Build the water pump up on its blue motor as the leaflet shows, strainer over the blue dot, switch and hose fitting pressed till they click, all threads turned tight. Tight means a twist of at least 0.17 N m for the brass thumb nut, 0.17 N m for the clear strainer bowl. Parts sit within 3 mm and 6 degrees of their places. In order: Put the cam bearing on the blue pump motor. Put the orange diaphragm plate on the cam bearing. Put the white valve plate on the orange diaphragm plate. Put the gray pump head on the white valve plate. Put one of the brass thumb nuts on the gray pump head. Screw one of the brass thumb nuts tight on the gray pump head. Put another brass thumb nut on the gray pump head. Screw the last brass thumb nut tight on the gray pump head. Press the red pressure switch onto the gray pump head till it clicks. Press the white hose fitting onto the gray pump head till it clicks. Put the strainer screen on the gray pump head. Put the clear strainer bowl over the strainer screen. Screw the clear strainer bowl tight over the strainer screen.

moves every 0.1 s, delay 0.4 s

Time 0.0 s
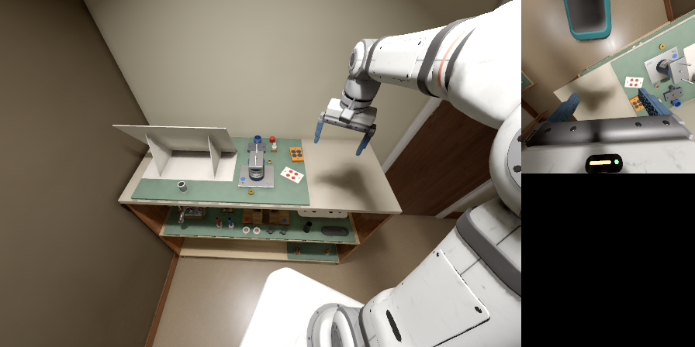C550 R554597358499600500410499543110e549516267

hold
R500497500
R500490500e500491500
R500481500e500482500
R500474500e500476500
R500474500e500477499
R500476500e500478499
R500479500e500478500
R500483500e500478501
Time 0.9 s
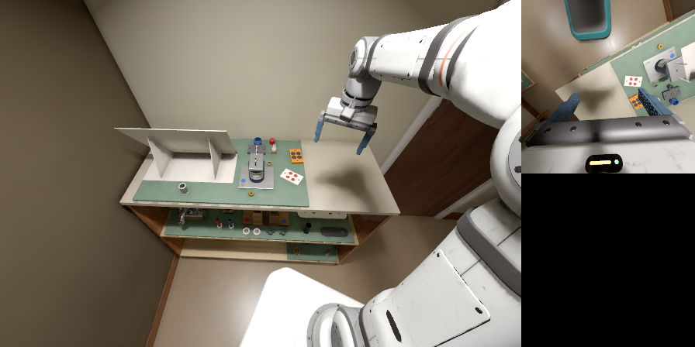C550 R554596358499600500410499543110e549516267

Re500485501
hold
hold
hold
hold
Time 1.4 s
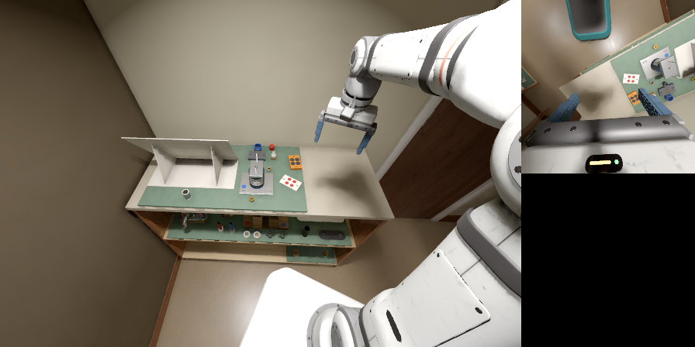C550 R554597358499600500410499543110e549516267

hold
B498500502
B492500508
B483500518
B474499530
R498498497 B465499542
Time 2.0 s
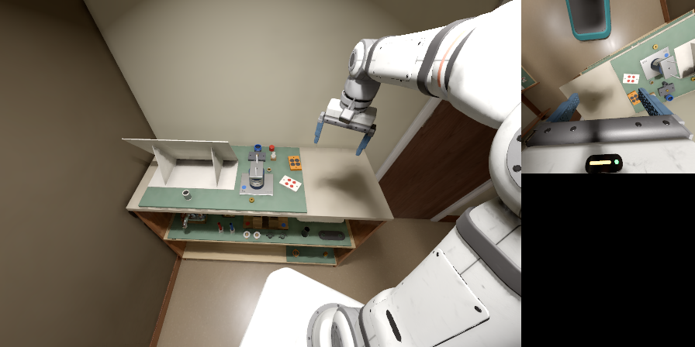C550 R554597358499600500410499543110e549516267

R498499499 B458499552
B451499562
B447498570
R499500499 B444498578
B444497584
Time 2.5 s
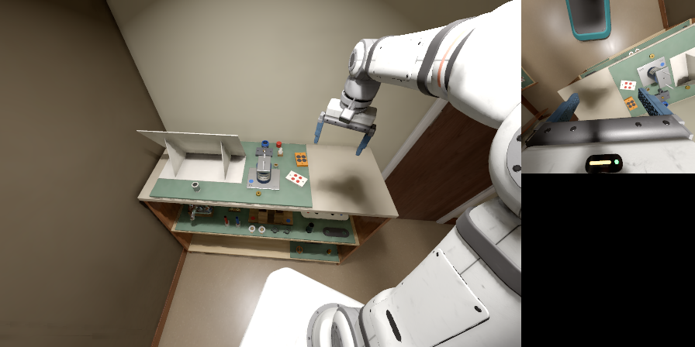C550 R554597358499600500410499543110e548516265

B444496586
B447496586
B451495584
B456494577
B463494568
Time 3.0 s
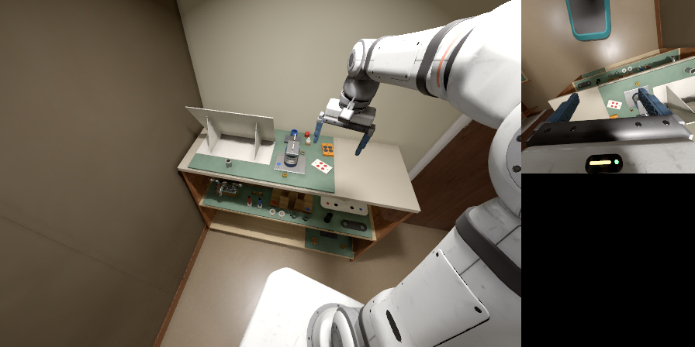C550 R554597358499600500410499543110e548516264

B471494553
R502501502 B480494536
R502501502 B488493517
B496492509
R502500501 B500492511
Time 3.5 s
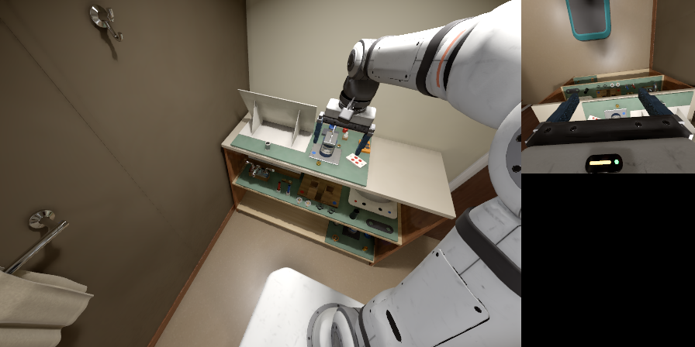C550 R554597358499600500410499543110e548516267

B502492520
B504492531
B506493542
B507493556
R499501501 B509493569
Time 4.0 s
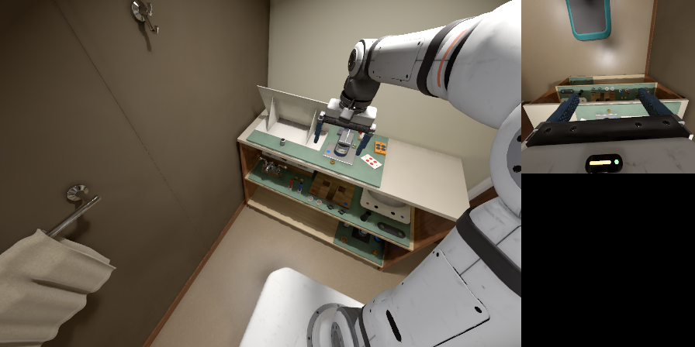C550 R554597358499600500410499543110e549516267

B510494581
R499500500 B512495592
B513496604
R498499500 B514497613
R499499499500499500500 B515499620
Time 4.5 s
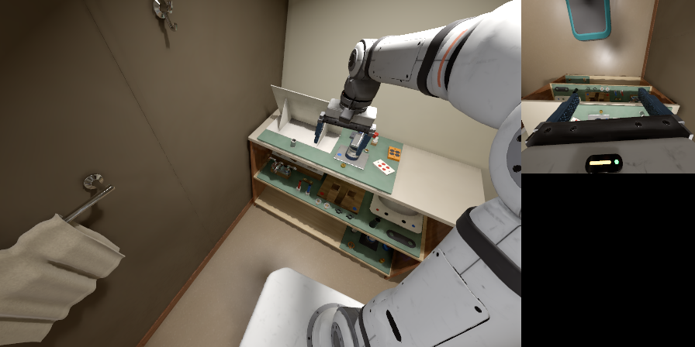C550 R554597358499600500410499543110e549516268

B516501627
B516501633
B516502636
R500498497 B519507635
B519507633
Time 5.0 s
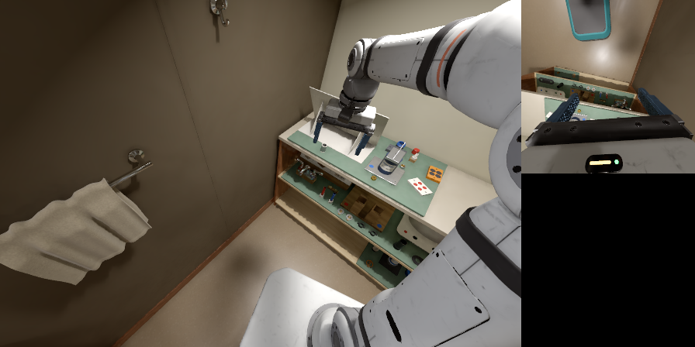C550 R554597358499600500409499542110e549516268

B515503629
B516507627
R500497496 B520515606
B517511591
B513505582
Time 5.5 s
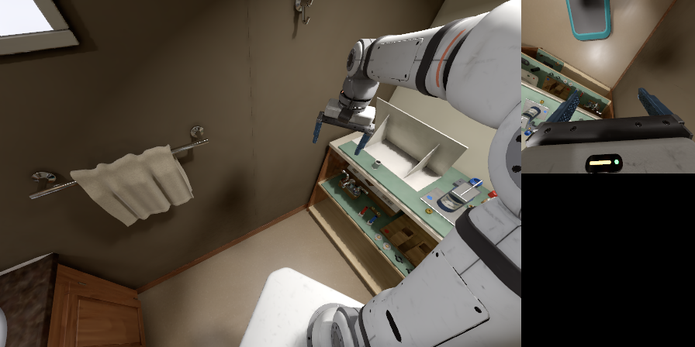C550 R554598358499600499409500542110e549516265

R506493487 B514510580
B513514567
B511511563
B510510563
R502495493501501500500 B511515551
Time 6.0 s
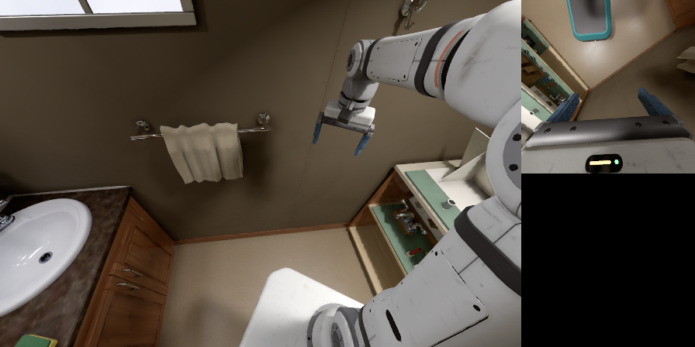C550 R553596359499600501409499542110e547516271

B507515544
B504513540
B504515534
B502517523
B500516515
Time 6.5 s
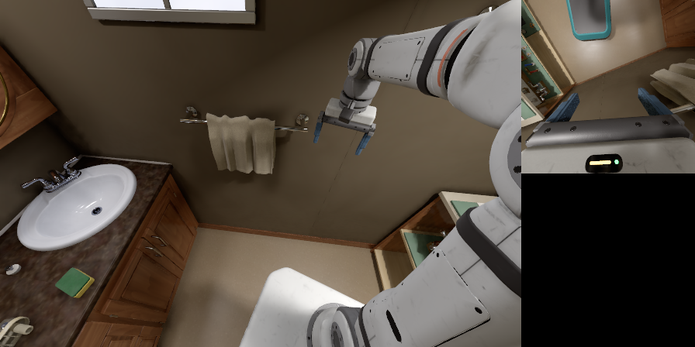C550 R554597358499600499410500543110e550516266

R503500498
B504517495
B514517475
B525515446
R504501503 B531513421
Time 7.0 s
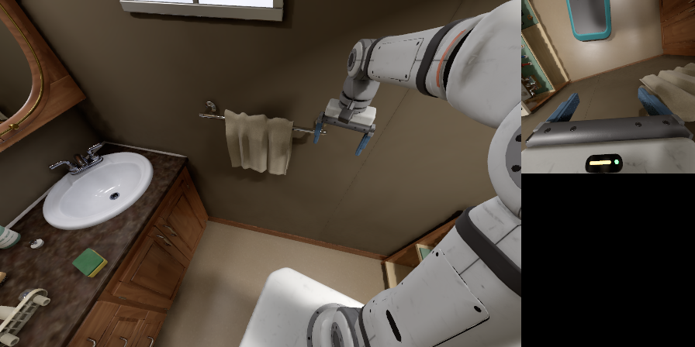C550 R554597358499600500410500543110e549516267

B531512406
R500499499 B526510406
B517509418
hold
R498499498 B499505459
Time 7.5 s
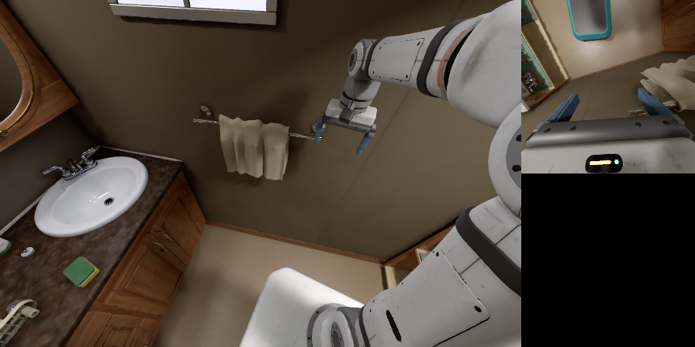C550 R555597358499600500410499543110e550516268

B499503481
B501501488
R500501502 B503501488
B504501486
B505501484
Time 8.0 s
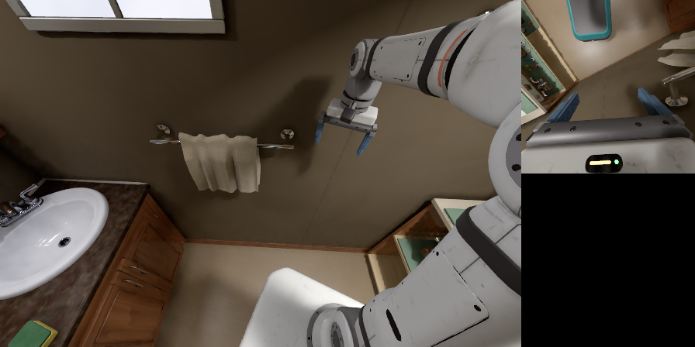C550 R555597358499600500410499543110e550516267

B506501482
B507501481
R501501501 B508501478
B509501476
B509500473
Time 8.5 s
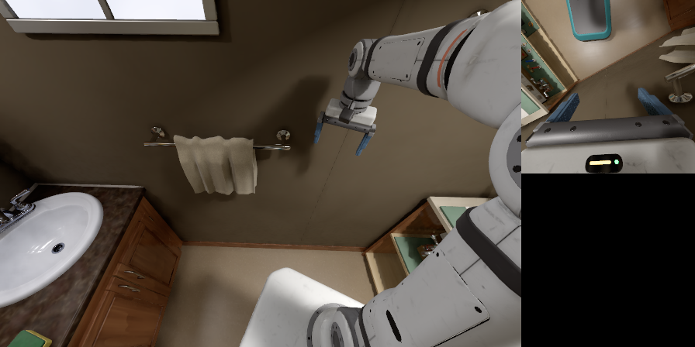C550 R554597358499600500410499543110e550516268

B510500472
B510500471
B511500470
R501500500 B511499468
B512499467
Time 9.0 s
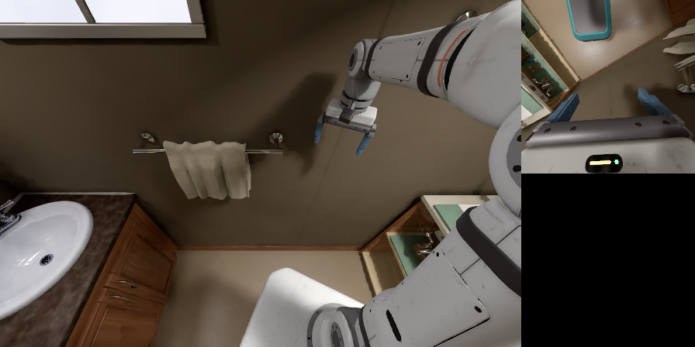C550 R554597358499600500410499543110e550516268

B512499467
B512498467
B512498467
B512497468
B511497468
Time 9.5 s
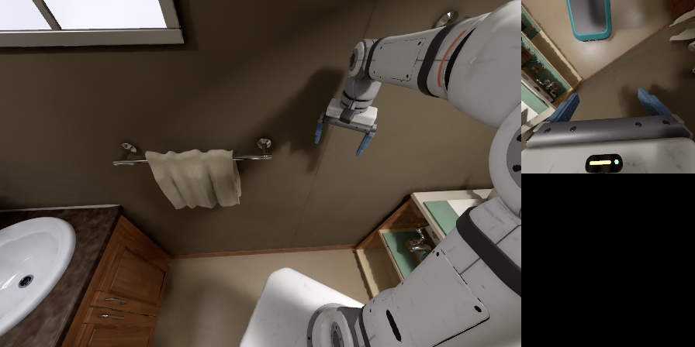C550 R555597358499600500410499543110e550516268

B511497469
B511496471
B511496472
R500500500 B511496474
B510496476
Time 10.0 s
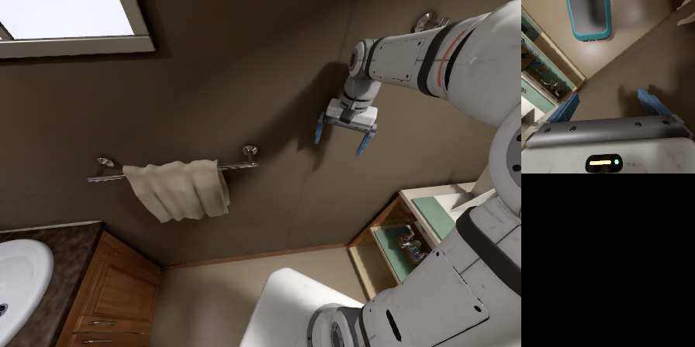C550 R555597358499600500410499543110e550516268

B509495480
B508495482
R499500500 B507495484
R499500500 B507494487
B506494488
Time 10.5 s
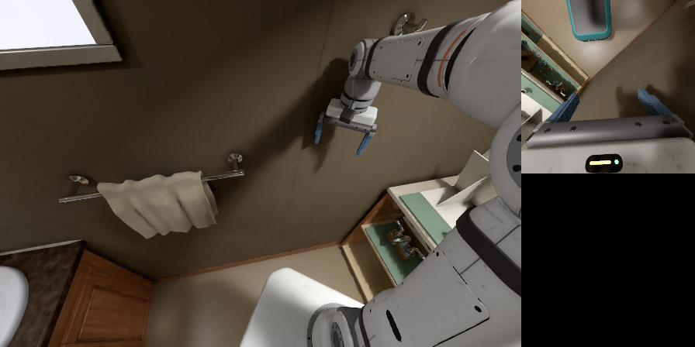C550 R555597358499600500410499543110e550516267

B506494490
B505494491
B504494493
B502494495
hold
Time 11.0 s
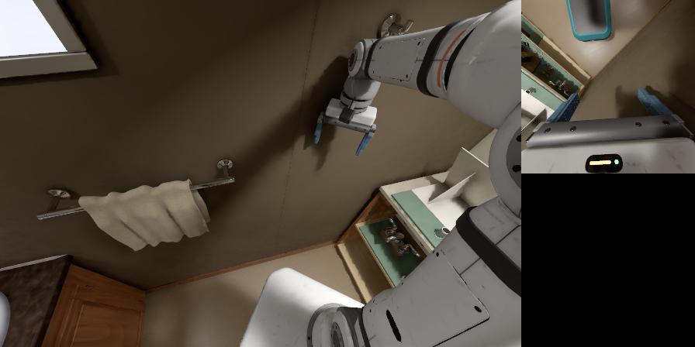C550 R554597358499600500410499543110e550516267

hold
hold
hold
B500500500
hold
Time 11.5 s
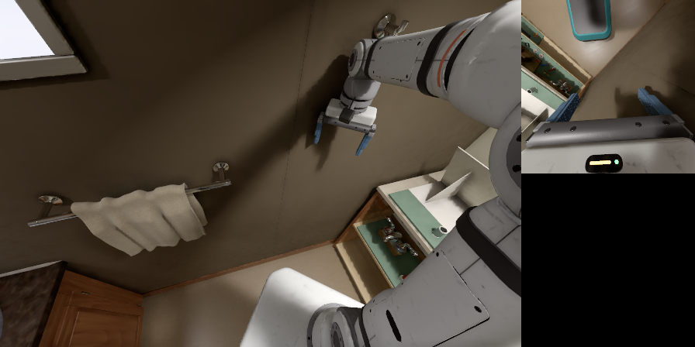C550 R554597358499600500410499543110e550516267

hold
hold
hold
hold
hold
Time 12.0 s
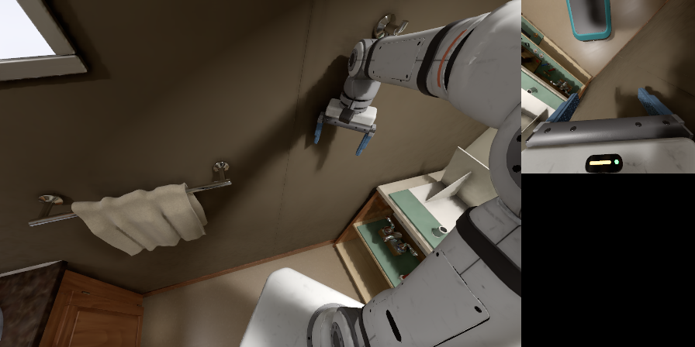C550 R554597358499600500410499543110e549516267

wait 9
B500500498
B500500496
B500500493
B500500490
B500500488
B500500487
B500499487
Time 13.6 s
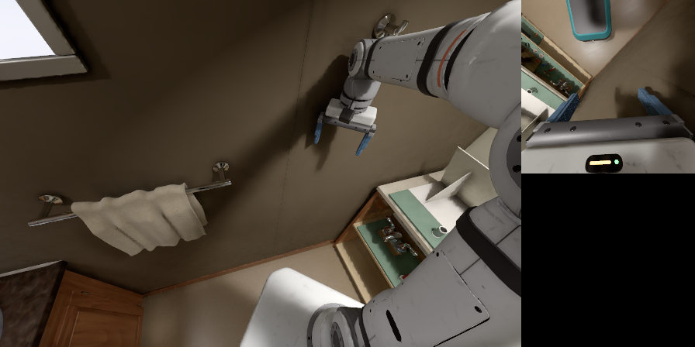C550 R554597358499600500410499543110e549516267

B500499487
B500499489
hold
hold
hold
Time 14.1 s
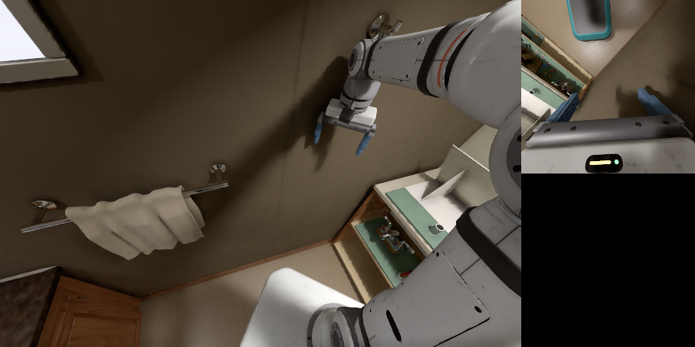C550 R554597358499600500410499543110e549516267

hold
hold
hold
B500500500
hold
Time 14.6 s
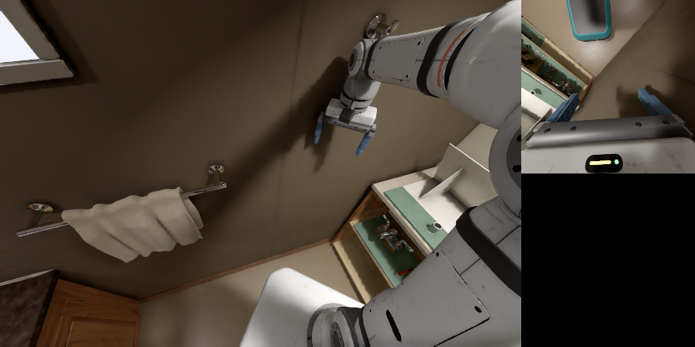C550 R554597358499600500410499543110e549516267

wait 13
R499500492
R499500483
R500499469
R503499458
R510500452
R518501452
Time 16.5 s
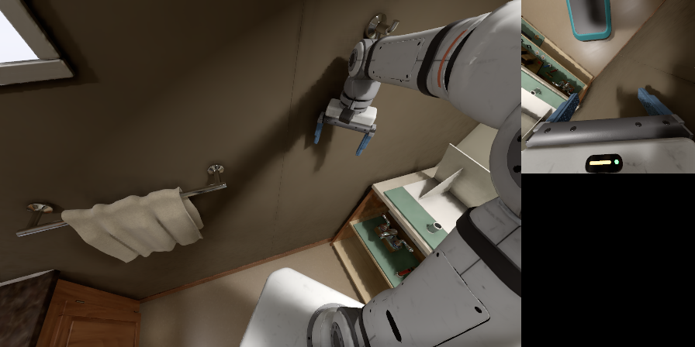C550 R554597356499600500410499543110e549516264

R528502458
R535503464
R542503470
R546503476
R549504482
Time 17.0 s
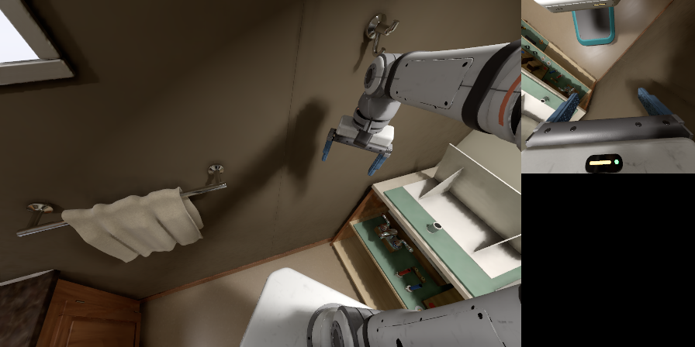C550 R559597336499600500410499543110e548514244

R551505487
R552505490
R553504492
R551505495499500499500
R547505497
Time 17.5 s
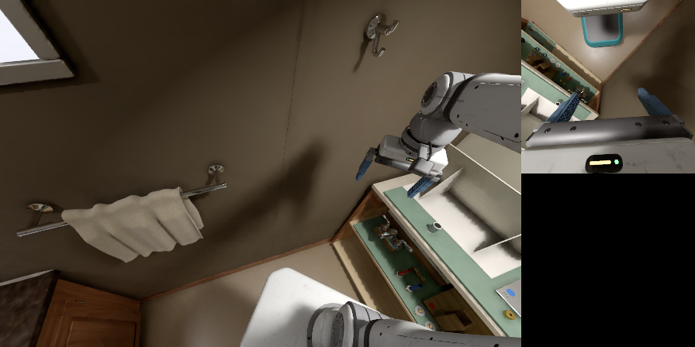C550 R581599323499600501410499543110e545514241

R536504499
R524502500
R512501500
hold
hold
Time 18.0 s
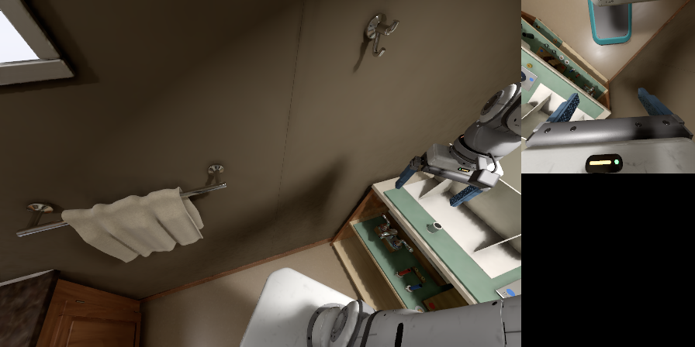C550 R605602319499600500410499543110e551514250

hold
hold
B503500494
B509500485
B515500471
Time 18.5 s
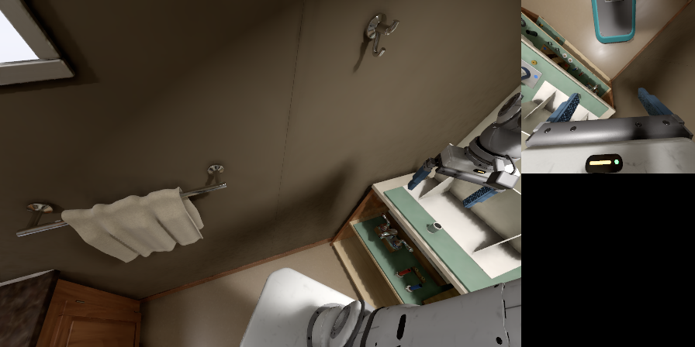C550 R610602320500600500410500543110e552514252

R502501501 B522500457
B528499444
B534499431
R502501501 B537498419
R501500500 B541498406
B545496396
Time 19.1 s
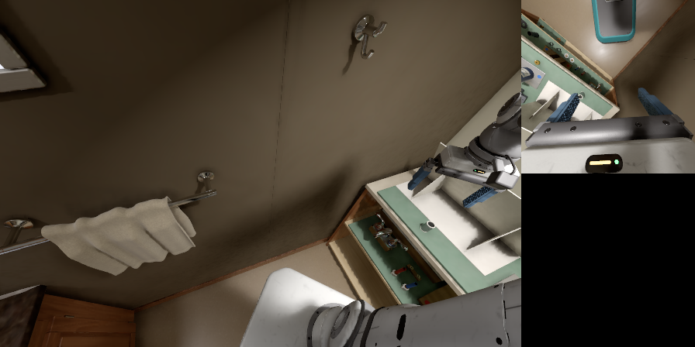C550 R610602320500600500410500543110e554514253

R503500500 B547495390
B546495384
R498499498500501500500 B547493383
B549488393
B547489403
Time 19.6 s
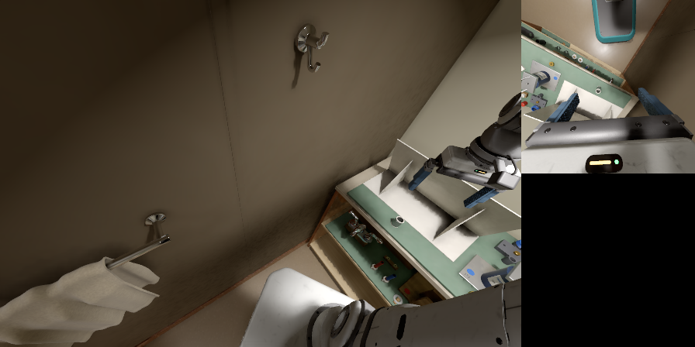C550 R610602319500600500410500543110e554514254

B539494415
R490496497 B538489429
B535484451
B527486456
R495498499500499500500 B520487463
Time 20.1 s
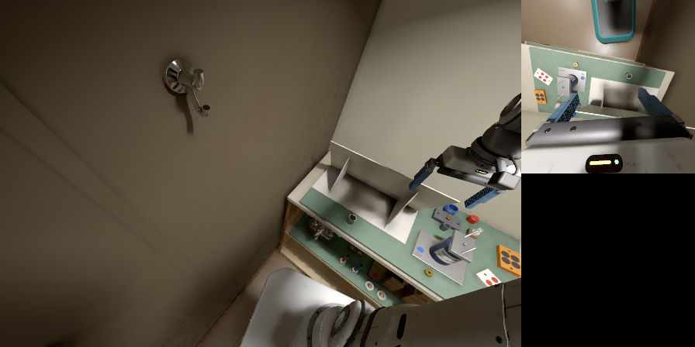C550 R610603319499600499410499543110e552514253

B515483481
R503501500 B508482493
hold
R495498498
hold
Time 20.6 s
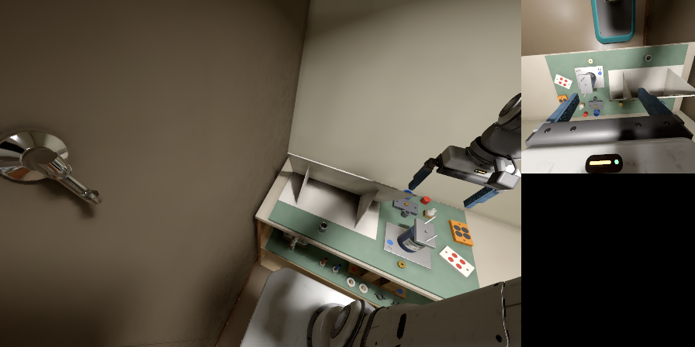C550 R611601319499600500410500543110e555514253

hold
hold
hold
hold
hold
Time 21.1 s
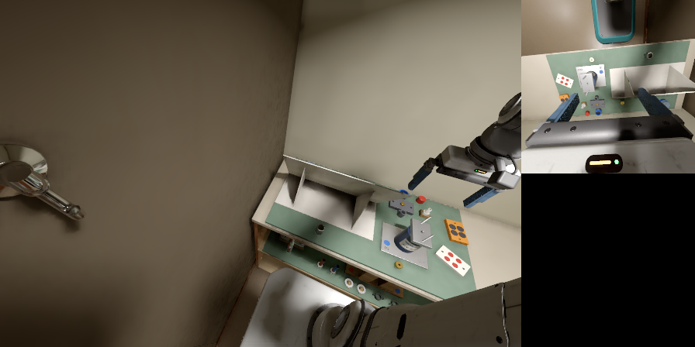C550 R610602320499600500410499543110e552514252

hold
hold
R506505501500499500460 B500500500
R514510503500499500460
R527517504500497500460
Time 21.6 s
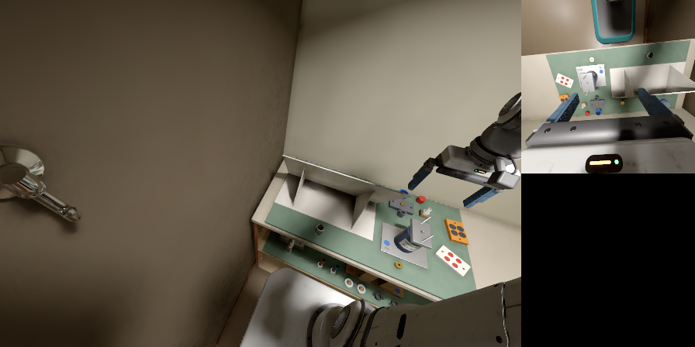C550 R610602319499600500410499543110e553514252

R537522506500496500460
R545530510500495500460
R548537515500496500461
R547544519500497500500
R543548520500498499500
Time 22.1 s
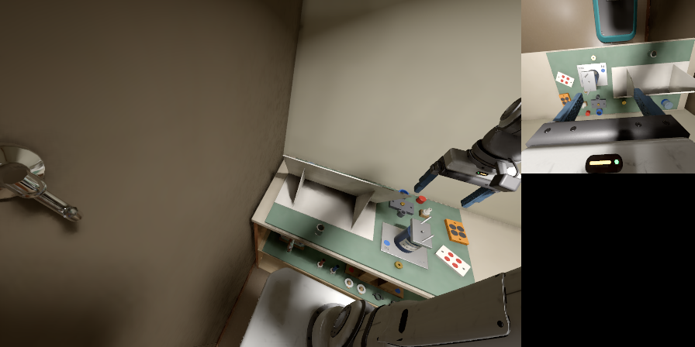C550 R617607321499600500408499540085e560515258

R538552520
R534554520
R532556518
R531558515501499500500
R530559510
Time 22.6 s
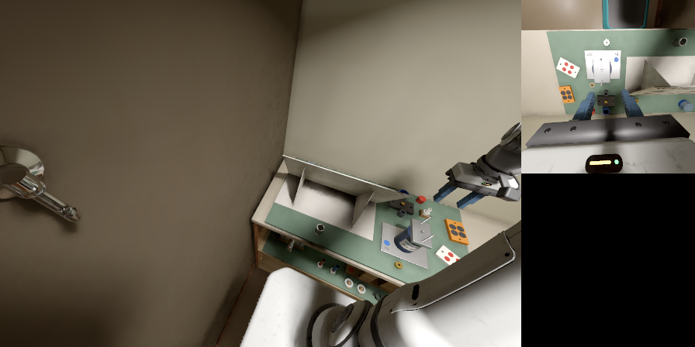C550 R638625328498600499406499535044e577522273

R527559506
R521555502500499499500
R514548500
R507535500
R502523500
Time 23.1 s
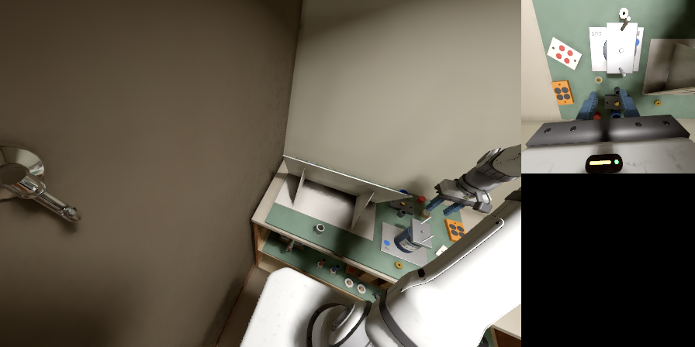C550 R656657336498600499406498534041e601541290

R500511500
hold
hold
hold
hold
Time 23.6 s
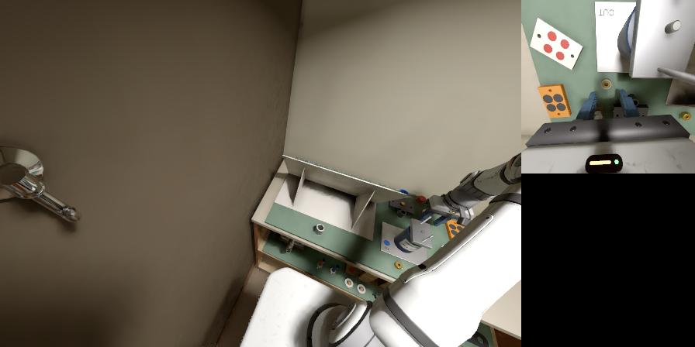C550 R661676336499600499406499533041e609551295

R501507499
R502515499
R502525498
R502530499
R501528499
R501520500
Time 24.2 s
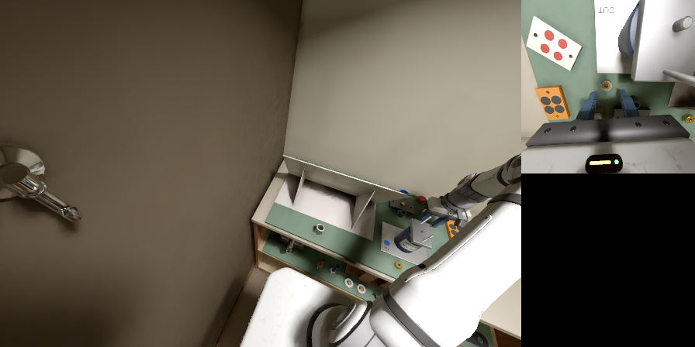C550 R661679336499600499406499533041e610553296

R500509500
hold
R500500500
R500500500
hold
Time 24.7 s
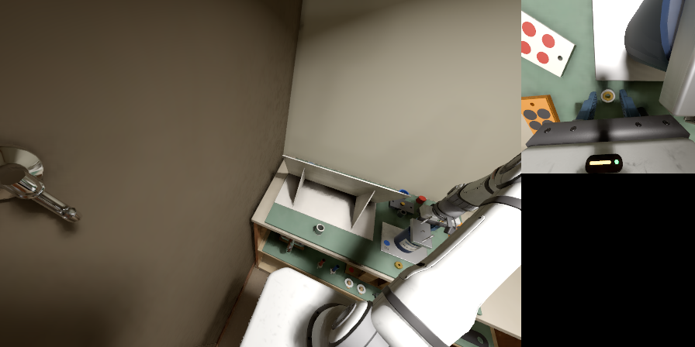C550 R661690335499600499406499534041e614559298

R500500500500500500460
hold
hold
hold
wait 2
R499496499
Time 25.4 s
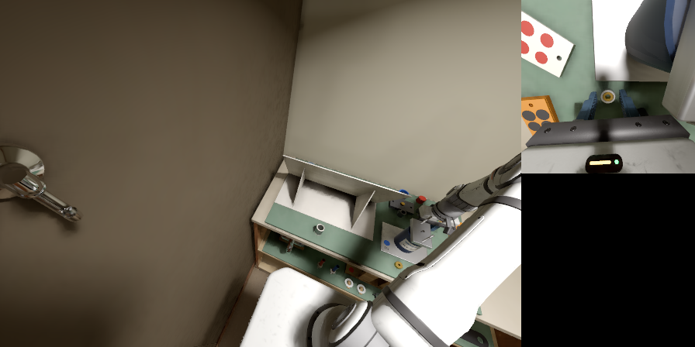C550 R662690335499600499406499534032e614560298

R499489499
R500480500
R500475500
R500471500
R499468500
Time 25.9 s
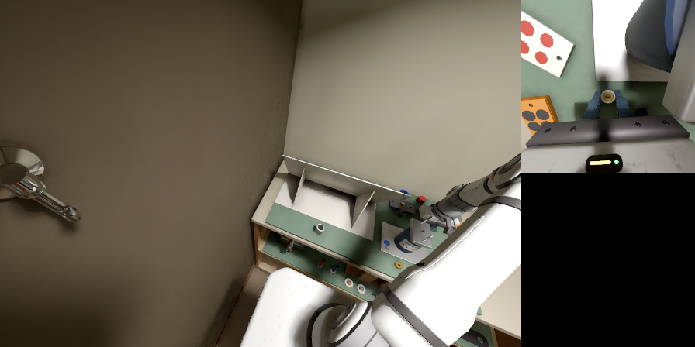C550 R661690335499600499406499534025e614559298

R496461500
R491452500
R487444499
R484439496
R481442490
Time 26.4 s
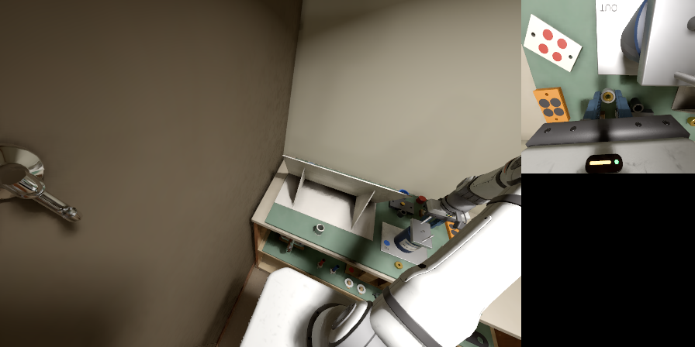C550 R661676335499600500406499533025e608549294

R477451481
R472465475
R465479471
R465492474
R471501481
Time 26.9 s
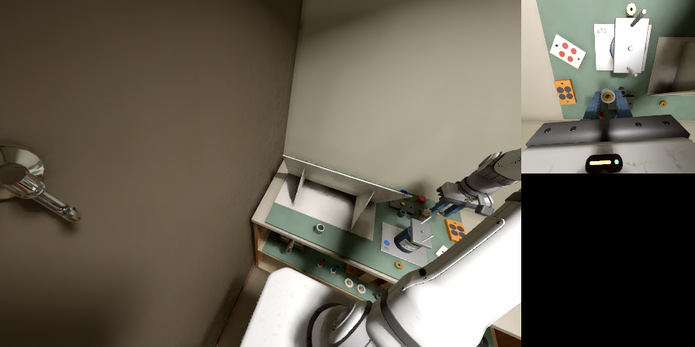C550 R654648333499600500406500533025e593533283

R483507490
R493510496
R498509499
R500505500
hold
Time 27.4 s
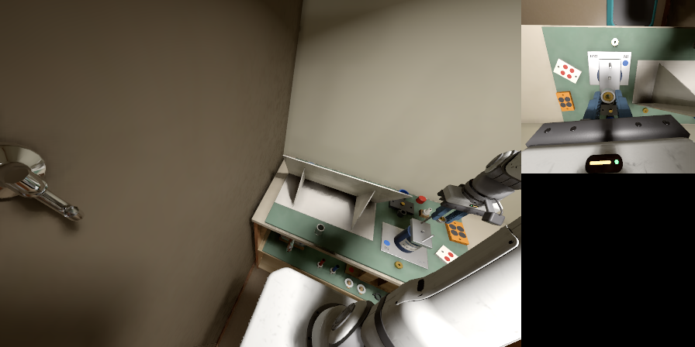C550 R639641321499600500406499533025e582524275

hold
R501508500
R502517499
R503526499
R502529500
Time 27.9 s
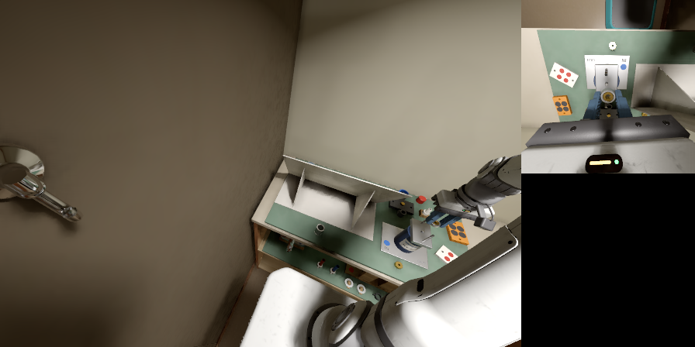C550 R638644321499600499406499533025e583525275

R501525500
R500519500
R500514500
R499512500
R500507500
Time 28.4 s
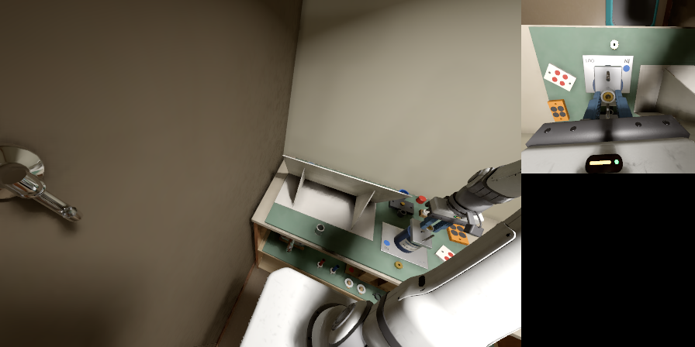C550 R639656320499600499406499533025e589529280

hold
hold
R500499500500500500540
R500499500500500500540
R500499500500499500540
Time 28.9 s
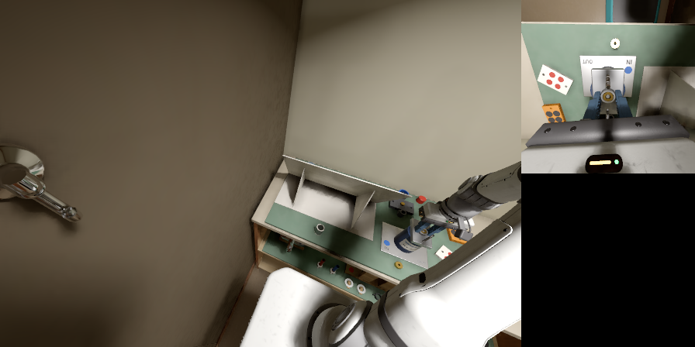C550 R639660320499600499406499534025e591531282

R500498500500499500535
R500493500500499500500
R501486499
R507479496
R516478493
R531486489
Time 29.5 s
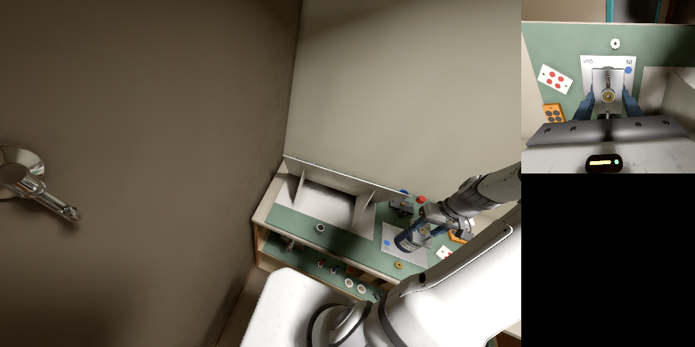C550 R639660320499600499406499533059e591530281

R544499488
R553513492
R556522499
R556527509500499500500
R555529517
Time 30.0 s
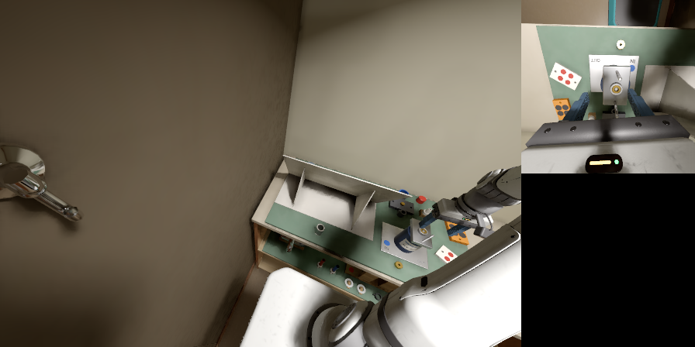C550 R647651317499600500405499532072e593530278

R553528524
R551526527
R548522527500501499500
R544519524500502499500
R535515519
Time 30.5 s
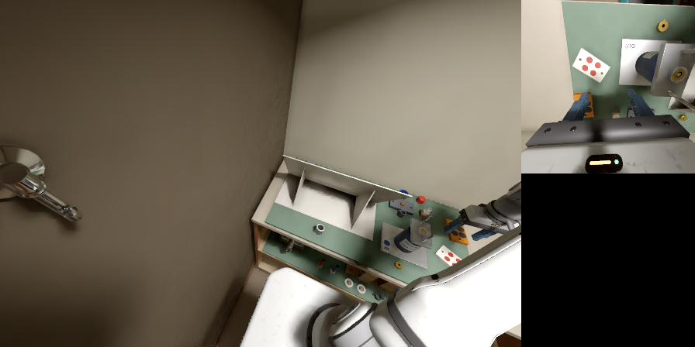C550 R675663320498600500405498531072e614549285

R524512512500502499500
R512511506
R504511502
R500508501
hold
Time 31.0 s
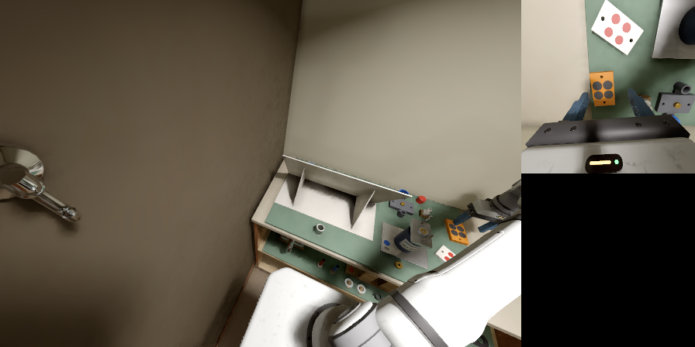C550 R695673331498600499406498533072e626570291

R500500500
hold
hold
R500506500
R500514501
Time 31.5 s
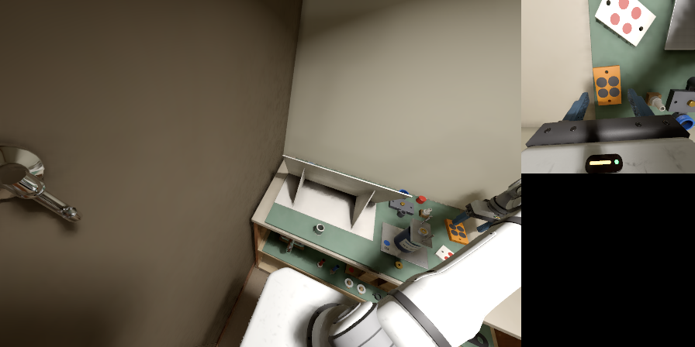C550 R698677332499600499406499534072e627572292

R500524501500499500500
R500528501
R500525500
R500518500
R500509500
hold
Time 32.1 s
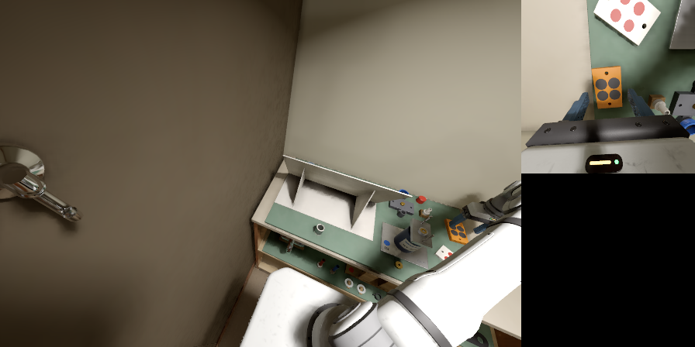C550 R698683333499600499406499533072e629577293

hold
hold
hold
R500500500501500500460
R500500500501500500460
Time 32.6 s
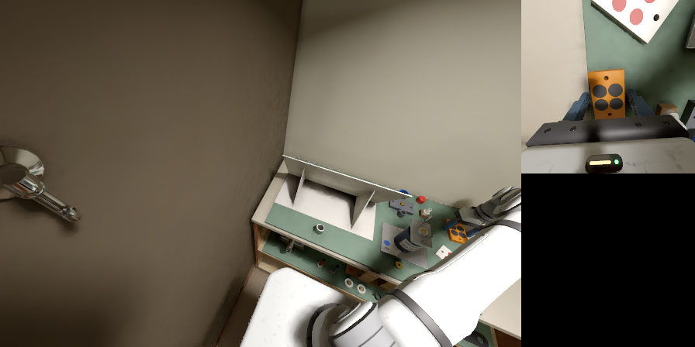C550 R698690333499600499406499533072e630580294

R500499499500500500460
hold
R500499500500500500460
R500500500500500500490
R500499500500500500490
R500493500500500500490
R500486500
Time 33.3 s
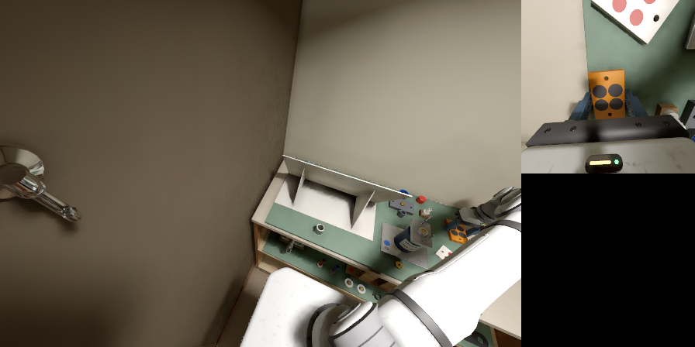C550 R698690333499600500406499533057e630580294

R500478500
R499475500
R498475499
R494477498
R485477497500501500500
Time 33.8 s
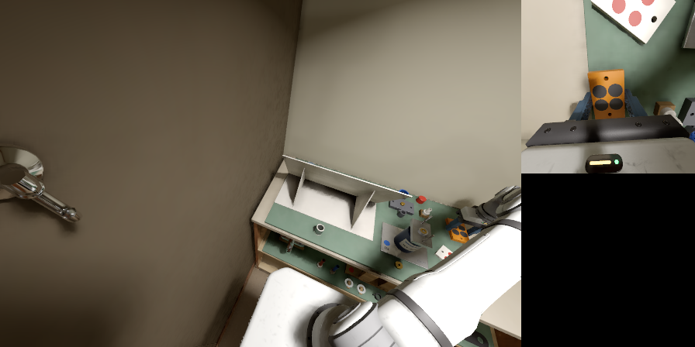C550 R698686333499600500406499533057e629577293

R474475495500502500500
R462471492500503500500
R455466489
R452462488500502501500
R452460487499503501500
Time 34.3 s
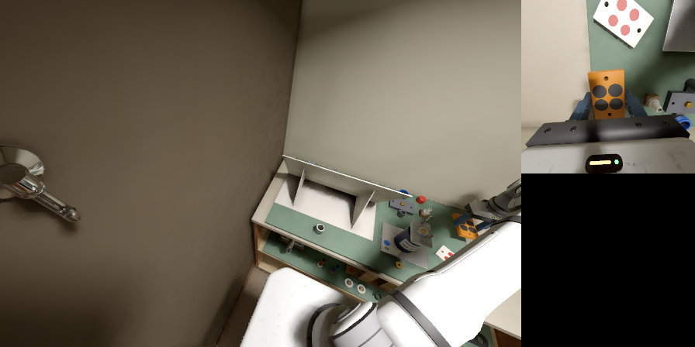C550 R695676332499600500406499534057e625569292

R453459488
R453459488500502501500
R450462488
R448467489500501500500
R449478491499502500500
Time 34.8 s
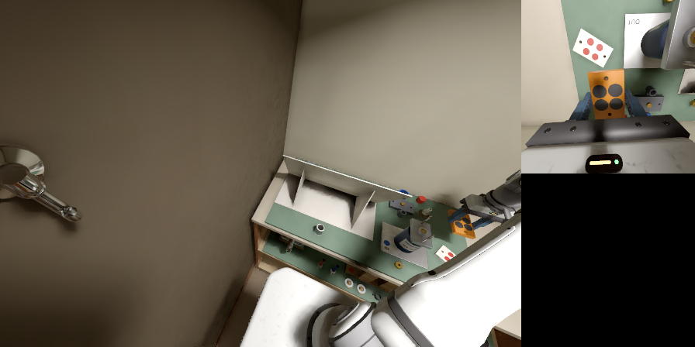C550 R672657327499600500408500538057e606541284

R454488493
R465497495
R477502498500501501500
R489507499
R496510500
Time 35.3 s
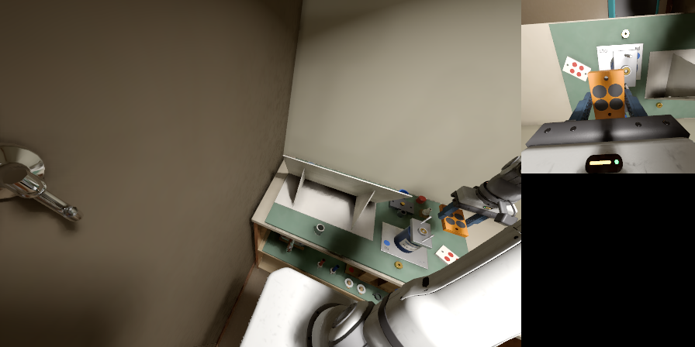C550 R647641321500600500409500541057e586526275

hold
R500503500
hold
hold
R500504500
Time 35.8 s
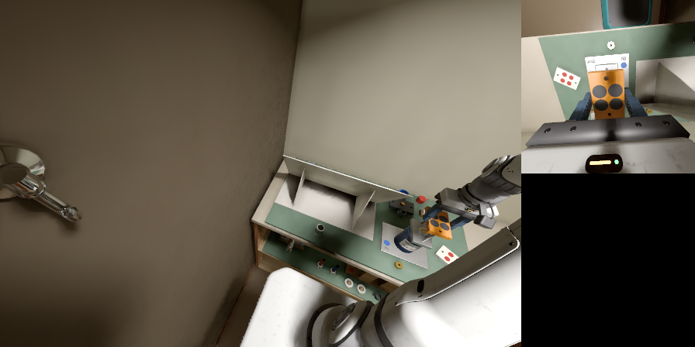C550 R638644320499600499409499542057e583525275

R500509500
R500516500
R501520500
R500526500
R500528500
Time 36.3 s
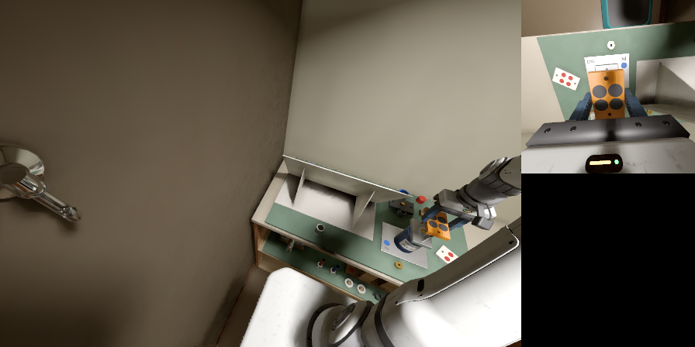C550 R639644320499600499409499542057e583525275

R500525500
R500517500
R500508500
hold
hold
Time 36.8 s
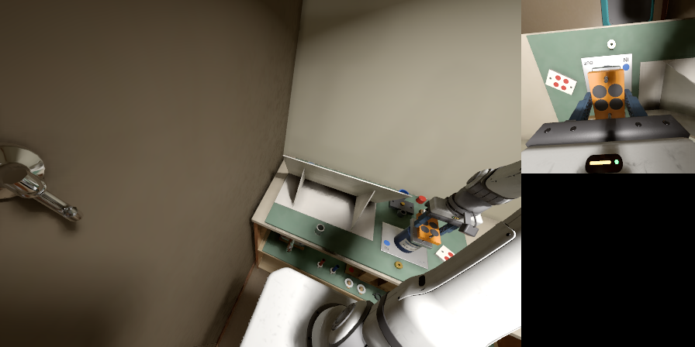C550 R639657320499600499409499542057e590530281

R500500500500500500540
R500500500500500500540
R500500500500499500540
R500499500500499500540
R500493499500499500536
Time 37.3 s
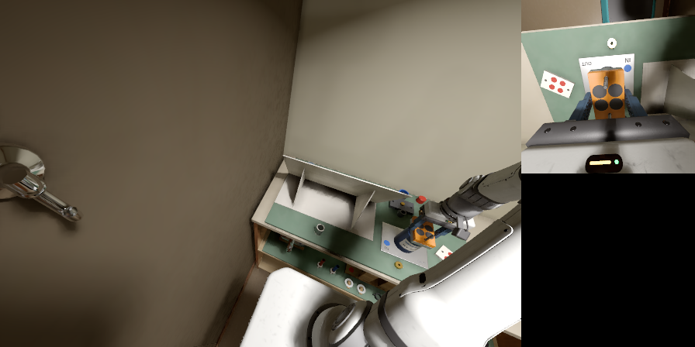C550 R639660320499600499409499542057e591531281

R501487499500500500500
R504482498500504500500
R508480495500509500500
R518480487500511500500
R527482480500511500500
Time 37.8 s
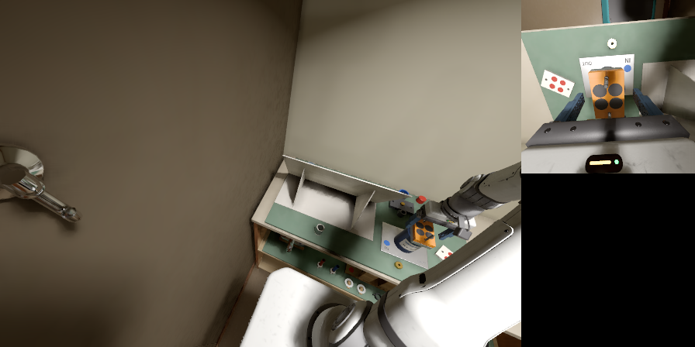C550 R639657320499600499409499541099e590530280

R538492476500509500500
R545504475500508500500
R549519479500511500500
R549529484500517500500
R544538489500521499500
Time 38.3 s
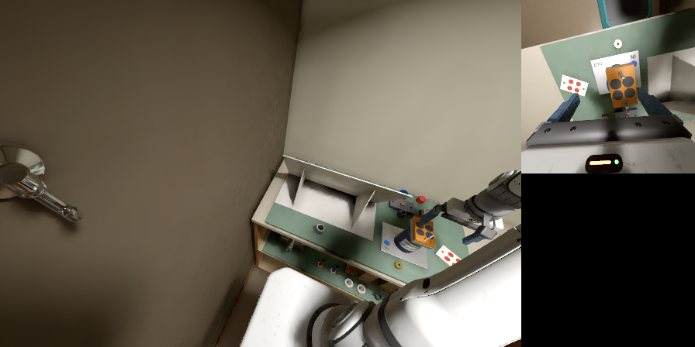C550 R650649313499600500417499555108e591528275

R537542493500522499500
R526542496500518499500
R516538498500512499500
R507528500500506499500
R503518500
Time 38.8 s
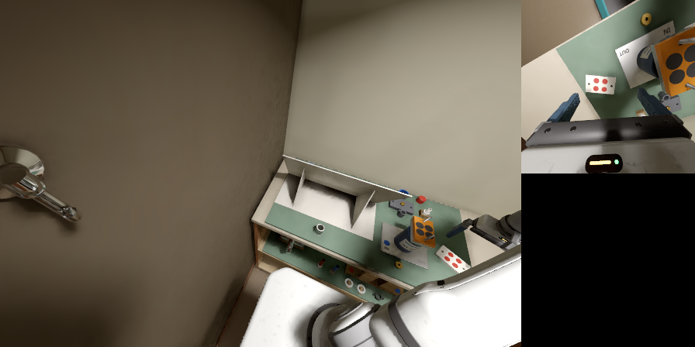C550 R672664305498600500436499577108e610541276

R501509500
R500504500
hold
hold
hold
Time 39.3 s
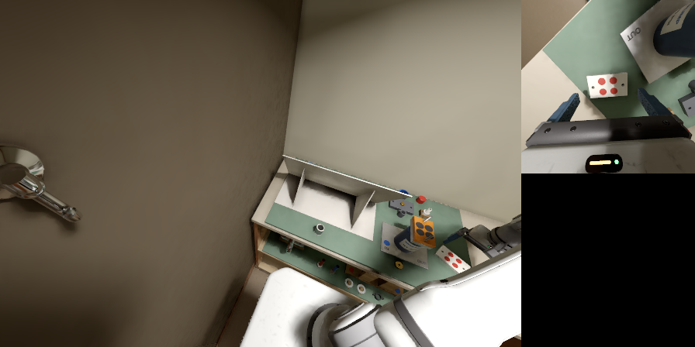C550 R676677305499600500445499583108e618550278

R500506500
R500513501
R501523501
R501528501
R500527500
R500519500
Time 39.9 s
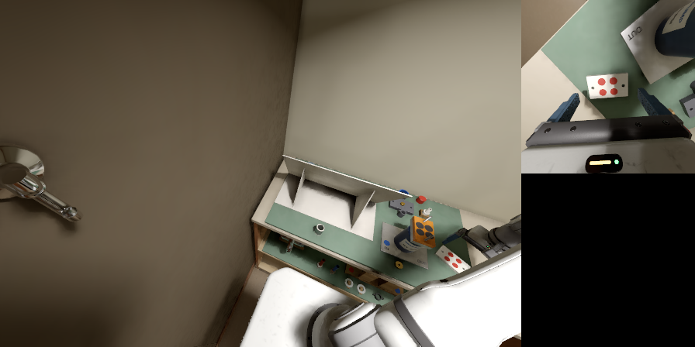C550 R676678305499600500445499583108e619551279

R500509500
hold
hold
hold
hold
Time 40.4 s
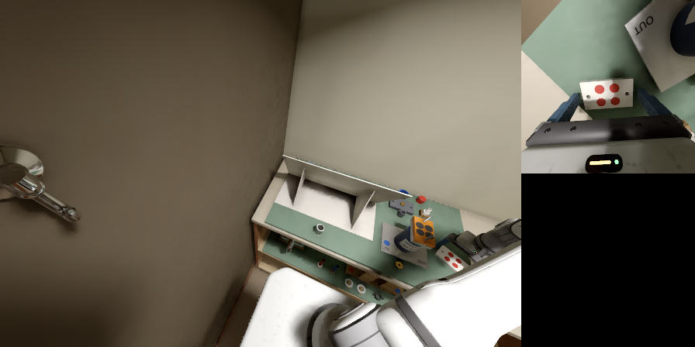C550 R676690305499600500445499583108e624558281

R500499500500501500460
R500499500500501500460
R500500500500500500460
R500500500500500500460
R500500500500500500460
R500500500500500500490
R500499500500500500490
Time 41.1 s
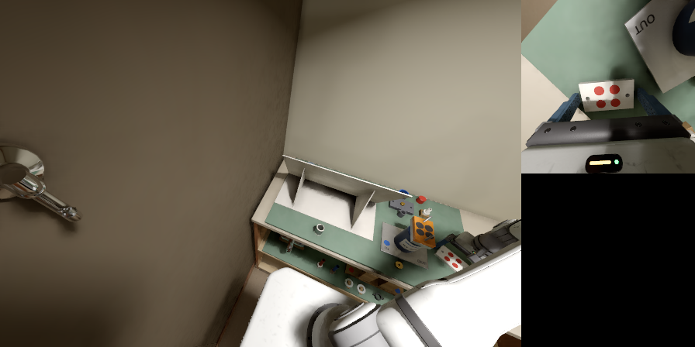C550 R677690305499600500446499584097e624558281

R500493500500500500490
R500485500
R499478499
R499475499
R499475500500501500500
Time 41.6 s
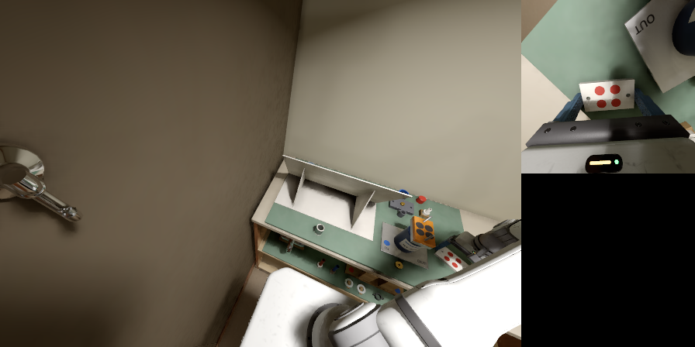C550 R677690305499600500446499584093e624558281

R497477501500503500500
R492476504500509500500
R487471507500516500500
R479463510500523501500
R473456512500529500500
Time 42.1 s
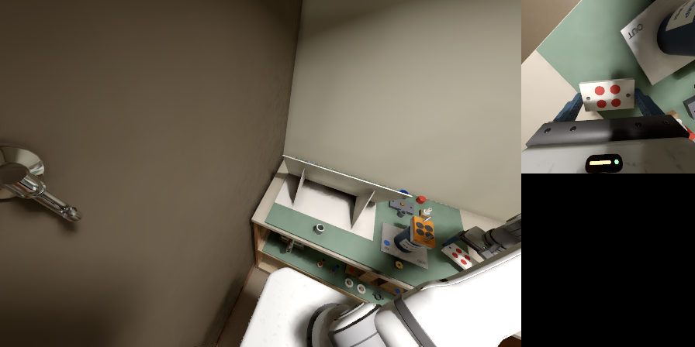C550 R676678305499600500447499585093e618550279

R469450513500532500500
R465449515500532500500
R461453516500531501500
R457459516500530501500
R456471515500526501500
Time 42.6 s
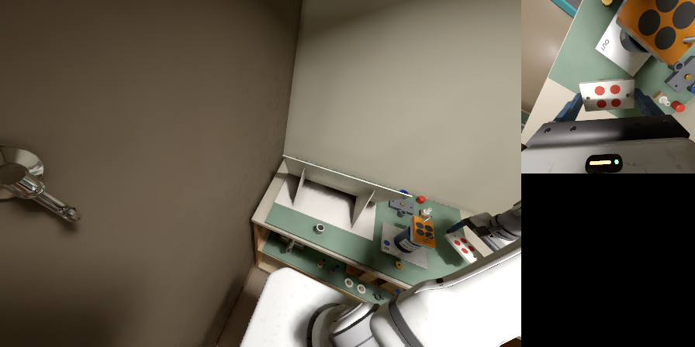C550 R665658310500600501485499599093e604537277

R458483514500522500500
R467496511500516500500
R478503508501511500500
R489508503501506501500
R496510501
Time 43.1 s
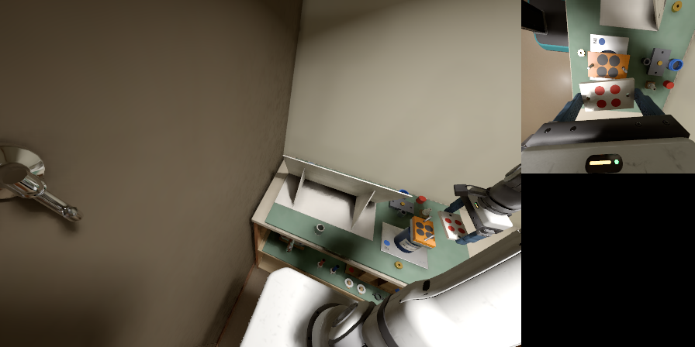C550 R645641318500600501533499595093e585525274

R500507500
hold
hold
R500500499
hold
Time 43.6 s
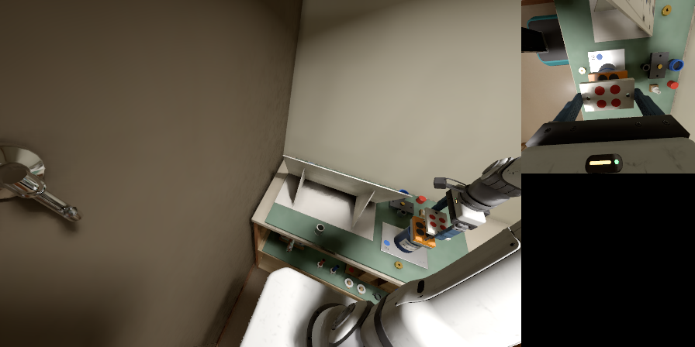C550 R639644320499600501543499590093e583524274

R500500500
hold
R500502500
R500506501
R500510501
R500513501
R500517500
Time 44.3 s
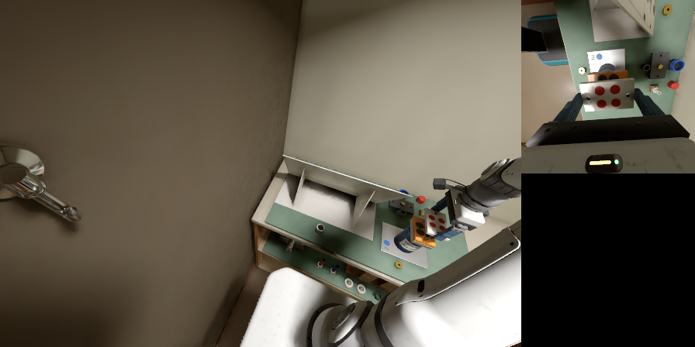C550 R639644320499600501542499591093e583525275

R500522500
R500522500
R500517500
R500509500
hold
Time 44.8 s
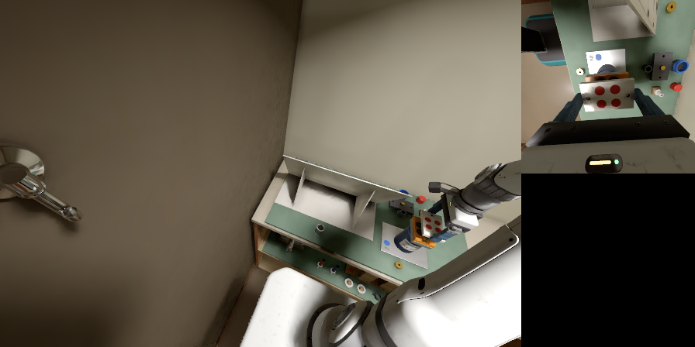C550 R639650320499600501542499591093e587527278

R500501500
hold
hold
R500501500500500499515
hold
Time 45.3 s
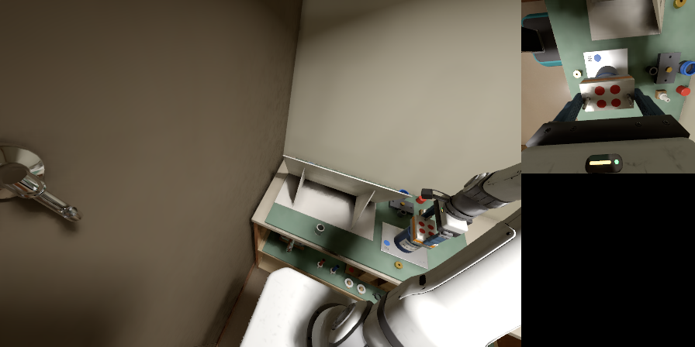C550 R639656320499600501542499591093e589529280

hold
hold
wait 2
R500496500
R500489500
R500478500500498500500
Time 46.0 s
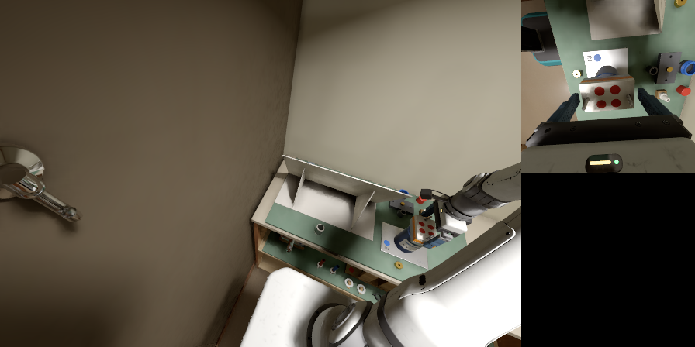C550 R639657320500600501542499591108e589529280

R500466499500496500500
R502463500500490500500
R505469502500483500500
R509485508500475501500
R515501515499467501500
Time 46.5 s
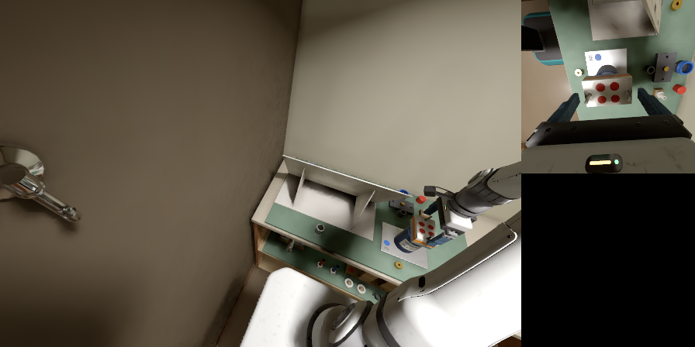C550 R639649320500600501540499592108e585526276

R519517524499462500500
R523528534500460500500
R525534542500462500500
R525535546500464500500
R522535549500466500500
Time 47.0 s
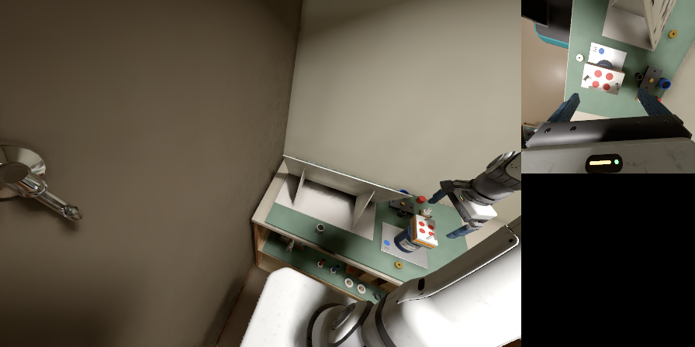C550 R644643326499600500495500600108e587527278

R517535551501466500500
R512534548501467500500
R506531542500469500500
R502527531500474499500
R498522521501480499500
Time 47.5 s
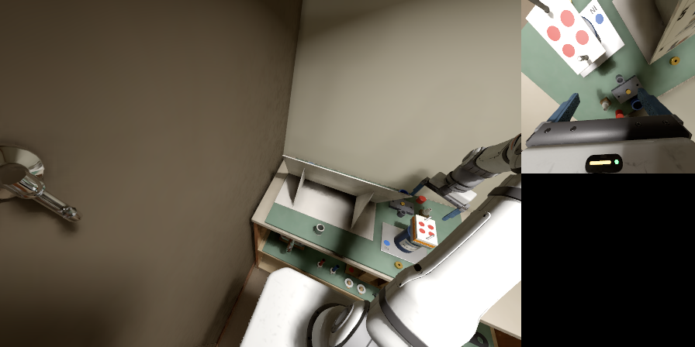C550 R655661349498600500437499578108e601546297

R497518511501487500500
R498514504501494500500
R500511500
hold
R500501500
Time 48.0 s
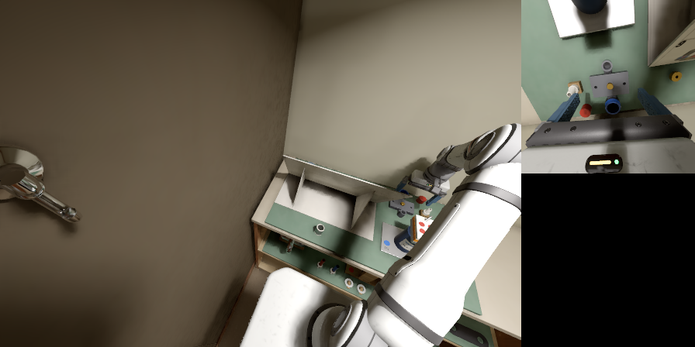C550 R656674363499600499411499545108e605559308

hold
hold
R500506500
R499513500
R499523500
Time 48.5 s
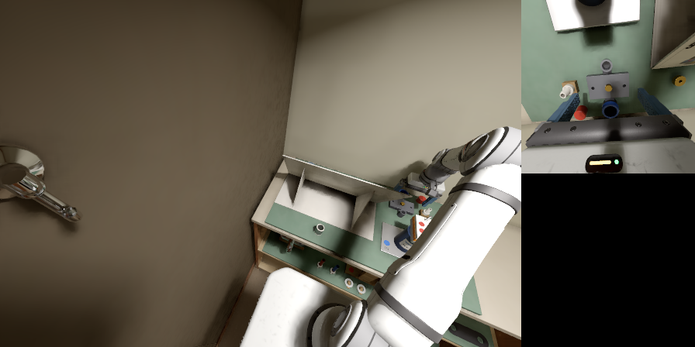C550 R656677363499600500410499544108e606561309

R499528500
R500525500
R500518500
R500508500
hold
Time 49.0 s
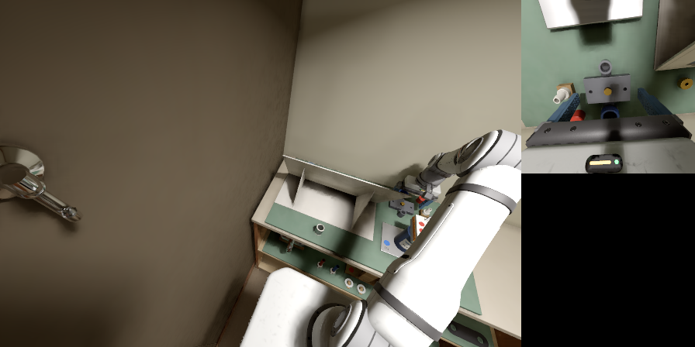C550 R656683363499600500410499544108e607563310

hold
hold
hold
R500500500500500500460
R500500500500500500460
R500500500500500500460
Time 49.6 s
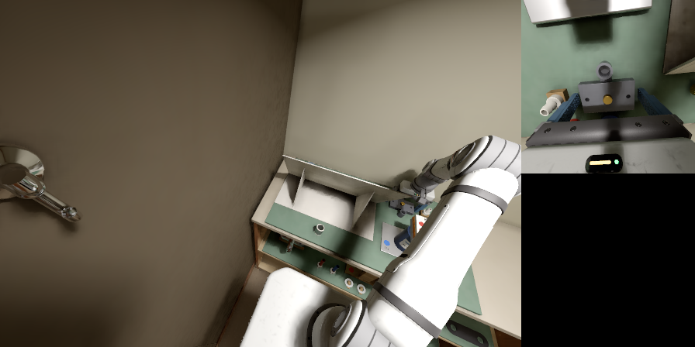C550 R655690363499600500410499544108e609568312

R500500499500500500460
R500500499500500500460
R500500499500500500490
R500496500500500500490
R500489500500500500490
R500481500
R500475500
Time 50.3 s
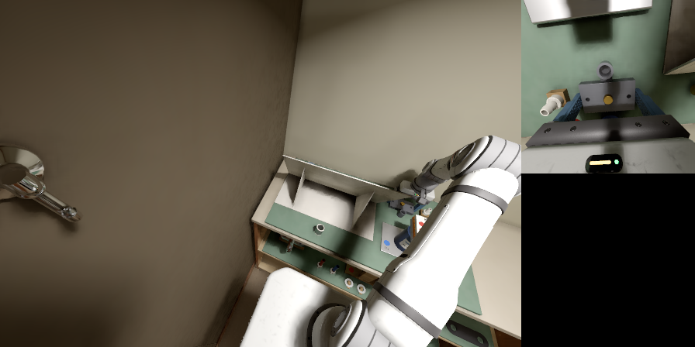C550 R656690363499600500410499544093e609568312

R500474500
R500476499500498500500
R500477497500492500500
R500474493500484500500
R498466489500476500500
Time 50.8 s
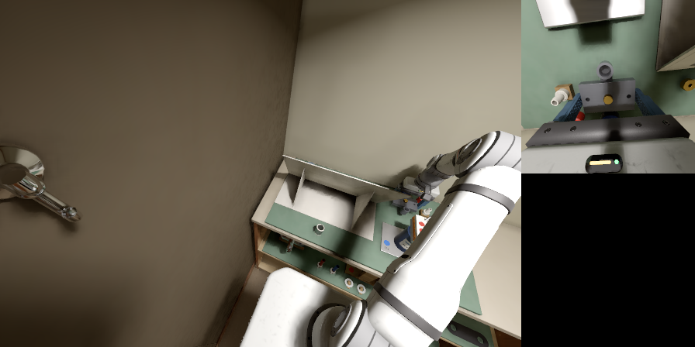C550 R656681363499600500410499544093e607563310

R496457484499468500500
R493451478499463500500
R490447472499460501500
R486448466499459501500
R482452460500459500500
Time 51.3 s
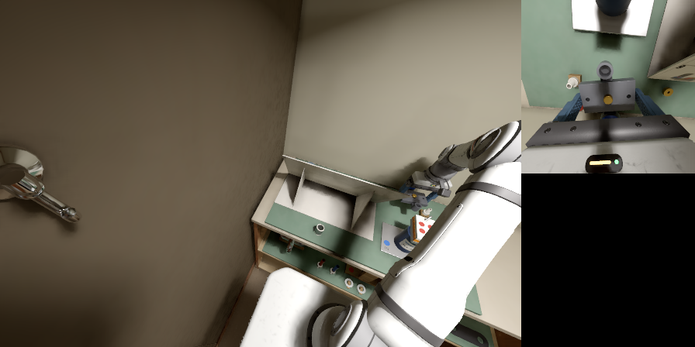C550 R655666359499600500401499514093e602552304

R479461455500459500500
R477471450499459500500
R477484450499462501500
R480496454499467501500
R485505463499474501500
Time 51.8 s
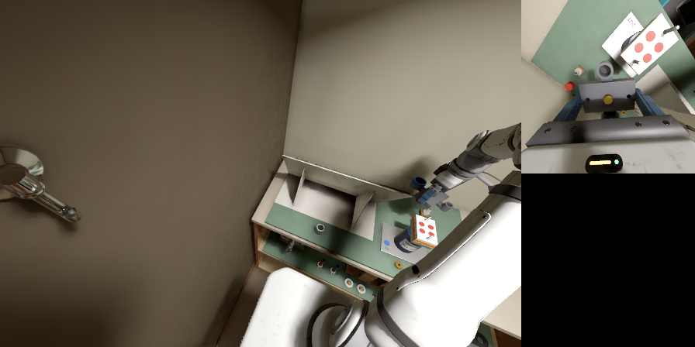C550 R648641342500600500416500446093e590533287

R490510475499482500500
R494512486499490500500
R498513494500495500500
R499510498
R500505500
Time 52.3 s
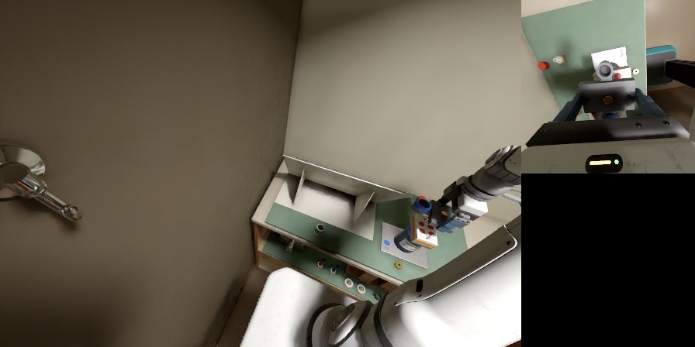C550 R639639322500600499454499411093e582524274

hold
hold
hold
R500503500
R500507501
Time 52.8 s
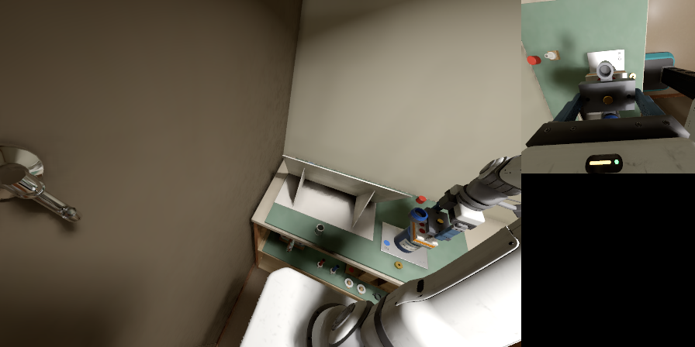C550 R639643320500600499458499409093e583524275

R500510501
R500512501
R499515500
R500518500
R500516500
R500511500
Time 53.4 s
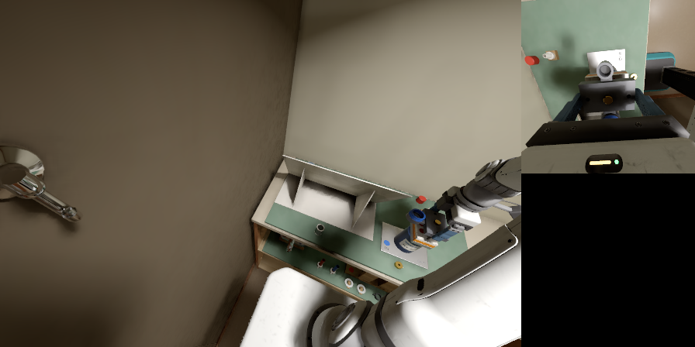C550 R639647320500600499458499409093e584526276

R500505499
R500501500
R500501500
hold
hold
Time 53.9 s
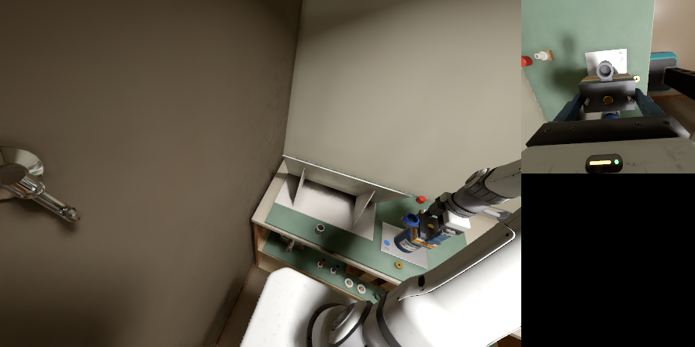C550 R639654320500600499458500409093e588528279

R500501500499500500510
R500501500499500500508
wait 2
R500495500
R500487500
R500477499500504500500
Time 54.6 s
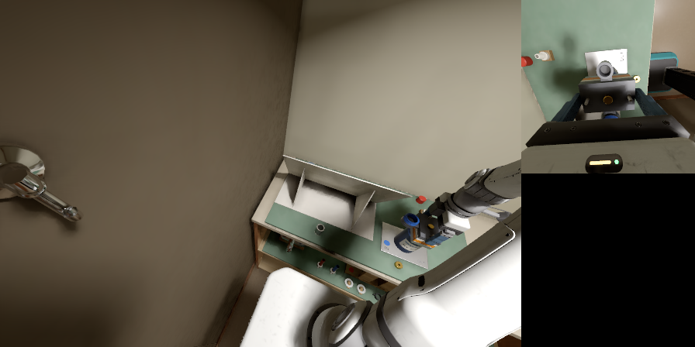C550 R639654320500600499458499409101e588528279

R498468497501511501500
R496468491501523501500
R494475481502534502500
R491490469503542503500
R488505458504545503500
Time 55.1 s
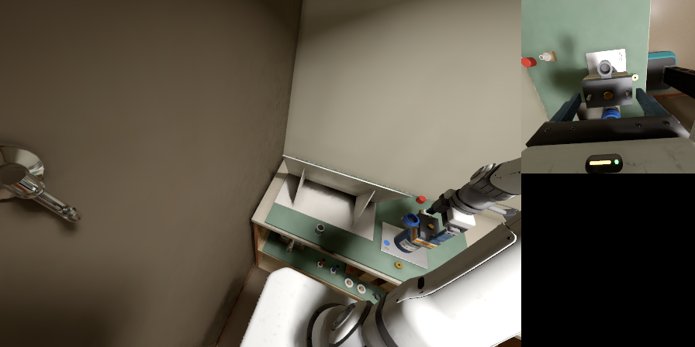C550 R638646320500600499452499412101e584525275

R483522455505544503500
R479536461506543502500
R478547476505542502500
R479553493504542501500
R483554505503536500500
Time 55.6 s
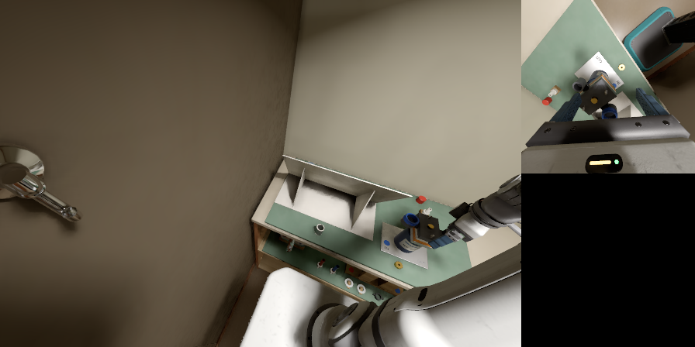C550 R634643304497600506407500463101e577520265

R488549511502527499500
R493539509501516499500
R497528505501507500500
R499516501
R500507499500500500500
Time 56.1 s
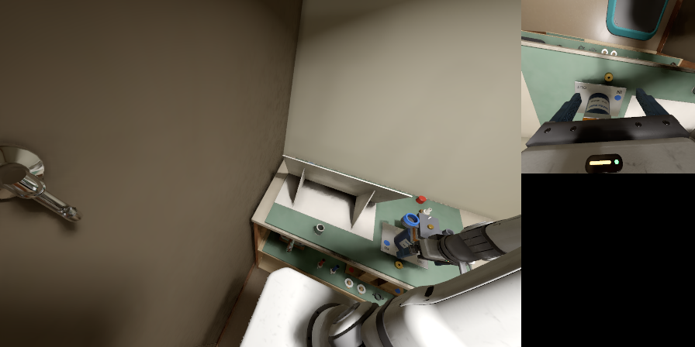C550 R624668300503599513404499527101e588526271

hold
hold
hold
R502505500500500500460
R503512500500500500460
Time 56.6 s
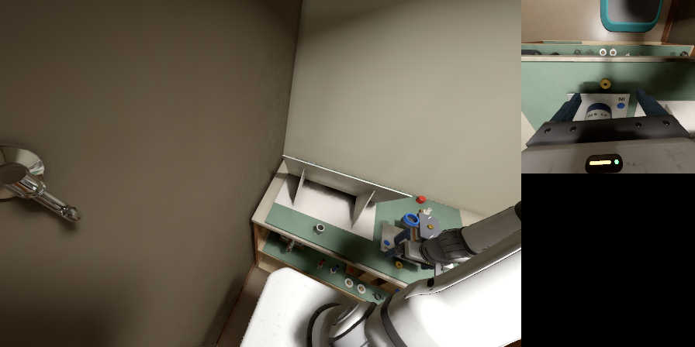C550 R624677301504599513406499534101e594530276

R504522500500500500460
R503526499500500500460
R502524499500500500460
R501517500500499500460
R500509500501499500467
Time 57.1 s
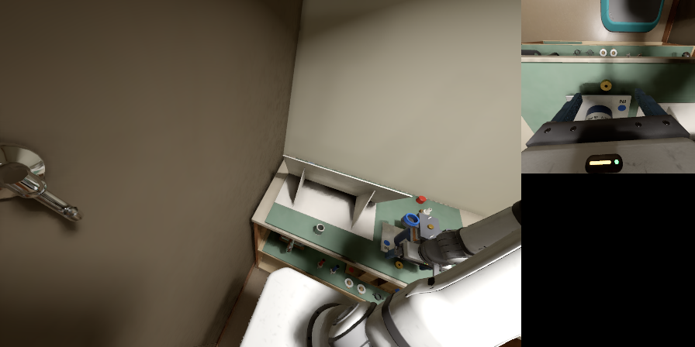C550 R625681301504599514406499534089e598533278

hold
hold
hold
hold
hold
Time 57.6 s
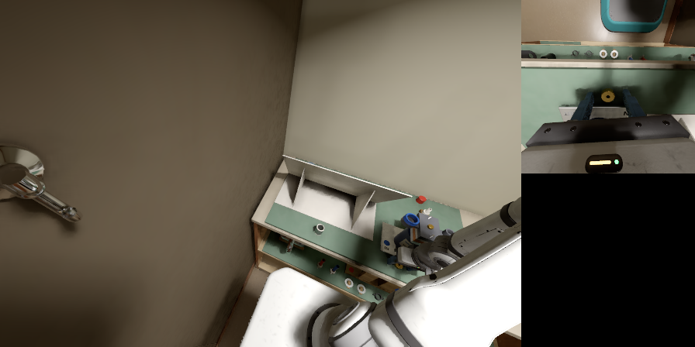C550 R625689301503599514406499533044e605539282

hold
R500500500500501499494
hold
R500500500500500500500
R500500500500499500494
R500500500500500500494
R500500500500500500494
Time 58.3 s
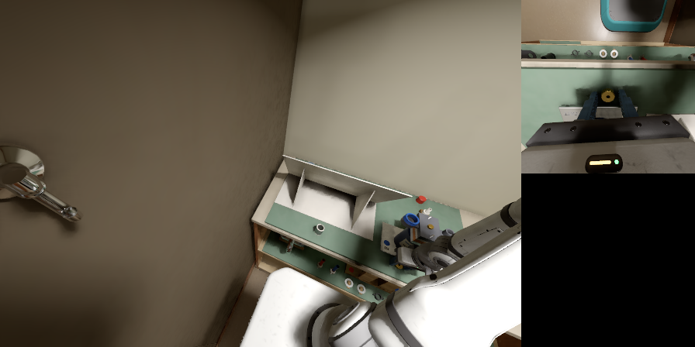C550 R625689301504599514406499534038e605539282

R500500500500500500494
R500500500500500500494
hold
R500500500500500500494
R500498500
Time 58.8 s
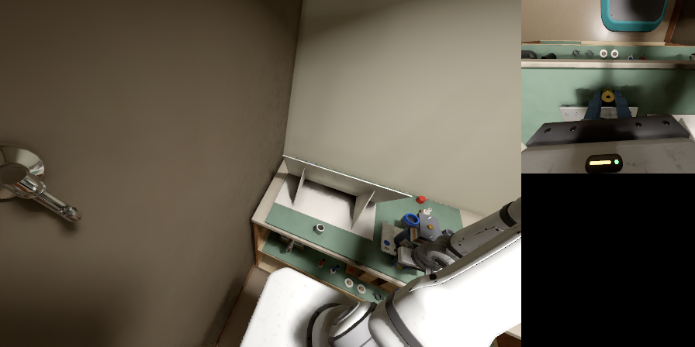C550 R625689301504599514406499533023e605539282

R499493499500499500500
R497488496500494500500
R494484492500486500500
R492480489500478500500
R492474487500470500500
R493469487500465500500
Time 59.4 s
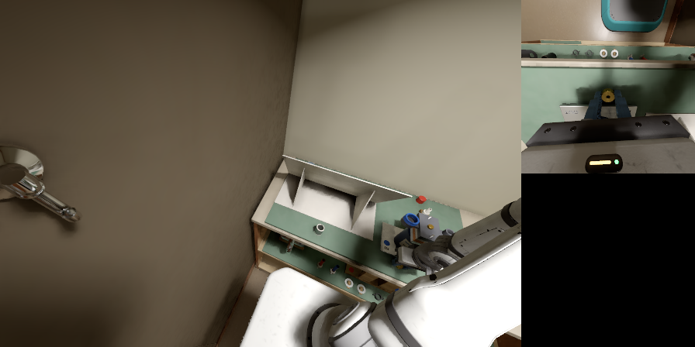C550 R625687300504599514405500530023e603537280

R498464489499460500500
R503459493499456500500
R508456499499454500500
R511455504499455501500
R514457510499455501500
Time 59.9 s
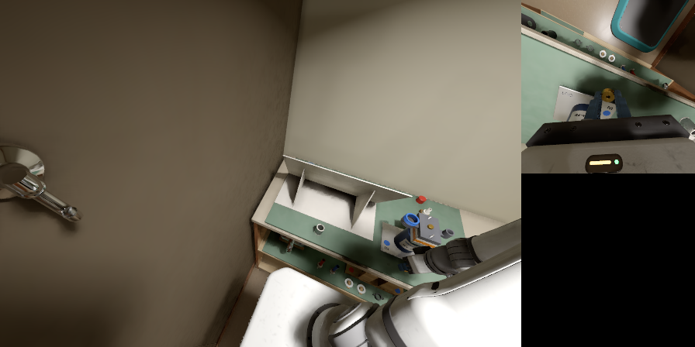C550 R622673295497599514402500479023e593528270

R516459515500455500500
R517463520500454500500
R517467524500455500500
R516475527500459501500
R513484527500464501500
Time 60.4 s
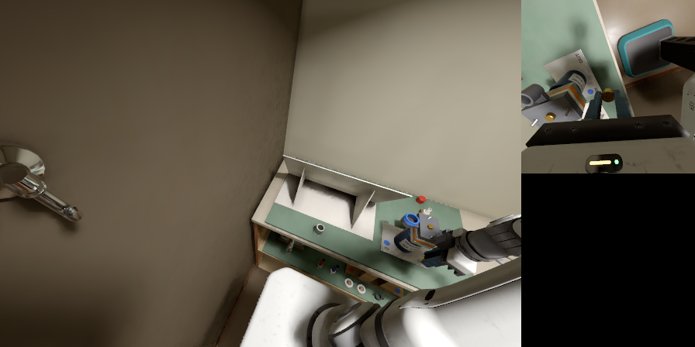C550 R627651298488599507447499415023e581521264

R508494521500473500500
R505501515500482500500
R502507508501491500500
R501509503
R500507500
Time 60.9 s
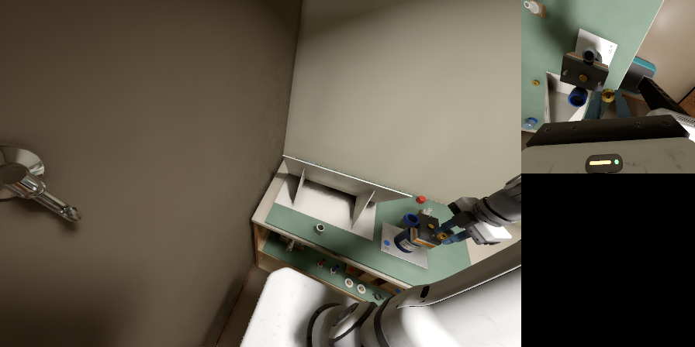C550 R634640310486599497511499401023e582523270

hold
hold
hold
R500503500
R500507500
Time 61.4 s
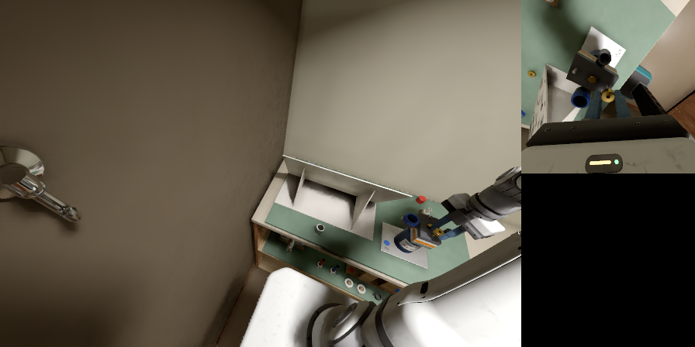C550 R634643312486599497519500402023e584524272

R500510500
R500511500
R500510500
R500508500
R500505500
hold
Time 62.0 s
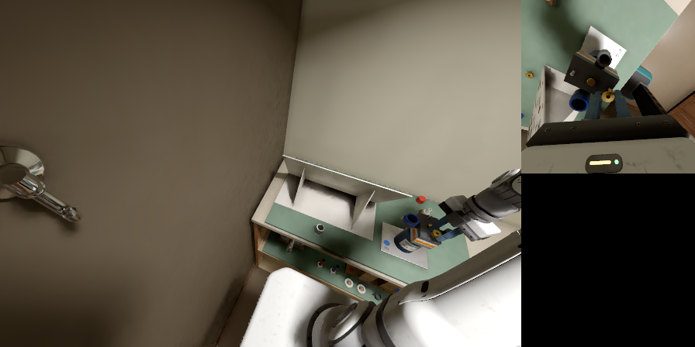C550 R634646312486599497519499402023e586525273

hold
R500503500499500500510
R500503500500500500507
hold
R500502500500500500500
hold
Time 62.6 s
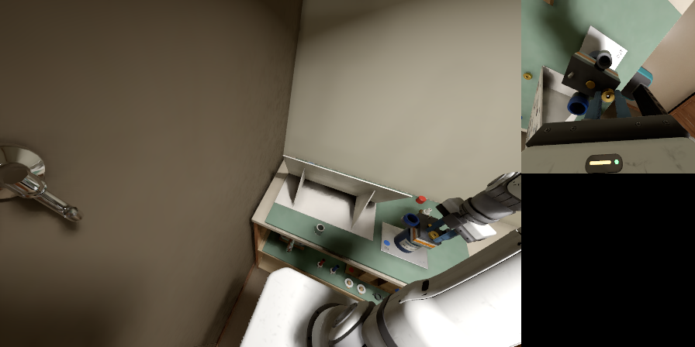C550 R635648312486599497519499402023e587526274

hold
R500499500500500498500
R501499500501500494500
R501499500502500490500
R501499500502500489500
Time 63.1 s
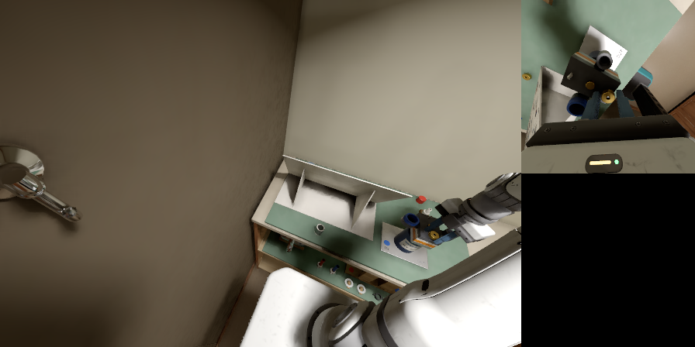C550 R634649312486599497519499402030e587526274

R501499501502500492500
R501500501501500496500
R500500500
hold
hold
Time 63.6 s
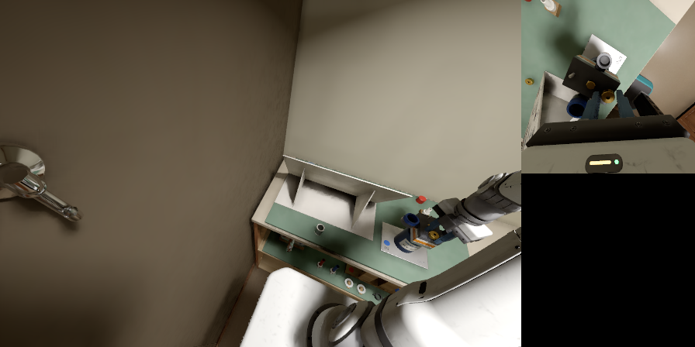C550 R635648312500600499519499402030e582524272

R500500500500500500494
hold
hold
R500500500500500500494
hold
R500500500500500500494
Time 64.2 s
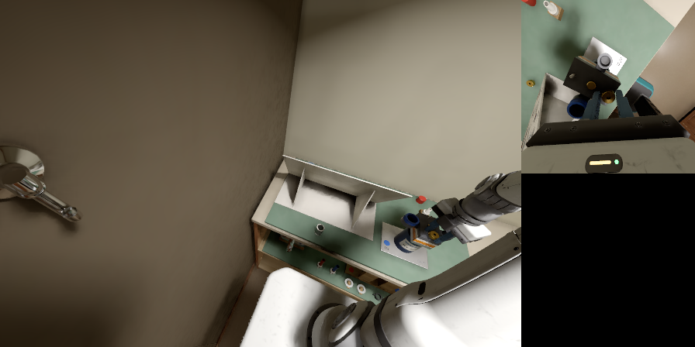C550 R635648312501600499519499402024e582523272

R500500500500512500500
R500500500500535500500
R500500500500554500500
R500500500500561500500
R500500500500562499500
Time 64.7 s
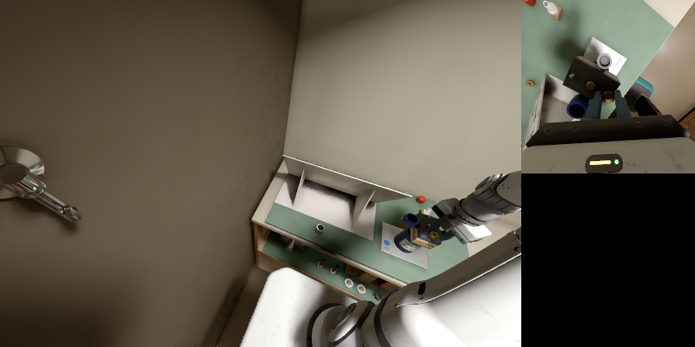C550 R635648312501600499514499401023e582523272

R500500500500562499500
R500500500500562500500
R500500500501562500500
R500500500500562500500
R500500500500562500500
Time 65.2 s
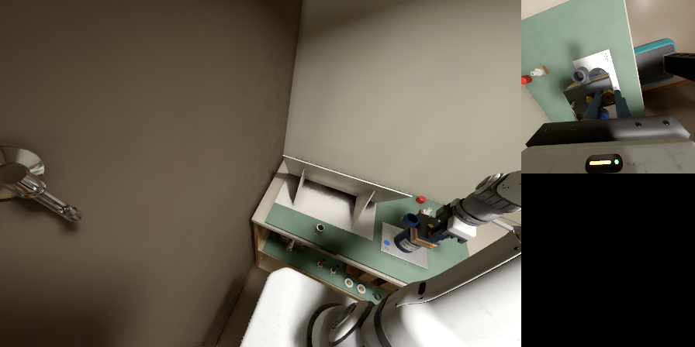C550 R635648312500600499424499435023e582523272

R499500500500562500500
R499500500500562499500
R499500501500562499500
R500500501500562500500
R499500501501562500500
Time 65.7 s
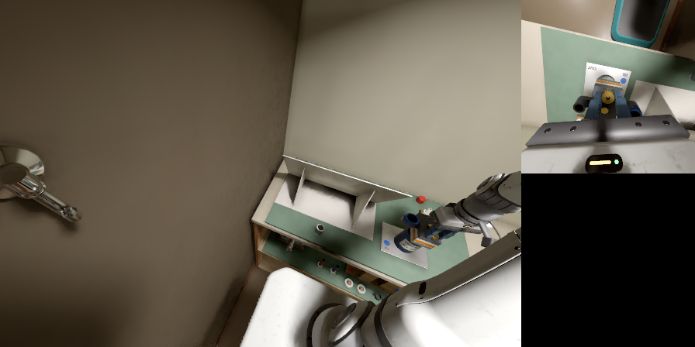C550 R635649312499600500407499536023e582524272

R499500501501562500500
R500500501501562499500
R500500501501562500500
R500500501501562500500
R500500501501563500500
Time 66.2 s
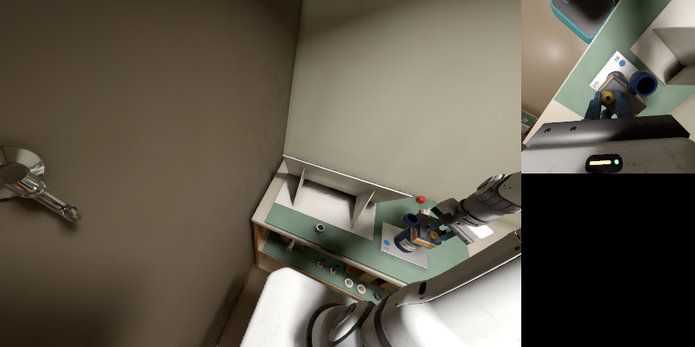C550 R635649312499600500487499599023e582523272

R500500501500562499500
R500500501500562499500
R500500501501562499500
R500500501501562499500
R500500500501562500500
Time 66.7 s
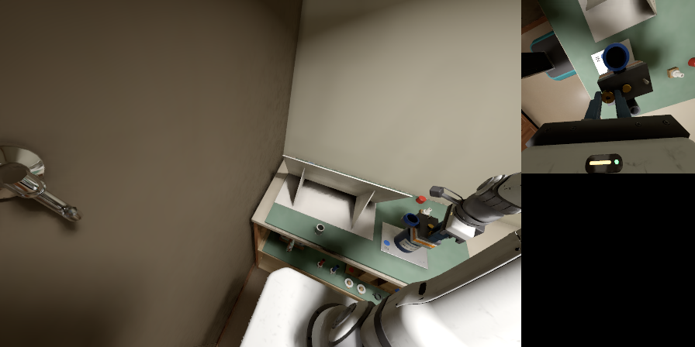C550 R635649312500600500581500558023e582523272

R500500500501562499500
R500500500500549499500
R500500500500526500500
R500500500500508500500
hold
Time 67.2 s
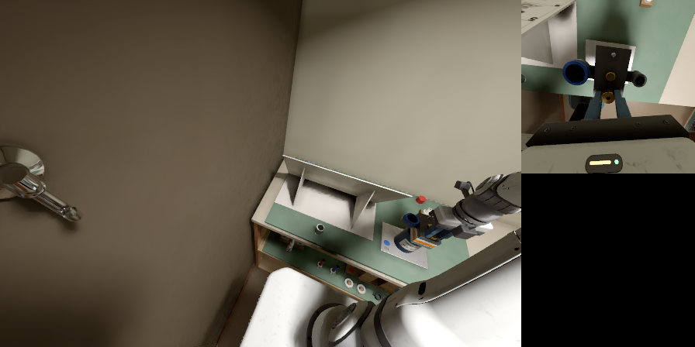C550 R635649312501600500590500457022e582523272

hold
R500500500500500500510
R500500500500500500507
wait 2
R500500500500496500500
R500500500500475500500
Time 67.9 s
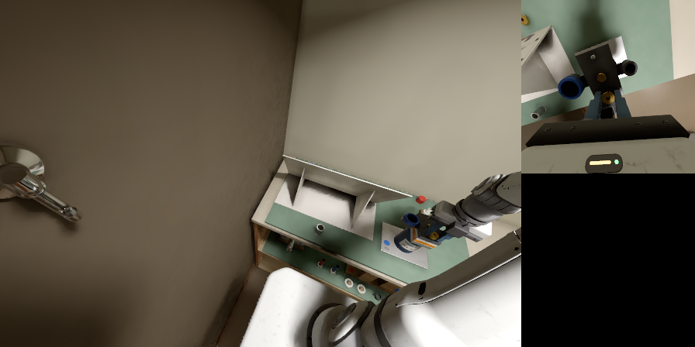C550 R635649312501600500578500437022e582523272

R500500500500452500500
R500500500500439500500
R500499500500436500500
R500499500500435500500
R499500500500435500500
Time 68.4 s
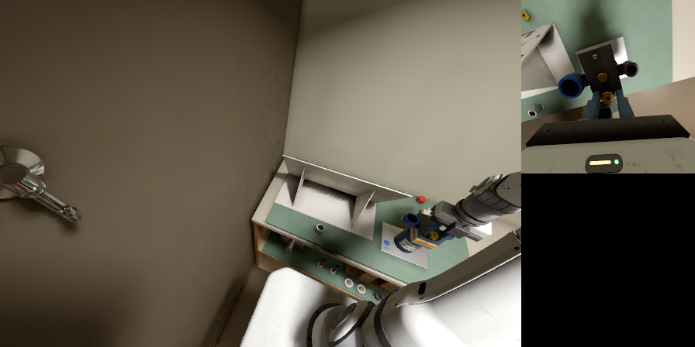C550 R635649312501600500589499455029e582523272

R499500500499436500500
R500500500499436501500
R500500500499436501500
R500500500500435501500
R500499500500435500500
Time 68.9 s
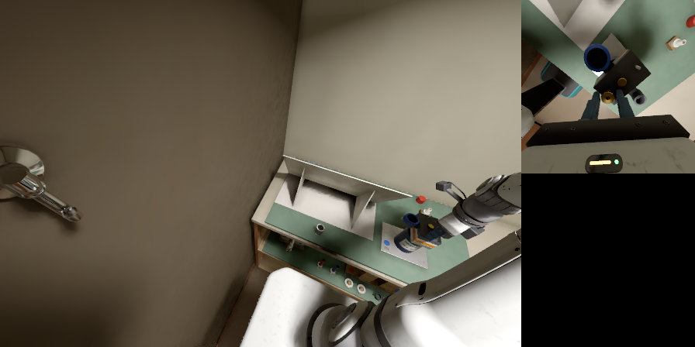C550 R635649312501600501580499560029e582523272

R500499500500436500500
R500500500500436500500
R500500500500435501500
R500500499499435501500
R500500499499436500500
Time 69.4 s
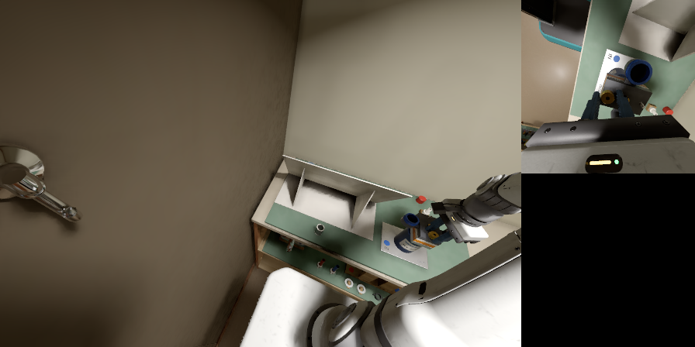C550 R635649312499600501481499598029e582523272

R500500500500436500500
R500499500500435500500
R500499500500435500500
R500500500500436500500
R500500500500436500500
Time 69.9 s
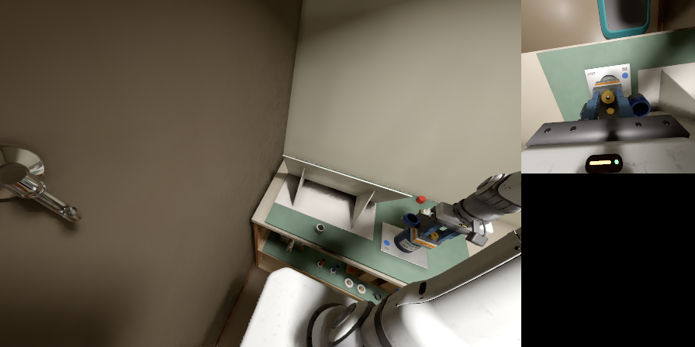C550 R635649312499600499404499527029e582524272

R500500499499435500500
R500500499499435500500
R500500500500440500500
R500500501500461500500
R500499500500483500500
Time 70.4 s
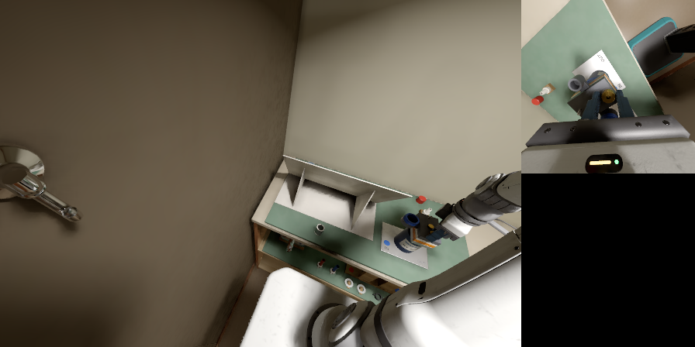C550 R635649312500600499434500425029e582523272

hold
hold
R500500500
R500500500500501500494
hold
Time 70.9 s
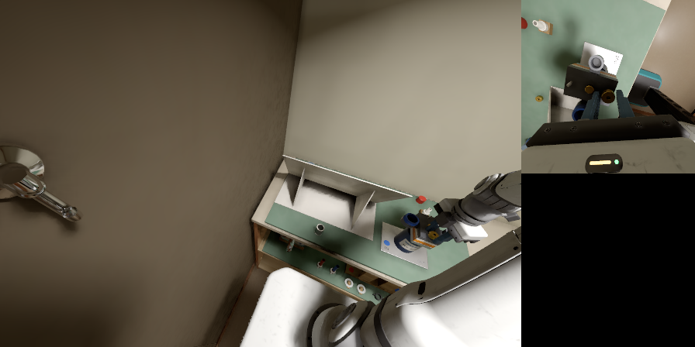C550 R635649312501600499497499400029e582523272

R500500500
R500500500500500500494
hold
R500500500500500500494
R500500500500513500500
R500500500500537500500
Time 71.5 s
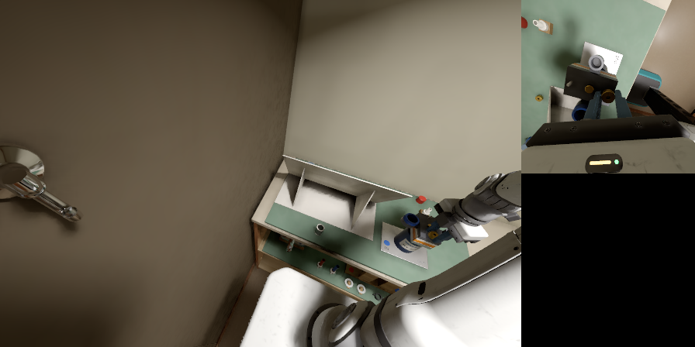C550 R635649312501600499496499400023e582523272

R500500500500556500500
R500500500500563500500
R500500500500564500500
R500500500500565499500
R500500500500565499500
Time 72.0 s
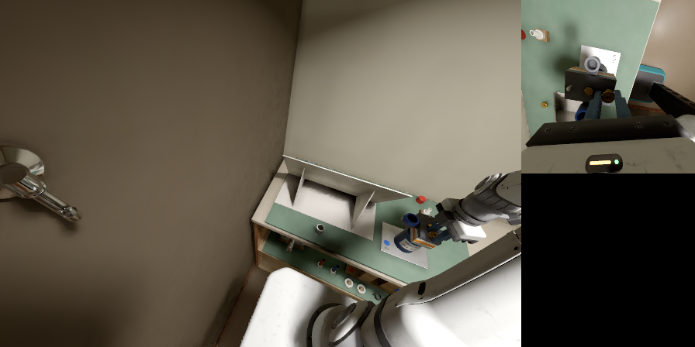C550 R635649312500600499465499406023e582523272

R500500500501564499500
R500500500501564500500
R499500500501565500500
R499500500500565500500
R499500500500565500500
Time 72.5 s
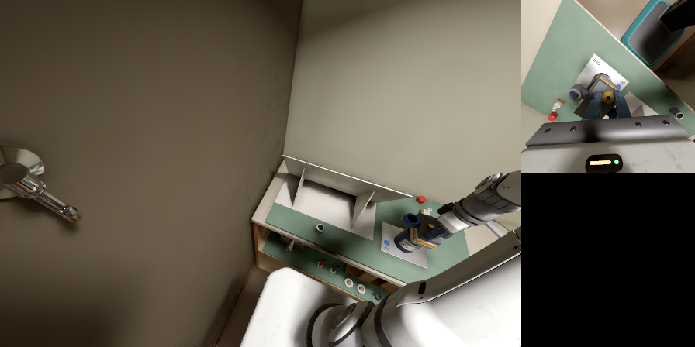C550 R635649312499600499401499490023e582524272

R499500500500564500500
R499500501500564500500
R499500501500565500500
R500500501500565499500
R500500501500565499500
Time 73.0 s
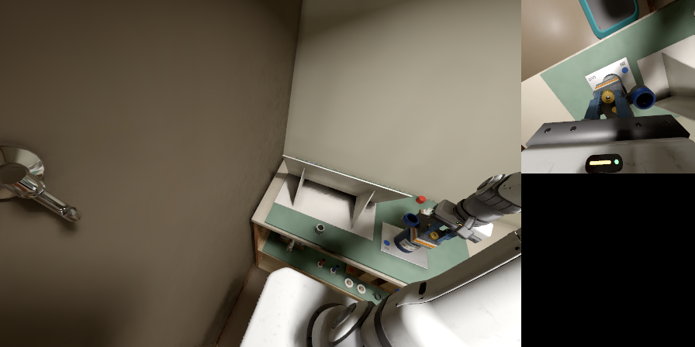C550 R635649312499600500447499585023e582524272

R500500501501564500500
R500500501501564500500
R500500501501565499500
R500500501500565499500
R500500501501565499500
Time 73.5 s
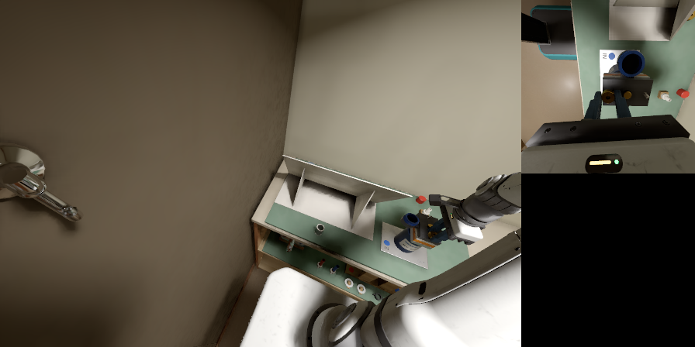C550 R635649312500600500543500590023e582523272

R500500501501564499500
R500500501501564499500
R500500501500551500500
R500500501500528500500
hold
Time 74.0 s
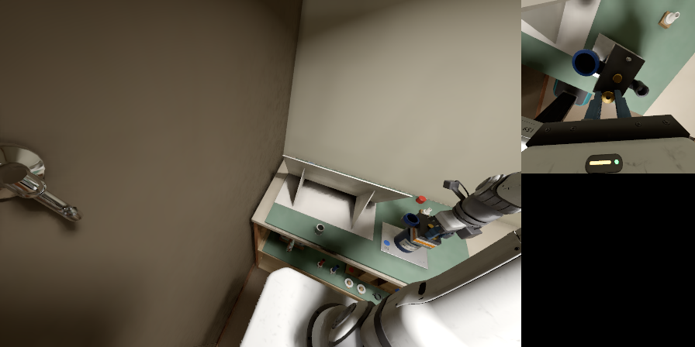C550 R635649312501600500599499489023e582523272

hold
hold
R500500501500499499510
R500500501500499499507
hold
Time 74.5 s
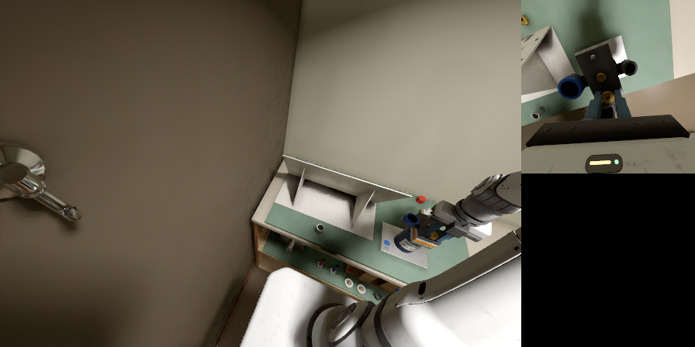C550 R635649312500600500577500436023e582523272

hold
R500500499500486500500
R500500499500463500500
R500500500500444501500
R500500500500437501500
R500500500500436500500
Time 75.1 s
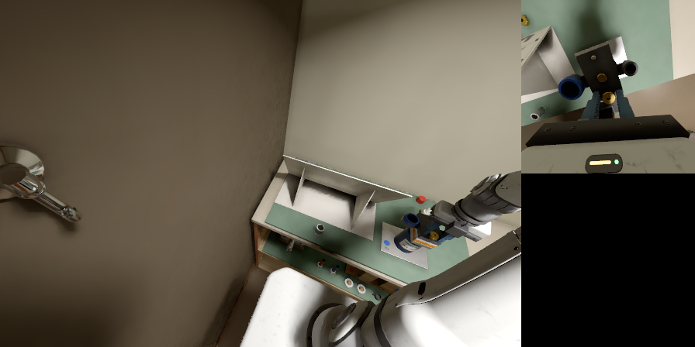C550 R635649312501600500578499438030e582523272

R500499500500435500500
R499499500500435500500
R500500500499436501500
R500500500499436500500
R500500500500435500500
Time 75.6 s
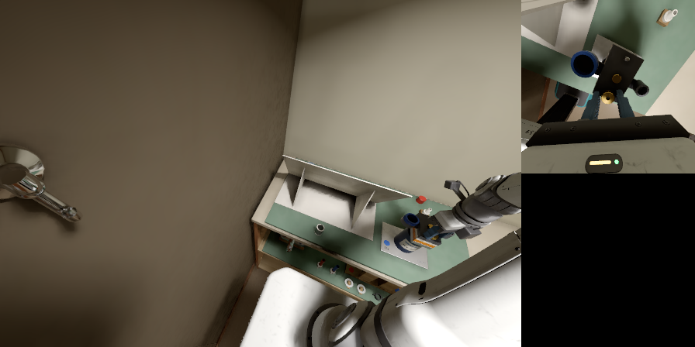C550 R635649312501600501596499530030e582523272

R500500500500435501500
R500500499500436501500
R500500500500436500500
R500499500500435500500
R500499500499435500500
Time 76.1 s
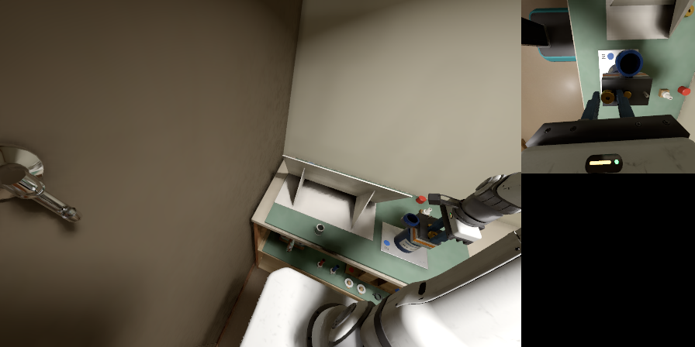C550 R635649312500600501515499599030e582523272

R500500500499436500500
R500501499500436500500
R500500499500435500500
R500499499500435500500
R500499500499436500500
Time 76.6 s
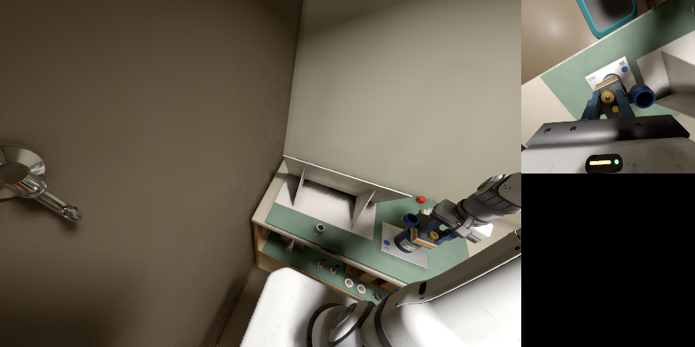C550 R635649312499600500418499557030e582524272

R500500500499436500500
R500500500499436500500
R500500500500435501500
R500500500500435501500
R500500500500449500500
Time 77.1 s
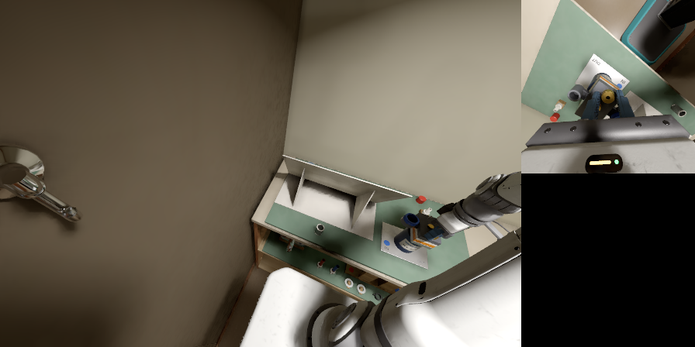C550 R635649312500600499413499451030e582524272

R500500500500473500500
R500499500500492500500
hold
R500500500
R500500500500500500494
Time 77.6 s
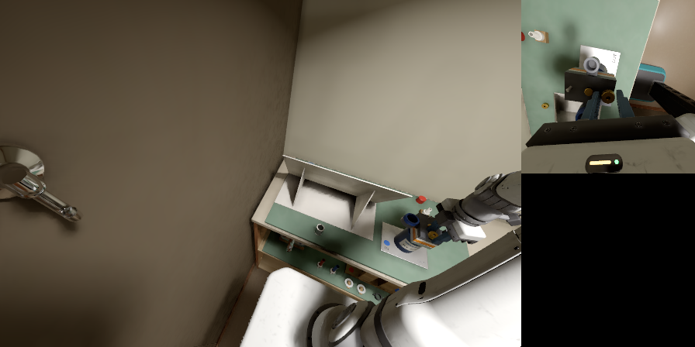C550 R635649312501600499494499400030e582523272

hold
R500500500500500500494
R500500500500500500494
hold
R500500500500500500494
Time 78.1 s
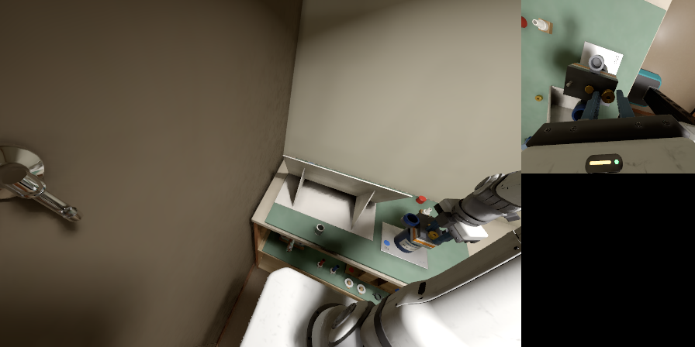C550 R635649312500600499497499400024e582523272

R500500500500504500500
R500500500500525500500
R500500500500548499500
R500500500500562499500
R500500500500564499500
R500500500501564500500
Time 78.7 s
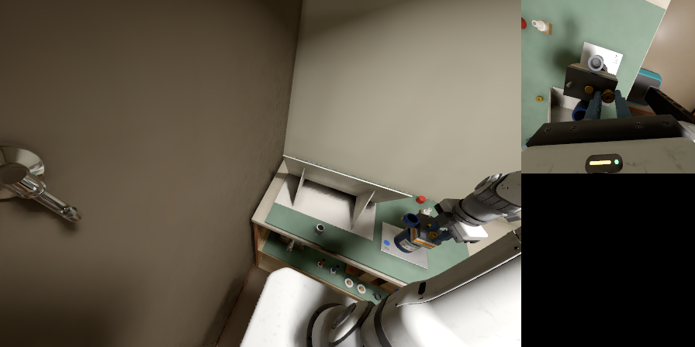C550 R635649312500600499485499401023e582524272

R500500500501564500500
R500500500501565500500
R500500500500565500500
R500500500500565499500
R500500500500565499500
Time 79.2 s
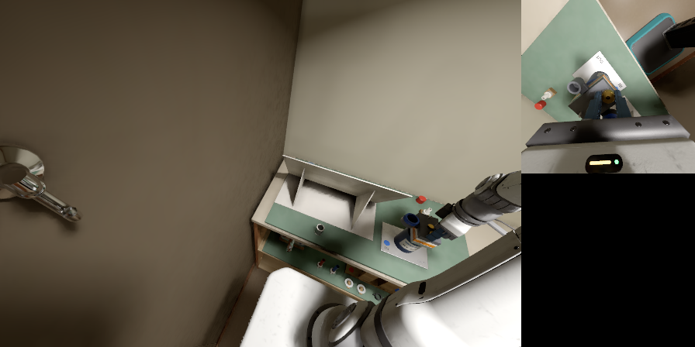C550 R635649312499600499405499467023e582524272

R500500501500564500500
R500500501500564500500
R500500501500565500500
R500500501500565499500
R500500501500565499500
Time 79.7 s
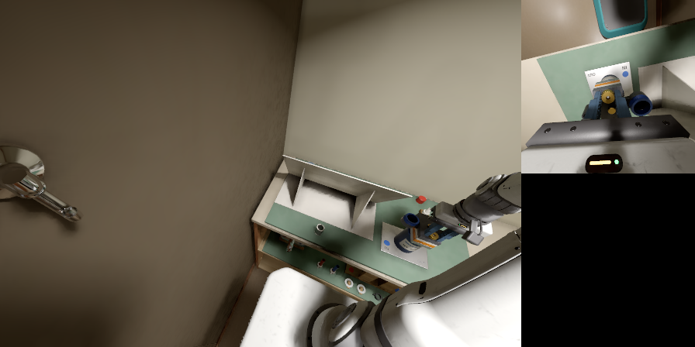C550 R635649312499600500430499571023e583524272

R500500501501564499500
R500500501501564499500
R500500501501564499500
R500500501501565500500
R500500501501565500500
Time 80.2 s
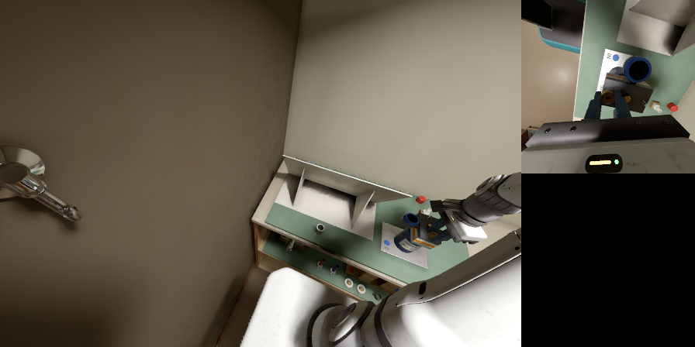C550 R635649312500600500533500594023e582524272

R500500501501565499500
R500500501500564499500
R500500500500564499500
R500500500500560499500
R500500500501540499500
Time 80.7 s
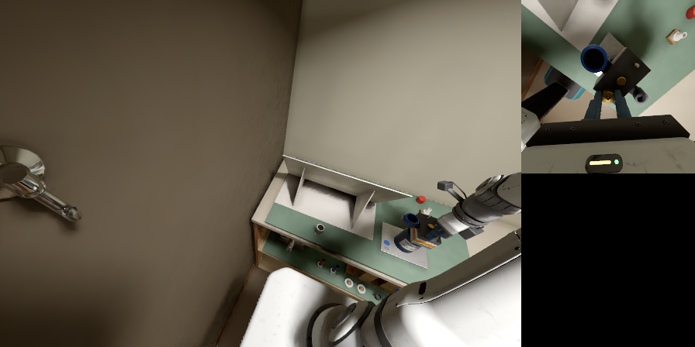C550 R635649312500600500597500523023e582523272

R500500500500517499500
hold
hold
hold
R500500500500500500510
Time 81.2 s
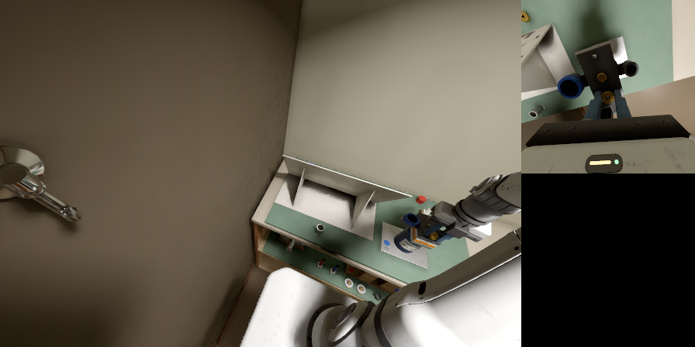C550 R635649312501600500578500437023e582523272

R500500500500500500507
hold
hold
R500499500500487500500
R500499500500463500500
R500500500500444500500
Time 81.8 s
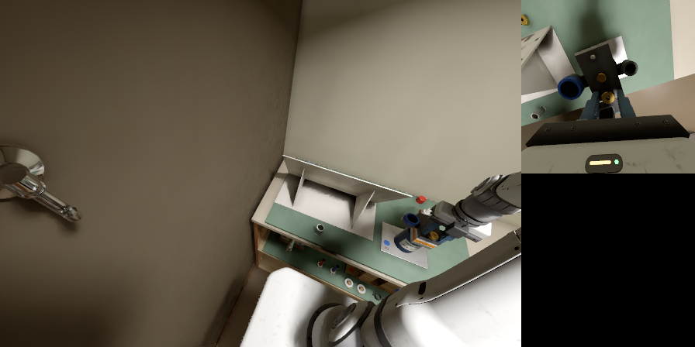C550 R635649312501600500578500437030e582523272

R500500500500436500500
R500500500500435500500
R500500500500436500500
R499500500499436500500
R499500500499436500500
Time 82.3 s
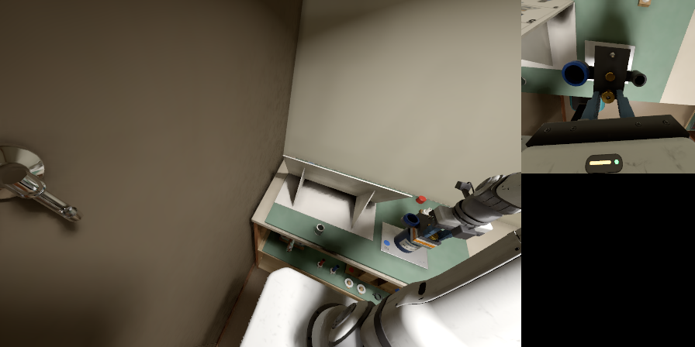C550 R635649312501600501600499497030e582523272

R500500500499435501500
R500500500500435501500
R500500500500435501500
R500499500500436500500
R500499500500436500500
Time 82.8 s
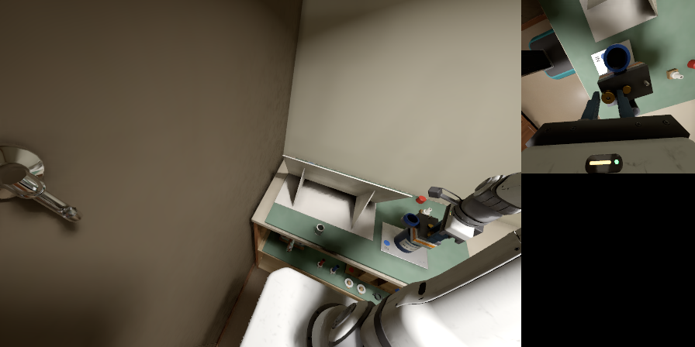C550 R635649312500600501547499588030e582523272

R500500500500436500500
R500500499499435500500
R500500499499435500500
R500500500500435501500
R500500500500436501500
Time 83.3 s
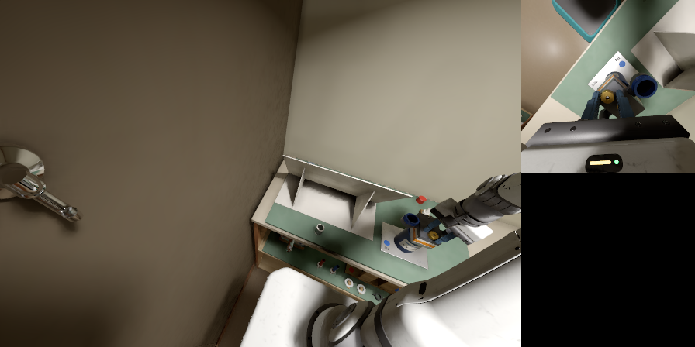C550 R635649312499600501441499581030e582524272

R500500500500436500500
R500500500500436500500
R500500500500435500500
R500500500499435500500
R500499500500436500500
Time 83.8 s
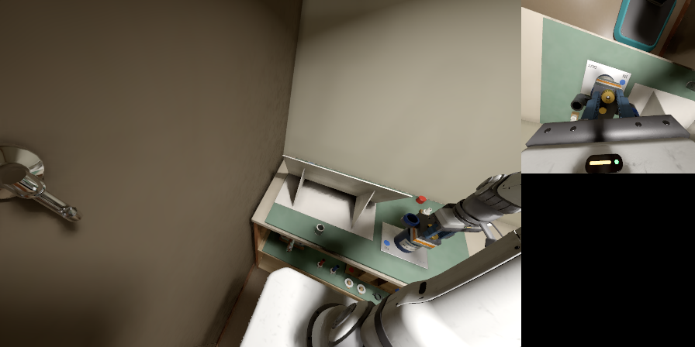C550 R635649312499600500402499482030e582524272

R500499500500436500500
R500500499500449500500
R500500500500472500500
hold
hold
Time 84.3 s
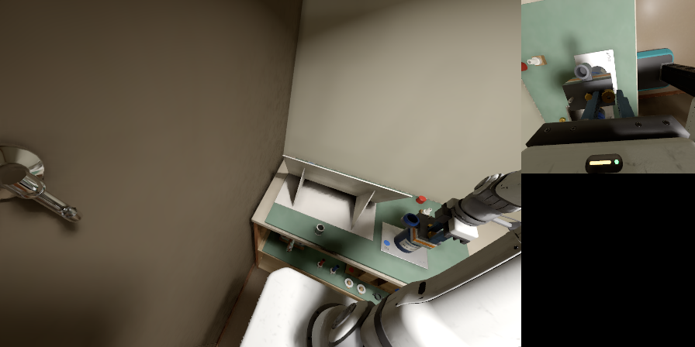C550 R635649312500600499473499404030e582524272

hold
R500500500500500500494
hold
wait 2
R500500500500500500494
hold
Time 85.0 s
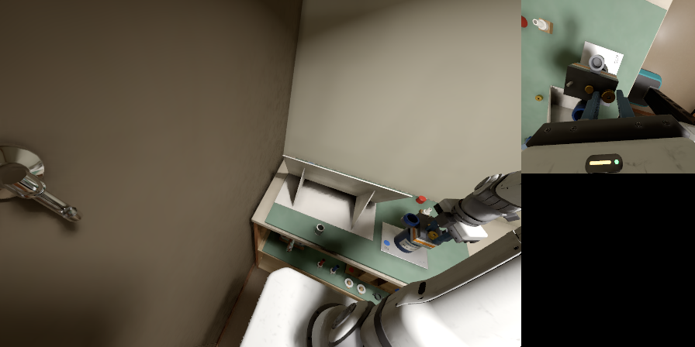C550 R635649312500600499497499400030e582524272

hold
hold
R500500500500514500494
R500500500500537500500
R500500500500556499500
R500500500500563499500
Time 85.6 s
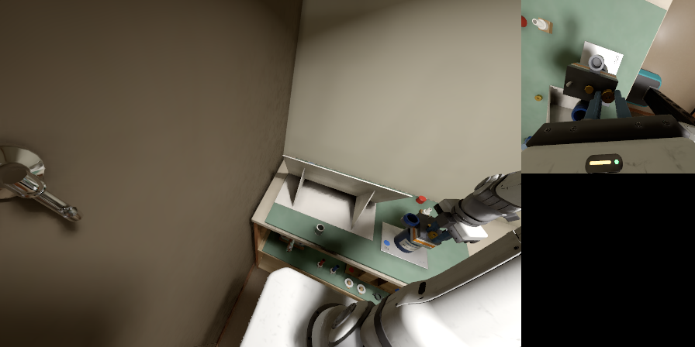C550 R635649312500600499497499400023e582524272

R500500500500565499500
R500500500501565500500
R500500500501565500500
R500500500500564500500
R500500500500564500500
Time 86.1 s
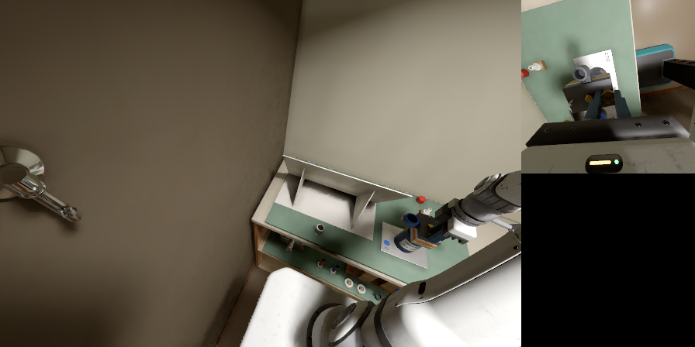C550 R635649312500600499429499430022e582524273

R500500500500565499500
R499500500500565499500
R499500500500564500500
R499500500500564500500
R499500501500565500500
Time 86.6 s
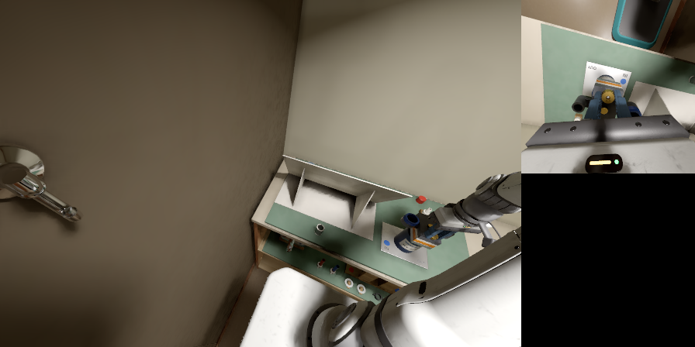C550 R635649312499600500406499533022e583524272

R499500501501565500500
R499500501501565499500
R500500501501564499500
R500500501501564500500
R500500501501565500500
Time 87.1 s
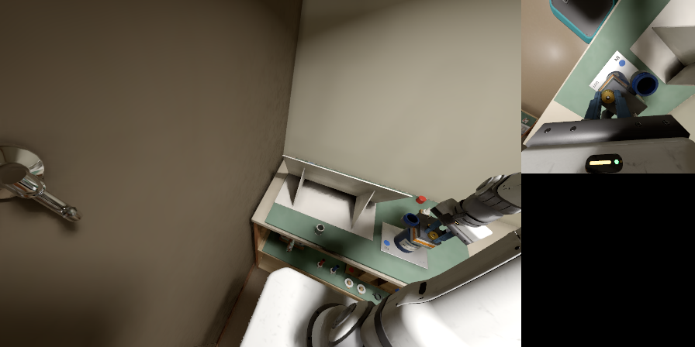C550 R635649312499600500489500599022e582524272

R500500501501565500500
R500500501501565499500
R500500501500564499500
R500500501500564499500
R500500501500564499500
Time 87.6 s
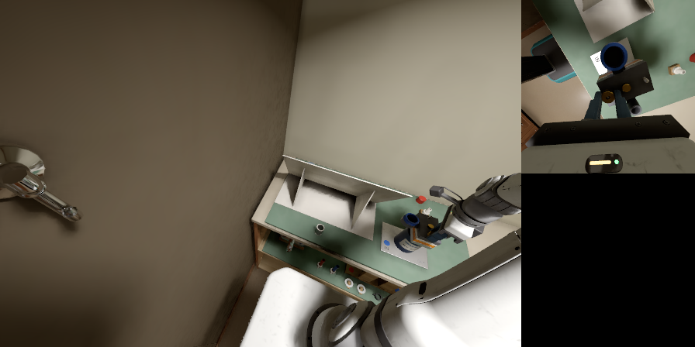C550 R635649312500600501585500553022e582524272

R500500501501551499500
R500500501500528499500
hold
hold
hold
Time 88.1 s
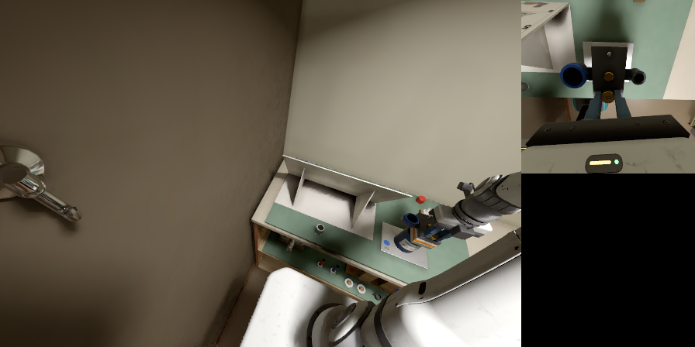C550 R635649312500600500586500449022e582524272

R500500501500499500510
R500500501500499500507
hold
R500500500
R500500499500488500500
R500500499500466500500
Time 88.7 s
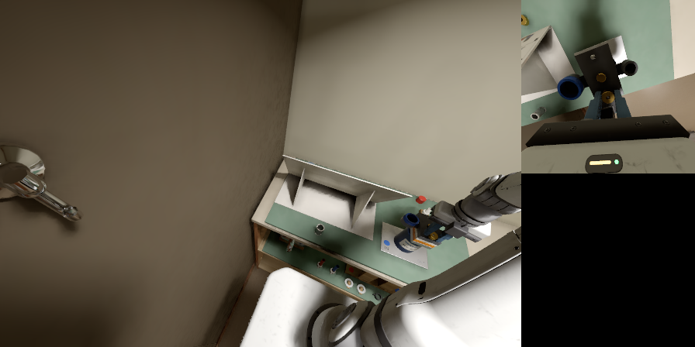C550 R635649312501600500577500437023e582524272

R500499500500448500500
R500499500500441500500
R500500500500441500500
R500500500500441500500
R500500500500441500500
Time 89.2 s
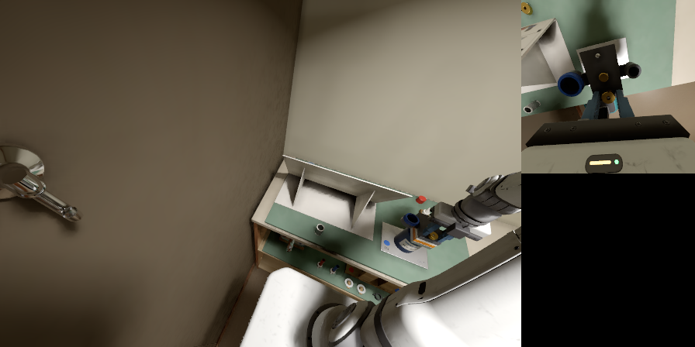C550 R635649312501600500588499453029e582524272

R500500500500440501500
R500500500499440501500
R500500500499441500500
R500500500500441500500
R499500500500441500500
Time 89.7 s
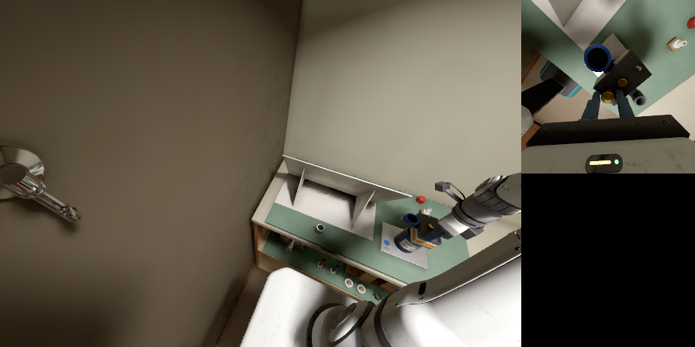C550 R635649312501600501580499559029e582523272

R500500500500440500500
R500500500500440500500
R500499500500441501500
R500499499499441501500
R500500500499441500500
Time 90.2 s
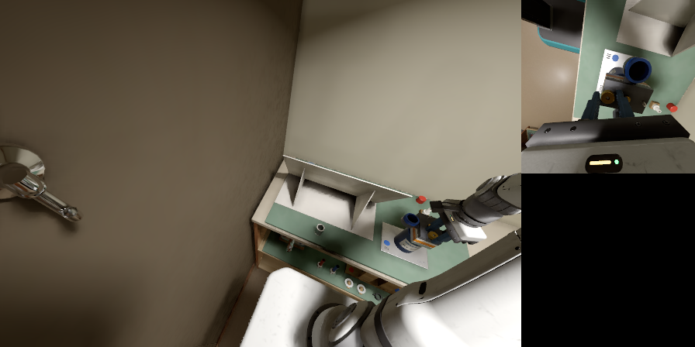C550 R635649312500600501490499600029e582524272

R500500500500440500500
R500500500500440500500
R500500499500441500500
R500500499500441500500
R500500500500441500500
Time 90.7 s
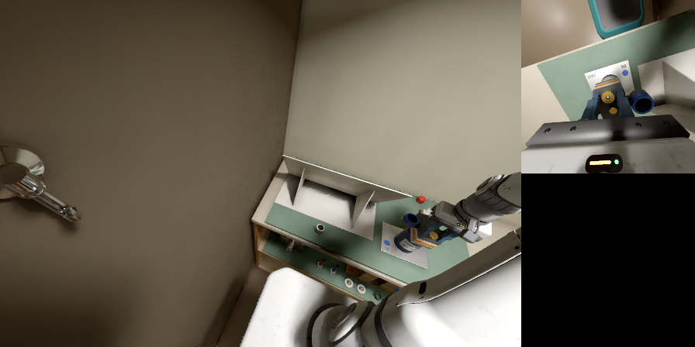C550 R635649312499600500410499543029e583524273

R500499500499440500500
R500500500499440500500
R500500500500453500500
R500500500500475500500
hold
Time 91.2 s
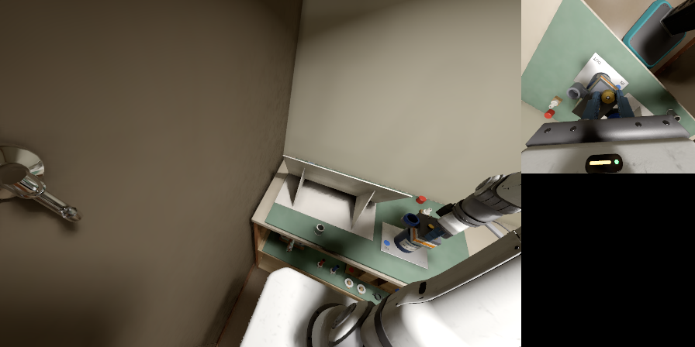C550 R635649312500600499417499445029e582524273

hold
hold
R500500500500500500494
hold
hold
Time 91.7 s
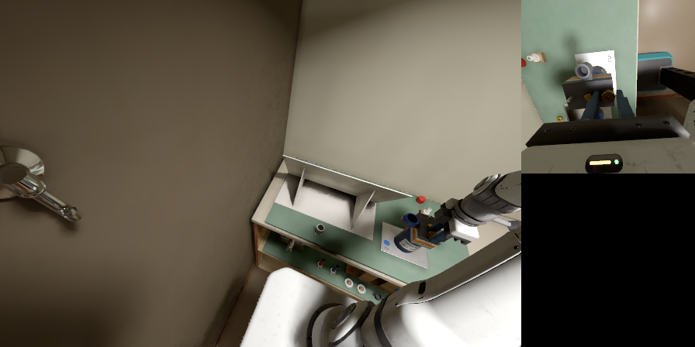C550 R635649312500600499457499410029e582524273

R500500500500501500494
hold
R500500500500500500494
R500500500500512500500
R500500500501534500500
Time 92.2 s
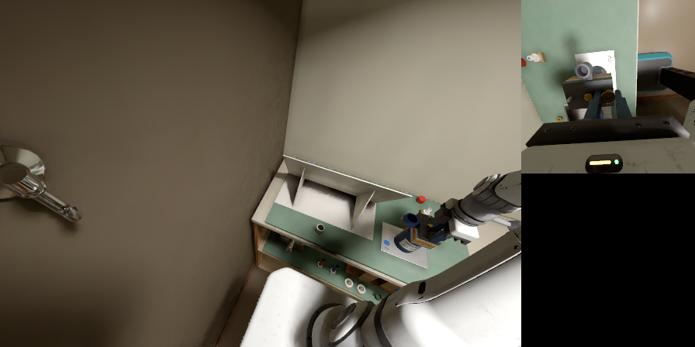C550 R635649312500600499456499410023e582524273

R500500500501552500500
R500500500500558500500
R500500500500559500500
R500500500500560500500
R500500500500560500500
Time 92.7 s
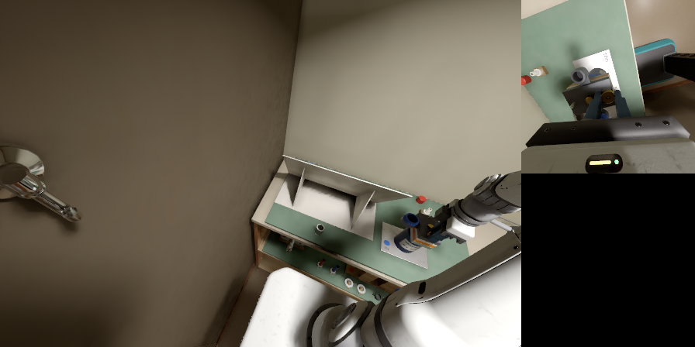C550 R635649312500600499425499434023e582524273

R500500500500559500500
R499500500500559499500
R499500500500559499500
R499500500500560500500
R499500500501560500500
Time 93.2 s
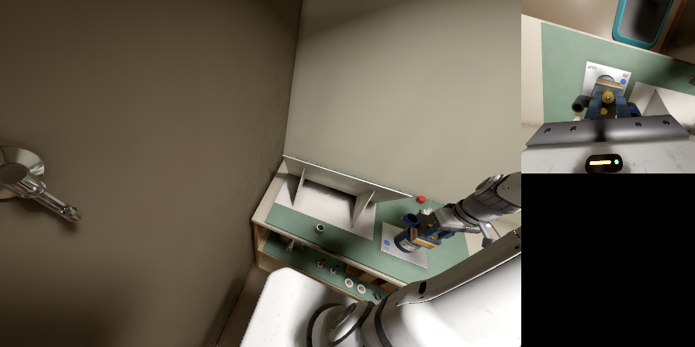C550 R635649312499600500405499530023e583524273

R499500500501560500500
R499500501500559500500
R499500501500559500500
R499500501501559500500
R499500501501560500500
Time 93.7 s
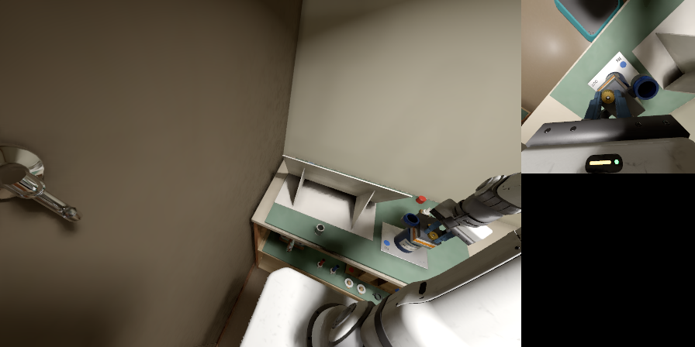C550 R635649312500600501477499597023e582524272

R500500501501560500500
R500500501500560500500
R500500500500559499500
R500499500500559499500
R500500500501560499500
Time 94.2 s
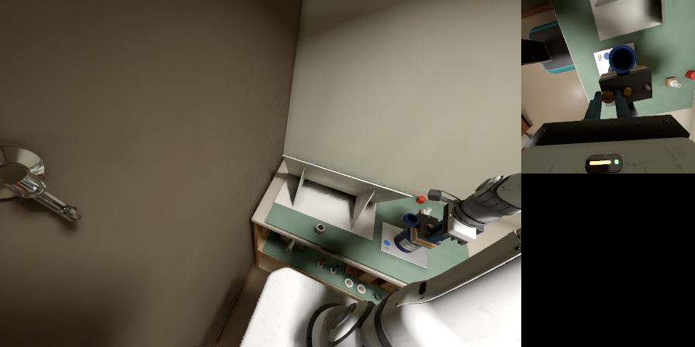C550 R635649312500600501571500570023e582524272

R500500500501561500500
R500500499500561500500
R500499499500547500500
R500499500500525499500
hold
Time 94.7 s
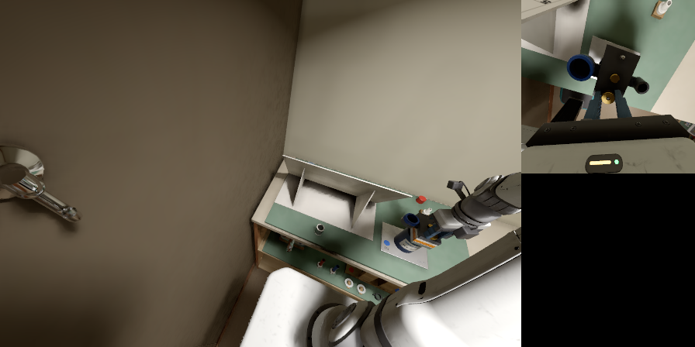C550 R635649312501600501599499486024e582524272

R500500500500502500500
hold
R500500500500500500515
hold
hold
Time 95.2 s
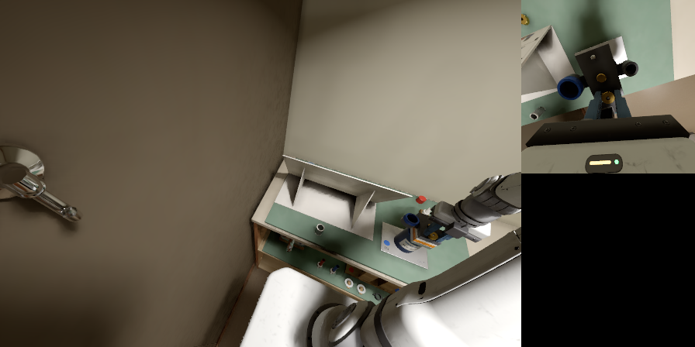C550 R635649312501600500578499437023e582524272

hold
hold
hold
R500498500
R500492500
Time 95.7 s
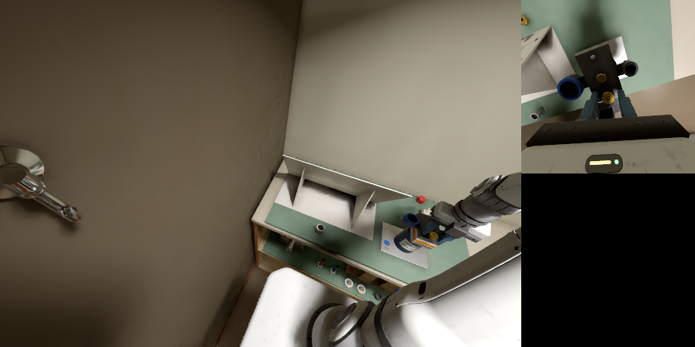C550 R635649312501600500578500437038e582524272

R500485501500499500500
R501481507500493500500
R503482516500484500500
R506487529499471500500
R507493539499461500500
R506499545500455500500
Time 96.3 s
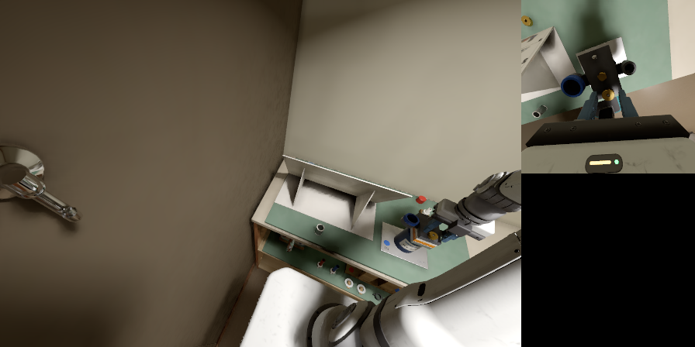C550 R635646312501600500578500438038e581523271

R503504548500453500500
R501509549500452500500
R499513550500452501500
R496517549500452501500
R494519548501452500500
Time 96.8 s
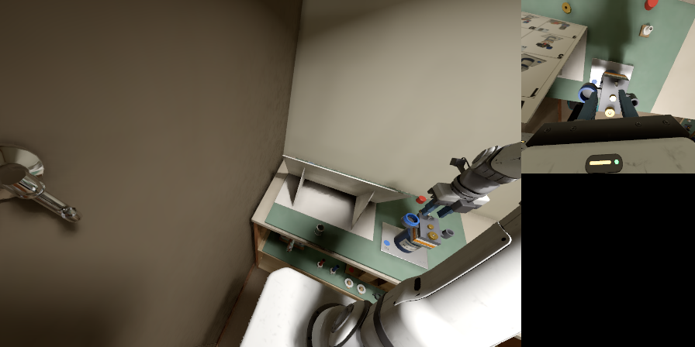C550 R638642332501600500600499501038e583526280

R490522546501451500500
R488524544500451500500
R485528542500452500500
R483531539500452500500
R481534535500452501500
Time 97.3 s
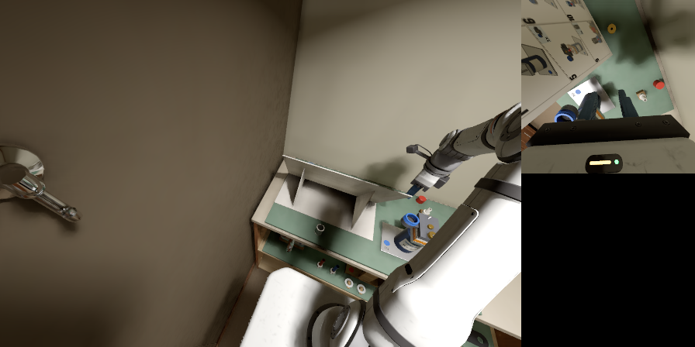C550 R636649354500600501572499569038e587534293

R480535531500452501500
R479536526501455501500
R480535520501459500500
R484530513501468500500
R489524508500477500500
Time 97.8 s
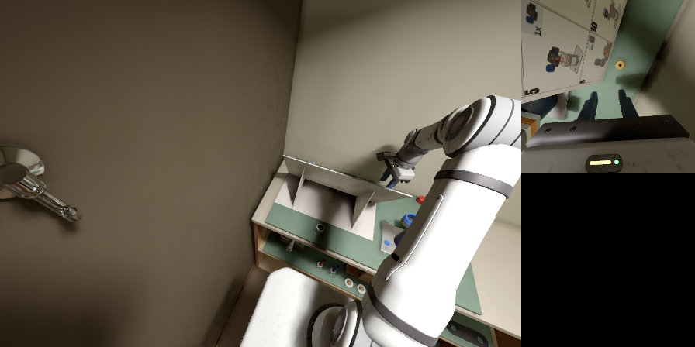C550 R626666375499600500488500599038e588550312

R495518504500488500500
R498514501500495500500
R500508500
hold
hold
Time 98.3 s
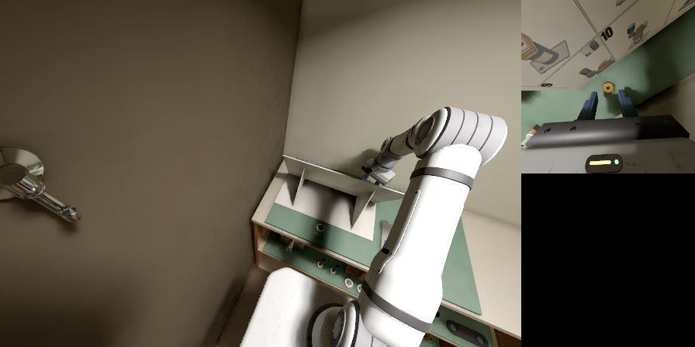C550 R619681381499600500441500581038e587559320

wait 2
R500506499
R500513498
R500517498
R501514500
R500509500
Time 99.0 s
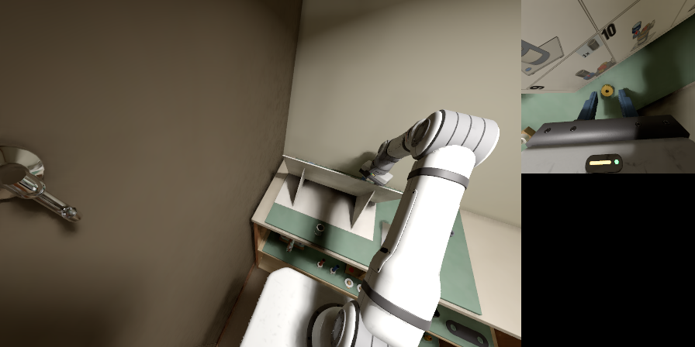C550 R619683382499600500441499581038e588560321

hold
hold
hold
R500499500500500500494
hold
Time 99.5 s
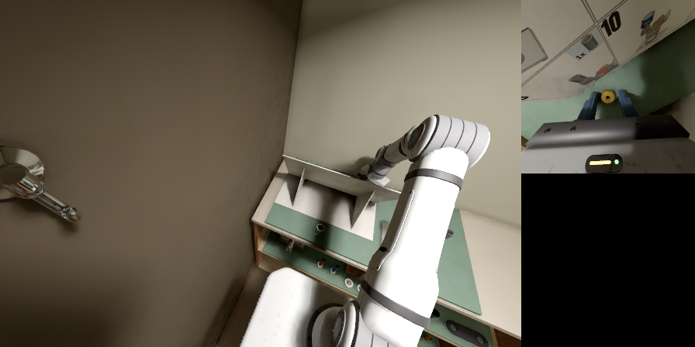C550 R619689381499600500441499581038e589564323

hold
R500500500500500500494
hold
R500500499500500500494
hold
R500500500500500500494
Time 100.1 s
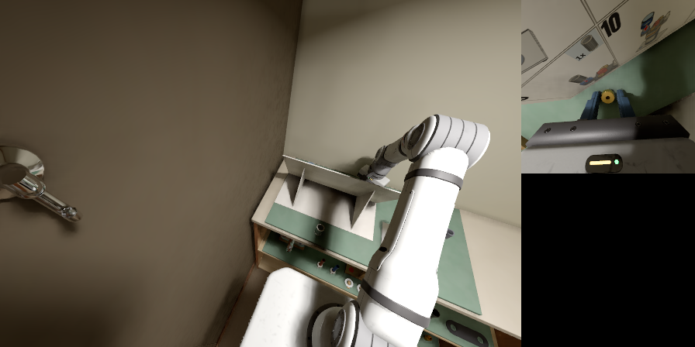C550 R619689381499600500441499581027e589563323

hold
R500500500500500500494
R500499500
R501493499500499500500
R503485498500496500500
R508477494500487500500
R514473489500477500500
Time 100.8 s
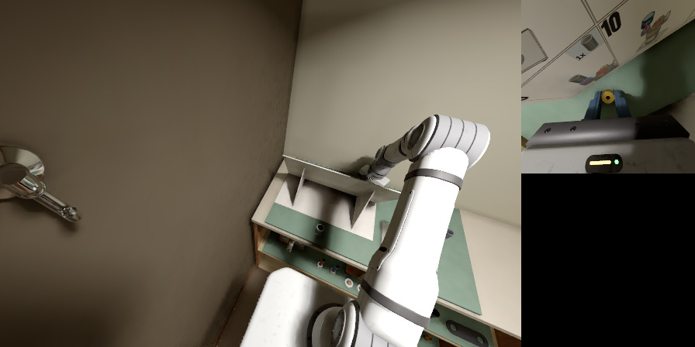C550 R619689381499600500441499581023e589564323

R519467482500467500500
R521463475500460500500
R521459468500456500500
R519458464499454500500
R517457461499454500500
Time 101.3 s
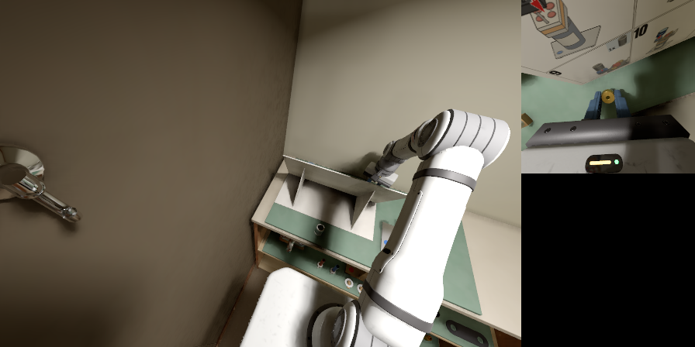C550 R624678377499600500420499560023e589556317

R515458458499454500500
R514460455499454500500
R513462453499454500500
R512466452499454500500
R511472453499455500500
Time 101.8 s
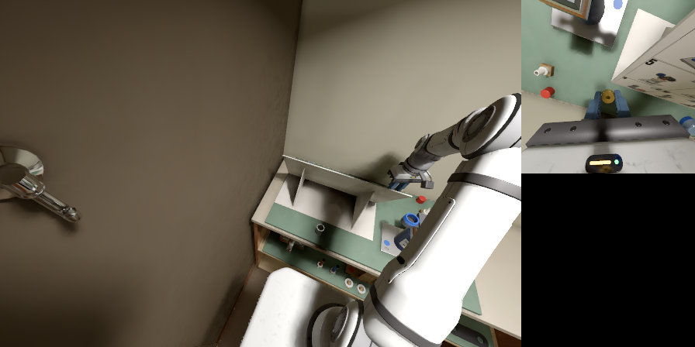C550 R634657359499600500401499486023e589540300

R511480457499459500500
R510487464499465500500
R508495474499474500500
R505501483499483500500
R503507491500491500500
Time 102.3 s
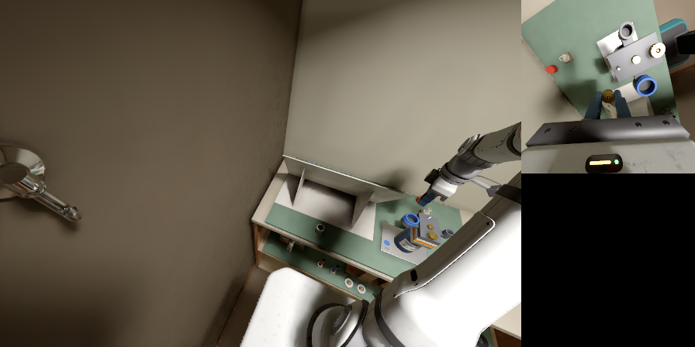C550 R640642336500600500439500421023e585529283

R501509497500497500500
R500507499
hold
hold
hold
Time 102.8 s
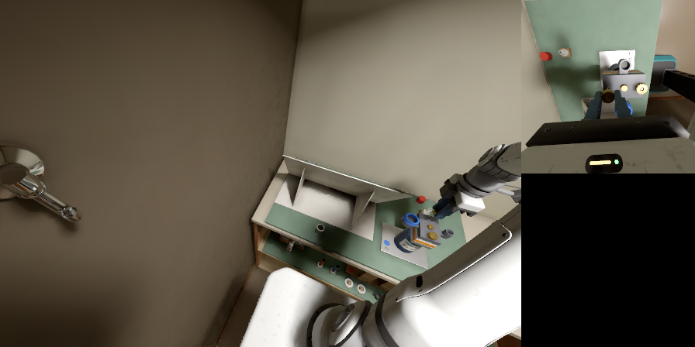C550 R643642328500600499462499407023e586527279

R499503501
R499507502
R499510501
R500510500
R500510500
R500509500
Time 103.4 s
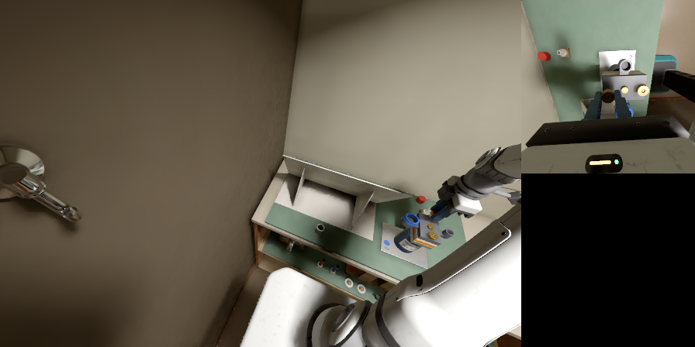C550 R642645328500600499462499407023e587528280

hold
hold
R500503500500523500500
R499503500500546500500
R499503500500558500500
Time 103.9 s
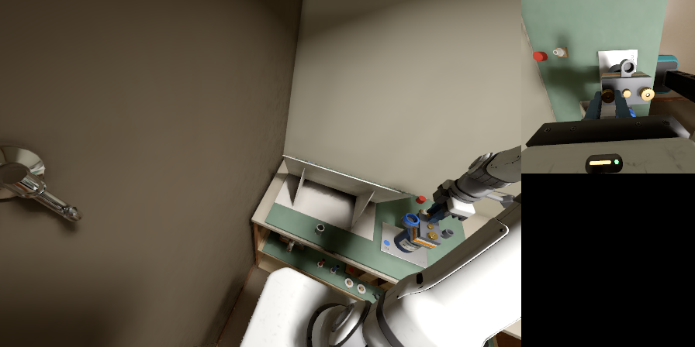C550 R642648329501600499462499407023e588529282

R499503500500559500500
R499502500501560500500
R499502500501560500500
R499502500500560500500
R499502500500560500500
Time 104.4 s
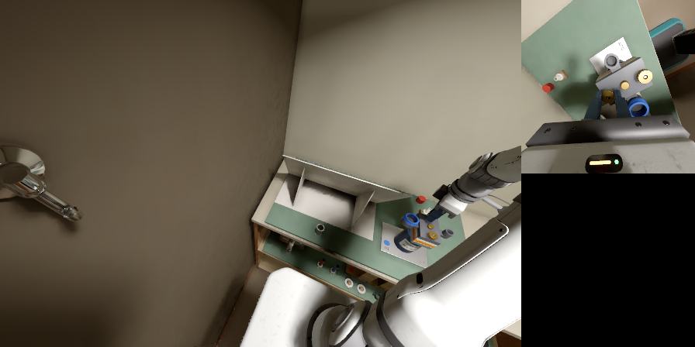C550 R642648329500600499412499453023e588529282

R499502500500560500500
R499502501500560500500
R499502501501560500500
R499502501501560500500
R499501501501560500500
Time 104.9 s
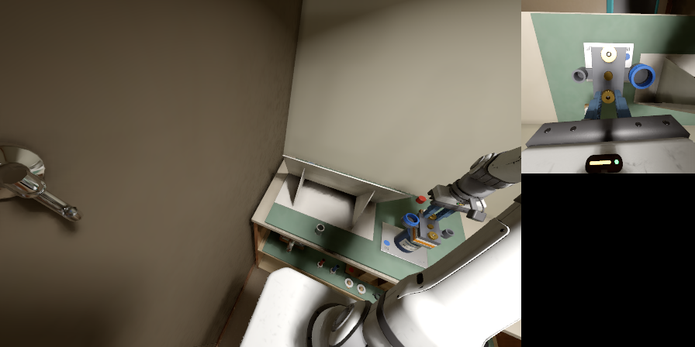C550 R642648329499600500414500551023e588529282

R499501501501560500500
R499501501501561500500
R500501501501561500500
R500501501501560500500
R500501501501560500500
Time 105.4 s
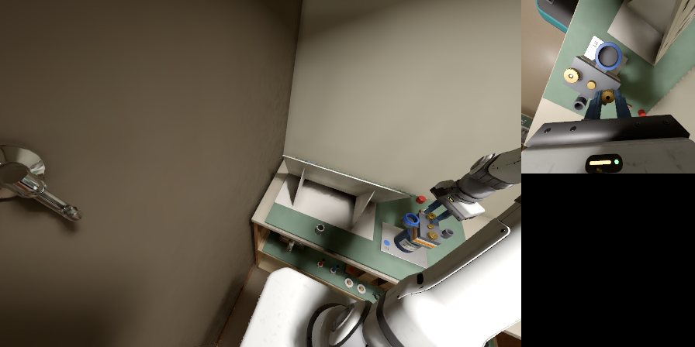C550 R642649328500600500500500600023e588529281

R500501501501560499500
R500501501501560499500
R500501501501560499500
R500500501501560499500
R500500501501560499500
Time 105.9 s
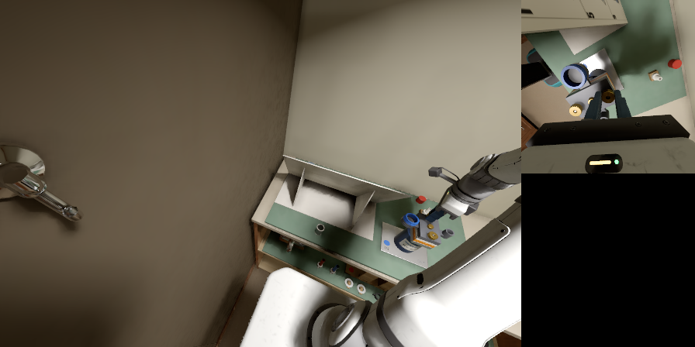C550 R642649328500600501586500551023e588529281

R500500501500556499500
R500500501500537500500
R500500501500516500500
hold
hold
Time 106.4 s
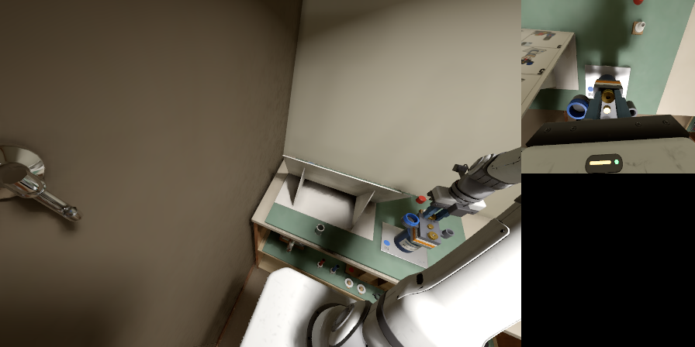C550 R642649328501600500589499455023e588529281

R500500501500500500510
R500500501500500500507
hold
hold
R500500499500496500500
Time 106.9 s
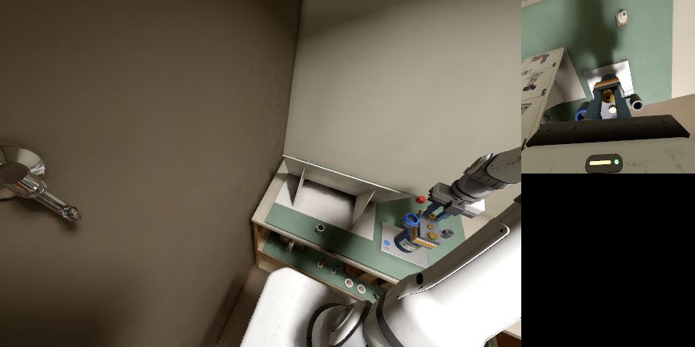C550 R642649328501600500582499443023e588529282

R500500500500476500500
R500500500500453500500
R500499500500439500500
R500499500500436500500
R500500500500435500500
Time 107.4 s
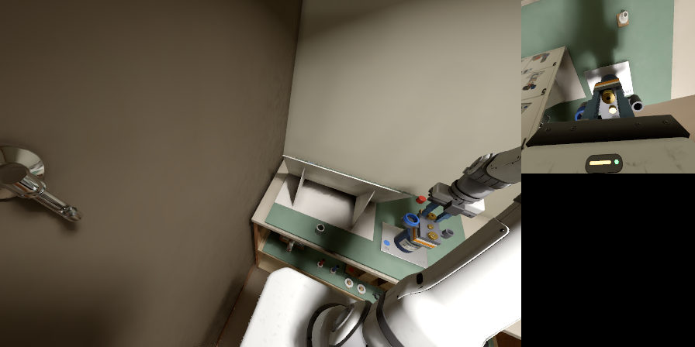C550 R642649329501600500588499453030e588529281

R500500500500435501500
R500500499500436501500
R500500500500436500500
R499500500500436500500
R499500500499435500500
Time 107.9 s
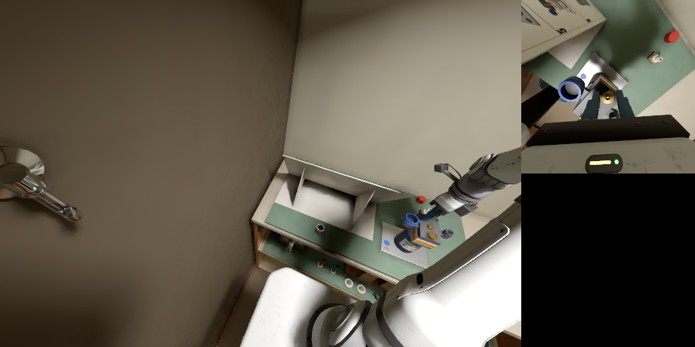C550 R642649329500600501583499556030e588529281

R500500499499435500500
R500500500499435500500
R500499500500436501500
R500499500500436501500
R501500500500436500500
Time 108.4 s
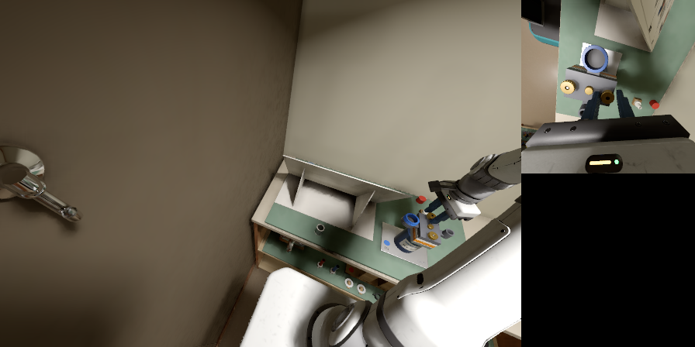C550 R642649329500600501486499599030e588529281

R500500500500436500500
R500500500499436500500
R500499500499435500500
R500499499500435500500
R500499499500436500500
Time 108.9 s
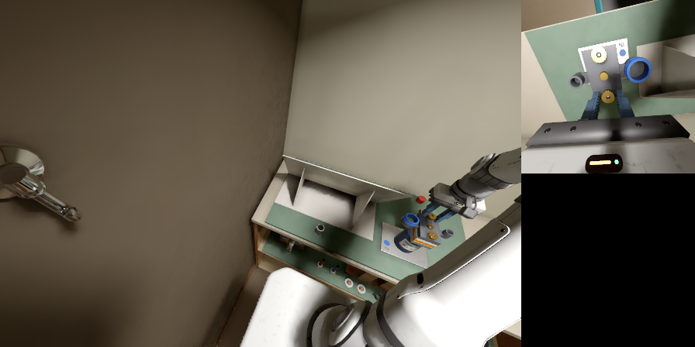C550 R642649329499600500405499531030e589529282

R500500499500436500500
R500500500499435500500
R500500501499435500500
R500500500500436500500
R500500500500436501500
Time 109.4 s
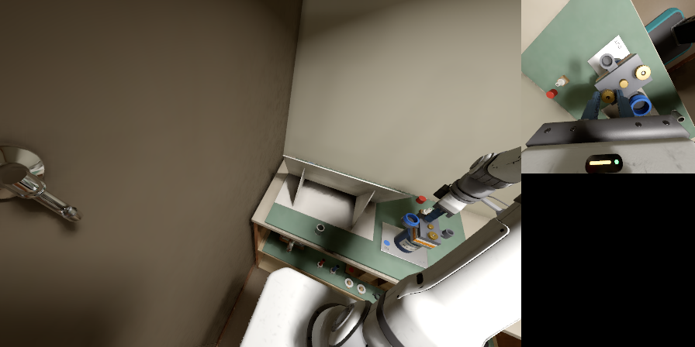C550 R642648328500600499430499429030e588529282

R500500500500440501500
R500500500500460500500
hold
R500499500500497500500
hold
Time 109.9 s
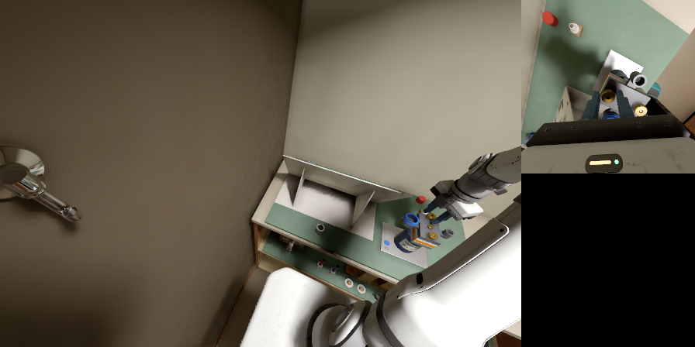C550 R642649329501600499532499405030e588529282

R500500500
R500500500500500500494
hold
R500500500
R500500500500501500494
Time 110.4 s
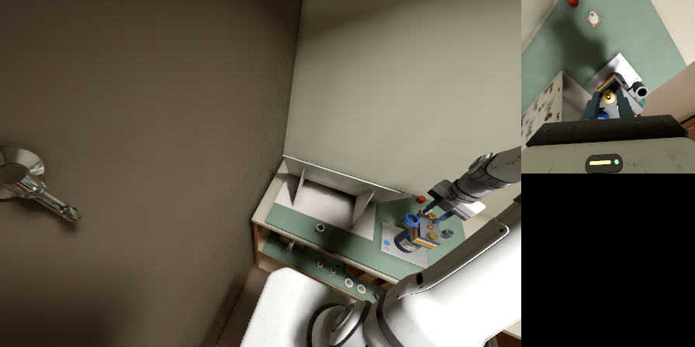C550 R642649329501600500546499411030e588529281

hold
R500500500500500500494
R500500500500513500500
R500500500500537500500
R500500500500556500500
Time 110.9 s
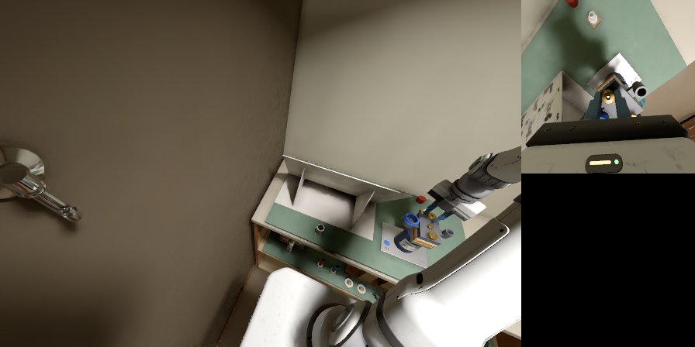C550 R643648328501600500545499411023e588529282

R499500500500563499500
R499500500500564499500
R499500500500564499500
R499500501501565500500
R499500501501565500500
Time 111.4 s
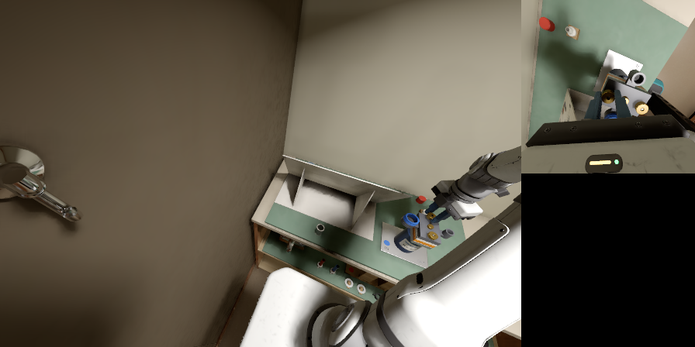C550 R643649328500600499482499402023e588529282

R499500501501565500500
R500500501500564500500
R500500501500564500500
R500500501501564499500
R500500501501565499500
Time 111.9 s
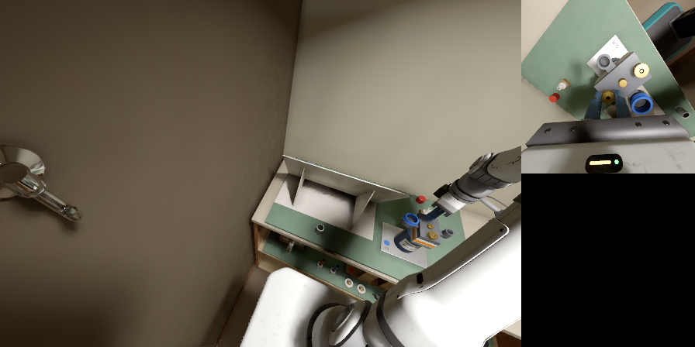C550 R642649328499600499404499473023e588529282

R500500501501565499500
R500500501500564500500
R500500501500564500500
R500500501500565500500
R500500501501565499500
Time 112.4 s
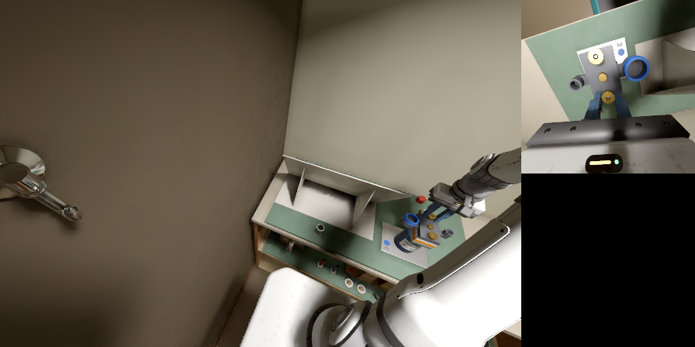C550 R642649328499600500425499566023e589529282

R501500501501564499500
R501500501500564499500
R501500501501565500500
R501500501501565499500
R501500500501564499500
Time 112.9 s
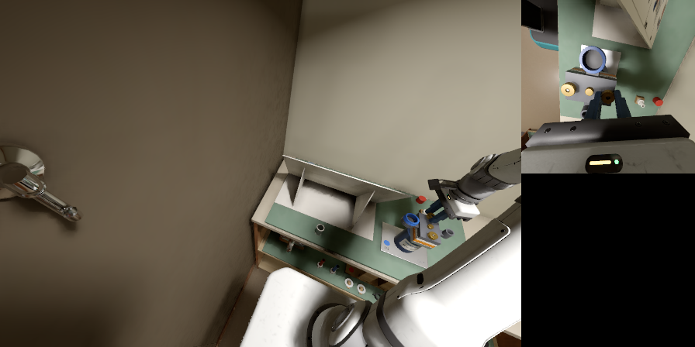C550 R642649328500600501527499596023e588529281

R501500500500564499500
R500500500500565499500
R500500500500565499500
R500500500500551499500
R500500500500527499500
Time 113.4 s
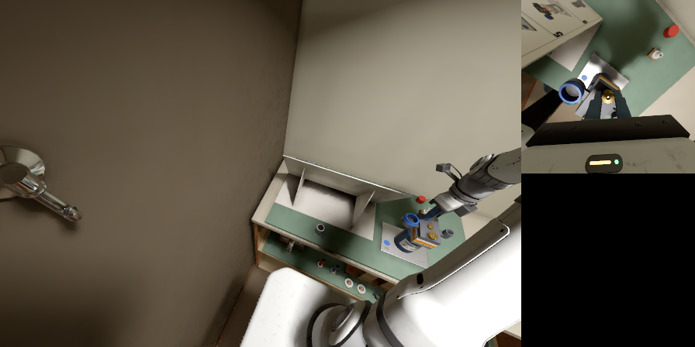C550 R642649328500600501600500508023e588529281

hold
hold
R500500500500500500500
hold
hold
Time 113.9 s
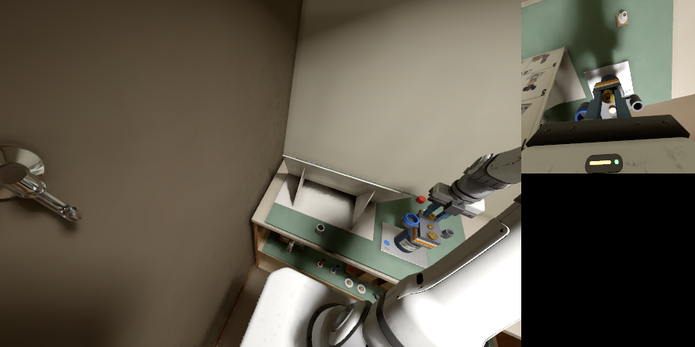C550 R643649329501600500582499442023e588529281

R500500500500500500510
R500500500500500500507
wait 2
R500500500500496500500
R500500500500475500500
R500500500500452500500
R500500500500439500500
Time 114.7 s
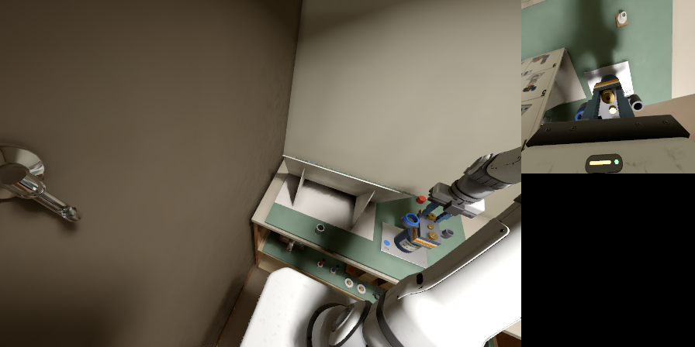C550 R643649329501600500582499442030e588529281

R500500500500436500500
R499500500499435500500
R499499500499435501500
R499499500499436501500
R500500500500436501500
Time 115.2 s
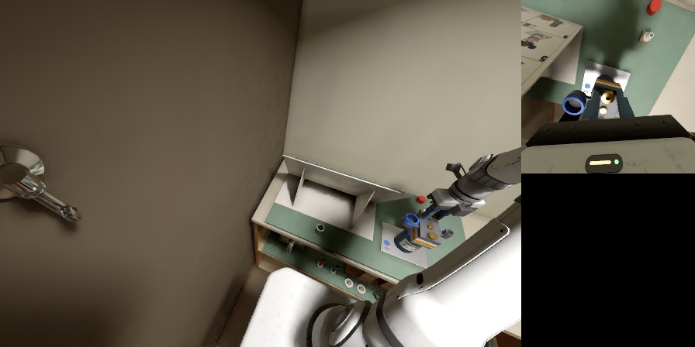C550 R643649329501600501600499503030e588529281

R500500500500436500500
R500500500500435500500
R500500500500435500500
R500500499500436501500
R500500499499436501500
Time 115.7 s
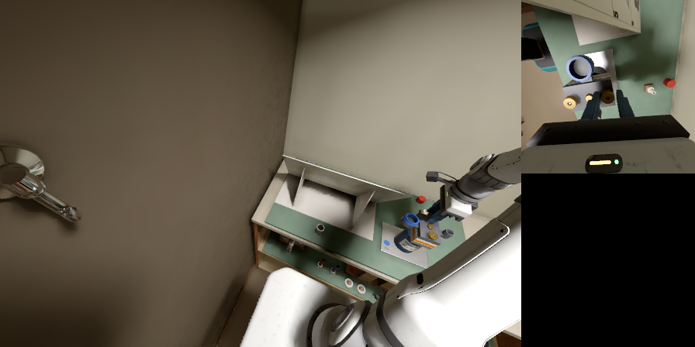C550 R642649329500600501530499595030e588529281

R500499500499435500500
R500499500500435500500
R500499500500436500500
R500500499500436500500
R500500500500435500500
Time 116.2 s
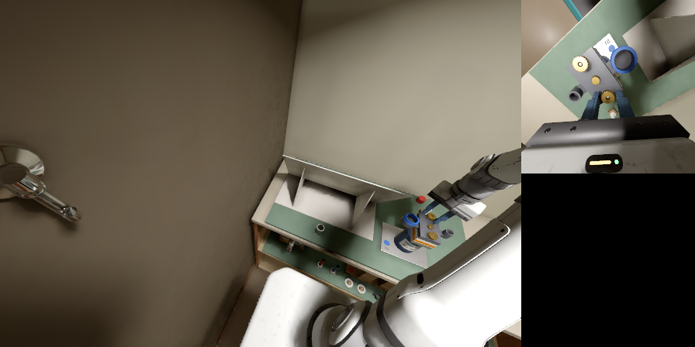C550 R642649328499600500427499569030e589529282

R500500500499435500500
R501500500499436500500
R500500500499436500500
R500500500500435501500
R500499500500435501500
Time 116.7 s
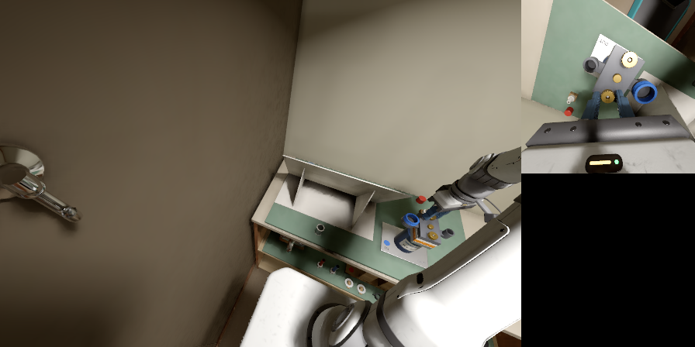C550 R642649328500600499406499465030e588529282

R500500500500440500500
R500500500500461500500
R500500500500483500500
hold
hold
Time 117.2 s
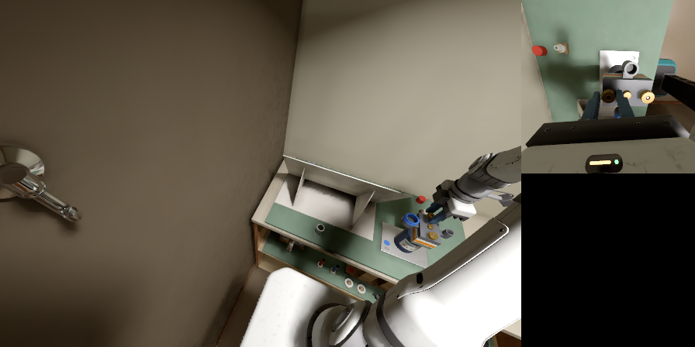C550 R642649329500600499489499401030e588529282

hold
R500500500500500500494
hold
hold
R500499500500501500494
R500499500500501500494
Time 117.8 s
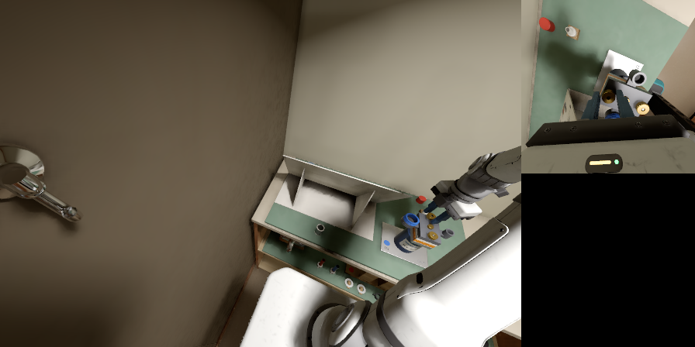C550 R643649329501600499504499400030e588529282

hold
R499499500500513500494
R499499500500537500500
R499499500500556500500
R499499500500563499500
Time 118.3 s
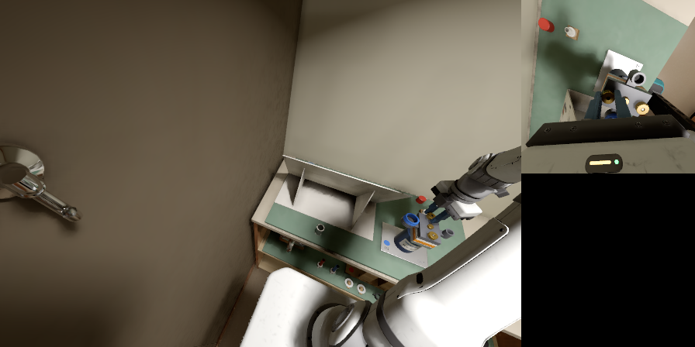C550 R643649328500600499503499400023e588529282

R499499501500565499500
R499499501501565499500
R499499501501565500500
R499499501501565500500
R500499501501565500500
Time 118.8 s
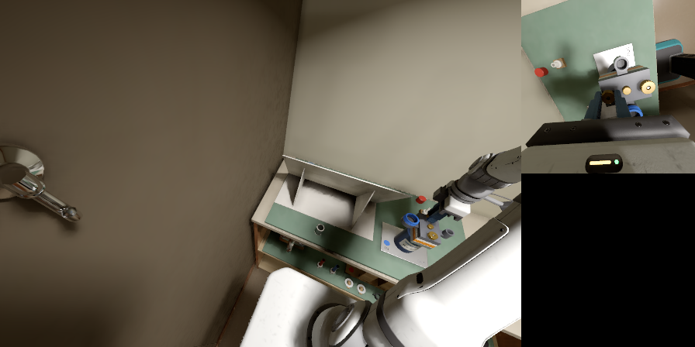C550 R642649328500600498426499433022e588530282

R500499501501565500500
R500499501501564499500
R500499501500564499500
R500499501500565499500
R500499501501565500500
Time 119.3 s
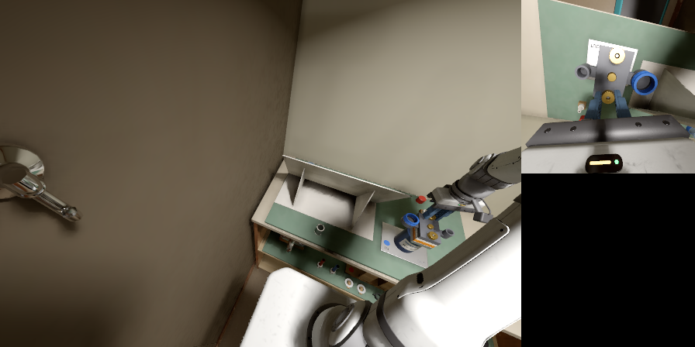C550 R642649328499600500407499538022e589530282

R500499501501565499500
R501499501501564499500
R501499501501564499500
R501499501501565500500
R501499501501565500500
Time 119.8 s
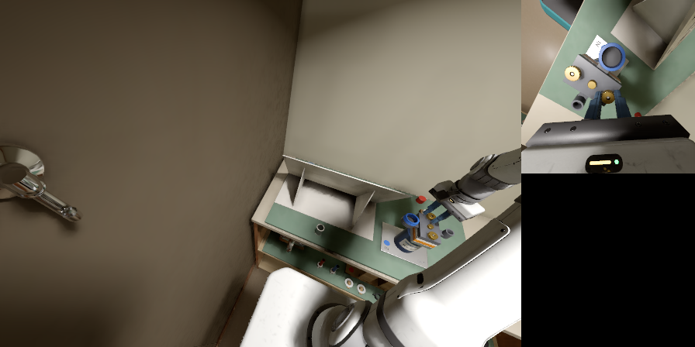C550 R642649328499600500493500600022e589529281

R501499500501565499500
R501499500500564499500
R501499500500564499500
R500499500500565499500
R500499500500565499500
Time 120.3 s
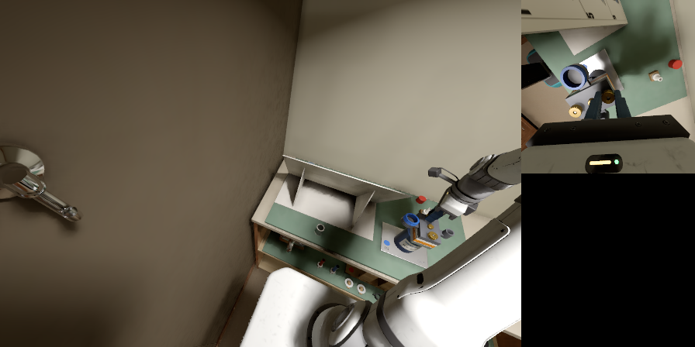C550 R642649328500600501587500550022e588529281

R500499500500551499500
R500499500500527499500
hold
R500499500500501499500
hold
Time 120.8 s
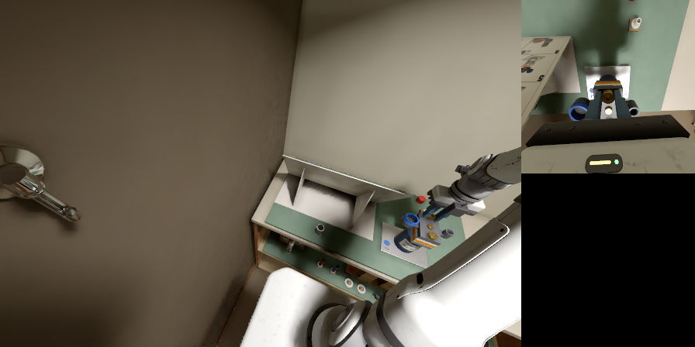C550 R642649328500600500586500449022e588529282

hold
R500499500500500499510
R500499500500500499507
hold
hold
R500501500500496500500
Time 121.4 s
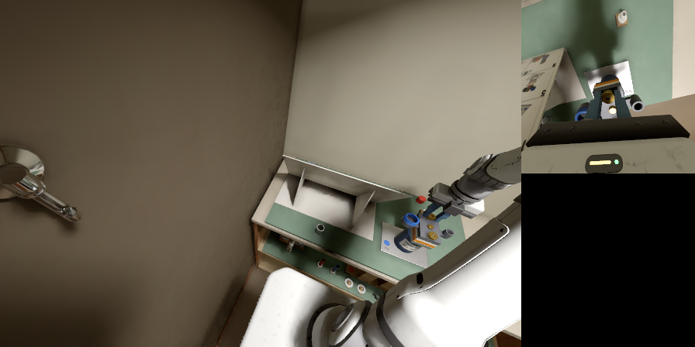C550 R642649328501600500582500442022e588529282

R500500500500475500500
R500500500500452501500
R500500500500439501500
R500500500499436500500
R499500500500435500500
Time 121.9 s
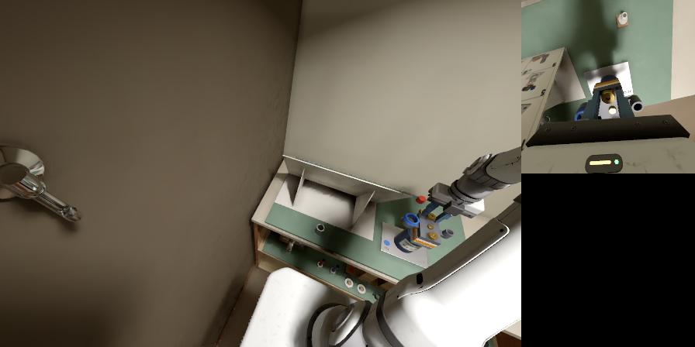C550 R643649329501600500588499453029e588529281

R499499500500435500500
R500500499500436501500
R500500500499436500500
R500500500499436500500
R500499500500435500500
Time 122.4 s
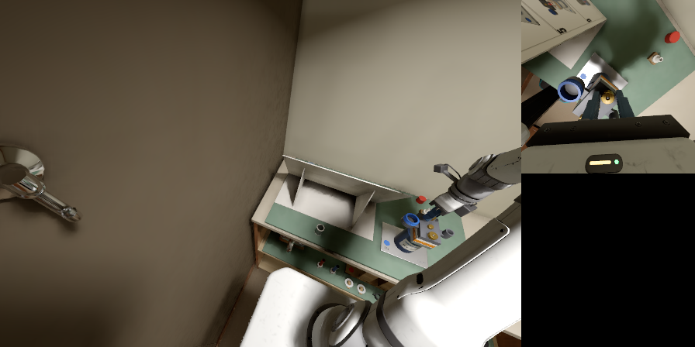C550 R642649329500600501583499556029e588529281

R500500499500435501500
R500500500500436501500
R500500500499436500500
R500499500500435500500
R500499499500435500500
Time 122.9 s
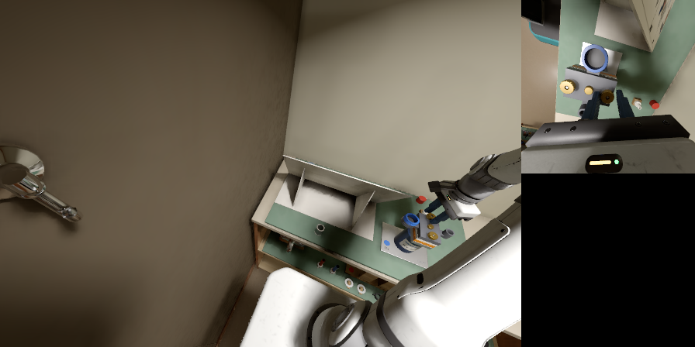C550 R642649329499600501486499599029e589529281

R500500500500436500500
R500500500499436500500
R500500500499435500500
R500499500500435500500
R500500500500436500500
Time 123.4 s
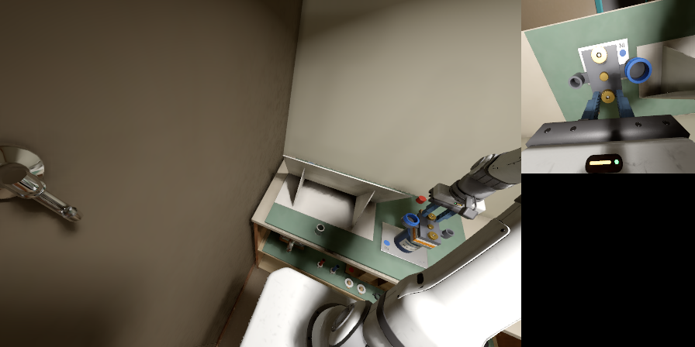C550 R642649328499600500405499531029e589529282

R500500500500436500500
R500500500499435500500
R500500500499435500500
R500499500500440500500
R500500500500461501500
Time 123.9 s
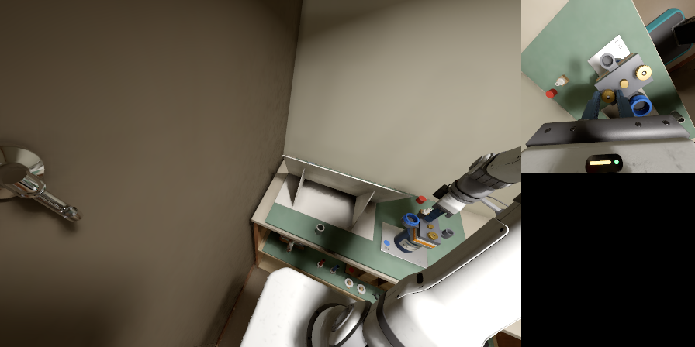C550 R642649329500600499431500428029e588529282

R500500499500483500500
hold
R500499500
hold
hold
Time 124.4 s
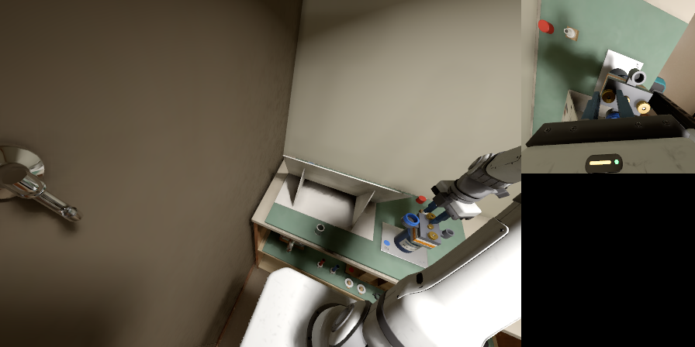C550 R642649328501600499504499400029e588529282

R500500500500500500494
hold
hold
R500500500500500500494
R500500500500500500494
hold
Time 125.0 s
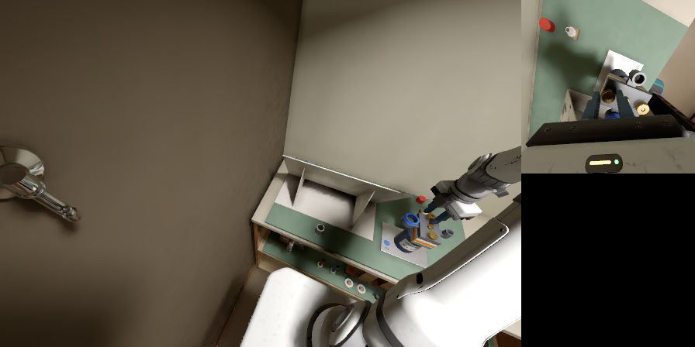C550 R643649328501600499504499400029e588529282

R500500500500505500494
R500500500500525500500
R500500500500548500500
R500500500500561500500
R500500500501564500500
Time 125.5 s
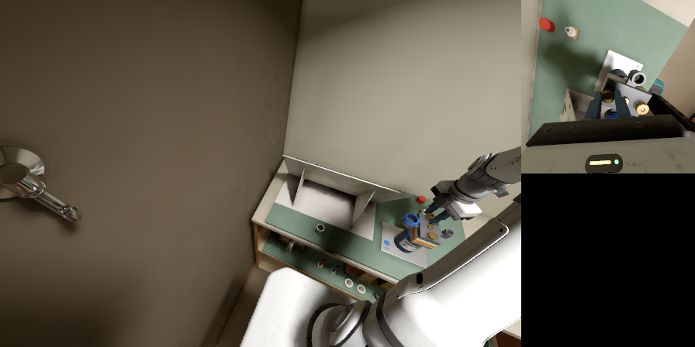C550 R643649328501600499504499400023e588529282

R500500501501565500500
R500500501500565499500
R500500501500564499500
R500500501500564500500
R500500501501565500500
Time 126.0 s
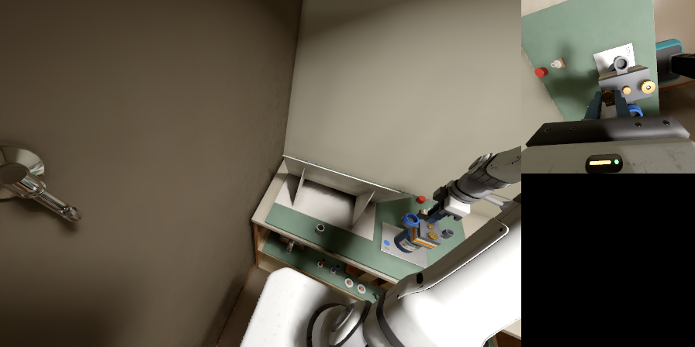C550 R642649328500600499426499433023e589530282

R500500501501565500500
R500500501501564499500
R500500501500564499500
R500500501500565500500
R500500501501565500500
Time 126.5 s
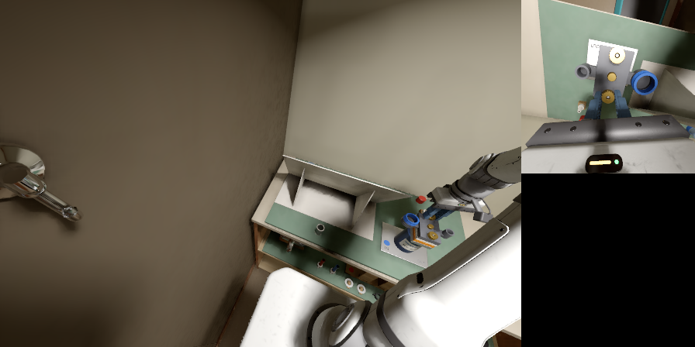C550 R642649328499600499407499538023e589530282

R500500501501564499500
R500500501501564499500
R500500501501565500500
R500500501501565500500
R500500501501565500500
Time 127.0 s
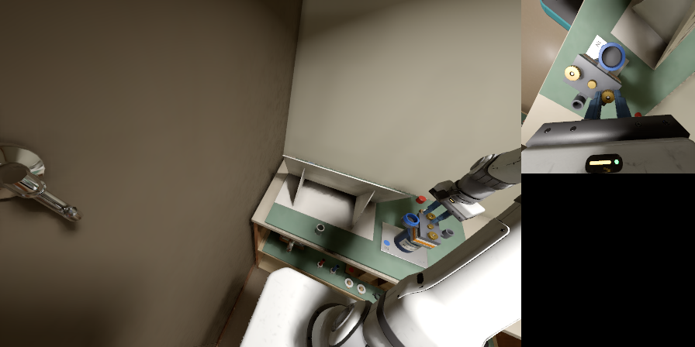C550 R642649328499600500493500600023e589529282

R500500501501564499500
R500500501500564499500
R500500501500564499500
R500500500501565499500
R500500500501561499500
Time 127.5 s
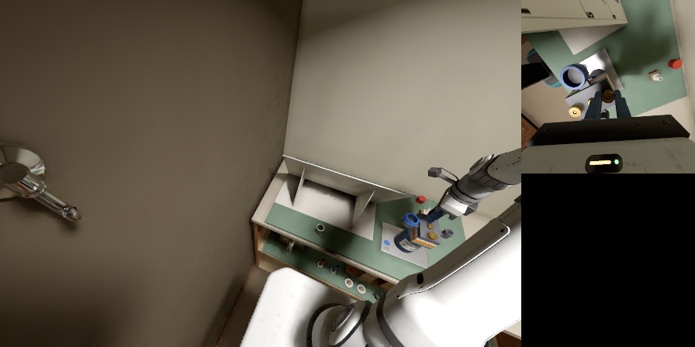C550 R642649329500600501587500550023e588529282

R500500500501540499500
R500500500500516500500
R500500500500503500500
hold
hold
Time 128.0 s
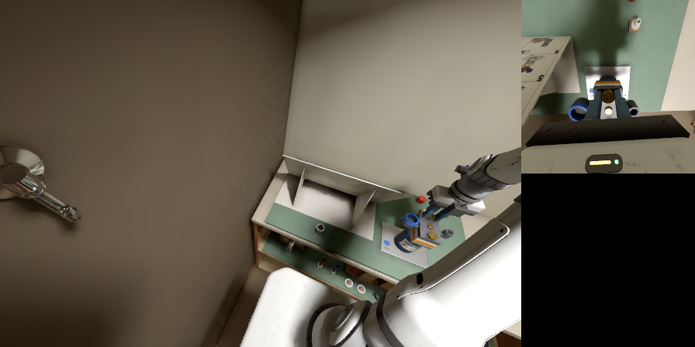C550 R642649329501600500585499447022e588529281

R500500500500500500510
R500500500500500500507
hold
hold
hold
hold
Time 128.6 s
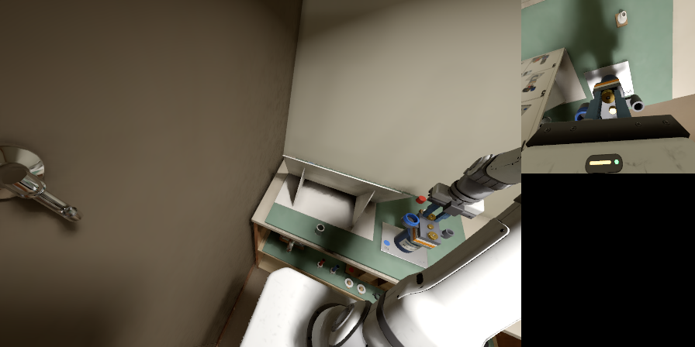C550 R643649328501600500582499442024e588529281

R500500500500487500500
R500500500500464500500
R500500500499446500500
R500499500499439500500
R500499500500438500500
R500500500500438501500
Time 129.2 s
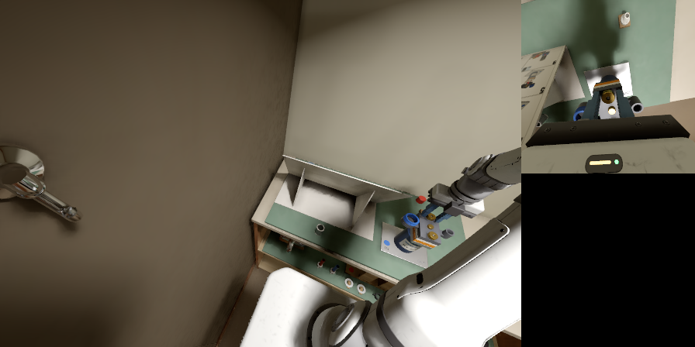C550 R643649329501600501592499460029e588529281

R499500500500438501500
R500500500500438501500
R500500500500438500500
R500500499500438500500
R499500500499438500500
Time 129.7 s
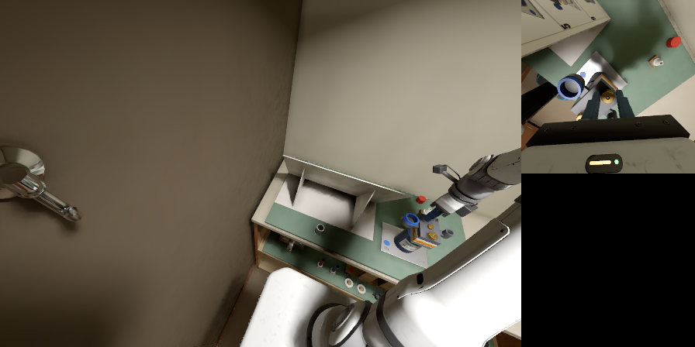C550 R642649329500600501579499561029e588529282

R500500500499438500500
R500500500500438500500
R500499500500438501500
R500499500500438501500
R500500500500438500500
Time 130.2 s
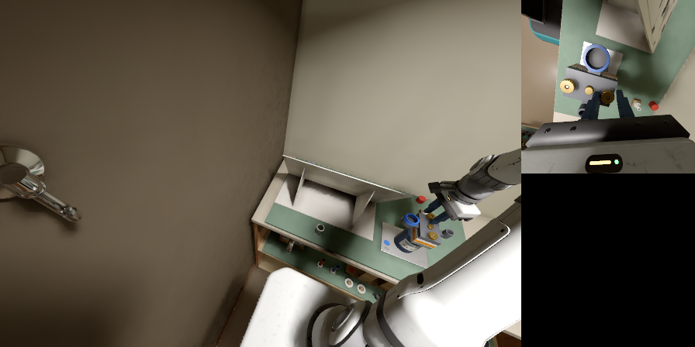C550 R642649329499600500484500599029e589529282

R500500500500439500500
R500499499499438500500
R500499500499438500500
R500500500500438500500
R500500500500438500500
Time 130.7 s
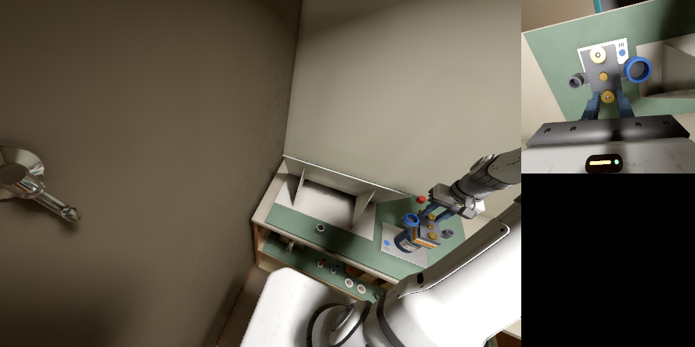C550 R642649329499600500406499533029e589530282

R500500499500438500500
R500500500500438500500
R500500500500438500500
R500500500500451500500
R500500500500474500500
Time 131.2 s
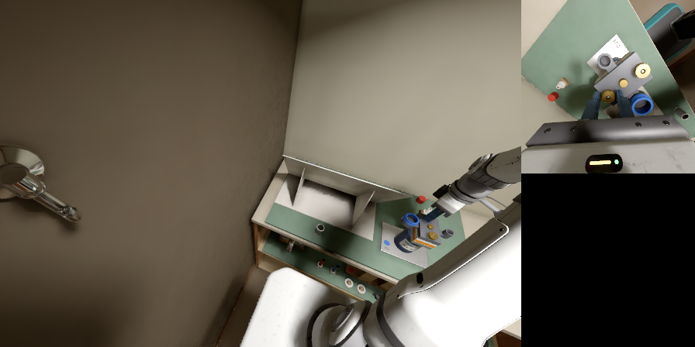C550 R642649328500600499426499433029e589530282

hold
hold
hold
R500499500500500500494
hold
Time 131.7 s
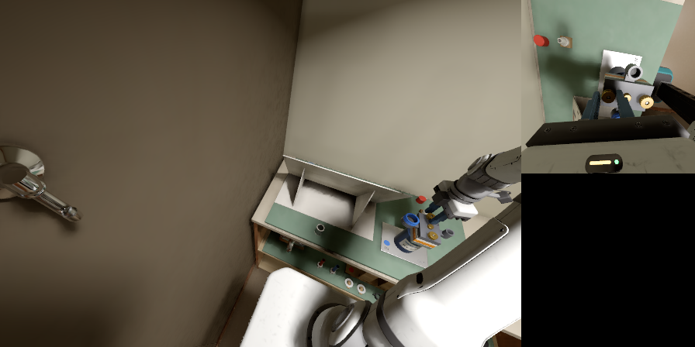C550 R642649329501600500483500401029e588529282

hold
R500500500500500500494
hold
R500500500500500500494
R500500500500513500500
R500500500500536500500
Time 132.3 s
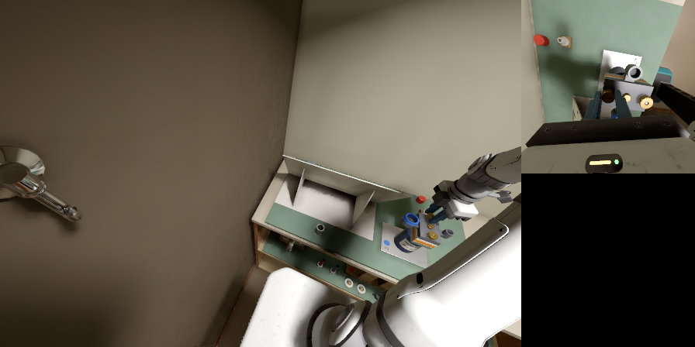C550 R642649328501600499483500402023e588529282

R500500500500554500500
R500500500500561500500
R500500500500562500500
R500500500500562499500
R500500500500562499500
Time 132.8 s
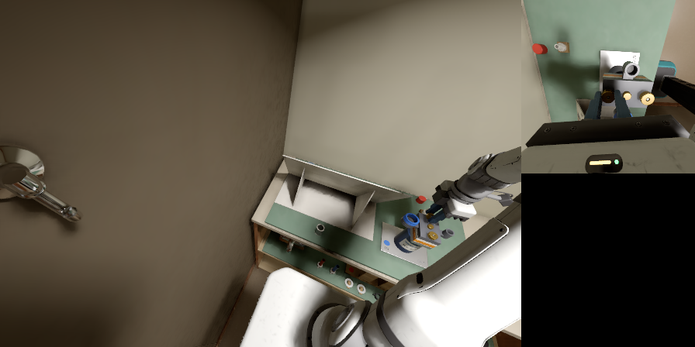C550 R642649328500600499454499411022e589529282

R500500501500562499500
R500500501501562500500
R500500501501562499500
R500500501501562499500
R500500501500562500500
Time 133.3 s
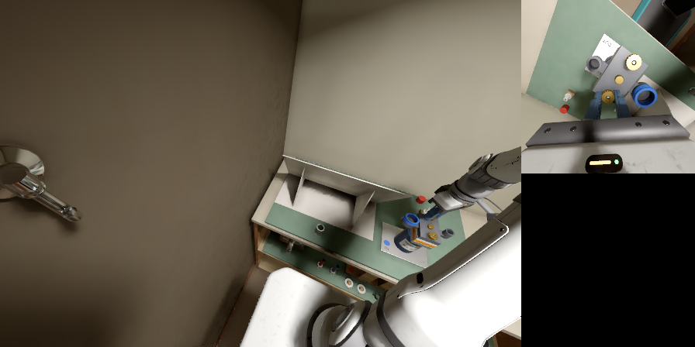C550 R642649328499600499400499498022e589530282

R500500501500562500500
R500500501501562500500
R500500501501562499500
R500500501501562499500
R500500501501562499500
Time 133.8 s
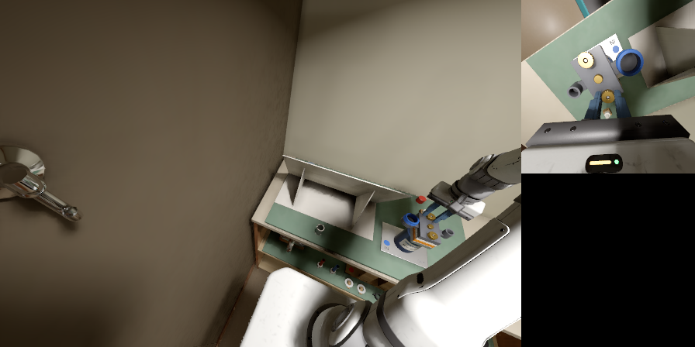C550 R642649328499600500451500587022e589530282

R500500501501562500500
R500500501501562500500
R500500501501562499500
R500500501500562499500
R500500501500563499500
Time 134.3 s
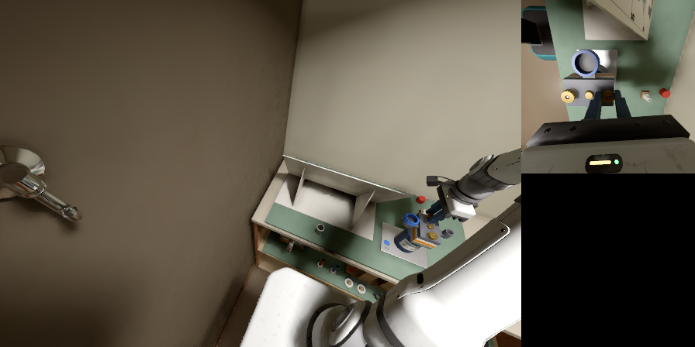C550 R642649328500600501543500590022e589529282

R501500500501563500500
R500500499501563499500
R500500499500550499500
R500500500500527499504
R500500500500508500500
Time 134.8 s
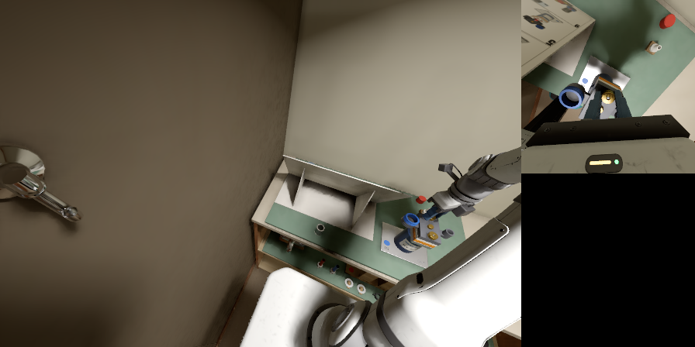C550 R642649329500600500600500494023e588529282

R500500500500501500504
hold
hold
hold
hold
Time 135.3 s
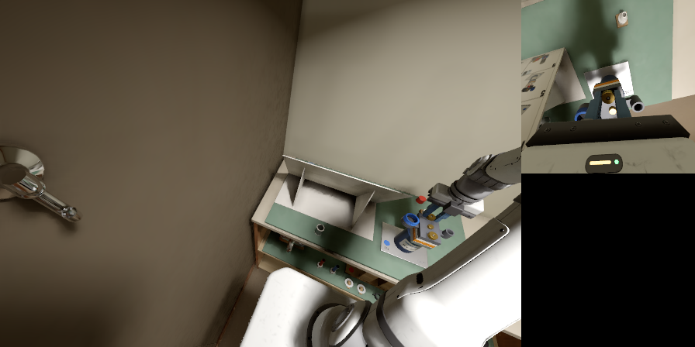C550 R643649329501600500582499443022e588529282

R500500500500500500522
hold
hold
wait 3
R500496500
R500490500
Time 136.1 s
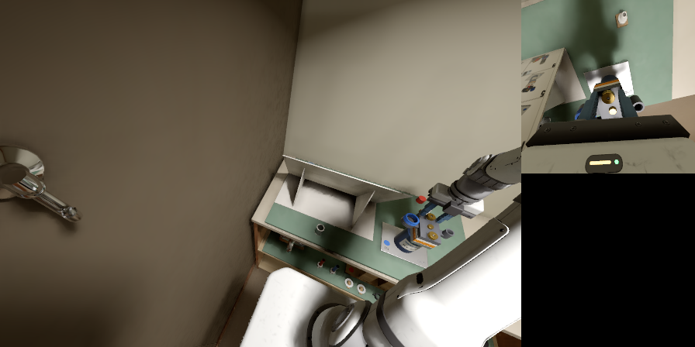C550 R643649329501600500582499443044e588529282

R501487502500498500500
R503489505500494500500
R508495512499486500500
R513499519499476500500
R517504524499467501500
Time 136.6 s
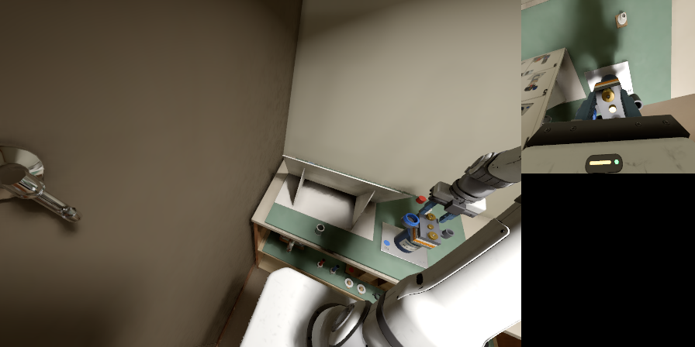C550 R643646329501600500582499443044e587528281

R519507526499460501500
R520510525499456500500
R519511524499454500500
R518512522499454500500
R518513520499454500500
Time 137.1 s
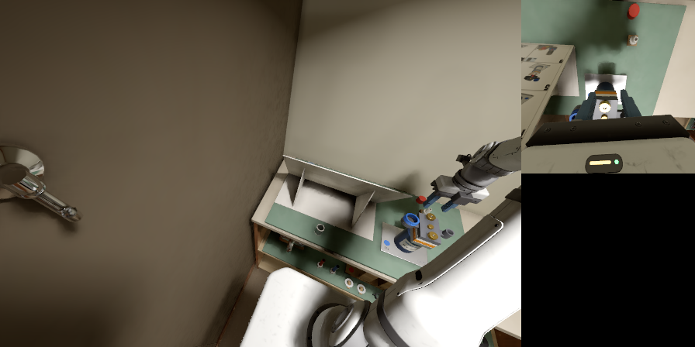C550 R649646338500600499599500484044e592534287

R519514519499454499500
R519515518499454499500
R518515518499454499500
R518516518499454499500
R519517518500454499500
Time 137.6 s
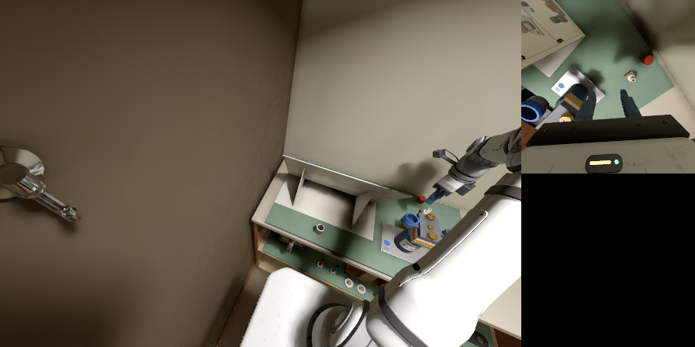C550 R658653349502600498580500560044e600544296

R520518517500454499500
R521518517500454499500
R521518518500454499500
R522519519500456499500
R522520520501459499500
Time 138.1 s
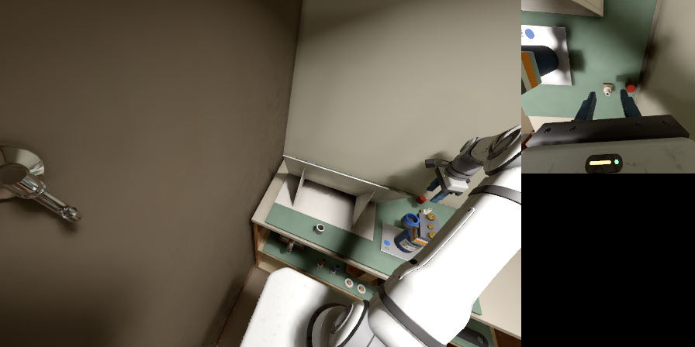C550 R668661358505600500513499599044e607555302

R520519518501466499500
R515516513501475499500
R509514508501485499500
R504513504
R501510501
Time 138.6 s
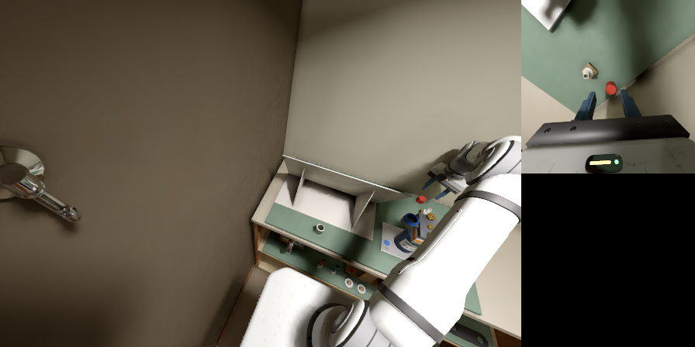C550 R678671367505600504444499583044e614570308

hold
hold
hold
R500500500
R500501500
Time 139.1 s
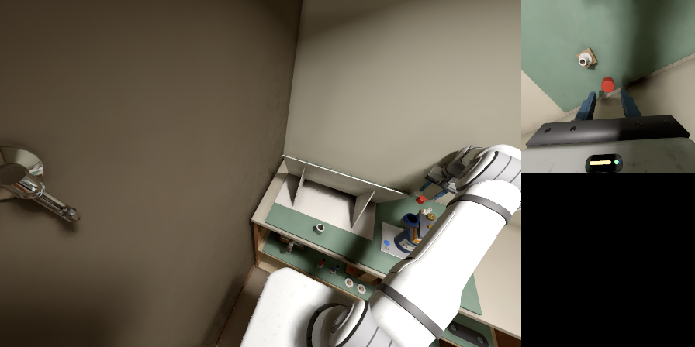C550 R681677370505600506433499574044e616576309

R500506500
R500513501
R500521501
R500525501
R499523500
R499516500
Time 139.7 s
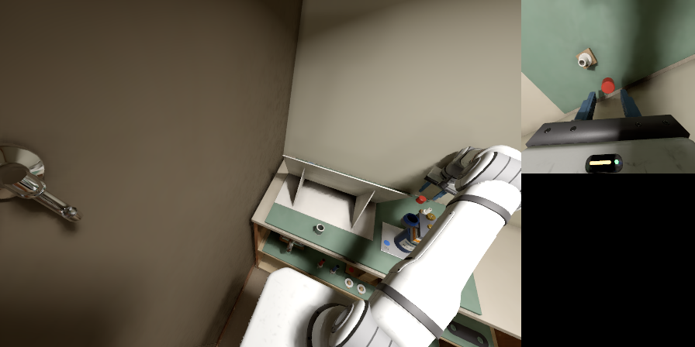C550 R681679370505600506433499575044e617577310

R500508500
hold
hold
hold
hold
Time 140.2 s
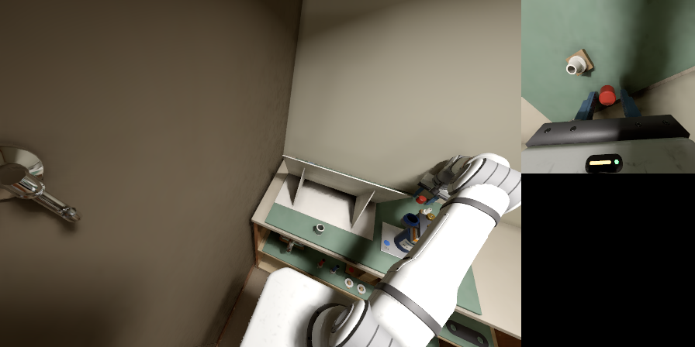C550 R681688370505600506433499575044e618583311

hold
R500500500500500500460
R500500500500500500460
R500500500500500500460
R500499500500500500460
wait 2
R500496500
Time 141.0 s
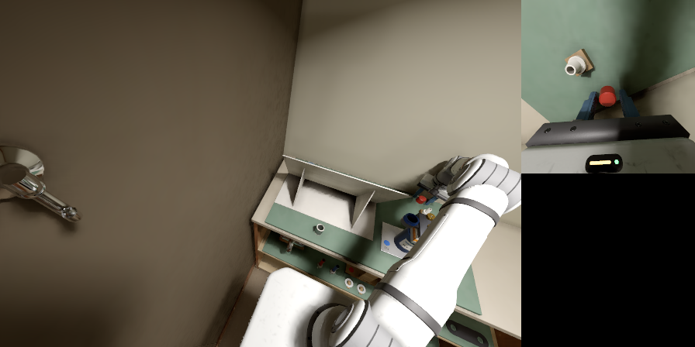C550 R681689370505600506433499575032e618583311

R500489500
R500481500
R499475499
R499475498
R498478497
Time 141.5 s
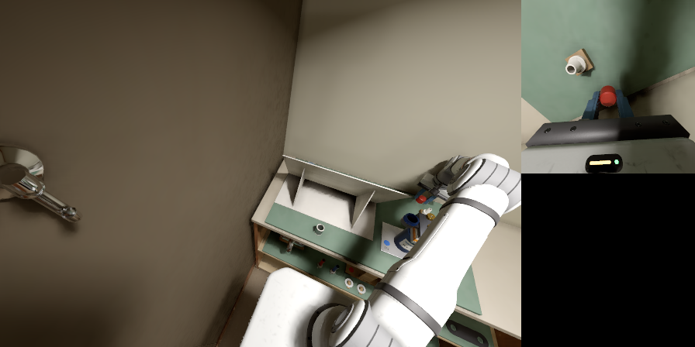C550 R681687370505600506433499575028e618582311

R494480491
R488478483
R481473473500501500500
R475467465
R471461460499502500500
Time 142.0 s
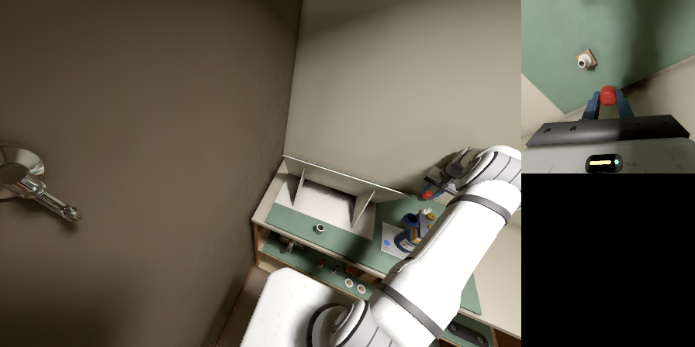C550 R680676369505600506433499575028e616574309

R469458458
R467457459499502501500
R466458460500502501500
R464460461500502501500
R462463460499503501500
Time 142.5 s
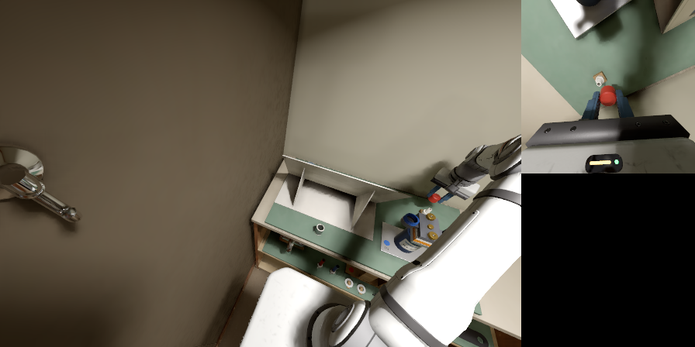C550 R668659352506600506435499576028e605549297

R460472459499503501500
R460483459499503500500
R465496465500503500500
R475505474
R486512485499502501500
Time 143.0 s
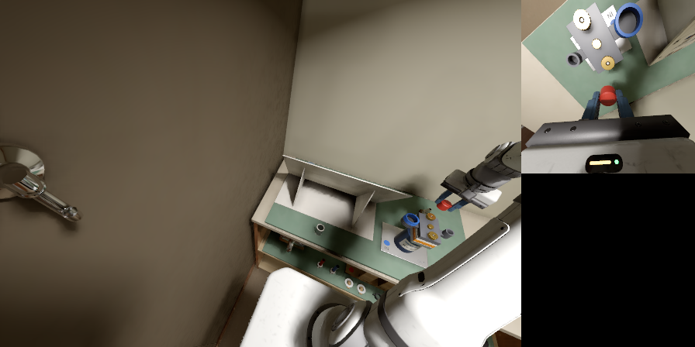C550 R650640332506600506438499579028e587528279

R494514493499501501500
R498511499
hold
hold
hold
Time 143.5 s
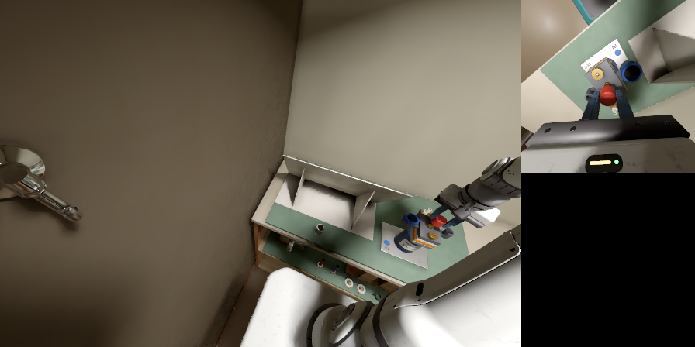C550 R639642320506600505441499581028e580523272

R501504500
R502509500
R501513500
R500513500
R500512500
R500510500
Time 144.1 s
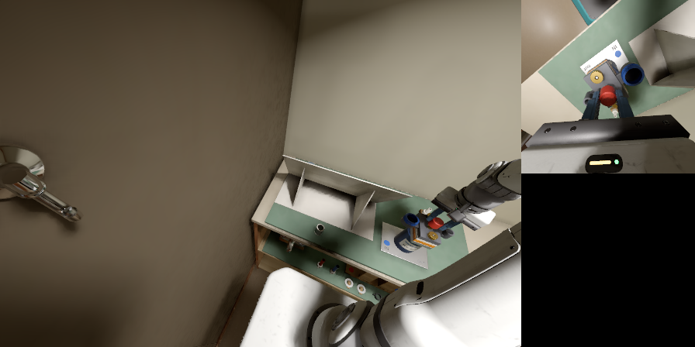C550 R639645320505600505441499581028e582524274

R500510500
hold
hold
R500507500
R500503500
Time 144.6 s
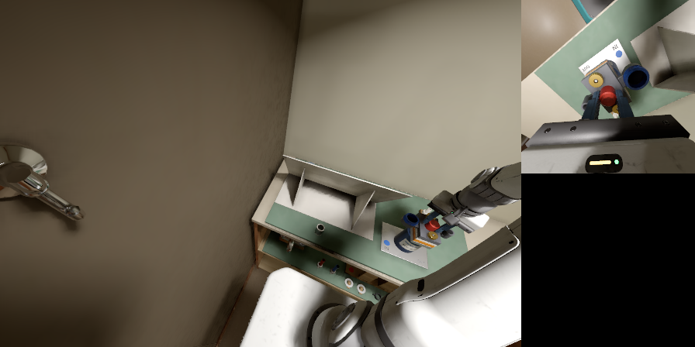C550 R640649321506600505441499581028e584525276

R500500500
R500497500
hold
hold
R500497500500500500510
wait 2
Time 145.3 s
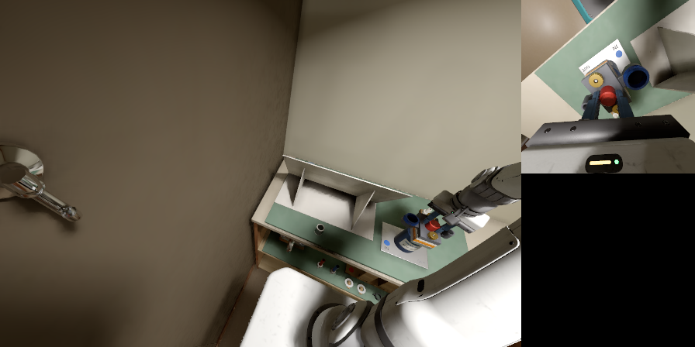C550 R639648320505600505441499581028e583525275

hold
hold
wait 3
R500499500
R500493500
R500486500
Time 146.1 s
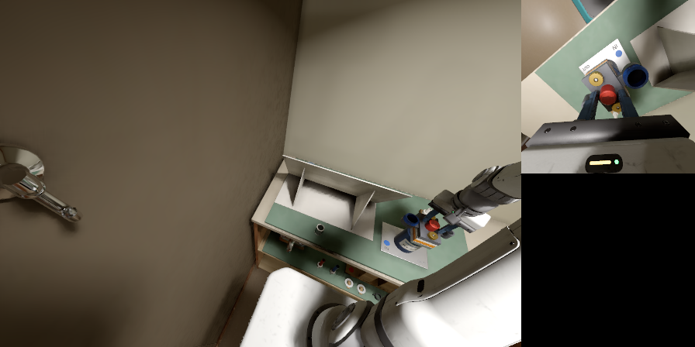C550 R639648320506600505441499581038e583524275

R503483503
R507485507
R517492518499500501500
R526500528
R536512538499499502500
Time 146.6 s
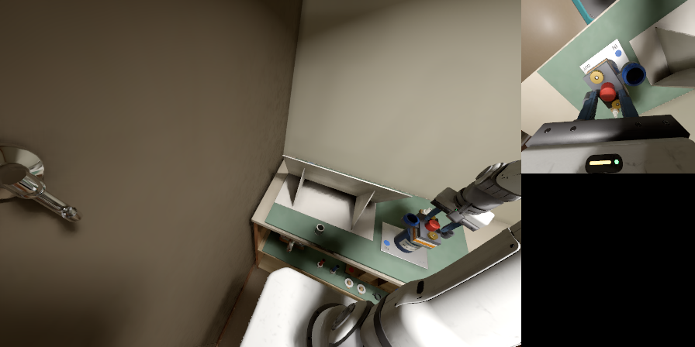C550 R640643321506600505441499581038e581523273

R542522542499500502500
R544532541498500502500
R543538538499501502500
R540543533499500502500
R537545528499500501500
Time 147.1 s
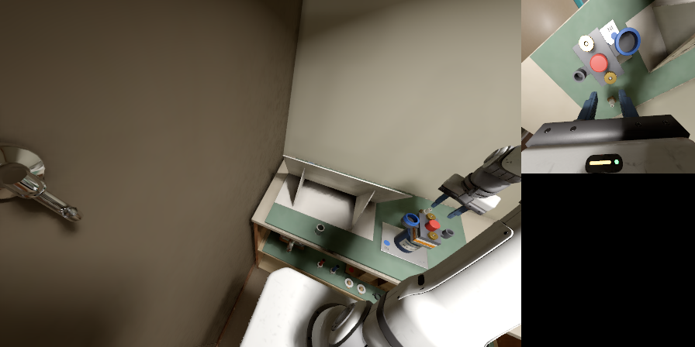C550 R653645335503600503441499581038e593532284

R531542520499500501500
R523536513
R513527506500500500500
R505519502
R501510500
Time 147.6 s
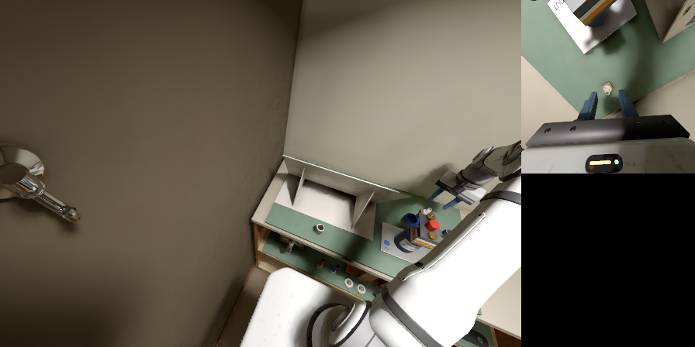C550 R672666351499600500441499581038e611557299

R500503500
hold
hold
R500504499500500500490
R500510499
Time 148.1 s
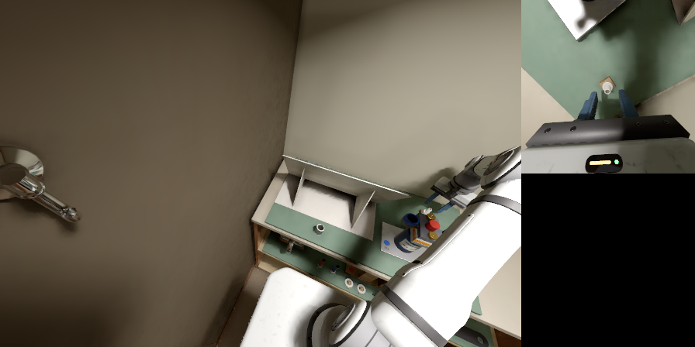C550 R675675353499600500441499581038e615565302

R500516499
R500518500
R500516500
R500512500
R500506500
hold
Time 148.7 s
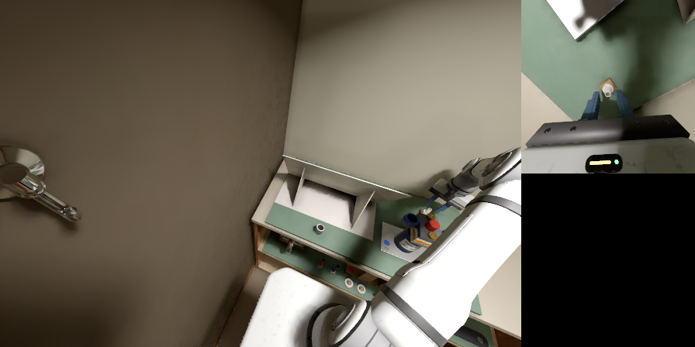C550 R675678352499600500441499581028e616567303

hold
hold
R500500500500500500471
hold
hold
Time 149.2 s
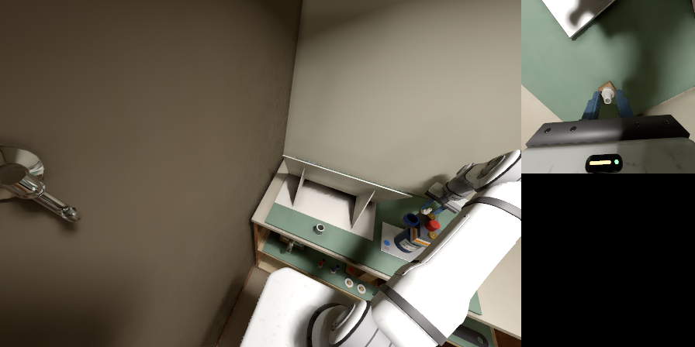C550 R675683352499600500441500581028e617570304

hold
hold
hold
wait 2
R500496500
R500489500
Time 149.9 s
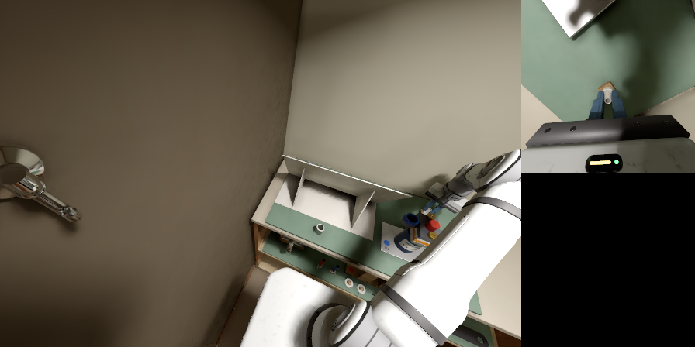C550 R675683352499600500441500581012e617570304

R500481499
R499476499
R499476499
R498478499
R494480494
R488479486
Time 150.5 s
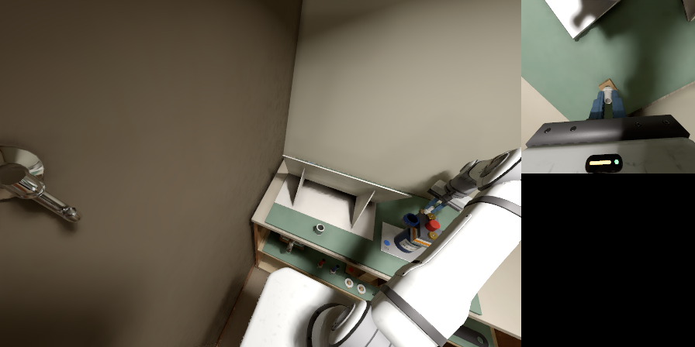C550 R675677352499600500441499581012e616566303

R482473477
R477465470
R476457466
R477453464
R479452462
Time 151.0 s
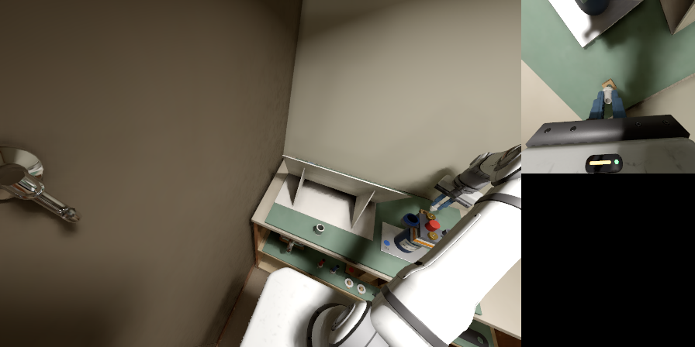C550 R671666347499600500441499581012e611555298

R479454461
R478460461
R476469461
R477482467
R481494475
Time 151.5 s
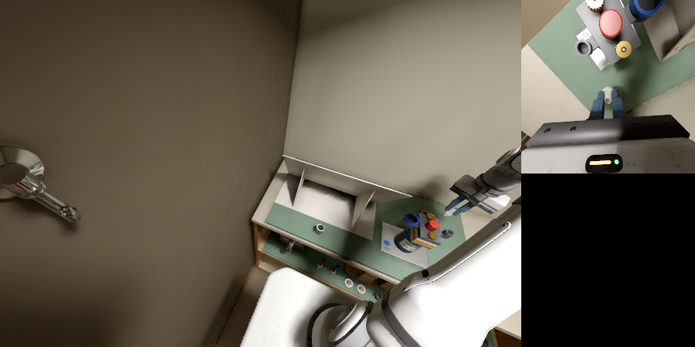C550 R660643330500600501441499581012e597534282

R488504485
R494510494
R499510499
hold
hold
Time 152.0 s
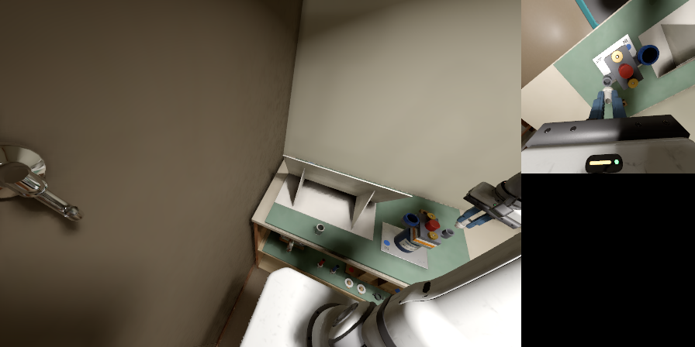C550 R650635315499600500441499581012e586525272

hold
R500504500
R500509500
R500512500
R500512500
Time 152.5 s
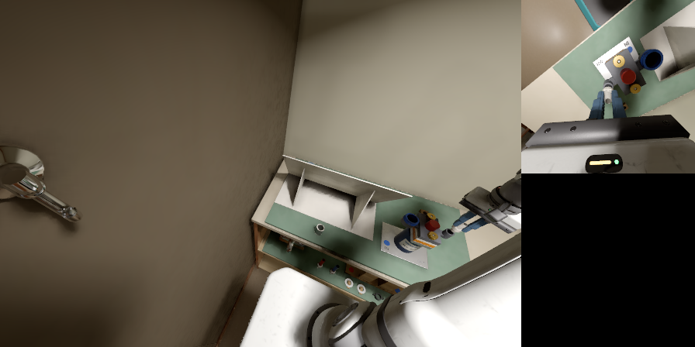C550 R650638315499600500441499581012e587525272

R500512500
R500512500
R500512500
R500513500
R500514500
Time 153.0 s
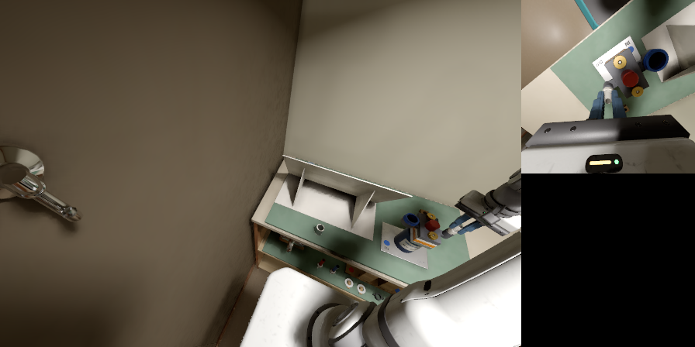C550 R650643315499600500441500581012e589527274

hold
hold
R500509500
R500505500
R500501500
R500498500
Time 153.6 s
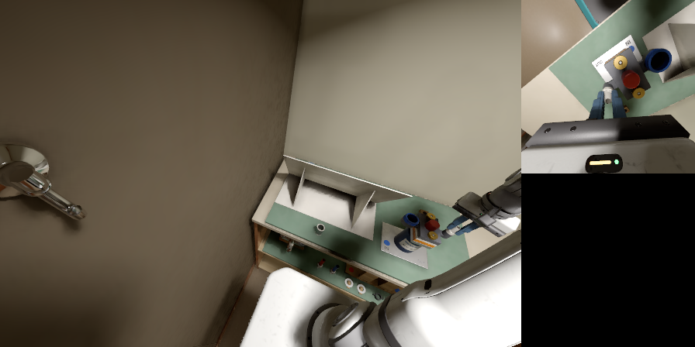C550 R651644315499600500441499581012e590527275

R500497500
hold
hold
R500497500500500500531
R500498500
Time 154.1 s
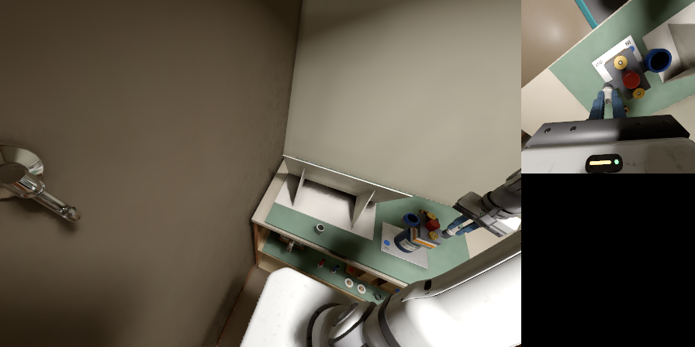C550 R650644315499600500441499581012e589527274

R500499500500499500500
R500500500
R500493500
R499485499
R496481499
R492483498
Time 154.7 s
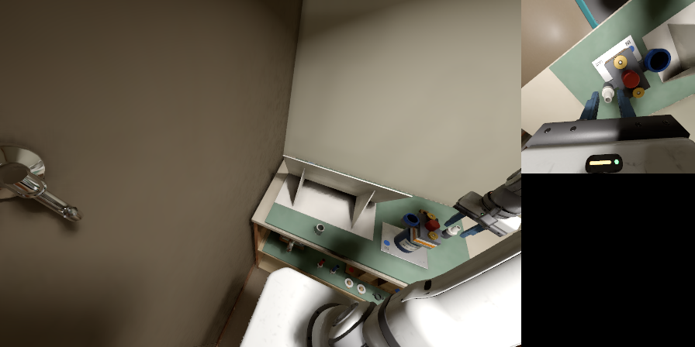C550 R650644315499600500440499580042e589527274

R479490497500501500500
R466498495500502500500
R451507494500502500500
R443514495500502501500
R439519498
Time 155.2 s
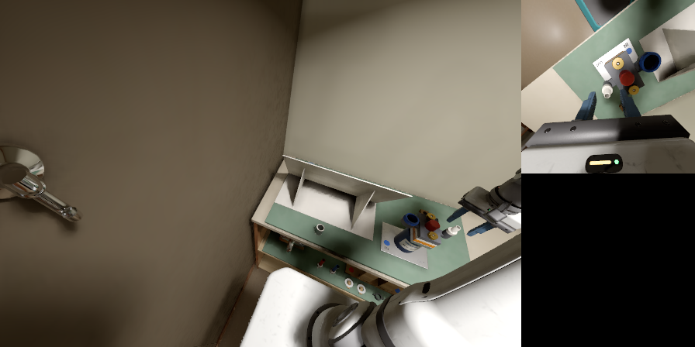C550 R646637314499600500441499581043e583524271

R438521501500501501500
R439524504500501500500
R440525507
R441526510500501501500
R442527514501502501500
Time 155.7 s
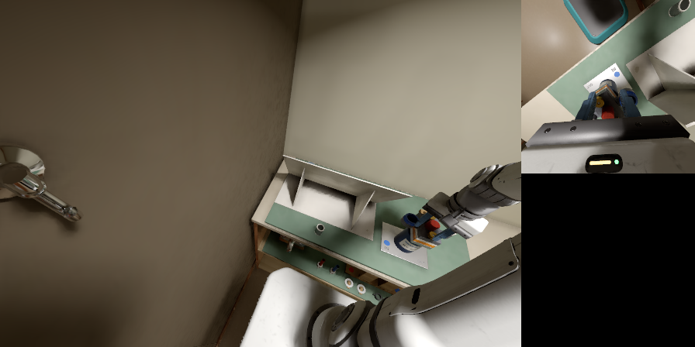C550 R619643313499600500443500582043e570519267

R442527517501503501500
R443527520501503501500
R444526523500504501500
R446526525500506501500
R451525527501507501500
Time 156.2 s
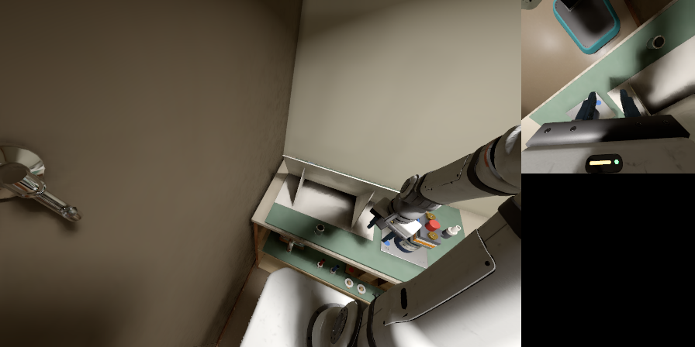C550 R589657318500600500446500584043e564519274

R457522526501507501500
R468518520501506501500
R478514514500505500500
R489513508
R496512504
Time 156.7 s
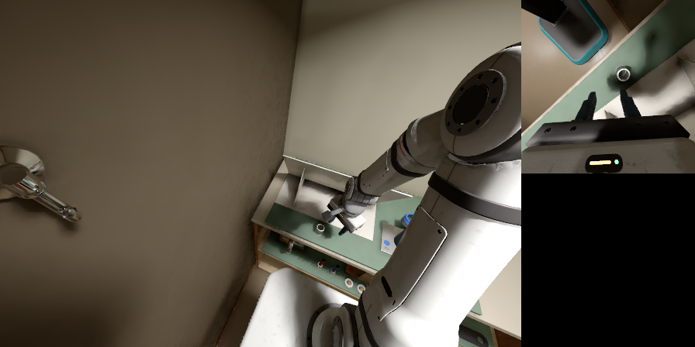C550 R564669330499600500454500589043e557525291

R500508501
hold
hold
hold
hold
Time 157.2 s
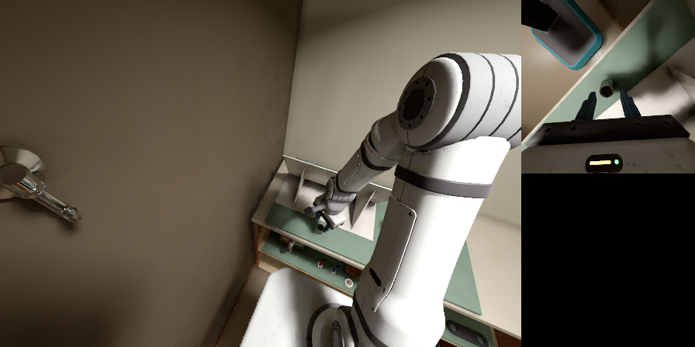C550 R557676333500600500458500591043e554529299

R501504500
R501509499
R501515498
R501518499
R500516499
R500512500
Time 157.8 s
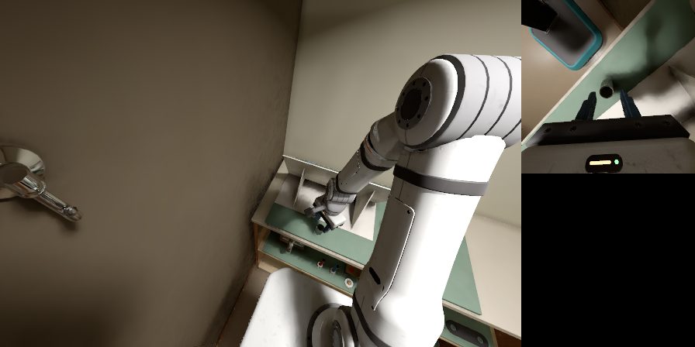C550 R558677333499600500458500591043e554530301

R500506500
hold
hold
hold
R500500500501500501494
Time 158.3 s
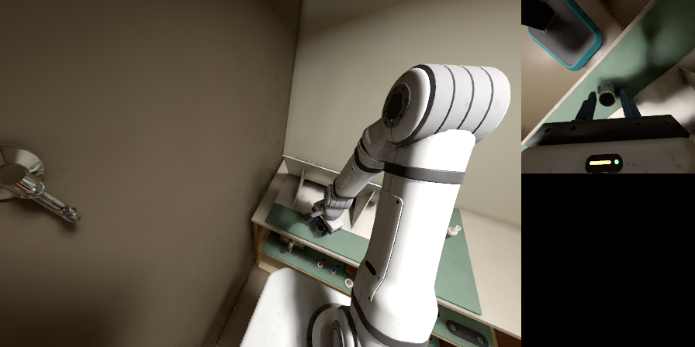C550 R558684333500600500458500591043e555535307

hold
R500500500500500500500
R500500499499500500494
R499500500500500500494
R500500500500500500494
R500499500500500500494
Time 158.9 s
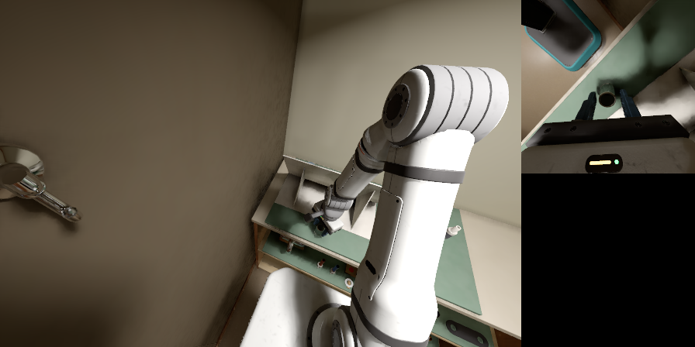C550 R558684333499600501458499591037e556535308

R500499500500500500494
hold
R500500500500500500494
R500496500
R500490500
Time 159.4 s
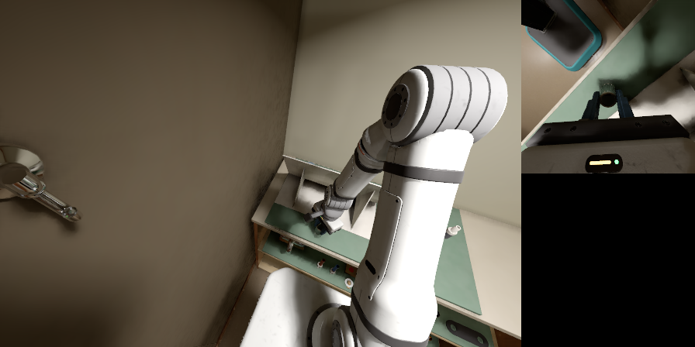C550 R558684333499600500458499591028e556535307

R500482499
R500477499
R502474499
R504475499500501500500
R513478496500502500500
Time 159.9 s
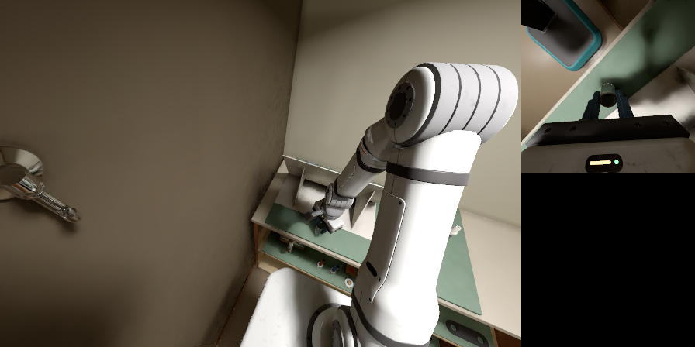C550 R558680333499600500458499591028e555532304

R525481491499503501500
R538481484498503502500
R546478479498502503500
R549474476498502503500
R550471474498501503500
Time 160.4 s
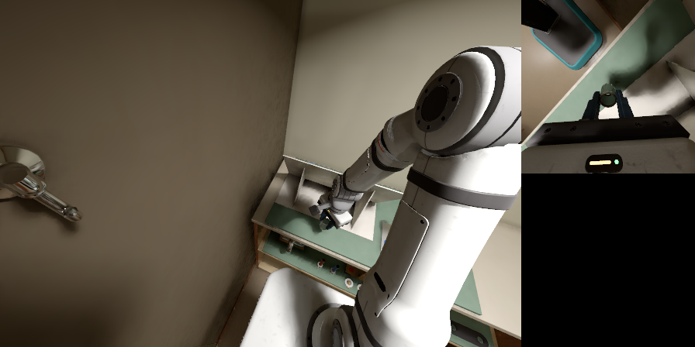C550 R563669331498600500460499592028e557525292

R550468475498500503500
R549466476498500503500
R549463481498501503500
R549462486497501503500
R551464496497502504500
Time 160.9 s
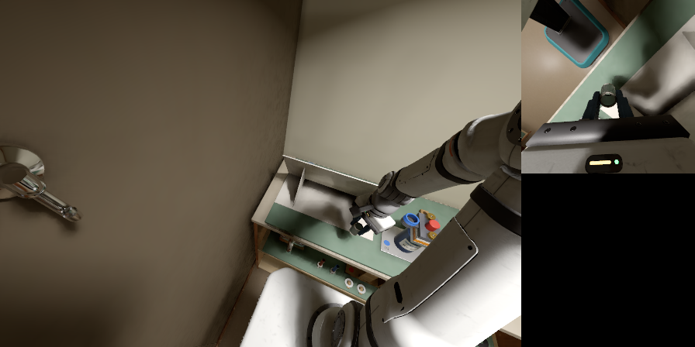C550 R587655320492600498462499593028e565520275

R552467507497505504500
R550475518498507504500
R543486527498508503500
R533496528499508502500
R521503523499506501500
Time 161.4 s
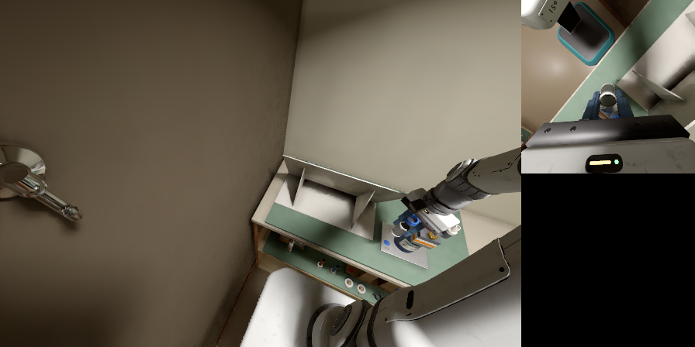C550 R609639315485599496465499594028e568518267

R511507514500504501500
R504510506
R502510502
hold
hold
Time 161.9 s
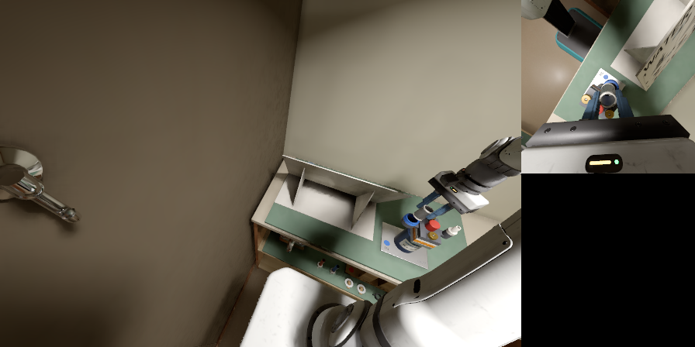C550 R626635326480598495477500597028e581524277

hold
R499504499
R498507499
R498508500
R499506500
R501505500
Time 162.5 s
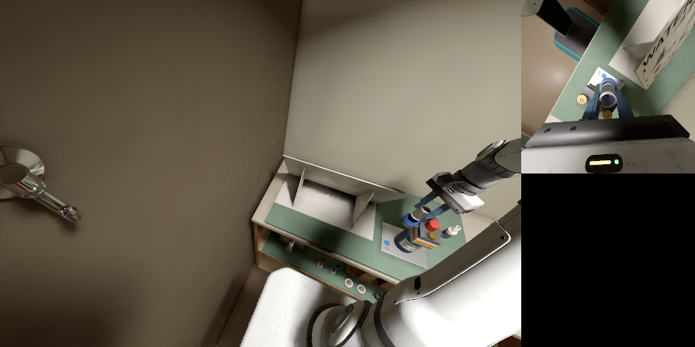C550 R627638327480598496477499597028e583525278

R502504500
R501504500501500499500
R499504500501500497500
R498504500502500492500
R497504500503500489500
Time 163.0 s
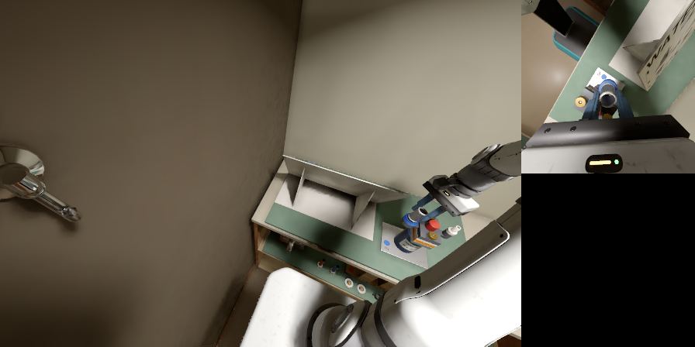C550 R627641327480598496477500597028e584526279

R497505499503500487500
R497506499503500489500
R498507500502500493500
R500506500
R500504500
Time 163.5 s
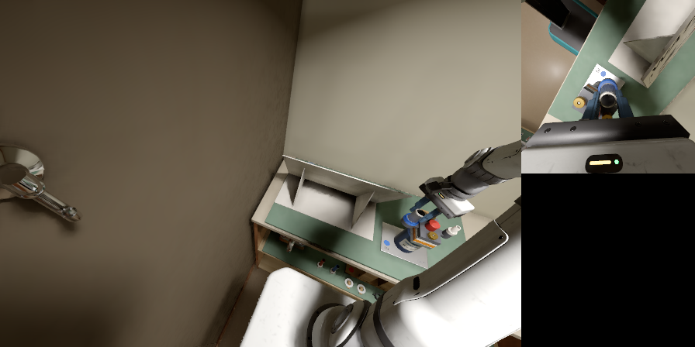C550 R626643327491600499477499597028e579524277

hold
R500501500
hold
hold
R500501500500500500535
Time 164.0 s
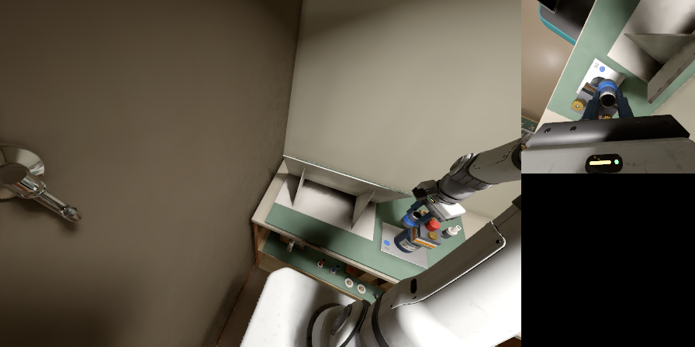C550 R626646327499600501477499597028e578523277

R500500500
R500500500499499500500
R500498500
R500492500
R500485500
R502481501501501500500
R504481504
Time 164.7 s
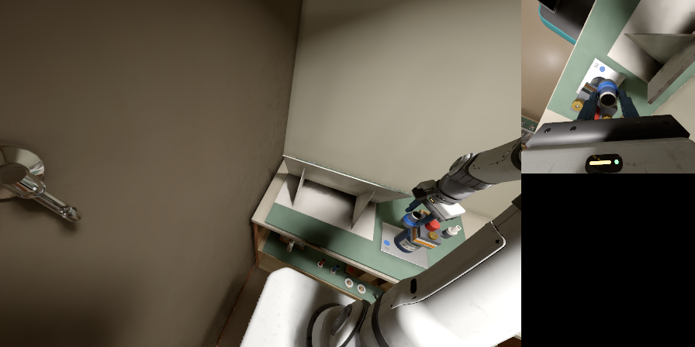C550 R626646327500600500477500597048e578523277

R507483516
R506486529499497500500
R499494544499488500500
R490502554500477500500
R480511558500469501500
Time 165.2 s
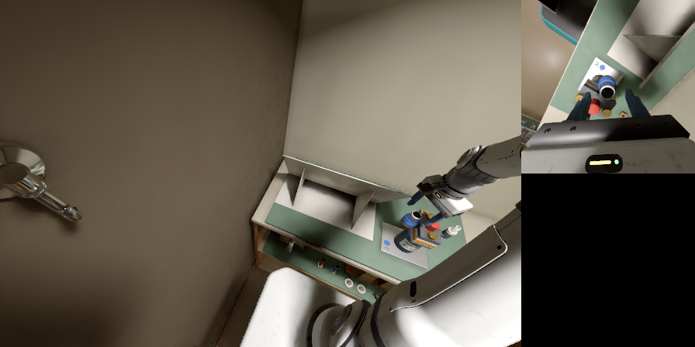C550 R627638328500600501477499597063e575522275

R473516559500465501500
R468520557500464500500
R466521555501463500500
R463522553501463500500
R462524552501464500500
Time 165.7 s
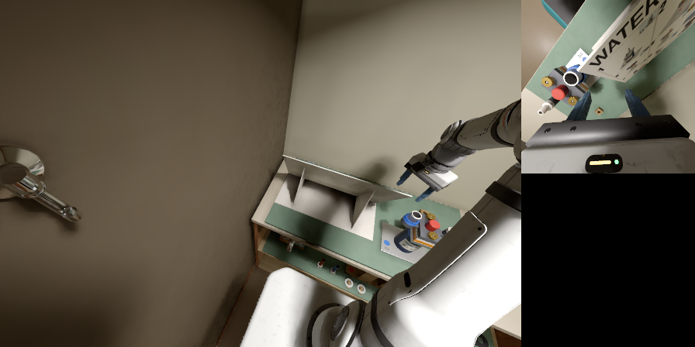C550 R622638352499600500447500585063e577529290

R460525550500465500500
R458525549500466501500
R457524547501468501500
R456524546501470500500
R454524544501472500500
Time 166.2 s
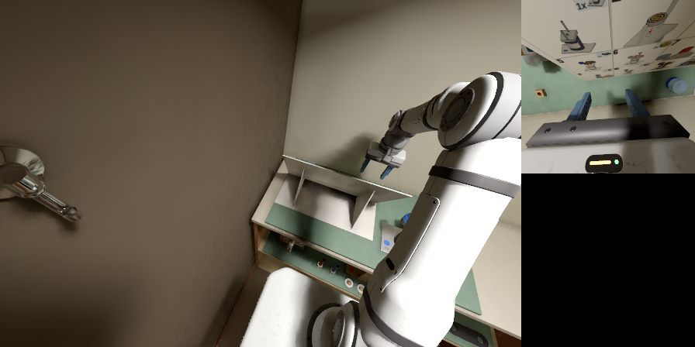C550 R604650378499600499407500537063e573540309

R453525543500474500500
R453524540500479500500
R455523536501484500500
R462520528501490501500
R472518519
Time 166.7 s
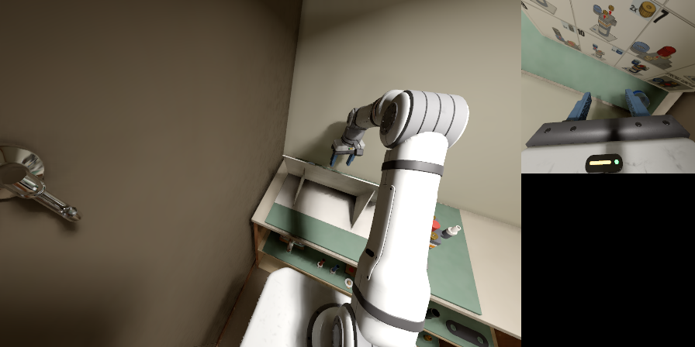C550 R582662401500600499401499484063e564555326

R485516510
R493515504
R499509500
hold
hold
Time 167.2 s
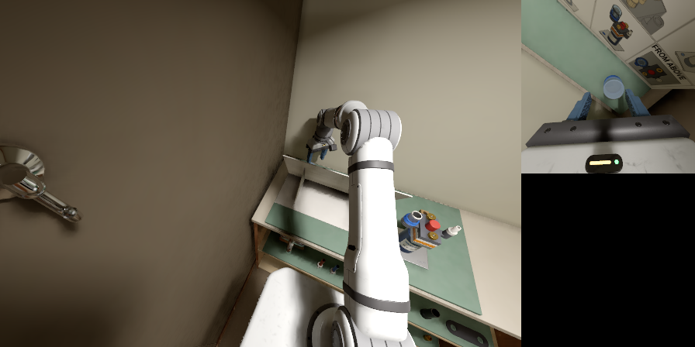C550 R563673416499600498407499464063e556568335

hold
hold
R499504498
R497508497
R497514497
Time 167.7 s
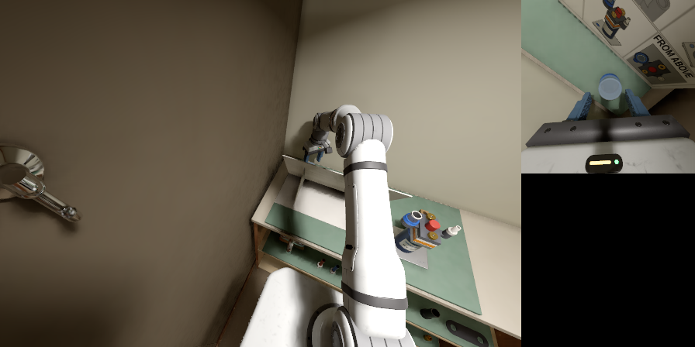C550 R562676416499600499406499465063e556570336

R498516498
R500516499
R500511500
R500505499
R500502499
hold
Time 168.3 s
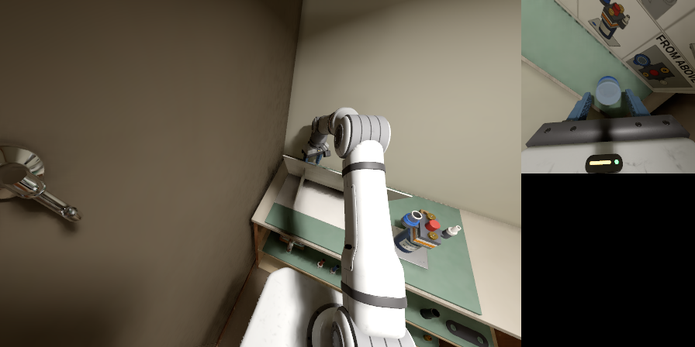C550 R561682415499600499406499465063e555572337

hold
R500499500500500500494
hold
hold
R500500500
R500500500500500500494
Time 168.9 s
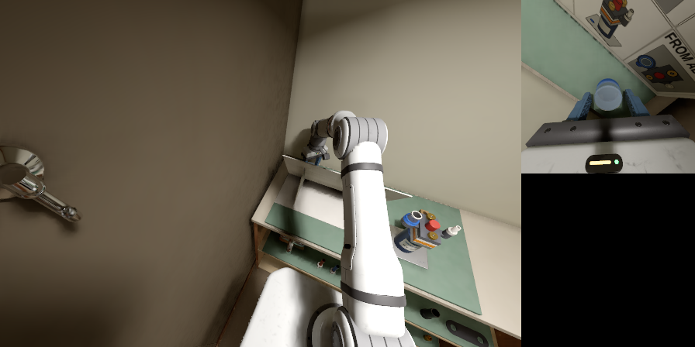C550 R561684415499600499406499465063e555573338

hold
R500500500500500500494
hold
R500500500500500500494
hold
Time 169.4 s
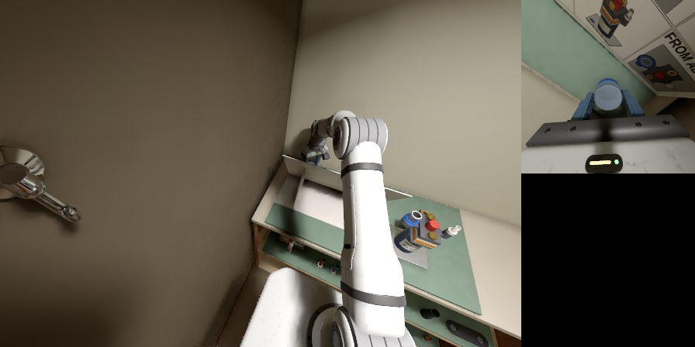C550 R561684415499600499406499465051e555573338

R500497499
R501492498500499500500
R504486493500496500500
R510480486500491500500
R519475477500485500500
R528470469500480500500
R536467464500476500500
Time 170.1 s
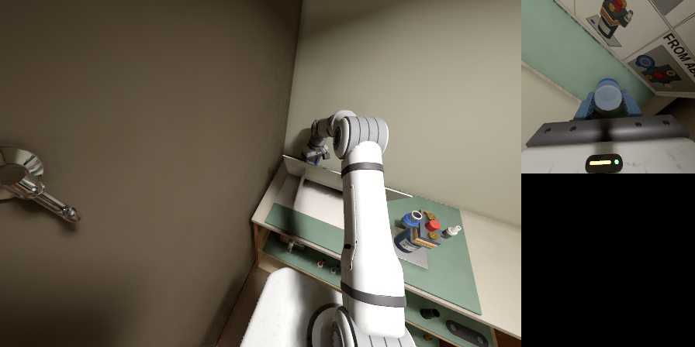C550 R561682414499600499407499464048e556571337

R542466462499475500500
R545466462499474499500
R547468463499474499500
R547468463499474500500
R548469462499475500500
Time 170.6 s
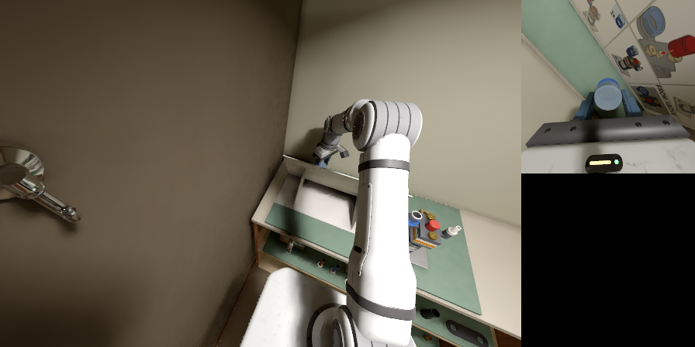C550 R574668401499600500423499437048e563553325

R547470461499475500500
R546470459499474500500
R545470458499474500500
R543471457500474499500
R540473453500473499500
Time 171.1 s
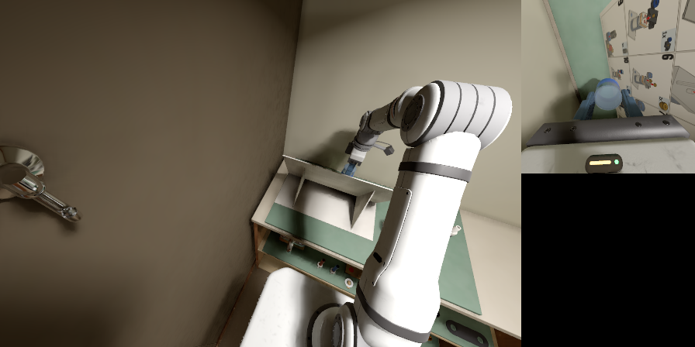C550 R598652383500600499457499410048e572539309

R536473450499472500500
R530474446499472500500
R523476443499472500500
R513480442499473500500
R503486445499476500500
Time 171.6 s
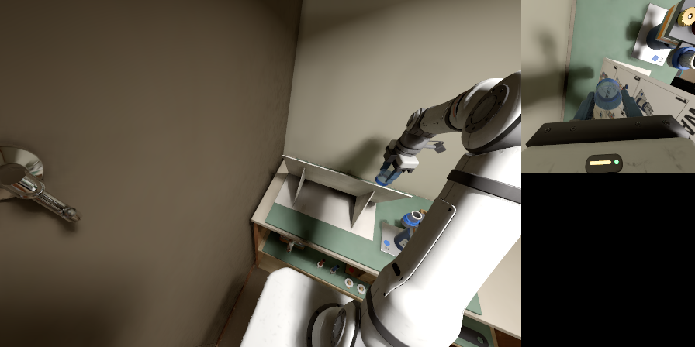C550 R620638361501600500502500400048e577529291

R496493454499482500500
R492499467499488500500
R493505480500493500500
R496510492
R499509498500499500500
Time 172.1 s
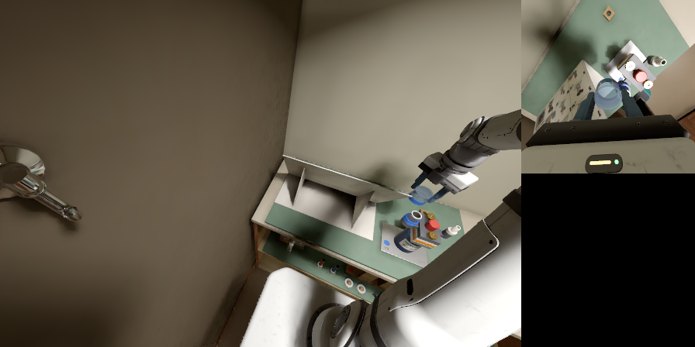C550 R627628333501600500545500411048e572520273

R500505500
hold
hold
hold
hold
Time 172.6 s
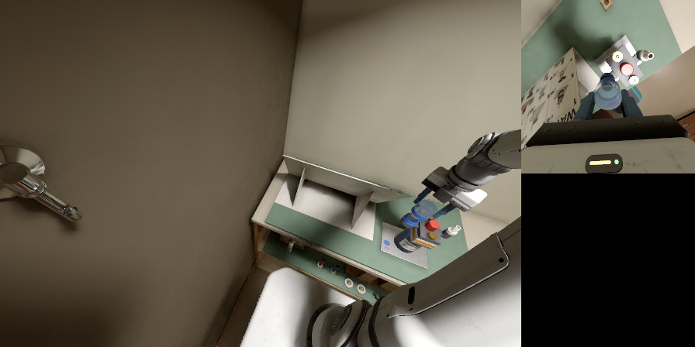C550 R625631326501600500553499415048e571520270

R500506501
R499512501
R499518501
R500519500
R500517500
R500513500
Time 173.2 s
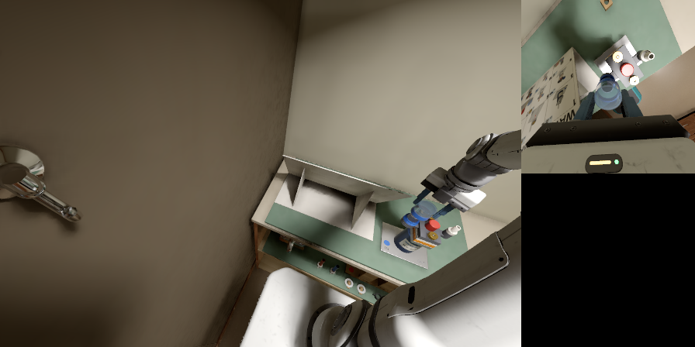C550 R625632326501600500553499415048e571520271

R500510500
R500509500
hold
hold
R499503500500525500500
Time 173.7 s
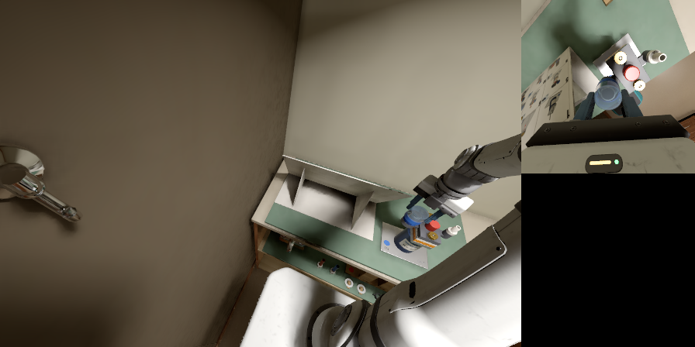C550 R625641326501600500553499415048e575522275

R499503500500550500500
R499503500500563500500
R499503500501564500500
R499503500501565500500
R499503500501566500500
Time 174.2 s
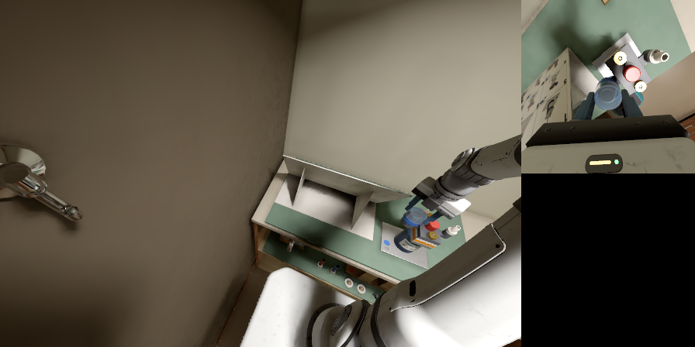C550 R625642326501600500535499406048e576522275

R499503500501565500500
R499503500501565499500
R499503500501565499500
R499502500500566499500
R499502500500565500500
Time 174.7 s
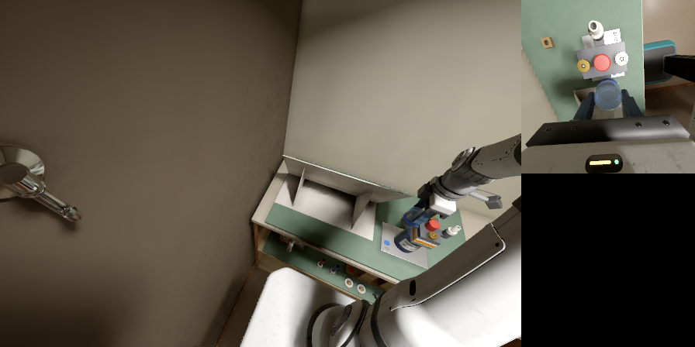C550 R625642326500600499432499427048e576522276

R499502500500565500500
R499502500500565499500
R499502500500566499500
R499502501500565499500
R499502501500565500500
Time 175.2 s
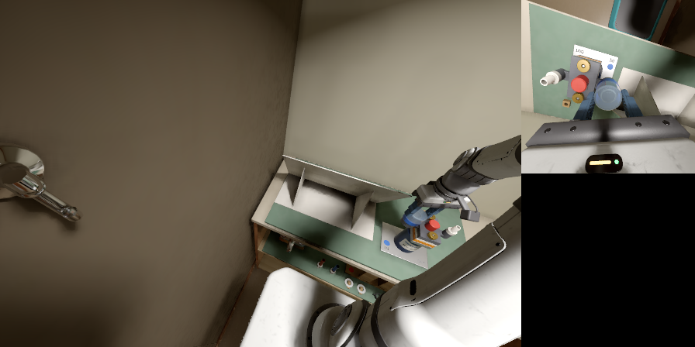C550 R625642327499600499404499529048e576523276

R499502501500565500500
R499501501500566499500
R499501501500565499500
R499501501501565499500
R499501501501565500500
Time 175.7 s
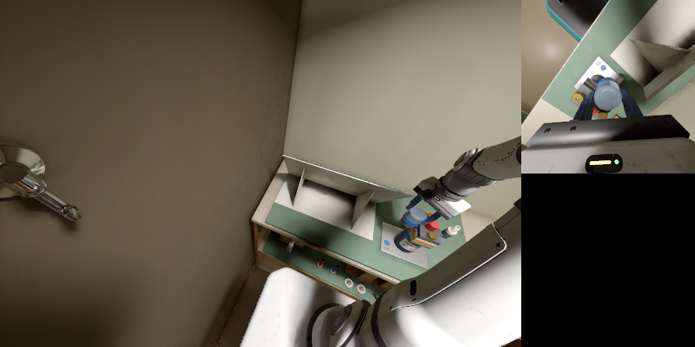C550 R626642327499600501484499599047e576522276

R499501501501566500500
R499501501501565499500
R499501502501565499500
R500501502501565499500
R500501502501561499500
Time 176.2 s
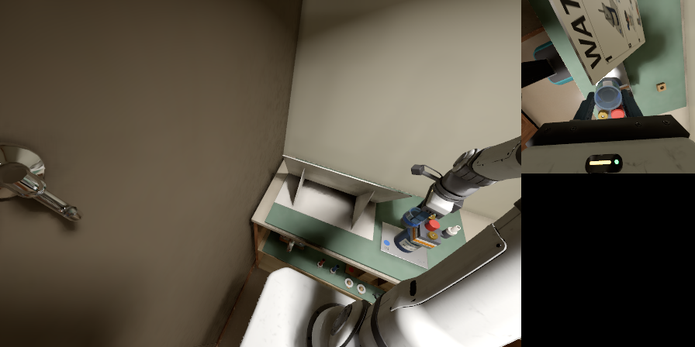C550 R626642326500600500582500558047e576522275

R500501502500541499500
R500500502500518499500
hold
hold
R500501501500500499510
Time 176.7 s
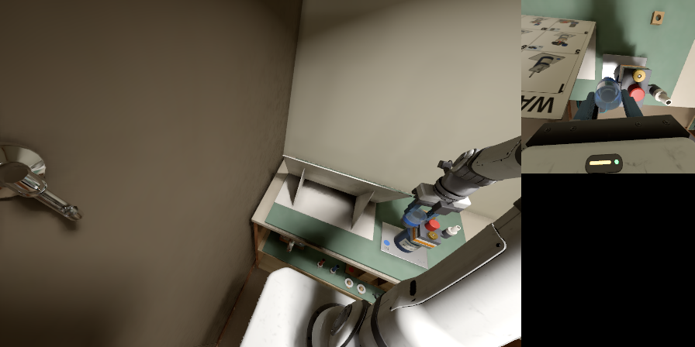C550 R625642327500600500590500456047e576522276

R500501501500500499507
hold
R500500501
R500499500500496499500
R500499500500475499500
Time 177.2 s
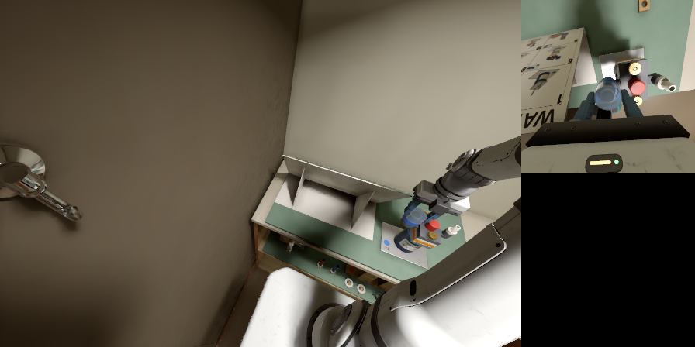C550 R625642327500600500587500450052e576522275

R500500500500452500500
R500500500500439501500
R500500500500436501500
R500499500500436500500
R500499500500436500500
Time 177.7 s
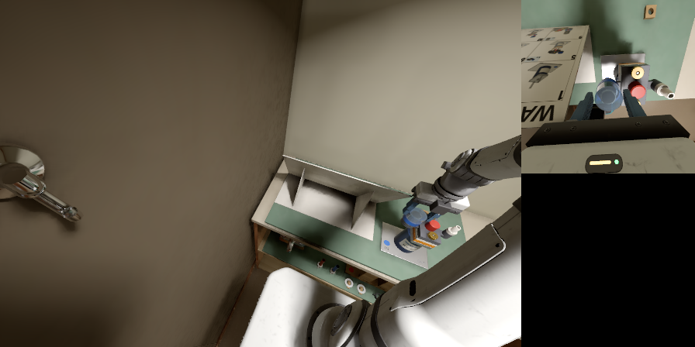C550 R625643327501600500595499470054e576522275

R500500500500436500500
R500500500499435500500
R500500500499435500500
R499500500500435500500
R499500499500436501500
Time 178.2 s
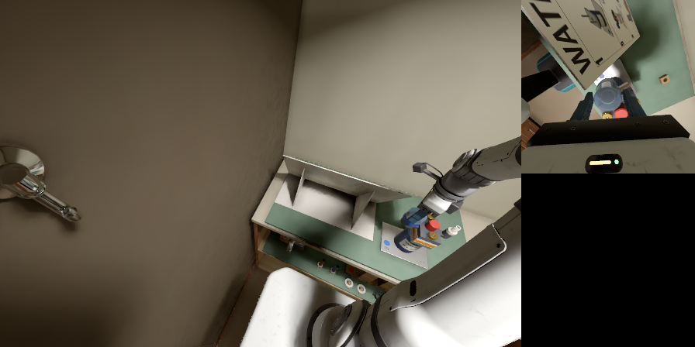C550 R625642327500600501570499571054e576522275

R500499499499436501500
R500499500499436500500
R500500500500435500500
R500500500500435500500
R501500499500436500500
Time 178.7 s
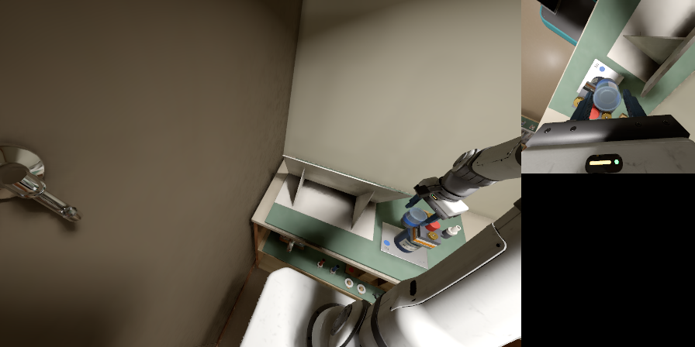C550 R625642327499600500456499590054e576522275

R500500500500436500500
R500500500499436500500
R500499500499435500500
R500500500499435500500
R500500500500435501500
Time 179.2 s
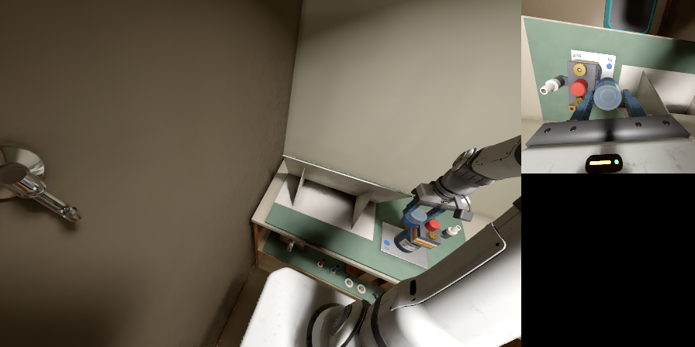C550 R625643326499600500400499500054e576522275

R500500500500440501500
R501499500500461500500
R500500500500483499500
hold
hold
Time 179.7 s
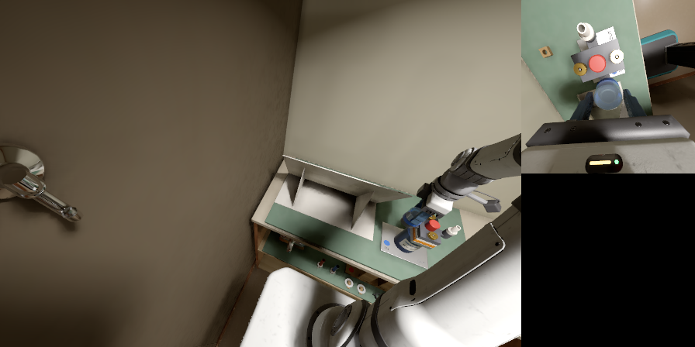C550 R625642327500600499455499411054e576523276

hold
R500499500500501501494
hold
R501500500500500500500
hold
R501500501500500500494
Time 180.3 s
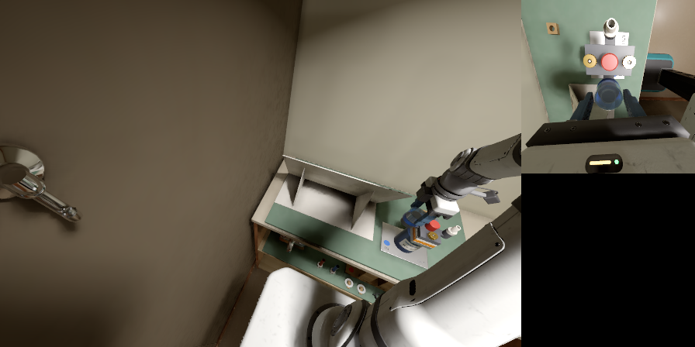C550 R625642327501600499468499405054e576522276

R501500500500500500500
hold
hold
R501500500500513500500
R500500500500537499500
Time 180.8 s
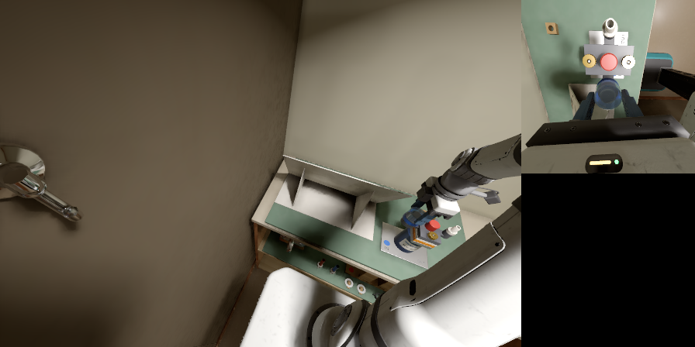C550 R625642327500600499468499405048e576522276

R500500500500556499500
R500500500500564499500
R500500500501565500500
R500500500501565499500
R500500500501564499500
R499500500500564499500
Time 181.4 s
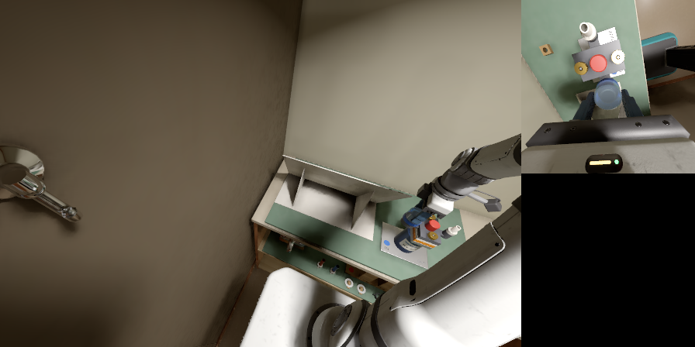C550 R625642326500600499424499435048e576523276

R499500500500565499500
R499500500500565499500
R499500500500565499500
R499500500500564499500
R499500501500564499500
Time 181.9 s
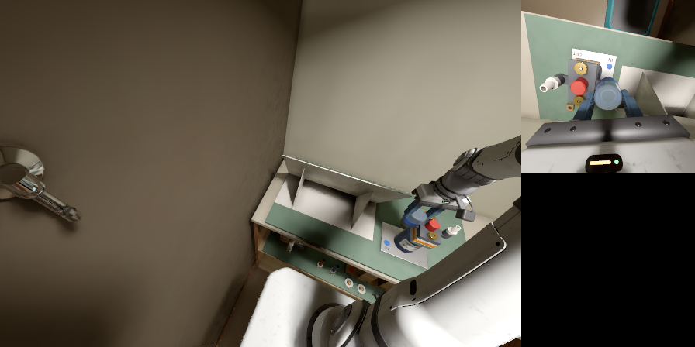C550 R625642327498600500408499539048e576523276

R498500501500564499500
R498500501500565500500
R498500501500565500500
R498500501500565500500
R499500502500564500500
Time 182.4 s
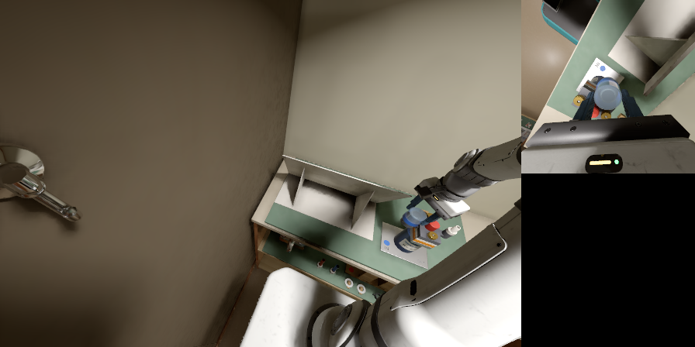C550 R626643327499600501495499600048e576522275

R499500502501564500500
R499500502501565500500
R499500502501565499500
R499500502501564499500
R500500502501551499500
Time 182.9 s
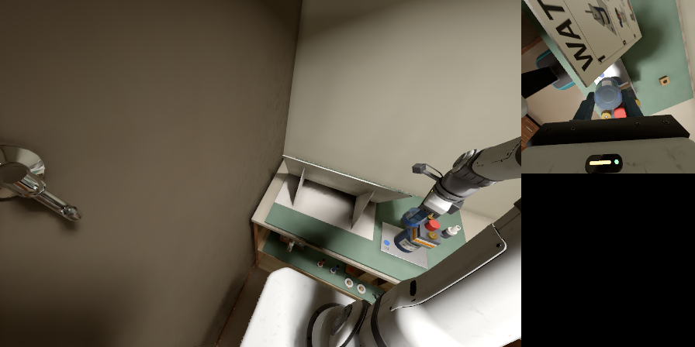C550 R626643326500600501582500557048e576522275

R500500502500528499500
hold
hold
hold
R500500502500499499510
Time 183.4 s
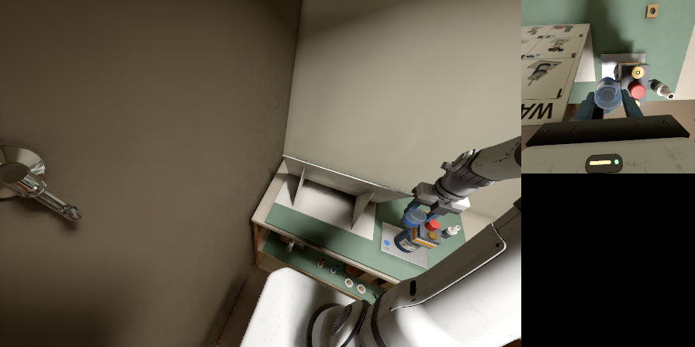C550 R625643326500600500588500452048e576522276

R500500502500499499507
hold
hold
R500500499500486500500
R500500500500463500500
R500500500500444500500
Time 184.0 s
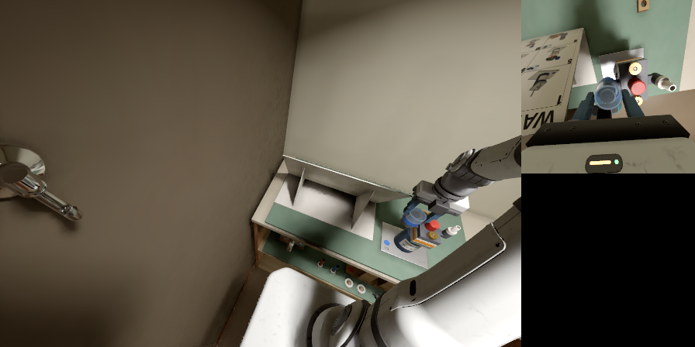C550 R625643327501600500586499450055e576522275

R500500500500437500500
R500499500500436500500
R500500500500435501500
R500500500499435501500
R500500500499435500500
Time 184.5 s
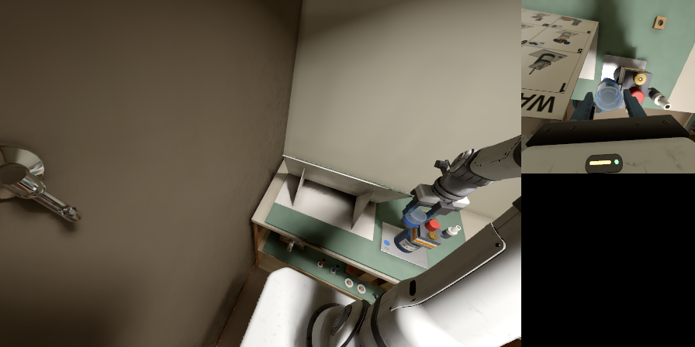C550 R625643327501600501600499501055e576522275

R500499500500436500500
R499500499500436501500
R500500499500436501500
R500500500499435500500
R500500500500435500500
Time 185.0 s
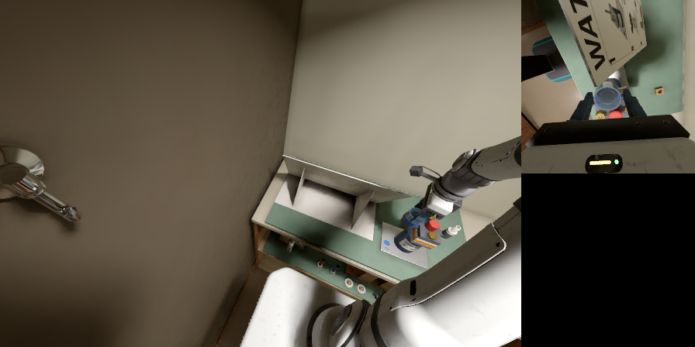C550 R625643327500600501542499591055e576522275

R500500500500436500500
R500500499500436500500
R500499500499435500500
R500499500499435500500
R500500500499436500500
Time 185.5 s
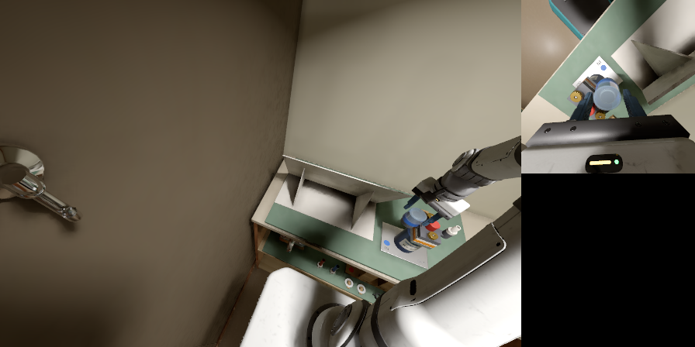C550 R625643327499600500437499578055e577523276

R500500500500436500500
R500500500500436501500
R500500500500449500500
R501500500500472500500
hold
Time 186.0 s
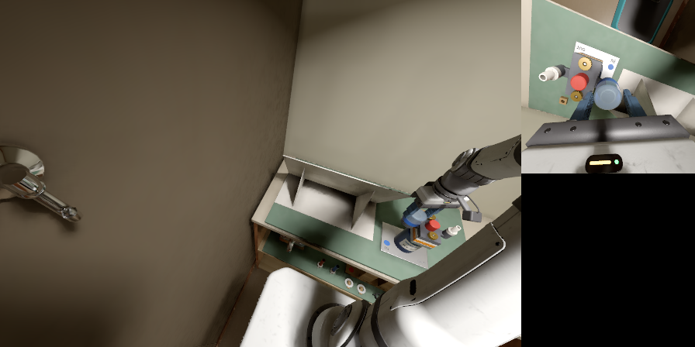C550 R625643327500600499402499478055e576523276

hold
hold
R500500500500500500494
hold
hold
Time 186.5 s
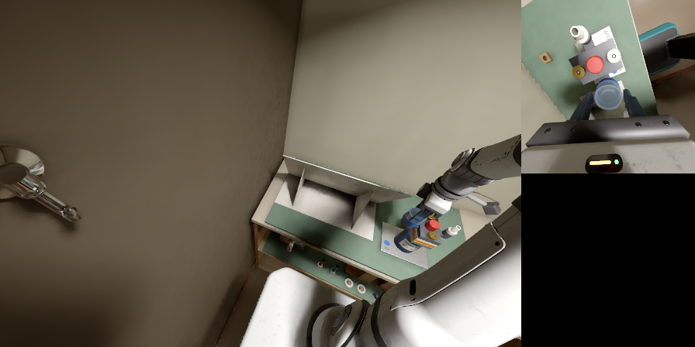C550 R625643327500600499431499428055e576523276

R500500500500501500494
hold
hold
R500500500500513500500
R500500500500537500494
R500500500500556500500
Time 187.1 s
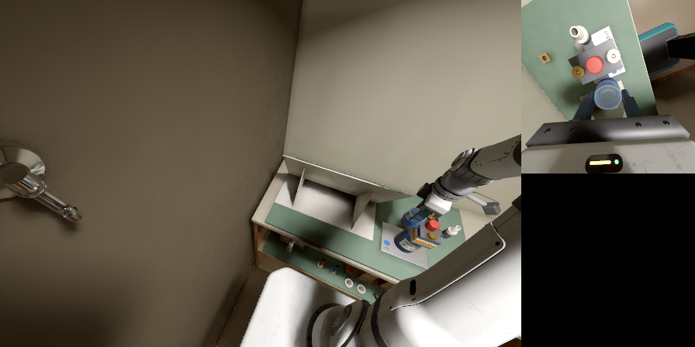C550 R625643327500600499430499428048e576523276

R500500500500563500500
R500500500500564499500
R499500500500565499500
R499500500500565499500
R499500500500565499500
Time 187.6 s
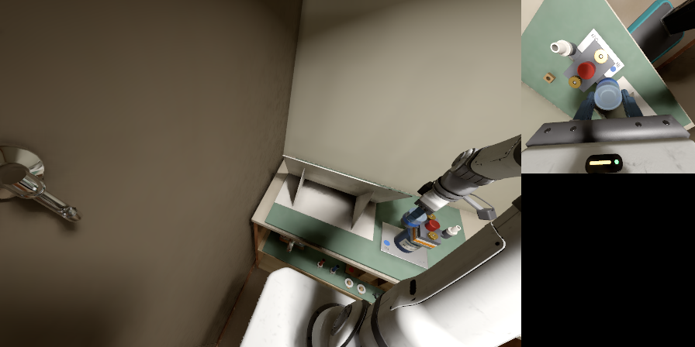C550 R625643327499600499403499474048e576523276

R499500500500564499500
R499500500500564499500
R499500501500564500500
R498500501500565500500
R498500501500565500500
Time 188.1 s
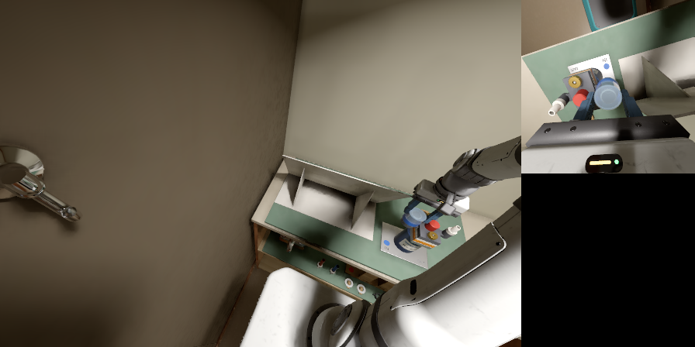C550 R625643327499600500426499568048e576523276

R498500501500565500500
R499500501500564500500
R499500502501564499500
R499500502501565499500
R499500502501565499500
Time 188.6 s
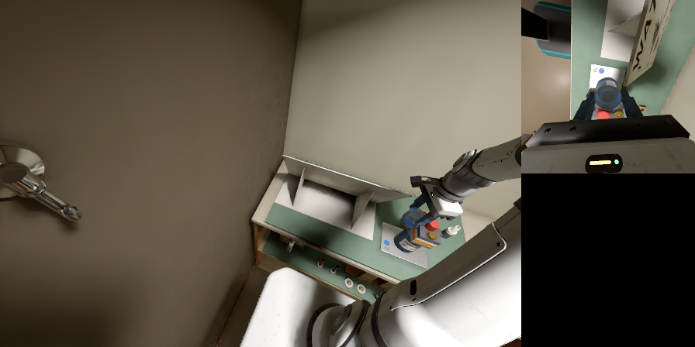C550 R625643327499600501539499592048e576523276

R499500502501564499500
R500500502501564499500
R500500502500551499500
R500500502500528499500
hold
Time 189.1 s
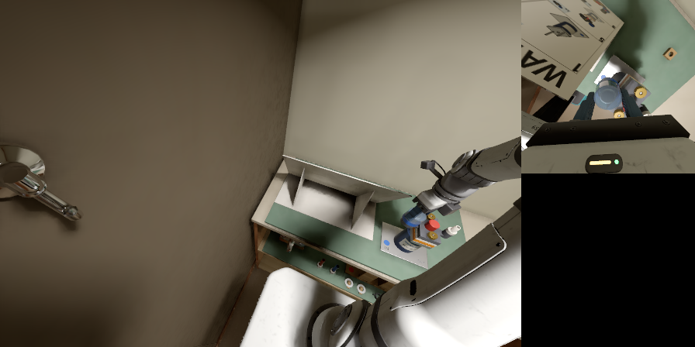C550 R625643326500600500600500505048e576522276

hold
hold
R500500502500499499510
R500500502500499499507
hold
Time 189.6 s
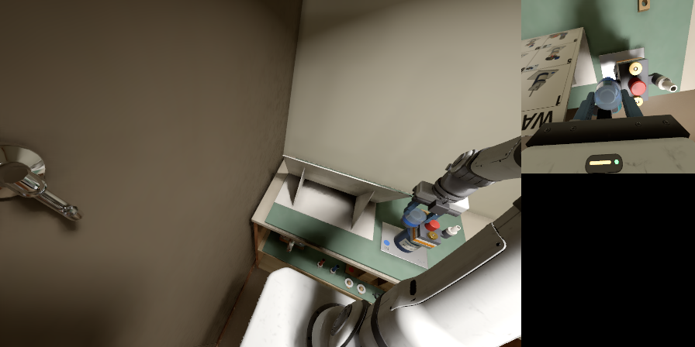C550 R625643326500600500586500449048e576523276

hold
R500499499500487500500
R500499500500463500500
R500500500500444500500
R500500500500437500500
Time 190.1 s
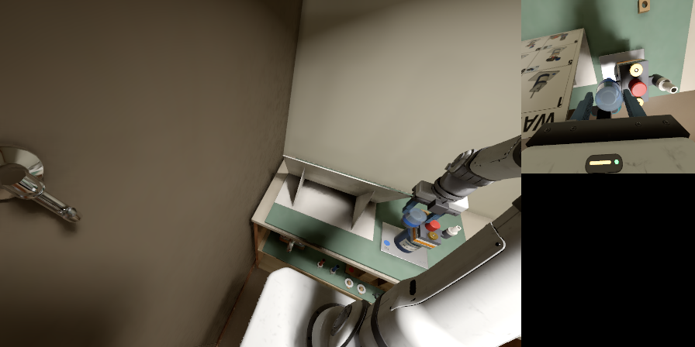C550 R625643327501600500587500450055e576522276

R500500500500437500500
R500500500500437500500
R500500500500436500500
R500500499499436500500
R500500500499436500500
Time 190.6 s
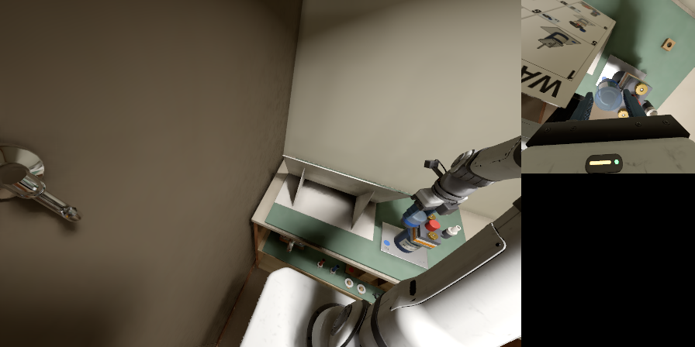C550 R625643327501600501594499533055e576522275

R499500500499436501500
R500500500500437501500
R500499499500437501500
R500499499500436500500
R500500500499436500500
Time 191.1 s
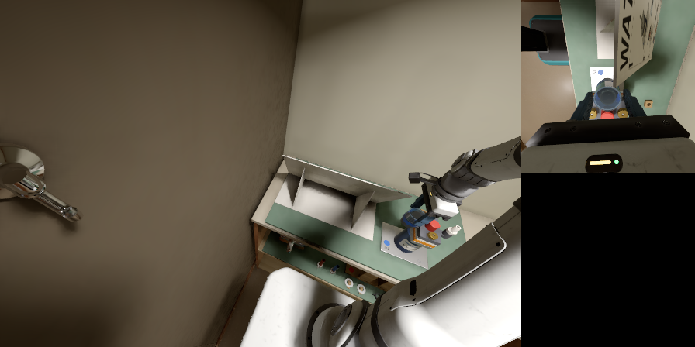C550 R625643327500600501512499599055e576523276

R500500500499436500500
R500500500500436500500
R500500500500436500500
R500500500500437500500
R500500500499437500500
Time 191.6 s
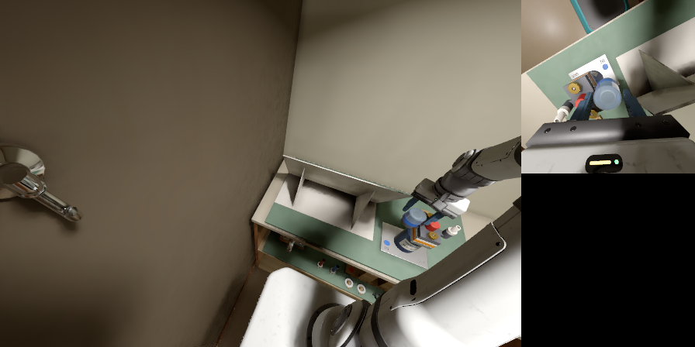C550 R625643327499600500417499556055e577523276

R500500500499436500500
R500499499499449500500
R500500500500473500500
R500500500
hold
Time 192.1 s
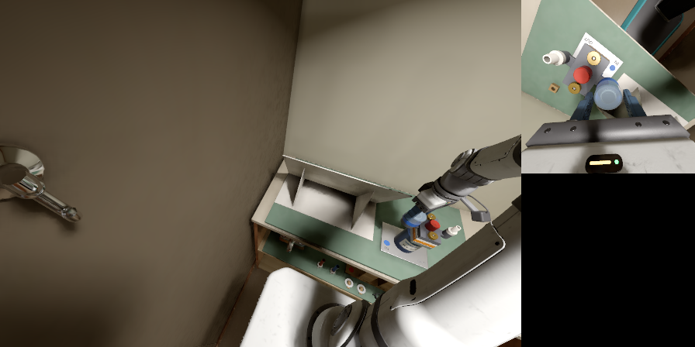C550 R625643327500600499408499461055e576523276

hold
R500500500500500500494
hold
hold
R500499500500500500494
hold
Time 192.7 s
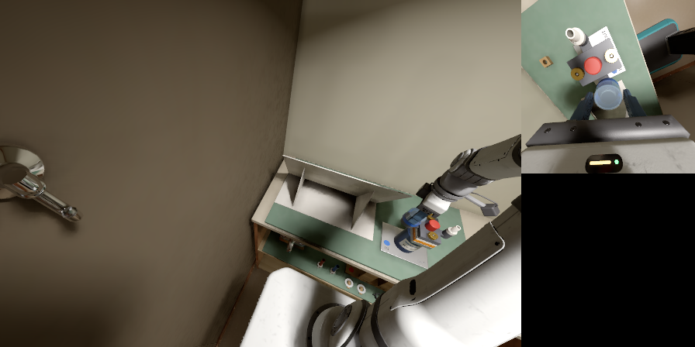C550 R625643327500600499427500432055e576523276

hold
R500499500500513500500
R500499500500537500500
R500499500500556500500
R500499500501563500500
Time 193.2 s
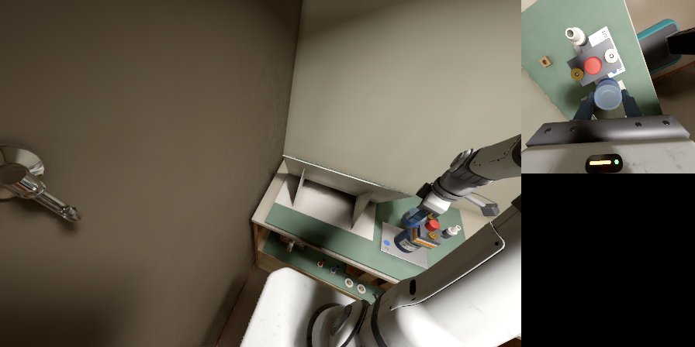C550 R625643327500600499427499432048e576523276

R500499500501563500500
R499500500500564500500
R499500500500564500500
R499500500500564499500
R499499500500564499500
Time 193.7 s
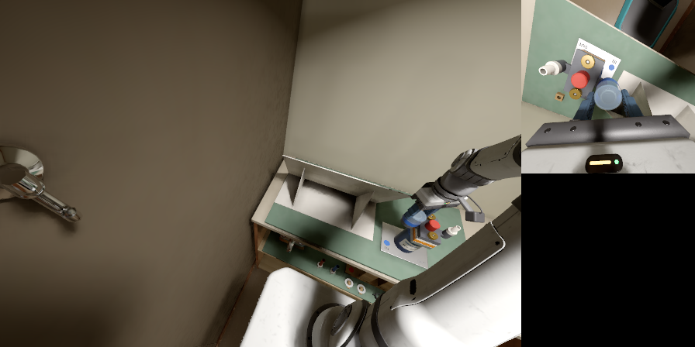C550 R625643327499600499401499511048e577523276

R499499500500564499500
R498499501500564499500
R498499501500564499500
R498499501500563500500
R498499501501563500500
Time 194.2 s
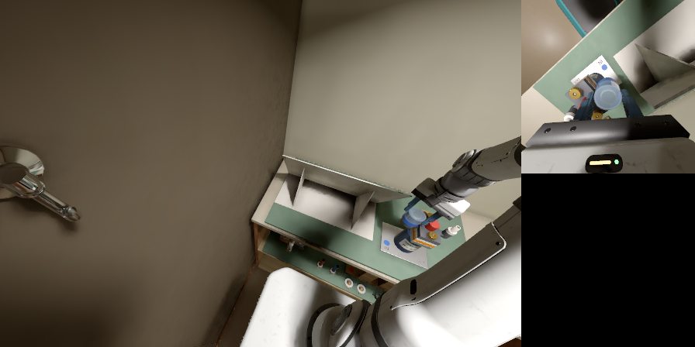C550 R626643327499600500466499594048e577523276

R498499502501564500504
R499499502501564500500
R499499502501564499500
R499499502501564499500
R499499502501564499500
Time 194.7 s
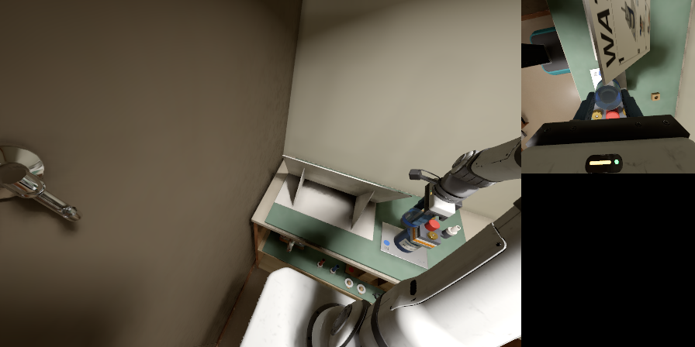C550 R625644326500600500568500573048e576523276

R500499501501565499500
R500500499501554499504
R499500499500530499500
R498500499
hold
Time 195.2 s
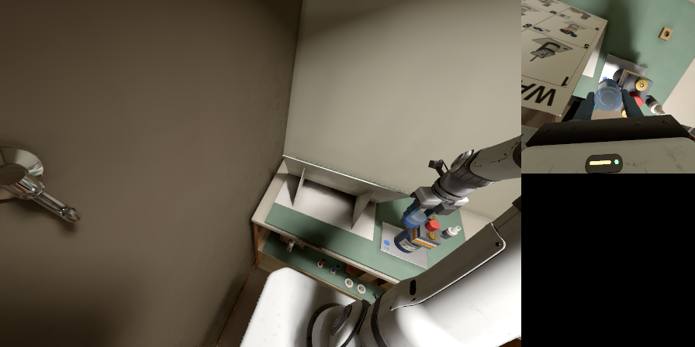C550 R625643327501600501597500474049e576523276

R498500500500502500500
hold
hold
R499500500500501500511
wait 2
R499500499
hold
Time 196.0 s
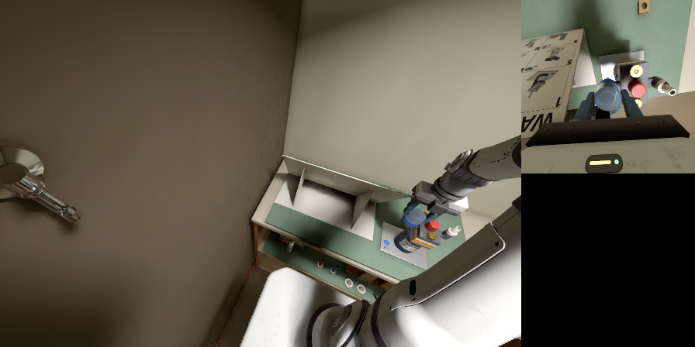C550 R626643327501600500587499451048e576523276

hold
R500495500
R500488500
R500482498
R500481495500501500500
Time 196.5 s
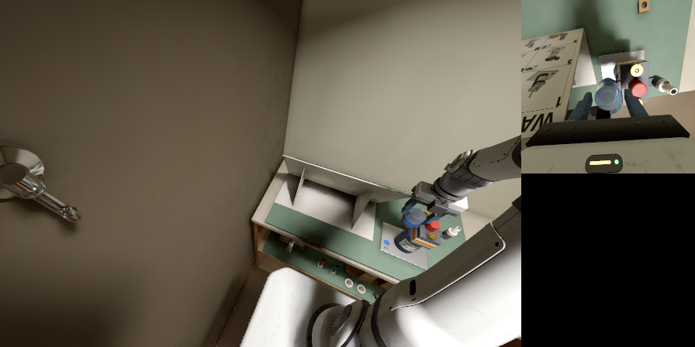C550 R625644327501600500587499450059e576522276

R498479488
R493474479
R487468472
R482465471
R483470475
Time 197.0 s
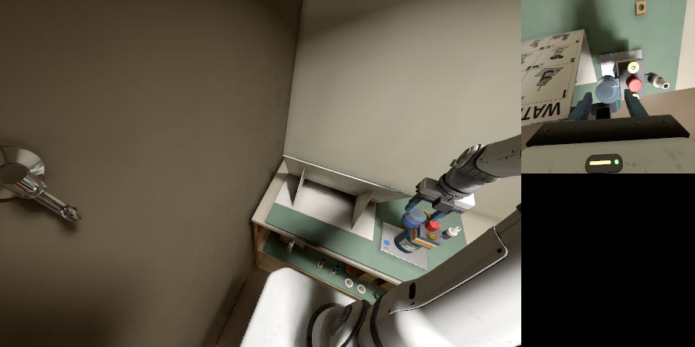C550 R625637325501600500586499449059e572520271

R489479481
R495489488
hold
R499499499
hold
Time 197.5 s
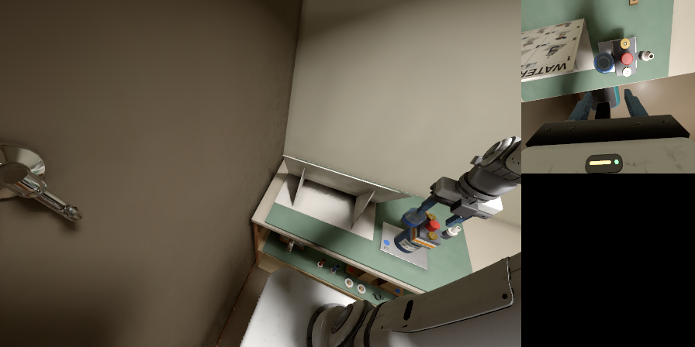C550 R619622313502600501586499449059e559515256

hold
hold
hold
hold
hold
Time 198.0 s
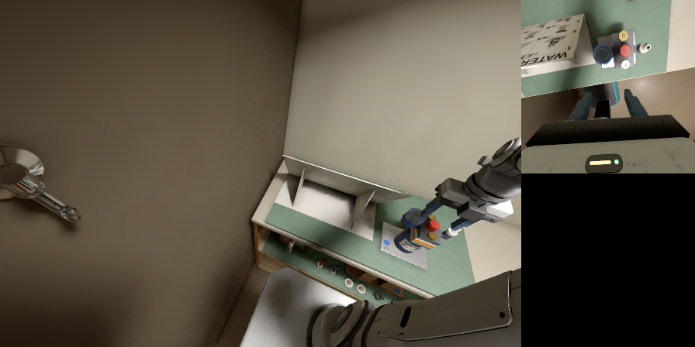C550 R618620311501600501586499449059e557515255

hold
hold
hold
hold
hold
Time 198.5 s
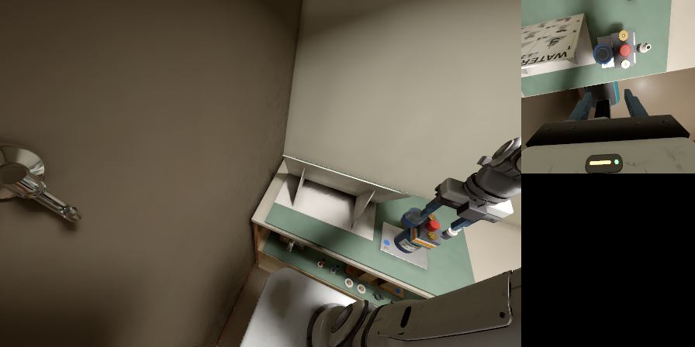C550 R618620311501600500586499449059e557515255

hold
hold
hold
hold
hold
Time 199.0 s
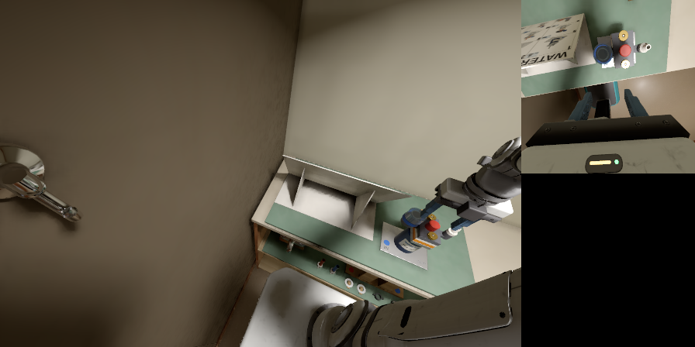C550 R618620311501600500586499449059e557515255

done
